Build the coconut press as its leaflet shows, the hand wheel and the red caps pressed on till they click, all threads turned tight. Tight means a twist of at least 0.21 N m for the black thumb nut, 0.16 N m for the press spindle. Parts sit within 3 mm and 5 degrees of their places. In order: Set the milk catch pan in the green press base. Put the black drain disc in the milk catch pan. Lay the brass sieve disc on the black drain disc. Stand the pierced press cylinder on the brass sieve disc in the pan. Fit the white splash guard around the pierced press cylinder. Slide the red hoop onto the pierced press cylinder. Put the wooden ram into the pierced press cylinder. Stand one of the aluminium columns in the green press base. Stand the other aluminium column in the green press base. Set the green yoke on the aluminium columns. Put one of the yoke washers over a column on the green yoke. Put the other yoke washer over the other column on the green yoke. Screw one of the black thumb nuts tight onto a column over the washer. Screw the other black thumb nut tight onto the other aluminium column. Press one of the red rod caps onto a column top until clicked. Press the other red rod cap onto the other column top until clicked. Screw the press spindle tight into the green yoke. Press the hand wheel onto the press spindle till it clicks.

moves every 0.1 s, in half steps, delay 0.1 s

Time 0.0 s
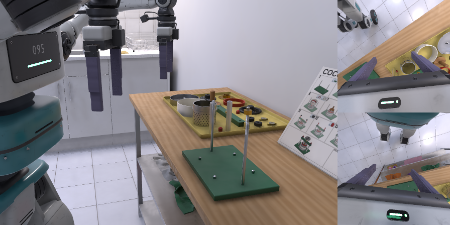C519 R462555426500600500515500599128e458498352 L496560536500600500515500599128e425498561

hold
R500494500 L500494500
R500480500e500482500 L500480500e500482500
R500464500e500464500 L500464500e500464500
R500456500e500456500 L500454500e500454500
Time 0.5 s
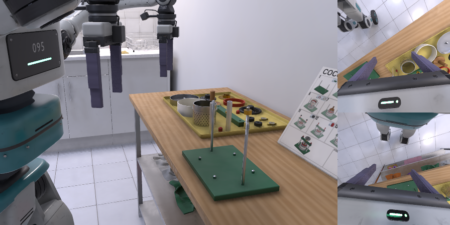C519 R462552426500600500515500599128e458497352 L496557536500600500515500599128e425496561

R500458500e500458500 L500458500e500456500
R500466500e502462499 L500466500e501462502
R500484500 L500484500
hold
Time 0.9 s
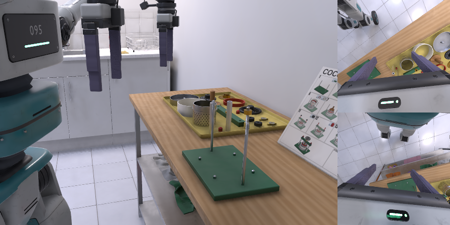C519 R462544426500600500515500599128e458488352 L496549536500600500515500599128e425487561

R500500500
hold
hold
hold
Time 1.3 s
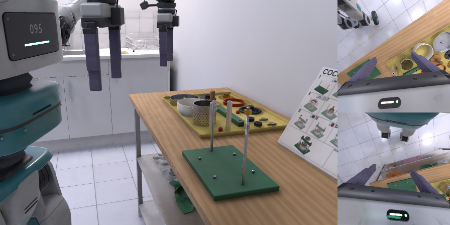C519 R462544426500600500515500599128e459487352 L496549536500600500515500599128e425486561

B500500498
B500500494
B500500488
B500500482
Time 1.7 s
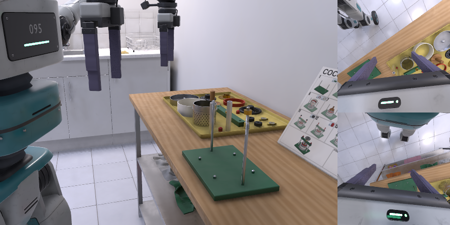C519 R462544425500600500516500599128e458487351 L497549534500600500516500599128e426486561

B500500476
B500500471
B500500466
L501500497 B500500461
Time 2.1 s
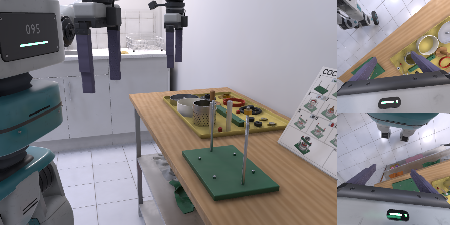C519 R461544419500600500524500597128e452487346 L504549525500600500524500597128e435486558

R499500498 B500500457
B500500452
B500500447
B500500442
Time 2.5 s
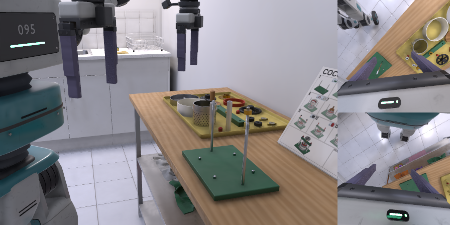C519 R458544409500600500537500593128e440487338 L516549508500600500537500593128e450486550

B500500439
B500500435
B500500432
B500500428
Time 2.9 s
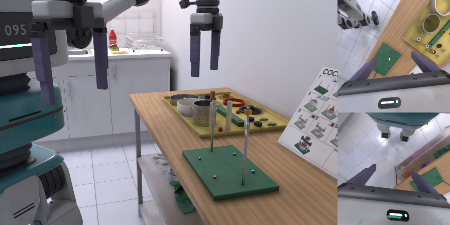C519 R452544396500600500554500584128e422487330 L528549482500600500554500584128e471486536

L501498497 B500500425
R499500498 B500500423
B500500421
B500500418
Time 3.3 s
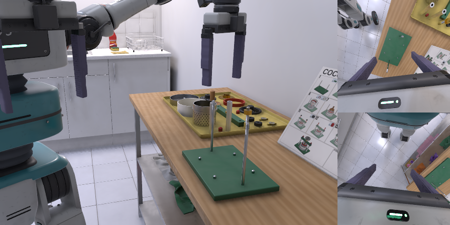C519 R442544382500600500572500570128e397487325 L535549448500600500571500570128e492486514

B500500416
B500500416
B500500415
B500500414
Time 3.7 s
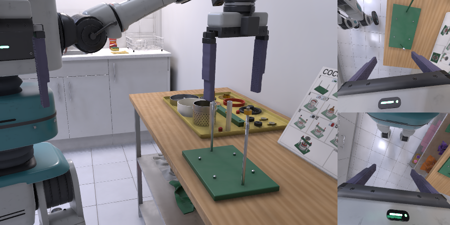C519 R427544369500600500587500550128e370487325 L534549410500600500587500550128e508486485

B500500414
B500500415
B500500415
B500500415
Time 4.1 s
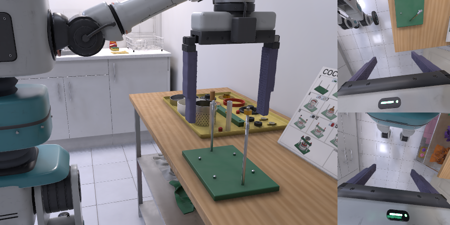C519 R409544361500600500597500525128e342487333 L523549373500600501597500526128e518486452

B500500417
B500500419
B500500421
B500500423
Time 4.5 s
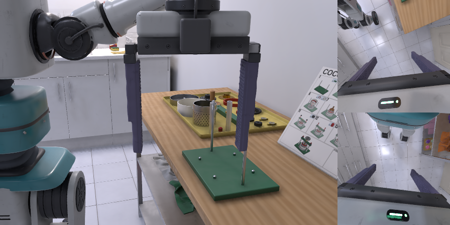C519 R390544358500600500600500500128e318487348 L503549341500600501600500501128e518486418

B500500425
B500500428
B500500432
B500500436
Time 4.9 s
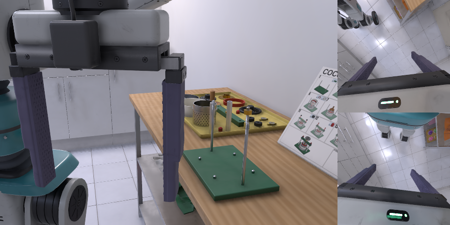C519 R373544359500600500598500478128e301487366 L480549317500600501598500478128e511486389

B500500439
B500500443
L503500501 B500500448
R502500499 B500500452
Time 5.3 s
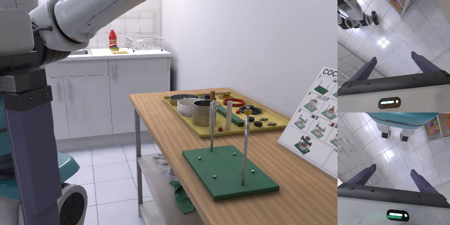C519 R359544362500600500592500461128e289487383 L457549302500600500592500461128e501486366

B500500457
B500500462
B500500467
B500500472
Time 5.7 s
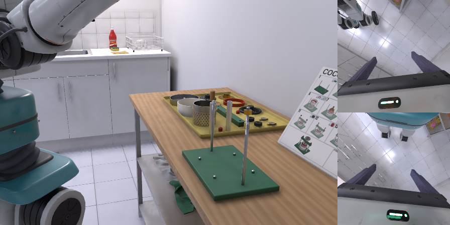C519 R351544366500600500586500450128e284487396 L440549295500600500586500450128e491486352

B500500477
B500500483
R502500499 L503500501 B500500488
B500500494
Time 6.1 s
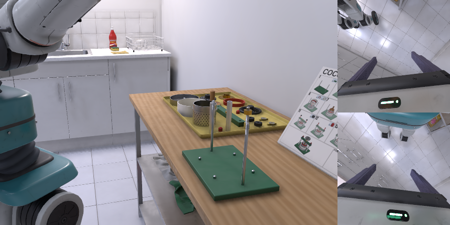C519 R347544369500600500583500444128e281487403 L431549291500600500583500444128e485486345

B498500500
B493500508
B485500517
B476499526
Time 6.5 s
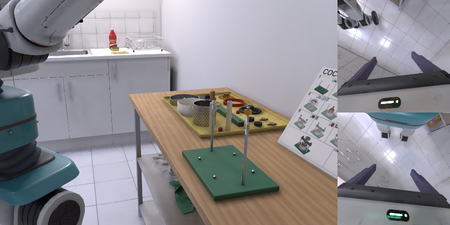C519 R348544370500600500583500445128e282487404 L434549293500600500584500445128e486486346

L504500503 B467499534
B460499541
B454498548
L504498503 B448497555
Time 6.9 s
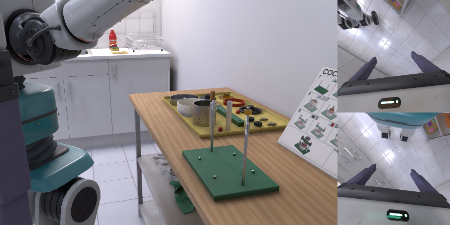C519 R363544379500600500589500454128e292487406 L457549312500600500589500455128e501487367

R501500502 L502498504 B443497561
B439496566
B435496569
B432496572
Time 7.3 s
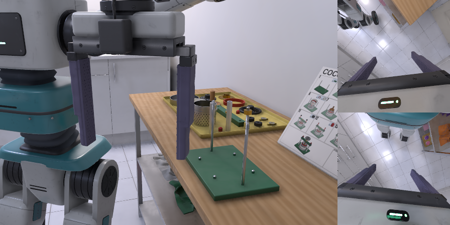C519 R387544398500600500596500472128e311487410 L491549350500600500596500472128e523487410

B430495574
R501498502 B430495575
B430495575
B431495574
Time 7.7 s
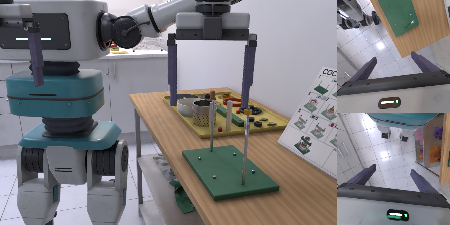C519 R409544426500600500600500494128e332487421 L522549403500600500600500494128e539487468

B433495572
B437496568
B441496563
B445497558
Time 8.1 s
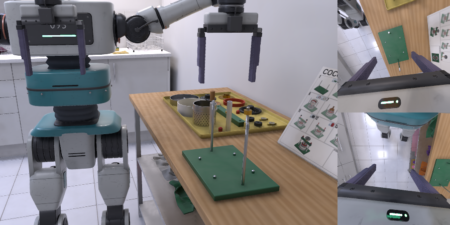C519 R424544456500600500599500516128e350487435 L539549458500600500599500516128e542487526

B451498553
R499500498 B457498546
B464499538
R498502496 B472499530
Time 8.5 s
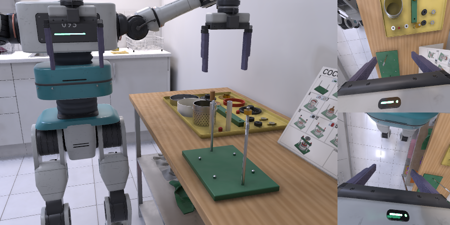C519 R430544478500600500596500529128e361487449 L543549495500600500596500529128e535487569

L500500496 B480500522
B488500514
R500500496 L500502496
hold
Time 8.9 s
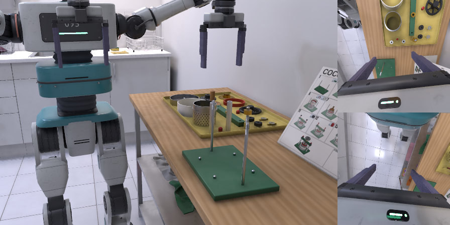C519 R432544489500600500593500536128e365487455 L543549514500600500593500536128e530487588

hold
hold
R499500503
hold
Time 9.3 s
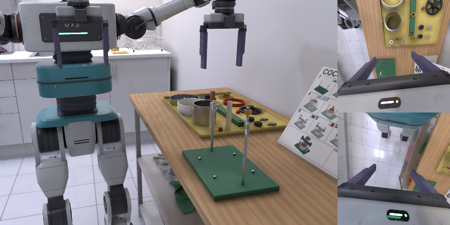C519 R432544488500600500593500536128e365487455 L543549513500600500593500536128e530486587

hold
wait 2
L502498499499500498500
L504496498496500497500
L506494499495498496500e505516509
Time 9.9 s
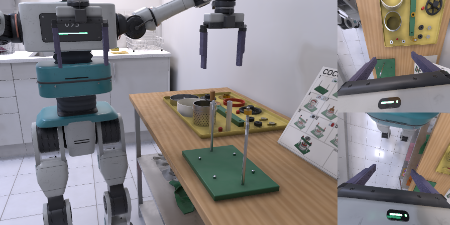C519 R432544488500600500593500536128e365487455 L544549513500600500593500536128e530486587

L508490498494496494500e506522511
L510486497492496493500e505524513
L512484493488496490500e506530515
L514480492487494489500e508538516
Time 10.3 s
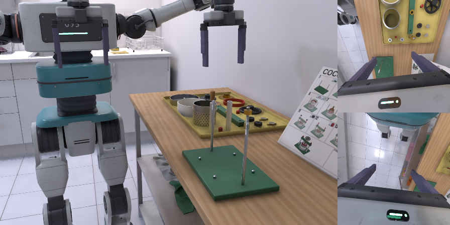C519 R432544488500600500593500536128e365487455 L545547513505600495592498538128e531491590

L516476492484492488500e509542513
L518470488481492485500e509550513
L521464484478490485500e509554509
L523456483473486483500
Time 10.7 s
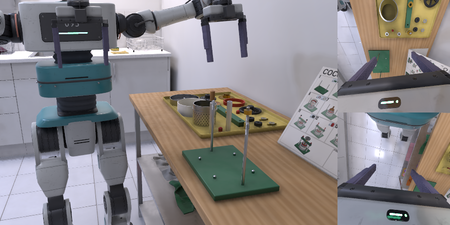C519 R432544488500600500593500536128e365487455 L549541511515598483590494543128e533500593

L525448482468482483500
L524440481466480482500
L524438481462476484500
L523450479460468489500e509572466
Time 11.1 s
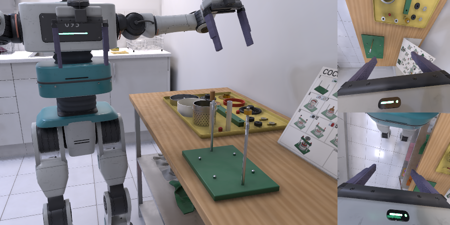C519 R432544488500600500593500536128e365487455 L554530507530589464583494556128e535514592

L520484473462458500500e507574453
L513516466464450510500e503570451
L505530459465448514500e499568451
L496526454461450516500e493566445
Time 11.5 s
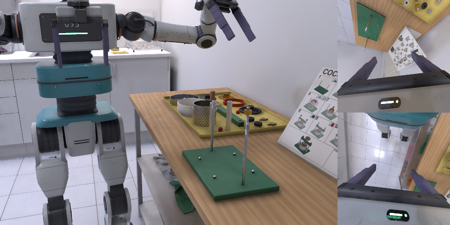C519 R432544488500600500593500536128e365487455 L558526501544576452562513578128e537529584

L487518450458450518500e490566439
L478510446452450521500e486562431
L469500442446452522500e480560429
L461488444442454522500e475556423
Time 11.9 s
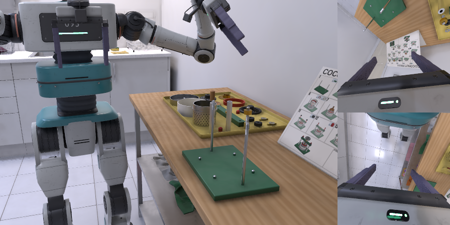C519 R432544488500600500593500536128e365487455 L555530490553567448526546585128e535543570

L452476444436456525500e469550417
L447464447432458530500e463542413
L454430461421460531500e455536408
L496380505415460523500e451526404
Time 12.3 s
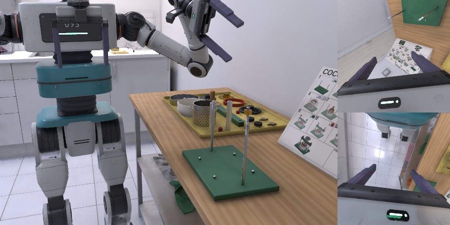C519 R432544488500600500593500536128e365487455 L545525478561551439488582557128e528554552

L549360562417460515500e450514411
L580382607427456516500e450504415
L588428630437454522500e448496416
L582478636445452529500e443490419
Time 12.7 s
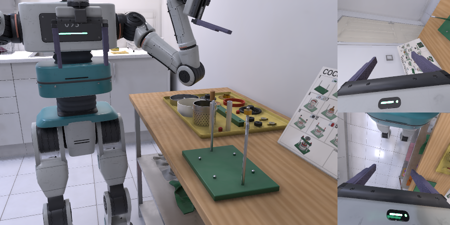C519 R432544488500600500593500536128e365487455 L552499489574523437466594494128e517557532

L573522640452452537500e443482424
L561538649461448537500e457462432
L544534654470448532500e480440445
L526532650478450530500e497426456
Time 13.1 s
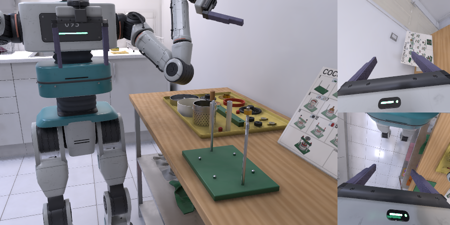C519 R432544488500600500593500536128e365487455 L567500518587524457455572447128e506552515

L512544637482454534500e504422466
L508566621488460541500e509428479
L509584606498466547500e515440494
L508594596506472554500e519446501
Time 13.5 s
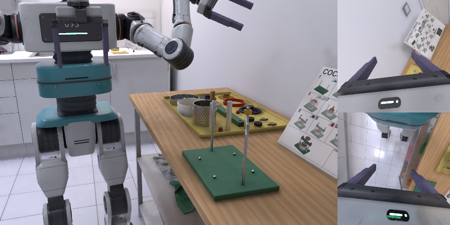C519 R431544488500600500593500536128e365487455 L570510547589542481460550424128e506535507

L500598584508480557500e521446505
L489594572509486554500e522452511
L478586560508490553500e519460510
L468576547509496550500e515460510
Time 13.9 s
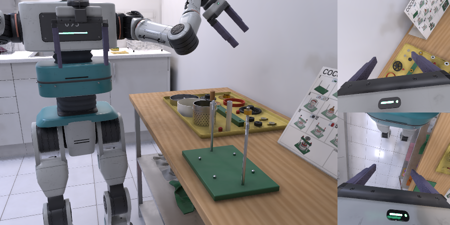C519 R432544488500600500593500536128e365487455 L570530565567574495455536418128e510523508

L463566538508500548500e515462510
Re501502502 L461556530506504545500e513468511
L462546523505506538500e510470510
L464538517503508535500e510474510
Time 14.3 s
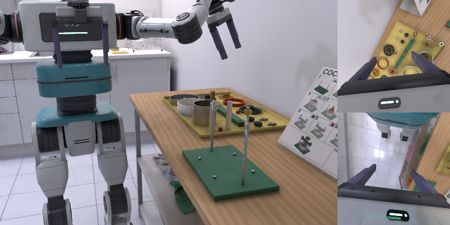C519 R431544488500600500593500536128e365487455 L563545573536593499444521420128e514515511

L466532513504510532500e507474510
L470524512503510528500e507480510
L473518510502508521500e507486510
L479514507500508518500e503482505
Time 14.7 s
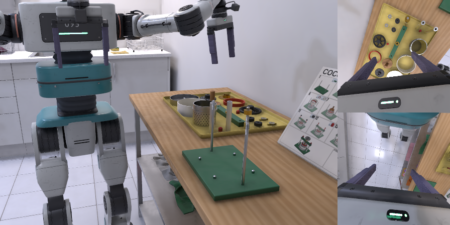C519 R432544488500600500593500536128e365487455 L555553576513599500435508424128e515510513

L485512506501506515500e503486505
L488506504501504511500e503490505
L492504502501504506500
hold
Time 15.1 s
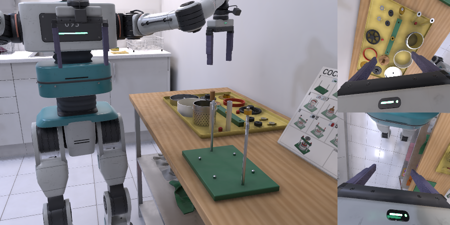C519 R432544488500600500593500536128e365487455 L552555578501600500431501428128e516507514

hold
hold
hold
L500488500498500501500e499482503
L499476503e497468504
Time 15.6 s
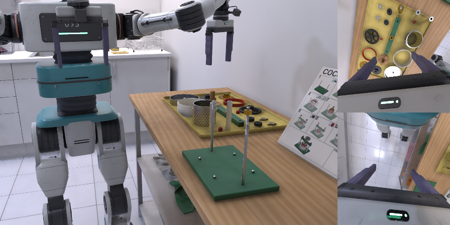C519 R432544488500600500593500536128e365487455 L551555578500600500430500428128e516507514

L494464510501502502500e495454507
L487462518501506502460e491442509
L478486530500514500460e488436511
L469516544500520500460e498454517
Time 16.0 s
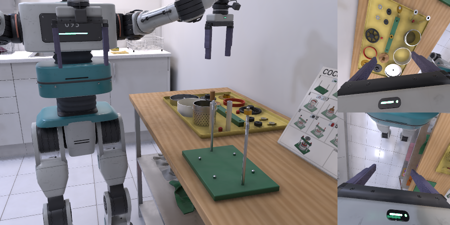C519 R432544488500600500593500536128e365487455 L550548580499600500429500430128e515497515

L461544555500524500500e512482523
L456560562500524500500e524498528
L454566563500526500500e530500534
L454566563500528500460
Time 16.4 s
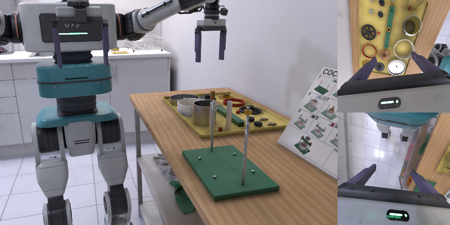C519 R432544488500600500593500536128e365487455 L542556591500600499418499443127e517491520

L454566566503526501460
L454566566503526501460
L454566563500528500460
L454566563500528500461
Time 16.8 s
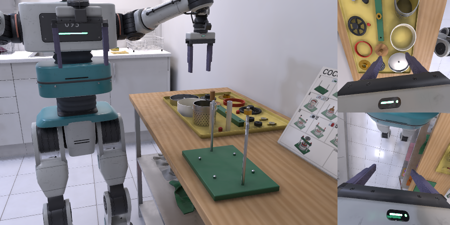C519 R432544488500600500593500536128e365487455 L532571605500600500408500460073e525491531

L455566565502526499500
L456566562502526499500
L460570553503524501500
L471574543501520502500
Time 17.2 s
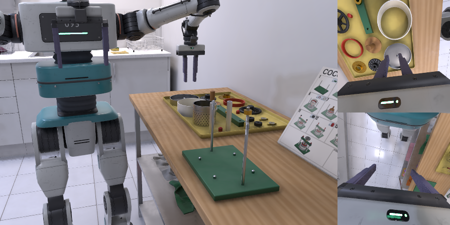C519 R432544488500600500593500536128e365487455 L522586619500600499402500480034e533494549

L483568527500512500500
L491558514502506499500
L496540505
L498524501
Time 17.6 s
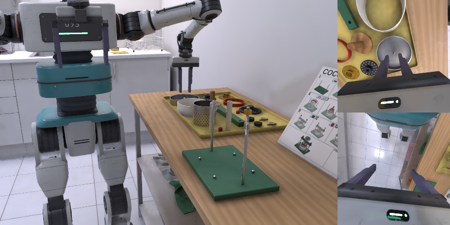C519 R432544488500600500593500536128e365487455 L517600625500600499401500490034e537498562

L500510500
hold
hold
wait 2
L500508500
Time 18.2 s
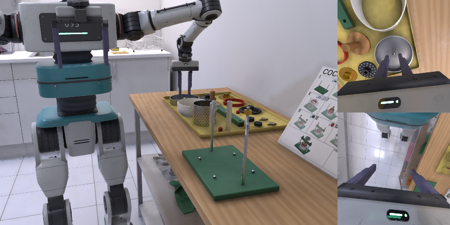C519 R432544488500600500593500536128e365487455 L517604625500600500401500490034e537499563

L500518500
L500528500
L500530500
L500524500
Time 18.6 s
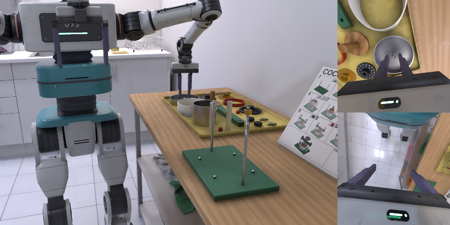C519 R432544488500600500593500536128e365487455 L517607625500600500401500490034e537500565

L500514500
L500508500
hold
hold
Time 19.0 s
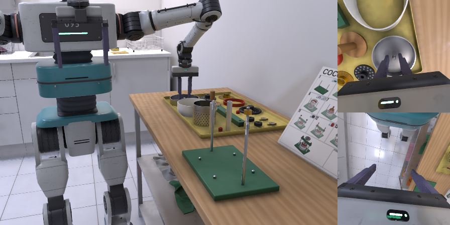C519 R432544488500600500593500536128e365487455 L517611625500600500401500490034e538501567

L500498500500500500466
hold
L500500500
hold
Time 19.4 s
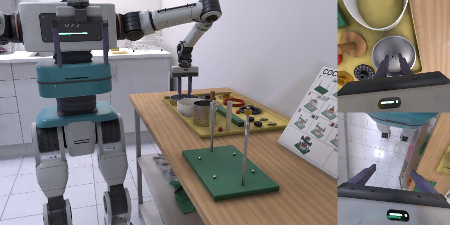C519 R432544488500600500593500536128e365487455 L517611625500600500401500490034e538501567

hold
hold
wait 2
L500488500
L502470499
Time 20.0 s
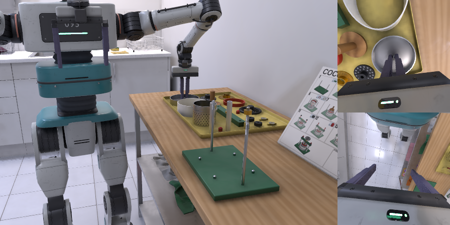C519 R432544488500600500593500536128e365487455 L517611625500600500401500490011e538501567

L504446495
L510426488
L522420473
L533424460
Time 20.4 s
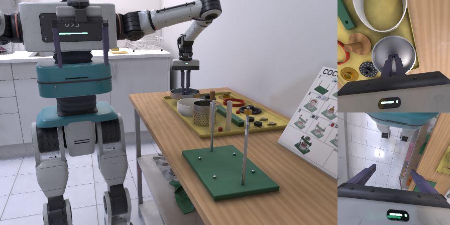C519 R432544488500600500593500536128e365487455 L518600624500600500401500490011e536498560

L543436445500502500500
L551450434
L555464425500502500500
L557472420
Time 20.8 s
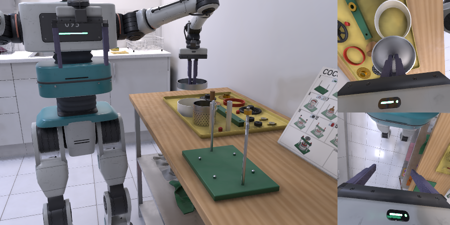C519 R432544488500600500593500536128e365487455 L527586613500600501400500491011e531492542

L554476419497502499500
L550476419497504499500
L547478418
L544478417e452492444
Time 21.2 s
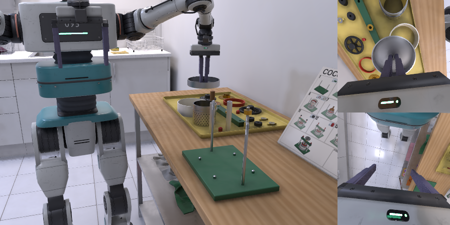C519 R432544488500600500593500536128e365487455 L539581595500600500400500493011e521490526

L542476417500502500500
L539476416
L534476416499502498500
L532476415
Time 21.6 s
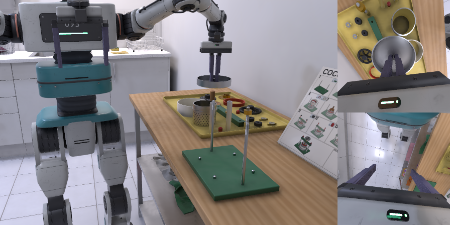C519 R432544488500600500593500536128e365487455 L548576577499600501400499494011e511490514

L530476416499502498500e459498470
L525476416498504501500e462496475
L523476415e463498477
L518476415e463502477
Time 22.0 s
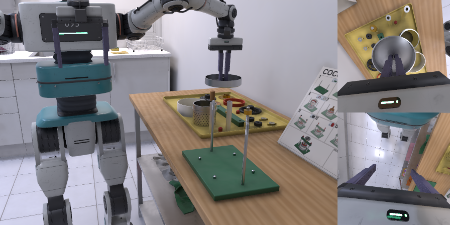C519 R432544488500600500593500536128e365487455 L554571559500600500400500495011e501491507

L516476415499502498500e464502479
L513476414e466502482
L510476413500502500500e469502485
L508478414500502500500e470500487
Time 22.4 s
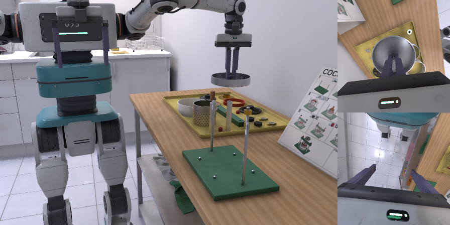C519 R432544488500600500593500536128e365487455 L558566540500600500400500497011e493491502

L503478412
L500478411497502499500
L498478411500504500500
L494480412
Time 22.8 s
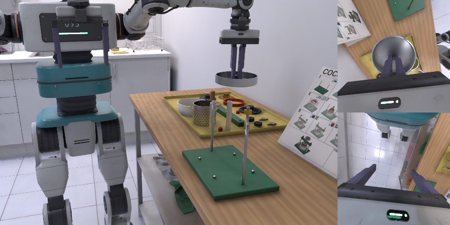C519 R432544488500600500593500536128e365487455 L559562521500600500400500498011e487492499

L490482410e476500493
L488484409497502499500e479496495
L485484408e481500494
L483486409497502499500e486504494
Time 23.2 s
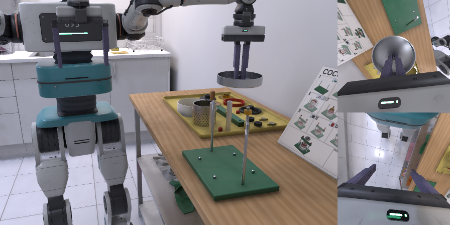C519 R432544488500600500593500536128e365487455 L557558501500600501400500500011e482493497

L478488408e486506494
L475488407500502500500e489506497
L470490405500504500500e495506496
L468494406e495508496
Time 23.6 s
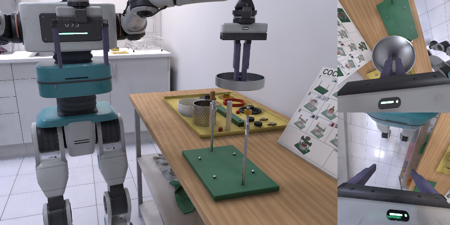C519 R432544488500600500593500536128e365487455 L552556481500600501400500501011e479494496

L466506407e498510496
L464518408497502499500
L466536419
L470554432498502501500
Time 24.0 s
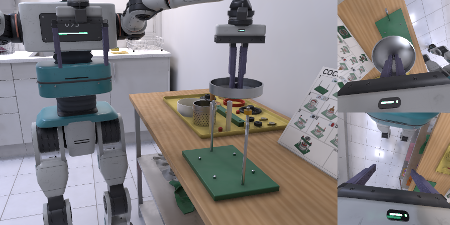C519 R432544488500600500593500536128e365487455 L545557460500600500400500503011e479497495

L478572451
L486582469
L492586484
L496586493e495540496
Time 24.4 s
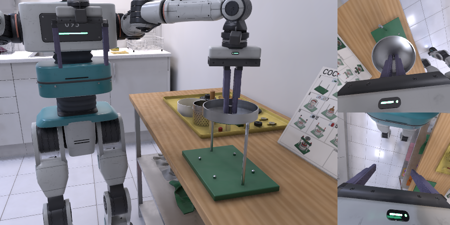C519 R432544488500600500593500536128e365487455 L540572449499600500400499503011e480506493

L499588498e501536497
L500586500
L501578502
L501564502
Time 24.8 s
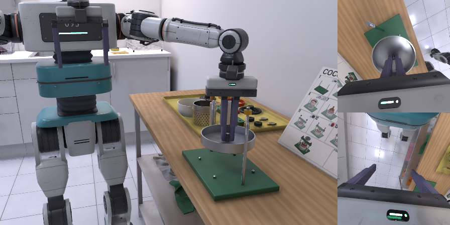C519 R432544488500600500593500536128e365487455 L539591448499600500400499503011e480515493

L500546500
L499528498
L500516500
L501508502
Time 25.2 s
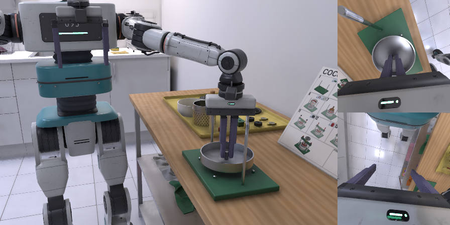C519 R432544488500600500593500536128e365487455 L539603448499600500400499503011e481522493

hold
hold
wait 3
L497500499
L497502499500502500500
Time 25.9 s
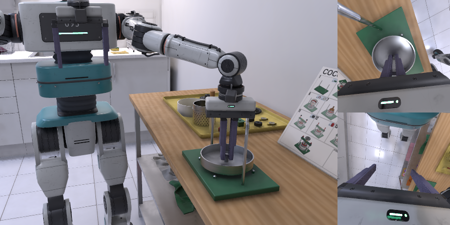C519 R432544488500600500593500536128e365487455 L539604448500600500400500503011e481522493

L497506499
L498508501
L500508500
L500506500
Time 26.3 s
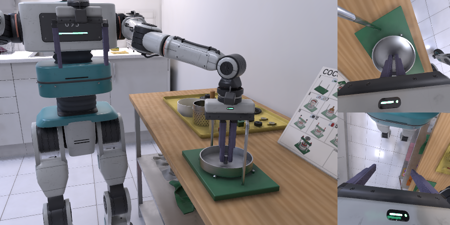C519 R432544488500600500593500536128e365487455 L539606448500600500400500504011e481523493

hold
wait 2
L500500500500500500523
hold
hold
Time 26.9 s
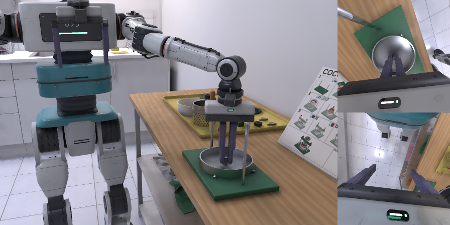C519 R432544488500600500593500536128e365487455 L539607448500600500400500504011e481524493

hold
hold
hold
L498494501
L498480501
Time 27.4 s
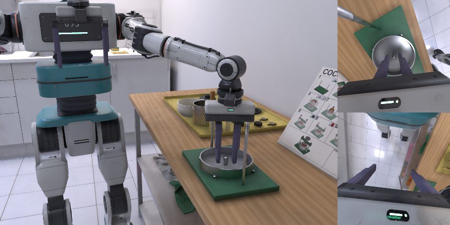C519 R432544488500600500593500536128e365487455 L539606448500600500400500504034e481524493

L500458500
L501434502e491458496
L506416511
L510408522
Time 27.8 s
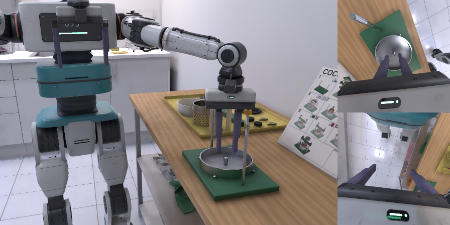C519 R432544488500600500593500536128e365487455 L539595448500600499400500504034e479519493

L517412541502500499516
L524422557
L530438573e497456504
L536458585
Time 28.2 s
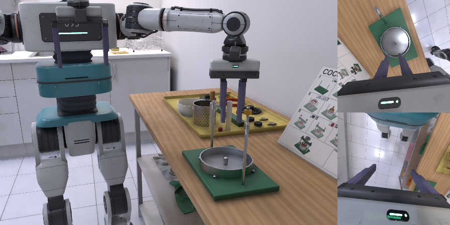C519 R431544488500600500593500536128e365487455 L544577458500600500400500504038e476509492

L537476594
L537492598
L535502599
L532508598
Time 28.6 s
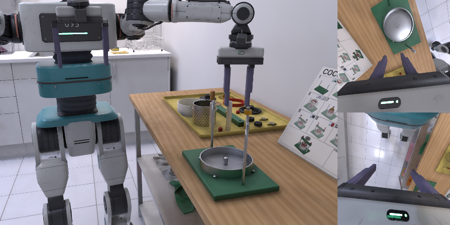C519 R431544488500600500593500536128e365487455 L551573479500600499400500504050e477503493

L528510599e522492507
L526512599e527490508
L525512598e532494510
L523512599e535500511
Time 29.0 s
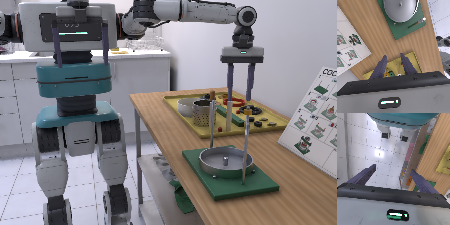C519 R431544488500600500593500536128e365487455 L557575500500600500400500504050e482501495

L522510600e536498512
L517510600e540498515
L514510599e542494519
L514510599
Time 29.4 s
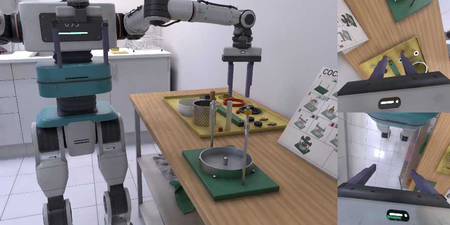C519 R431544488500600500593500536128e365487455 L562577522500600500400500504050e490501498

L512510598
L510512599
L506512601
L504510600e554496537
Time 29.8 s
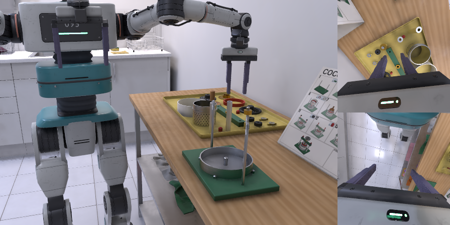C519 R432544488500600500593500536128e365487455 L564580544500600500400500504050e500500503

L501510599e553496540
L499510600e552498542
L498510598e552500547
L497510599e551504550
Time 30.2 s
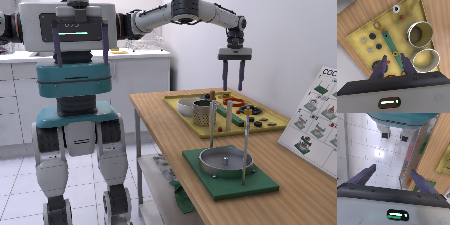C519 R432544488500600500593500536128e365487455 L564582566500600500400500504050e512500511

L493510601e549502553
L490512600
L488512600
L488510600
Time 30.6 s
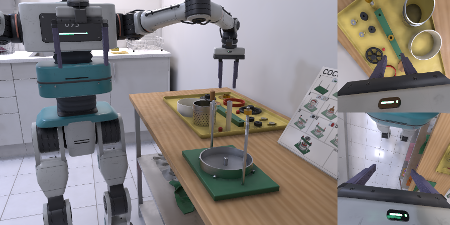C519 R431544488500600500593500536128e365487455 L562584587500600500400500504050e523500523

L486510601
L481510601
L479510600
L477510601
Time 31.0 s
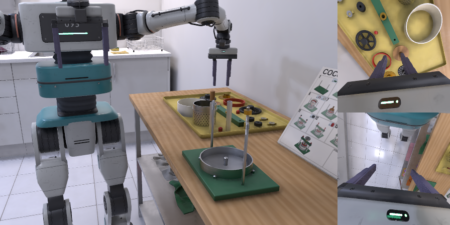C519 R432544488500600500593500536128e365487455 L559587610500600500400500504050e532502539

L475512602e525510584
L472512601e519510587
L471522595
L474540587
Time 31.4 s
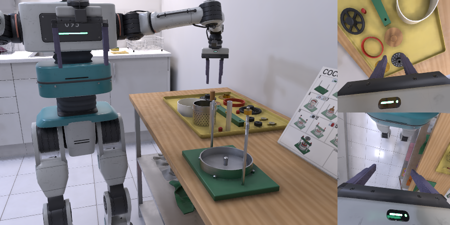C519 R432544488500600500593500536128e365487455 L553589631500600500400500504050e538505558

L480556565
L489560538
L497552515
L499536503
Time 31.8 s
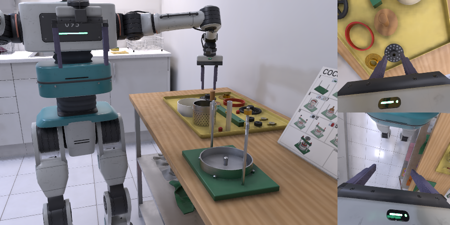C519 R432544488500600500593500536128e365487455 L549601643500600500400500504050e539509572

L500518500
L500506500
hold
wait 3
L500508500
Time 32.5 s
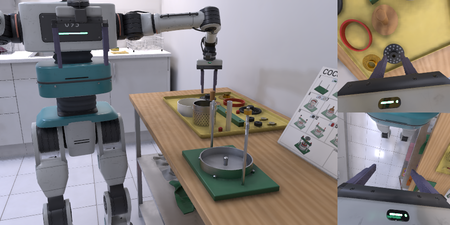C519 R432544488500600500593500536128e365487455 L549605644500600500400500504050e539510574

L500516500
L499524498
L499526498
L498520501
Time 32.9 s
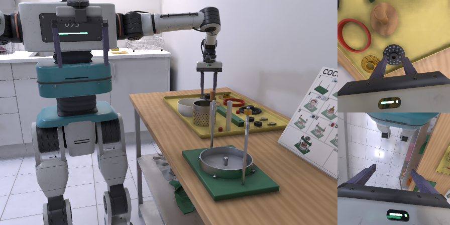C519 R432544488500600500593500536128e365487455 L549609644500600500400500504050e539510575

L500514500
hold
hold
L500500500500500500460
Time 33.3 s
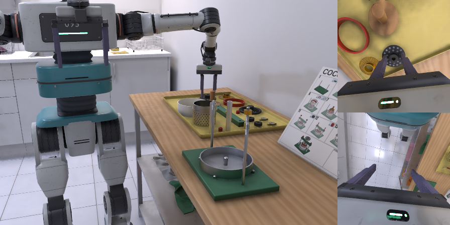C519 R432544488500600500593500536128e365487455 L549611644500600500400500504050e539511576

L500500500500500500460
L500500500500500500460
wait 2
L500500500500500500470
L500498500
L500486500
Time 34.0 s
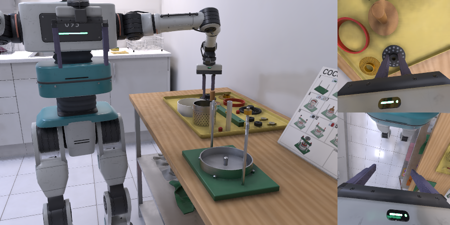C519 R432544488500600500593500536128e365487455 L549611644500600500400500504030e539511576

L500470500
L502444492
L506424481
L514418458
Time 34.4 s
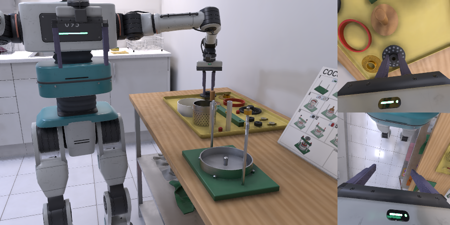C519 R432544488500600500593500536128e365487455 L549604643500600500400500504030e539510573

L520424439
L525442419
L527462406
L526474400
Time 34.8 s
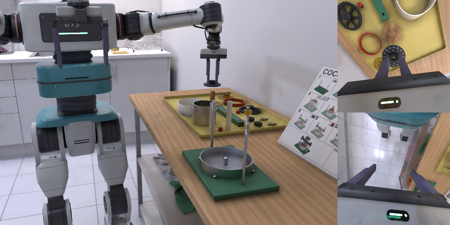C519 R432544488500600500593500536128e365487455 L553588630501600501400501504030e538505558

L525482398e474480417
L524484396498500501500e469482421
L521484396e464482424
L518484398
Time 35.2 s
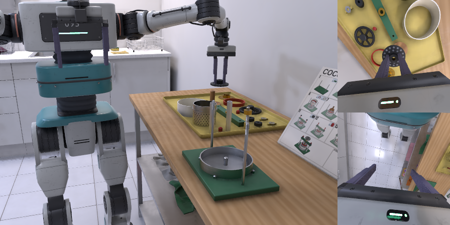C519 R432544488500600500593500536128e365487455 L559584608500600501400500504030e532501539

L518482398
L515482397
L511484397
L509486398
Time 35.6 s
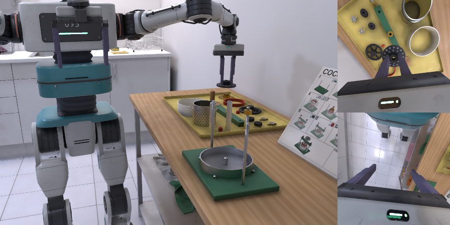C519 R432544488500600500593500536128e365487455 L563580586500600500400500504030e523500523

L506486397
L504488398e447494451
L503490399e447496456
L502492397e450500461
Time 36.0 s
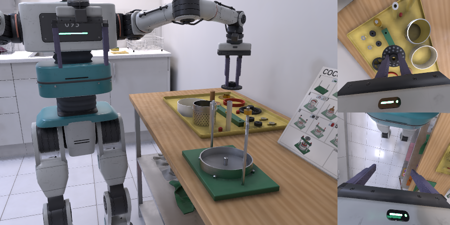C519 R432544488500600500593500536128e365487455 L564577563500600500400500504030e511500511

L499496396e449502464
L494498396
L493498397
L490500396
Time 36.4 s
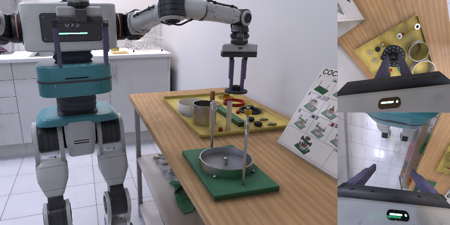C519 R432544488500600500593500536128e365487455 L564576541500600500400500504030e500500502

L488502397
L485506399e458504481
L482508398
L481508397
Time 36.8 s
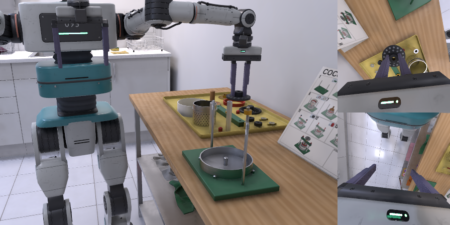C519 R432544488500600500593500536128e365487455 L561577519500600500400500504030e489503497

L479510398
L476510400
L474512401
L470510398e476508493
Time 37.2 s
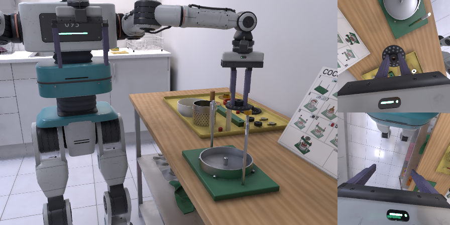C519 R432544488500600500593500536128e365487455 L556579496500600500400500504030e482506494

L469510399e481506494
L467510400e484512495
L464512399e489514497
L461510398e496512497
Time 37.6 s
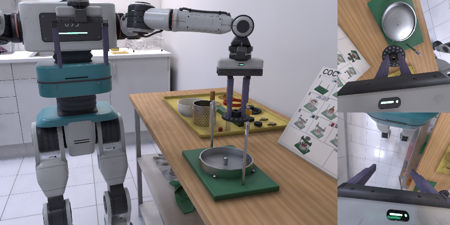C519 R431544488500600500593500536128e365487455 L550581474500600501400500504030e477509492

L461512403e502514499
L464524415e509516500
L470538432e512522501
L483552459
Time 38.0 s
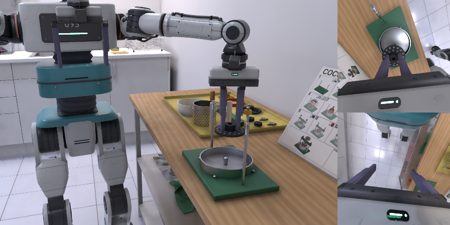C519 R431544488500600500593500536128e365487455 L541585453500600501400500504030e477512492

L496560484
L501552497
L500532500
L500518500
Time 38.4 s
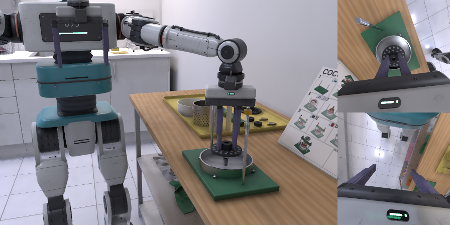C519 R432544488500600500593500536128e365487455 L539597448500600500400500504030e480519493

L501510502
hold
hold
L500500500
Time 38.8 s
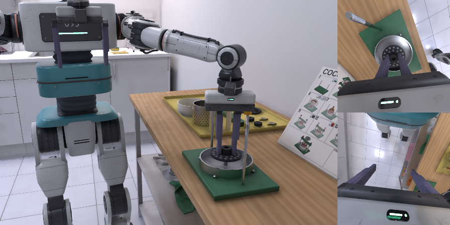C519 R432544488500600500593500536128e365487455 L539599448500600500400500504030e480520493

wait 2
L500502500
L501506497
L501508497
L500512500
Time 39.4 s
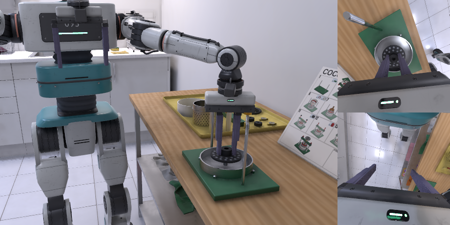C519 R431544488500600500593500536128e365487455 L539600448500600500400500504030e480521493

L500522500
L499530498
L500528500
L500518500
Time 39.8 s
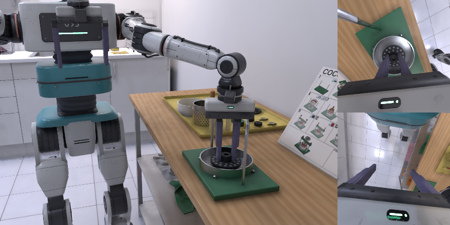C519 R432544488500600500593500536128e365487455 L539605448500600500400500504030e481523493

L500508500
hold
hold
L500502500500500500520
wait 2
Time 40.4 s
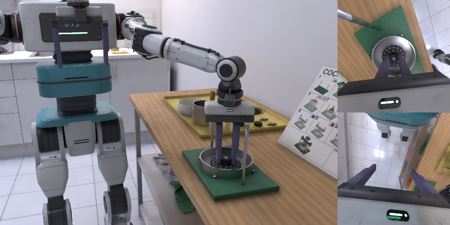C519 R431544488500600500593500536128e365487455 L539607448500600500400500504030e481525493

hold
hold
hold
L500492500
L500478500
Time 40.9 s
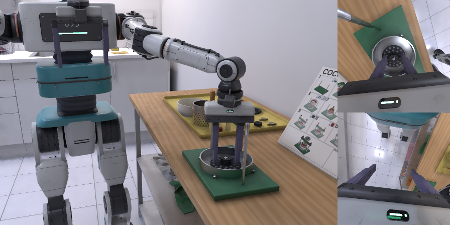C519 R432544488500600500593500536128e365487455 L539607448500600500400500504050e481525493

L502456504
L507434512
L517428532500500500508e490454494
L534440559e495456498
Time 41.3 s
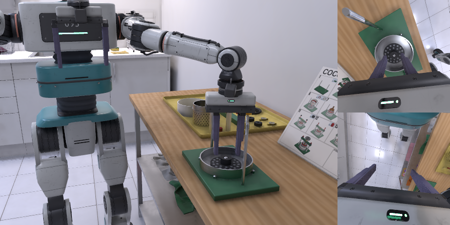C519 R432544488500600500593500536128e365487455 L540598449500600500400500504050e479520493

L545460580
L549476592
L550484593
L549488596
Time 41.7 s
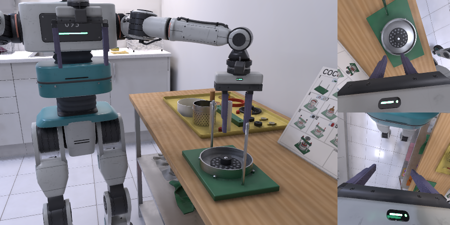C519 R432544488500600500593500536128e365487455 L549588465500600499400500504050e479513492

L547490597e527486508
L543490597e532482510
L541492598
L539494599
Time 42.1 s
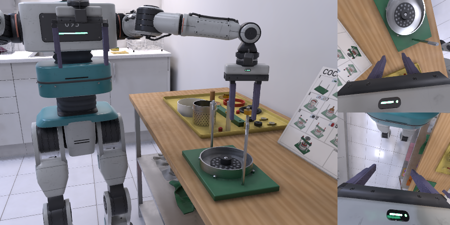C519 R432544488500600500593500536128e365487455 L559586486500600499400500504058e484510494

L539496597
L537496598
L533498600e545492521
L531502599e547490525
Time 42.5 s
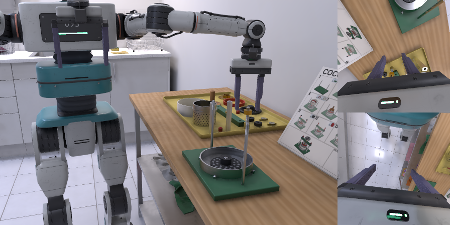C519 R432544488500600500593500536128e365487455 L567585507500600499400500504058e493509497

L528504599
L526504599
L525506602
L523508601
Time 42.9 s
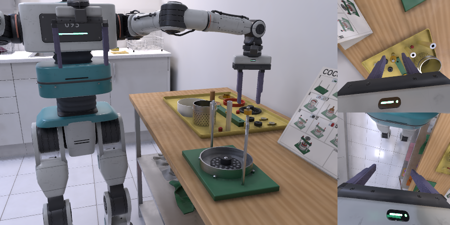C519 R432544488500600500593500536128e365487455 L573585529500600499400500504058e503508503

L521510602
L518510602e550500543
L515508601e551498548
L514508602e547502550
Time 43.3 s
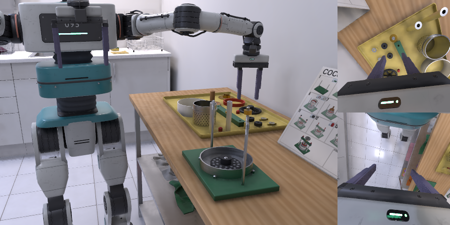C519 R432544488500600500593500536128e365487455 L578587551500600500400500504058e515509512

L512508603e547506554
L510508604e545504558
L507508605
L504510605
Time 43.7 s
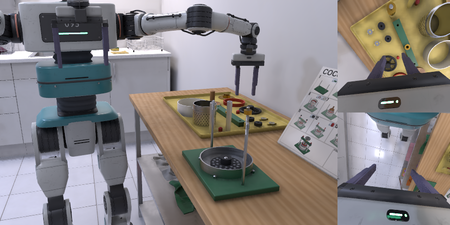C519 R432544488500600500593500536128e365487455 L580589574500600500400500504058e525509524

L503510603
L501510604
L498508606
L496508607
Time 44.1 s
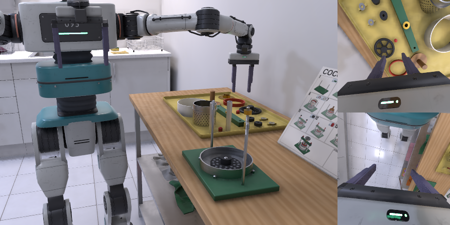C519 R432544488500600500593500536128e365487455 L581591597500600499400500504058e534512540

L493508606e523506585
L491510607e516506585
L490510608e510508587
L489508606e506510592
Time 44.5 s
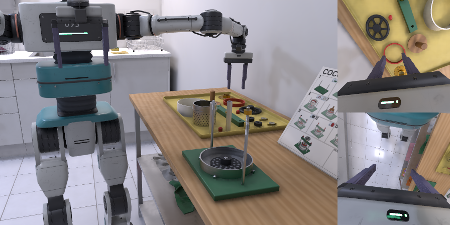C519 R432544488500600500593500536128e365487455 L579593620500600499400500504058e539513558

L486514605e499512591
L484524602e492512595
L487536582
L492550549
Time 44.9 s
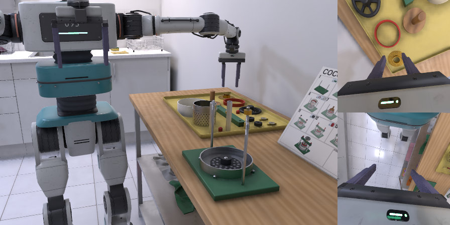C519 R431544488500600500593500536128e365487455 L576596643500600500400500504058e538516579

L497548524
L499536507
L500520500
L500508500
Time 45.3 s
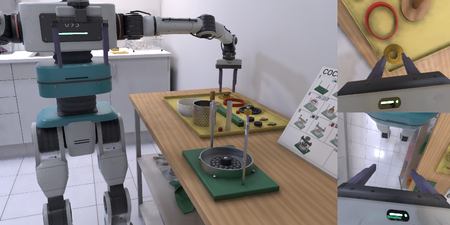C519 R432544488500600500593500536128e365487455 L575606650500600500400500504058e536518589

hold
hold
hold
hold
L500512500
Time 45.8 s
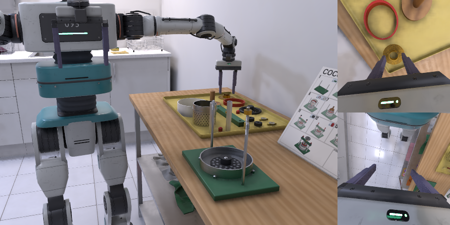C519 R432544488500600500593500536128e365487455 L575607650500600500400500504058e536518589

L500524500
L500524500
L501518502
L500510500
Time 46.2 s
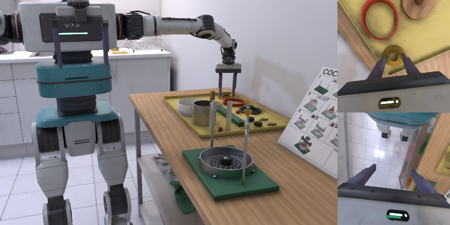C519 R432544488500600500593500536128e365487455 L575611650500600500400500504058e536518591

hold
L500500500
L500500500500500500460
L500500500500500500460
L500500500500500500460
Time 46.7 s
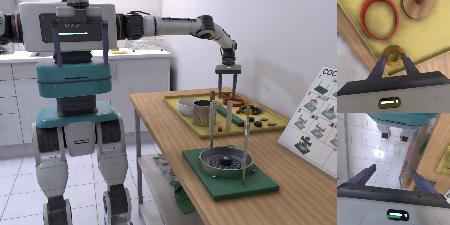C519 R432544488500600500593500536128e365487455 L575612650500600500400500504058e536518591

hold
L500500500500500500461
hold
L500498500
L500486500
L499472498
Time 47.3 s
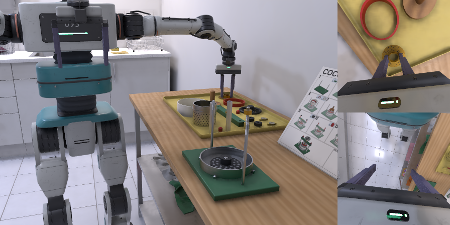C519 R432544488500600500593500536128e365487455 L575612650500600500400500504039e536518591

L500450482
L502432465
L504436435
L502452410
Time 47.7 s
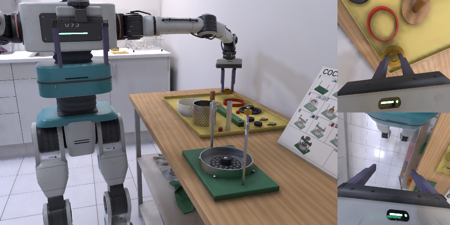C519 R432544488500600500593500536128e365487455 L575602646501600500400501504039e538517583

L503466399
L502474394
L500476394e489480404
L498474394e482478407
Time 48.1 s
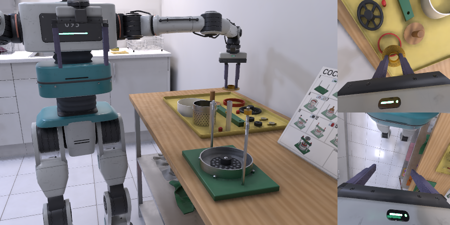C519 R432544488500600500593500536128e365487455 L576593625501600500400501504039e539514561

L496474395e477484410
L496474395e474488417
L494476396e465482417
L493476397
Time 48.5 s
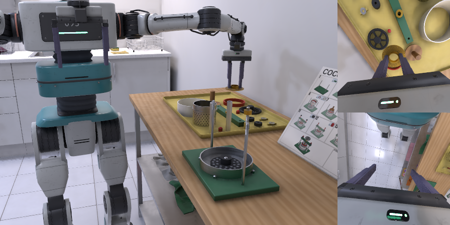C519 R432544488500600500593500536128e365486455 L575588602501600500400501504039e534510540

L493474397
L492474396
L490478396
L488478397
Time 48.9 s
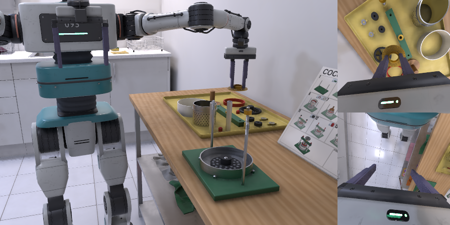C519 R432544488500600500593500536128e365487455 L574583580500600500400500504039e524507523

L485482397e444488442
L485484395e441490445
L485488395e442494452
L483490396e442500456
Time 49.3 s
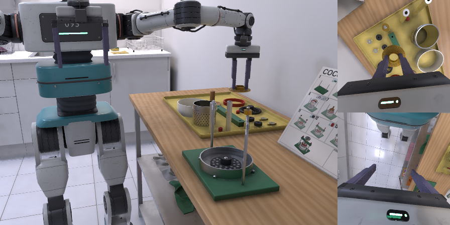C519 R432544488500600500593500536128e365487455 L571579557500600500400500504039e512505510

L481494397e443500460
L478496396e445502466
L478498396e445500470
L477502397
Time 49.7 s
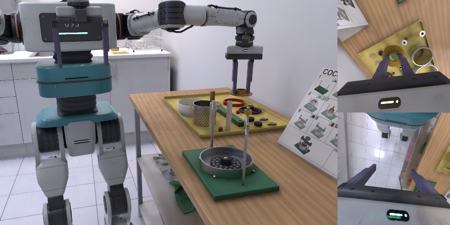C519 R432544488500600500593500536128e365487455 L567577534500600500400500504039e499506501

L475504398
L474506396
L472508397
L470510398
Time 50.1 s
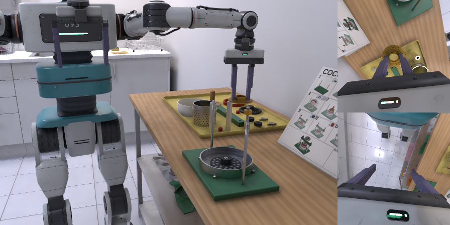C519 R432544488500600500593500536128e365487455 L561578512500600500400500504039e488508496

L470510398e462506489
L469510399e470506491
L467510400e476508493
L464512399e477506494
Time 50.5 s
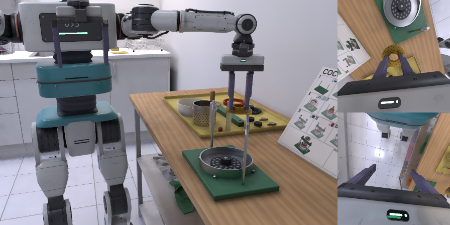C519 R432544488500600500593500536128e365487455 L555581489500600500400500504039e480510493

L464510399
L464510399
L462510400
L461512403
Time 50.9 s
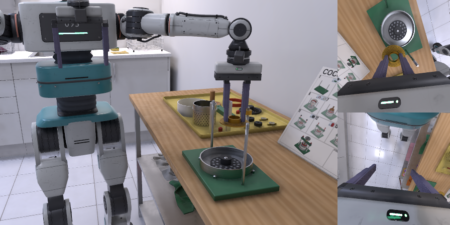C519 R431544488500600500593500536128e365487455 L547583467500600500400500504039e476512492

L466522419
L474538439
L487554466
L497558486
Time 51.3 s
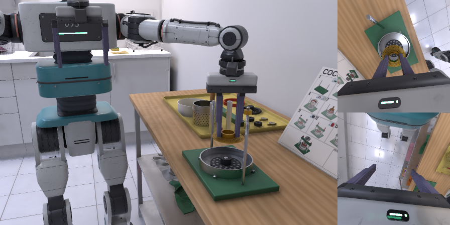C519 R431544488500600500593500536128e365487455 L540589450500600501400500504039e478517492

L501546497
L501530502
L501518502
L500510500
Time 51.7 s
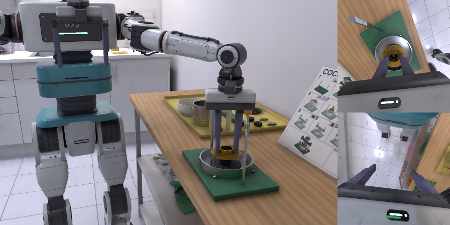C519 R432544488500600500593500536128e365487455 L539599448500600500400500504039e479522493

hold
L500500500
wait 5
L500500500
L501502502e500494500
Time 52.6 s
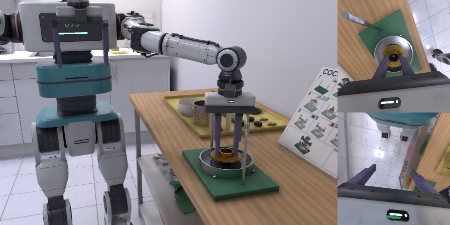C519 R432544488500600500593500536128e365487455 L539600448500600500400500504039e480523493

L501504502
L500506500
L500508500
L500506500
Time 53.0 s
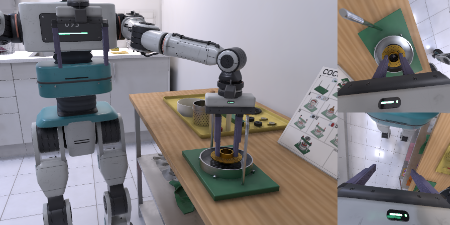C519 R432544488500600500593500536128e365487455 L539601448500600500400500504039e480523493

L500502500
hold
hold
L500510500
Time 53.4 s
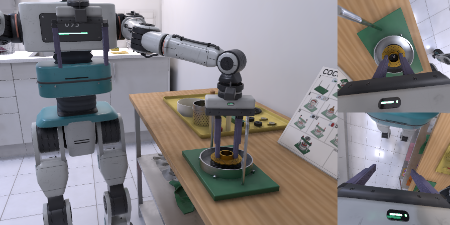C519 R432544488500600500593500536128e365487455 L539602448500600500400500504039e480523493

L500518500
L500518500
L500514500
hold
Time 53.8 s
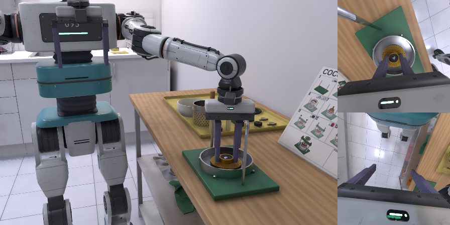C519 R432544488500600500593500536128e365487455 L539606448500600500400500504039e481525493

hold
hold
L500500500500500500519
hold
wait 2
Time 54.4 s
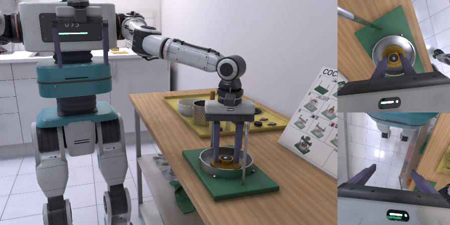C519 R432544488500600500593500536128e365487455 L539606448500600500400500504056e481525493

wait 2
L500494500
L500482500
L500460500
L498436501
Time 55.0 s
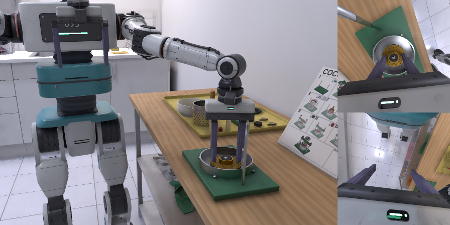C519 R432544488500600500593500536128e365487455 L539605448500600500400500504058e480524493

L501418502
Re500500500 L505408509e495448498
L508408519e493448499
L511410528e494452501
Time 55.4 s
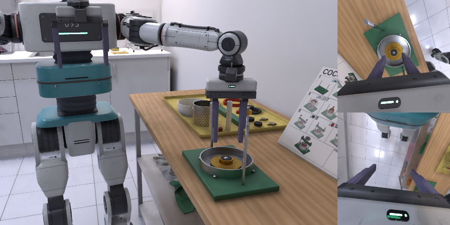C519 R431544488500600500593500536128e365487455 L540588449500600500400500504058e478516492

L515416542501500502540e493458504
L521424557503500501540e496460505
L523438572502500499540e490464503
L523450581500500500540e490472503
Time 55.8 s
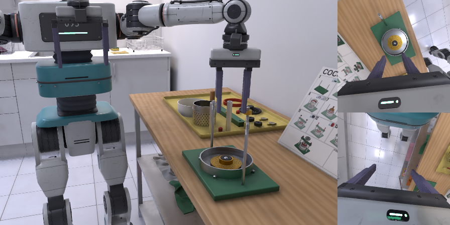C519 R432544488500600500593500536128e365487455 L543570458500600500400500504058e477506493

L522464588501500502540e496474505
L521478593503500501528
L517488595
L511494596
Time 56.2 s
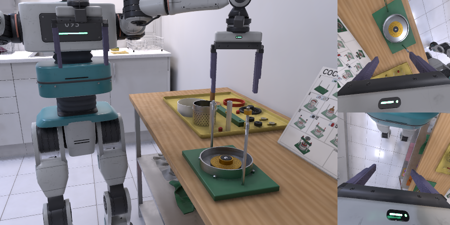C519 R432544488500600500593500536128e365487455 L548561476500600500400500504114e475500493

L506498596
L502500597e499488503
L497502597
L492504595
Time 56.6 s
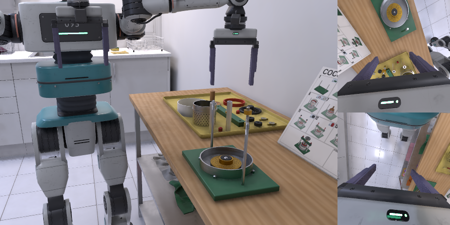C519 R432544488500600500593500536128e365487455 L549560497500600500400500504114e474498494

L488510592
L484520593e508496502
L478530591e511498503
L474536587
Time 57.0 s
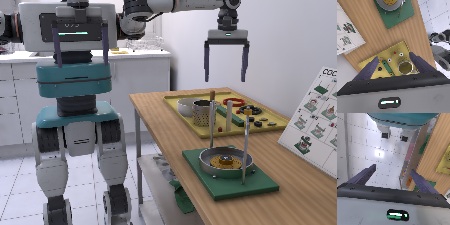C519 R432544488500600500593500536128e365487455 L547563518500600500400500504114e475497494

L472542583
L471548581
L469554578
L468560572
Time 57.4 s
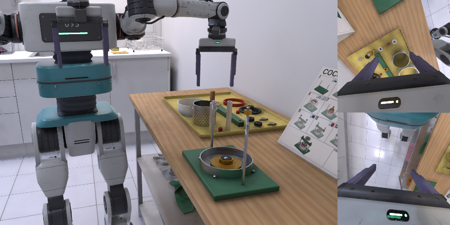C519 R431544488500600500593500536128e365487455 L541572536500600500400500504114e478499494

L472560558500500500500e531518506
L481558537
L490550519
L497534506
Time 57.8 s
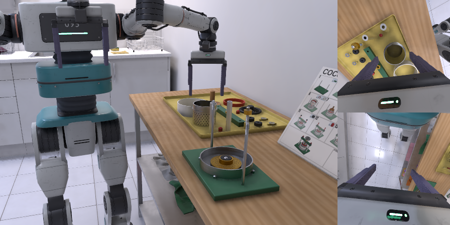C519 R432544488500600500593500536128e365487455 L535585549500600499400500504114e484504495

L498518501
hold
L500502500
hold
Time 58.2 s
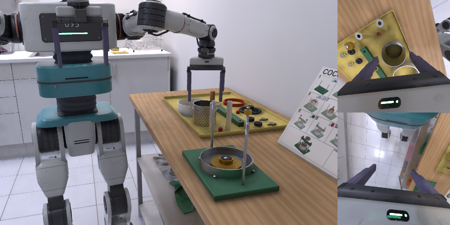C519 R431544488500600500593500536128e365487455 L534590550500600500400500504114e485507495

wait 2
L499506498
L499516498
L500524500
L503526501
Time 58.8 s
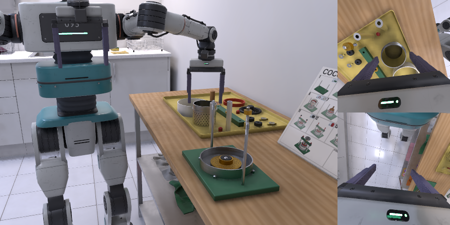C519 R431544488500600500593500536128e365487455 L534592550500600500400500504114e485508495

L500520500
L500512500
L500506500
hold
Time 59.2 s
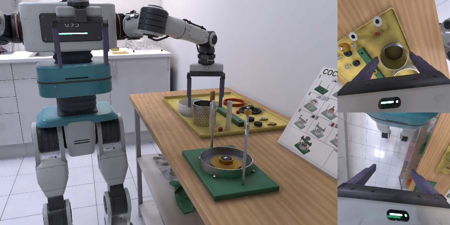C519 R432544488500600500593500536128e365487455 L534596550500600500400500504114e486510495

hold
L500500500500500500460
L500500500500500500460
L500500500500500500460
hold
L500500500500500500460
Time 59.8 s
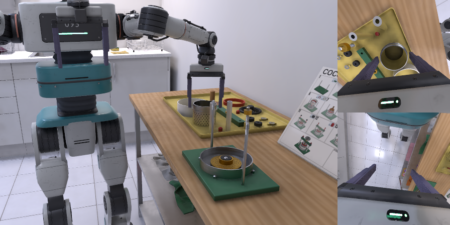C519 R432544488500600500593500536128e365487455 L534596550500600500400500504101e486511495

L500500500500500500490
L500498500500500500490
L500486500500500500490
L500470500
L500444500
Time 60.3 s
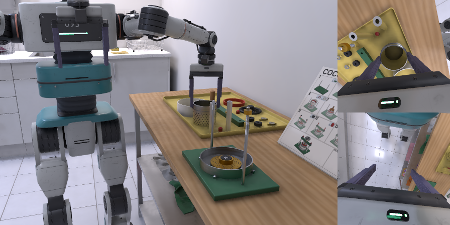C519 R432544488500600500593500536128e365487455 L535595550500600500400500504096e486510495

L501422497
L507414492
L512414484
L523416474
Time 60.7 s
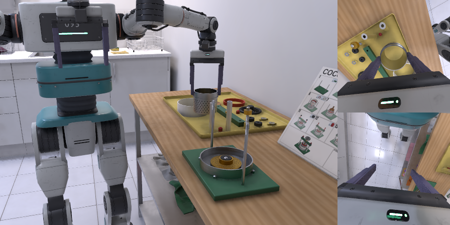C519 R432544488500600500593500536128e365487455 L535580549500600500400500504096e483502495

L530422463e488462507
L537432451e489468506
L542440439
L544454429
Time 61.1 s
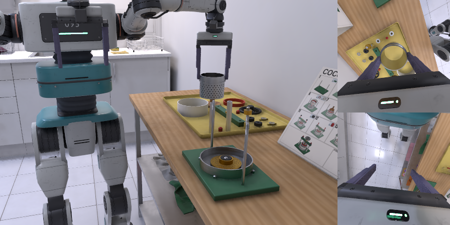C519 R432544488500600500593500536128e365487455 L541564541500600500400500504096e481495496

L544468422
L542482418
L537490417e504504500
L529498414e502504499
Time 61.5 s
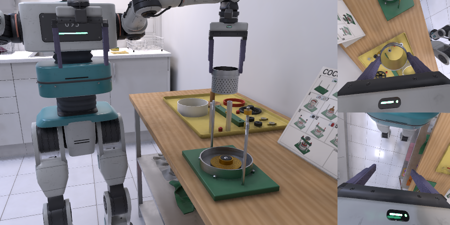C519 R432544488500600500593500536128e365487455 L551556525500600501400499504096e481495496

L524502413e504510498
L516504412e501512497
L512506412e501510497
L504506414e501508497
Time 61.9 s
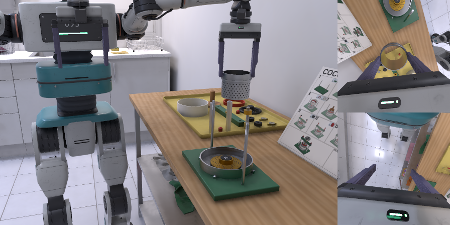C519 R432544488500600500593500536128e365487455 L556557506500600501400500504096e482497496

L498506412e498512496
L491508412e495512496
L485510413e495510496
L479514414e495512496
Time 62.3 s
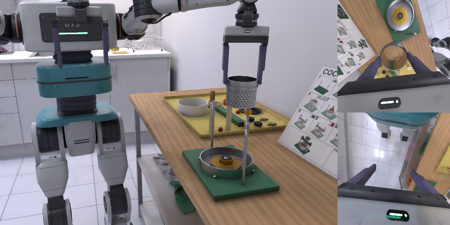C519 R432544488500600500593500536128e365487455 L556559487500600501400500504096e482499495

L475518416e491516496
L468522415e494516494
L462526416e494514494
L457528416
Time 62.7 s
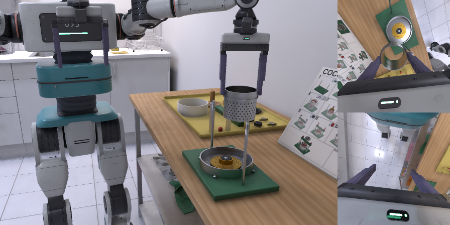C519 R432544488500600500593500536128e365487455 L551563468500600501400500504096e481503494

L455532420
L459548436
L470564453
L484570474
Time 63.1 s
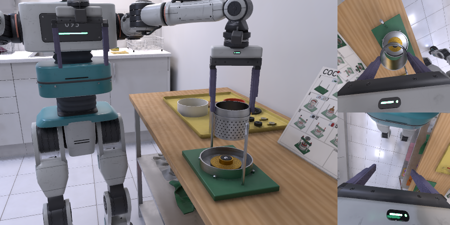C519 R432544488500600500593500536128e365487455 L541571451500600501400500504096e479508493

L494564492
L498548501
L501530502
L500516500
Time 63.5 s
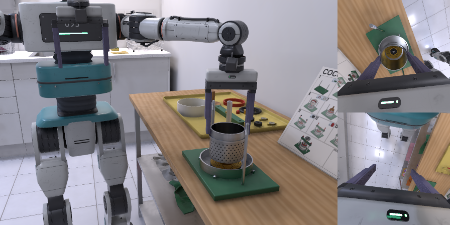C519 R432544488500600500593500536128e365487455 L539585448500600500400500504096e478515492

L500508500
hold
hold
hold
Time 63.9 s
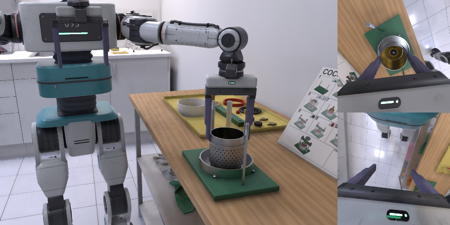C519 R432544488500600500593500536128e365487455 L539588448500600500400500504096e479517492

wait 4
L500502500
L500506500
L500510500e502498499
L500510500
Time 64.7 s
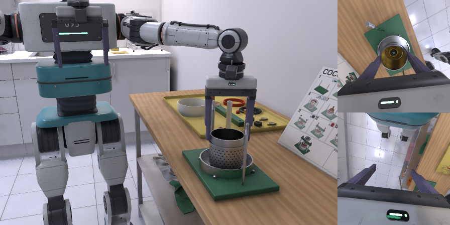C519 R432544488500600500593500536128e365487455 L539589448500600500400500504096e479517492

L500508500
L498508501
L500504500
hold
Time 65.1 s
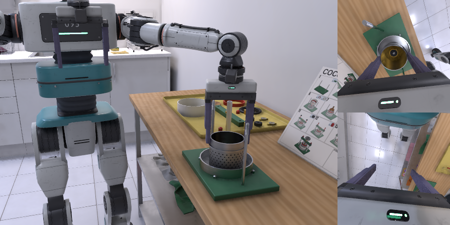C519 R432544488500600500593500536128e365487455 L539592448500600500400500504096e479518492

hold
L500500500500500500519
hold
hold
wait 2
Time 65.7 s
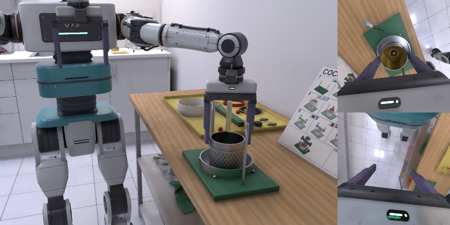C519 R432544488500600500593500536128e365487455 L539592448500600500400500504112e479518492

hold
L500498500
L500488500
L500470500
L500444504
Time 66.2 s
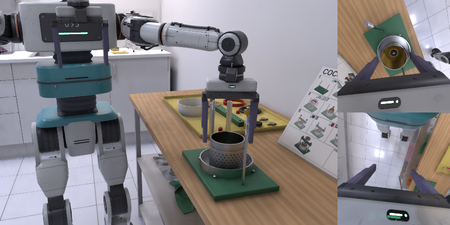C519 R432544488500600500593500536128e365487455 L539590448500600500400500504115e479517492

L502424508
L509412520
L514414535500500500484e495452503
L521428557e495452503
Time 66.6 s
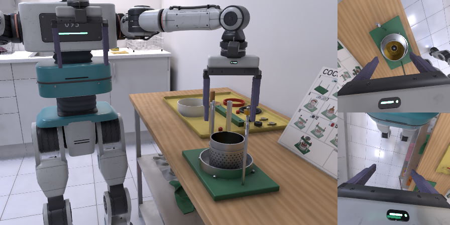C519 R431544488500600500593500536128e365487455 L541573451500600500400500504115e478510492

L527444576e495466503
L532468589e496480502
L531488597
L526504599
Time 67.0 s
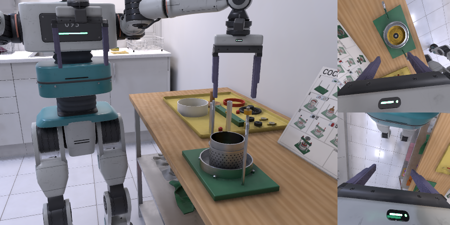C519 R432544488500600500593500536128e365487455 L547563468500600499400500504099e476503493

L522514597
L518520597
L515520596e510500502
L511520596e508496502
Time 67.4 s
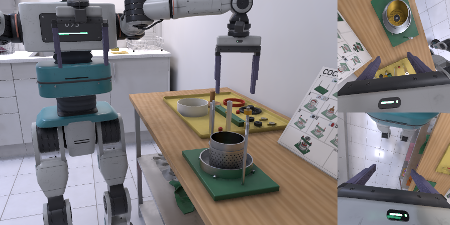C519 R432544488500600500593500536128e365487455 L551566489500600499400500504099e476503493

L506520596e513500502
L504520596e517506502
L500520593e518502504
L495520593
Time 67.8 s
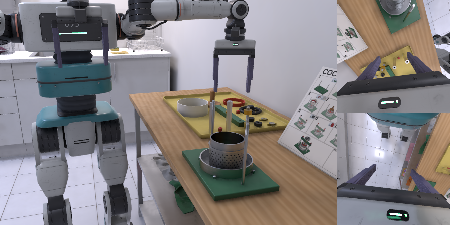C519 R432544488500600500593500536128e365487455 L552570510500600499400500504099e479503494

L489520594
L487520593
L482520594
L478520591e531498511
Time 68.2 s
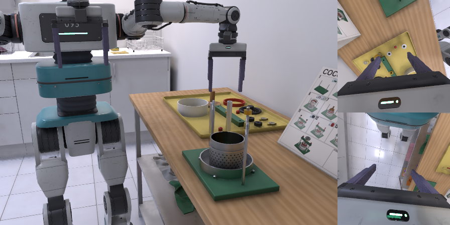C519 R432544488500600500593500536128e365487455 L550575530500600499400500504099e483503495

L475520593e534494513
L469520591
L467520590
L462520591
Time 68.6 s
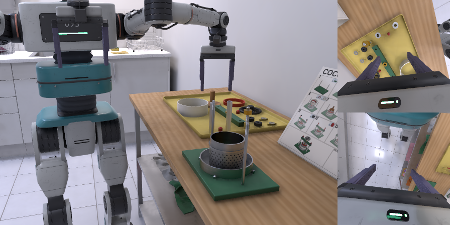C519 R432544488500600500593500536128e365487455 L544579551501600499400501504099e490503497

L458520591
L452522589
L450522588
L450530585
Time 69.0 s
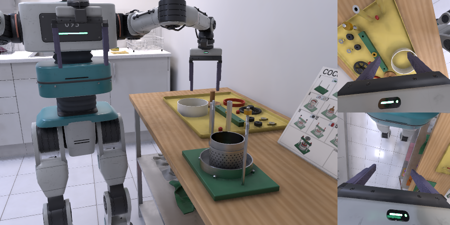C519 R431544488500600500593500536128e365487455 L534584570501600499400501504099e501504502

L453540577
L463550554
L478554530
L490544512
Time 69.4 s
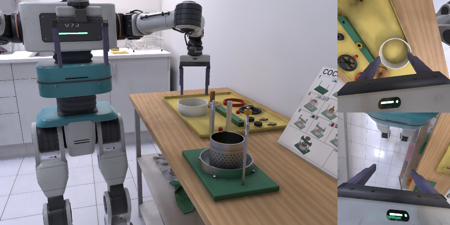C519 R432544488500600500593500536128e365487455 L525593584500600499400500504099e514507512

L497528504
L500514500
hold
hold
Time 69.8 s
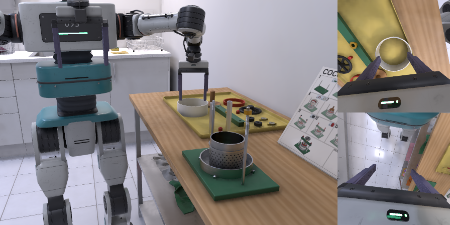C519 R432544488500600500593500536128e365487455 L524598585500600500400500504099e516510514

hold
hold
L502508499
L503518501
L501528502
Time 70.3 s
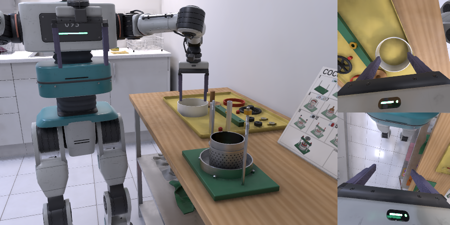C519 R431544488500600500593500536128e365487455 L525600585500600500400500504099e516511513

L500534500
L500526500
L500516500500500500518
hold
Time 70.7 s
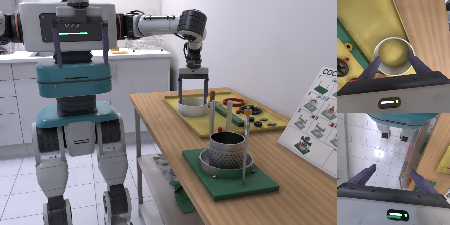C519 R432544488500600500593500536128e365487455 L525605585500600500400500504099e518513515

L500502500
hold
hold
hold
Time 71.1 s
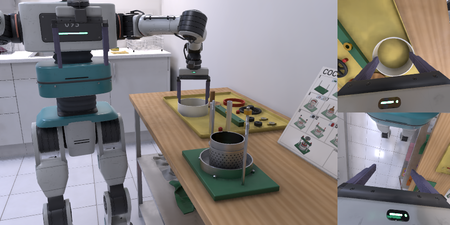C519 R432544488500600500593500536128e365487455 L525606585500600500400500504112e518514515

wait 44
L500498500
L500486500
L499470498
L503446494
L510424488
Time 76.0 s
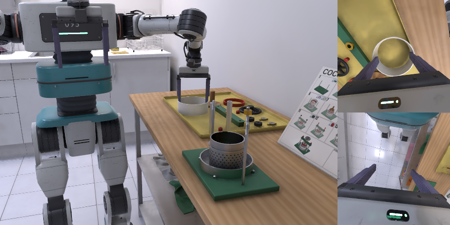C519 R432544488500600500593500536128e365487455 L525603585500600500400500504112e517512514

L518416474
L527420458
L538430443
L545442431
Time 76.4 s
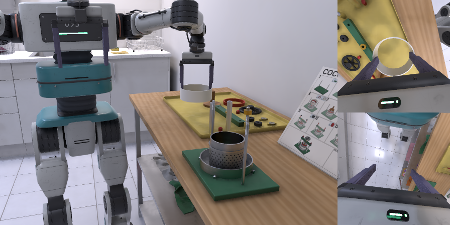C519 R432544488500600500593500536128e365487455 L529586580500600500400500504112e510504508

L546456421
L547466414
L543474411
L540476410
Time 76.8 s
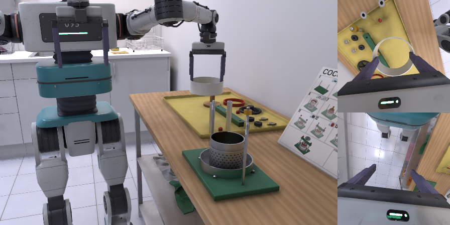C519 R432544488500600500593500536128e365487455 L538576563500600500400500504112e497501501

L538476409
L533476410
L529476410e470494491
L524476410e471490493
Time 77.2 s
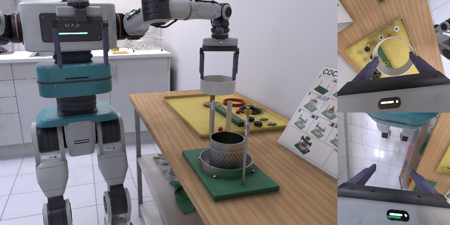C519 R432544488500600500593500536128e365487455 L547570543500600500400500504112e488502497

L519476408
L516476407
L513476407
L509476407
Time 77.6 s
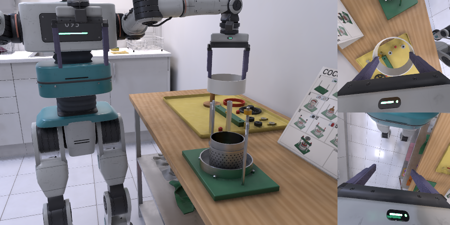C519 R432544488500600500593500536128e365487455 L551565523500600500400500504112e482501495

L505476407
L502478406e486492499
L497480406e488490499
L492480404e490494498
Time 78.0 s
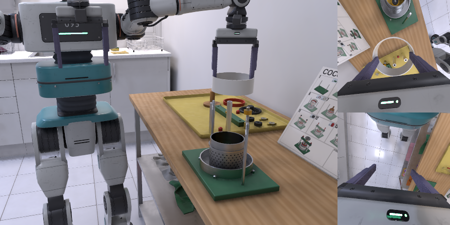C519 R432544488500600500593500536128e365487455 L552560503500600500400500504112e478501494

L488482402e495500498
L485486404e497498499
L480488404e496498500
L477490401e503498501
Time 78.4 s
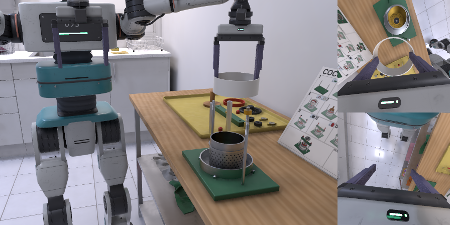C519 R432544488500600500593500536128e365487455 L550557482500600501400500504112e477500494

L471496400e509502500
L470506402e512504501
L468530411
L470554423
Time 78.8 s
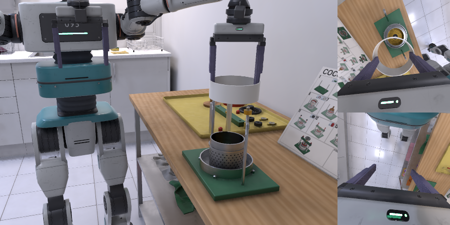C519 R432544488500600500593500536128e365487455 L544556460500600501400500504112e478501494

L481576447
L489588472
L496594488
L498594496
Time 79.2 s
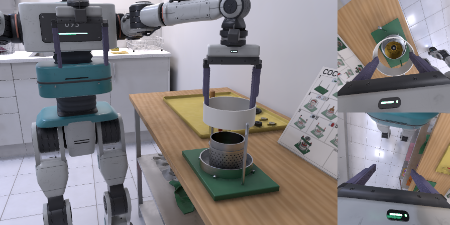C519 R432544488500600500593500536128e365487455 L539571448500600500400500504112e479509493

L500586500e499538498
L500572500e504528498
L500548500
L501532502
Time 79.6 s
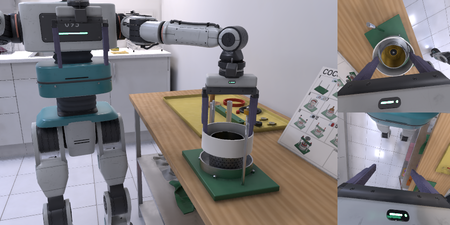C519 R432544488500600500593500536128e365487455 L539589448500600500400500504112e479518492

L500518500
L500510500
hold
L500500500
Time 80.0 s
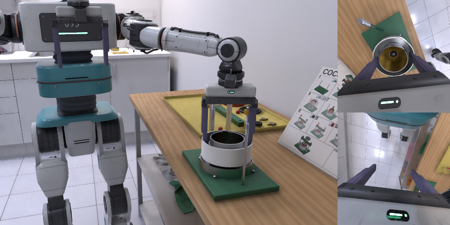C519 R432544488500600500593500536128e365487455 L539595448500600500400500504112e479520492

L500500500
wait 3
L500502500
L500504500
L500508500
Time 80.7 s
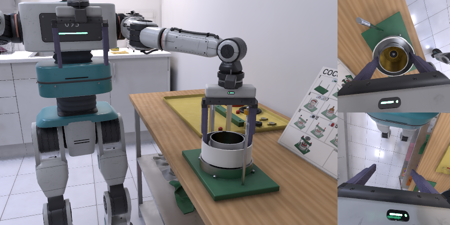C519 R432544488500600500593500536128e365487455 L539595448500600500400500504112e479520492

L500514500
L500522500
L500530500
L501526502
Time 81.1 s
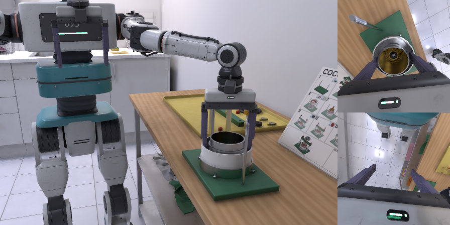C519 R432544488500600500593500536128e365487455 L539599448500600500400500504112e479522493

L501516502
L500506500
hold
hold
hold
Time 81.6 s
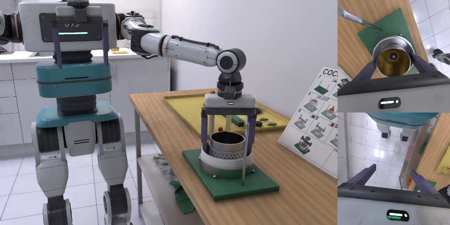C519 R431544488500600500593500536128e365487455 L539602448500600500400500504112e480524493

L500500500500500500494
hold
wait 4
L500494500
L500482500
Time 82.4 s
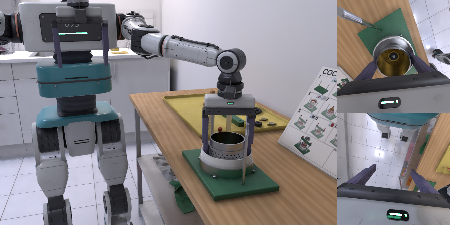C519 R432544488500600500593500536128e365487455 L539602448500600500400500504106e479524493

L500460500
L500434500
L502412504
L503402510e499444498
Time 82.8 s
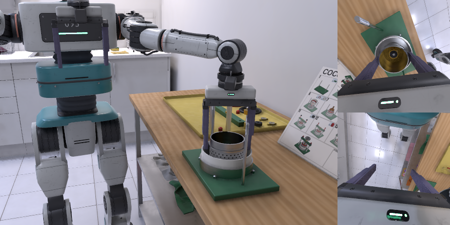C519 R432544488500600500593500536128e365487455 L539593448500600500400500504106e478520492

L508400523501502502520
L514404538
L521418557502504499500
L527438576502506499500
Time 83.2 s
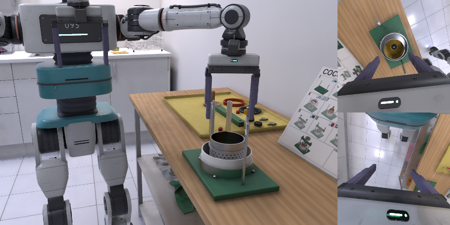C519 R432544488500600500593500536128e365488455 L541572453500600499400500505106e477509493

L532462589500506500500
L536484597501506502500
L535504599503508501500e505494502
L533516600502508499500e512496501
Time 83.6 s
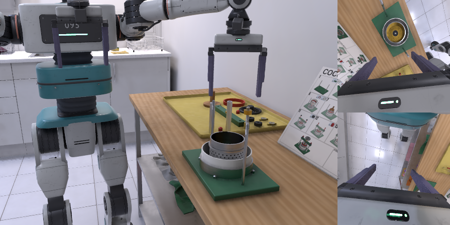C519 R431544488500600500593500536128e365488455 L548563471500600499400500510126e476504493

L531522601502506499500
L531524599503506501500
L531524599503508501500
L531524599500508500500
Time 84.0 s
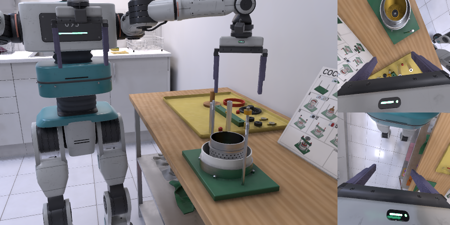C519 R431544488500600500593500536128e365487455 L554567493500600500401500515126e480504494

L529522600500506500500e538500511
L526522599502506499500
L526522599502508499500
L526524599502508499500
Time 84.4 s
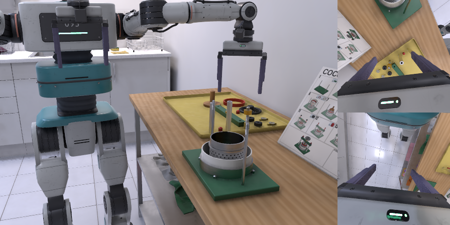C519 R432544488500600500593500536128e365487455 L561572515500600499402500520126e488505496

L526524599500506500500
L524524600501506502500e560500531
L523522601503508501500e559502534
L523522601502508499500
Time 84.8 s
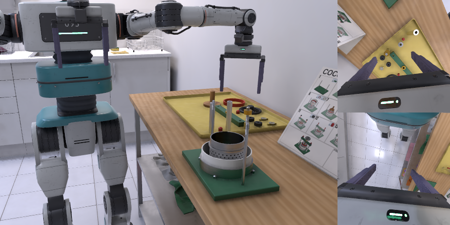C519 R432544488500600500593500536128e365487455 L566577537499600499403500526126e500507502

L521522602500506500500
L521524602500506500500
L520524601502506499500
L518522602502508499500
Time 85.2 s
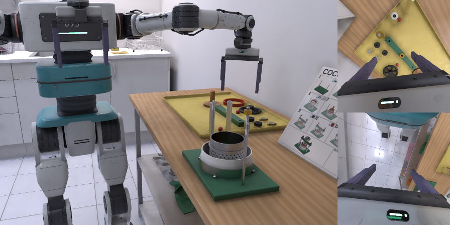C519 R432544488500600500593500536128e365487455 L571582559499600500405499531126e514509511

L518522602499508498500e554506562
L516524602499506498500e553506569
L516522602502506499500e547508570
L515522603502506499500
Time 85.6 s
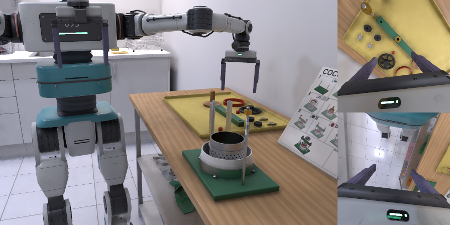C519 R432544488500600500593500536128e365487455 L575587581500600499407500536126e526511525

L514522602500506500500
L513524604500508500500
L513530600502508499500
L511538592501506497500
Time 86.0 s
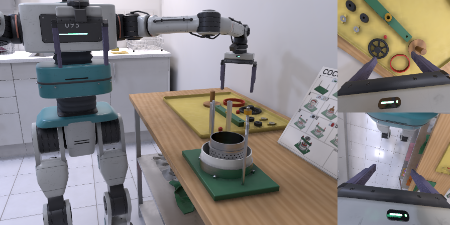C519 R432544488500600500593500536128e365487455 L577592604499600499409499541126e535514543

L507548569501504497500
L504554541502502499500
L503548519
L501534506
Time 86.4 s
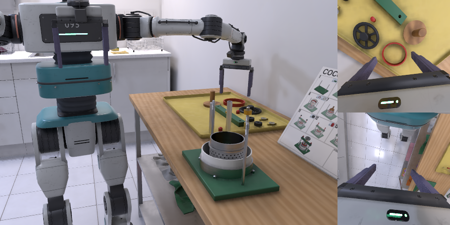C519 R432544488500600500593500536128e365487455 L579602619500600499410500544126e539518558

L500520500
hold
hold
hold
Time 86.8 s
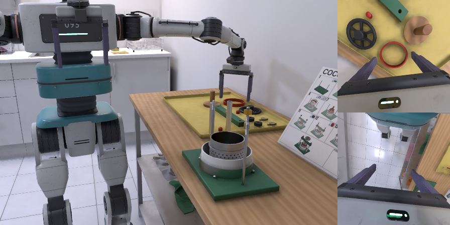C519 R432544488500600500593500536128e365487455 L579607620500600500410500544126e539520560

hold
hold
L498506501
L498512501
L499520503
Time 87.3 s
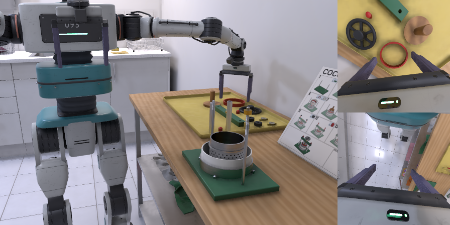C519 R432544488500600500593500536128e365487455 L579608620500600500410500544126e539520560

L500522500
L500518500
L500512500
hold
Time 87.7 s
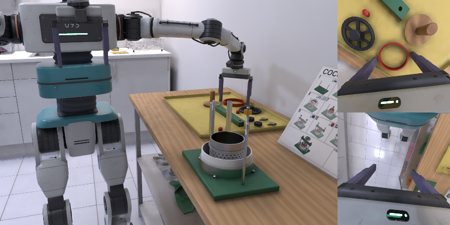C519 R432544488500600500593500536128e365487455 L579612620500600500410500544126e539521561

hold
L502500499500500500476
hold
hold
hold
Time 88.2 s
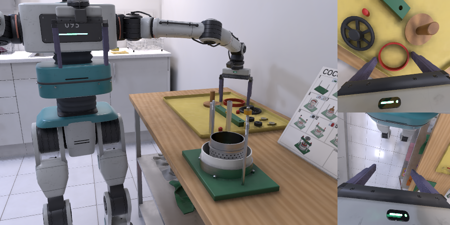C519 R432544488500600500593500536128e365487455 L579612620500600500410500544126e539522561

hold
hold
L500498500500500500493
L499486498500500500504
L498470496
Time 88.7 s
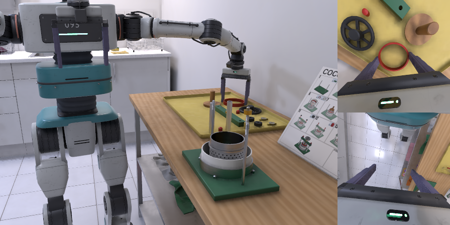C519 R432544488500600500593500536128e365487455 L579612620500600500410500544106e539522561

L498448483e498474476
L497432465500498500500e495470457
L493436436500496500500
L490450413500494500500
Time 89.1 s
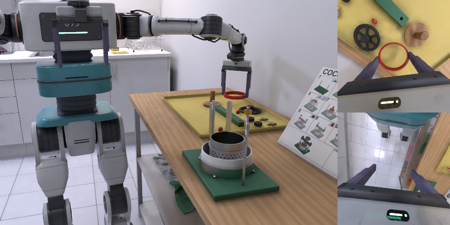C519 R431544488500600500593500536128e365487455 L579600615500600500410500543106e538517555

L489460399498494501500
L487466396499492503500
L486470394499492503500
L485470395500494500500
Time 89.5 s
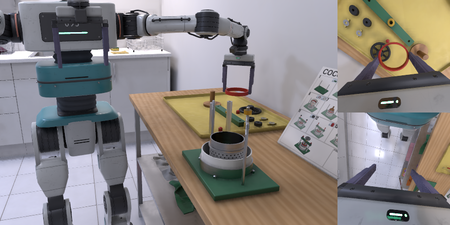C519 R432544488500600500593500536128e365487455 L576591593500600500408500538106e532513536

L484470398498494501500e449478425
L484470398498492501500e449478434
L483470396499492503500e443482435
L483468396501494502500e440486439
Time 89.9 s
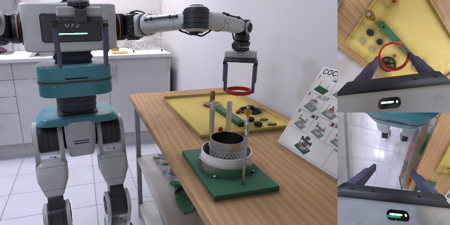C519 R432544488500600500593500536128e365487455 L573585570500600500406500533106e521509519

L479468398500494500500e439484446
L479470398498492501500
L479470398498492501500
L479470398498494501500
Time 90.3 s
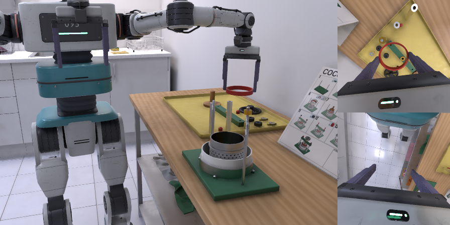C519 R431544488500600500593500536128e365487455 L568578547500600500404500528106e508506506

L477470399500494500500
L475468398500494500500
L475468398498492501500e447484478
L475470398498492501500
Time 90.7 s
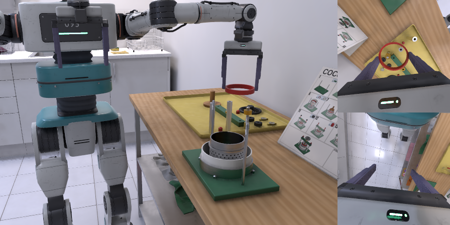C519 R432544488500600500593500536128e365487455 L563571525500600501403500523106e494505499

L473474399500494500500
L473476399500494500500
L472478397498492501500
L470480398498492501500
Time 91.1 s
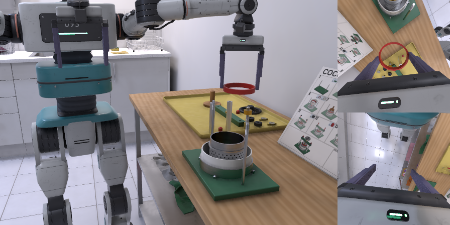C519 R431544488500600500593500536128e365487455 L557566503500600501402500518106e484503495

L469482396497494499500e469492494
L468484397499494498500e475490495
L468484397500492500500
L465488396498492501500
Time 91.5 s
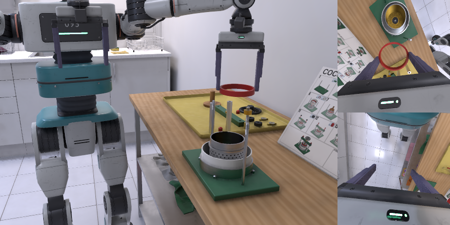C519 R431544488500600500593500536128e365487455 L551562480500600501401500512106e477502493

L465492396497492499500
L466494398497492499500
L466510407498494501500
L471532420498494501500
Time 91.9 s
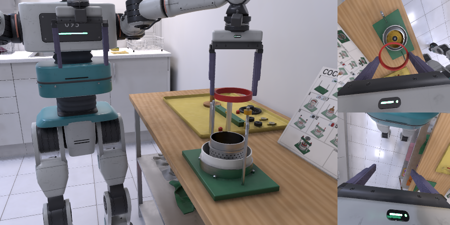C519 R431544488500600500593500536128e365487455 L543560458500600501400500507106e477503493

L481564447
L491586471e500538496
L497588490e497534495
L501572497
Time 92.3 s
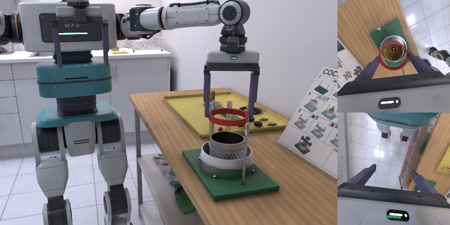C519 R432544488500600500593500536128e365487455 L539575448500600500400500505106e479510493

L501550502
L500532500
L500518500
L500510500
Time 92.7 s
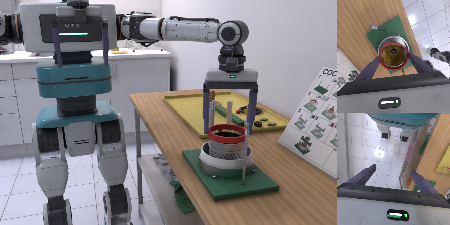C519 R432544488500600500593500536128e365487455 L539585448500600500400500504106e479515492

hold
L500500500
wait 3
L500500500
hold
hold
L500502500
hold
L500504500
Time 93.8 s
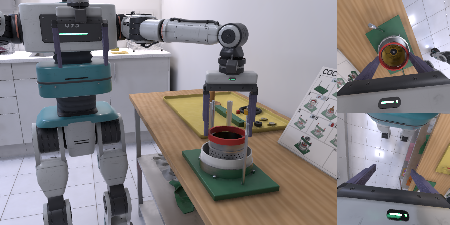C519 R432544488500600500593500536128e365487455 L539586448500600500400500504106e479516492

L500504500
hold
hold
hold
L500510500
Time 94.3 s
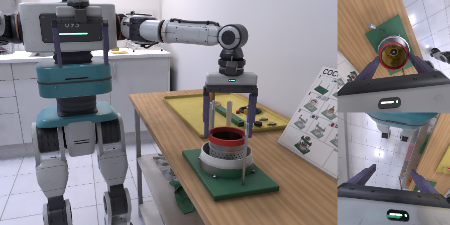C519 R432544488500600500593500536128e365487455 L539587448500600500400500504106e479516492

L500520500
L500520500
L500514500
L500508500
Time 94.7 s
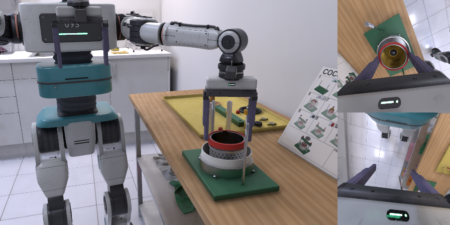C519 R432544488500600500593500536128e365487455 L539590448500600500400500504106e479518492

hold
hold
L500502500500498500520
hold
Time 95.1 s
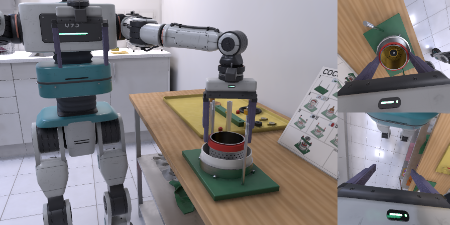C519 R431544488500600500593500536128e365487455 L539591448500600500400500504106e479518492

L500502500500500500500
hold
hold
L500498500
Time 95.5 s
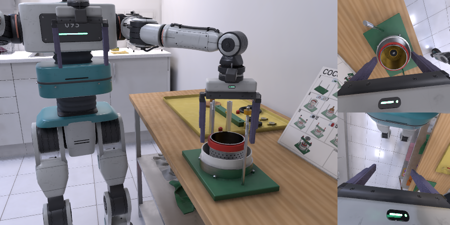C519 R432544488500600500593500536128e365487455 L539591448500600500400500504126e479519492

L500492500
L502480499
L501458502
L504432507
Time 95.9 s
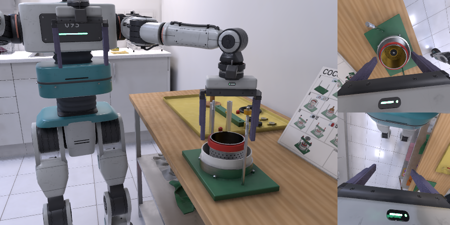C519 R432544488500600500593500536128e365487455 L539588448500600500400500504126e479518492

L506416520
L514412538e492450502
L520424559500500500460
L527444581500500500460
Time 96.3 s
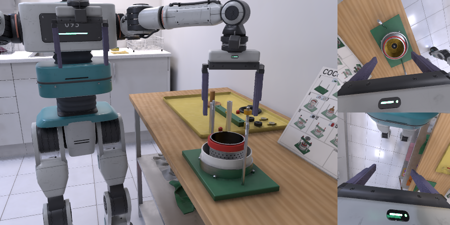C519 R432544488500600500593500536128e365487455 L541570454500600499400500504126e477509492

L529466593501500502460
L531484599503500501500
L530496602502500499460e503492501
L528504603502500499460e504490503
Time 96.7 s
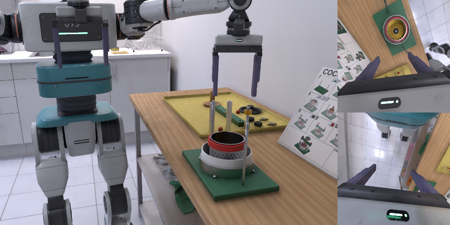C519 R432544488500600500593500536128e365487455 L548564474500600499400500504092e475504493

L526506604503500501460
L523506603503500501460
L521508602502500499460
L517510604502500499477
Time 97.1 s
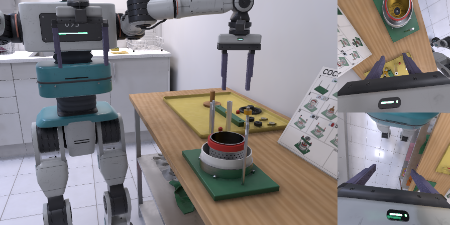C519 R432544488500600500593500536128e365487455 L553565497500600499400500504054e478503493

L517510604
L515512603e535496511
L512514603e539494513
L509514602e542496516
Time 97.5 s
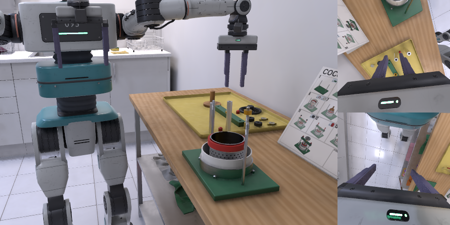C519 R432544488500600500593500536128e365487455 L556567519500600500400500504042e484503495

L509514602e546498518
L506516604e551498523
L504516605
L501516604
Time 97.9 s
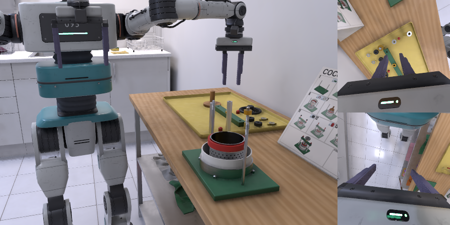C519 R432544488500600500593500536128e365487455 L558571542500600500400500504042e494502499

L500514602
L498514603
L495514605
L493516606e560492552
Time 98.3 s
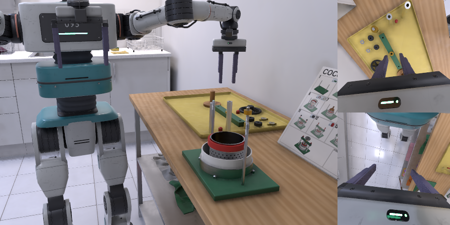C519 R432544488500600500593500536128e365487455 L558574564500600500400500504042e507502507

L492516604e561496558
L488514604e558500562
L486514605
L485516603
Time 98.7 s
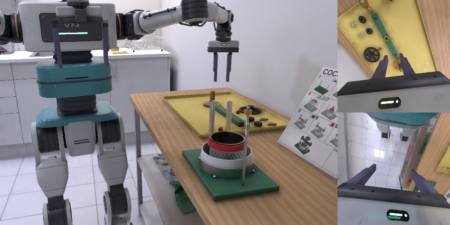C519 R432544488500600500593500536128e365487455 L555577587500600500400500504042e520501519

L483520600
L483530595
L484542576
L491552546
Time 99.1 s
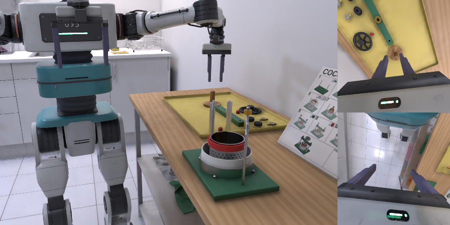C519 R432544488500600500593500536128e365487455 L552583609500600500400500504042e531503535

L495548521
L499536507
L501520502
hold
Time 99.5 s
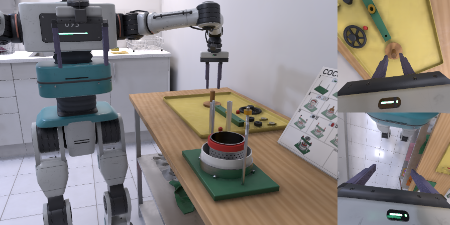C519 R432544488500600500593500536128e365487455 L551592613500600500400500504042e534506542

hold
hold
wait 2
L498510501
L498522501
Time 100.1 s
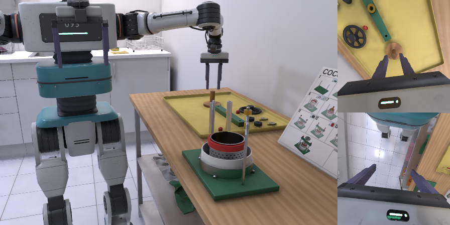C519 R432544488500600500593500536128e365487455 L551592613500600500400500504042e534507542

L498532501
L500536500
L502528499
L500518500
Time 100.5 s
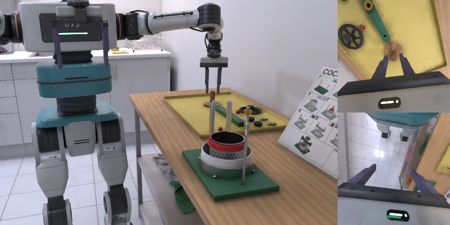C519 R432544488500600500593500536128e365487455 L550598613500600500400500504042e535508543

hold
L500502500
hold
L500500500498500501460
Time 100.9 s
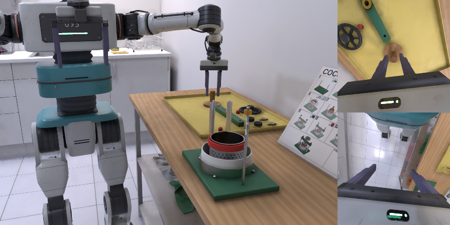C519 R432544488500600500593500536128e365487455 L551601613500600500400500504042e535509543

L500500500498500501460
L500500500500500500460
L500500500500500500464
hold
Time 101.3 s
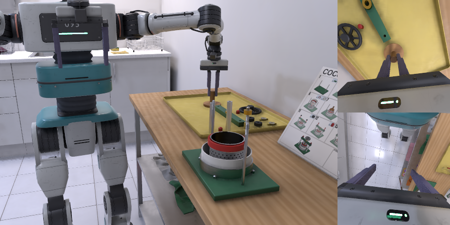C519 R432544488500600500593500536128e365487455 L551601613500600500400500504023e535509544

L500500500
L500494500
L499482498
L502460490
L505438479
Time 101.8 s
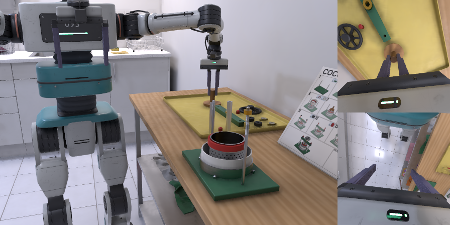C519 R432544488500600500593500536128e365487455 L551599613500600500400500504022e535508543

L509432457
L514442429
L518454411e457478423
L516464403e451480426
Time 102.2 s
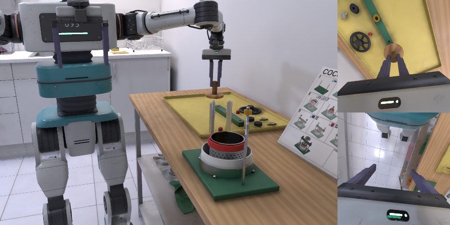C519 R432544488500600500593500536128e365487455 L553586604500600500400500504022e530504533

L513468402e449486430
L513468402e444486433
L513470402500500500500
L511470401
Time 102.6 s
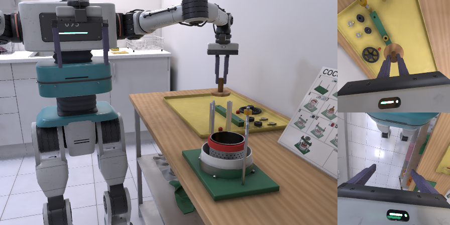C519 R432544488500600500593500536128e365487455 L556578582500600500400500504022e519501518

L506468401
L504468402
L504470402
L502470402
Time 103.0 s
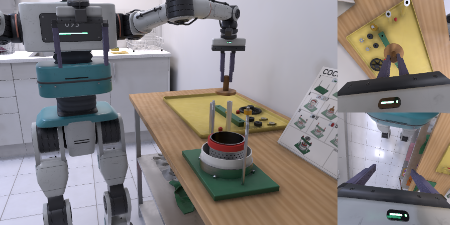C519 R432544488500600500593500536128e365487455 L558572561500600501400500504022e506500506

L502468402e447486474
L500468402
L495468403
L494470404
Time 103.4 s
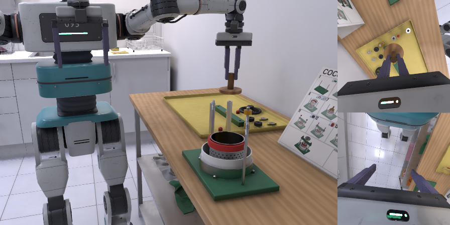C519 R432544488500600500593500536128e365487455 L558565539500600500400500504022e494498500

L493470402
L491470403
L489470404e466492491
L487474403e469490494
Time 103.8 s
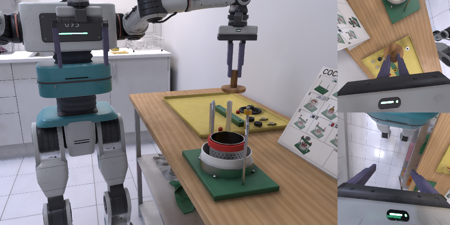C519 R432544488500600500593500536128e365487455 L556558518500600501400500504022e485499496

L485476399e477496494
L482480398e479498495
L481482401e482498496
L478486400e487498498
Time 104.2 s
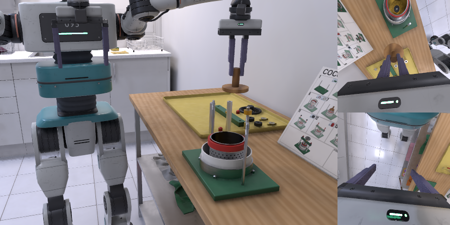C519 R432544488500600500593500536128e365487455 L553553496500600501400500504022e479498495

L476490400e492500498
L475492398e499502498
L473494399e504502500
L469496401e512500501
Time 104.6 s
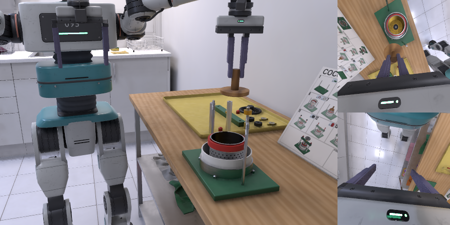C519 R432544488500600500593500536128e365487455 L548551474500600501400500504022e477498494

L470504405
L471518411
L477544431
L486572457
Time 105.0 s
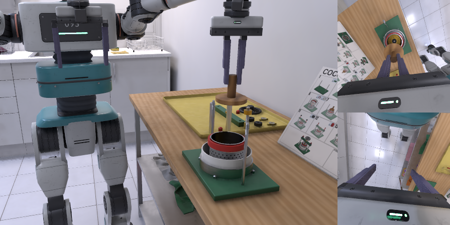C519 R431544488500600500593500536128e365487455 L541552454500600501400500504022e480499495

L496580480
L499574494
L500556500
L501536502e496510497
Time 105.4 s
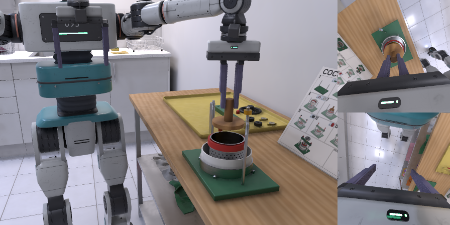C519 R432544488500600500593500536128e365487455 L539568448500600500400500504022e480508493

L501520502
L500512500
L500508500
hold
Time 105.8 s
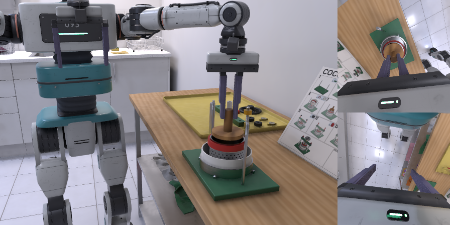C519 R432544488500600500593500536128e365487455 L539573448500600500400500504022e479510493

hold
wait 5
L500502500
hold
L498506501
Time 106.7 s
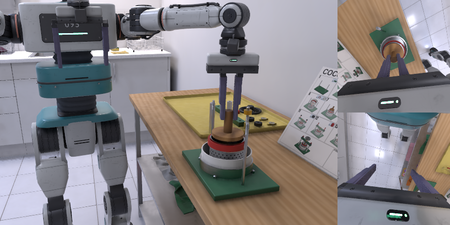C519 R432544488500600500593500536128e365487455 L539574448500600500400500504022e479510493

L498506501
L500508500
L500506500
hold
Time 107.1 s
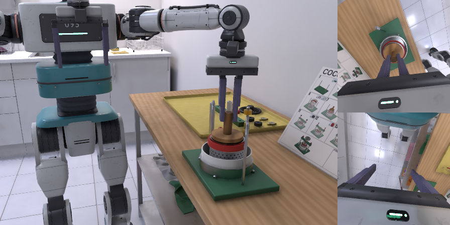C519 R432544488500600500593500536128e365487455 L539575448500600500400500504022e479511493

L500500500
hold
hold
L500510500
L500522500
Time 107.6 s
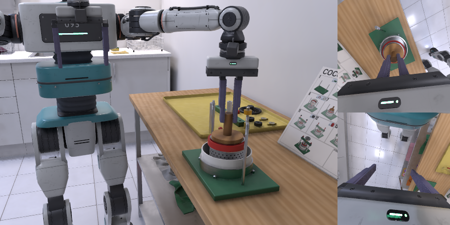C519 R432544488500600500593500536128e365487455 L539576448500600500400500504022e479511493

L500538500
L500550500
L500550500
L500542500
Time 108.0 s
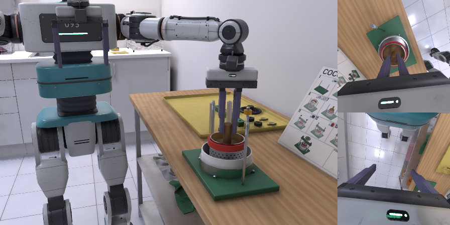C519 R432544488500600500593500536128e365487455 L539585448500600500400500504022e479515492

L500528500
L500516500
hold
hold
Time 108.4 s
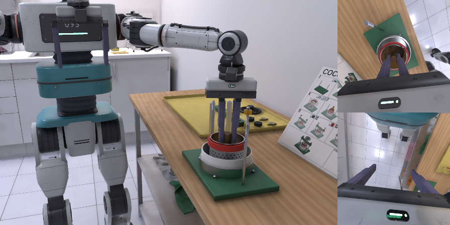C519 R432544488500600500593500536128e365487455 L539590448500600500400500504022e479519492

L500500500
hold
hold
L500500500500500500520
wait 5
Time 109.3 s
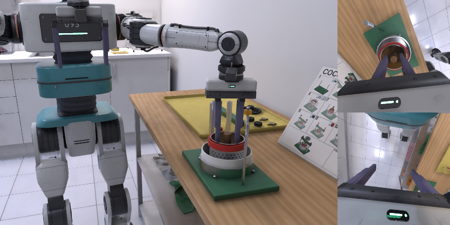C519 R432544488500600500593500536128e365487455 L539590448500600500400500504042e479519492

L500494500
L500480500
L503458505
L508436514
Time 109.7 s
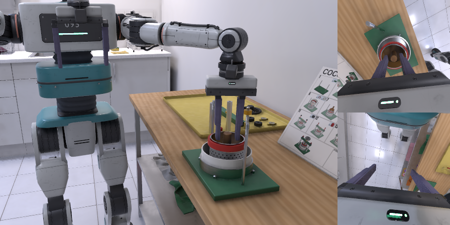C519 R432544488500600500593500536128e365487455 L539588448500600500400500504042e479518492

L519434535500500500496e500458500
L533446562e498464501
L542466582
L545482592
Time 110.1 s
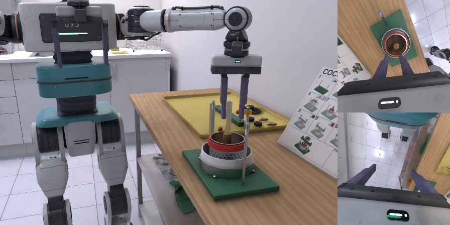C519 R431544488500600500593500536128e365487455 L545575458500600499400500504038e478511492

L541490594
L537490594
L532490594e514490504
L528492594e516488505
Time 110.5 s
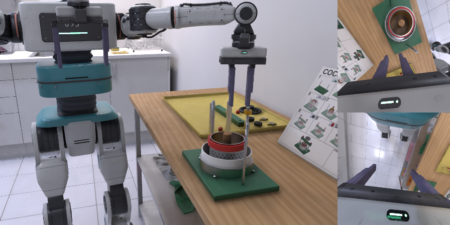C519 R431544488500600500593500536128e365487455 L553572478500600499400500504038e479509493

L521492595e516492505
L517492595e516494505
L513490593e514490506
L509490593e517488507
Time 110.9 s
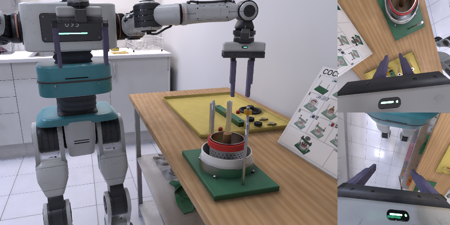C519 R432544488500600500593500536128e365487455 L558570499500600499400500504038e482507494

L503492594e517490507
L498492594e520492507
L495492591e521488509
L491490593
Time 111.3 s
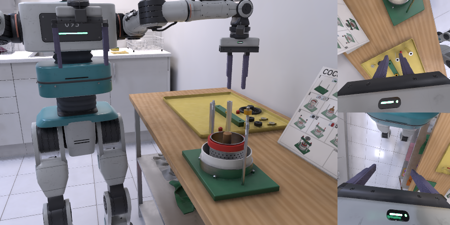C519 R432544488500600500593500536128e365487455 L558569519500600499400500504038e486504495

L485490594
L479492593
L475492593
L470492593
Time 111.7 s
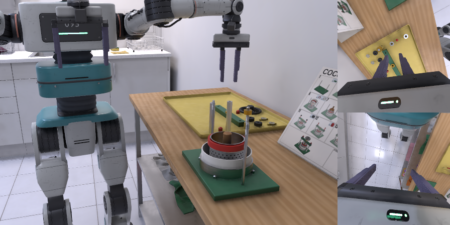C519 R432544488500600500593500536128e365487455 L554567540500600499400500504038e491502498

L466494593e527482517
L461498593e532480521
L457506593e535486522
L453514591e539490527
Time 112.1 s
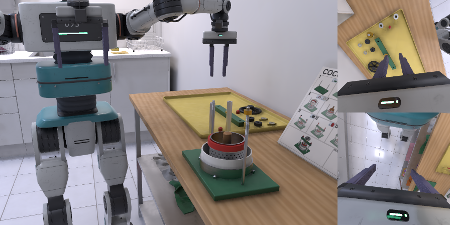C519 R431544488500600500593500536128e365487455 L546566560500600499400500504038e497498502

L457524577
L468540555
L480544531
L490536512
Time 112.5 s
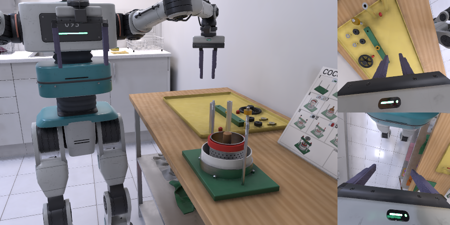C519 R431544488500600500593500536128e365487455 L538572575500600499400500504038e505497507

L498520501
hold
hold
L500500500
hold
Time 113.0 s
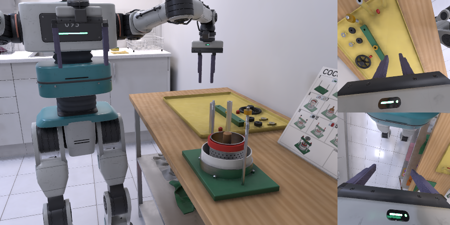C519 R432544488500600500593500536128e365487455 L538576575500600500400500504038e507499507

B496500500
B484500500
B470500500
B462500500
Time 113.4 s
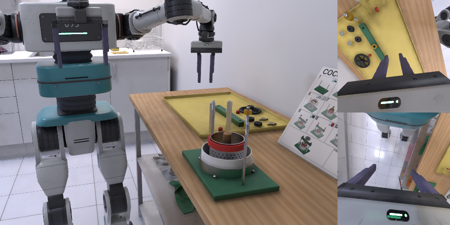C519 R430544491500600500593500536128e364487457 L536576579500600501400500504038e506500510

B467500500
B483500500
B502500492
B519500477
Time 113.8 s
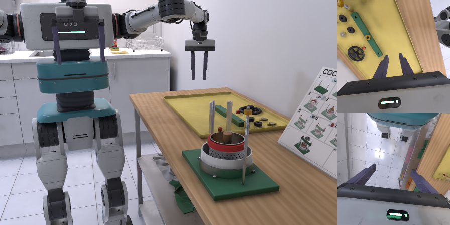C519 R426544504500600499593500536128e359487469 L532576590500600499400500504038e501499522

B532499459
L500500496 B541498446
L500500496 B546497439
B545498440
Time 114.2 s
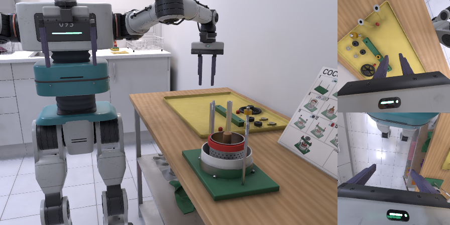C519 R421544486500600500597500523128e352487463 L537576558500600500402500517038e499499499

R497500499 B539498447
B529499460
R500498504 B515499478
hold
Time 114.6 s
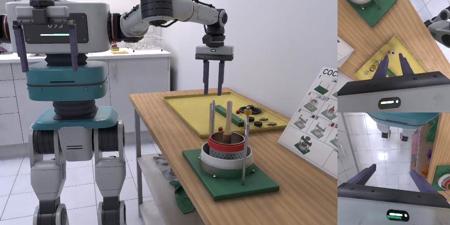C519 R412544467500600500600500509128e340487454 L538576522500600501405500531038e490500467

L502500508
hold
hold
hold
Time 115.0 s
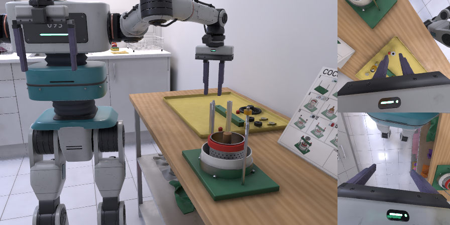C519 R412544468500600500600500509128e339487454 L538576523500600500405500532038e490500466

hold
hold
L500488500
L500476500
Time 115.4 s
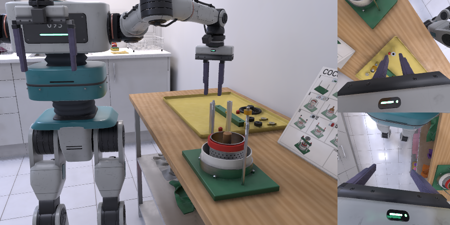C519 R412544468500600500600500509128e339487454 L538576523500600500405500532038e490500466

L500470500
L499474498
L501494497
L501518497
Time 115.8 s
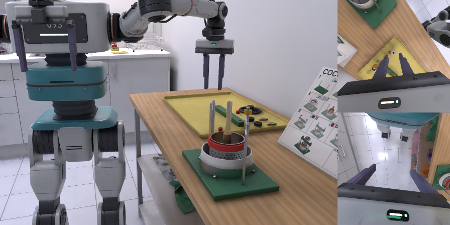C519 R412544468500600500600500509128e339487454 L538570522500600500405500532038e489497466

L501538497
L501550497
L499542498
L500526500
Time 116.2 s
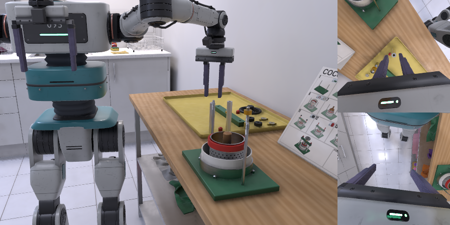C519 R412544468500600500600500509128e339487454 L538579522500600500405500532038e490501465

L500512500
hold
hold
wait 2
L501510502
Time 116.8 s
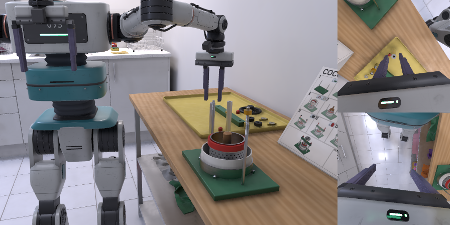C519 R412544468500600500600500509128e339487454 L538581522500600500405500532038e490502465

L501524502
L501540502
L500552500
L500554500
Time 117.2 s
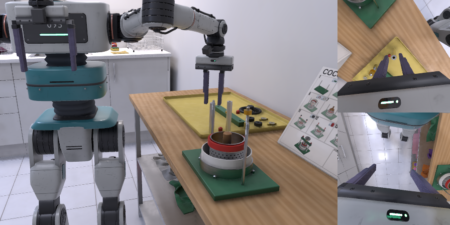C519 R412544468500600500600500509128e339487454 L539586522500600500405500531038e492504465

L500546500
L500532500
L498520501
hold
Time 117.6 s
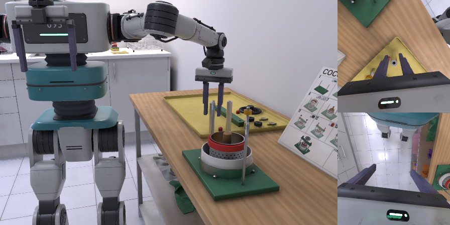C519 R412544468500600500600500509128e339487454 L539596522500600500405500532038e493509465

L500502500
hold
L500500500500500500462
hold
hold
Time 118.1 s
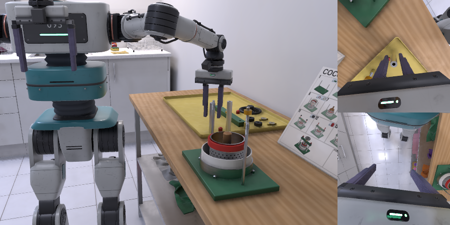C519 R412544468500600500600500509128e339487454 L538597522500600500405500532038e494510465

hold
hold
hold
L500492500
L500482500
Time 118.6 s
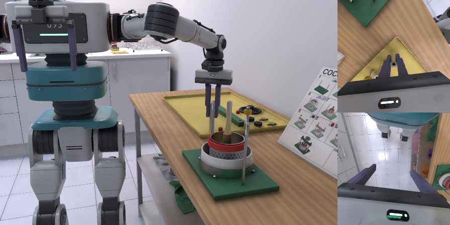C519 R412544468500600500600500509128e339487454 L538597522500600500405500532019e494510465

L500460500
L500434500
L501414493
L502404478
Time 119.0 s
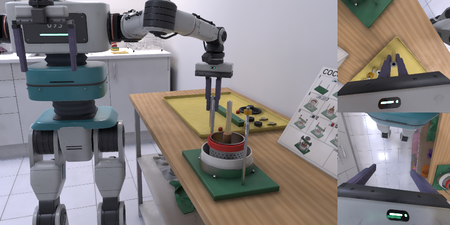C519 R412544468500600500600500509128e339487454 L539588522500600500405500531019e492506465

L503412455
L506430431
L507446412
L507456403
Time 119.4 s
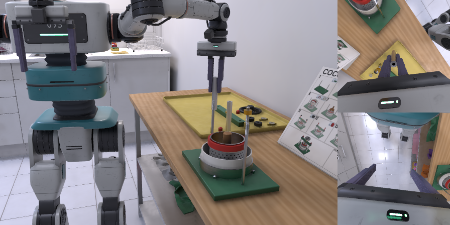C519 R412544468500600500600500509128e339487454 L539570513500600500405500531019e483499463

L508462400e452488494
L508462400
L510460400
L510460400
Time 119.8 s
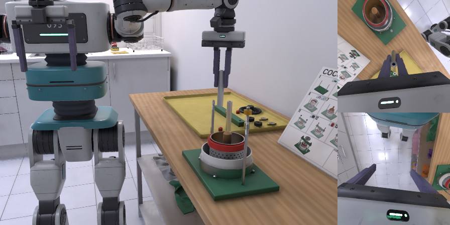C519 R412544468500600500600500509128e339487454 L541561492500600501405500531019e472497462

L508462400
L508462400
L509462402e502488504
L509460402e510484506
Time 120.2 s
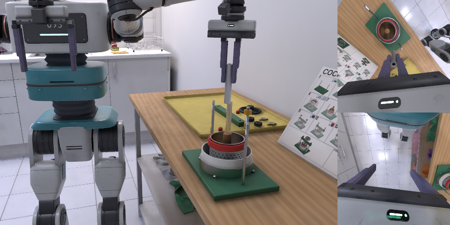C519 R412544468500600500600500509128e339487454 L543552470500600501405500532019e469497462

L511460401e517486507
L510462400e527486508
L509462402e537484510
L510462404e544484515
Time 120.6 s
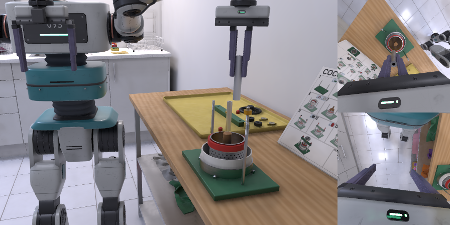C519 R412544468500600500600500509128e339487454 L545544448500600501405499532019e473494463

L508470414
L509484427
L506508447
L504538469
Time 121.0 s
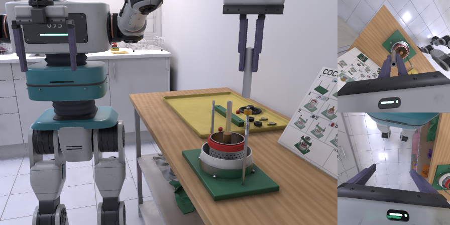C519 R412544468500600500600500509128e339487454 L546538430500600501405499532019e484491466

L503552485
L502548495
L502534499
L501520502
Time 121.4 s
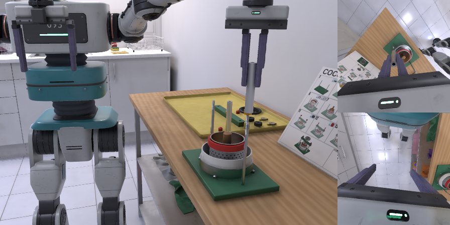C519 R412544468500600500600500509128e339487454 L547547425500600500405500532019e485496465

L501508502
L500502500
hold
hold
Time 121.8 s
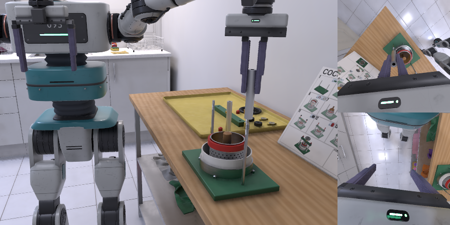C519 R412544468500600500600500509128e339487454 L547550425500600500405500532019e484498464

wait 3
L497502495
L496504488
L495506487
L496504488
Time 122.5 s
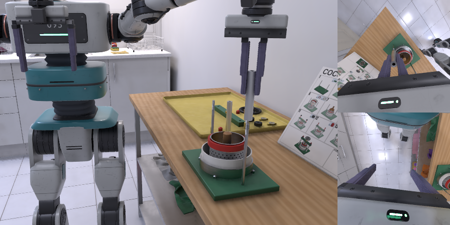C519 R412544468500600500600500509128e339487454 L546550424500600500405500532019e485498464

L496502493
hold
L500504500
L500506500
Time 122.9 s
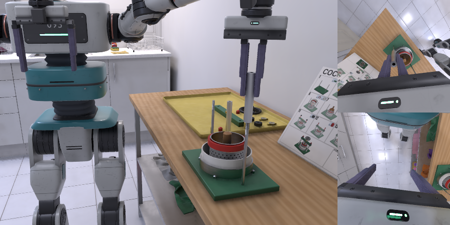C519 R412544468500600500600500509128e339487454 L546551423500600500405500532019e485499464

L500508500
L500508500
hold
hold
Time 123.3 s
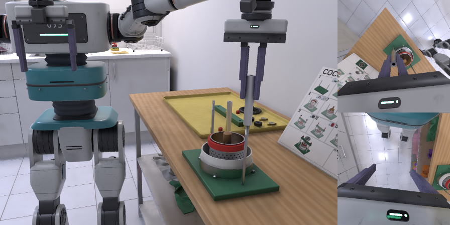C519 R412544468500600500600500509128e339487454 L546553423500600500405500532019e485500464

hold
L500510500
L500526500e494506497
L500546500
L500560500
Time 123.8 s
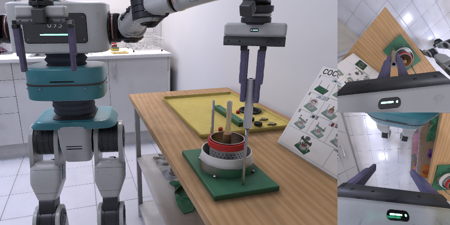C519 R412544468500600500600500509128e339487454 L546555423500600500405500532019e484501463

L500570500
L500570500
L500570500
L500570500
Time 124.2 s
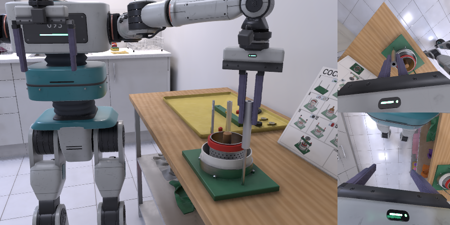C519 R412544468500600500600500509128e339487454 L546570423500600500405500532019e482508462

L500572500e496532497
L500570500e496532497
L500562500e496526500
Re500500500 L500550500e500524500
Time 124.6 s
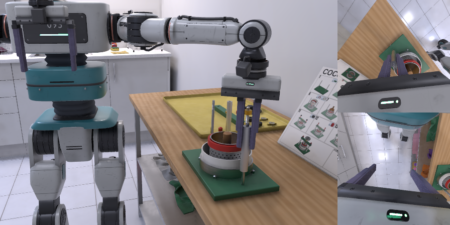C519 R412544468500600500600500509128e339487454 L546585423500600500405500532019e481516461

L500534500
L502518499
L500508500
hold
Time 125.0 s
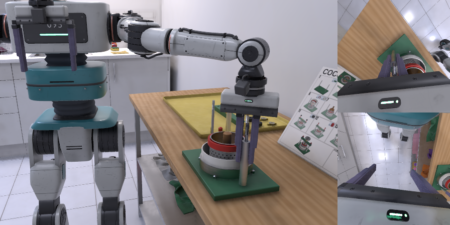C519 R412544468500600500600500509128e339487454 L546594423500600500405500532019e482520461

hold
hold
L500500500500500500519
hold
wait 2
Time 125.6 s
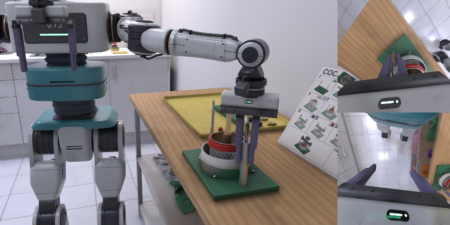C519 R412544468500600500600500509128e339487454 L546594423500600500405500532019e482520461

hold
hold
L500498500
L500488500
L500474504
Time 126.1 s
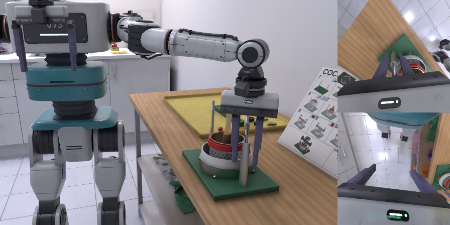C519 R412544468500600500600500509128e339487454 L546594423500600500405500532038e482520461

L506454520500504500500
L514442538500506500500
L518450563500510500500
L523464585500514500500e486474499
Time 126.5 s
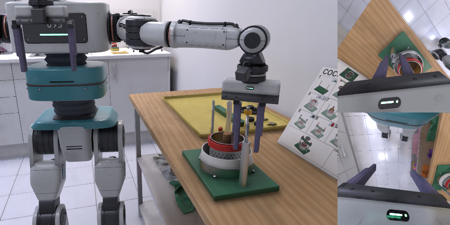C519 R412544468500600500600500509128e339487454 L547585427500600500406500534038e480516461

L526472595500516500500e496474500
L526476599503516501500e504480503
L522480600503514501500
L518482602502514499500
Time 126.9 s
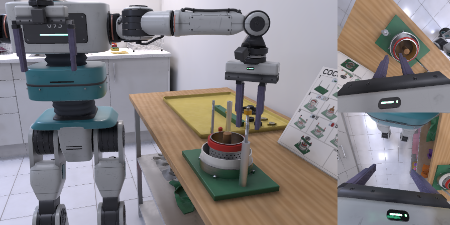C519 R412544468500600500600500509128e339487454 L553578447500600499410501544038e479511461

L516486602502516499500
L515488601503516501500
L514490602501516502500e524486507
L509492602501516502500e525480509
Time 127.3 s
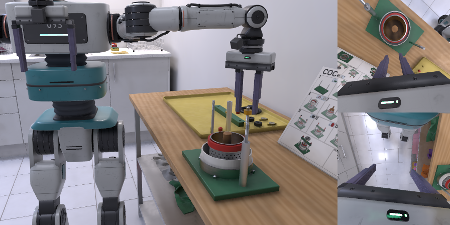C519 R412544468500600500600500509128e339487454 L556574469500600499416501554038e481509461

L506492604502516499500
L505492602502516499500
L503490603503516501500
L498492603503516501500
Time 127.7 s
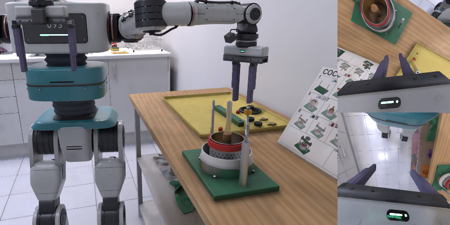C519 R412544468500600500600500509128e339487454 L558573491501600499423501563038e488505464

L497492604500516500500
L494494603500516500500
L492504595503514501500e545488526
L491516584503514501500
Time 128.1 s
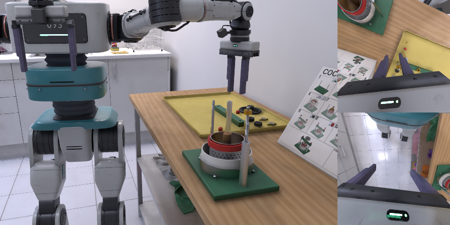C519 R412544468500600500600500509128e339487454 L557571514500600499431501572038e497503468

L493534558502510499500
L496548531
L499542512
L499526503
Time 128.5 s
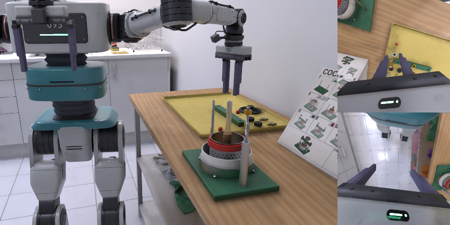C519 R412544468500600500600500509128e339487454 L555578527500600500436501577038e504503472

L499512498500502500500
hold
L502500499500500500500
hold
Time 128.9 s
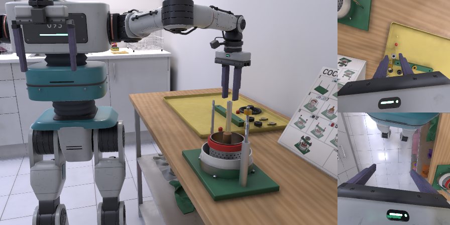C519 R412544468500600500600500509128e339487454 L555581527500600500436500577038e505505472

hold
L501510502
L501522502
L500540500
L500552500
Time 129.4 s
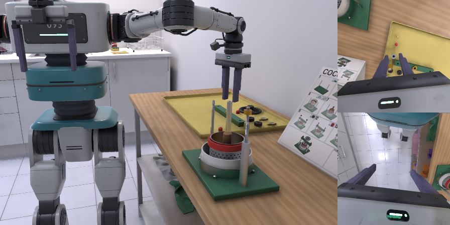C519 R412544468500600500600500509128e339487454 L556583527500600500436500577038e505506472

L500554500
L500546500
L500532500
L500518500
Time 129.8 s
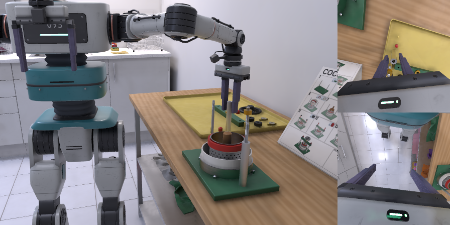C519 R412544468500600500600500509128e339487454 L556594527500600500436500577038e507511472

L499508498
hold
L500500500
L500500500500500500462
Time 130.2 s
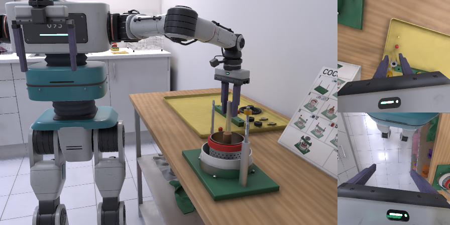C519 R412544468500600500600500509128e339487454 L556597527500600500436500577038e507512472

hold
L500500500
hold
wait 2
L500498500
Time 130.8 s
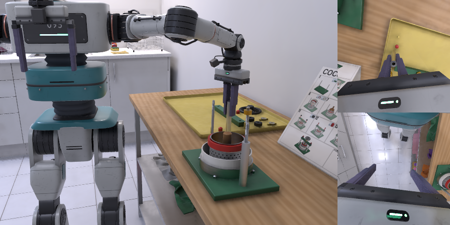C519 R412544468500600500600500509128e339487454 L556597527500600500436500577018e507512472

L500488500
L500472500
L500446500
L499422498
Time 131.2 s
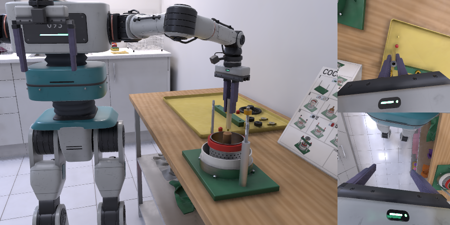C519 R412544468500600500600500509128e339487454 L556593527500600500436500577018e507510472

L494406489
L489402476
L483410455
L475422436
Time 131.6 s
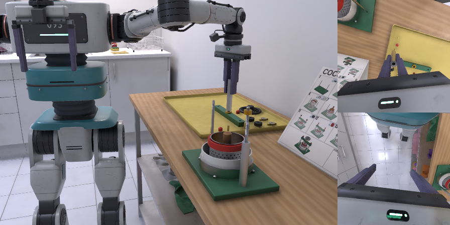C519 R412544468500600500600500509128e339487454 L554573523501600500436501577018e502503471

L468432424e429474474
L466438420e427474478
L467440418
L467440418
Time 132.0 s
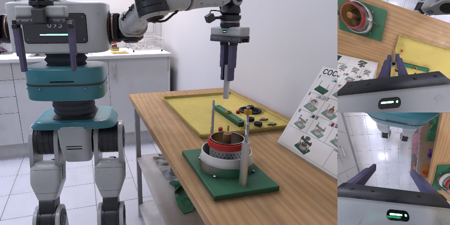C519 R412544468500600500600500509128e339487454 L547558507501600500436500577018e487498465

L467440418
L467442418e435462501
L469444421e439458505
L470446427e448462509
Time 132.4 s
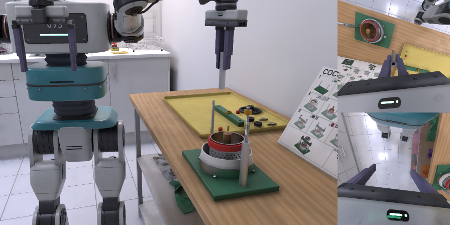C519 R412544468500600500600500509128e339487454 L540545489500600500436500577018e472493463

L474464439e458468511
L481484451e470482507
L488516470
L493544483
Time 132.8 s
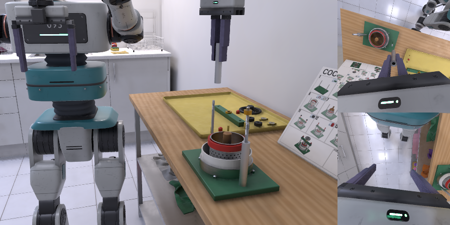C519 R412544468500600500600500509128e339487454 L535539477500600500436500577018e463487465

L499550494
L502540499
L500526500
L498514501
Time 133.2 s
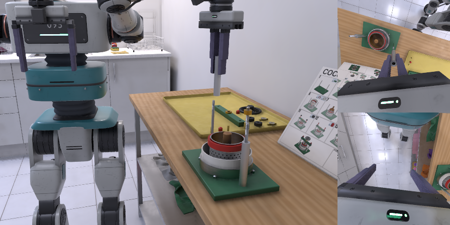C519 R412544468500600500600500509128e339487454 L535548475500600500436500577018e462492463

hold
L500500500
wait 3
L495502496
L492504493
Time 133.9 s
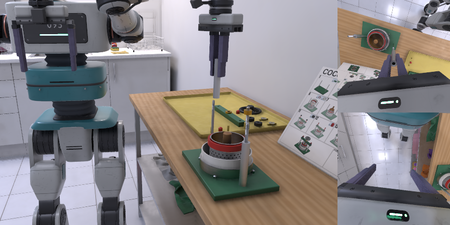C519 R412544468500600500600500509128e339487454 L535549476500600500436500577018e461493463

L491506491
L493504490
L494502494
hold
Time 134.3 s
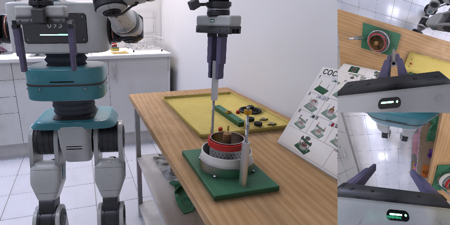C519 R412544468500600500600500509128e339487454 L533551474500600500436500577018e459494462

L500504500
L501506502
L501508502
L500508500
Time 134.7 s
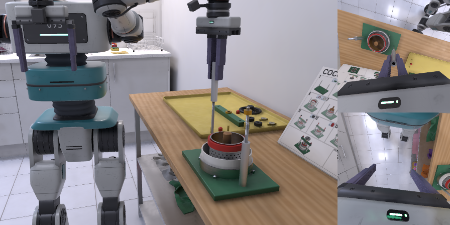C519 R412544468500600500600500509128e339487454 L533552474500600500436500577018e459495462

hold
hold
hold
L500510500
L500526500
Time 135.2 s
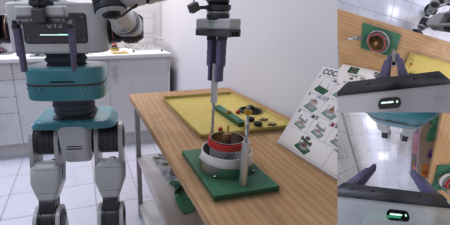C519 R412544468500600500600500509128e339487454 L533553474500600500436500577018e459495462

L500546500e497518495
L500562500e499526494
L500568500e501534493
L502590499e500546491
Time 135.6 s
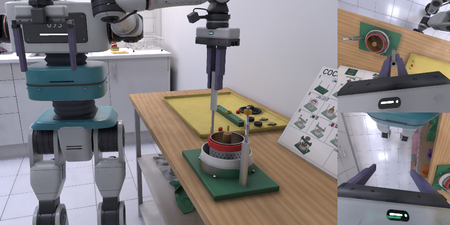C519 R412544468500600500600500509128e339487454 L533559474500600500436501577018e459498461

L502576499e499534494
L500568500
L500568500
L500570500
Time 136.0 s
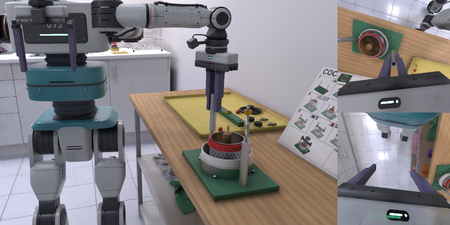C519 R412544468500600500600500509128e339487454 L533577474500600500436500577018e459507459

L500562500
L500550500
L500534500
L500520500
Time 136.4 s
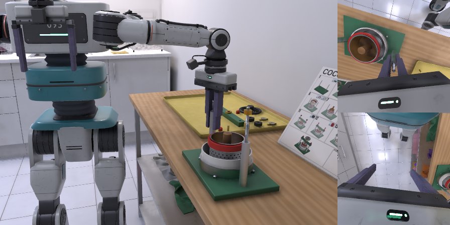C519 R412544468500600500600500509128e339487454 L533591474500600500436500577018e459515459

hold
hold
hold
L500500500500500500520
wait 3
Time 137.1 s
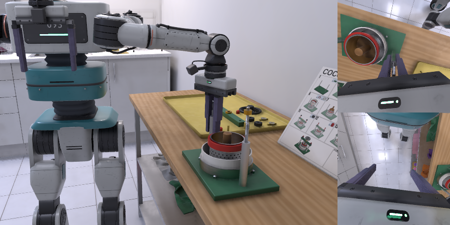C519 R412544468500600500600500509128e339487454 L533594474500600500436500577018e459516459

hold
hold
L500494500
L500482500
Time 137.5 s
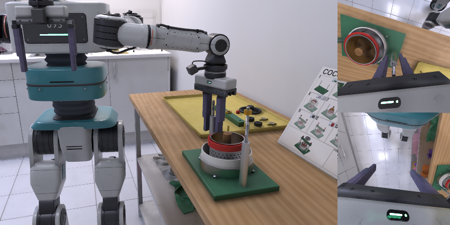C519 R412544468500600500600500509128e339487454 L533594474500600500436500577038e459516459

L502458504
L506432506500498500500
L513418520500492500510e515452503
L524418541500484500500e532446505
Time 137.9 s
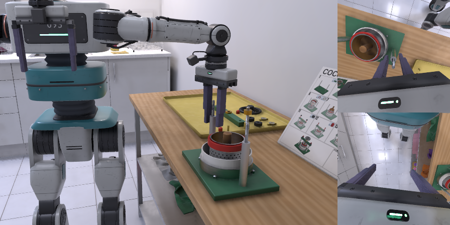C519 R412544468500600500600500509128e339487454 L533585474500600500436500577038e460512459

L535436565501476502500e553460506
L543464581501468502500e569480506
L548492590500466500500e580492509
L547510595500466500500e582498513
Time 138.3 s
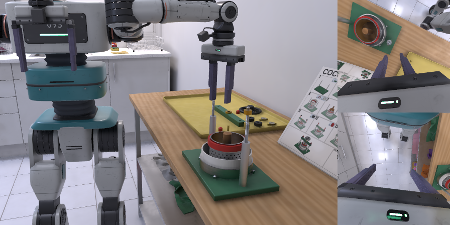C519 R412544468500600500600500509128e339487454 L540571487500600500424500565048e470503460

L542520595502464499500
L540526596502464499500
L538528596500466500500
L534528597500466500500
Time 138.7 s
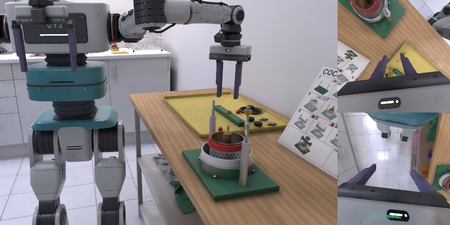C519 R412544468500600500600500509128e339487454 L550575508500600500409500542048e489504464

L531530597502466499500
L529532596502466499500
L527532597502466499500
L523534599502468499500
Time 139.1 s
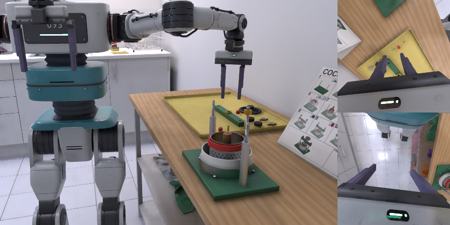C519 R412544468500600500600500509128e339487454 L557581529500600500402500517048e507507473

L521536598501468497500
L516536598499466498500
L514538599500466500500
L511540596502468499500
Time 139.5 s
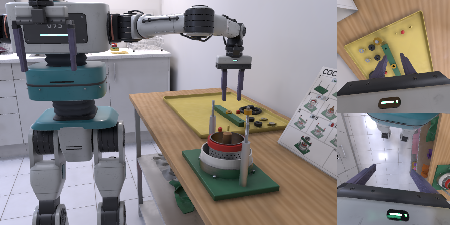C519 R412544468500600500600500509128e339487454 L561589550500600499400500492048e523511487

L508544579502474499500
L505550552502484499500
L503548526502492499500
L502534508
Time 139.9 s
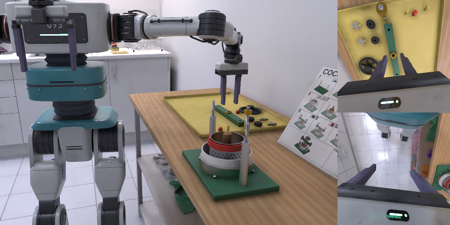C519 R412544468500600500600500509128e339487454 L563599567500600500404499473048e532515501

L501518502
L500508500
hold
hold
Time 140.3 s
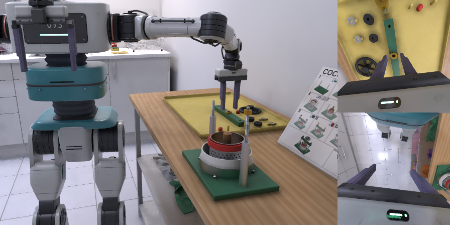C519 R412544468500600500600500509128e339487454 L563604569500600500404500472048e533516503

hold
hold
L499508498
L499520498
L500530500
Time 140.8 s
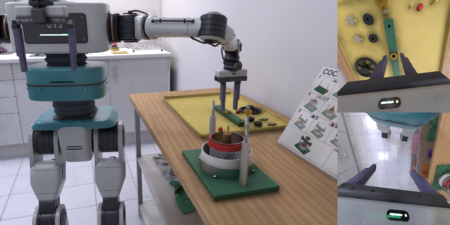C519 R412544468500600500600500509128e339487454 L563605568500600500404500472048e533516503

L501534502
L500526500
L500516500
hold
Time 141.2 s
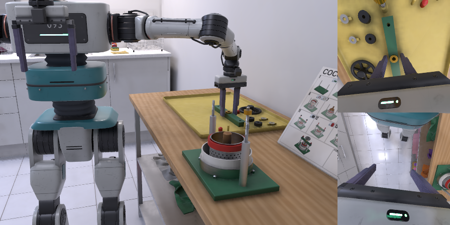C519 R412544468500600500600500509128e339487454 L563611568500600500404500472048e534517504

L498502501
L498500501500500500460
L500500500500500500460
L500500500500500500460
hold
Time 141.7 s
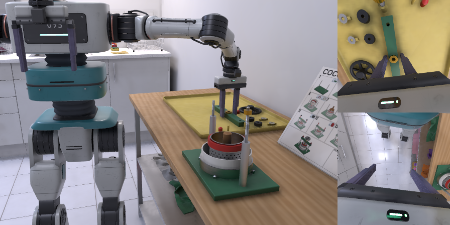C519 R412544468500600500600500509128e339487454 L563612568500600500404500472048e534517504

L500500500500500500469
hold
L500498500
L500488500
L500472500
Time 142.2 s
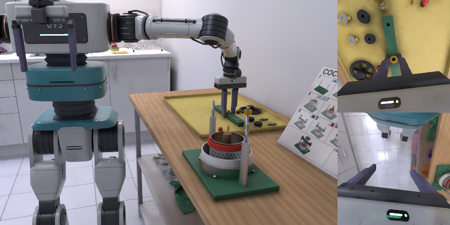C519 R412544468500600500600500509128e339487454 L563612568500600500404500472032e534517504

L499442503
L498412501
L498396492
L496394484
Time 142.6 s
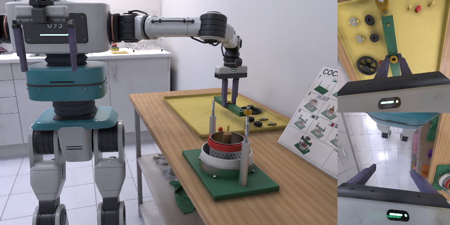C519 R412544468500600500600500509128e339487454 L563598568500600500404500472032e533515502

L493398470
L490406456e474478460
L485420442e465476451
L484436436
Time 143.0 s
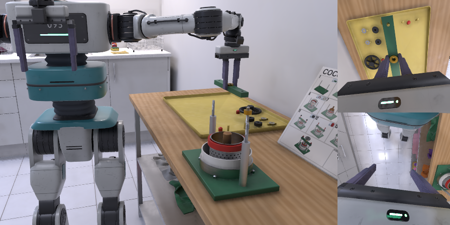C519 R412544468500600500600500509128e339487454 L561578561500600500404500472032e528511494

L487454441
L490468451
L488472448
L484470436
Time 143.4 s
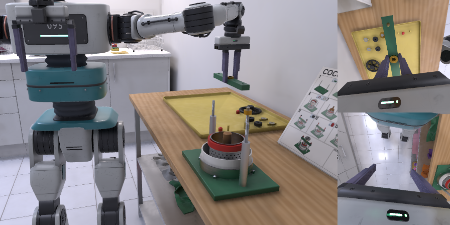C519 R412544468500600500600500509128e339487454 L558569548500600500404500472032e520508485

L482466419
L478464408500502500500
L477468401e423472448
L476470400e419466455
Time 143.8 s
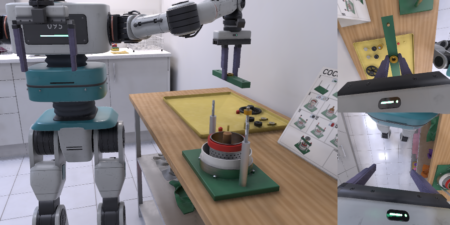C519 R412544468500600500600500509128e339487454 L554563530500600501404500473032e509508474

L475474398e419484459
L475478398e419482468
L477480397e419472475
L477480397e426482481
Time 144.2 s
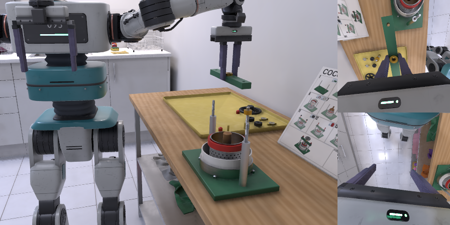C519 R412544468500600500600500509128e339487454 L549559508500600501404500473032e490503465

L477480397e434498483
L475482398498502501500e439500487
L475482398e441480495
L477480399e447478499
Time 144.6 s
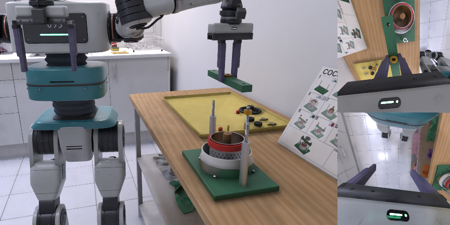C519 R412544468500600500600500509128e339487454 L544556485500600501404500473032e475502461

L477478399499502498500e456490499
L477482397e465498498
L477482397e472500499
L477484401e484500500
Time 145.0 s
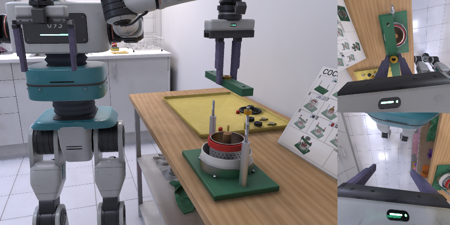C519 R412544468500600500600500509128e339487454 L539553463500600501404500474032e466500461

L479490414e488502499
L483502430e493506499
L490528456e492516498
L495550478e491526496
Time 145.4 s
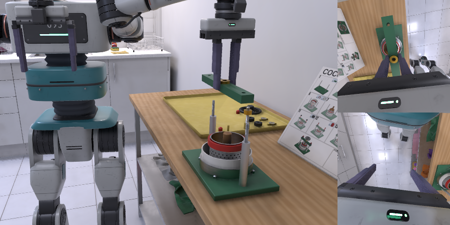C519 R412544468500600500600500509128e339487454 L535553445500600501403500474032e463501460

L499550494e495524496
L500536500e496520497
L501518502e497510499
L499508503
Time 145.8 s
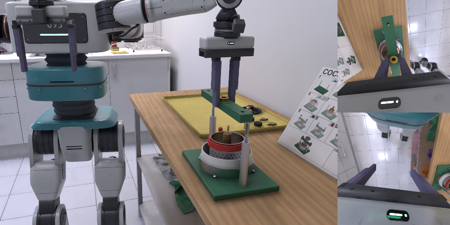C519 R412544468500600500600500509128e339487454 L534564443500600500403500474032e462506459

hold
hold
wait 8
L499494503
hold
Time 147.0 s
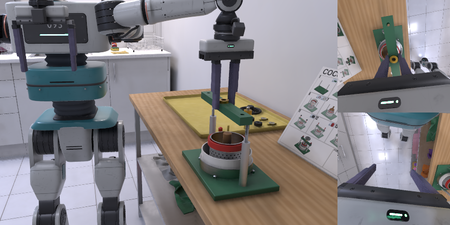C519 R412544468500600500600500509128e339487454 L534565444500600500403500474032e462507459

L498494501
hold
hold
L506496506
L511498512
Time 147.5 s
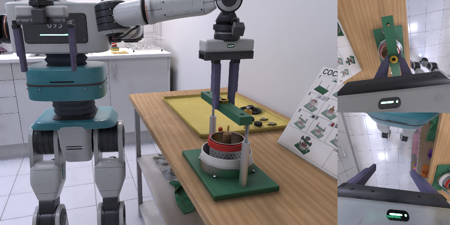C519 R412544468500600500600500509128e339487454 L534564444500600500403500474032e461507459

L516500517
L516500517
L513498516
L511496512
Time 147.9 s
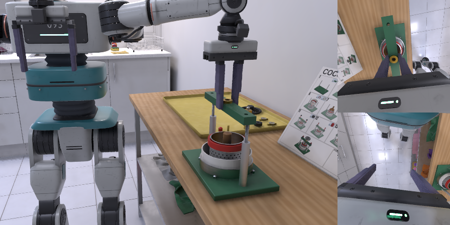C519 R412544468500600500600500509128e339487454 L538566447500600500403500474032e464507459

hold
L501496502
L498498501
L498502501
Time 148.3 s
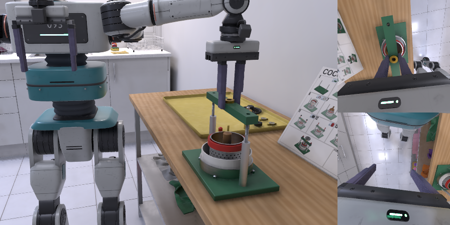C519 R412544468500600500600500509128e339487454 L539566448500600500403500474032e465508459

L498504501
L500502500
L500498500
L498496501
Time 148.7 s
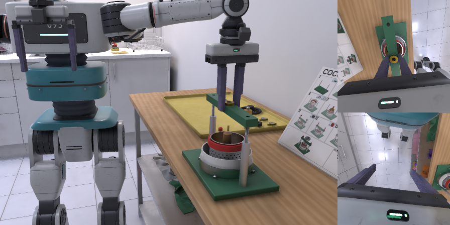C519 R412544468500600500600500509128e339487454 L539567448500600500403500474032e465509459

hold
hold
L500508500
L500522500
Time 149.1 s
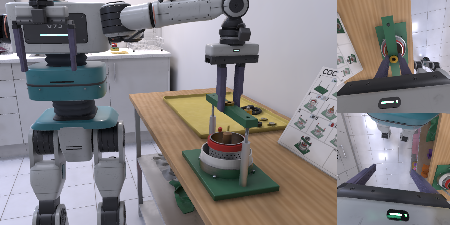C519 R412544468500600500600500509128e339487454 L539568448500600500403500474032e465509459

L498538501
L498542501
L498534501
L500532500
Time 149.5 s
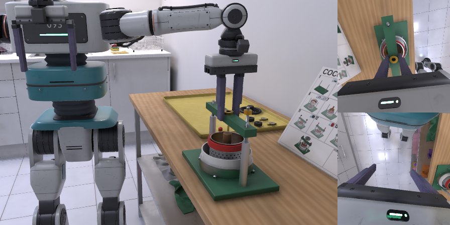C519 R412544468500600500600500509128e339487454 L539574448501600500403501474032e464513459

L500534500
hold
hold
L500520500e500504500
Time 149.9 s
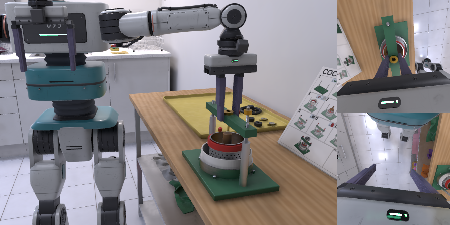C519 R412544468500600500600500509128e339487454 L539574448501600499404501474032e465513459

L500508500e500496500
L500490500e503486501
L500470500
L500450500
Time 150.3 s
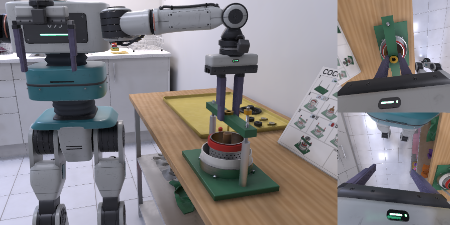C519 R412544468500600500600500509128e339487454 L539574448500600500403500474032e464512459

L498446501
L495460498
L490474494
L484484488
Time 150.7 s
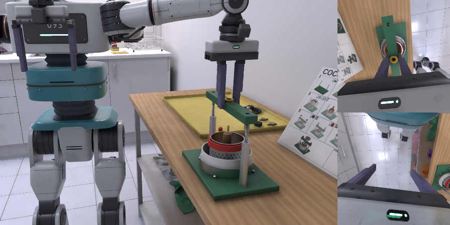C519 R412544468500600500600500509128e339487454 L538565448500600500403500474032e465508459

L480490484
L482494483
L486494487500502500500
L492494493
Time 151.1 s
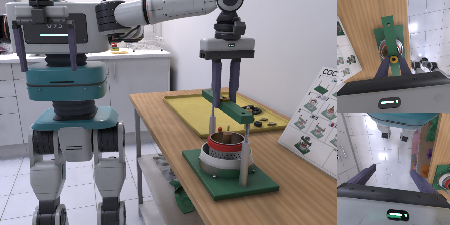C519 R412544468500600500600500509128e339487454 L535564444500600500403500474032e462507459

hold
L498496501
hold
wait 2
L506496506
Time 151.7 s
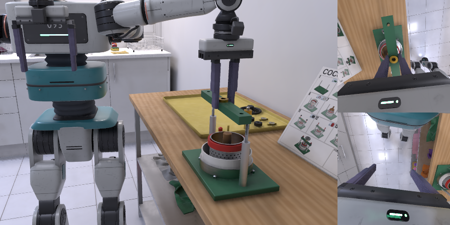C519 R412544468500600500600500509128e339487454 L534564444500600500403500475032e461507459

L511500512
L516502517500498500500
L517502516
L516502514
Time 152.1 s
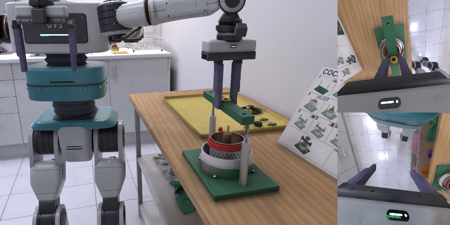C519 R412544468500600500600500509128e339487454 L537565446500600500403500474032e463508459

L510500510
L506498506
hold
L500498500
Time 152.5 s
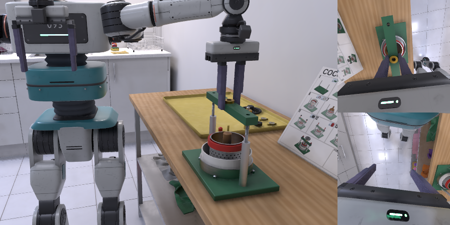C519 R412544468500600500600500509128e339487454 L539566448500600500403500474032e465508459

L498502501
L498504501
L498502501
hold
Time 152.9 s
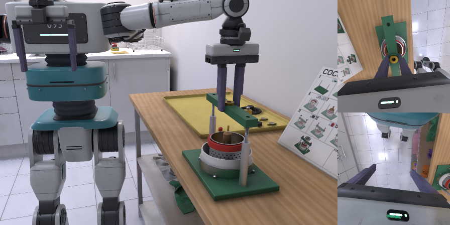C519 R412544468500600500600500509128e339487454 L539568448500600501403500474032e465509459

hold
L500494500
hold
L500496500
L498508501
L498522501e497506499
L498536501e499516498
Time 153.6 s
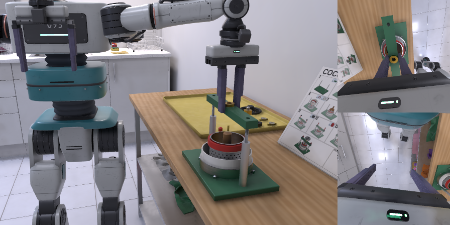C519 R412544468500600500600500509128e339487454 L539569448500600500403500474032e465510459

L500544500e497518499
L498536501
L500516500
L500500500
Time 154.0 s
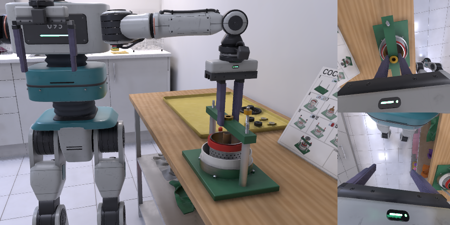C519 R412544468500600500600500509128e339487454 L539579448500600501403500474032e464514459

L499498503
hold
hold
hold
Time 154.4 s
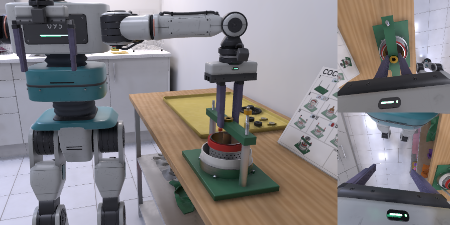C519 R412544468500600500600500509128e339487454 L539579448500600500403500474032e464514459

L498500501500498500516
hold
L500500500503500501500
hold
hold
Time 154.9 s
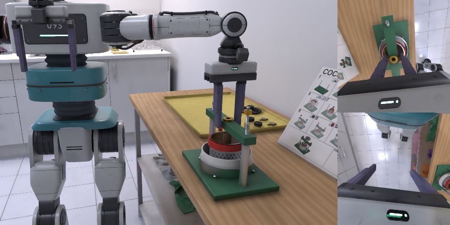C519 R412544468500600500600500509128e339487454 L539579448500600500404500474048e464514459

hold
L498494501
L498482501
L501460502
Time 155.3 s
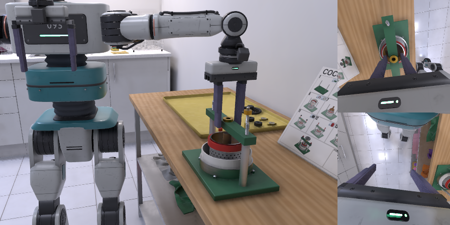C519 R412544468500600500600500509128e339487454 L539578448500600500404500474048e465514459

L503434505500502500500
L510432515500508500500
L522448533500516500500
L535478554500524500490
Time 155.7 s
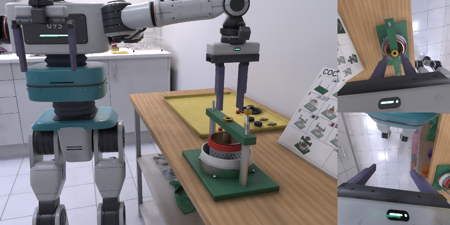C519 R412544468500600500600500509128e339487454 L540566451500600500403500478048e466508459

L548506569498532501500
L553526578500536500500e553496506
L555532582500538500500
L555530582502538499500
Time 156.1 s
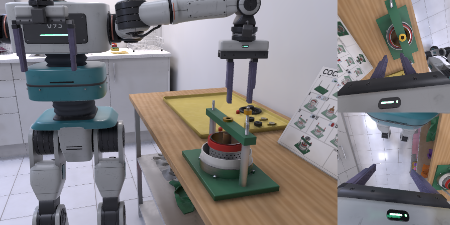C519 R412544468500600500600500509128e339487454 L551567466500600499400500502038e475506460

L553532583502538499500
L555532582500538500500
L555530582500538500500
L555530582502538499500
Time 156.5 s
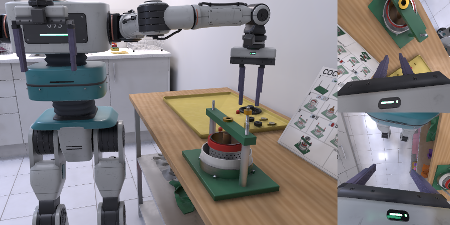C519 R412544468500600500600500509128e339487454 L563574484499600499405500530038e489508464

L554530580502538499500
L555530582499538498500
L555530582499538498500e571506544
L553530583500538500500e569506549
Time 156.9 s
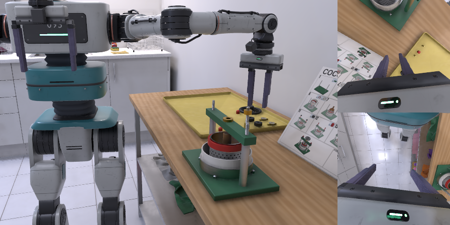C519 R412544468500600500600500509128e339487454 L575581502500600500417500555038e504511471

L554530580502538499500e567512553
L555530582501538497500
L555530582499538498500
L553532583500538500500
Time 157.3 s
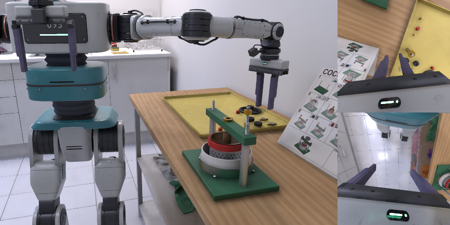C519 R412544468500600500600500509128e339487454 L586588520500600500436500577038e519513482

L555532582501538497500
L553536578501536497500
L550544573499534498500
L540552558499526498500
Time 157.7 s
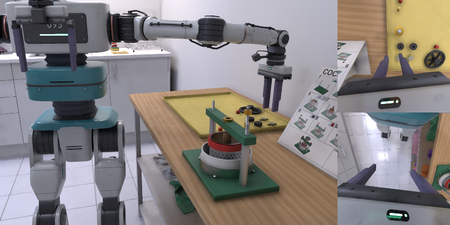C519 R412544468500600500600500509128e339487454 L598595537499600500460500592038e531518499

L523558535501516497500
L510550515502508499500
L504536503
L500520500
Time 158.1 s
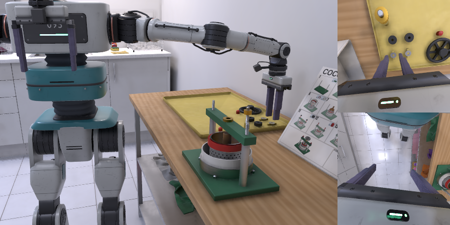C519 R412544468500600500600500509128e339487454 L603606544500600500471500596038e536523511

L500508500
hold
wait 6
L499502498
hold
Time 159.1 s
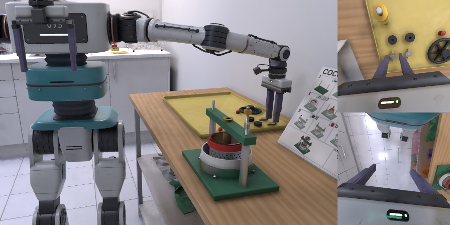C519 R412544468500600500600500509128e339487454 L603608544500600500470500595038e537524512

L500500500
hold
L500502500
L502508499e499496503
L501514497
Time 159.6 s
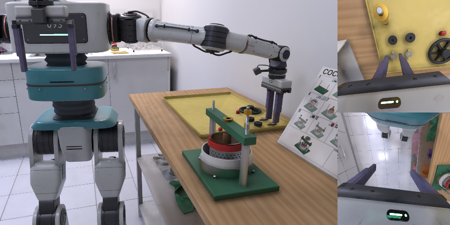C519 R412544468500600500600500509128e339487454 L603609544500600500470500595038e536524512

L501514497
L500512500
hold
L500502500
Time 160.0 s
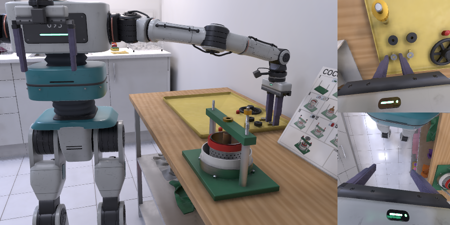C519 R412544468500600500600500509128e339487454 L603612543500600500470500595038e537525513

L500500500500500500462
hold
hold
hold
hold
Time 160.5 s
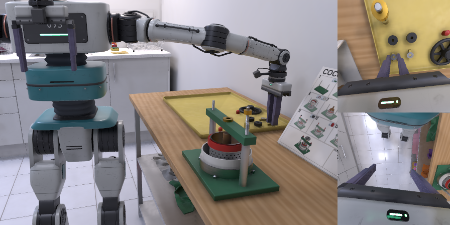C519 R412544468500600500600500509128e339487454 L603612543500600500470500595023e537525513

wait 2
L499488498
L498472496
L493450488
L489434474
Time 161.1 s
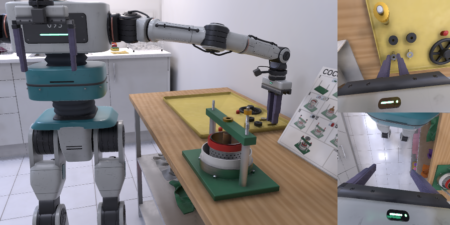C519 R412544468500600500600500509128e339487454 L602609543500600500470500595023e536524511

L477434449
L468442427500500500500
Re500500500 L460454413e455470420
L458462409
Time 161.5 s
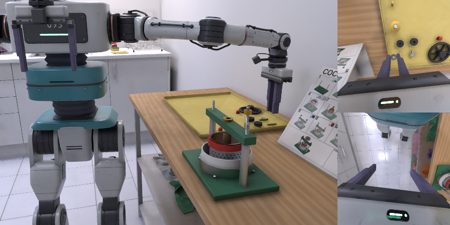C519 R412544468500600500600500509128e339487454 L598595533501600500470500595023e531518499

L458464409
L458464409
L457464407
L458464409
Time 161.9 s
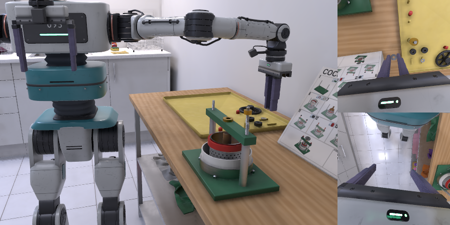C519 R412544468500600500600500509128e339487454 L589587513501600500470500595023e520513483

L458464409e448478458
L460464408e445478461
L460464408e445480466
L458464409
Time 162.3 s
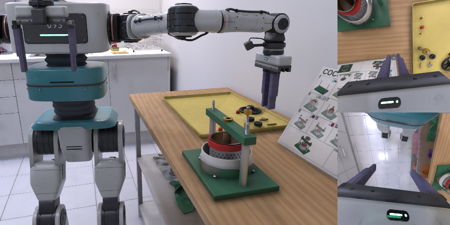C519 R412544468500600500600500509128e339487454 L580579493501600500470500595023e507509473

L458464409
L458464409
L460464408
L460464408
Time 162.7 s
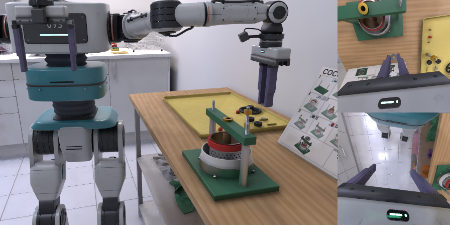C519 R412544468500600500600500509128e339487454 L571571473500600500470500595023e496506467

L458464409e465480489
L460464408
L460464408
L460464408
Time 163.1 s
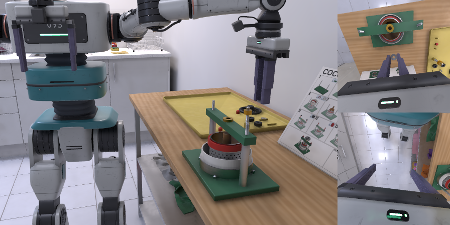C519 R412544468500600500600500509128e339487454 L562563453500600501470499595023e488503464

L459464411
L461468414
L467480425
L475496441
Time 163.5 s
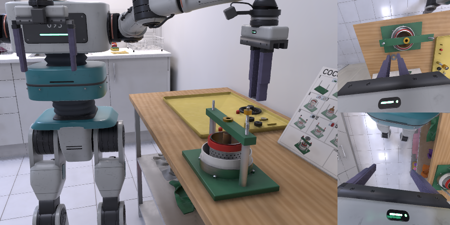C519 R412544468500600500600500509128e339487454 L553555433500600501470499595023e486501464

L485524463
L491548480e493516495
L496552493
L499542498
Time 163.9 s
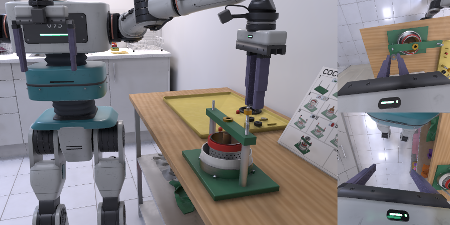C519 R412544468500600500600500509128e339487454 L549560424500600500470500595023e486503464

L500526500
L500514500
hold
hold
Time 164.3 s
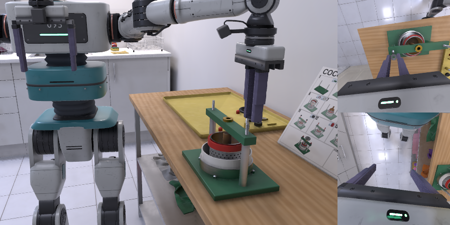C519 R412544468500600500600500509128e339487454 L549566424500600500470500595023e485506463

L500500500
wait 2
L495502498
L488506495
L486506494
L486504496
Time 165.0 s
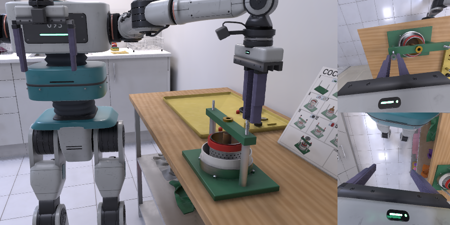C519 R412544468500600500600500509128e339487454 L548567423500600500470500595023e484506462

L492502498
L497502499
L500504500
L500506500
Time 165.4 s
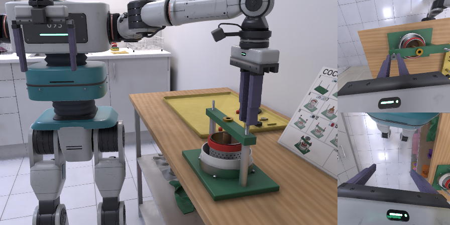C519 R412544468500600500600500509128e339487454 L546567423500600500470500595023e482507462

L500506500
L500506500
hold
hold
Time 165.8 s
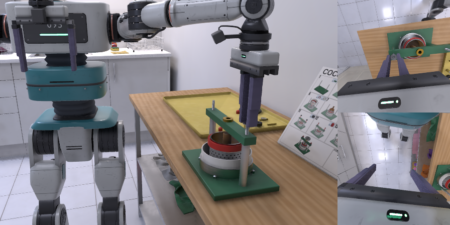C519 R412544468500600500600500509128e339487454 L546569423500600500470500595023e482507462

hold
L500506500
L500516500
L500526500
L500528500
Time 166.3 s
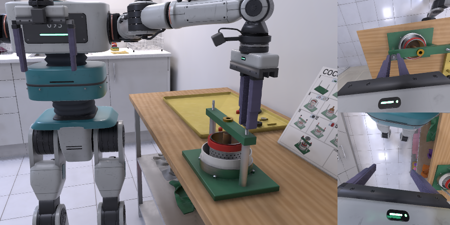C519 R412544468500600500600500509128e339487454 L546570423500600500470500595023e482508462

L500522500
L500512500
L500506500
hold
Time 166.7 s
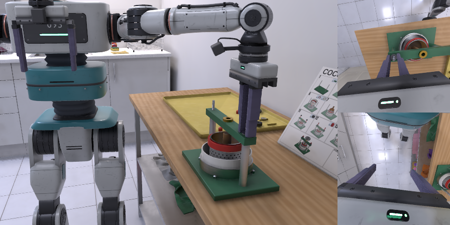C519 R412544468500600500600500509128e339487454 L546575423500600500470500595023e482511461

hold
L500500500500500500515
hold
hold
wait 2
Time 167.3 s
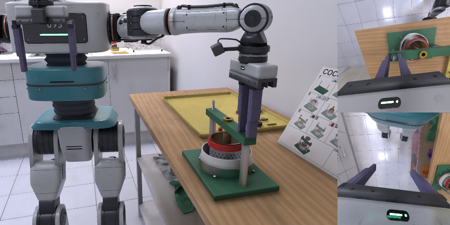C519 R412544468500600500600500509128e339487454 L546575423500600500470500595037e481511461

hold
L500494500
L503482501
L504460507
L507440521
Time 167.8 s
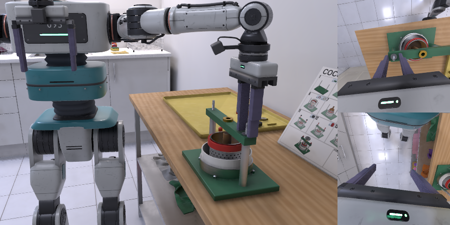C519 R412544468500600500600500509128e339487454 L546573423500600500470500595038e482510461

L516446543e496466505
L528472569e495476503
L535500590e498492501
L539516599
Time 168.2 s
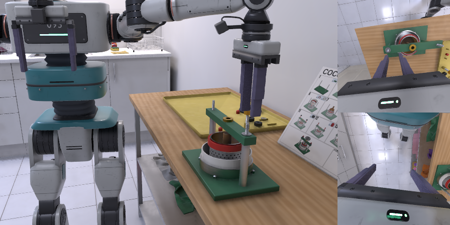C519 R412544468500600500600500509128e339487454 L549564432500600500470500595038e481504462

L540526601
L539528602
L538528600
L539528599e534506509
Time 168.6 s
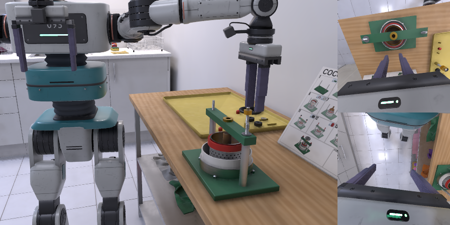C519 R412544468500600500600500509128e339487454 L558568454500600499470501595038e483506462

L540528601e543504513
L539528602e547508516
L539528602e549510519
L539528599
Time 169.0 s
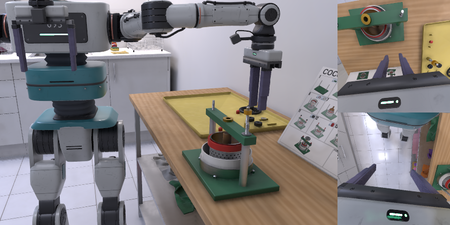C519 R412544468500600500600500509128e339487454 L566574476500600500470500595038e492507465

L539528599
L539528602
L539528602
L540528601
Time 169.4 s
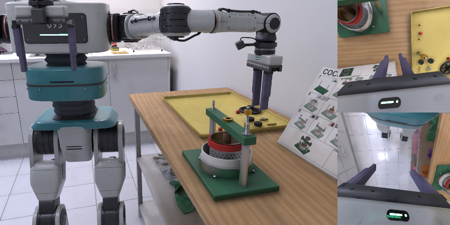C519 R412544468500600500600500509128e339487454 L575580498500600500470500595038e505510471

L539526599e563510550
L540526601e562504557
L540528601
L538528600
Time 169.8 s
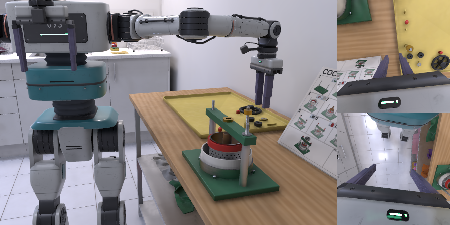C519 R412544468500600500600500509128e339487454 L584586520500600500470500595038e519512482

L539526599
L540528601
L539532597
L536540592
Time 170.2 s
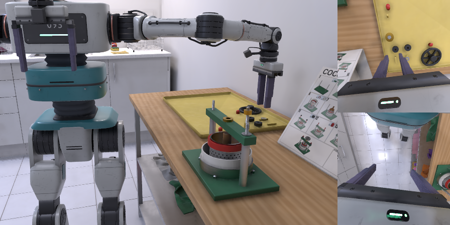C519 R412544468500600500600500509128e339487454 L592592542500600500470500595038e531516499

L529550571
L516558543
L509552520
L504536507
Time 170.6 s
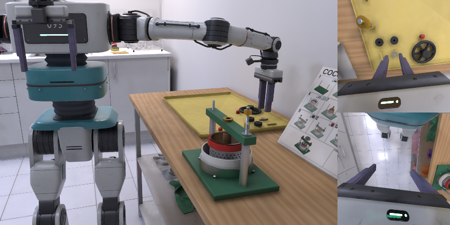C519 R412544468500600500600500509128e339487454 L598603557500600500470500595038e538520515

L501520502
hold
hold
hold
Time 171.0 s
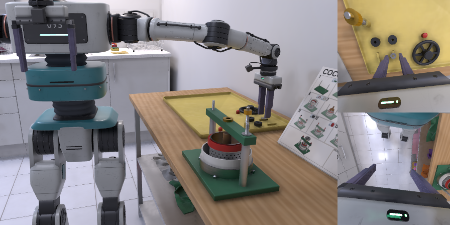C519 R412544468500600500600500509128e339487454 L599608558500600500470500595038e538522517

hold
hold
L499508498
L501516497
L501516497
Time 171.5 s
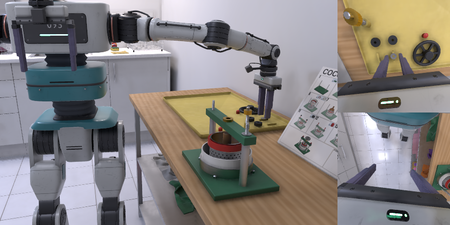C519 R412544468500600500600500509128e339487454 L598609558500600500470500595038e538522517

L500512500
L500508500
hold
hold
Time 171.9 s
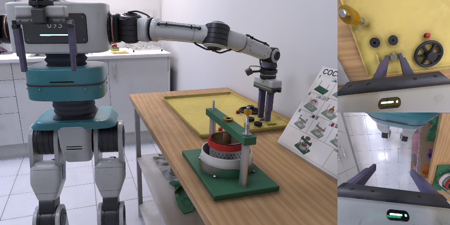C519 R412544468500600500600500509128e339487454 L599612558500600500470500595038e538523518

L500498500500500500462
hold
L500500500
hold
hold
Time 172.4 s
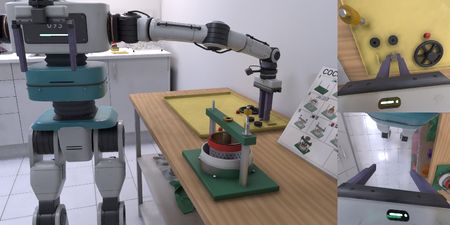C519 R412544468500600500600500509128e339487454 L599612558500600500470500595023e538523518

hold
hold
L498488501
L497474499
L492450489e496480475
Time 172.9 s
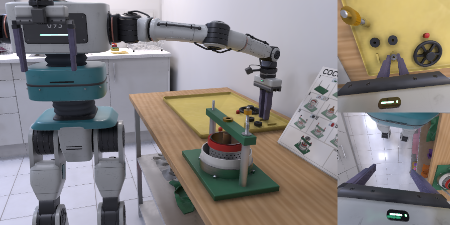C519 R412544468500600500600500509128e339487454 L598610558500600500470500595023e538523517

L483432477e488470456
L468430458
L454438439
L444446426
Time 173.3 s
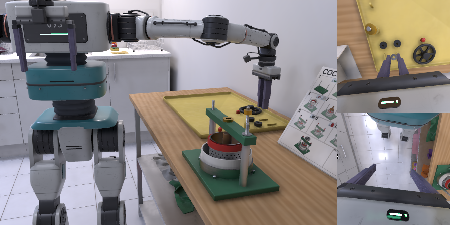C519 R412544468500600500600500509128e339487454 L593596551501600500470500595023e535517508

L442452422
L441456423
L441458423
L440458421
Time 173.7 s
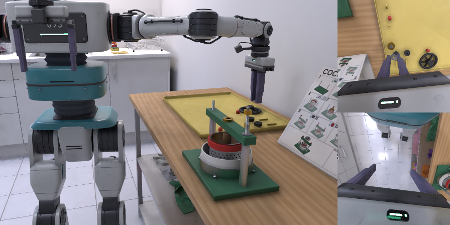C519 R412544468500600500600500509128e339487454 L581586534501600500470500595023e524513488

L440458421
L441456423
L439456424
L441458423e425474456
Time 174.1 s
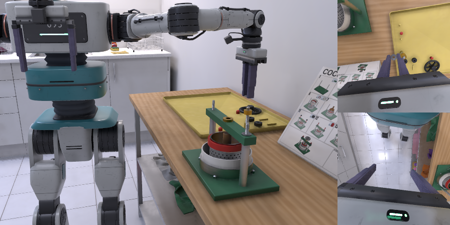C519 R412544468500600500600500509128e339487454 L568576517501600500470500595023e509509474

L441458423e423478462
L441456423e418484465
L441456423
L442456422
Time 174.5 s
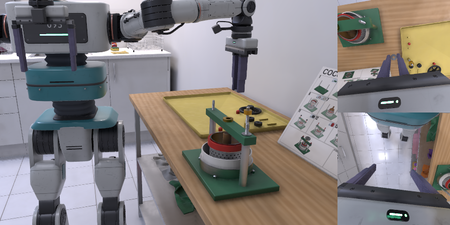C519 R412544468500600500600500509128e339487454 L555566500501600500470500595023e491505465

L442456422
L444458426
L446462429
L454474439
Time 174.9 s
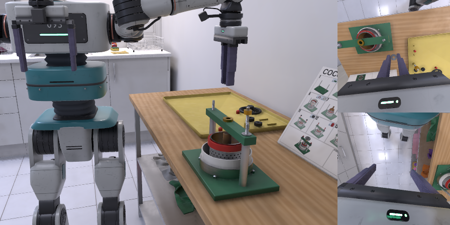C519 R412544468500600500600500509128e339487454 L543557484501600500470500595023e474503461

L463492452
L477522469
L490548485
L497552495
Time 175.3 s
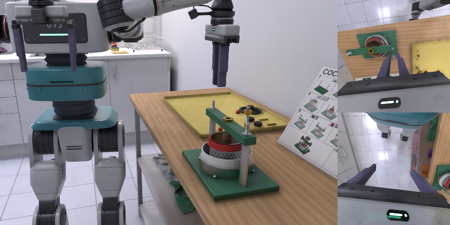C519 R412544468500600500600500509128e339487454 L536558475500600500470500596023e464504460

L499542498
L500526500
L500514500
hold
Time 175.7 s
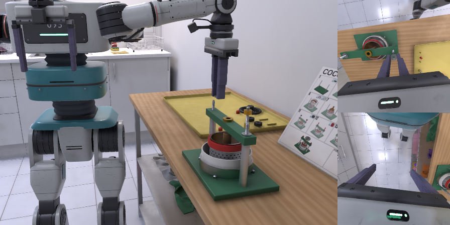C519 R412544468500600500600500509128e339487454 L536566474500600500470500595023e463509459

hold
L500500500
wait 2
L493502499
L486504496
L484504495e485496501
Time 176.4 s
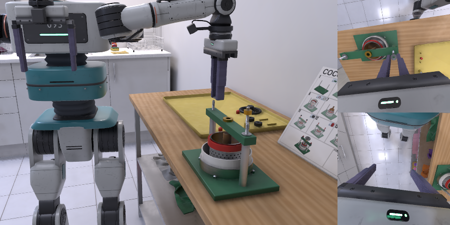C519 R412544468500600500600500509128e339487454 L535567474500600500470500595023e462510459

L486504496
L492504498
hold
L500502500
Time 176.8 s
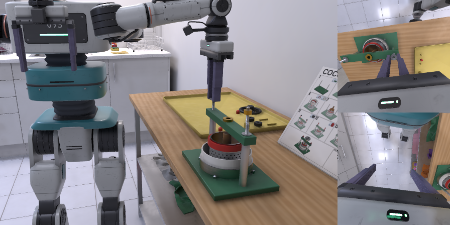C519 R412544468500600500600500509128e339487454 L532567473500600500470500595023e459510459

L500504500
L500506500
L500506500
L500504500
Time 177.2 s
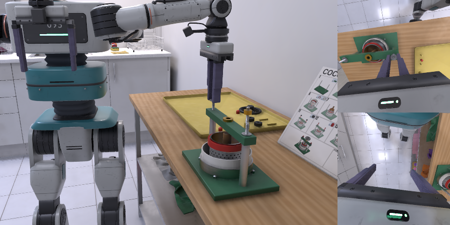C519 R412544468500600500600500509128e339487454 L532568473500600500470500595023e459510459

hold
hold
L500508500
L500516500
L500524500
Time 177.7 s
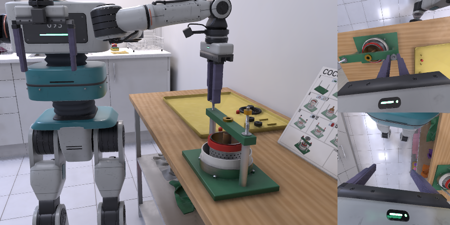C519 R412544468500600500600500509128e339487454 L532569473500600500470500595023e459511459

L500528500
L500522500
L500514500
hold
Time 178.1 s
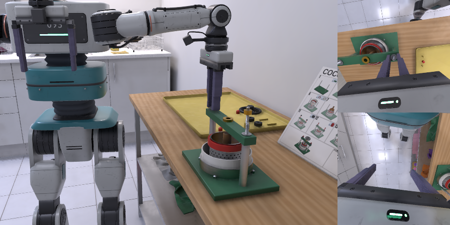C519 R412544468500600500600500509128e339487454 L532575473500600500470500595023e459514459

hold
hold
L500502500500500500515
hold
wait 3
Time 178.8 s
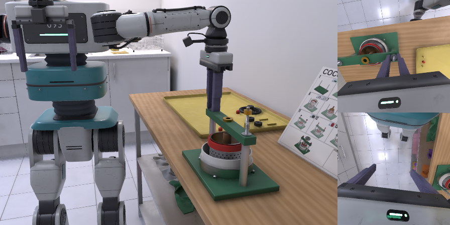C519 R412544468500600500600500509128e339487454 L532575473500600500470500596035e459514459

hold
L501496502
L501484502
L506464506
L514446518500498500500
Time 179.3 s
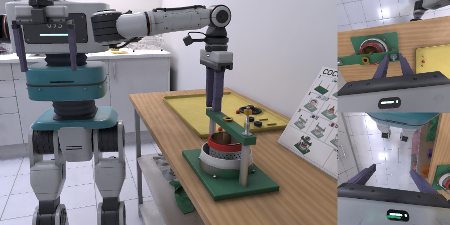C519 R412544468500600500600500509128e339487454 L532574473500600500470500595038e459513459

L531448538500498500509
L550470559500496500500
L563492575500494500500
L568508581
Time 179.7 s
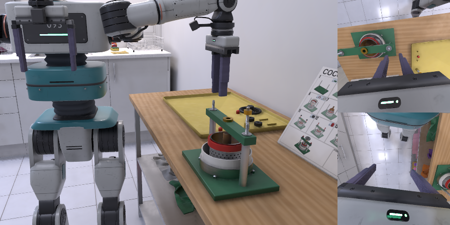C519 R412544468500600500600500509128e339487454 L539564481500600500469500595038e468508459

L568520581500496500500e592492519
L566528580500494500500
L565534579
L564538577502496499500
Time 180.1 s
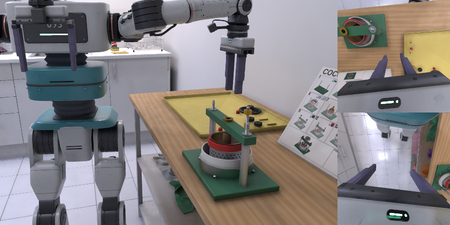C519 R412544468500600500600500509128e339487454 L553568499499600500465500594047e488506464

L564540577501494497500
L564540577
L564540577501496497500
L563542575502494499500
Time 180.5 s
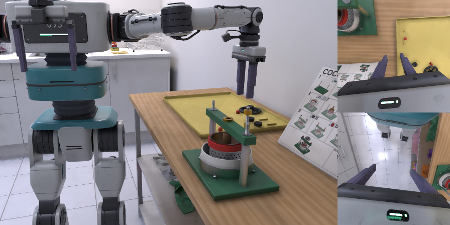C519 R412544468500600500600500509128e339487454 L567576516500600500462500593047e506510472

L563544575
L562548573499496498500
L555560564499496498500
L543574550
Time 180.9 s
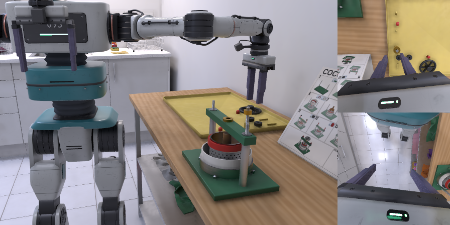C519 R412544468500600500600500509128e339487454 L581586532499600500459500591047e522514486

L529576532501498497500
L516570517
L506554506e506516511
L503536501e503506505
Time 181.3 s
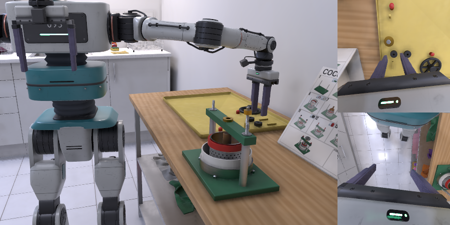C519 R412544468500600500600500509128e339487454 L588602540500600500457500590047e529521496

L500520500
hold
hold
hold
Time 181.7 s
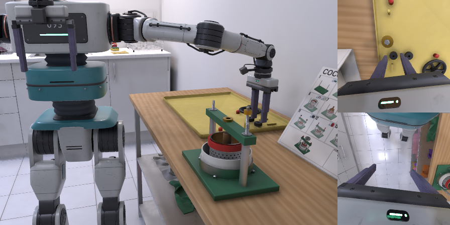C519 R412544468500600500600500509128e339487454 L588607541500600500457500590047e530522496

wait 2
L500506500
L502512499
L502520499
L500522500
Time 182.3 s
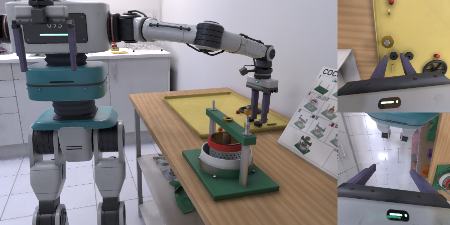C519 R412544468500600500600500509128e339487454 L588608540500600500457500590047e530522497

L500518500
L500510500
L500504500
L500502500
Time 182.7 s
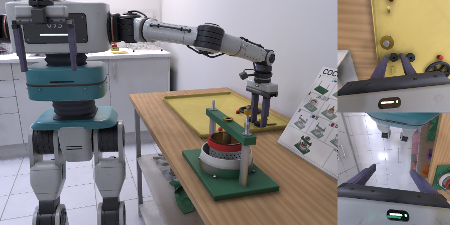C519 R412544468500600500600500509128e339487454 L588612540500600500457500590047e530524497

L500502500500500500460
L500500500500500500460
L500500500500500500460
hold
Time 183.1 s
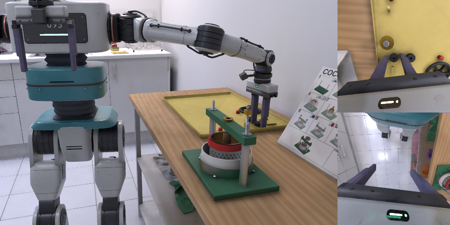C519 R412544468500600500600500509128e339487454 L588612540500600500457500590047e530524497

L500500500500500500460
hold
L500498500
L500488500
L499472498
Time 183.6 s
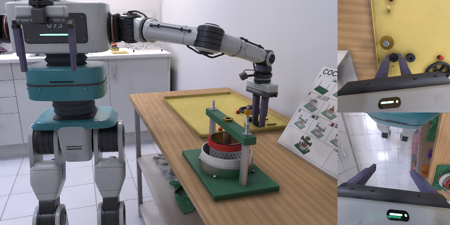C519 R412544468500600500600500509128e339487454 L588612541500600500457500590031e530524497

L498446496500498500500
L497424490500496500500
L490412478500490500500
L484408461499486503500
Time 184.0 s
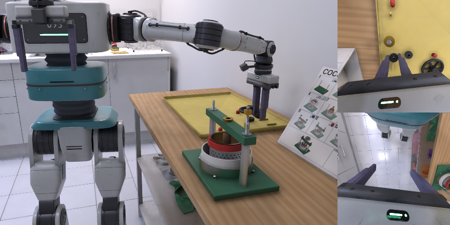C519 R412544468500600500600500509128e339487454 L588601540501600500456500590031e529520495

L477416444499480503500
L472428431500472500500e457468448
L470444419500468500500e447474444
L465456410501466502500e444482446
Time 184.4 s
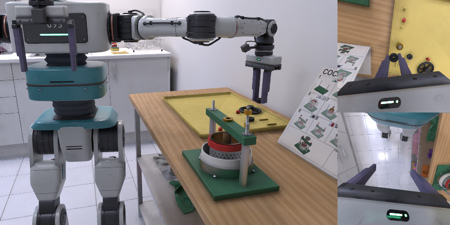C519 R412544468500600500600500509128e339487454 L583583528501600500443500582031e521513485

L463466406499464503500e441486450
L463470406498464501500
L463472406498462501500
L463472406500462500500
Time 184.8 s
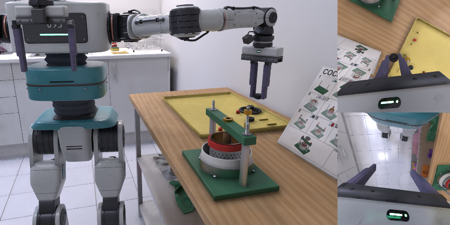C519 R412544468500600500600500509128e339487454 L576575508500600500423500564031e509510474

L463472406500464500500
L463472406498464501500
L462472404498462501500
L465472405500462500500e449484482
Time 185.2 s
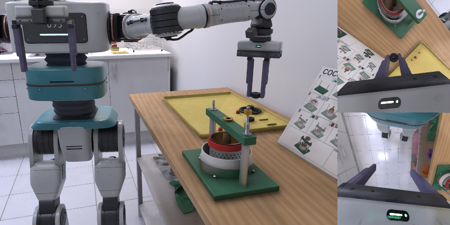C519 R412544468500600500600500509128e339487454 L568569488500600500409500541031e496509466

L465472405498464501500
L463472406498464501500
L463472406500462500500
L463472406500462500500
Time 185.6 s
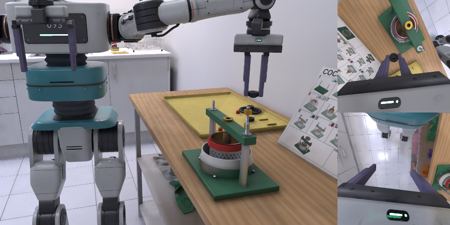C519 R412544468500600500600500509128e339487454 L560562467500600500401500514031e485507463

L463470406498462501500
L463470406498464501500
L466472407498464501500
L467474409497464499500e494482501
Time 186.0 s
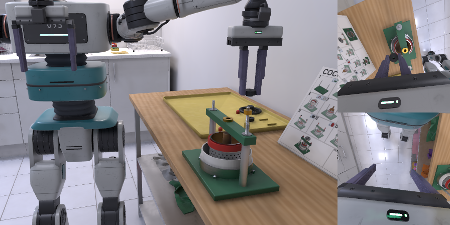C519 R412544468500600500600500509128e339487454 L552556446500600501401500486031e480505462

L470484423497468499500e498482501
L476500438498476501500
L485528460500484500500
L494550480500492500500
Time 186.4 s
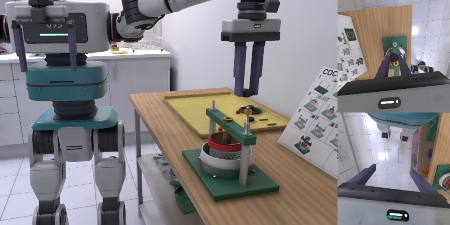C519 R412544468500600500600500509128e339487454 L545553429500600500407500464031e480502462

L498554492497496499500
L499542498
L500526500500500500500
L501514502
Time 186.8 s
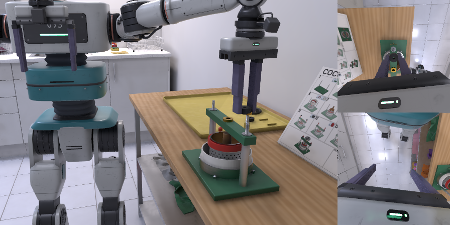C519 R412544468500600500600500509128e339487454 L544563427500600499408500460031e478508461

hold
hold
hold
hold
hold
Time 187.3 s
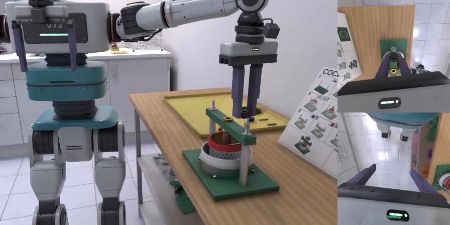C519 R412544468500600500600500509128e339487454 L544565427500600500408500460031e478509461

L502502490
L504504482
L507506480
L507506483
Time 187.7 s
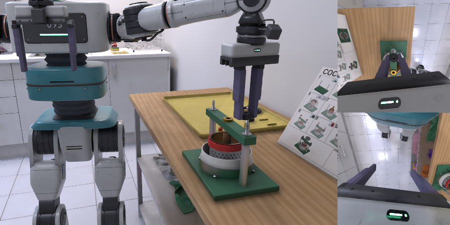C519 R412544468500600500600500509128e339487454 L545565424500600500408500460031e480509461

L503502489
hold
L500504500
L500508500
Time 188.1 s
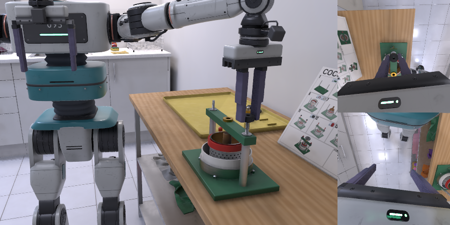C519 R412544468500600500600500509128e339487454 L546566423500600500408500460031e482509462

L500510500
L500508500
L500508500
hold
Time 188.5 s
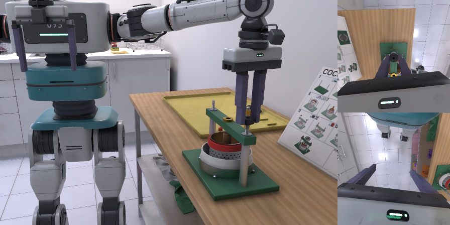C519 R412544468500600500600500509128e339487454 L546568423500600500408500460031e482510461

hold
hold
L500512500
L500522500
L500524500
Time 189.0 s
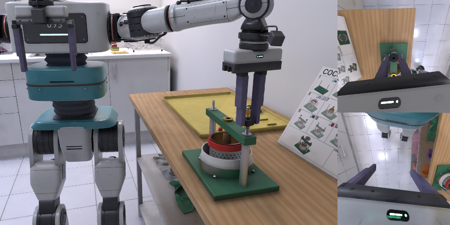C519 R412544468500600500600500509128e339487454 L546569423500600500408500460031e482511461

L500518500
hold
hold
hold
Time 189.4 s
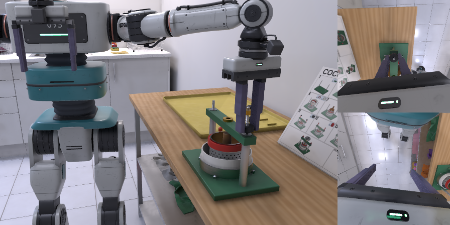C519 R412544468500600500600500509128e339487454 L546573423500600500408500460030e482513461

L500502500500546500500e500496500
L500502500500594500500
L497502499500610500500
L498502501500612500500
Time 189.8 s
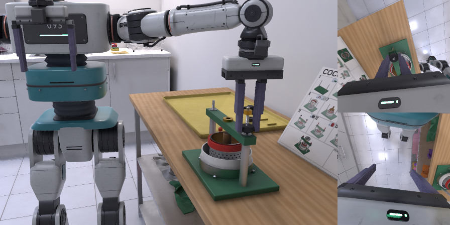C519 R412544468500600500600500509128e339487454 L546573423500600500400500503030e482513461

L498502501500612500500e497500499
L498502501500612500500
L498502501500612500500
L498502501500612500500e496498500
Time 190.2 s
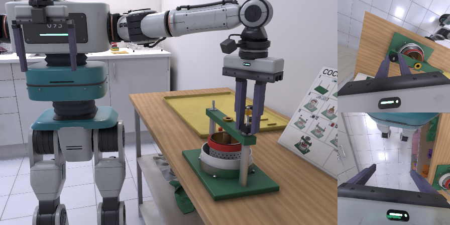C519 R412544468500600500600500509128e339487454 L546573423500600500435500576030e482513461

L498502501500612500500
L498502501500614500500
L498502501500614500500
L498502501500612500500e496498500
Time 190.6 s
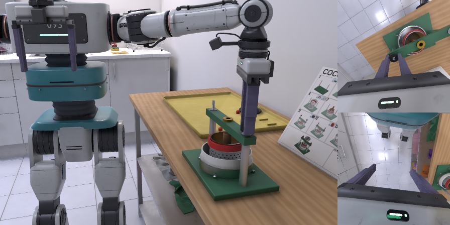C519 R412544468500600500600500509128e339487454 L546573423500600500514500599030e482513461

L498502501500612500500
L498502501500612500500
L498502501500612500500
L498502501502612499500e497500499
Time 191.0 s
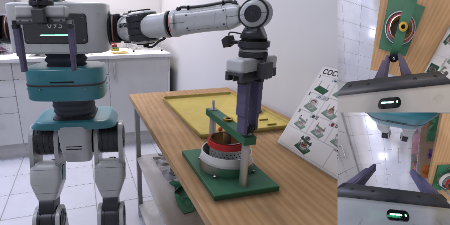C519 R412544468500600500600500509128e339487454 L546573423500600500583500556030e481513461

L498502501502612499500
L500502500500612500500
L500502500500612500500
L500502500502612499500e500498500
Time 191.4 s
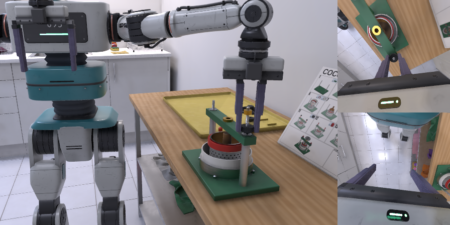C519 R412544468500600500600500509128e339487454 L546573423500600500597500476030e482514461

L500502500500612500500
L500502500500612500500
L500502500500612500500
L500502500500606500500
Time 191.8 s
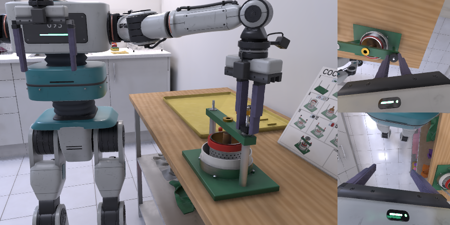C519 R412544468500600500600500509128e339487454 L546573423500600500548500412030e482514461

L500502500500566500500e500496500
L500500500500524500500
hold
hold
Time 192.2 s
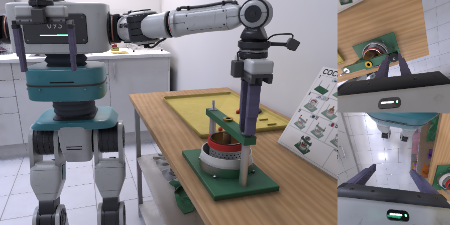C519 R412544468500600500600500509128e339487454 L546573423500600500509500400030e482514461

L500502500500500500510
L500502500500500500509
hold
hold
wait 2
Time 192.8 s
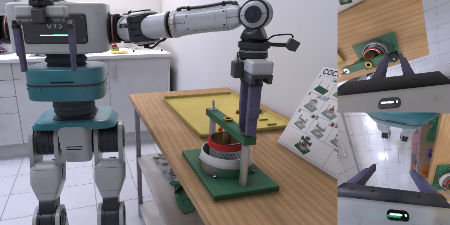C519 R412544468500600500600500509128e339487454 L546573423500600500509500400039e482514461

L500498500500492500500
L500498500500454500500
L500500500500412500500
L500500500500392500500
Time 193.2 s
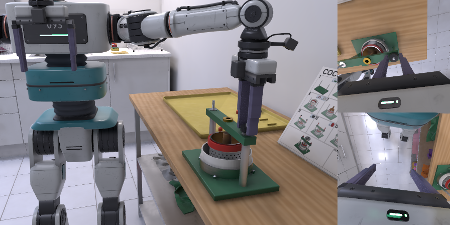C519 R412544468500600500600500509128e339487454 L546573423500600500532500405039e482514461

L500500500500388500500e496494500
L500500500500388500500
L500500500500388500500
L500500500500388500500
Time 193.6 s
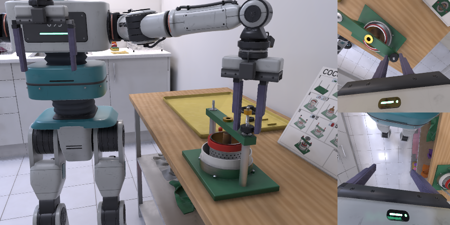C519 R412544468500600500600500509128e339486454 L546573423500600500592500460039e481513461

L500498500500388500500
L500500500500388500500e504496500
L500500500500388500500
L500498500500388500500
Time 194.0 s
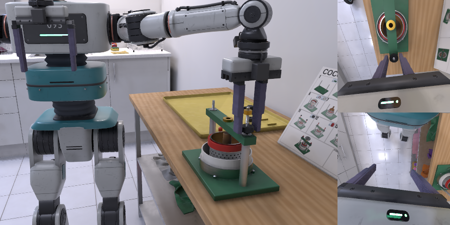C519 R412544468500600500600500509128e339487454 L546573423500600500591500542039e481514461

L500498500500388500500e500494500
L500502500500388500500
L500502500498388501500
L501502502498388501500
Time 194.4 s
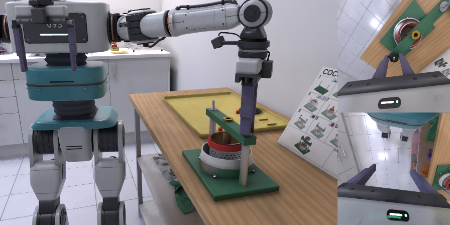C519 R412544468500600500600500509128e339487454 L546573423500600500530500595039e481513461

L500500500500388500500
L500500500500390500500e500494500
L500500500500390500500
L500498500500388500500
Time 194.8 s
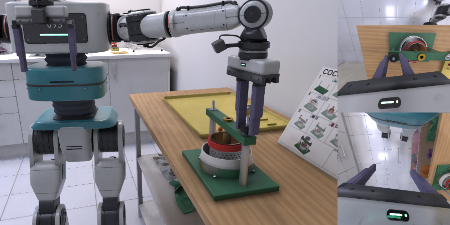C519 R412544468500600500600500509128e339487454 L546573423500600500449500586039e482513461

L500500500500388500500
L500500500498388501500e500496500
L500500500500388500500
L500500500500388500500
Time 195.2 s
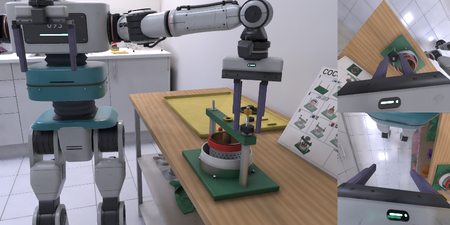C519 R412544468500600500600500509128e339487454 L546573423500600500402500520039e482513461

L500500500500388500500
L500500500500388500500e498496501
L500500500500396500500
L499500498499434498500
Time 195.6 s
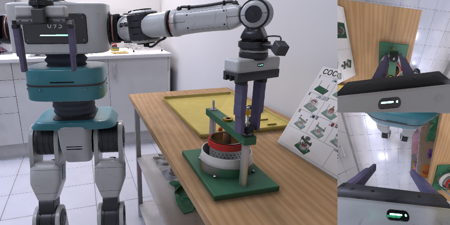C519 R412544468500600500600500509128e339487454 L546573423500600500419500441039e482513461

hold
L500500500
L501500502500500500461
hold
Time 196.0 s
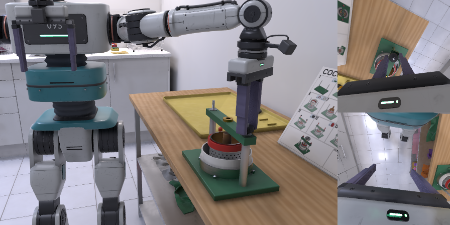C519 R412544468500600500600500509128e339487454 L546573423500600500432500426039e481513461

hold
hold
L500500500500508500500
L500500500500548500500
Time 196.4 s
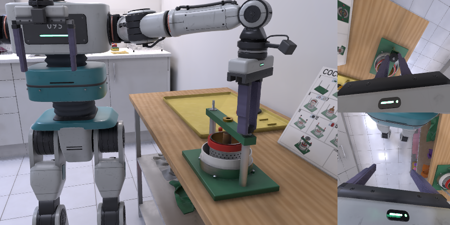C519 R412544468500600500600500509128e339487454 L546573423500600500432500427031e481513461

L500500500500588500500e500496500
L500500500500608500500
L500500500500612500500
L499500498502612499500
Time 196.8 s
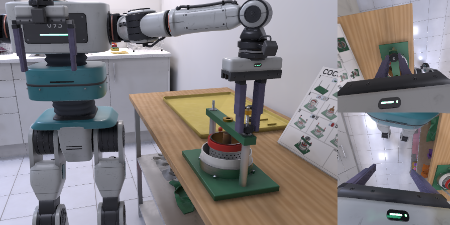C519 R412544468500600500600500509128e339487454 L546573423500600500402500482031e481513461

L499500498502612499500e498496501
L499500498500612500500
L497500499500612500500
L497500499500612500500
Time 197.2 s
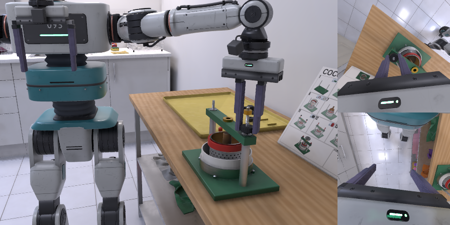C519 R412544468500600500600500509128e339487454 L546573423500600500421500561031e482513461

L497500499500612500500
L497500499500612500500e497496499
L497500499500612500500
L498500501500612500500
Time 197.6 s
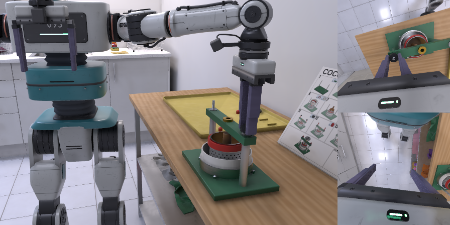C519 R412544468500600500600500509128e339487454 L546573423500600500482500598031e482513461

L498500501500612500500
L498500501500612500500e502498499
L498500501500612500500
L498500501500612500500
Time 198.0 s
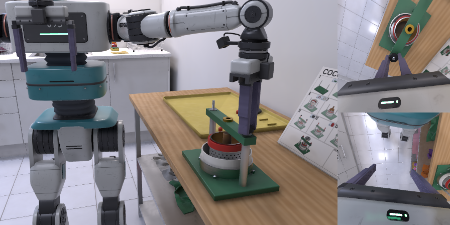C519 R412544468500600500600500509128e339487454 L546573422500600500569500572031e482513461

L498500501500612500500
L498500501502612499500e502498499
L498500501500612500500
L499500503500612500500
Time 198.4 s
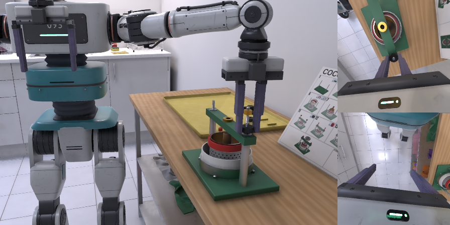C519 R412544468500600500600500509128e339487454 L546573422500600500600500497031e482514461

L499500503502612499500
L499500503502612499500e497498499
L499500503500612500500
L501500502500612500500
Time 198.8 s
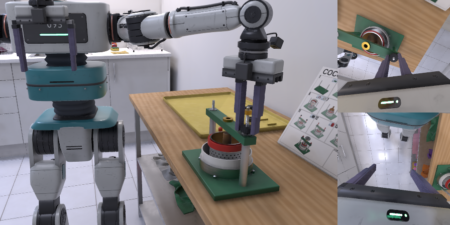C519 R412544468500600500600500509128e339487454 L546573422500600500564500424031e482514461

L501500502500604500500
L501500502500566500500
hold
hold
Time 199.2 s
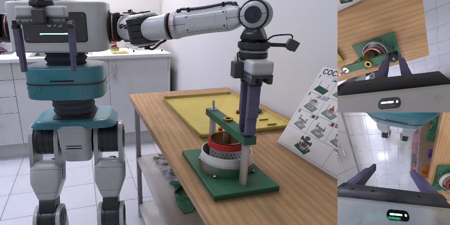C519 R412544468500600500600500509128e339487454 L546573423500600500509500400031e482515461

hold
L500500500500500500510
L500500500500500500508
hold
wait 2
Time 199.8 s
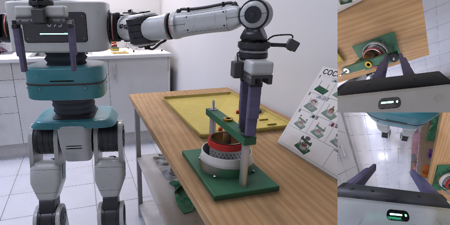C519 R412544468500600500600500509128e339487454 L546573423500600500509500400039e482515461

hold
L500500500500476500500e500492500
L500500500500430500500
L499498498500400500500
L500498500500390500500
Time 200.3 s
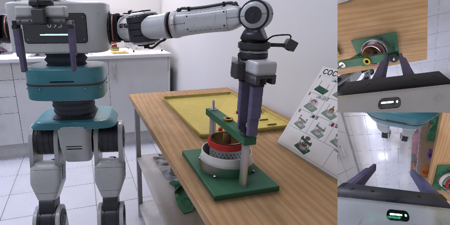C519 R412544468500600500600500509128e339487454 L546573423500600500533500405039e482514461

L500500500500388500500e500496500
L500500500500388500500
L500500500500388500500
L500500500500388500500
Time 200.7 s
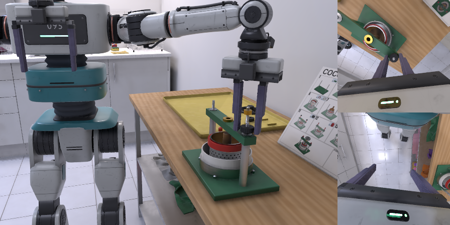C519 R412544468500600500600500509128e339488454 L546573423500600500592500460039e482514461

L498500501500388500500e499494498
L500500500500388500500
L500500500500388500500
L500502500501388502500
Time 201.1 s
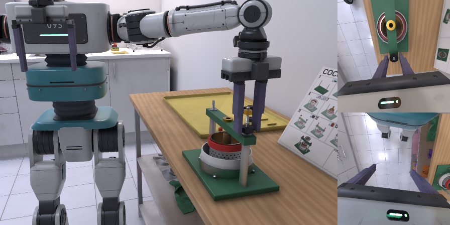C519 R412544468500600500600500509128e339487454 L546573423500600500591500542039e481513461

L500500500500388500500e500496500
L501500502500388500500
L500500500498388501500
L500502500498388501500
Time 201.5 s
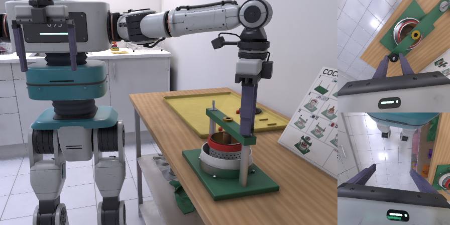C519 R412544468500600500600500509128e339486454 L546573423500600500530500595039e481513461

L500500500500388500500e500496500
L500498500500390500500
L500498500500390500500
L500500500500388500500
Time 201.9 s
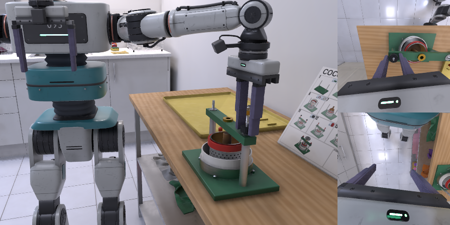C519 R412544468500600500600500509128e339487454 L546573423500600500449500586039e482513461

L500502500500388500500e500496500
L500500500500388500500
L499498498500388500500
L500500500500388500500
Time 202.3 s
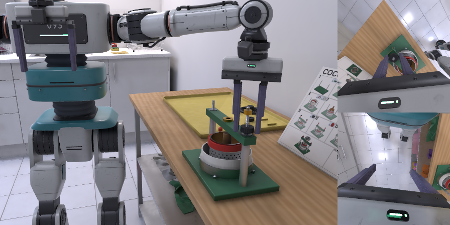C519 R412544468500600500600500509128e339487454 L546573423500600500402500520039e482513461

L500500500500414500500e500496500
L500500500500458500500
hold
hold
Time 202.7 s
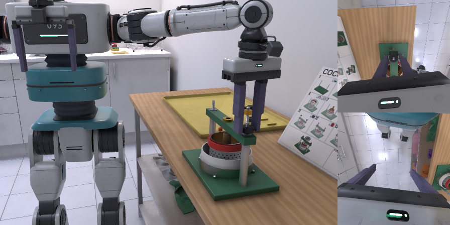C519 R412544468500600500600500509128e339487454 L546573423500600500408500461039e482513461

L500500500499500498461
hold
L500500500500500500500
hold
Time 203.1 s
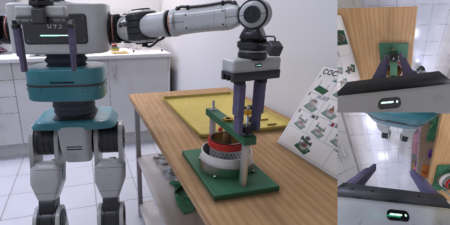C519 R412544468500600500600500509128e339487454 L546573423500600500408500460039e481513461

hold
hold
L499500498500526500500
L499500498500570500500
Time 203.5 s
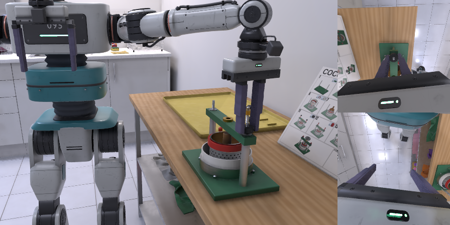C519 R412544468500600500600500509128e339487454 L546573423500600500408500460030e481513461

L499500498500600500500
L499500498500610500500e502498499
L499500498500612500500
L499500498500612500500
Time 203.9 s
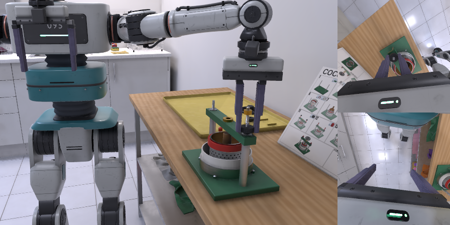C519 R412544468500600500600500509128e339487454 L546573423500600500403500524030e481513461

L497500499500612500500e502498499
L497500499500612500500
L497500499500612500500
L497500499500612500500
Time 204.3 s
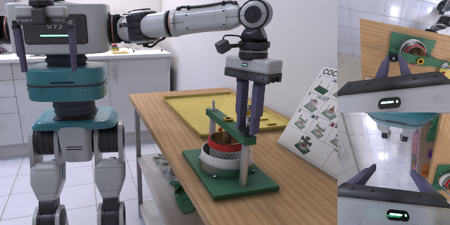C519 R412544468500600500600500509128e339488454 L546573423500600500452500588030e482513461

L497500499502612499500e502498499
L498500501502614499500
L498500501500614500500
L496500502502612499500
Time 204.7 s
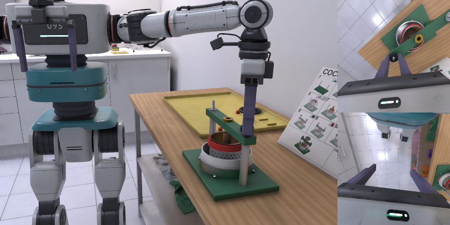C519 R412544468500600500600500509128e339488454 L546573423500600500534500594030e482513461

L496500502502610499500e499498498
L496500502502612499500
L498500501502612499500
L499500503502612499500
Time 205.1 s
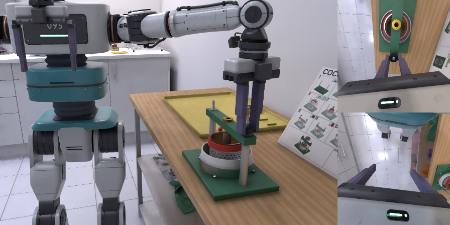C519 R412544468500600500600500509128e339487454 L546573422500600499593500538030e482513461

L499500503502612499500e496496500
L499500503502612499500
L499500503500612500500
L499500503500612500500
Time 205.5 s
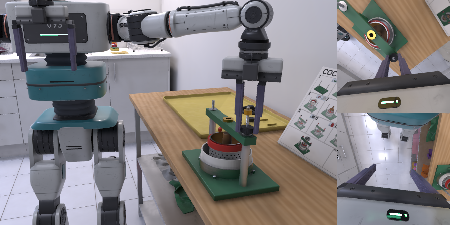C519 R412544468500600500600500509128e339487454 L546573422500600500590500456030e482513461

L499500503499612498500
L501500502499612498500e493498499
L501500502500586500500
L500500500500542500500
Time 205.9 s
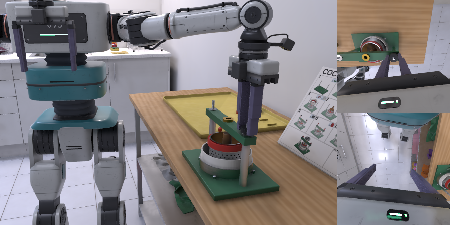C519 R412544468500600500600500509128e339487454 L546573423500600500528500404030e482514461

hold
hold
L501500502500500500510
L501500502500500500509
hold
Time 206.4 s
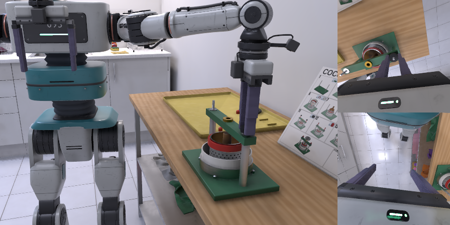C519 R412544468500600500600500509128e339487454 L546573423500600500509500400030e482514461

L500500500
L499500498500492500500
L499500498500454500500
L500500500500412500500
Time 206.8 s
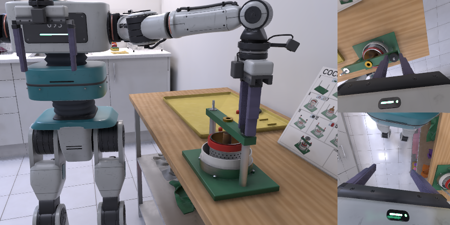C519 R412544468500600500600500509128e339487454 L546573423500600500511500401039e482514461

L501500502500392500500
L500500500500388500500e500496500
L500500500500388500500
L499500498500388500500
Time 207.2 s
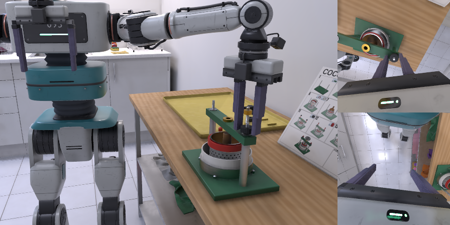C519 R412544468500600500600500509128e339487454 L546573423500600500575500434039e482514461

L500500500500388500500
L500500500500388500500e500494500
L500500500500388500500
L500500500500388500500
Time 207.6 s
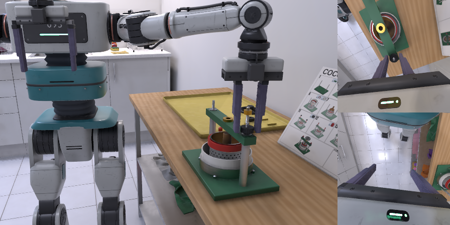C519 R412544468500600500600500509128e339487454 L546573423500600500599500512039e482514461

L500500500500388500500
L500500500500388500500e502496499
L500500500500390500500
L500500500500390500500
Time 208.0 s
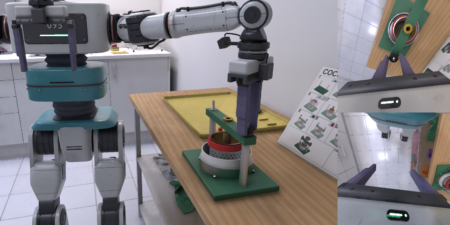C519 R412544468500600500600500509128e339487454 L546573423500600500558500582039e481514461

L500502500500388500500
L500500500500388500500e498494501
L500500500500388500500
L500498500498388501500
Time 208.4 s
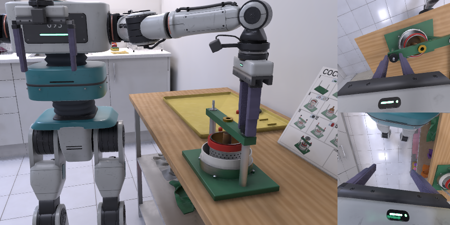C519 R412544468500600500600500509128e339487454 L546573423500600500478500598039e481514461

L501500502500388500500
L500500500500388500500e500494500
L499500498500388500500
L500500500499388498500
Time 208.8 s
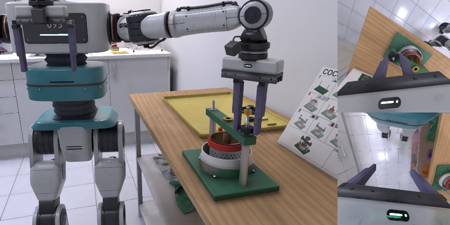C519 R412544468500600500600500509128e339487454 L546573423500600500413500549039e482513461

L501502502499388498500
L500500500500396500500
L499500498500436500500
L500500500500476500500
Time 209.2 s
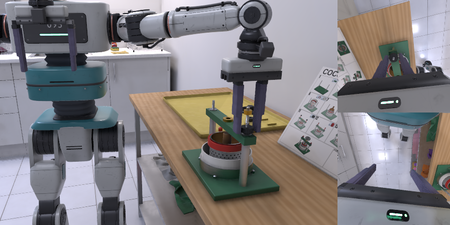C519 R412544468500600500600500509128e339487454 L546573423500600500405500470039e481514461

L500500500
L500500500500500500461
hold
hold
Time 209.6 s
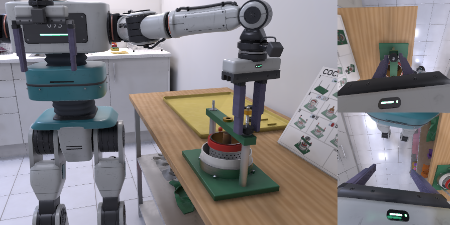C519 R412544468500600500600500509128e339487454 L546573423500600500408500460039e481514461

hold
L500500500498508501500
L500500500498548501500e500492500
L500500500500588500500
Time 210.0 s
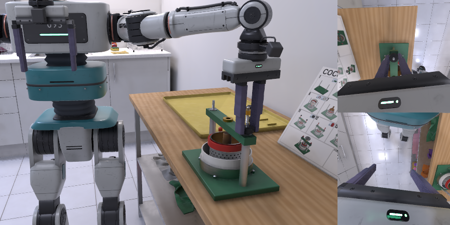C519 R412544468500600500600500509128e339487454 L546573423500600500407500462031e481514461

L499500498500608500500
L499500498500612500500
L500500500500612500500e498496501
L498500501500612500500
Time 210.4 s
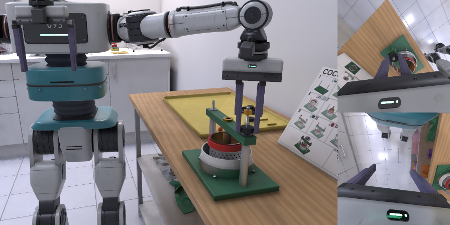C519 R412544468500600500600500509128e339487454 L546573423500600500406500534031e481514461

L497500499502612499500
L497500499502612499500
L497500499500612500500e502498499
L498500501500612500500
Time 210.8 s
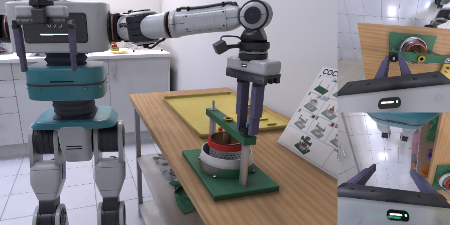C519 R412544468500600500600500509128e339487454 L546573423500600500462500593031e481514461

L498500501500612500500
L498500501500612500500
L498500501500612500500e500498500
L498500501502612499500
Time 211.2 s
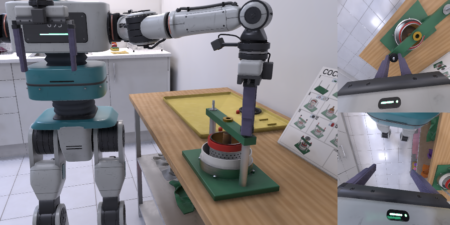C519 R412544468500600500600500509128e339487454 L546574423500600500543500590031e481514461

L498500501502612499500
L498500501502612499500e502498499
L498500501502612499500
L498500501502612499500
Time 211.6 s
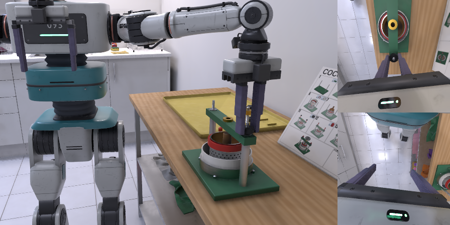C519 R412544468500600500600500509128e339487454 L546574422500600500596500528031e482514461

L499500503502612499500
L499500503500612500500
L499500503500612500500e496500500
L499500503500612500500
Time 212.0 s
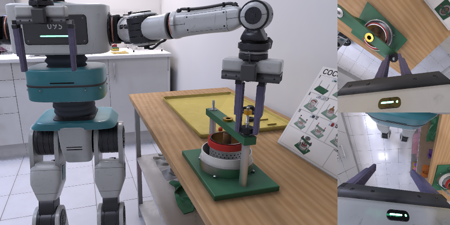C519 R412544468500600500600500509128e339488454 L546574422500600500585500447031e482515461

L498500501500612500500
L500500500500604500500e496498502
L500500500500566500500
hold
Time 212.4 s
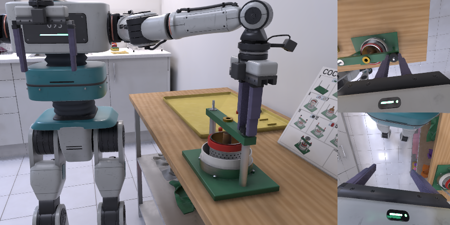C519 R412544468500600500600500509128e339487454 L546574423500600500520500402031e482514461

hold
hold
L500500500500500500510
L500500500500500500508
hold
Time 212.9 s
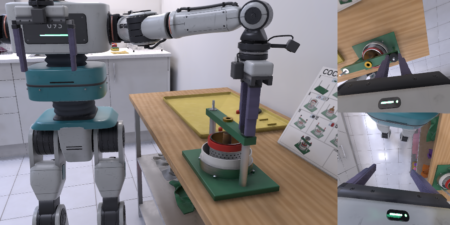C519 R412544468500600500600500509128e339487454 L546574423500600500509500400031e482514461

hold
L500500500500476500500
L500500500500430500500
L501500502500398500500
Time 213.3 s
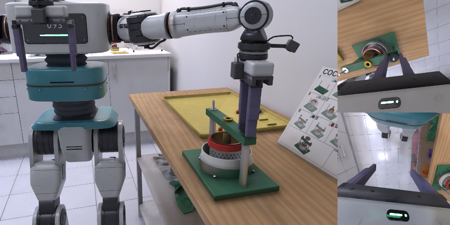C519 R412544468500600500600500509128e339487454 L546574423500600500516500401039e482514461

L501500502500390500500
L500498500500390500500e500494500
L499498498500388500500
L500498500500388500500
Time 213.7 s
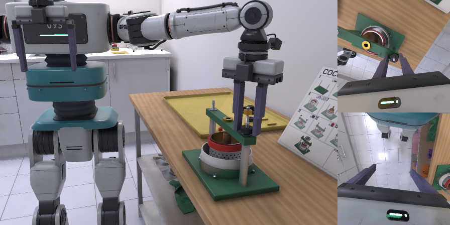C519 R412544468500600500600500509128e339487454 L546574423500600500581500442039e482514461

L500502500500388500500e496500500
L500502500500388500500
L500500500500388500500
L500500500500388500500e502496499
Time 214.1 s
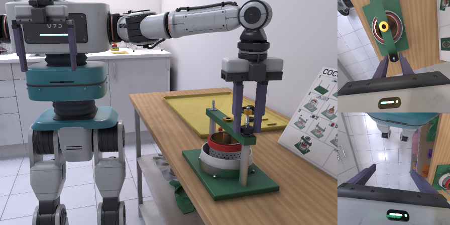C519 R412544468500600500600500509128e339487454 L546573423500600500598500522039e481514461

L500500500500388500500
L500500500500388500500
L500500500500388500500
L500500500500388500500e504494500
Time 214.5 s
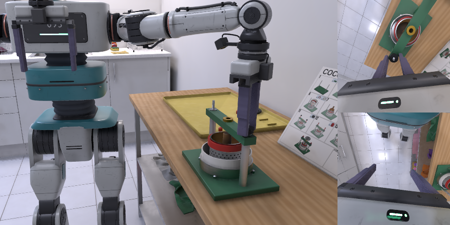C519 R412544468500600500600500509128e339487454 L546574423500600500549500587039e481514461

L500500500498388501500
L500498500498388501500
L500498500500388500500
L500502500500390500500e502496499
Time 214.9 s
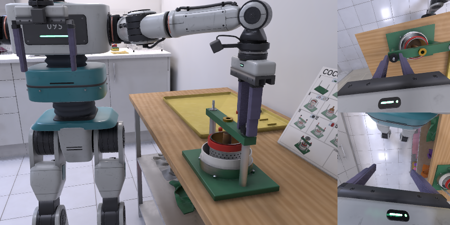C519 R412544468500600500600500509128e339488454 L546573423500600500468500595039e481514461

L500502500500390500500
L500500500500388500500
L500500500500388500500
L500500500500388500500e500496500
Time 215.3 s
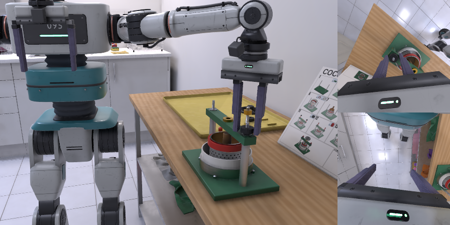C519 R412544468500600500600500509128e339487454 L546574423500600500408500540039e482514461

L500500500500388500500
L500500500499412498500
L500500500499458498500
L500500500500490500500
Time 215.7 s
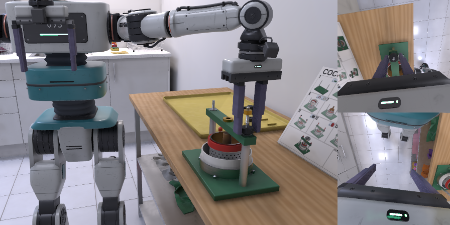C519 R412544468500600500600500509128e339487454 L546574423500600500406500465039e481513461

hold
L500500500500500500461
hold
hold
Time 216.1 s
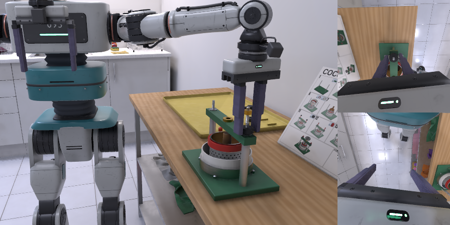C519 R412544468500600500600500509128e339487454 L546574423500600500408500460039e481513461

hold
hold
hold
L500500500500526500500
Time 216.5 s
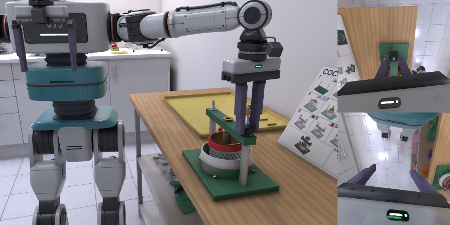C519 R412544468500600500600500509128e339487454 L546574423500600500408500460030e481513461

L500500500500570500500
L500500500500600500500e502496499
L499500498500610500500
L499500498501612502500
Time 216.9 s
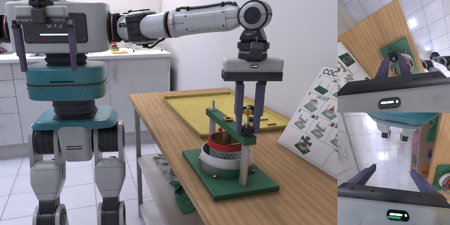C519 R412544468500600500600500509128e339487454 L546574423500600500401500513030e481513461

L499500498501612502500e504498503
L497500499500612500500
L497500499500612500500
L497500499500614500500
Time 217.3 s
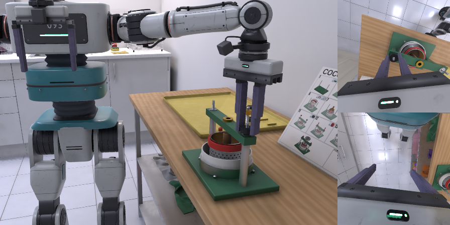C519 R412544468500600500600500509128e339487454 L546574423500600500443500582030e481513461

L497500499500614500500e502498499
L498500501500612500500
L498500501500612500500
L498500501500612500500e502498499
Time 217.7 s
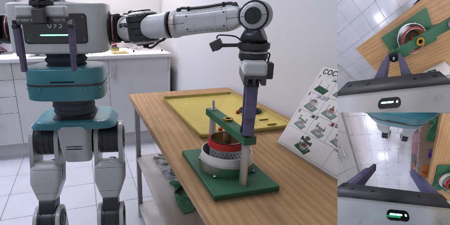C519 R412544468500600500600500509128e339487454 L546574423500600500524500597030e481514461

L498500501500612500500
L498500501500612500500
L498500501500612500500
L498500501502612499500e496496500
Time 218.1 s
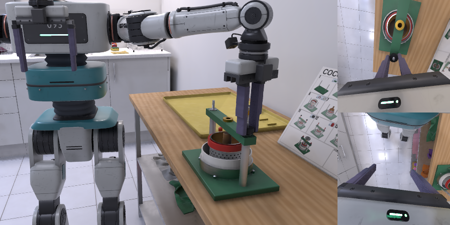C519 R412544468500600500600500509128e339487454 L546574422500600500588500547030e482514461

L498500501500612500500
L499500503500612500500
L499500503502612499500
L499500503502612499500
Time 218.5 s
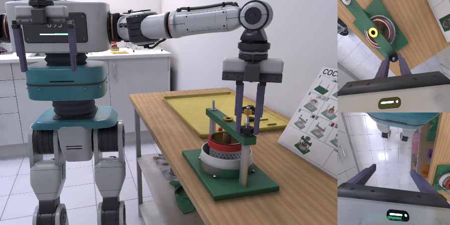C519 R412544468500600500600500509128e339487454 L546574422500600500594500466030e482514461

L499500503500612500500e496496500
L499500503500612500500
L501500502500612500500
L500500500500588500500
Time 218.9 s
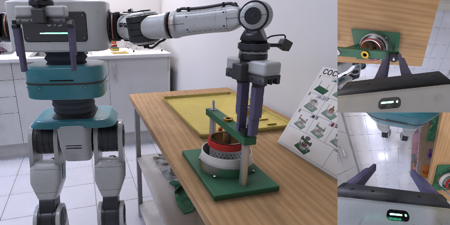C519 R412544468500600500600500509128e339486454 L546574423500600500538500407030e482514461

L500500500500544500500
hold
hold
L500500500500504500517
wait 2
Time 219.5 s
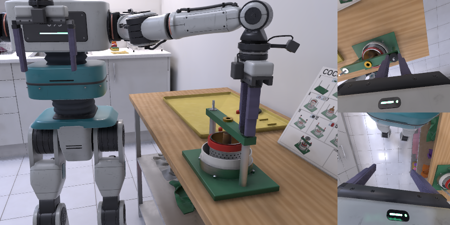C519 R412544468500600500600500509128e339486454 L546574423500600500511500401030e482515461

hold
hold
hold
L500498500
L501486502
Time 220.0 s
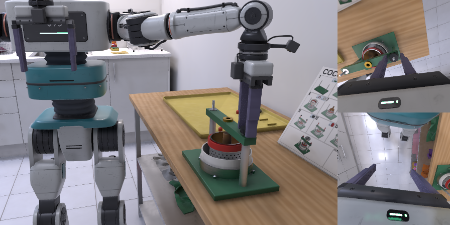C519 R412544468500600500600500509128e339486454 L546574423500600500509500400047e482515461

L502472504500498500500
L504456512500494500500
L506446524500488500500
L512462544500478500500
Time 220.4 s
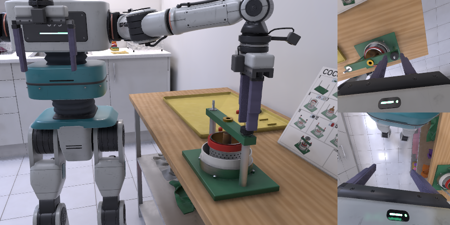C519 R412544468500600500600500509128e339486454 L546568424500600500511500401047e482512461

L516486560500470500500
L520506571500464500500
L522514575502462499500e492508498
L523516576503462501500
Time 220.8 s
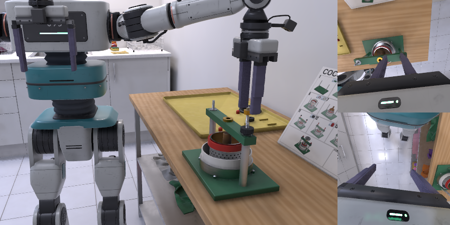C519 R412544468500600500600500509128e339486454 L549564436500600499532499405047e480511461

L521514577501462502500
L523514576500462500500
L523514576502462499500
L523514576502462499500
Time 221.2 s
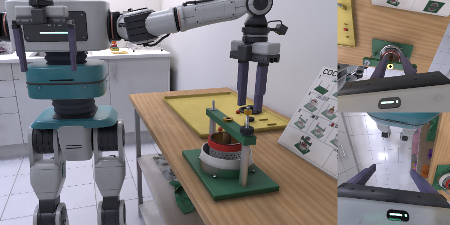C519 R412544468500600500600500509128e339486454 L554567452500600499557499418047e481513461

L523516576500462500500
L522516575501462502500e526506506
L523514576503462501500e527502508
L520514575502464499500
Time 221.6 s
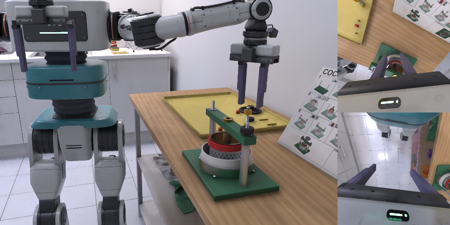C519 R412544468500600500600500509128e339486454 L559570469500600499579500438047e485516462

L521514577500464500500
L523514576500462500500
L523514576500462500500
L522516575502462499500
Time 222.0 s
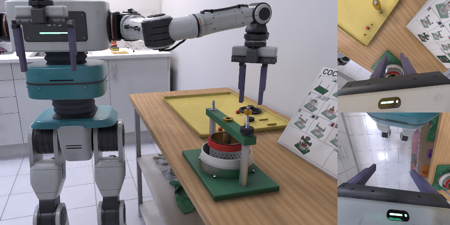C519 R412544468500600500600500509128e339486454 L564573486500600499593500463047e493517465

L522516575503462501500
L523514576501462502500
L523514576500462500500
L521514577500462500500
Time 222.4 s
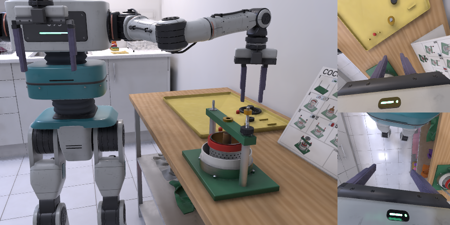C519 R412544468500600500600500509128e339486454 L569576502500600500600500491047e502519469

L521514577502462499500
L523514576502462499500
L522514575500462500500
L522514575500462500500e543496538
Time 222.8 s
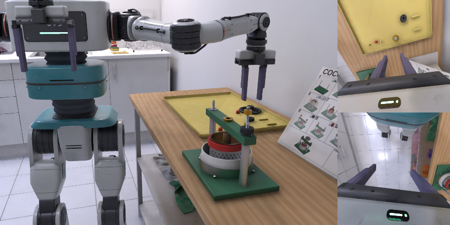C519 R412544468500600500600500509128e339486454 L573580519500600500598500520047e512520476

L522514575500464500500
L523514576500464500500
L523516576502462499500
L522524575502462499500
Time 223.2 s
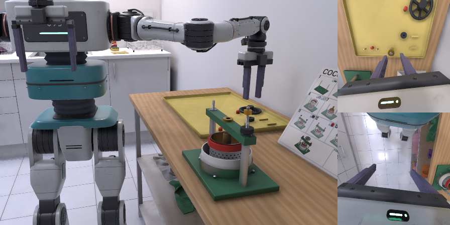C519 R412544468500600500600500509128e339486454 L578583536499600499589501546047e522520486

L521532573502464499500
L518556563499468498500
L515578549499476498500
L509580529502486499500
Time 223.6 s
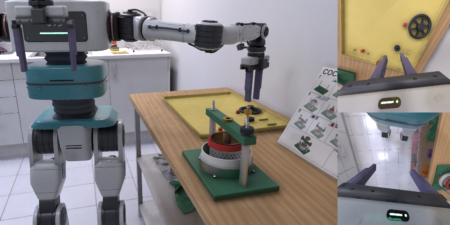C519 R412544468500600500600500509128e339486454 L582591551500600499573501569047e530522497

L504568512502494499500
L502546504
L501528502
hold
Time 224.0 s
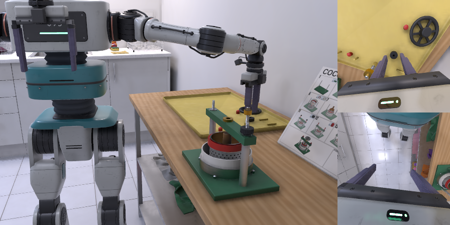C519 R412544468500600500600500509128e339486454 L584605555500600500568500573047e532525502

hold
L499500498
hold
hold
hold
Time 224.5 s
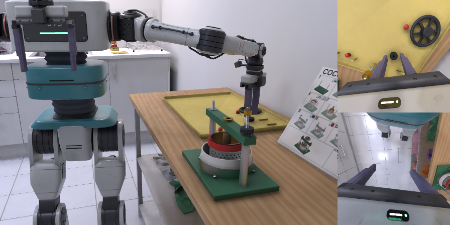C519 R412544468500600500600500509128e339486454 L584607555500600500568500573047e532526502

L499506498
L501512497
L501518497
L500522500
L500518500
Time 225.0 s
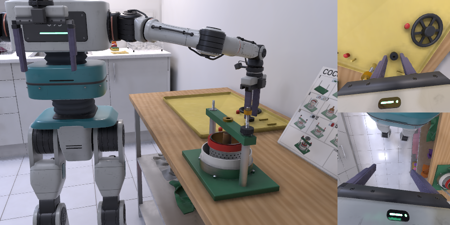C519 R412544468500600500600500509128e339486454 L584609555500600500568500573047e532527502

L500512500
hold
hold
L501500502500500500460
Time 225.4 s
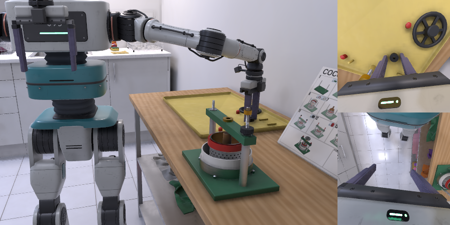C519 R412544468500600500600500509128e339486454 L584612554500600500568500573047e532528502

L500500500500500500460
L500500500500500500460
hold
L500500500500500500460
L500500500
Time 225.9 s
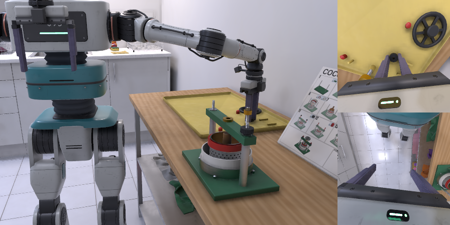C519 R412544468500600500600500509128e339486454 L584612555500600500568500573031e532528503

L500498500
L500486500
L497470499500498500500
L488448495500492500500
L478430489500484500500
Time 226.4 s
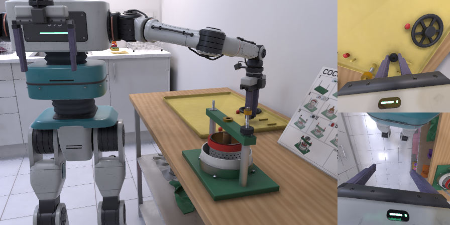C519 R412544468500600500600500509128e339486454 L583608554500600500567500574031e532527502

L464436483500474500500
L452452478499466503500
L449464473499462503500e471480454
L448470471501462502500
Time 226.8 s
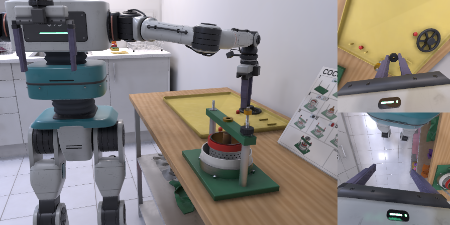C519 R412544468500600500600500509128e339486454 L575595550501600500550500587031e528523494

L450474470501462502500
L452474469498462501500
L453474468498462501500
L455472467499462503500
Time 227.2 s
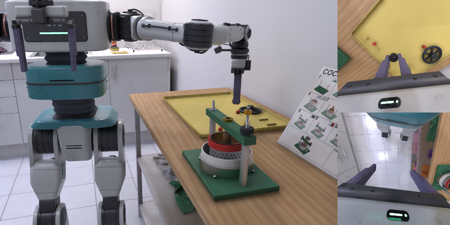C519 R412544468500600500600500509128e339486454 L564589544501600500523500597031e520520484

L457472466499462503500
L459472465500462500500
L462472463500462500500
L463474461499462503500
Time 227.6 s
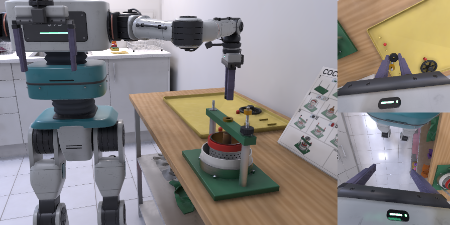C519 R412544468500600500600500509128e339486454 L555583536501600500494500600031e512518476

L464474463499462503500
L466472462500462500500
L467472459500462500500
L470472457498462501500
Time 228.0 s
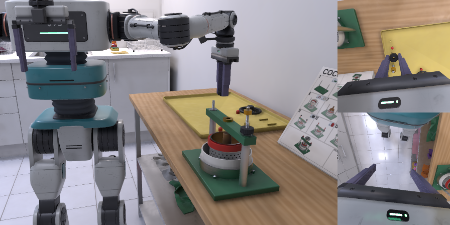C519 R412544468500600500600500509128e339486454 L547577528501600500466500594031e502516469

L472472456499462503500
L474474455501462502500
L474474455500462500500e449484482
L477472453500462500500e449468484
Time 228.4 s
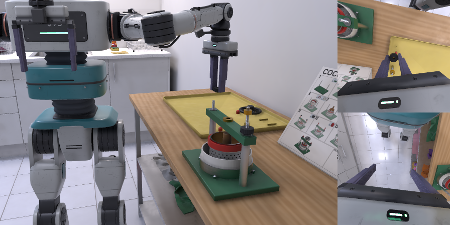C519 R412544468500600500600500509128e339486454 L541571518500600501440500580031e491514464

L479472452498462501500e450470486
L481472451500462500500e451482490
L482472449500460500500e445472491
L483472448500460500500e450468495
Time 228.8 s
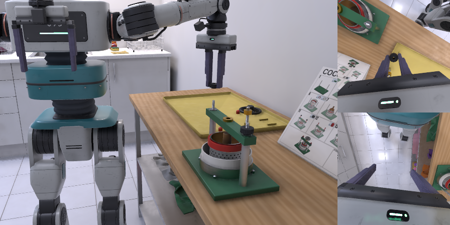C519 R412544468500600500600500509128e339486454 L537565507500600501420500560031e480509461

L486472448498462501500
L487472446498462501500e461482498
L488474443498462501500e457474500
L490472444500462500500e462484500
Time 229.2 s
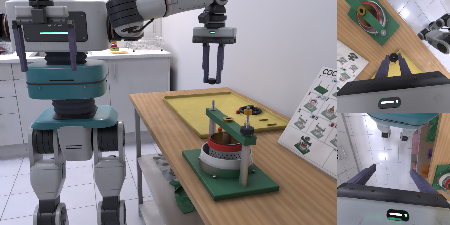C519 R412544468500600500600500509128e339486454 L534558496500600500406500534031e470504460

L492472443500462500500e470496500
L495474444500462500500e479502500
L495484448498466501500e484502500
L497496456498472501500e485492501
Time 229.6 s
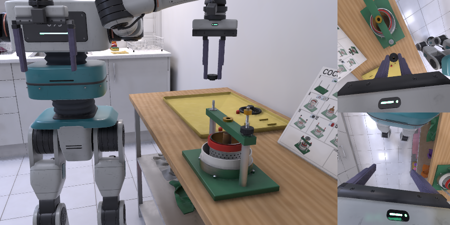C519 R412544468500600500600500509128e339486454 L532553483500600501400500507031e463502460

L498522471500482500500e483490502
L500546484499490498500e484506500
L501552493e494526497
L500546500500498500500e495526496
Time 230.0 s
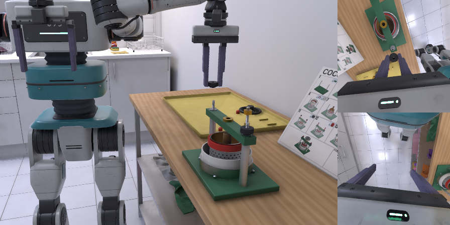C519 R412544468500600500600500509128e339486454 L532559478500600500400500495031e460502460

L501530502
L500516500
hold
hold
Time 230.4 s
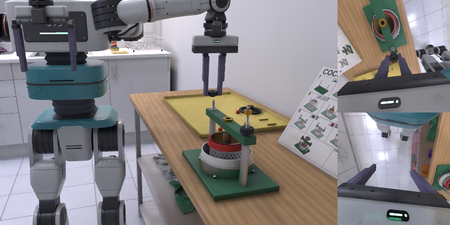C519 R412544468500600500600500509128e339486454 L532565478500600500400500494031e459506459

hold
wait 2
L502502490
L502504483
L503506480
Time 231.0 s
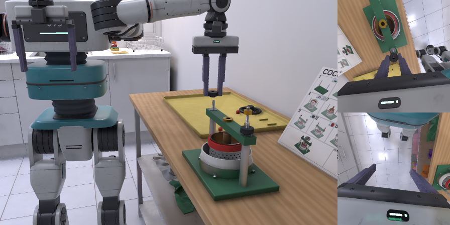C519 R412544468500600500600500509128e339486454 L532565476500600500400500494031e459506459

L501506481
L501502488
hold
L500504500
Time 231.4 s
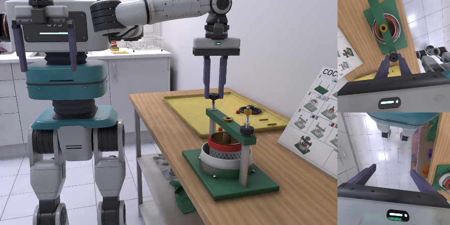C519 R412544468500600500600500509128e339486454 L532566473500600500400500494031e459507459

L500512500
L500522500
L500530500
L500528500
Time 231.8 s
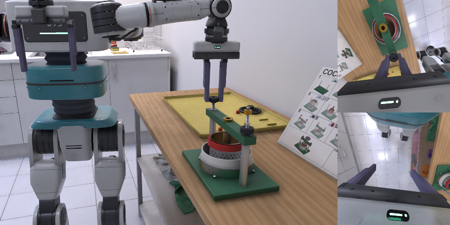C519 R412544468500600500600500509128e339486454 L532569473500600500400500494031e459508459

L500520500
L500510500
hold
hold
L500502500500546500500
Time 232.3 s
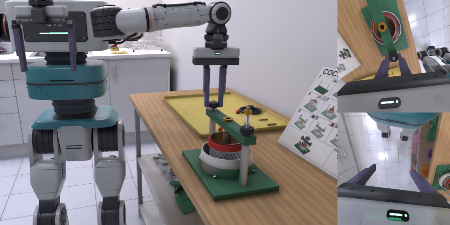C519 R412544468500600500600500509128e339486454 L532572474500600500400500494031e459511459

L500502500500594500500
L500502500500612500500e498490501
L500502500500612500500
L500502500500612500500
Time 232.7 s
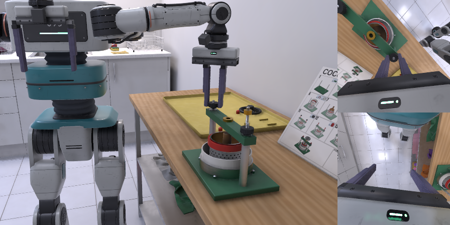C519 R412544468500600500600500509128e339486454 L532572474500600500411500546031e459510459

L500502500500612500500e498490501
L500502500500612500500
L498502501500612500500
L498502501500612500500e501488502
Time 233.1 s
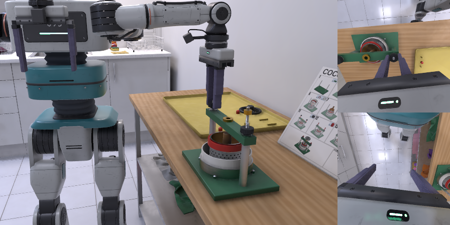C519 R412544468500600500600500509128e339486454 L532572473500600500475500597031e458508459

L498502501500612500500
L498502501500612500500
L499502503500612500500e501486502
L499502503500612500500
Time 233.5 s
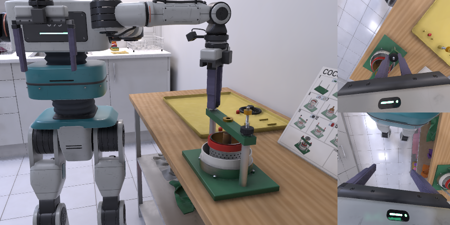C519 R412544468500600500600500509128e339486454 L532573473500600500556500583031e458506460

L499502503500612500500
L499502503500612500500
L499502503500612500500e499484503
L501502502502612499500
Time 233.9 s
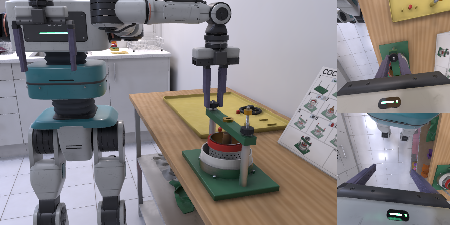C519 R412544468500600500600500509128e339486454 L532573473500600499599500514031e458503460

L502502504502612499500
L502502504500612500500
L502502504500604500500e502480504
L502502504502566499500
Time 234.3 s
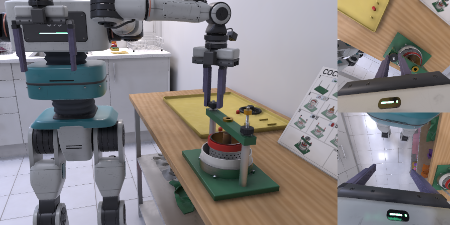C519 R412544468500600500600500509128e339486454 L532573473500600500577500436031e458500460

hold
hold
hold
L504502503500500500510
L504502503500500500508
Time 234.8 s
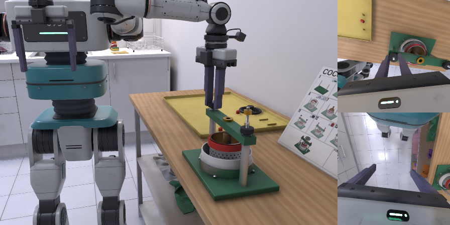C519 R412544468500600500600500509128e339486454 L532573473500600500555500416031e458498461

hold
hold
hold
L500500500
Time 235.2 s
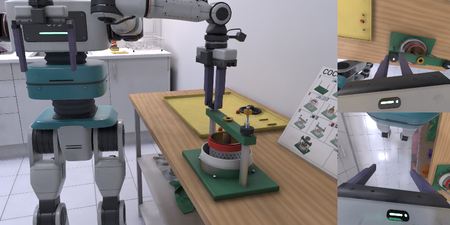C519 R412544468500600500600500509128e339486454 L532573473500600500554500416039e459498461

L499498498500474500500
L499498498500430500500
L500500500500398500500
L500500500500388500500
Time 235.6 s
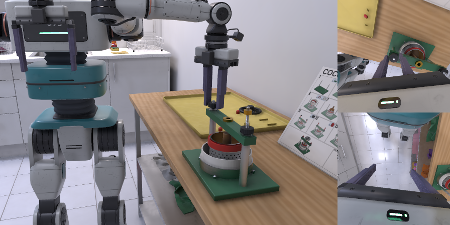C519 R412544468500600500600500509128e339486454 L532573473500600500573500431039e459499461

L500500500500388500500e499512498
L500500500500388500500
L500500500500388500500
L500500500500388500500
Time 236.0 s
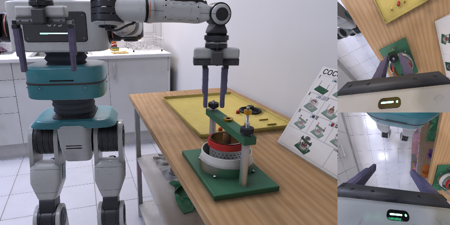C519 R412544468500600500600500509128e339486454 L532573473500600500600500508039e458503460

L500500500500388500500e499510498
L499500498500388500500
L497500499501390502500
L500500500500390500500
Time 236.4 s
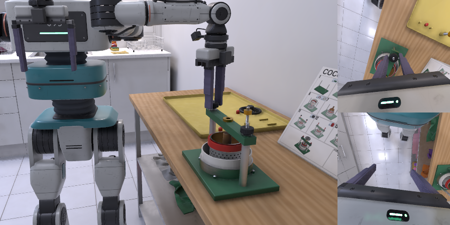C519 R412544468500600500600500509128e339486454 L532573473501600500560500580039e458506460

L502500499500388500500e502506499
L500500500498388501500
L498500501498388501500
L500500500500388500500
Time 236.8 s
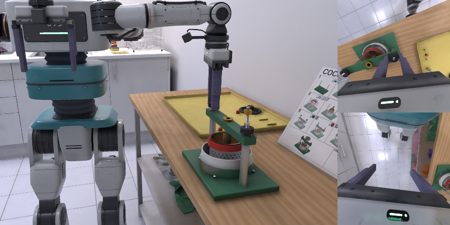C519 R412544468500600500600500509128e339486454 L532573473500600500482500598039e458508459

L500500500500388500500e497506499
L500500500500388500500
L500500500500388500500
L500500500500388500500
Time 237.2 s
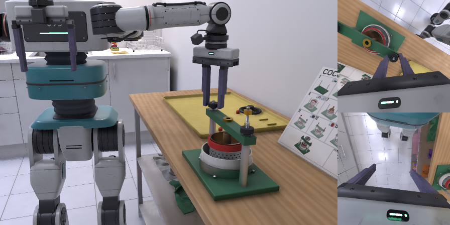C519 R412544468500600500600500509128e339486454 L532573473500600500415500552039e458510459

L500502500500388500500e500502500
L500500500500388500500
L499498498500388500500
L499500498500388500500
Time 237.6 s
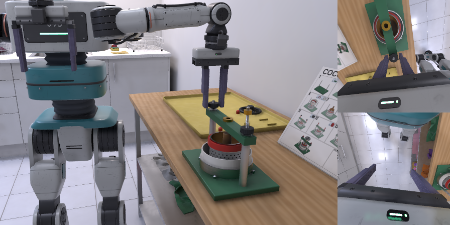C519 R412544468500600500600500509128e339487454 L532573473500600500404500471039e459511459

L500500500500388500500
L501500502500388500500e497502499
L500500500500414500500
L499500498500458500500
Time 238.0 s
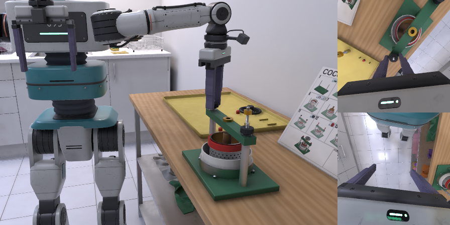C519 R412544468500600500600500509128e339486454 L532573473500600500458500409039e459513459

L500502500
hold
L500500500500502500461
hold
hold
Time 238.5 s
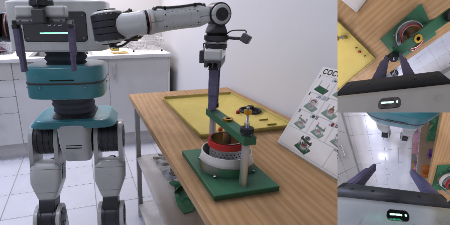C519 R412544468500600500600500509128e339486454 L532573473500600500475500403039e459513459

hold
hold
hold
L500500500500524500500
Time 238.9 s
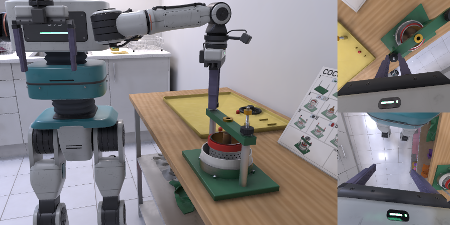C519 R412544468500600500600500509128e339486454 L532573473500600500474500403030e459513459

L500500500500568500500
L499500498500600500500
L499500498500612500500e498488501
L499500498500612500500
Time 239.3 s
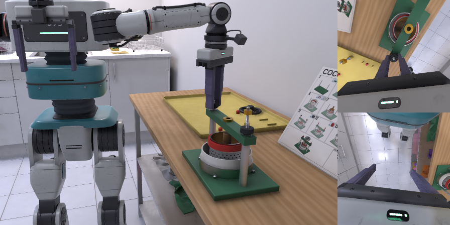C519 R412544468500600500600500509128e339486454 L532573473500600500428500430030e459513459

L499500498500612500500
L499500498500612500500
L499500498500612500500
L499500498500612500500e498488501
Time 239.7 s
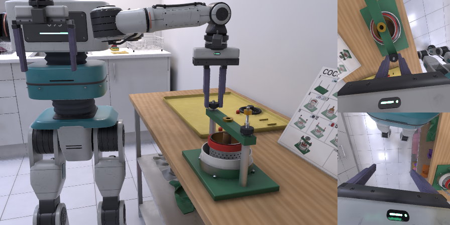C519 R412544468500600500600500509128e339486454 L532573473500600500400500506030e458511459

L499500498500612500500
L499500498500612500500
L497500499500612500500
L497500499500612500500
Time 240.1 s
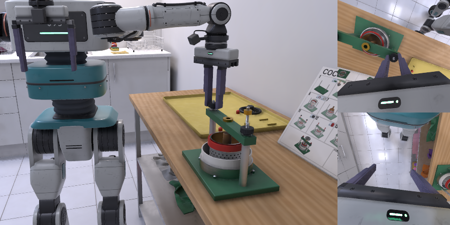C519 R412544468500600500600500509128e339486454 L532573473500600500438500578030e458509459

L497500499500612500500e496484502
L497500499500612500500
L497500499500612500500
L497500499501612502500
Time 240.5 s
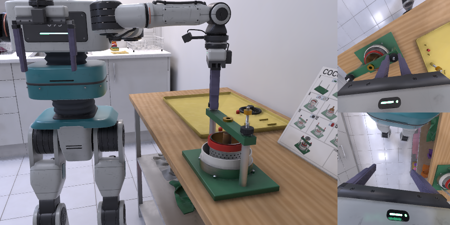C519 R412544468500600500600500509128e339486454 L532573473500600500517500599030e458507459

L497500499501612502500
L497500499500612500500e499482503
L497500499500612500500
L498500501500612500500
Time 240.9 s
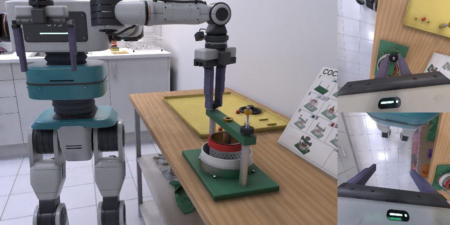C519 R412544468500600500600500509128e339486454 L532573473500600500584500554030e458505460

L498500501500612500500
L498500501500612500500
L498500501500612500500e499484503
L498500501500612500500
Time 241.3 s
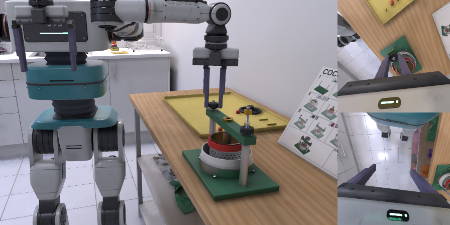C519 R412544468500600500600500509128e339486454 L532573473500600500596500473030e458502460

L498500501500612500500
L500500500500588500500
L500500500500544500500
hold
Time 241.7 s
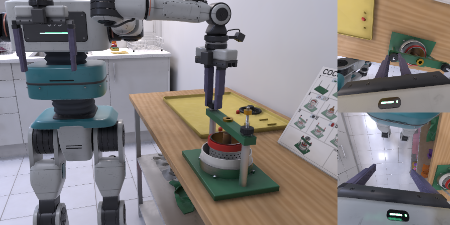C519 R412544468500600500600500509128e339486454 L532573473500600500556500417030e458500461

hold
L500500500500500500510
L500500500500500500509
hold
hold
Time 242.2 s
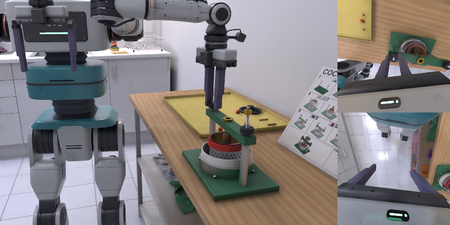C519 R412544468500600500600500509128e339486454 L532573473500600500555500416034e458499461

L500500500500492500500
L500500500500452500500e500500500
L500500500500412500500
L500500500500392500500
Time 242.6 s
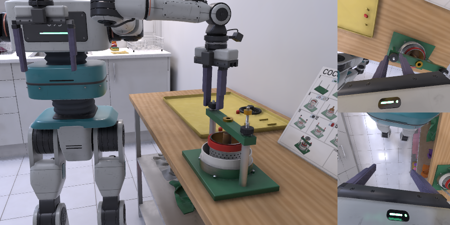C519 R412544468500600500600500509128e339486454 L532573473500600500573500432039e458500461

L500500500500388500500
L500500500500388500500
L500500500500388500500e499510498
L500500500500388500500
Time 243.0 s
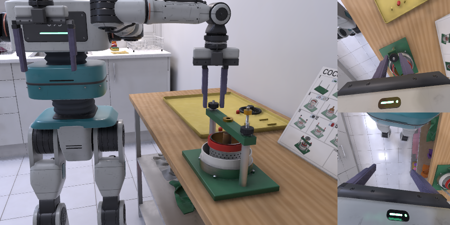C519 R412544468500600500600500509128e339486454 L532573473500600500600500508039e458503460

L500500500500388500500
L500500500500388500500
L500500500500388500500e502510499
L500500500500388500500
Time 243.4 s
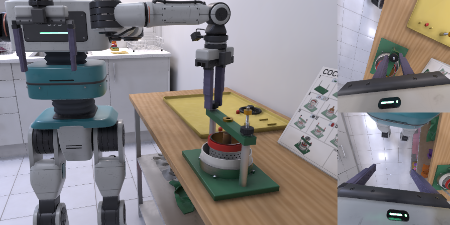C519 R412544468500600500600500509128e339486454 L532573473500600500560500580039e458506460

L500500500498390501500
L500500500498390501500e502506499
L500500500500388500500
L500500500500388500500
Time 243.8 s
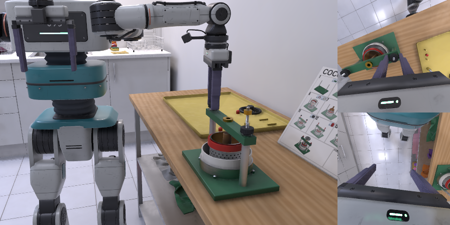C519 R412544468500600500600500509128e339486454 L532573473500600500482500598039e458508459

L500502500500388500500
L500500500500388500500e500500500
L500500500498388501500
L500500500498388501500
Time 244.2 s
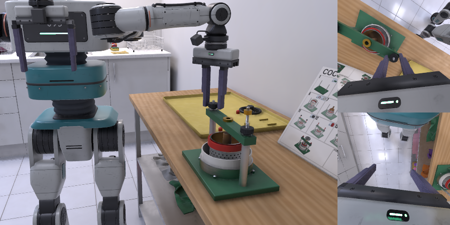C519 R412544468500600500600500509128e339486454 L532573473500600500415500552039e458510459

L500500500500388500500
L500500500500388500500
L499500498500388500500
L500500500500388500500e500502500
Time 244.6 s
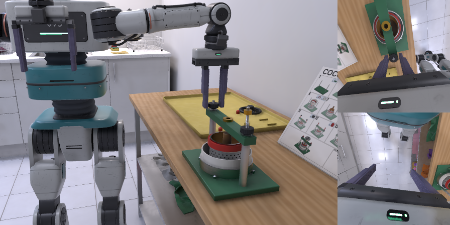C519 R412544468500600500600500509128e339486454 L532573473500600500404500471039e459512459

L500500500500388500500
L500500500500388500500
L500500500500396500500
L500500500500436500500
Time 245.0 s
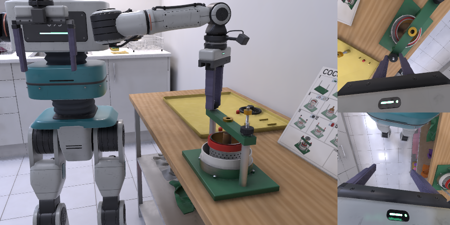C519 R412544468500600500600500509128e339486454 L532573473500600500457500410039e459513459

L500500500500476500500
hold
L500500500500500500461
L500500500500502500500
hold
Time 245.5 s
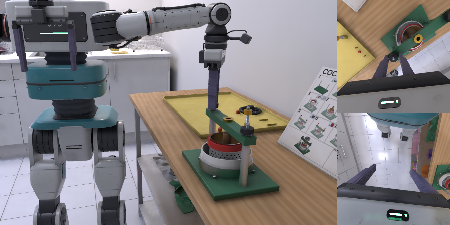C519 R412544468500600500600500509128e339486454 L532573473500600500475500403039e459514459

hold
hold
hold
L500500500500508500500
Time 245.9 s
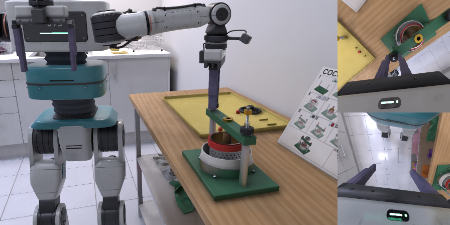C519 R412544468500600500600500509128e339486454 L532573473500600500475500403031e459514459

L500500500500546500500e496492500
L499500498500588500500
L499500498500608500500
L499500498500612500500
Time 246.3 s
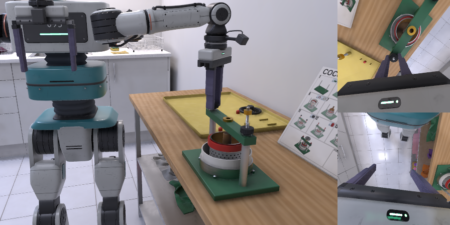C519 R412544468500600500600500509128e339487454 L532573473500600500436500423031e459513459

L499500498500612500500
L499500498500612500500e496488500
L499500498500612500500
L499500498500612500500
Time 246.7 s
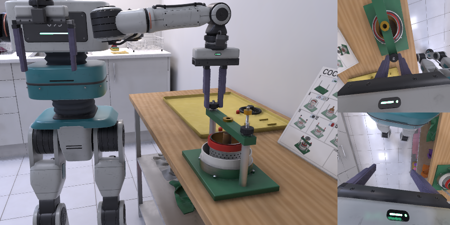C519 R412544468500600500600500509128e339486454 L532573473500600500400500496031e458511459

L499500498500612500500
L499500498500612500500
L497500499500612500500e501488502
L497500499500612500500
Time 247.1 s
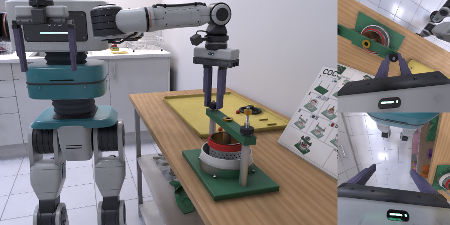C519 R412544468500600500600500509128e339486454 L532573473500600500430500572031e459510459

L497500499500612500500
L497500499500612500500
L497500499500612500500e496484502
L497500499500612500500
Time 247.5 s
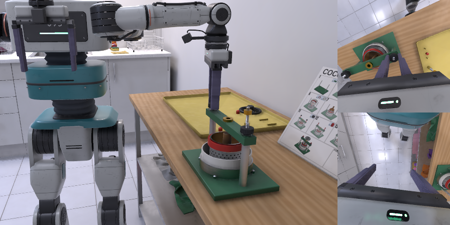C519 R412544468500600500600500509128e339486454 L532573473500600500506500600031e458509459

L497500499500612500500
L497500499500612500500
L497500499500612500500
L498500501500612500500e504484503
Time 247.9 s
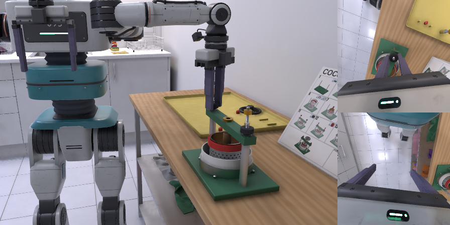C519 R412544468500600500600500509128e339486454 L532573473500600500578500562031e458506460

L498500501500612500500
L498500501500612500500
L498500501500612500500
L498500501500612500500e499484503
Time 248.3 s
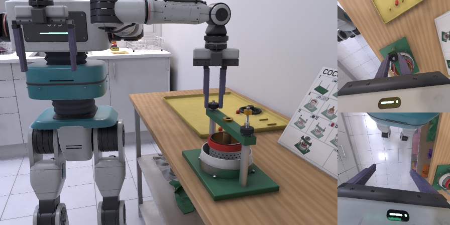C519 R412544468500600500600500509128e339486454 L532573473500600500599500483031e458503460

L498500501500612500500
L500500500500604500500
L500500500500566500500
L500500500500524500500
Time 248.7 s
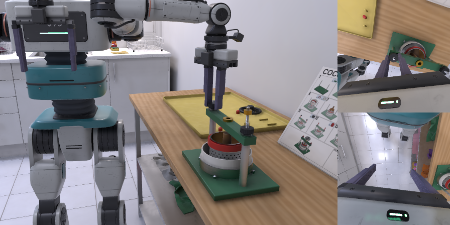C519 R412544468500600500600500509128e339486454 L532573473500600500559500419031e458500460

hold
hold
L500500500500500500510
L500500500500500500508
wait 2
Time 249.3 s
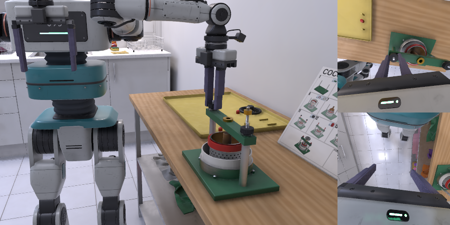C519 R412544468500600500600500509128e339486454 L532573473500600500555500416031e458500460

hold
hold
L500500500500476500500
L500500500500430500500e497504499
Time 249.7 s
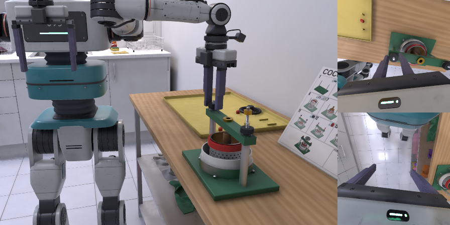C519 R412544468500600500600500509128e339486454 L532573473500600500555500417039e458500460

L500500500500400500500
L500500500500390500500
L500500500501388502500
L500500500500388500500e499510498
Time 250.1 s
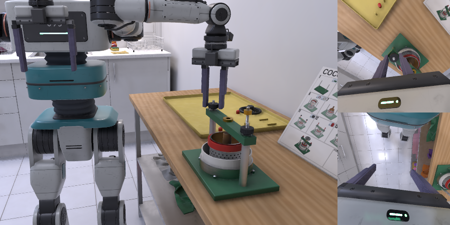C519 R412544468500600500600500509128e339486454 L532573473500600500594500467039e458502460

L500502500500388500500
L500500500500388500500
L500500500500388500500
L500500500500388500500
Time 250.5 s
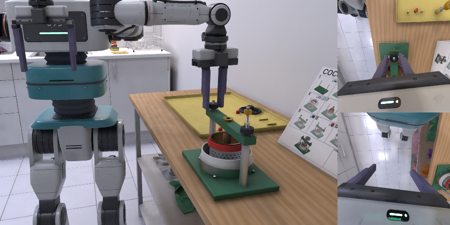C519 R412544468500600500600500509128e339486454 L532573473500600500588500548039e458505460

L500500500500388500500e504506500
L500500500498388501500
L500500500498388501500
L500500500500388500500
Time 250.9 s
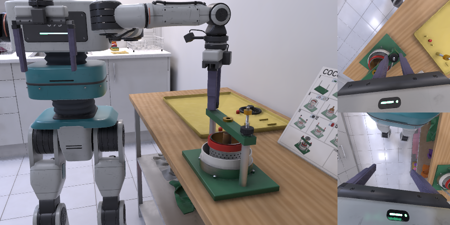C519 R412544468500600500600500509128e339486454 L532573473500600500523500597039e458507459

L500500500500388500500e497506499
L500500500500388500500
L500500500500388500500
L500500500500390500500
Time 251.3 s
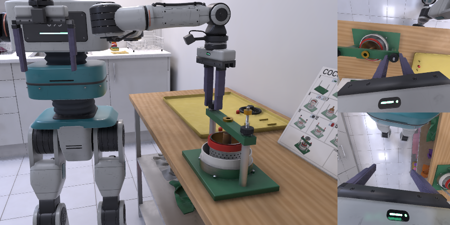C519 R412544468500600500600500509128e339486454 L532573473500600500443500582039e458509459

L500500500498390501500e502506499
L500500500498388501500
L500500500500388500500
L500500500500388500500e500504500
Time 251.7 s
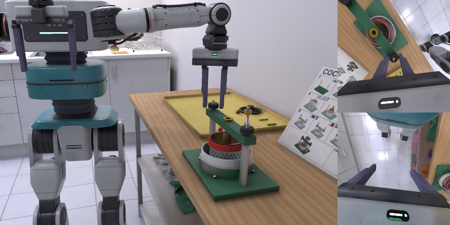C519 R412544468500600500600500509128e339486454 L532573473500600500401500513039e459511459

L499500498500388500500
L500500500500388500500
L500500500500388500500
L500500500500388500500e500504500
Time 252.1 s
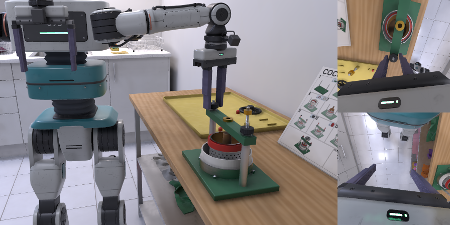C519 R412544468500600500600500509128e339486454 L532573473500600500424500435039e459513459

L500500500500414500500
L500500500500458500500
hold
hold
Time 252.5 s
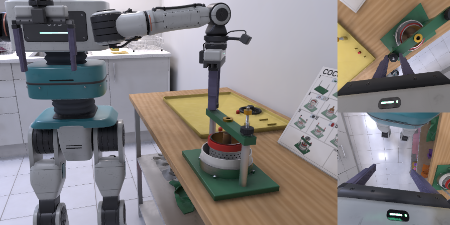C519 R412544468500600500600500509128e339486454 L532573473500600500474500403039e459514459

L500500500500500500461
hold
hold
hold
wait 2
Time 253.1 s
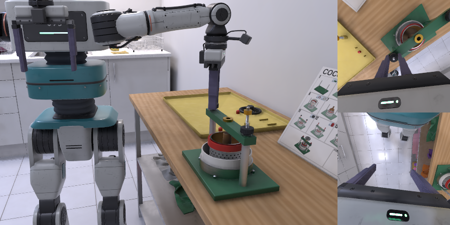C519 R412544468500600500600500509128e339486454 L532573473500600500475500403031e459514459

L499500498500526500500
L500500500500570500500
L499500498500602500500e498488501
L499500498500610500500
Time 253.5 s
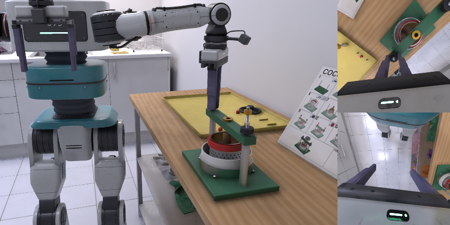C519 R412544468500600500600500509128e339486454 L532573473500600500453500412031e459514459

L499500498500612500500
L499500498500612500500
L499500498500612500500
L499500498500612500500
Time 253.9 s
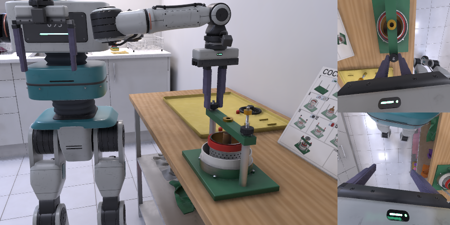C519 R412544468500600500600500509128e339487454 L532573473500600500403500475031e458512459

L499500498500612500500e498486501
L499500498500612500500
L499500498500612500500
L497500499500612500500
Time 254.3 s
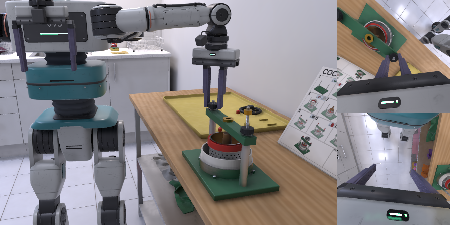C519 R412544468500600500600500509128e339486454 L532573473500600500417500555031e458510459

L497500499500612500500
L497500499500612500500e498490501
L497500499500612500500
L497500499500612500500
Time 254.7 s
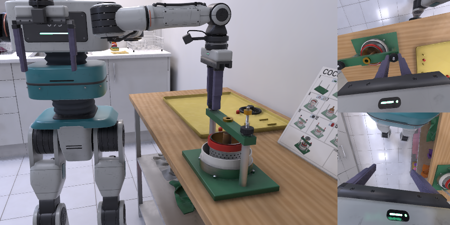C519 R412544468500600500600500509128e339486454 L532573473500600500485500599031e458509459

L497500499500614500500e496486502
L497500499500612500500
L497500499500612500500
L497500499500612500500
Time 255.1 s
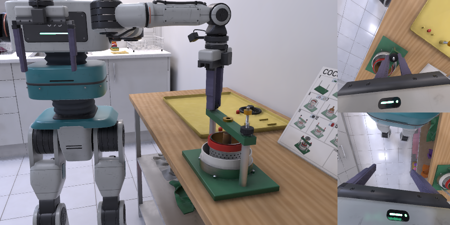C519 R412544468500600500600500509128e339487454 L532573473500600500564500577031e458506460

L498500501500612500500
L498500501500612500500e496484502
L498500501500612500500
L498500501500612500500
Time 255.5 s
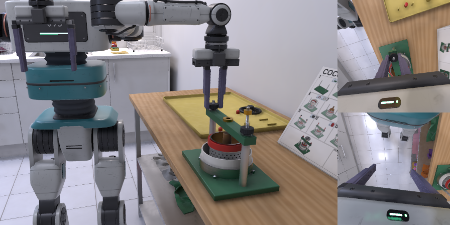C519 R412544468500600500600500509128e339486454 L532573473500600500600500504031e458504460

L498500501500612500500
L498500501500612500500e502482504
L500500500500588500500
L500500500500542500500
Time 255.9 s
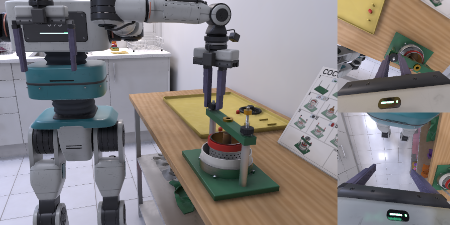C519 R412544468500600500600500509128e339486454 L532573473500600500570500428031e458501460

hold
hold
L500500500500500500510
L500500500500500500509
hold
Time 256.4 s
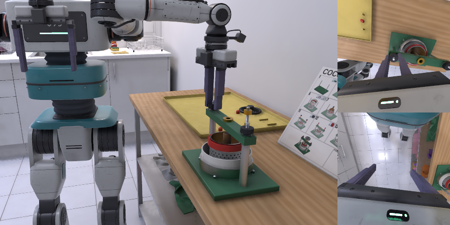C519 R412544468500600500600500509128e339486454 L532573473500600500555500417031e458500460

hold
L500500500500492500500
L500500500500454500500
L500500500500412500500
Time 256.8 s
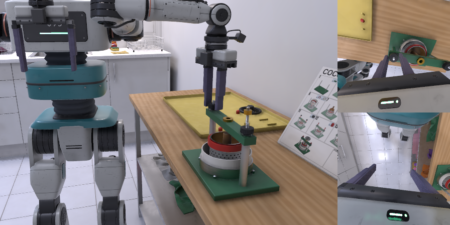C519 R412544468500600500600500509128e339486454 L532573473500600500557500418040e458500460

L500500500500392500500
L500502500500388500500e499510498
L500500500500388500500
L500500500500388500500
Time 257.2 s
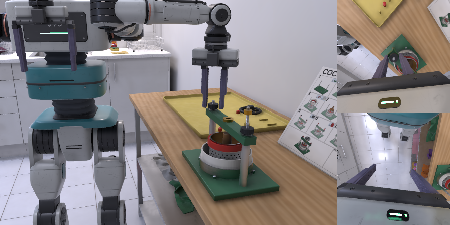C519 R412544468500600500600500509128e339486454 L532573473500600500597500477040e458503460

L500500500500388500500
L500500500500388500500
L500500500500388500500e504506500
L500500500500390500500
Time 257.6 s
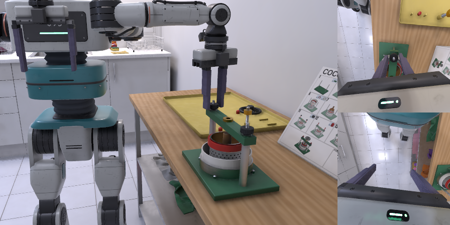C519 R412544468500600500600500509128e339486454 L532573473500600500582500557040e458506459

L500500500500390500500
L500500500500388500500
L500500500498388501500
L500500500498388501500e504502500
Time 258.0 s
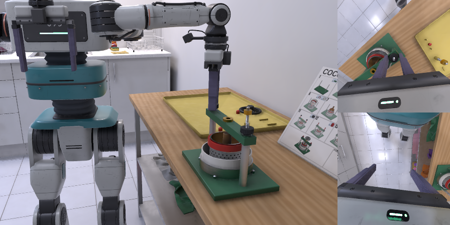C519 R412544468500600500600500509128e339486454 L532573473500600500513500599040e458509459

L500500500500388500500
L500500500500388500500
L500500500500388500500
L500500500500388500500e497504499
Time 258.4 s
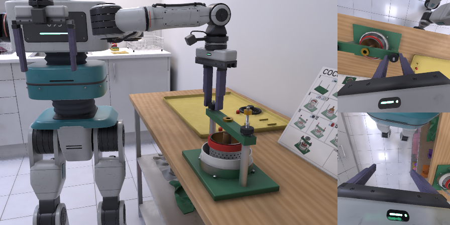C519 R412544468500600500600500509128e339486454 L532573473500600500435500576040e458510459

L500500500500388500500
L499500498500388500500
L500502500500388500500
L500502500500388500500e500502500
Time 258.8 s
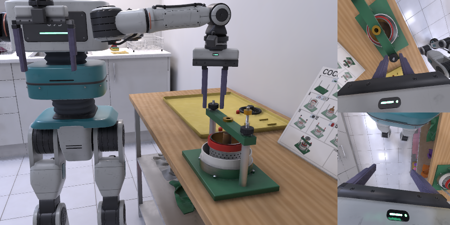C519 R412544468500600500600500509128e339486454 L532573473500600500400500502040e458512459

L500500500500388500500
L500498500500396500500
L500500500499436498500
L500500500499478498500
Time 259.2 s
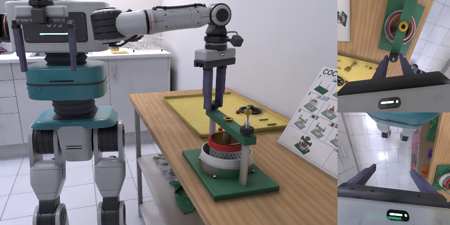C519 R412544468500600500600500509128e339487454 L532573473500600500430500429040e459513459

L500500500500496500500
L500500500500500500461
hold
hold
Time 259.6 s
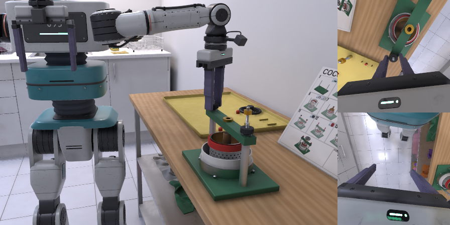C519 R412544468500600500600500509128e339487454 L532573473500600500438500422040e458513459

hold
hold
hold
L499500498500508500500
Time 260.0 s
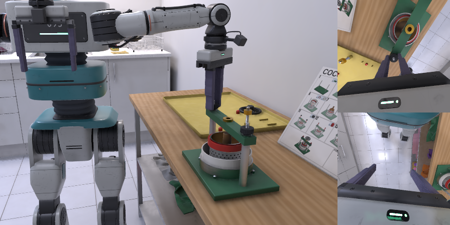C519 R412544468500600500600500509128e339487454 L532573473501600500438500422031e458513459

L499500498500546500500
L499500498501588502500
L499500498501608502500e500490500
L499500498500612500500
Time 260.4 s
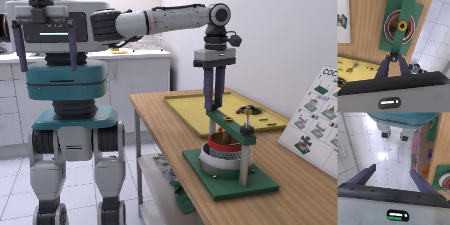C519 R412544468500600500600500509128e339487454 L532574473500600500415500447031e458513459

L499500498500614500500
L499500498500614500500
L499500498500612500500e498488501
L499500498500612500500
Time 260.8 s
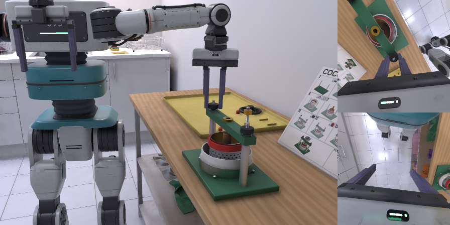C519 R412544468500600500600500509128e339486454 L532574473500600500404500527031e458512459

L497500499500614500500
L497500499500614500500
L497500499500612500500e501486502
L497500499500612500500
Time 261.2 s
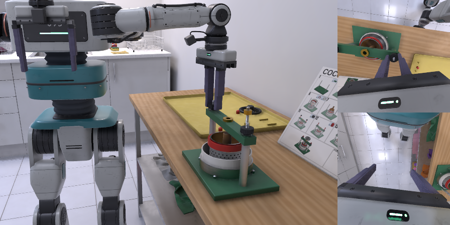C519 R412544468500600500600500509128e339486454 L532574473500600500456500590031e458510459

L497500499500614500500
L497500499500614500500
L497500499500612500500
L497500499500612500500e501488502
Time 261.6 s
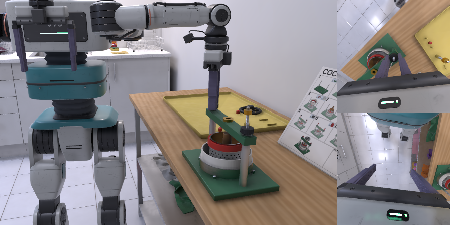C519 R412544468500600500600500509128e339486454 L532574473500600500537500593031e458508459

L497500499500612500500
L497500499500612500500
L497500499500612500500e501488502
L498500501500614500500
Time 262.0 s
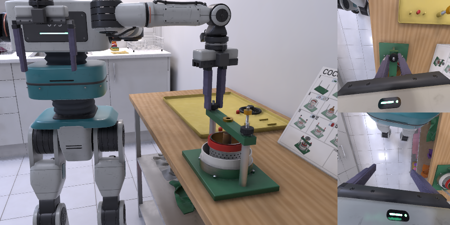C519 R412544468500600500600500509128e339486454 L532574473500600500594500535031e458506460

L498500501500614500500e499484503
L498500501500612500500
L498500501500612500500
L500500500500606500500
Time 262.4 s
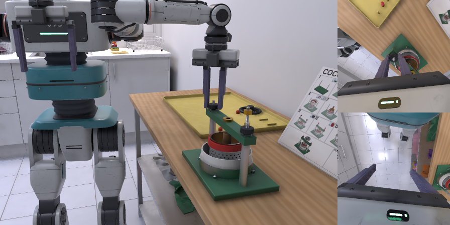C519 R412544468500600500600500509128e339487454 L532574473500600500589500454031e458503460

L499500498500568500500
L500500500
hold
hold
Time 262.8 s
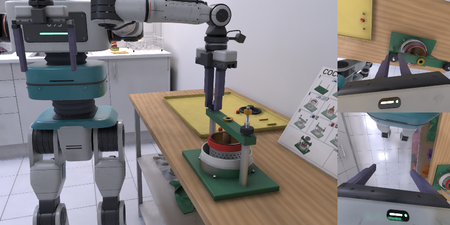C519 R412544468500600500600500509128e339486454 L532574473500600500556500417030e458501460

L500500500500518500500e498490501
L500500500500532500500
L500500500500524500500
hold
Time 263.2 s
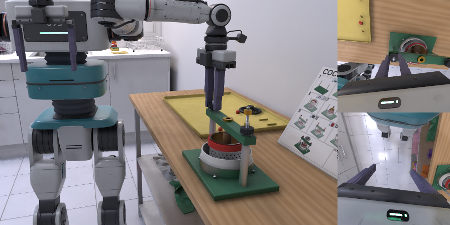C519 R412544468500600500600500509128e339486454 L532574473500600500547500412030e458500460

hold
L500500500500504500517
hold
hold
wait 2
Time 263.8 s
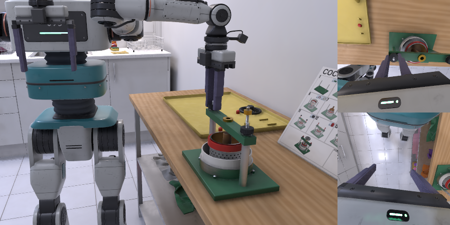C519 R412544468500600500600500509128e339486454 L532574473500600500544500410034e458500460

hold
L500498500
L500488500
L500474500
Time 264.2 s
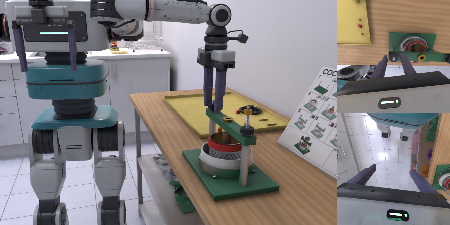C519 R412544468500600500600500509128e339486454 L532573473500600500543500410047e458500460

L501454502
L502442508500496500500
L506450520500488500500
L508470532500482500477
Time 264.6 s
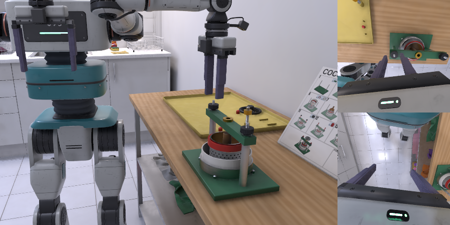C519 R412544468500600500600500509128e339486454 L532563474500600500545500411047e458496461

L513502545500474500500
L517528557500468500500
L520544562500466500500
L521550564502464499500
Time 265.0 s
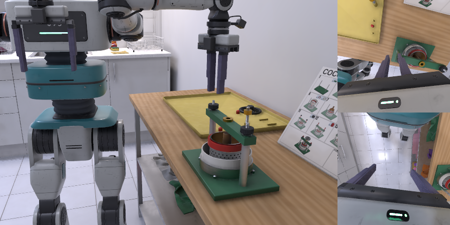C519 R412544468500600500600500509128e339486454 L535565485500600499562500422024e463495461

L519550565502464499500
L519550565500464500500
L518552563500464500500
L519552565500464500500
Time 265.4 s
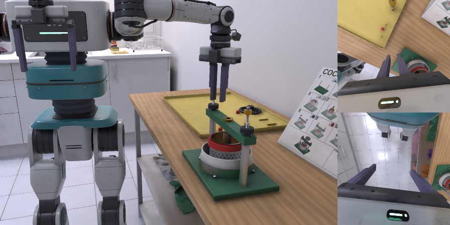C519 R412544468500600500600500509128e339486454 L540576499500600499581500442024e474500461

L518550563500466500500e560520511
L518550563502464499500e560520515
L520550562502464499500
L520550562500464500500
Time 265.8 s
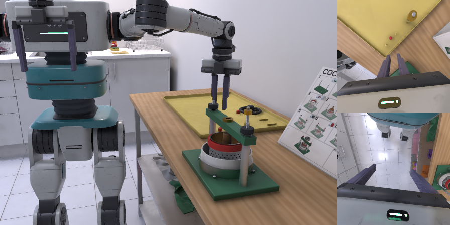C519 R412544468500600500600500509128e339486454 L544587513500600500594500466024e487505463

L519552560500468500500
L515556553502472499500
L511556537502480499500
L506554520500488500500
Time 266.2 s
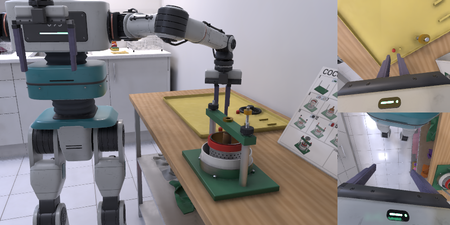C519 R412544468500600500600500509128e339486454 L547599525500600500599500488024e500511468

L502540508
L501524502
L500512500
hold
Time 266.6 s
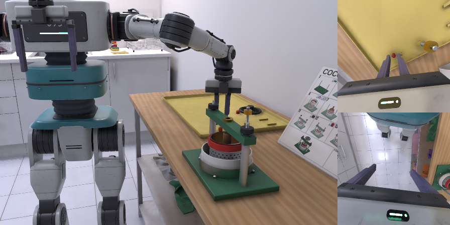C519 R412544468500600500600500509128e339486454 L548607527500600500600500492024e504516470

hold
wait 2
L499506498
L501514497
L501520497
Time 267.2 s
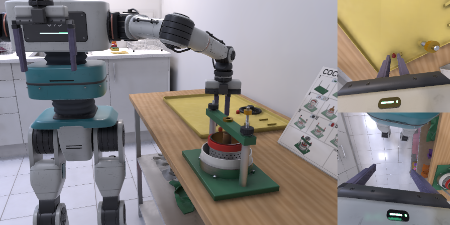C519 R412544468500600500600500509128e339486454 L548608527500600500600500492024e504516470

L500524500
L500520500
L500512500
L500506500
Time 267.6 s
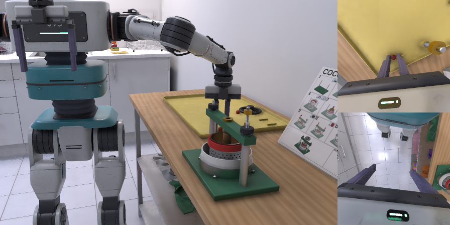C519 R412544468500600500600500509128e339486454 L548612526500600500600500492024e504519471

hold
hold
L500500500500500500476
hold
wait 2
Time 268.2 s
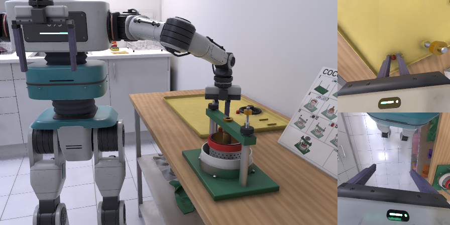C519 R412544468500600500600500509128e339486454 L548613526500600500600500492017e505519471

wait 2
L500498500
L500486500
L501472497
L500448487
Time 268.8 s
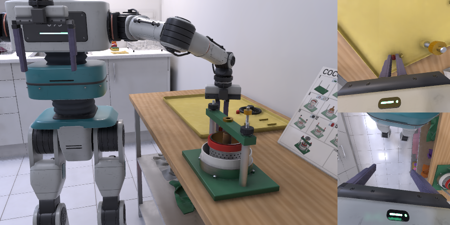C519 R412544468500600500600500509128e339486454 L548612526500600500600500492015e504519471

L499428473
L498426449
L497432427
L498440412
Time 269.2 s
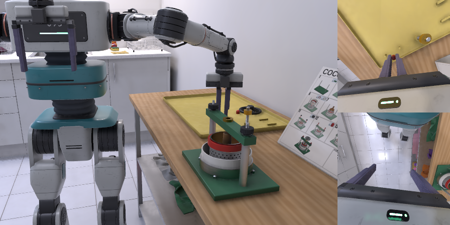C519 R412544468500600500600500509128e339486454 L548598520500600500600500491015e498512467

L497444406e434466479
L497448406e440468485
L497448406
L499448405
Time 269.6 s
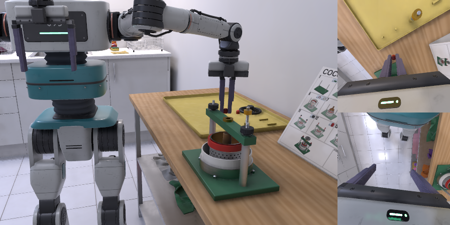C519 R412544468500600500600500509128e339486454 L547585500500600500600500492015e484505462

L499448405
L497448406
L499448405
L499448405
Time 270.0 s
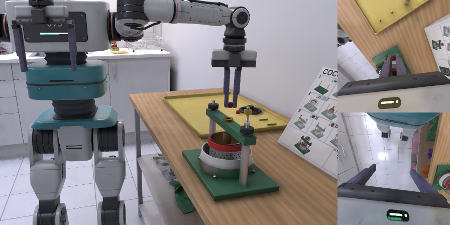C519 R412544468500600500600500509128e339486454 L547574480500600500600500492015e474501461

L499448405e486480503
L498452403e493480504
L497456402e502486504
L499460401e514490504
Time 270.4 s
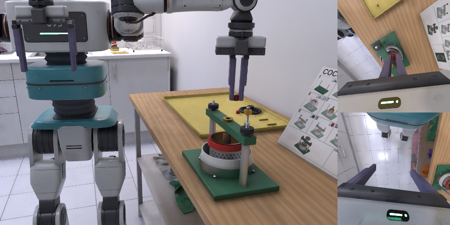C519 R412544468500600500600500509128e339486454 L546563459500600500600500491015e472497461

L500464398e519492506
L499470396e531496506
L498476399e539498509
L498486411
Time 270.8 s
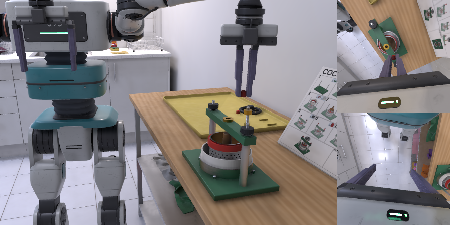C519 R412544468500600500600500509128e339486454 L546555437500600501600500492015e476496462

L499500426497498499500
L501528452
L502552474
L502554490
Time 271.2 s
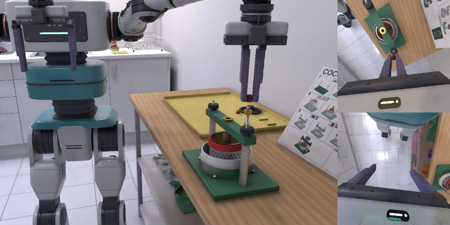C519 R412544468500600500600500509128e339486454 L546555421500600501600500492015e485498464

L501544497
L500528500
L500514500
L500506500
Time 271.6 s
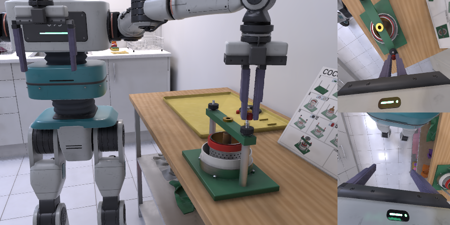C519 R412544468500600500600500509128e339486454 L546564420500600500600500492015e484503463

hold
hold
hold
hold
L499502507
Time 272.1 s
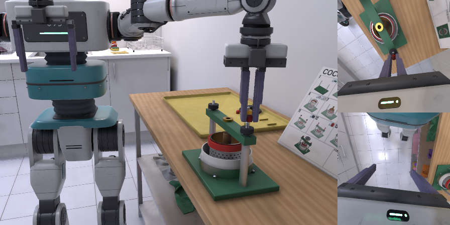C519 R412544468500600500600500509128e339486454 L546565420500600500600500492015e484504463

L499504512
L499504512
L500504509
L501504506
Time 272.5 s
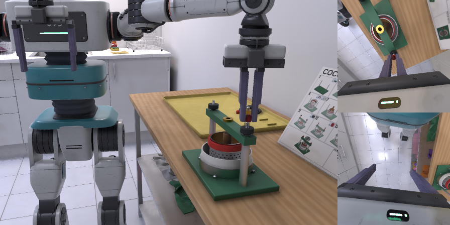C519 R412544468500600500600500509128e339486454 L546566422500600500600500492015e482504462

hold
L500504500
L500508500
L500510500
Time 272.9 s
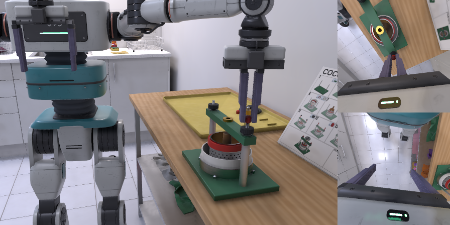C519 R412544468500600500600500509128e339486454 L546567423500600500600500492015e482504462

L500510500
L500512500e500500500
L500510500e500498500
L500506500
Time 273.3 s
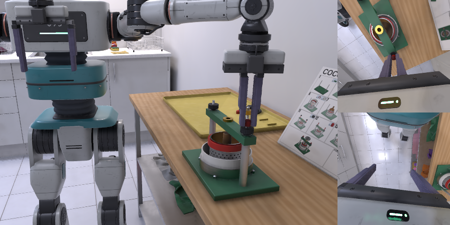C519 R412544468500600500600500509128e339486454 L546569423500600500600500492015e482505462

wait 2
L500508500
L500512500
L500518500
L500526500
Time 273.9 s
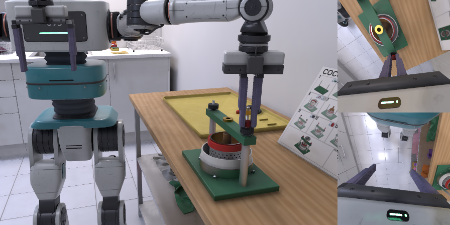C519 R412544468500600500600500509128e339486454 L546569423500600499600500492015e482505462

L500530500
L500534500
hold
hold
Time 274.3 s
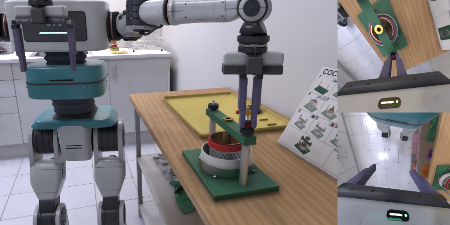C519 R412544468500600500600500509128e339486454 L546570422501600499600499492015e481505462

hold
L501522502
L501514502
L501508502
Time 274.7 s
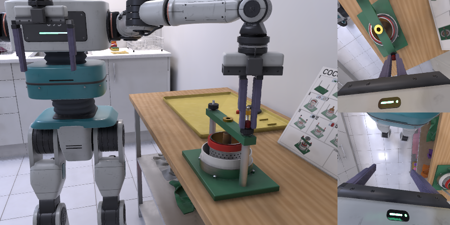C519 R412544468500600500600500509128e339486454 L546570422501600499600499492015e481506462

L501500502
L500498500
L500496500
hold
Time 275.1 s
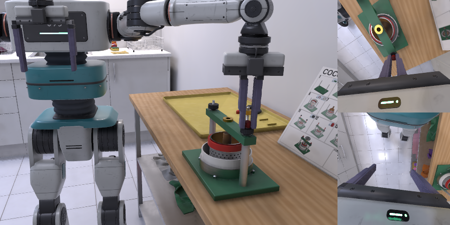C519 R412544468500600500600500509128e339486454 L546570422500600500600500492015e482506462

L501494502
hold
hold
L500494500502500499517
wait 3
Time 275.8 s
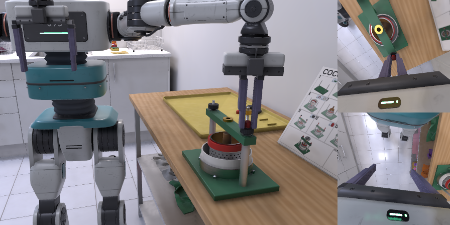C519 R412544468500600500600500509128e339486454 L546570422500600500600500492028e482505462

L498496501
L498484501
L500466509500498500500
L503450523498492501500
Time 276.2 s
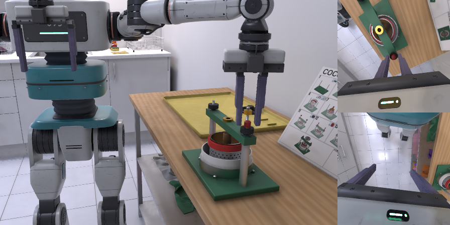C519 R412544468500600500600500509128e339486454 L546568423500600500600500492032e482504462

L508458545498484501500e488470502
L514484572500474500500e481480499
L517508591503468501500e478494498
L519518599503464501500
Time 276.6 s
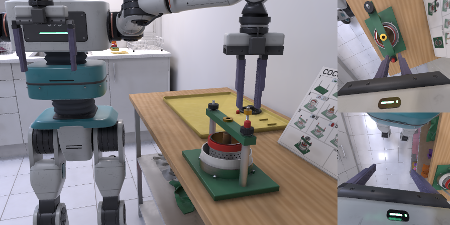C519 R412544468500600500600500509128e339486454 L548560432500600499600500504032e479499462

L521522602500462500500
L519526603500462500500
L519526603502462499500
L520526601503464501500e517506502
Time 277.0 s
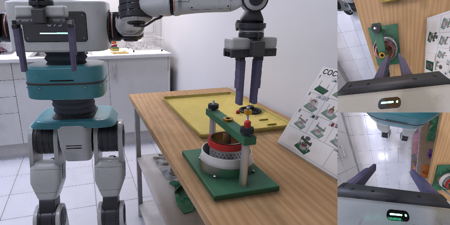C519 R412544468500600500600500509128e339486454 L552565454500600499595500532032e477500462

L520524601503464501500e528502505
L521524602501462502500
L519524603500462500500
L520524601502464499500
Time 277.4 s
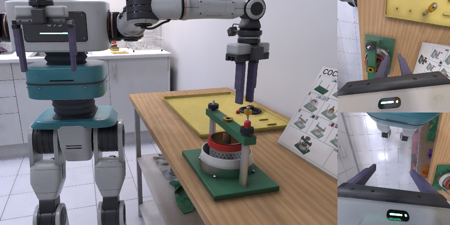C519 R412544468500600500600500509128e339486454 L556570476500600499582501557032e482502463

L520524601502464499500
L521526602502462499500
L519526603501462502500e558506523
L518524602501462502500
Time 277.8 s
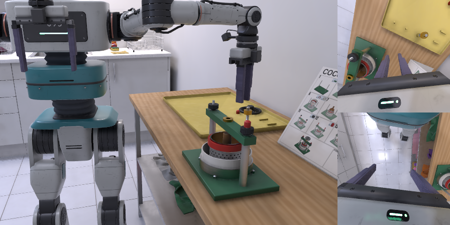C519 R412544468500600500600500509128e339486454 L560575499500600500563500578032e493504465

L520524601500464500500
L520524601502464499500
L520524601502462499500
L519524603502462499500
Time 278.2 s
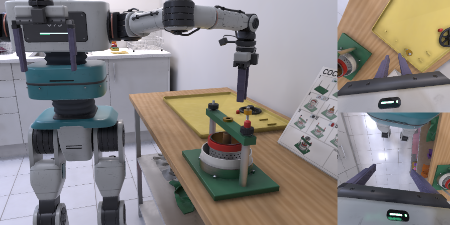C519 R412544468500600500600500509128e339486454 L564581521500600499539501592032e507506473

L519526603500464500500
L520524601500464500500
L520524601502462499500
L520524601502462499500
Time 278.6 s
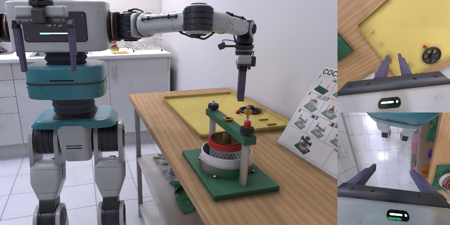C519 R412544468500600500600500509128e339486454 L569586543499600499512501599032e522510486

L521524602502464499500
L521524602502464499500
L518530597500464500500
L517540591499466498500
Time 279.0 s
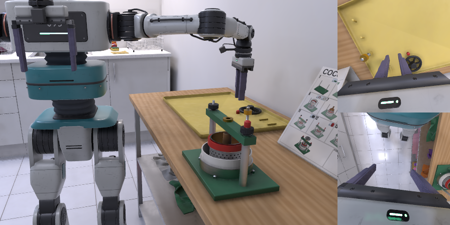C519 R412544468500600500600500509128e339486454 L573591565499600500484500599032e533513503

L515548571501474497500
L509556543502484499500
L505550518
L503534505
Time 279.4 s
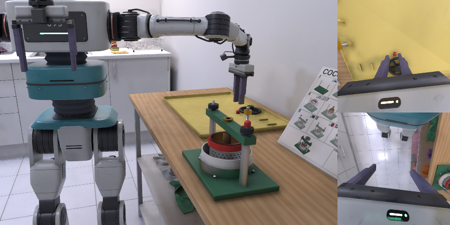C519 R412544468500600500600500509128e339486454 L576602581499600499464500593032e539516518

L500518500
L499508498
hold
L500500500
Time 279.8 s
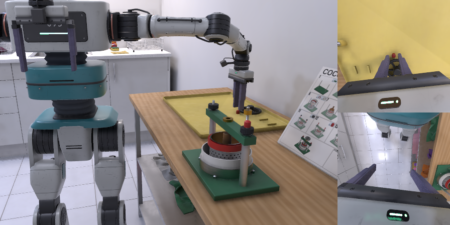C519 R412544468500600500600500509128e339486454 L576607581500600500464500593032e539516520

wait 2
L500506500
L500514500
L500522500
L500524500
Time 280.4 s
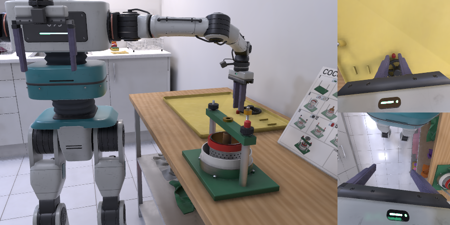C519 R412544468500600500600500509128e339486454 L576608581500600500464500593032e539516521

L500520500
L500512500
hold
hold
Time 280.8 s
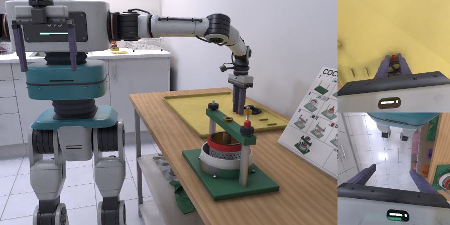C519 R412544468500600500600500509128e339486454 L576613581500600500464500593032e540517522

L500500500500498500468
hold
hold
hold
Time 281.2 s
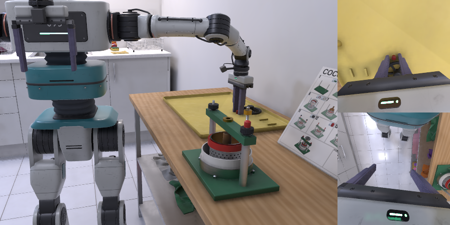C519 R412544468500600500600500509128e339486454 L576613581500600500463500593026e540517522

hold
hold
L500498500
L500488500
L499474498
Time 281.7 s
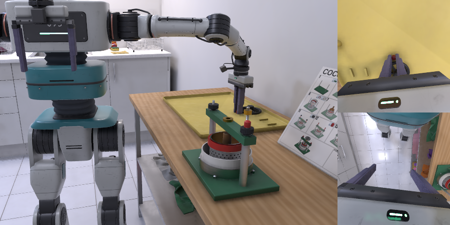C519 R412544468500600500600500509128e339486454 L576612581500600500463500593015e540517522

L495452487
L490432473
L480430450e479480436
L473440428
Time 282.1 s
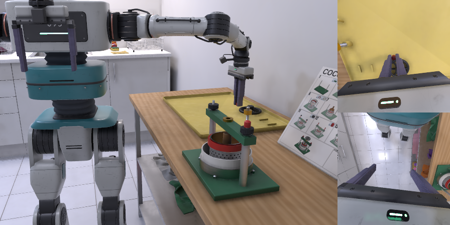C519 R412544468500600500600500509128e339486454 L574601578500600500463500593015e538515516

L468448415
L465456410
L463460409
L463460409
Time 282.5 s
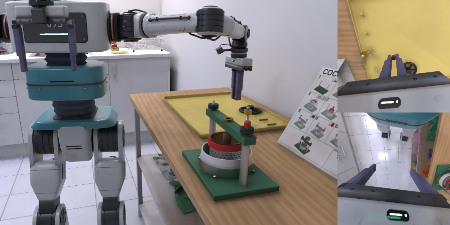C519 R412544468500600500600500509128e339487454 L567590559501600500463500593015e530511497

L465458410
L465458410
L464460411
L465460410
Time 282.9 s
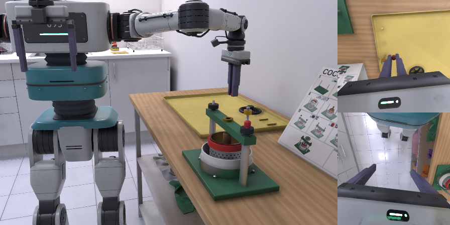C519 R412544468500600500600500509128e339487454 L560581539500600500463500593015e517508481

L465458410
L465458410
L463458409
L465458410
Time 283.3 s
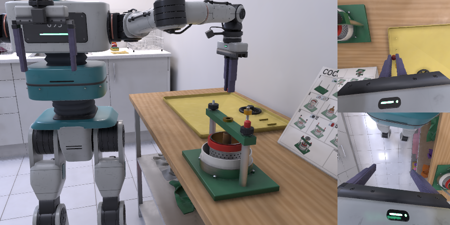C519 R412544468500600500600500509128e339487454 L552571519500600500463500593015e499505469

L465460410
L465460410
L465458410
L465458410e430488488
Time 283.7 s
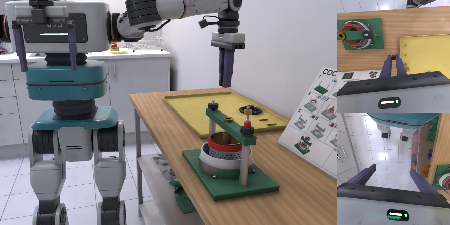C519 R412544468500600500600500509128e339487454 L544562500500600500463500593015e482503462

L467460413e434486492
L467464418e444488496
L473476428
L479494443
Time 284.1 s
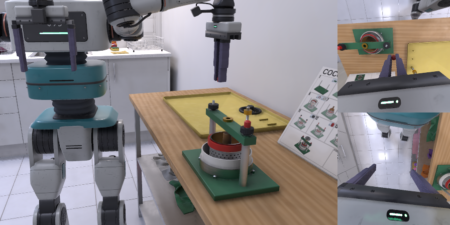C519 R412544468500600500600500509128e339486454 L537554481500600500463500593015e467501460

L487524464
L495548482
L499552494
L499542498
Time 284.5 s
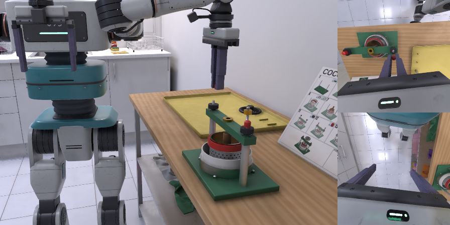C519 R412544468500600500600500509128e339486454 L535560474499600500463500593015e463504460

L500526500
L499514503
hold
hold
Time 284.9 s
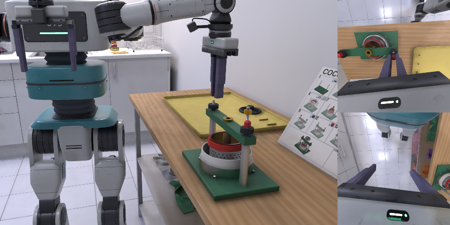C519 R412544468500600500600500509128e339486454 L535565474500600500463500593015e462508459

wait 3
L496502497
L491504496
L488506495
L490506494
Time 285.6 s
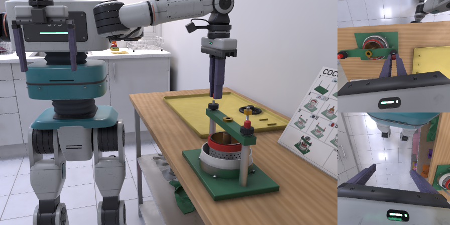C519 R412544468500600500600500509128e339486454 L533566474500600500463500593015e461508459

hold
hold
L500504500
L498508501
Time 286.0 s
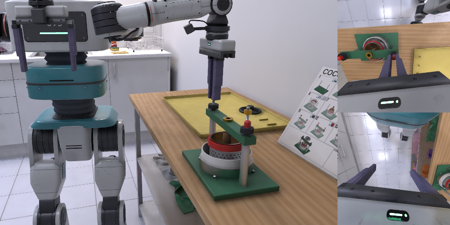C519 R412544468500600500600500509128e339486454 L532566473500600500463500593015e459509459

L498510501
L500512500
L500512500
L500510500
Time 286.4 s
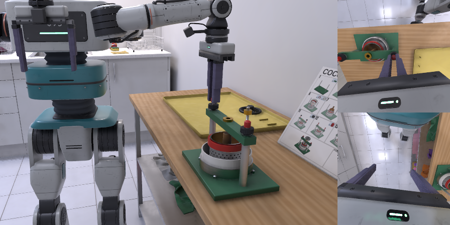C519 R412544468500600500600500509128e339486454 L532569473500600500463500593015e459510459

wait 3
L500508500
L500514500
L500520500
L500526500
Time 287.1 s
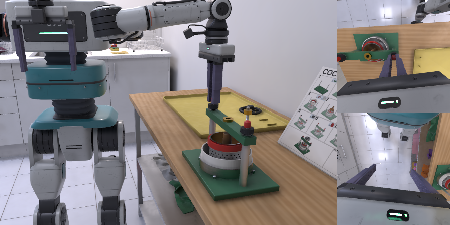C519 R412544468500600500600500509128e339486454 L532569473500600500463501593015e459511459

L500530500
L500532500
hold
hold
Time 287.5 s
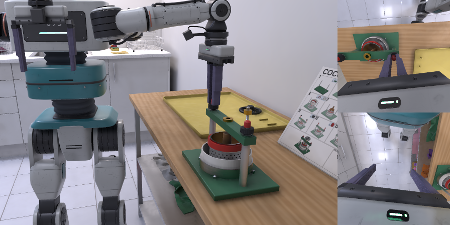C519 R412544468500600500600500509128e339486454 L532571473501600499463501593016e459512459

hold
L500520500
L500512500
L500506500
L500500500
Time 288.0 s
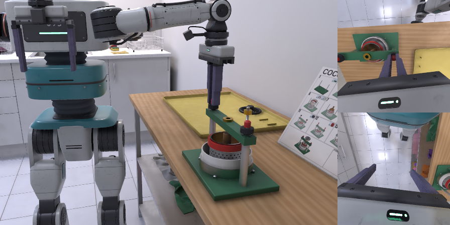C519 R412544468500600500600500509128e339486454 L532571473500600500463500593015e459512459

L500498500
L500496500
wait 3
L500494500500500500517
hold
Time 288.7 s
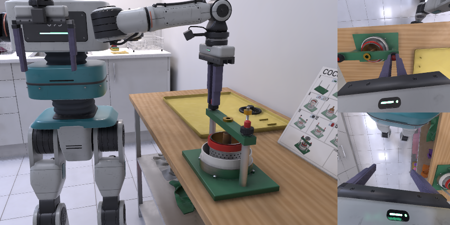C519 R412544468500600500600500509128e339486454 L532571473500600500463500593015e459511459

hold
hold
L500496500e496490500
L500484500
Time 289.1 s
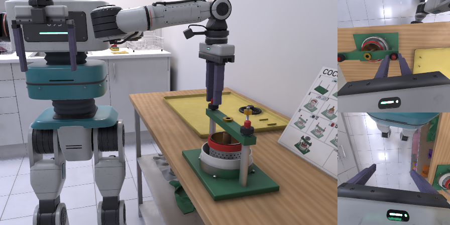C519 R412544468500600500600500509128e339486454 L532570473500600500463500593032e459511459

L504466507500498500500
L515452519500494500500
L529460541500486500514
L545486562500476500500
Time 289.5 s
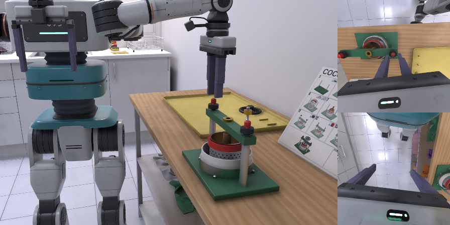C519 R412544468500600500600500509128e339486454 L534563475500600500461500592032e461506459

L555510577500470500500
L560524583500468500500
L562528587500468500500
L562528587502468499500
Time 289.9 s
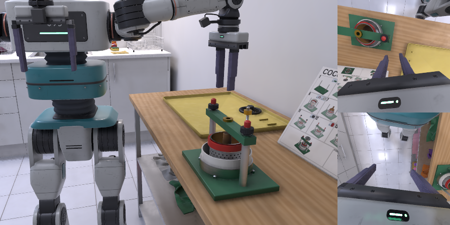C519 R412544468500600500600500509128e339486454 L545563491500600499443500582046e477506461

L562528587502468499500
L561530585502470499500e587504535
L561530588500468500500
L560528586499468498500
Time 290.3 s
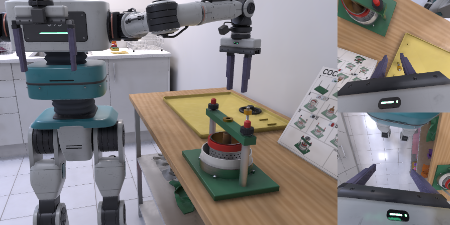C519 R412544468500600500600500509128e339486454 L558569510499600500425499567046e497507467

L560532582501470497500
L555542577502472499500
L544552561502478499500
L526558536501486497500
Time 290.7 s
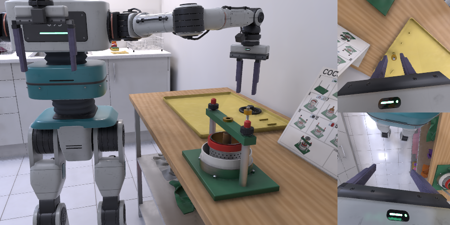C519 R412544468500600500600500509128e339486454 L571577528499600500412499548046e515510479

L512550514
L505534504
L501520502
L500508500500500500500
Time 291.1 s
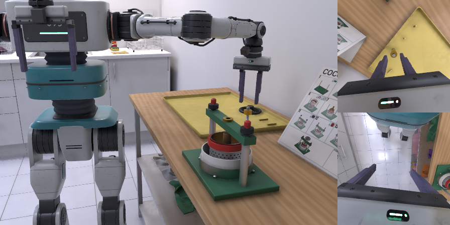C519 R412544468500600500600500509128e339486454 L575587533500600500409500542046e519514482

hold
hold
hold
hold
L497512499
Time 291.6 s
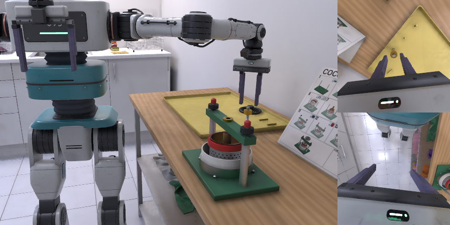C519 R412544468500600500600500509128e339486454 L575588533500600500409500542046e519515482

L497524499
L500536500
L502540499
L500534500
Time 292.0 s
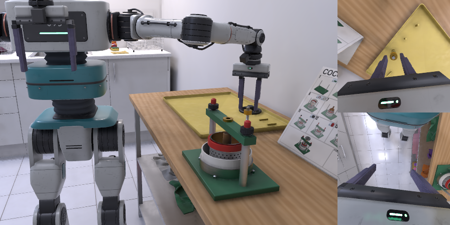C519 R412544468500600500600500509128e339486454 L574594533500600500409500542046e519517482

L500520500
L500508500
hold
hold
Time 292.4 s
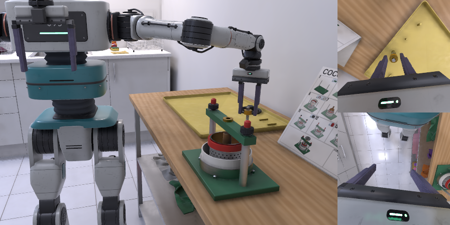C519 R412544468500600500600500509128e339486454 L574598533500600500409500542046e519519483

L500500500500500500460
L500500500500500500460
L500500500500500500460
hold
L500500500500500500460
L500500500500500500490
L500498500500500500490
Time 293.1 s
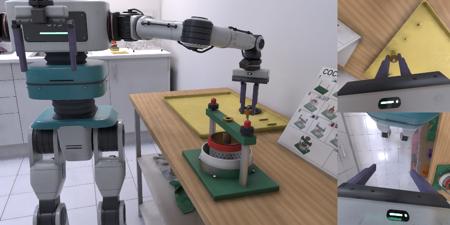C519 R412544468500600500600500509128e339486454 L574598533500600500409500542029e519519483

L500488500500500500490
L500470500
L500442500
L498416496500498500500
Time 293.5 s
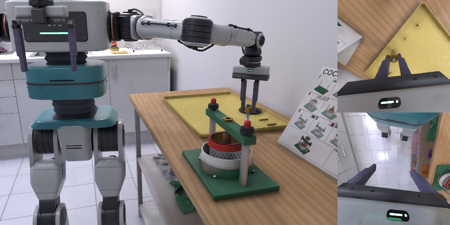C519 R412544468500600500600500509128e339486454 L574594533500600500409500542029e519517483

L492404484500492500500
L484404466500486500500
L472422440500476500500e456464465
L464444420500468500500
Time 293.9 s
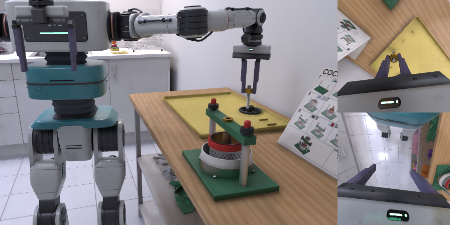C519 R412544468500600500600500509128e339486454 L572574527501600500406501535029e516511479

L459456411500464500500
L458462409499462503500
L457464407499460503500
L457464407498460501500e430488467
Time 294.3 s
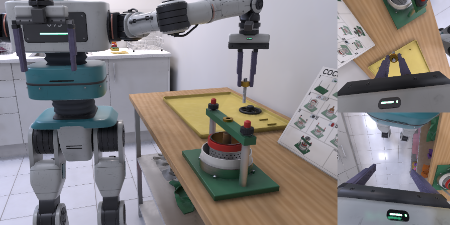C519 R412544468500600500600500509128e339486454 L563564508500600500400500508029e502507469

L457464407500462500500e427468473
L457464407500462500500e431466480
L460464408500462500500e432476484
L460464408498462501500e438472490
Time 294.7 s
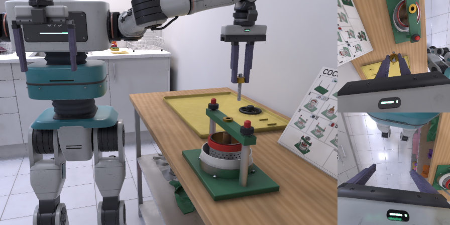C519 R412544468500600500600500509128e339486454 L554557488500600501402500479029e486502463

L459462406498462501500e444476494
L457462407498460501500e444472498
L458464409500460500500e449468502
L460466413499464498500e460478501
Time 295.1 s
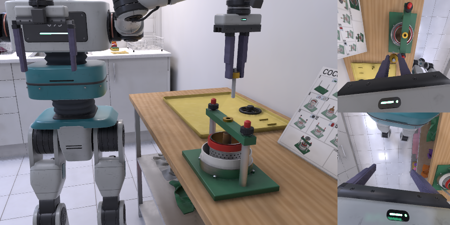C519 R412544468500600500600500509128e339486454 L545549467500600500413500451029e473497462

L466474423499468498500e472494499
L471488438498472501500
L482520458498482501500
L490546478498490501500
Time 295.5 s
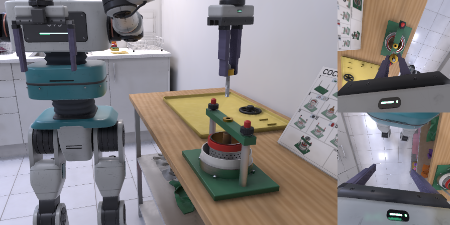C519 R412544468500600500600500509128e339486454 L538545452500600500425500433029e466495462

L495552491
L499544498
L500528500
L500514500
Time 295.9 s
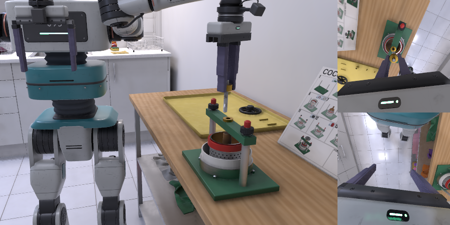C519 R412544468500600500600500509128e339486454 L537555450500600500427500431029e464501460

L500504500
hold
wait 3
L504502495
L509504491
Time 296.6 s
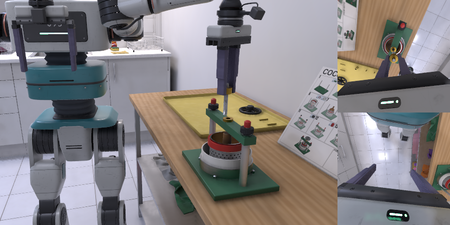C519 R412544468500600500600500509128e339486454 L537556450500600500427500431029e464502460

L510504490
L508504494
L504502495
hold
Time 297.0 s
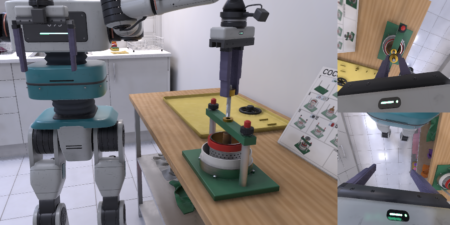C519 R412544468500600500600500509128e339486454 L539557448500600500427500431029e466503460

L500502500
L500506500
L500512500
L500516500
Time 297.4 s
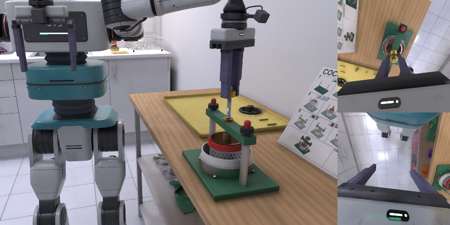C519 R412544468500600500600500509128e339486454 L539558448500600500427500431029e466503460

L500516500
L500512500
hold
Le498494501
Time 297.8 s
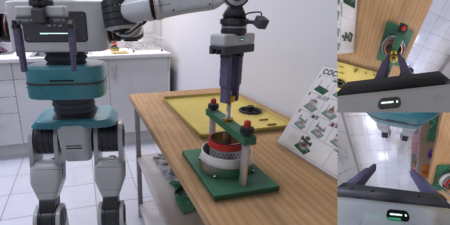C519 R412544468500600500600500509128e339486454 L539561448500600500427500431029e466505460

hold
hold
hold
L500504500502546499500
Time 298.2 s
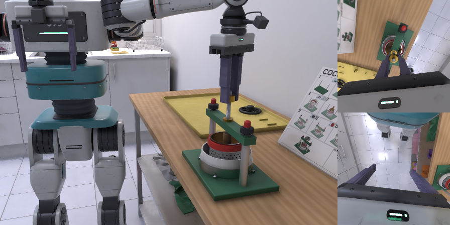C519 R412544468500600500600500509128e339486454 L539561448500600500427500431029e466504460

L500504500502594499500
L500504500500612500500e498492501
L500504500500612500500
L500504500500612500500
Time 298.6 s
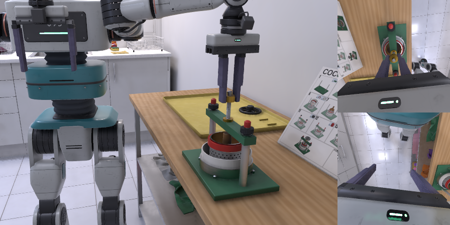C519 R412544468500600500600500509128e339486454 L539561448500600500402500479029e466503460

L500504500500612500500e496490502
L500504500500614500500
L500502500500614500500
L500502500500612500500e495490503
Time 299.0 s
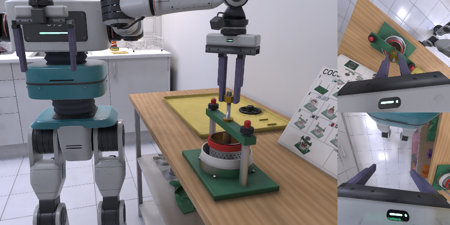C519 R412544468500600500600500509128e339486454 L539562448500600500419500558029e465501460

L500502500500612500500
L500502500500612500500e497486504
L500502500500612500500
L500502500500612500500
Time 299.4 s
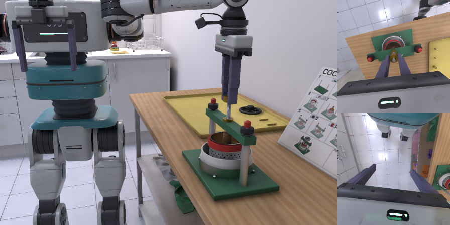C519 R412544468500600500600500509128e339486454 L539562448500600500489500599029e465499461

L499502503500612500500e499484503
L499502503500612500500
L501502502500612500500
L501502502500612500500e498484505
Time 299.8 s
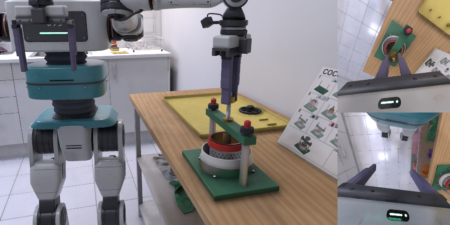C519 R412544468500600500600500509128e339486454 L539562448500600500567500574029e465496461

L501502502500612500500
L501502502500612500500
L501502502500612500500e506480506
L501502502500612500500
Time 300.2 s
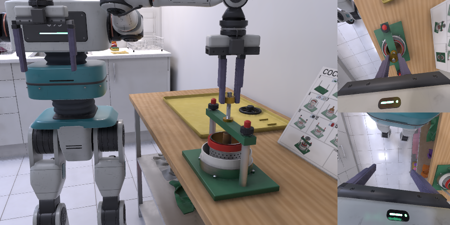C519 R412544468500600500600500509128e339486454 L539562448500600500600500500029e465493462

L501502502500612500500
L501502502500612500500e504480507
L501500502500604500500
L501500502500564500500
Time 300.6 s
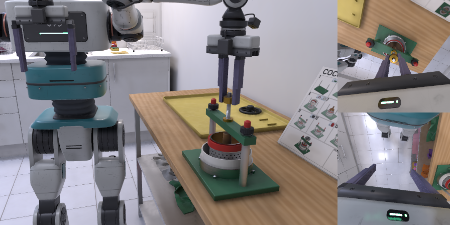C519 R412544468500600500600500509128e339486454 L539562448500600500567500426029e466488464

L501500502500524500500
hold
hold
L501500502500498500510
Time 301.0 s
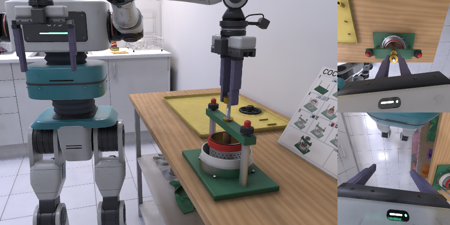C519 R412544468500600500600500509128e339486454 L539563448500600500542500409029e466487464

L501500502500498500508
hold
hold
L500500500500492500500
L499500498500452500500
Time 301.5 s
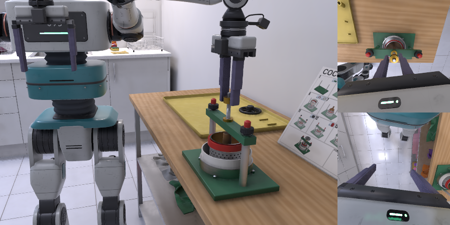C519 R412544468500600500600500509128e339486454 L539563448500600500543500410037e466487464

L499500498500412500500e497514495
L500500500500392500500
L500500500500388500500
L500502500500388500500e499518494
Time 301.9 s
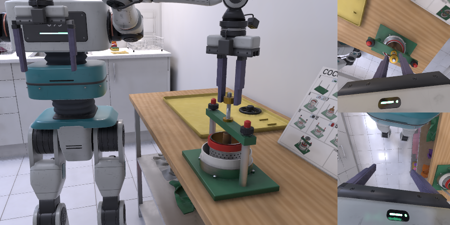C519 R412544468500600500600500509128e339486454 L539562448500600500584500445037e465490463

L499500498500388500500
L500500500500388500500
L499500498500390500500e500514496
L500500500500390500500
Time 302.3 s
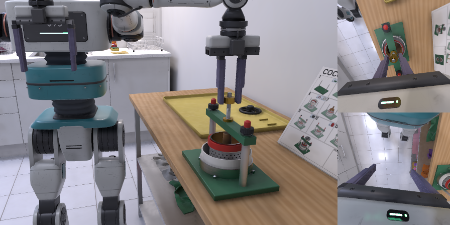C519 R412544468500600500600500509128e339486454 L539563448500600500597500526037e465494462

L500500500498388501500
L500500500498388501500e501512497
L500500500500388500500
L500500500500388500500
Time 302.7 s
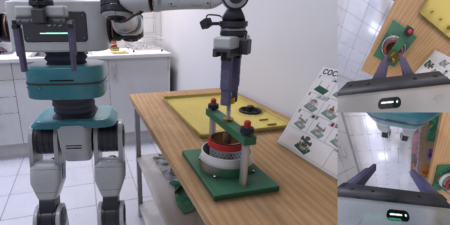C519 R412544468500600500600500509128e339486454 L539563448500600500546500589037e465497461

L500500500500388500500e501510497
L500500500500388500500
L500500500498388501500
L500502500498388501500e502508499
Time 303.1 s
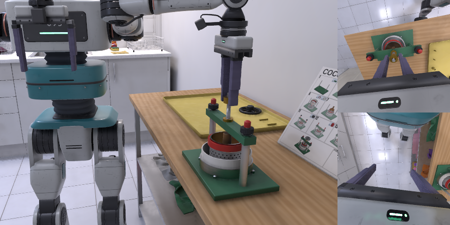C519 R412544468500600500600500509128e339486454 L539562448500600500465500594037e465500460

L500500500500388500500
L499498498500388500500
L499500498500388500500
L500500500500388500500e502504499
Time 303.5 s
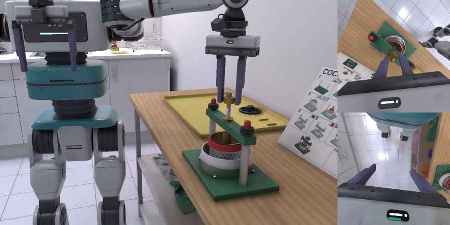C519 R412544468500600500600500509128e339486454 L539562448500600500407500536037e465503460

L500500500500388500500
L500500500500390500500
L500502500500390500500e497508499
L500500500500388500500
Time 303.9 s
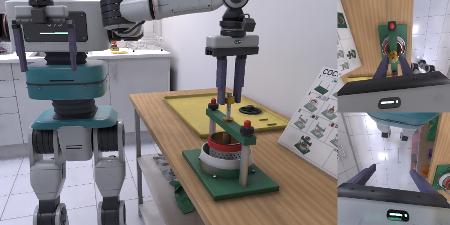C519 R412544468500600500600500509128e339486454 L539563448500600500411500455037e465505460

L500500500500396500500
L500500500500434500500
hold
hold
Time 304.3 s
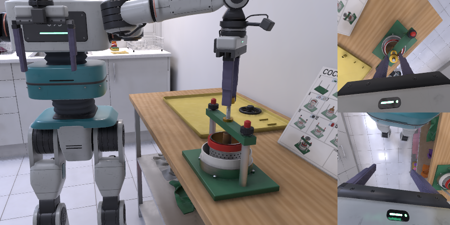C519 R412544468500600500600500509128e339486454 L539563448500600500460500408037e466506459

L500500500500500500463
hold
hold
hold
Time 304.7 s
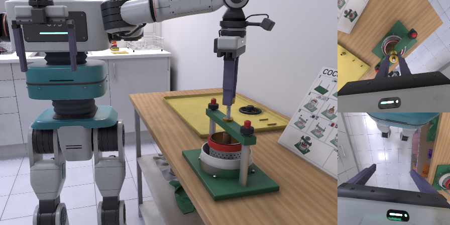C519 R412544468500600500600500509128e339486454 L539563448500600500462500408029e466506459

L500500500500508500500
L500500500500548500500e498494501
L500500500499588498500
L500500500500608500500e496490502
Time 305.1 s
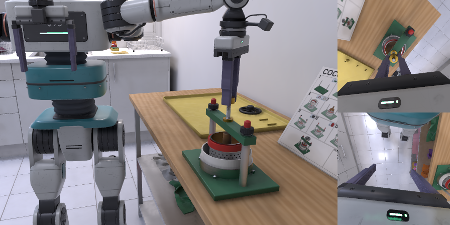C519 R412544468500600500600500509128e339486454 L539563448500600500441500419029e466506459

L499500498500612500500
L499500498500612500500
L499500498500612500500e498490501
L499500498500612500500
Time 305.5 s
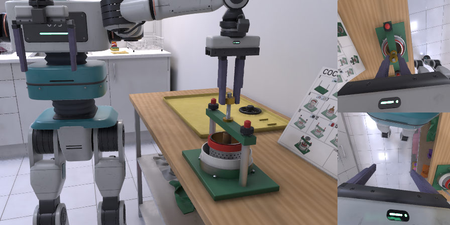C519 R412544468500600500600500509128e339486454 L539563448500600500401500489029e465504460

L499500498500612500500
L499500498500612500500e499486503
L499500498500612500500
L499500498500612500500
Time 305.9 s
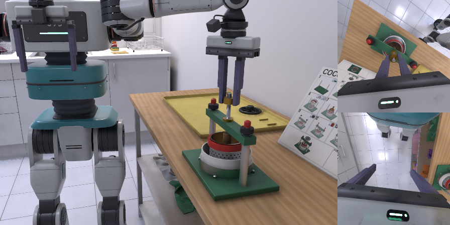C519 R412544468500600500600500509128e339486454 L539563448500600500425500567029e465502460

L497500499500612500500
L497500499500612500500e499486503
L497500499500612500500
L497500499500612500500
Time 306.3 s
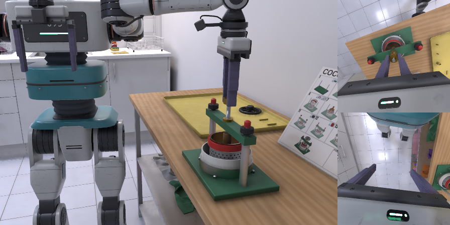C519 R412544468500600500600500509128e339486454 L539563448500600500500500600029e465500460

L497500499500612500500e499484503
L498500501500612500500
L498500501500612500500
L498500501500612500500e500484504
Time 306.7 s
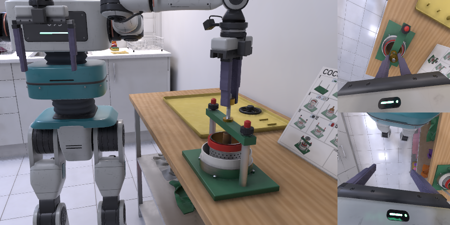C519 R412544468500600500600500509128e339486454 L539563448500600500574500567029e465497461

L498500501500612500500
L498500501500612500500e503482505
L498500501500612500500
L498500501500612500500e501480506
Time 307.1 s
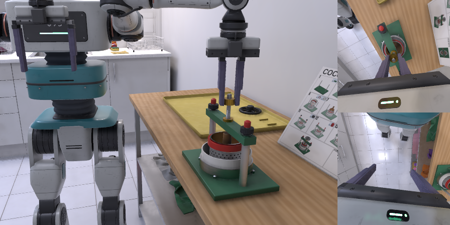C519 R412544468500600500600500509128e339486454 L539564448500600500599500490029e465494462

L500500500500612500500
L500500500500612500500
L500500500500604500500e504480507
L500500500500566500500
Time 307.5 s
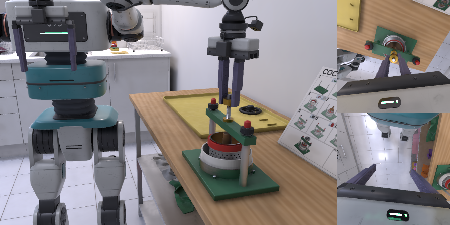C519 R412544468500600500600500509128e339486454 L539564448500600500559500420029e466490463

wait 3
L500500500500500500510
L500500500500500500508
hold
hold
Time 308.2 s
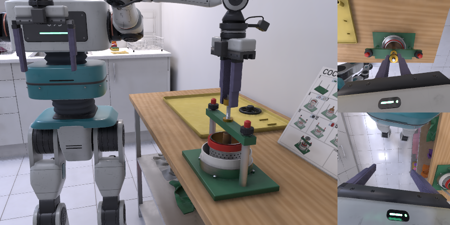C519 R412544468500600500600500509128e339486454 L539564448500600500543500410029e466488464

hold
hold
L500500500500474500500
L500500500500430500500
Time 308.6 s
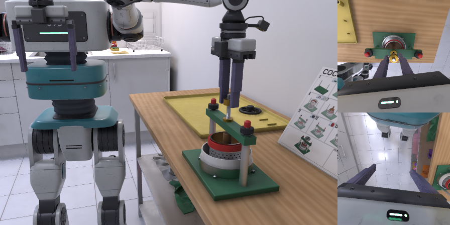C519 R412544468500600500600500509128e339486454 L539564448500600500543500410037e466488464

L500500500500400500500e497516495
L500500500500390500500
L500500500500388500500
L500500500500388500500e497516495
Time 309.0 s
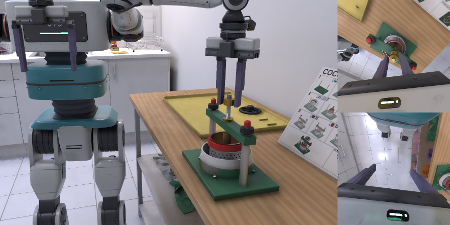C519 R412544468500600500600500509128e339486454 L539564448500600500589500454037e465492463

L500500500500388500500
L498500501500388500500
L500502500500388500500e498514496
L500500500500388500500
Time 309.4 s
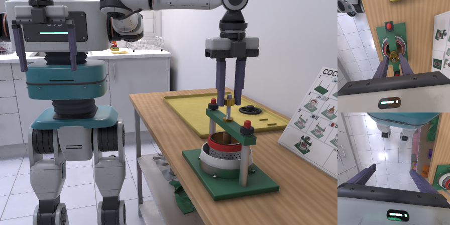C519 R412544468500600500600500509128e339486454 L539564448500600500594500535037e464496461

L500500500498388501500
L500500500498390501500
L501500502501390502500e504510498
L500500500501388502500
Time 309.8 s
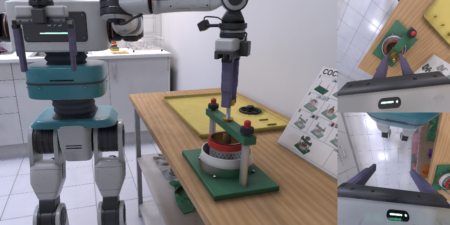C519 R412544468500600500600500509128e339486454 L539564448500600500537500593037e464499460

L500500500500388500500
L500500500500388500500e499510498
L499500498500388500500
L500500500499388498500e499508498
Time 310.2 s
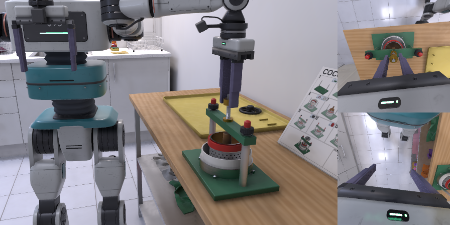C519 R412544468500600500600500509128e339486454 L539564448500600500455500589037e465502460

L500500500499388498500
L500500500500388500500
L500502500498388501500e500502500
L502500499500388500500
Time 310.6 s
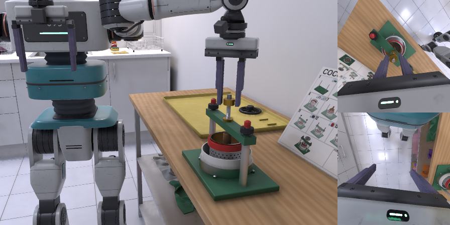C519 R412544468500600500600500509128e339486454 L539564448500600500404500526037e465504460

L500498500500388500500
L500500500500388500500
L500502500500388500500e502506499
L500500500500390500500
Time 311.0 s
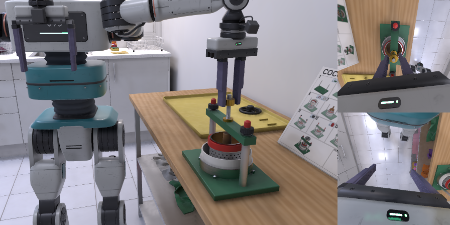C519 R412544468500600500600500509128e339486454 L539564448500600500416500446037e465506459

L500500500499414498500
L500500500500458500500
hold
L500500500500500500500
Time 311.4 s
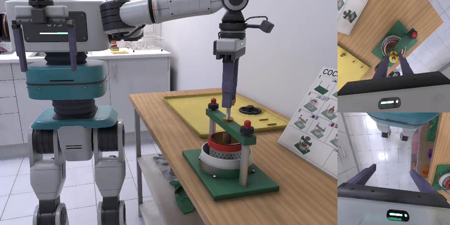C519 R412544468500600500600500509128e339486454 L539564448500600500461500408037e465507459

L500500500500500500463
hold
hold
hold
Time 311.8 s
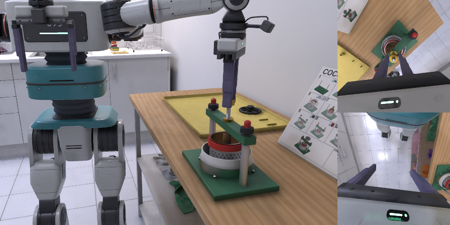C519 R412544468500600500600500509128e339486454 L539564448500600500462500408029e465507459

hold
hold
L500500500500526500500
L500502500500570500500e498492501
L500502500500600500500
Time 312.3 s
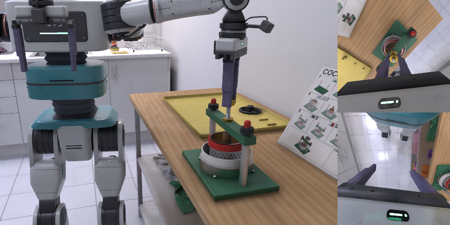C519 R412544468500600500600500509128e339486454 L539564448500600500449500414029e465507459

L500502500500610500500
L500502500500612500500e498494501
L499502498500612500500
L499502498500612500500e496488502
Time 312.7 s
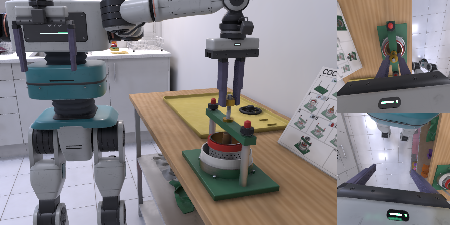C519 R412544468500600500600500509128e339486454 L539564448500600500402500479029e465505460

L499502498500612500500
L500502500500612500500
L500502500500612500500
L499502498500612500500e501488502
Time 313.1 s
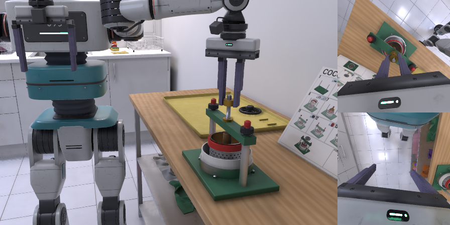C519 R412544468500600500600500509128e339486454 L539564448500600500419500558029e465503460

L499502498500612500500
L499502498500612500500
L498502501500612500500e499486503
L498502501500612500500
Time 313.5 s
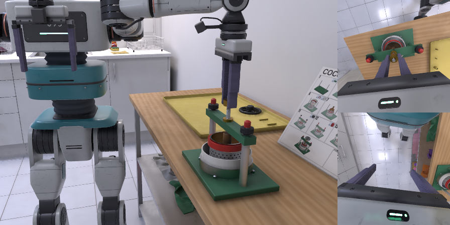C519 R412544468500600500600500509128e339486454 L539564448500600500489500599029e465501460

L498502501500612500500
L498502501500612500500e499486503
L498502501500612500500
L498502501500612500500
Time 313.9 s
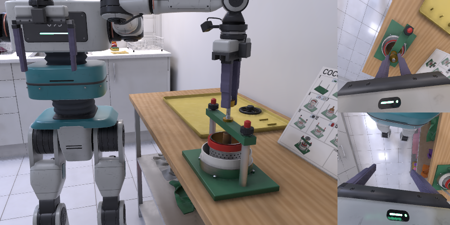C519 R412544468500600500600500509128e339486454 L539565448500600500567500574029e465498461

L498502501500612500500e502484504
L498502501500612500500
L500502500500612500500
L500502500500612500500e503484505
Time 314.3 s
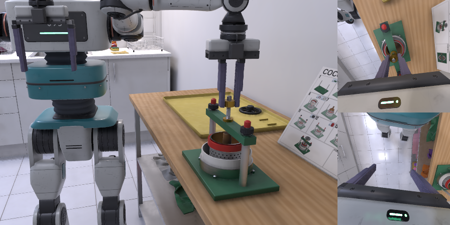C519 R412544468500600500600500509128e339486454 L539565448500600500600500500029e465495461

L500502500500612500500
L500502500500612500500
L500502500500612500500e501480506
L500502500500586500500
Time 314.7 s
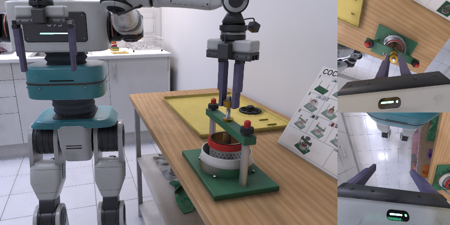C519 R412544468500600500600500509128e339486454 L539565448500600500567500426029e465492462

L500500500500542500500
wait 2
L500500500500500500510
L500500500500500500508
hold
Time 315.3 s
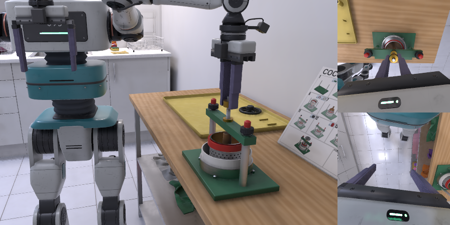C519 R412544468500600500600500509128e339486454 L539565448500600500543500410029e466490463

hold
hold
hold
L500500500500492500500
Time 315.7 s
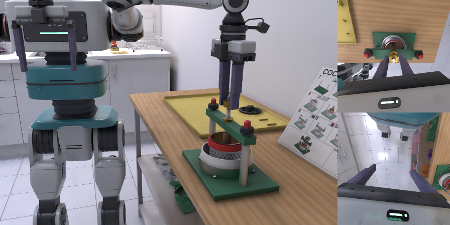C519 R412544468500600500600500509128e339486454 L539565448500600500543500410037e466490463

L500500500500454500500
L500500500500412500500e495514496
L500500500500392500500
L500500500500388500500
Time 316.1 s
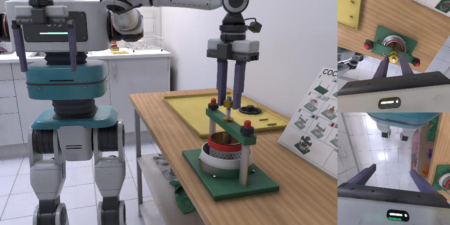C519 R412544468500600500600500509128e339486454 L539565448500600500577500436037e465492463

L500500500500388500500e498512496
L500500500500388500500
L500500500500388500500
L500502500500388500500
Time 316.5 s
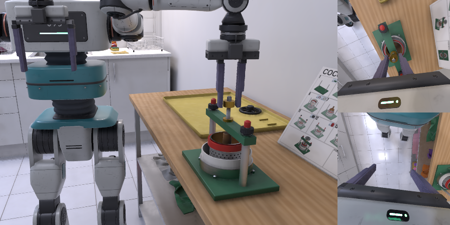C519 R412544468500600500600500509128e339486454 L539565448500600500599500515037e465495462

L500500500500388500500e501512497
L500500500500388500500
L500500500500388500500
L500500500498388501500e501510497
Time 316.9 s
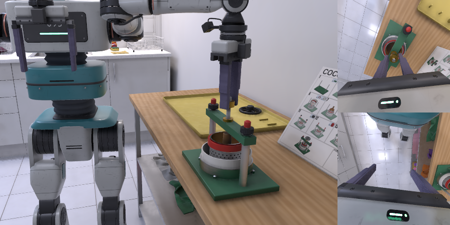C519 R412544468500600500600500509128e339487454 L539565448500600500555499584037e465499461

L500500500498388501500
L498500501500388500500
L500502500500390500500e504508498
L500500500500390500500
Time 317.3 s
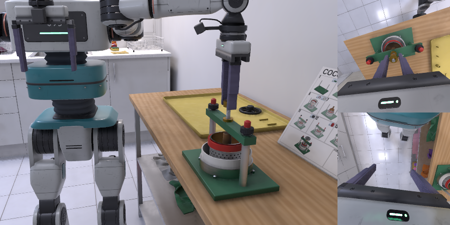C519 R412544468500600500600500509128e339486454 L539565448500600500475500597037e465502460

L500500500500388500500
L500500500500388500500e502508499
L500500500498388501500
L500500500498388501500
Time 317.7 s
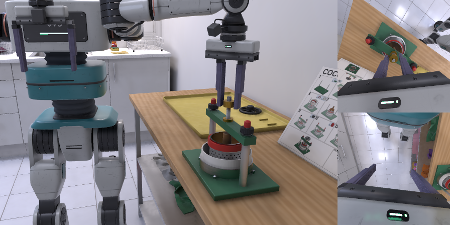C519 R412544468500600500600500509128e339486454 L539565448500600500411500546037e465504460

L500500500500388500500e497506499
L500500500502388499500
L500500500500388500500
L502500499500388500500e500504500
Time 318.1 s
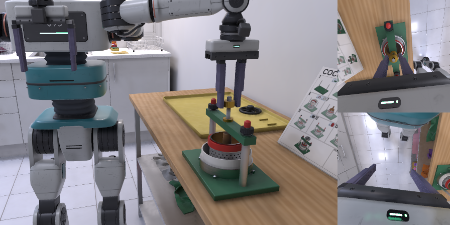C519 R412544468500600500600500509128e339486454 L539565448500600500406500465037e465505459

L500500500500388500500
L499500498500396500500
L500500500500436500500
L500500500500476500500
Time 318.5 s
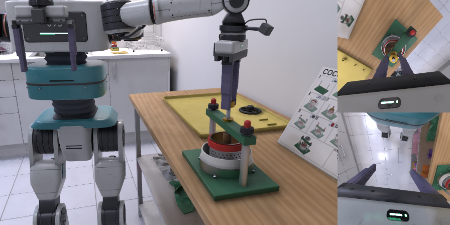C519 R412544468500600500600500509128e339486454 L539565448500600500458500409037e465507459

hold
L500500500500502500463
hold
hold
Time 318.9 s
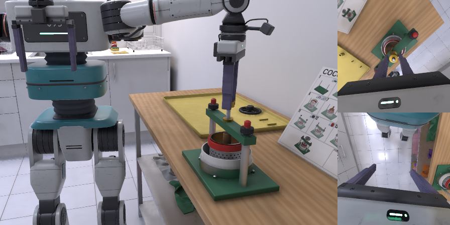C519 R412544468500600500600500509128e339486454 L539565448500600500461500408037e465507459

hold
hold
hold
L500500500499506498500
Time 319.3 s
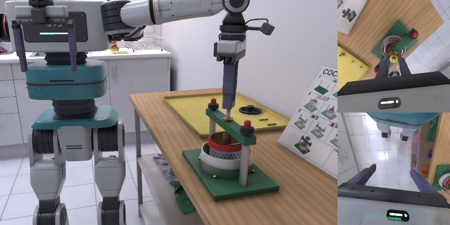C519 R412544468500600500600500509128e339486454 L539565448500600500461500408029e465507459

L500500500499546498500
L500500500500588500500e498492501
L500502500500608500500
L500502500500612500500e498492501
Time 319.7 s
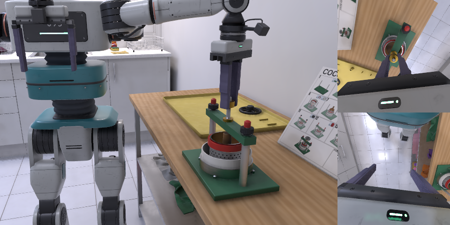C519 R412544468500600500600500509128e339486454 L539565448500600500426500433029e465507459

L499502498500612500500
L499502498500612500500e496488502
L499502498500612500500
L499502498500612500500
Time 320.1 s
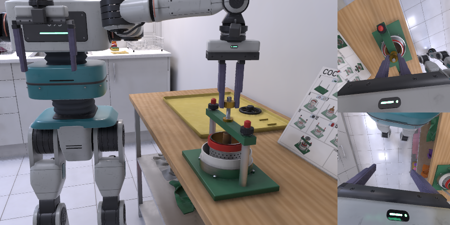C519 R412544468500600500600500509128e339486454 L539565448500600500401500510029e465505460

L499502498500612500500
L499502498500612500500e496490502
L499502498500612500500
L499502498500612500500
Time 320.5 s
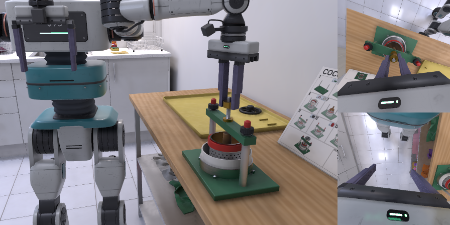C519 R412544468500600500600500509128e339486454 L539566448500600500441500581029e465503460

L497502499500612500500e496488502
L497502499500612500500
L497502499500612500500
L498502501500612500500e499488503
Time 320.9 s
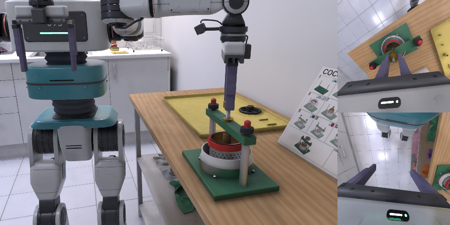C519 R412544468500600500600500509128e339486454 L539566448500600500520500598029e465501460

L498502501500612500500
L498502501500612500500
L498502501500612500500e497484504
L498502501500612500500
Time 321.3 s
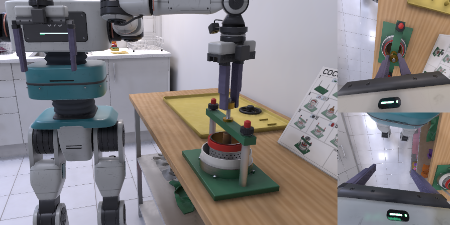C519 R412544468500600500600500509128e339486454 L539566448500600500587500550029e465499461

L498502501500612500500
L498502501500612500500e502486504
L500502500500612500500
L500502500500612500500e503480505
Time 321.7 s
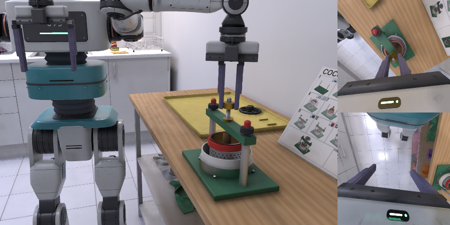C519 R412544468500600500600500509128e339486454 L539566448500600500595500469029e465495461

L500502500500612500500
L500500500500604500500
L500500500500564500500
L500500500500524500500
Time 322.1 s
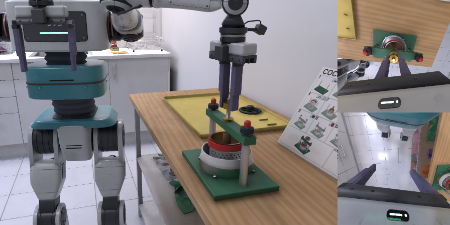C519 R412544468500600500600500509128e339486454 L539566448500600500547500412029e465492462

hold
hold
L500500500500498500510
L500500500500500500508
L500500500500500500500
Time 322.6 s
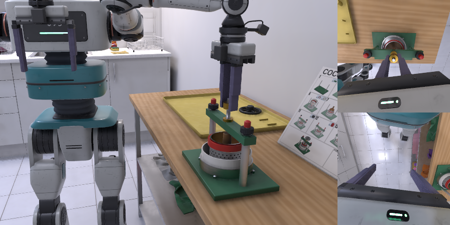C519 R412544468500600500600500509128e339486454 L539566448500600500543500410029e465492463

hold
L500500500500492500500
L500500500500454500500e502504499
L500500500500412500500
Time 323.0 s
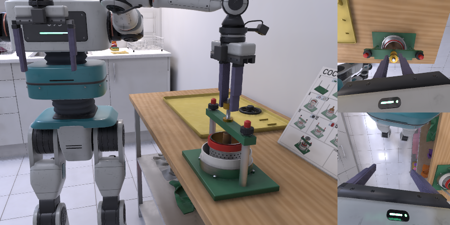C519 R412544468500600500600500509128e339486454 L539566448500600500545500411037e465492462

L500500500500392500500
L500500500500388500500e500514496
L500500500500388500500
L500500500500388500500
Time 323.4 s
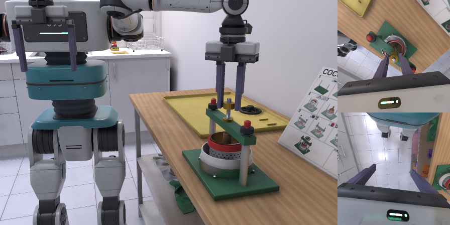C519 R412544468500600500600500509128e339486454 L539566448500600500593500463037e465495462

L500500500500388500500e498514496
L500500500500388500500
L500500500498388501500
L500502500500388500500e499510498
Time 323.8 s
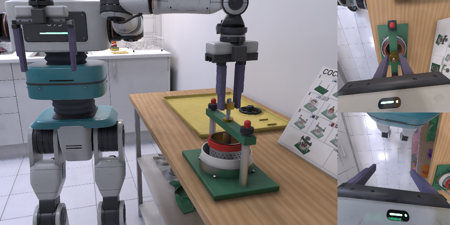C519 R412544468500600500600500509128e339486454 L539566448500600500589500545037e465498461

L500500500500388500500
L500500500500388500500
L500500500498388501500
L500500500498388501500e502506499
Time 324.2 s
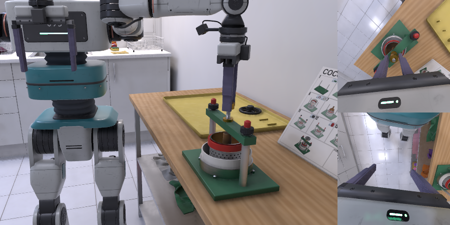C519 R412544468500600500600500509128e339486454 L539566448500600500526500596037e464501460

L500500500500388500500
L500500500500390500500
L500500500500390500500e499510498
L500500500500388500500
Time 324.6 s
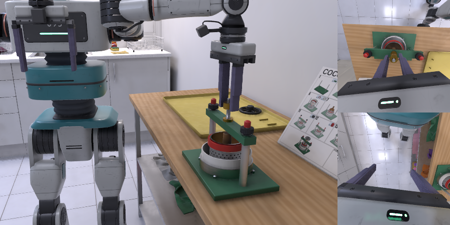C519 R412544468500600500600500509128e339486454 L539566448500600500446500584037e465504460

L500500500500388500500e502504499
L500502500500388500500
L500500500500388500500
L500500500500388500500e502508499
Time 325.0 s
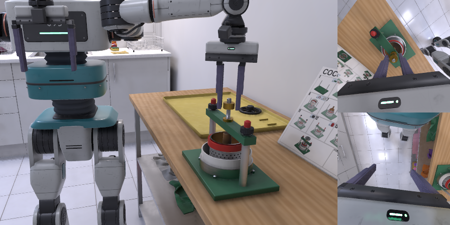C519 R412544468500600500600500509128e339486454 L539566448500600500401500516037e465505459

L500500500499388498500
L500500500499388498500
L500500500500388500500e500502500
L500500500500396500500
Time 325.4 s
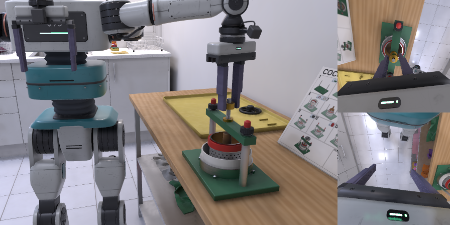C519 R412544468500600500600500509128e339486454 L539566448500600500422500438037e465507459

L500500500500436500500
L500500500500476500500
L500500500
L500500500500500500463
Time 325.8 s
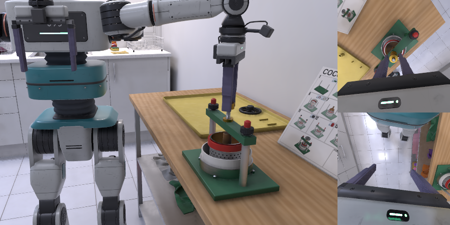C519 R412544468500600500600500509128e339486454 L539566448500600500461500408037e465508459

hold
hold
hold
L500500500500508500500
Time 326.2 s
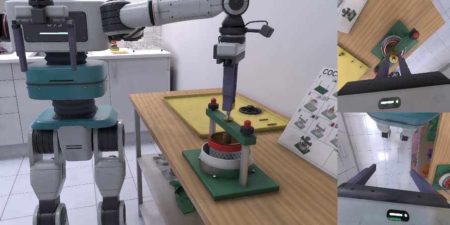C519 R412544468500600500600500509128e339486454 L539566448500600500462500407029e465508459

L500500500500548500500
L500500500500590500500e498492501
L500502500500608500500
L499502498500610500500
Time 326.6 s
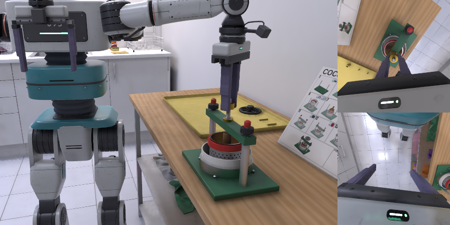C519 R412544468500600500600500509128e339486454 L539567448500600500433500426029e465507459

L499502498500612500500e498490501
L499502498500612500500
L499502498500612500500
L499502498500612500500
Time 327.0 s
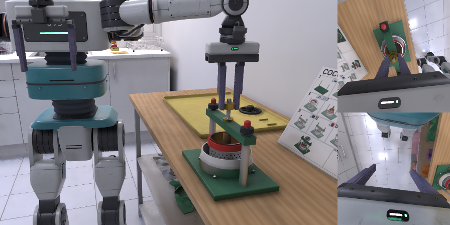C519 R412544468500600500600500509128e339486454 L539567448500600500400500500029e465505459

L499502498500612500500e501488502
L499502498500612500500
L499502498500612500500
L497502499500612500500e503490501
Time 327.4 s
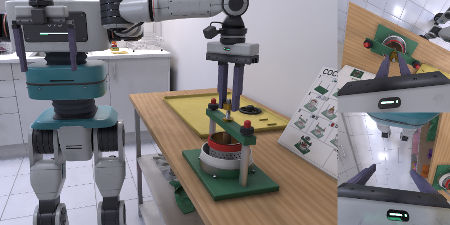C519 R412544468500600500600500509128e339486454 L539567448500600500433500574029e465504460

L497502499500612500500
L497502499500612500500
L497502499500612500500e499486503
L498502501500612500500
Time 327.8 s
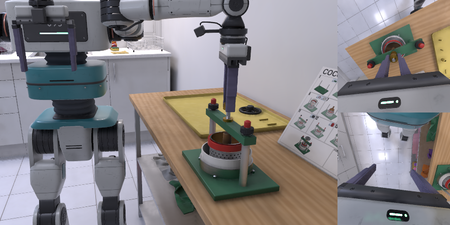C519 R412544468500600500600500509128e339486454 L539567448500600500510500600029e465502460

L498502501500612500500
L498502501500612500500
L498502501500612500500e499486503
L498502501500612500500
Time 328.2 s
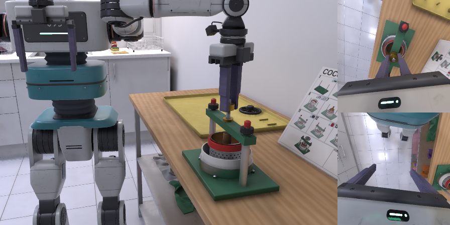C519 R412544468500600500600500509128e339486454 L539567448500600500581500559029e465500460

L498502501500612500500
L498502501500612500500e500484504
L500502500500612500500
L500502500500612500500
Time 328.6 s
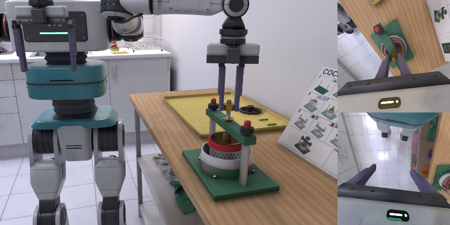C519 R412544468500600500600500509128e339486454 L539568448500600500598500480029e465497461

L500502500500612500500e501478506
L500500500500604500500
L500500500500566500500
L500500500500524500500
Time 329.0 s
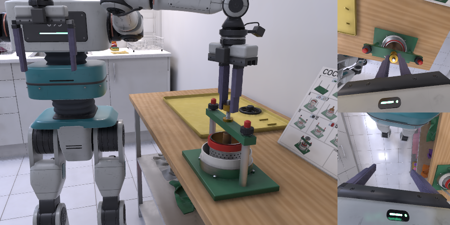C519 R412544468500600500600500509128e339486454 L539568448500600500552500415029e466493462

hold
hold
L500500500500500500510
L500500500500500500509
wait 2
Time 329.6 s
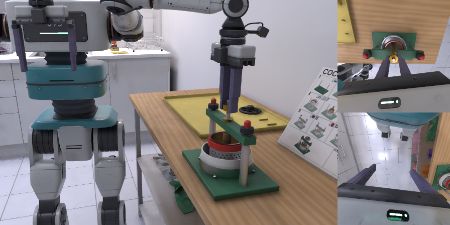C519 R412544468500600500600500509128e339486454 L539568448500600500543500410029e466492462

hold
hold
L500500500500492500500
L500500500500454500500
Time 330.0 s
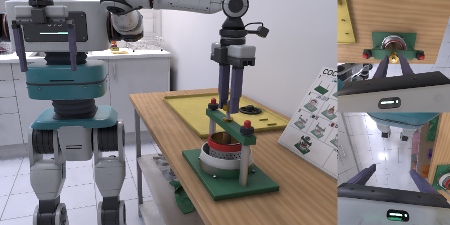C519 R412544468500600500600500509128e339486454 L539568448500600500543500410038e466492462

L500500500500412500500
L500500500500392500500
L500500500500388500500e496512497
L499500498500388500500
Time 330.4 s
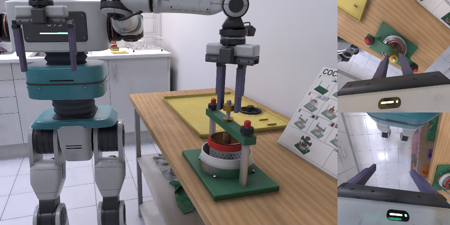C519 R412544468500600500600500509128e339486454 L539568448500600500589500454038e465496461

L500500500500388500500
L500502500500388500500e498512496
L500500500500388500500
L500500500500388500500
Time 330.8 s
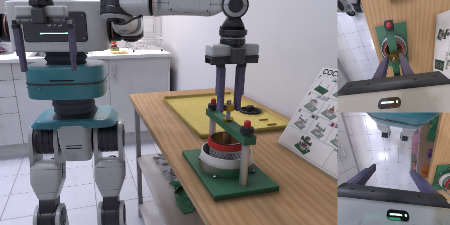C519 R412544468500600500600500509128e339486454 L539568448500600500594500535038e465498461

L500500500500388500500
L500500500500388500500e499510498
L500500500500388500500
L500500500500390500500
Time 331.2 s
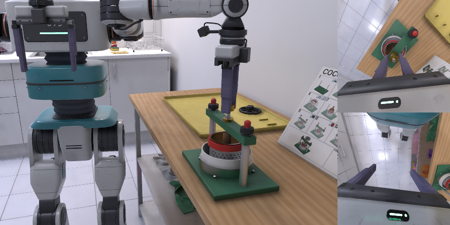C519 R412544468500600500600500509128e339486454 L539568448500600500536500593038e464502460

L500500500500390500500e502506499
L501502502500388500500
L500500500498388501500
L500500500498388501500e502506499
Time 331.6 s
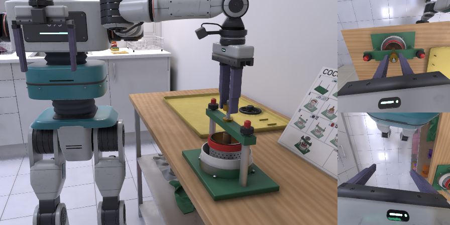C519 R412544468500600500600500509128e339486454 L539568448500600501455500589038e465504460

L500500500500388500500
L500500500500388500500
L500500500500388500500e496504500
L500500500500388500500
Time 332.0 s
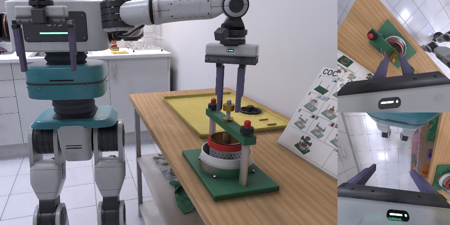C519 R412544468500600500600500509128e339486454 L539568448500600500404500527038e465506459

L500500500500388500500
L500500500500388500500
L500500500500396500500e500500500
L500500500500434500500
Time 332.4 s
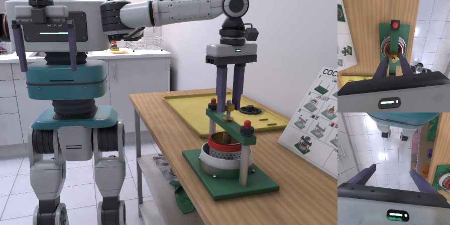C519 R412544468500600500600500509128e339486454 L539568448500600500416500447038e465507459

hold
hold
L500500500500500500462
hold
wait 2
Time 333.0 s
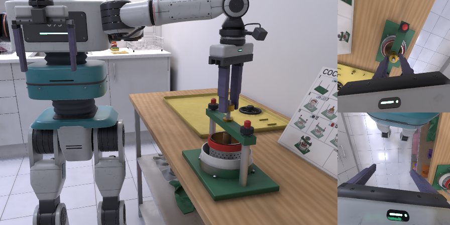C519 R412544468500600500600500509128e339486454 L539568448500600500428500431038e465507459

hold
hold
L500500500500508500500
L500500500500548500500
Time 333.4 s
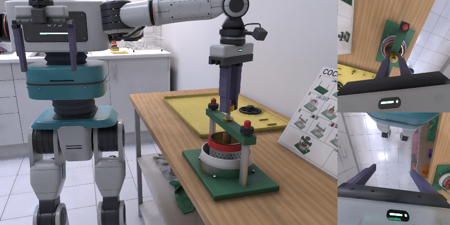C519 R412544468500600500600500509128e339486454 L539568448500600500427500432029e465507459

L500502500500588500500
L499502498500608500500
L499502498500612500500e498490501
L499502498500612500500
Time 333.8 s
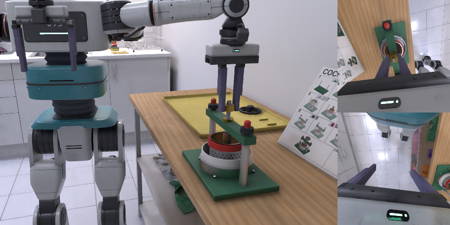C519 R412544468500600500600500509128e339486454 L539568448500600500401500489029e465507459

L499502498500612500500
L499502498500612500500e498494501
L499502498500612500500
L499502498500612500500
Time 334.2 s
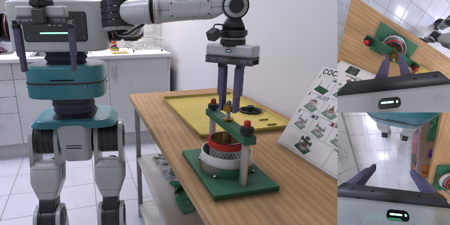C519 R412544468500600500600500509128e339486454 L539568448500600500425500567029e465505459

L499502498500612500500e496488502
L497502499500612500500
L497502499500612500500
L497502499500612500500e501488502
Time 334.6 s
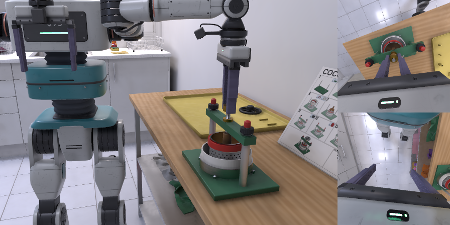C519 R412544468500600500600500509128e339486454 L539568448500600500500500600029e465503460

L497502499500612500500
L498502501500612500500
L498502501500612500500
L498502501500612500500e504484503
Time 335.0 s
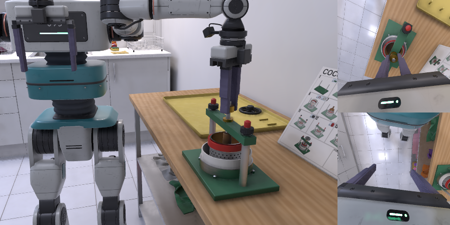C519 R412544468500600500600500509128e339486454 L539568448500600500574500567029e465501460

L498502501500612500500
L498502501500612500500
L498502501500612500500e502486504
L498502501500612500500
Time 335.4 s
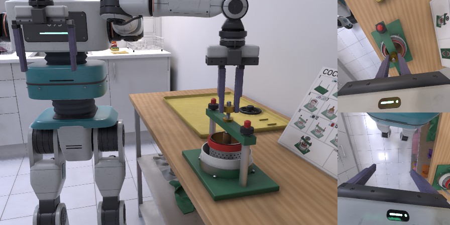C519 R412544468500600500600500509128e339486454 L539569448500600500599500490029e465499461

L500500500500612500500
L500500500500612500500e505482504
L500500500500606500500
L500500500500568500500
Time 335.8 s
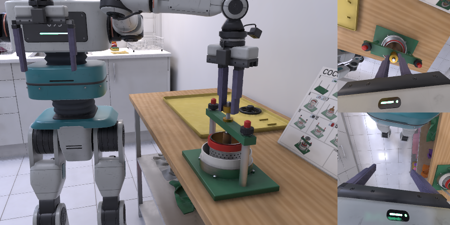C519 R412544468500600500600500509128e339486454 L539569448500600500561500421030e465495462

L500500500500526500500
L500500500
hold
L500500500500504500517
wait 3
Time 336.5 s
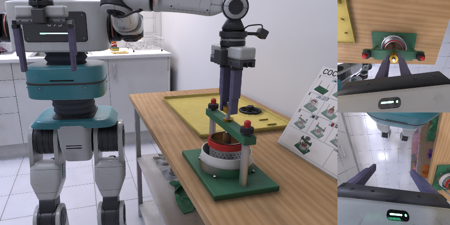C519 R412544468500600500600500509128e339486454 L539569448500600500544500410029e466494462

hold
hold
L500498500
L500488500
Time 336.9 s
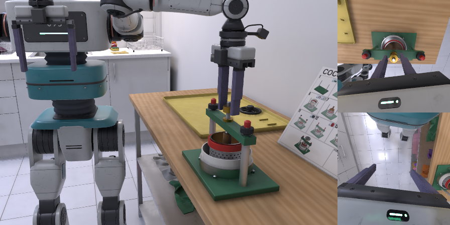C519 R412544468500600500600500509128e339486454 L539569448500600500543500410046e466494462

L501472502
L504452512500496500500
L510440527500492500504
L519456553500484500500e510472510
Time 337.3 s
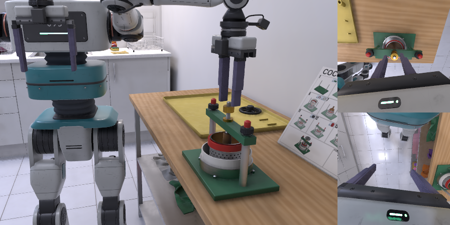C519 R412544468500600500600500509128e339486454 L539561449500600500544500410046e466491463

L530482577500478500500e521478509
L536506592500474500500e531488506
L538520596500472500500e537496505
L537528598502472499500
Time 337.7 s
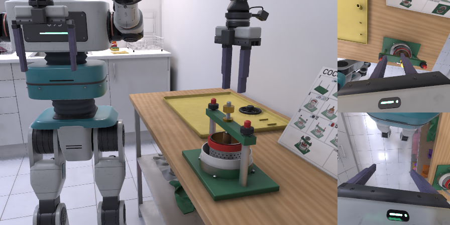C519 R412544468500600500600500509128e339486454 L546558467500600499559499419050e470487465

L537528598502472499500
L537526598502472499500
L537528598500472500500
L539528597500474500500
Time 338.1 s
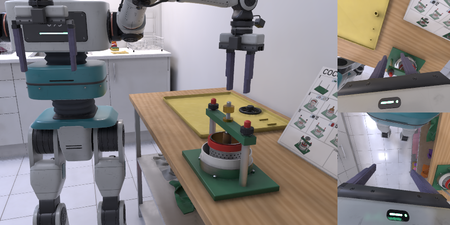C519 R412544468500600500600500509128e339486454 L554564488500600500575500433050e480488466

L539526597502472499500
L537526598502472499500e570506528
L536528597500472500500e573506536
L536528597500472500500e573510538
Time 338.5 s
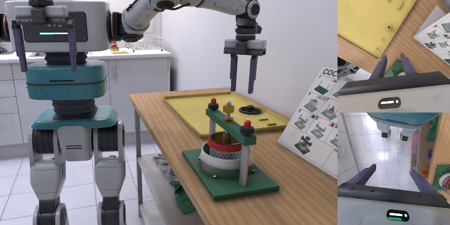C519 R412544468500600500600500509128e339486454 L562570509500600499587500450050e496489471

L539526597502472499500
L539526597502472499500
L537526598502472499500
L537526598502472499500
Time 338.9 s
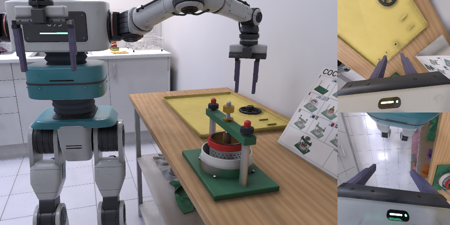C519 R412544468500600500600500509128e339486454 L570576531500600500595500470050e513492481

L537528598500472500500
L536528597500474500500
L538526596501474497500
L539526597501472497500
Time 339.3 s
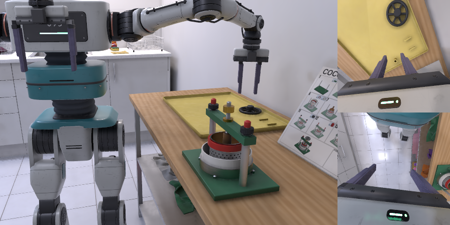C519 R412544468500600500600500509128e339486454 L578582552499600500600501490050e527498496

L537526598502472499500
L537528598502472499500
L538528596501472497500
L535536590499474498500
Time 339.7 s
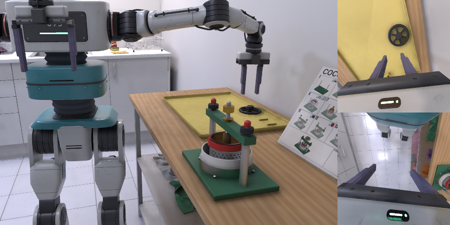C519 R412544468500600500600500509128e339486454 L586588573499600500599501512050e537505515

L531546579499478498500
L521554552501484497500
L511556526502492499500
L506544508502498499500
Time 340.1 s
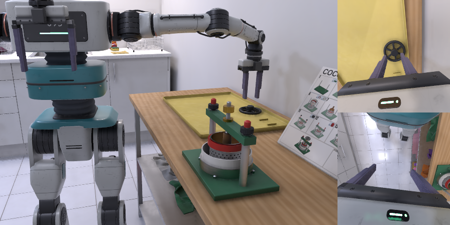C519 R412544468500600500600500509128e339486454 L591598588499600499597501526050e541512535

L503528501
hold
L500502500
hold
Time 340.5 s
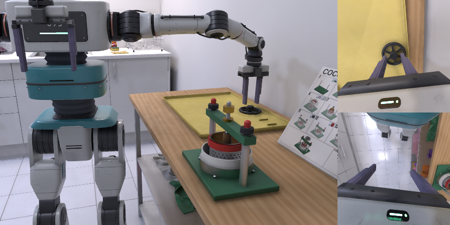C519 R412544468500600500600500509128e339486454 L592603589500600500596500526050e541514538

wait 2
L499508498
L501516497
L502524499
L500526500
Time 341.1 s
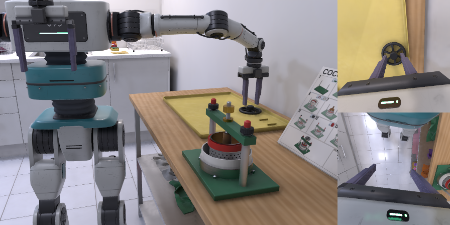C519 R412544468500600500600500509128e339486454 L592605588500600500596500526050e541514538

L500522500
L500514500
hold
hold
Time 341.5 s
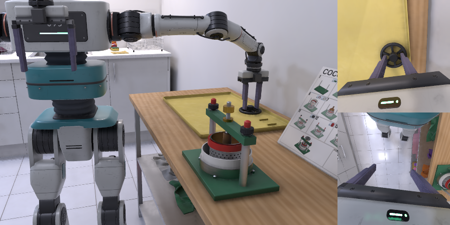C519 R412544468500600500600500509128e339486454 L592610588500600500596500526050e541515540

L500500500500500500460
L500500500500500500460
L500500500500500500460
hold
L500500500500500500469
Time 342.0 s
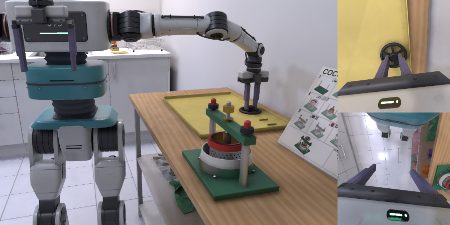C519 R412544468500600500600500509128e339486454 L592610588500600500596500526031e541515540

hold
L500498500
L500488500
L499472498
L493448488
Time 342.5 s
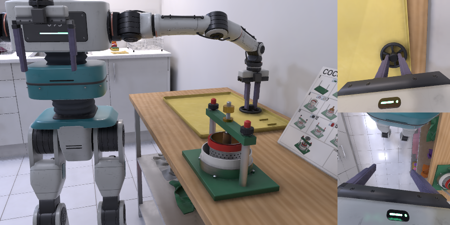C519 R412544468500600500600500509128e339486454 L592608588500600500596500526031e541515540

L489430472
L480432445
L470442423e484458406
L465452410e476454404
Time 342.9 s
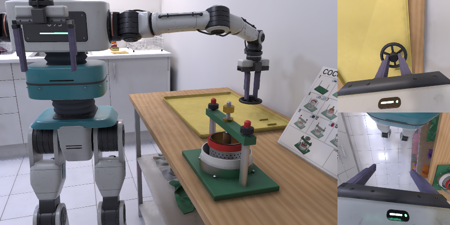C519 R412544468500600500600500509128e339486454 L588595580501600500596499526031e540510528

L462460404
L462464404
L464464403
L464462403
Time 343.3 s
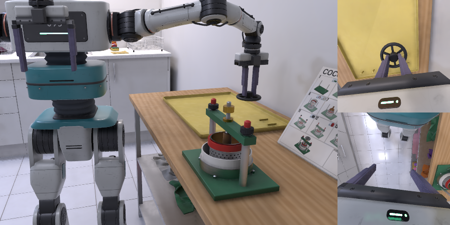C519 R412544468500600500600500509128e339486454 L581586559501600500596499526031e533501506

L462462404
L463462406
L463464406499502503500
L463464406e434476440
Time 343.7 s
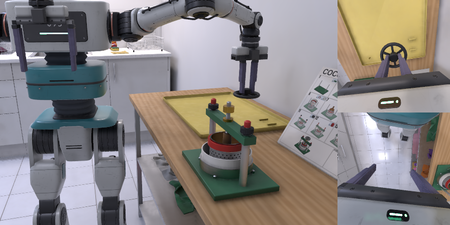C519 R412544468500600500600500509128e339486454 L573578538501600500597499526031e521496489

L463462406e430476445
L465462405
L465462405
L465462405
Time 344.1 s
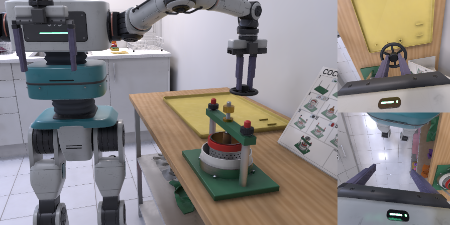C519 R412544468500600500600500509128e339486454 L565569518500600500597500526031e506491476

L463462406500502500500
L463462406
L463462406
L465462405e437490484
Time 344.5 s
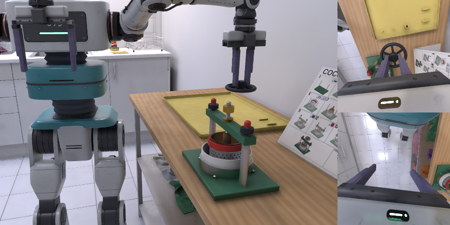C519 R412544468500600500600500509128e339486454 L557561497500600501597499525031e490490468

L465464405e442490488
L465462405
L465462405
L465462405
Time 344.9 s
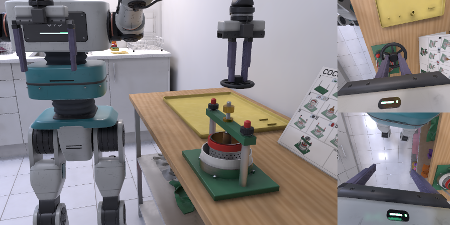C519 R412544468500600500600500509128e339486454 L550553476500600501597500525031e477489465

L466464407
L466466411
L468472419e476492502
L475492436498502501500
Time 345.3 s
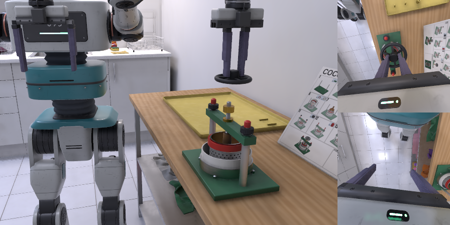C519 R412544468500600500600500509128e339486454 L542545457500600501597500525031e469489464

L484516454
L493540474
L497554490
L499546498
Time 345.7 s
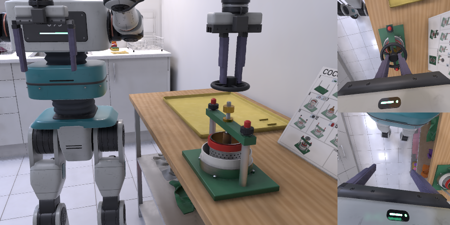C519 R412544468500600500600500509128e339486454 L539550448500600500597500524031e466491463

L501528502
L500516500
L500510500
hold
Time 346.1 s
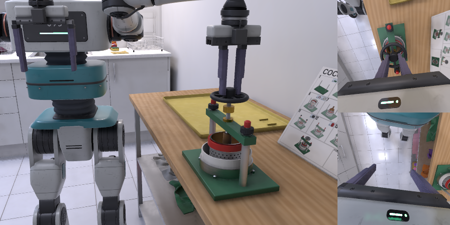C519 R412544468500600500600500509128e339486454 L539557448500600500597500524031e466495462

L500502500
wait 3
L500500500
L500504500
L499508498
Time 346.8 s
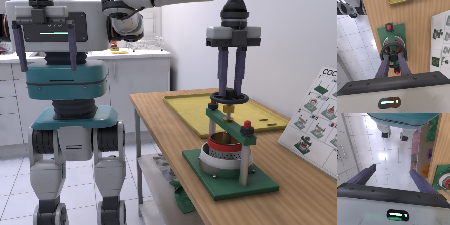C519 R412544468500600500600500509128e339486454 L539557448500600500597500524031e466495461

L499512498
L500512500
L500512500
L500512500
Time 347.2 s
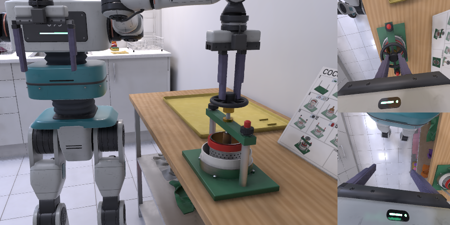C519 R412544468500600500600500509128e339486454 L539560448500600500597500524031e465497461

L500510500
hold
L498504501
L498504501500500500500
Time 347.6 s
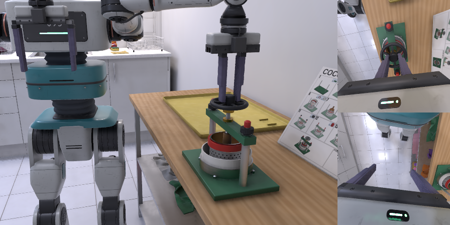C519 R412544468500600500600500509128e339486454 L539561448500600500597500524031e465498461

hold
L500504500
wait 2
L500510500
L500516500
L500524500
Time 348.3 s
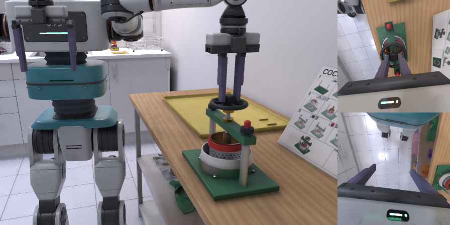C519 R412544468500600500600500509128e339486454 L539561448500600500597500524031e465498461

L500532500
L500536500
L500540500e495510498
hold
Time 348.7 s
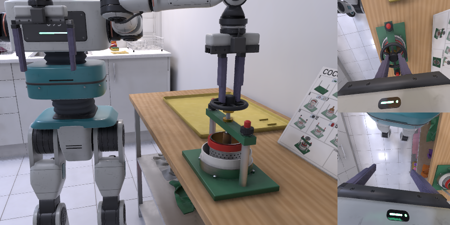C519 R412544468500600500600500509128e339486454 L539561448501600499597499524031e465498461

hold
hold
L500532500
L500522500
L498512501
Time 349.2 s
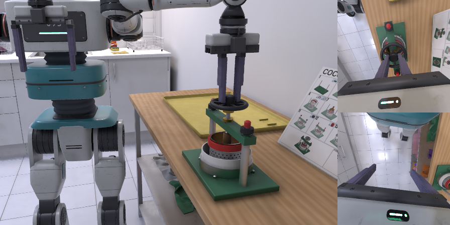C519 R412544468500600500600500509128e339486454 L539561448501600499597500524031e465497461

L498502501
L498498501
L500496500
hold
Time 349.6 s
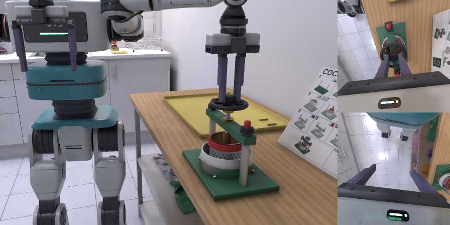C519 R412544468500600500600500509128e339486454 L539561448500600500597500524031e465497461

hold
L498494501
hold
hold
L500496500500500500519
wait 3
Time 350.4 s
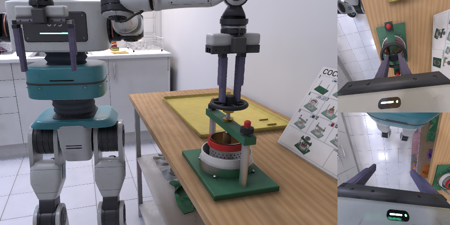C519 R412544468500600500600500509128e339486454 L539561448500600500597500524031e465497461

hold
hold
L498496501
L498484501
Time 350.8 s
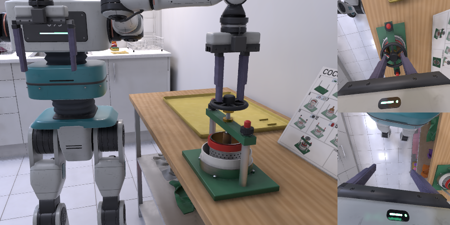C519 R412544468500600500600500509128e339486454 L539561448500600500597500524050e465497461

L500462500
L503440501
L516426505
L535422511
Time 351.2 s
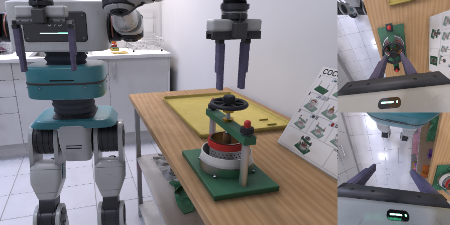C519 R412544468500600500600500509128e339486454 L539551448500600500597500524050e466493462

L560432518e569458522
L580452523
L593466525
L596474526
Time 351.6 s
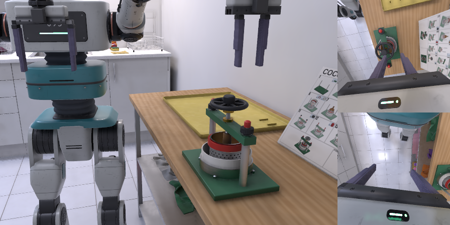C519 R412544468500600500600500509128e339486454 L554537452500600500597500524050e479486467

L589482523
L577498520
L560518515
L536536508
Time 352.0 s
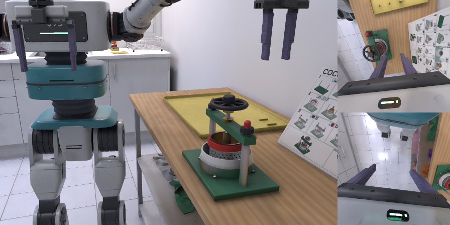C519 R412544468500600500600500509128e339486454 L572535457499600500597500524050e500485475

L517540502e505514497
L504532500e496508493
L502518499
hold
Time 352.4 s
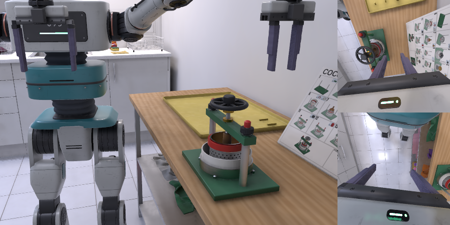C519 R412544468500600500600500509128e339486454 L575543458500600500597500524050e504488476

hold
hold
hold
hold
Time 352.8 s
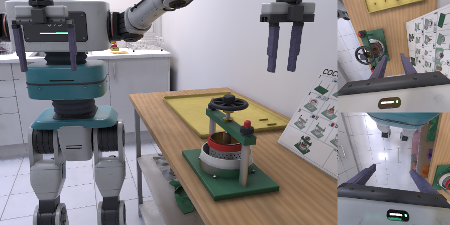C519 R412544468500600500600500509128e339486454 L575543458500600500597500524050e503489476

hold
hold
hold
hold
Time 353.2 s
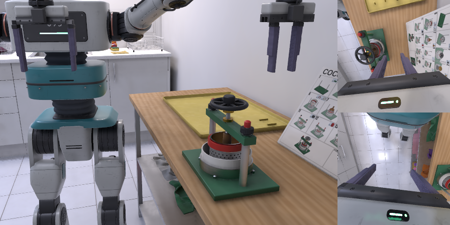C519 R412544468500600500600500509128e339486454 L575543458500600500597500524050e503489476

done
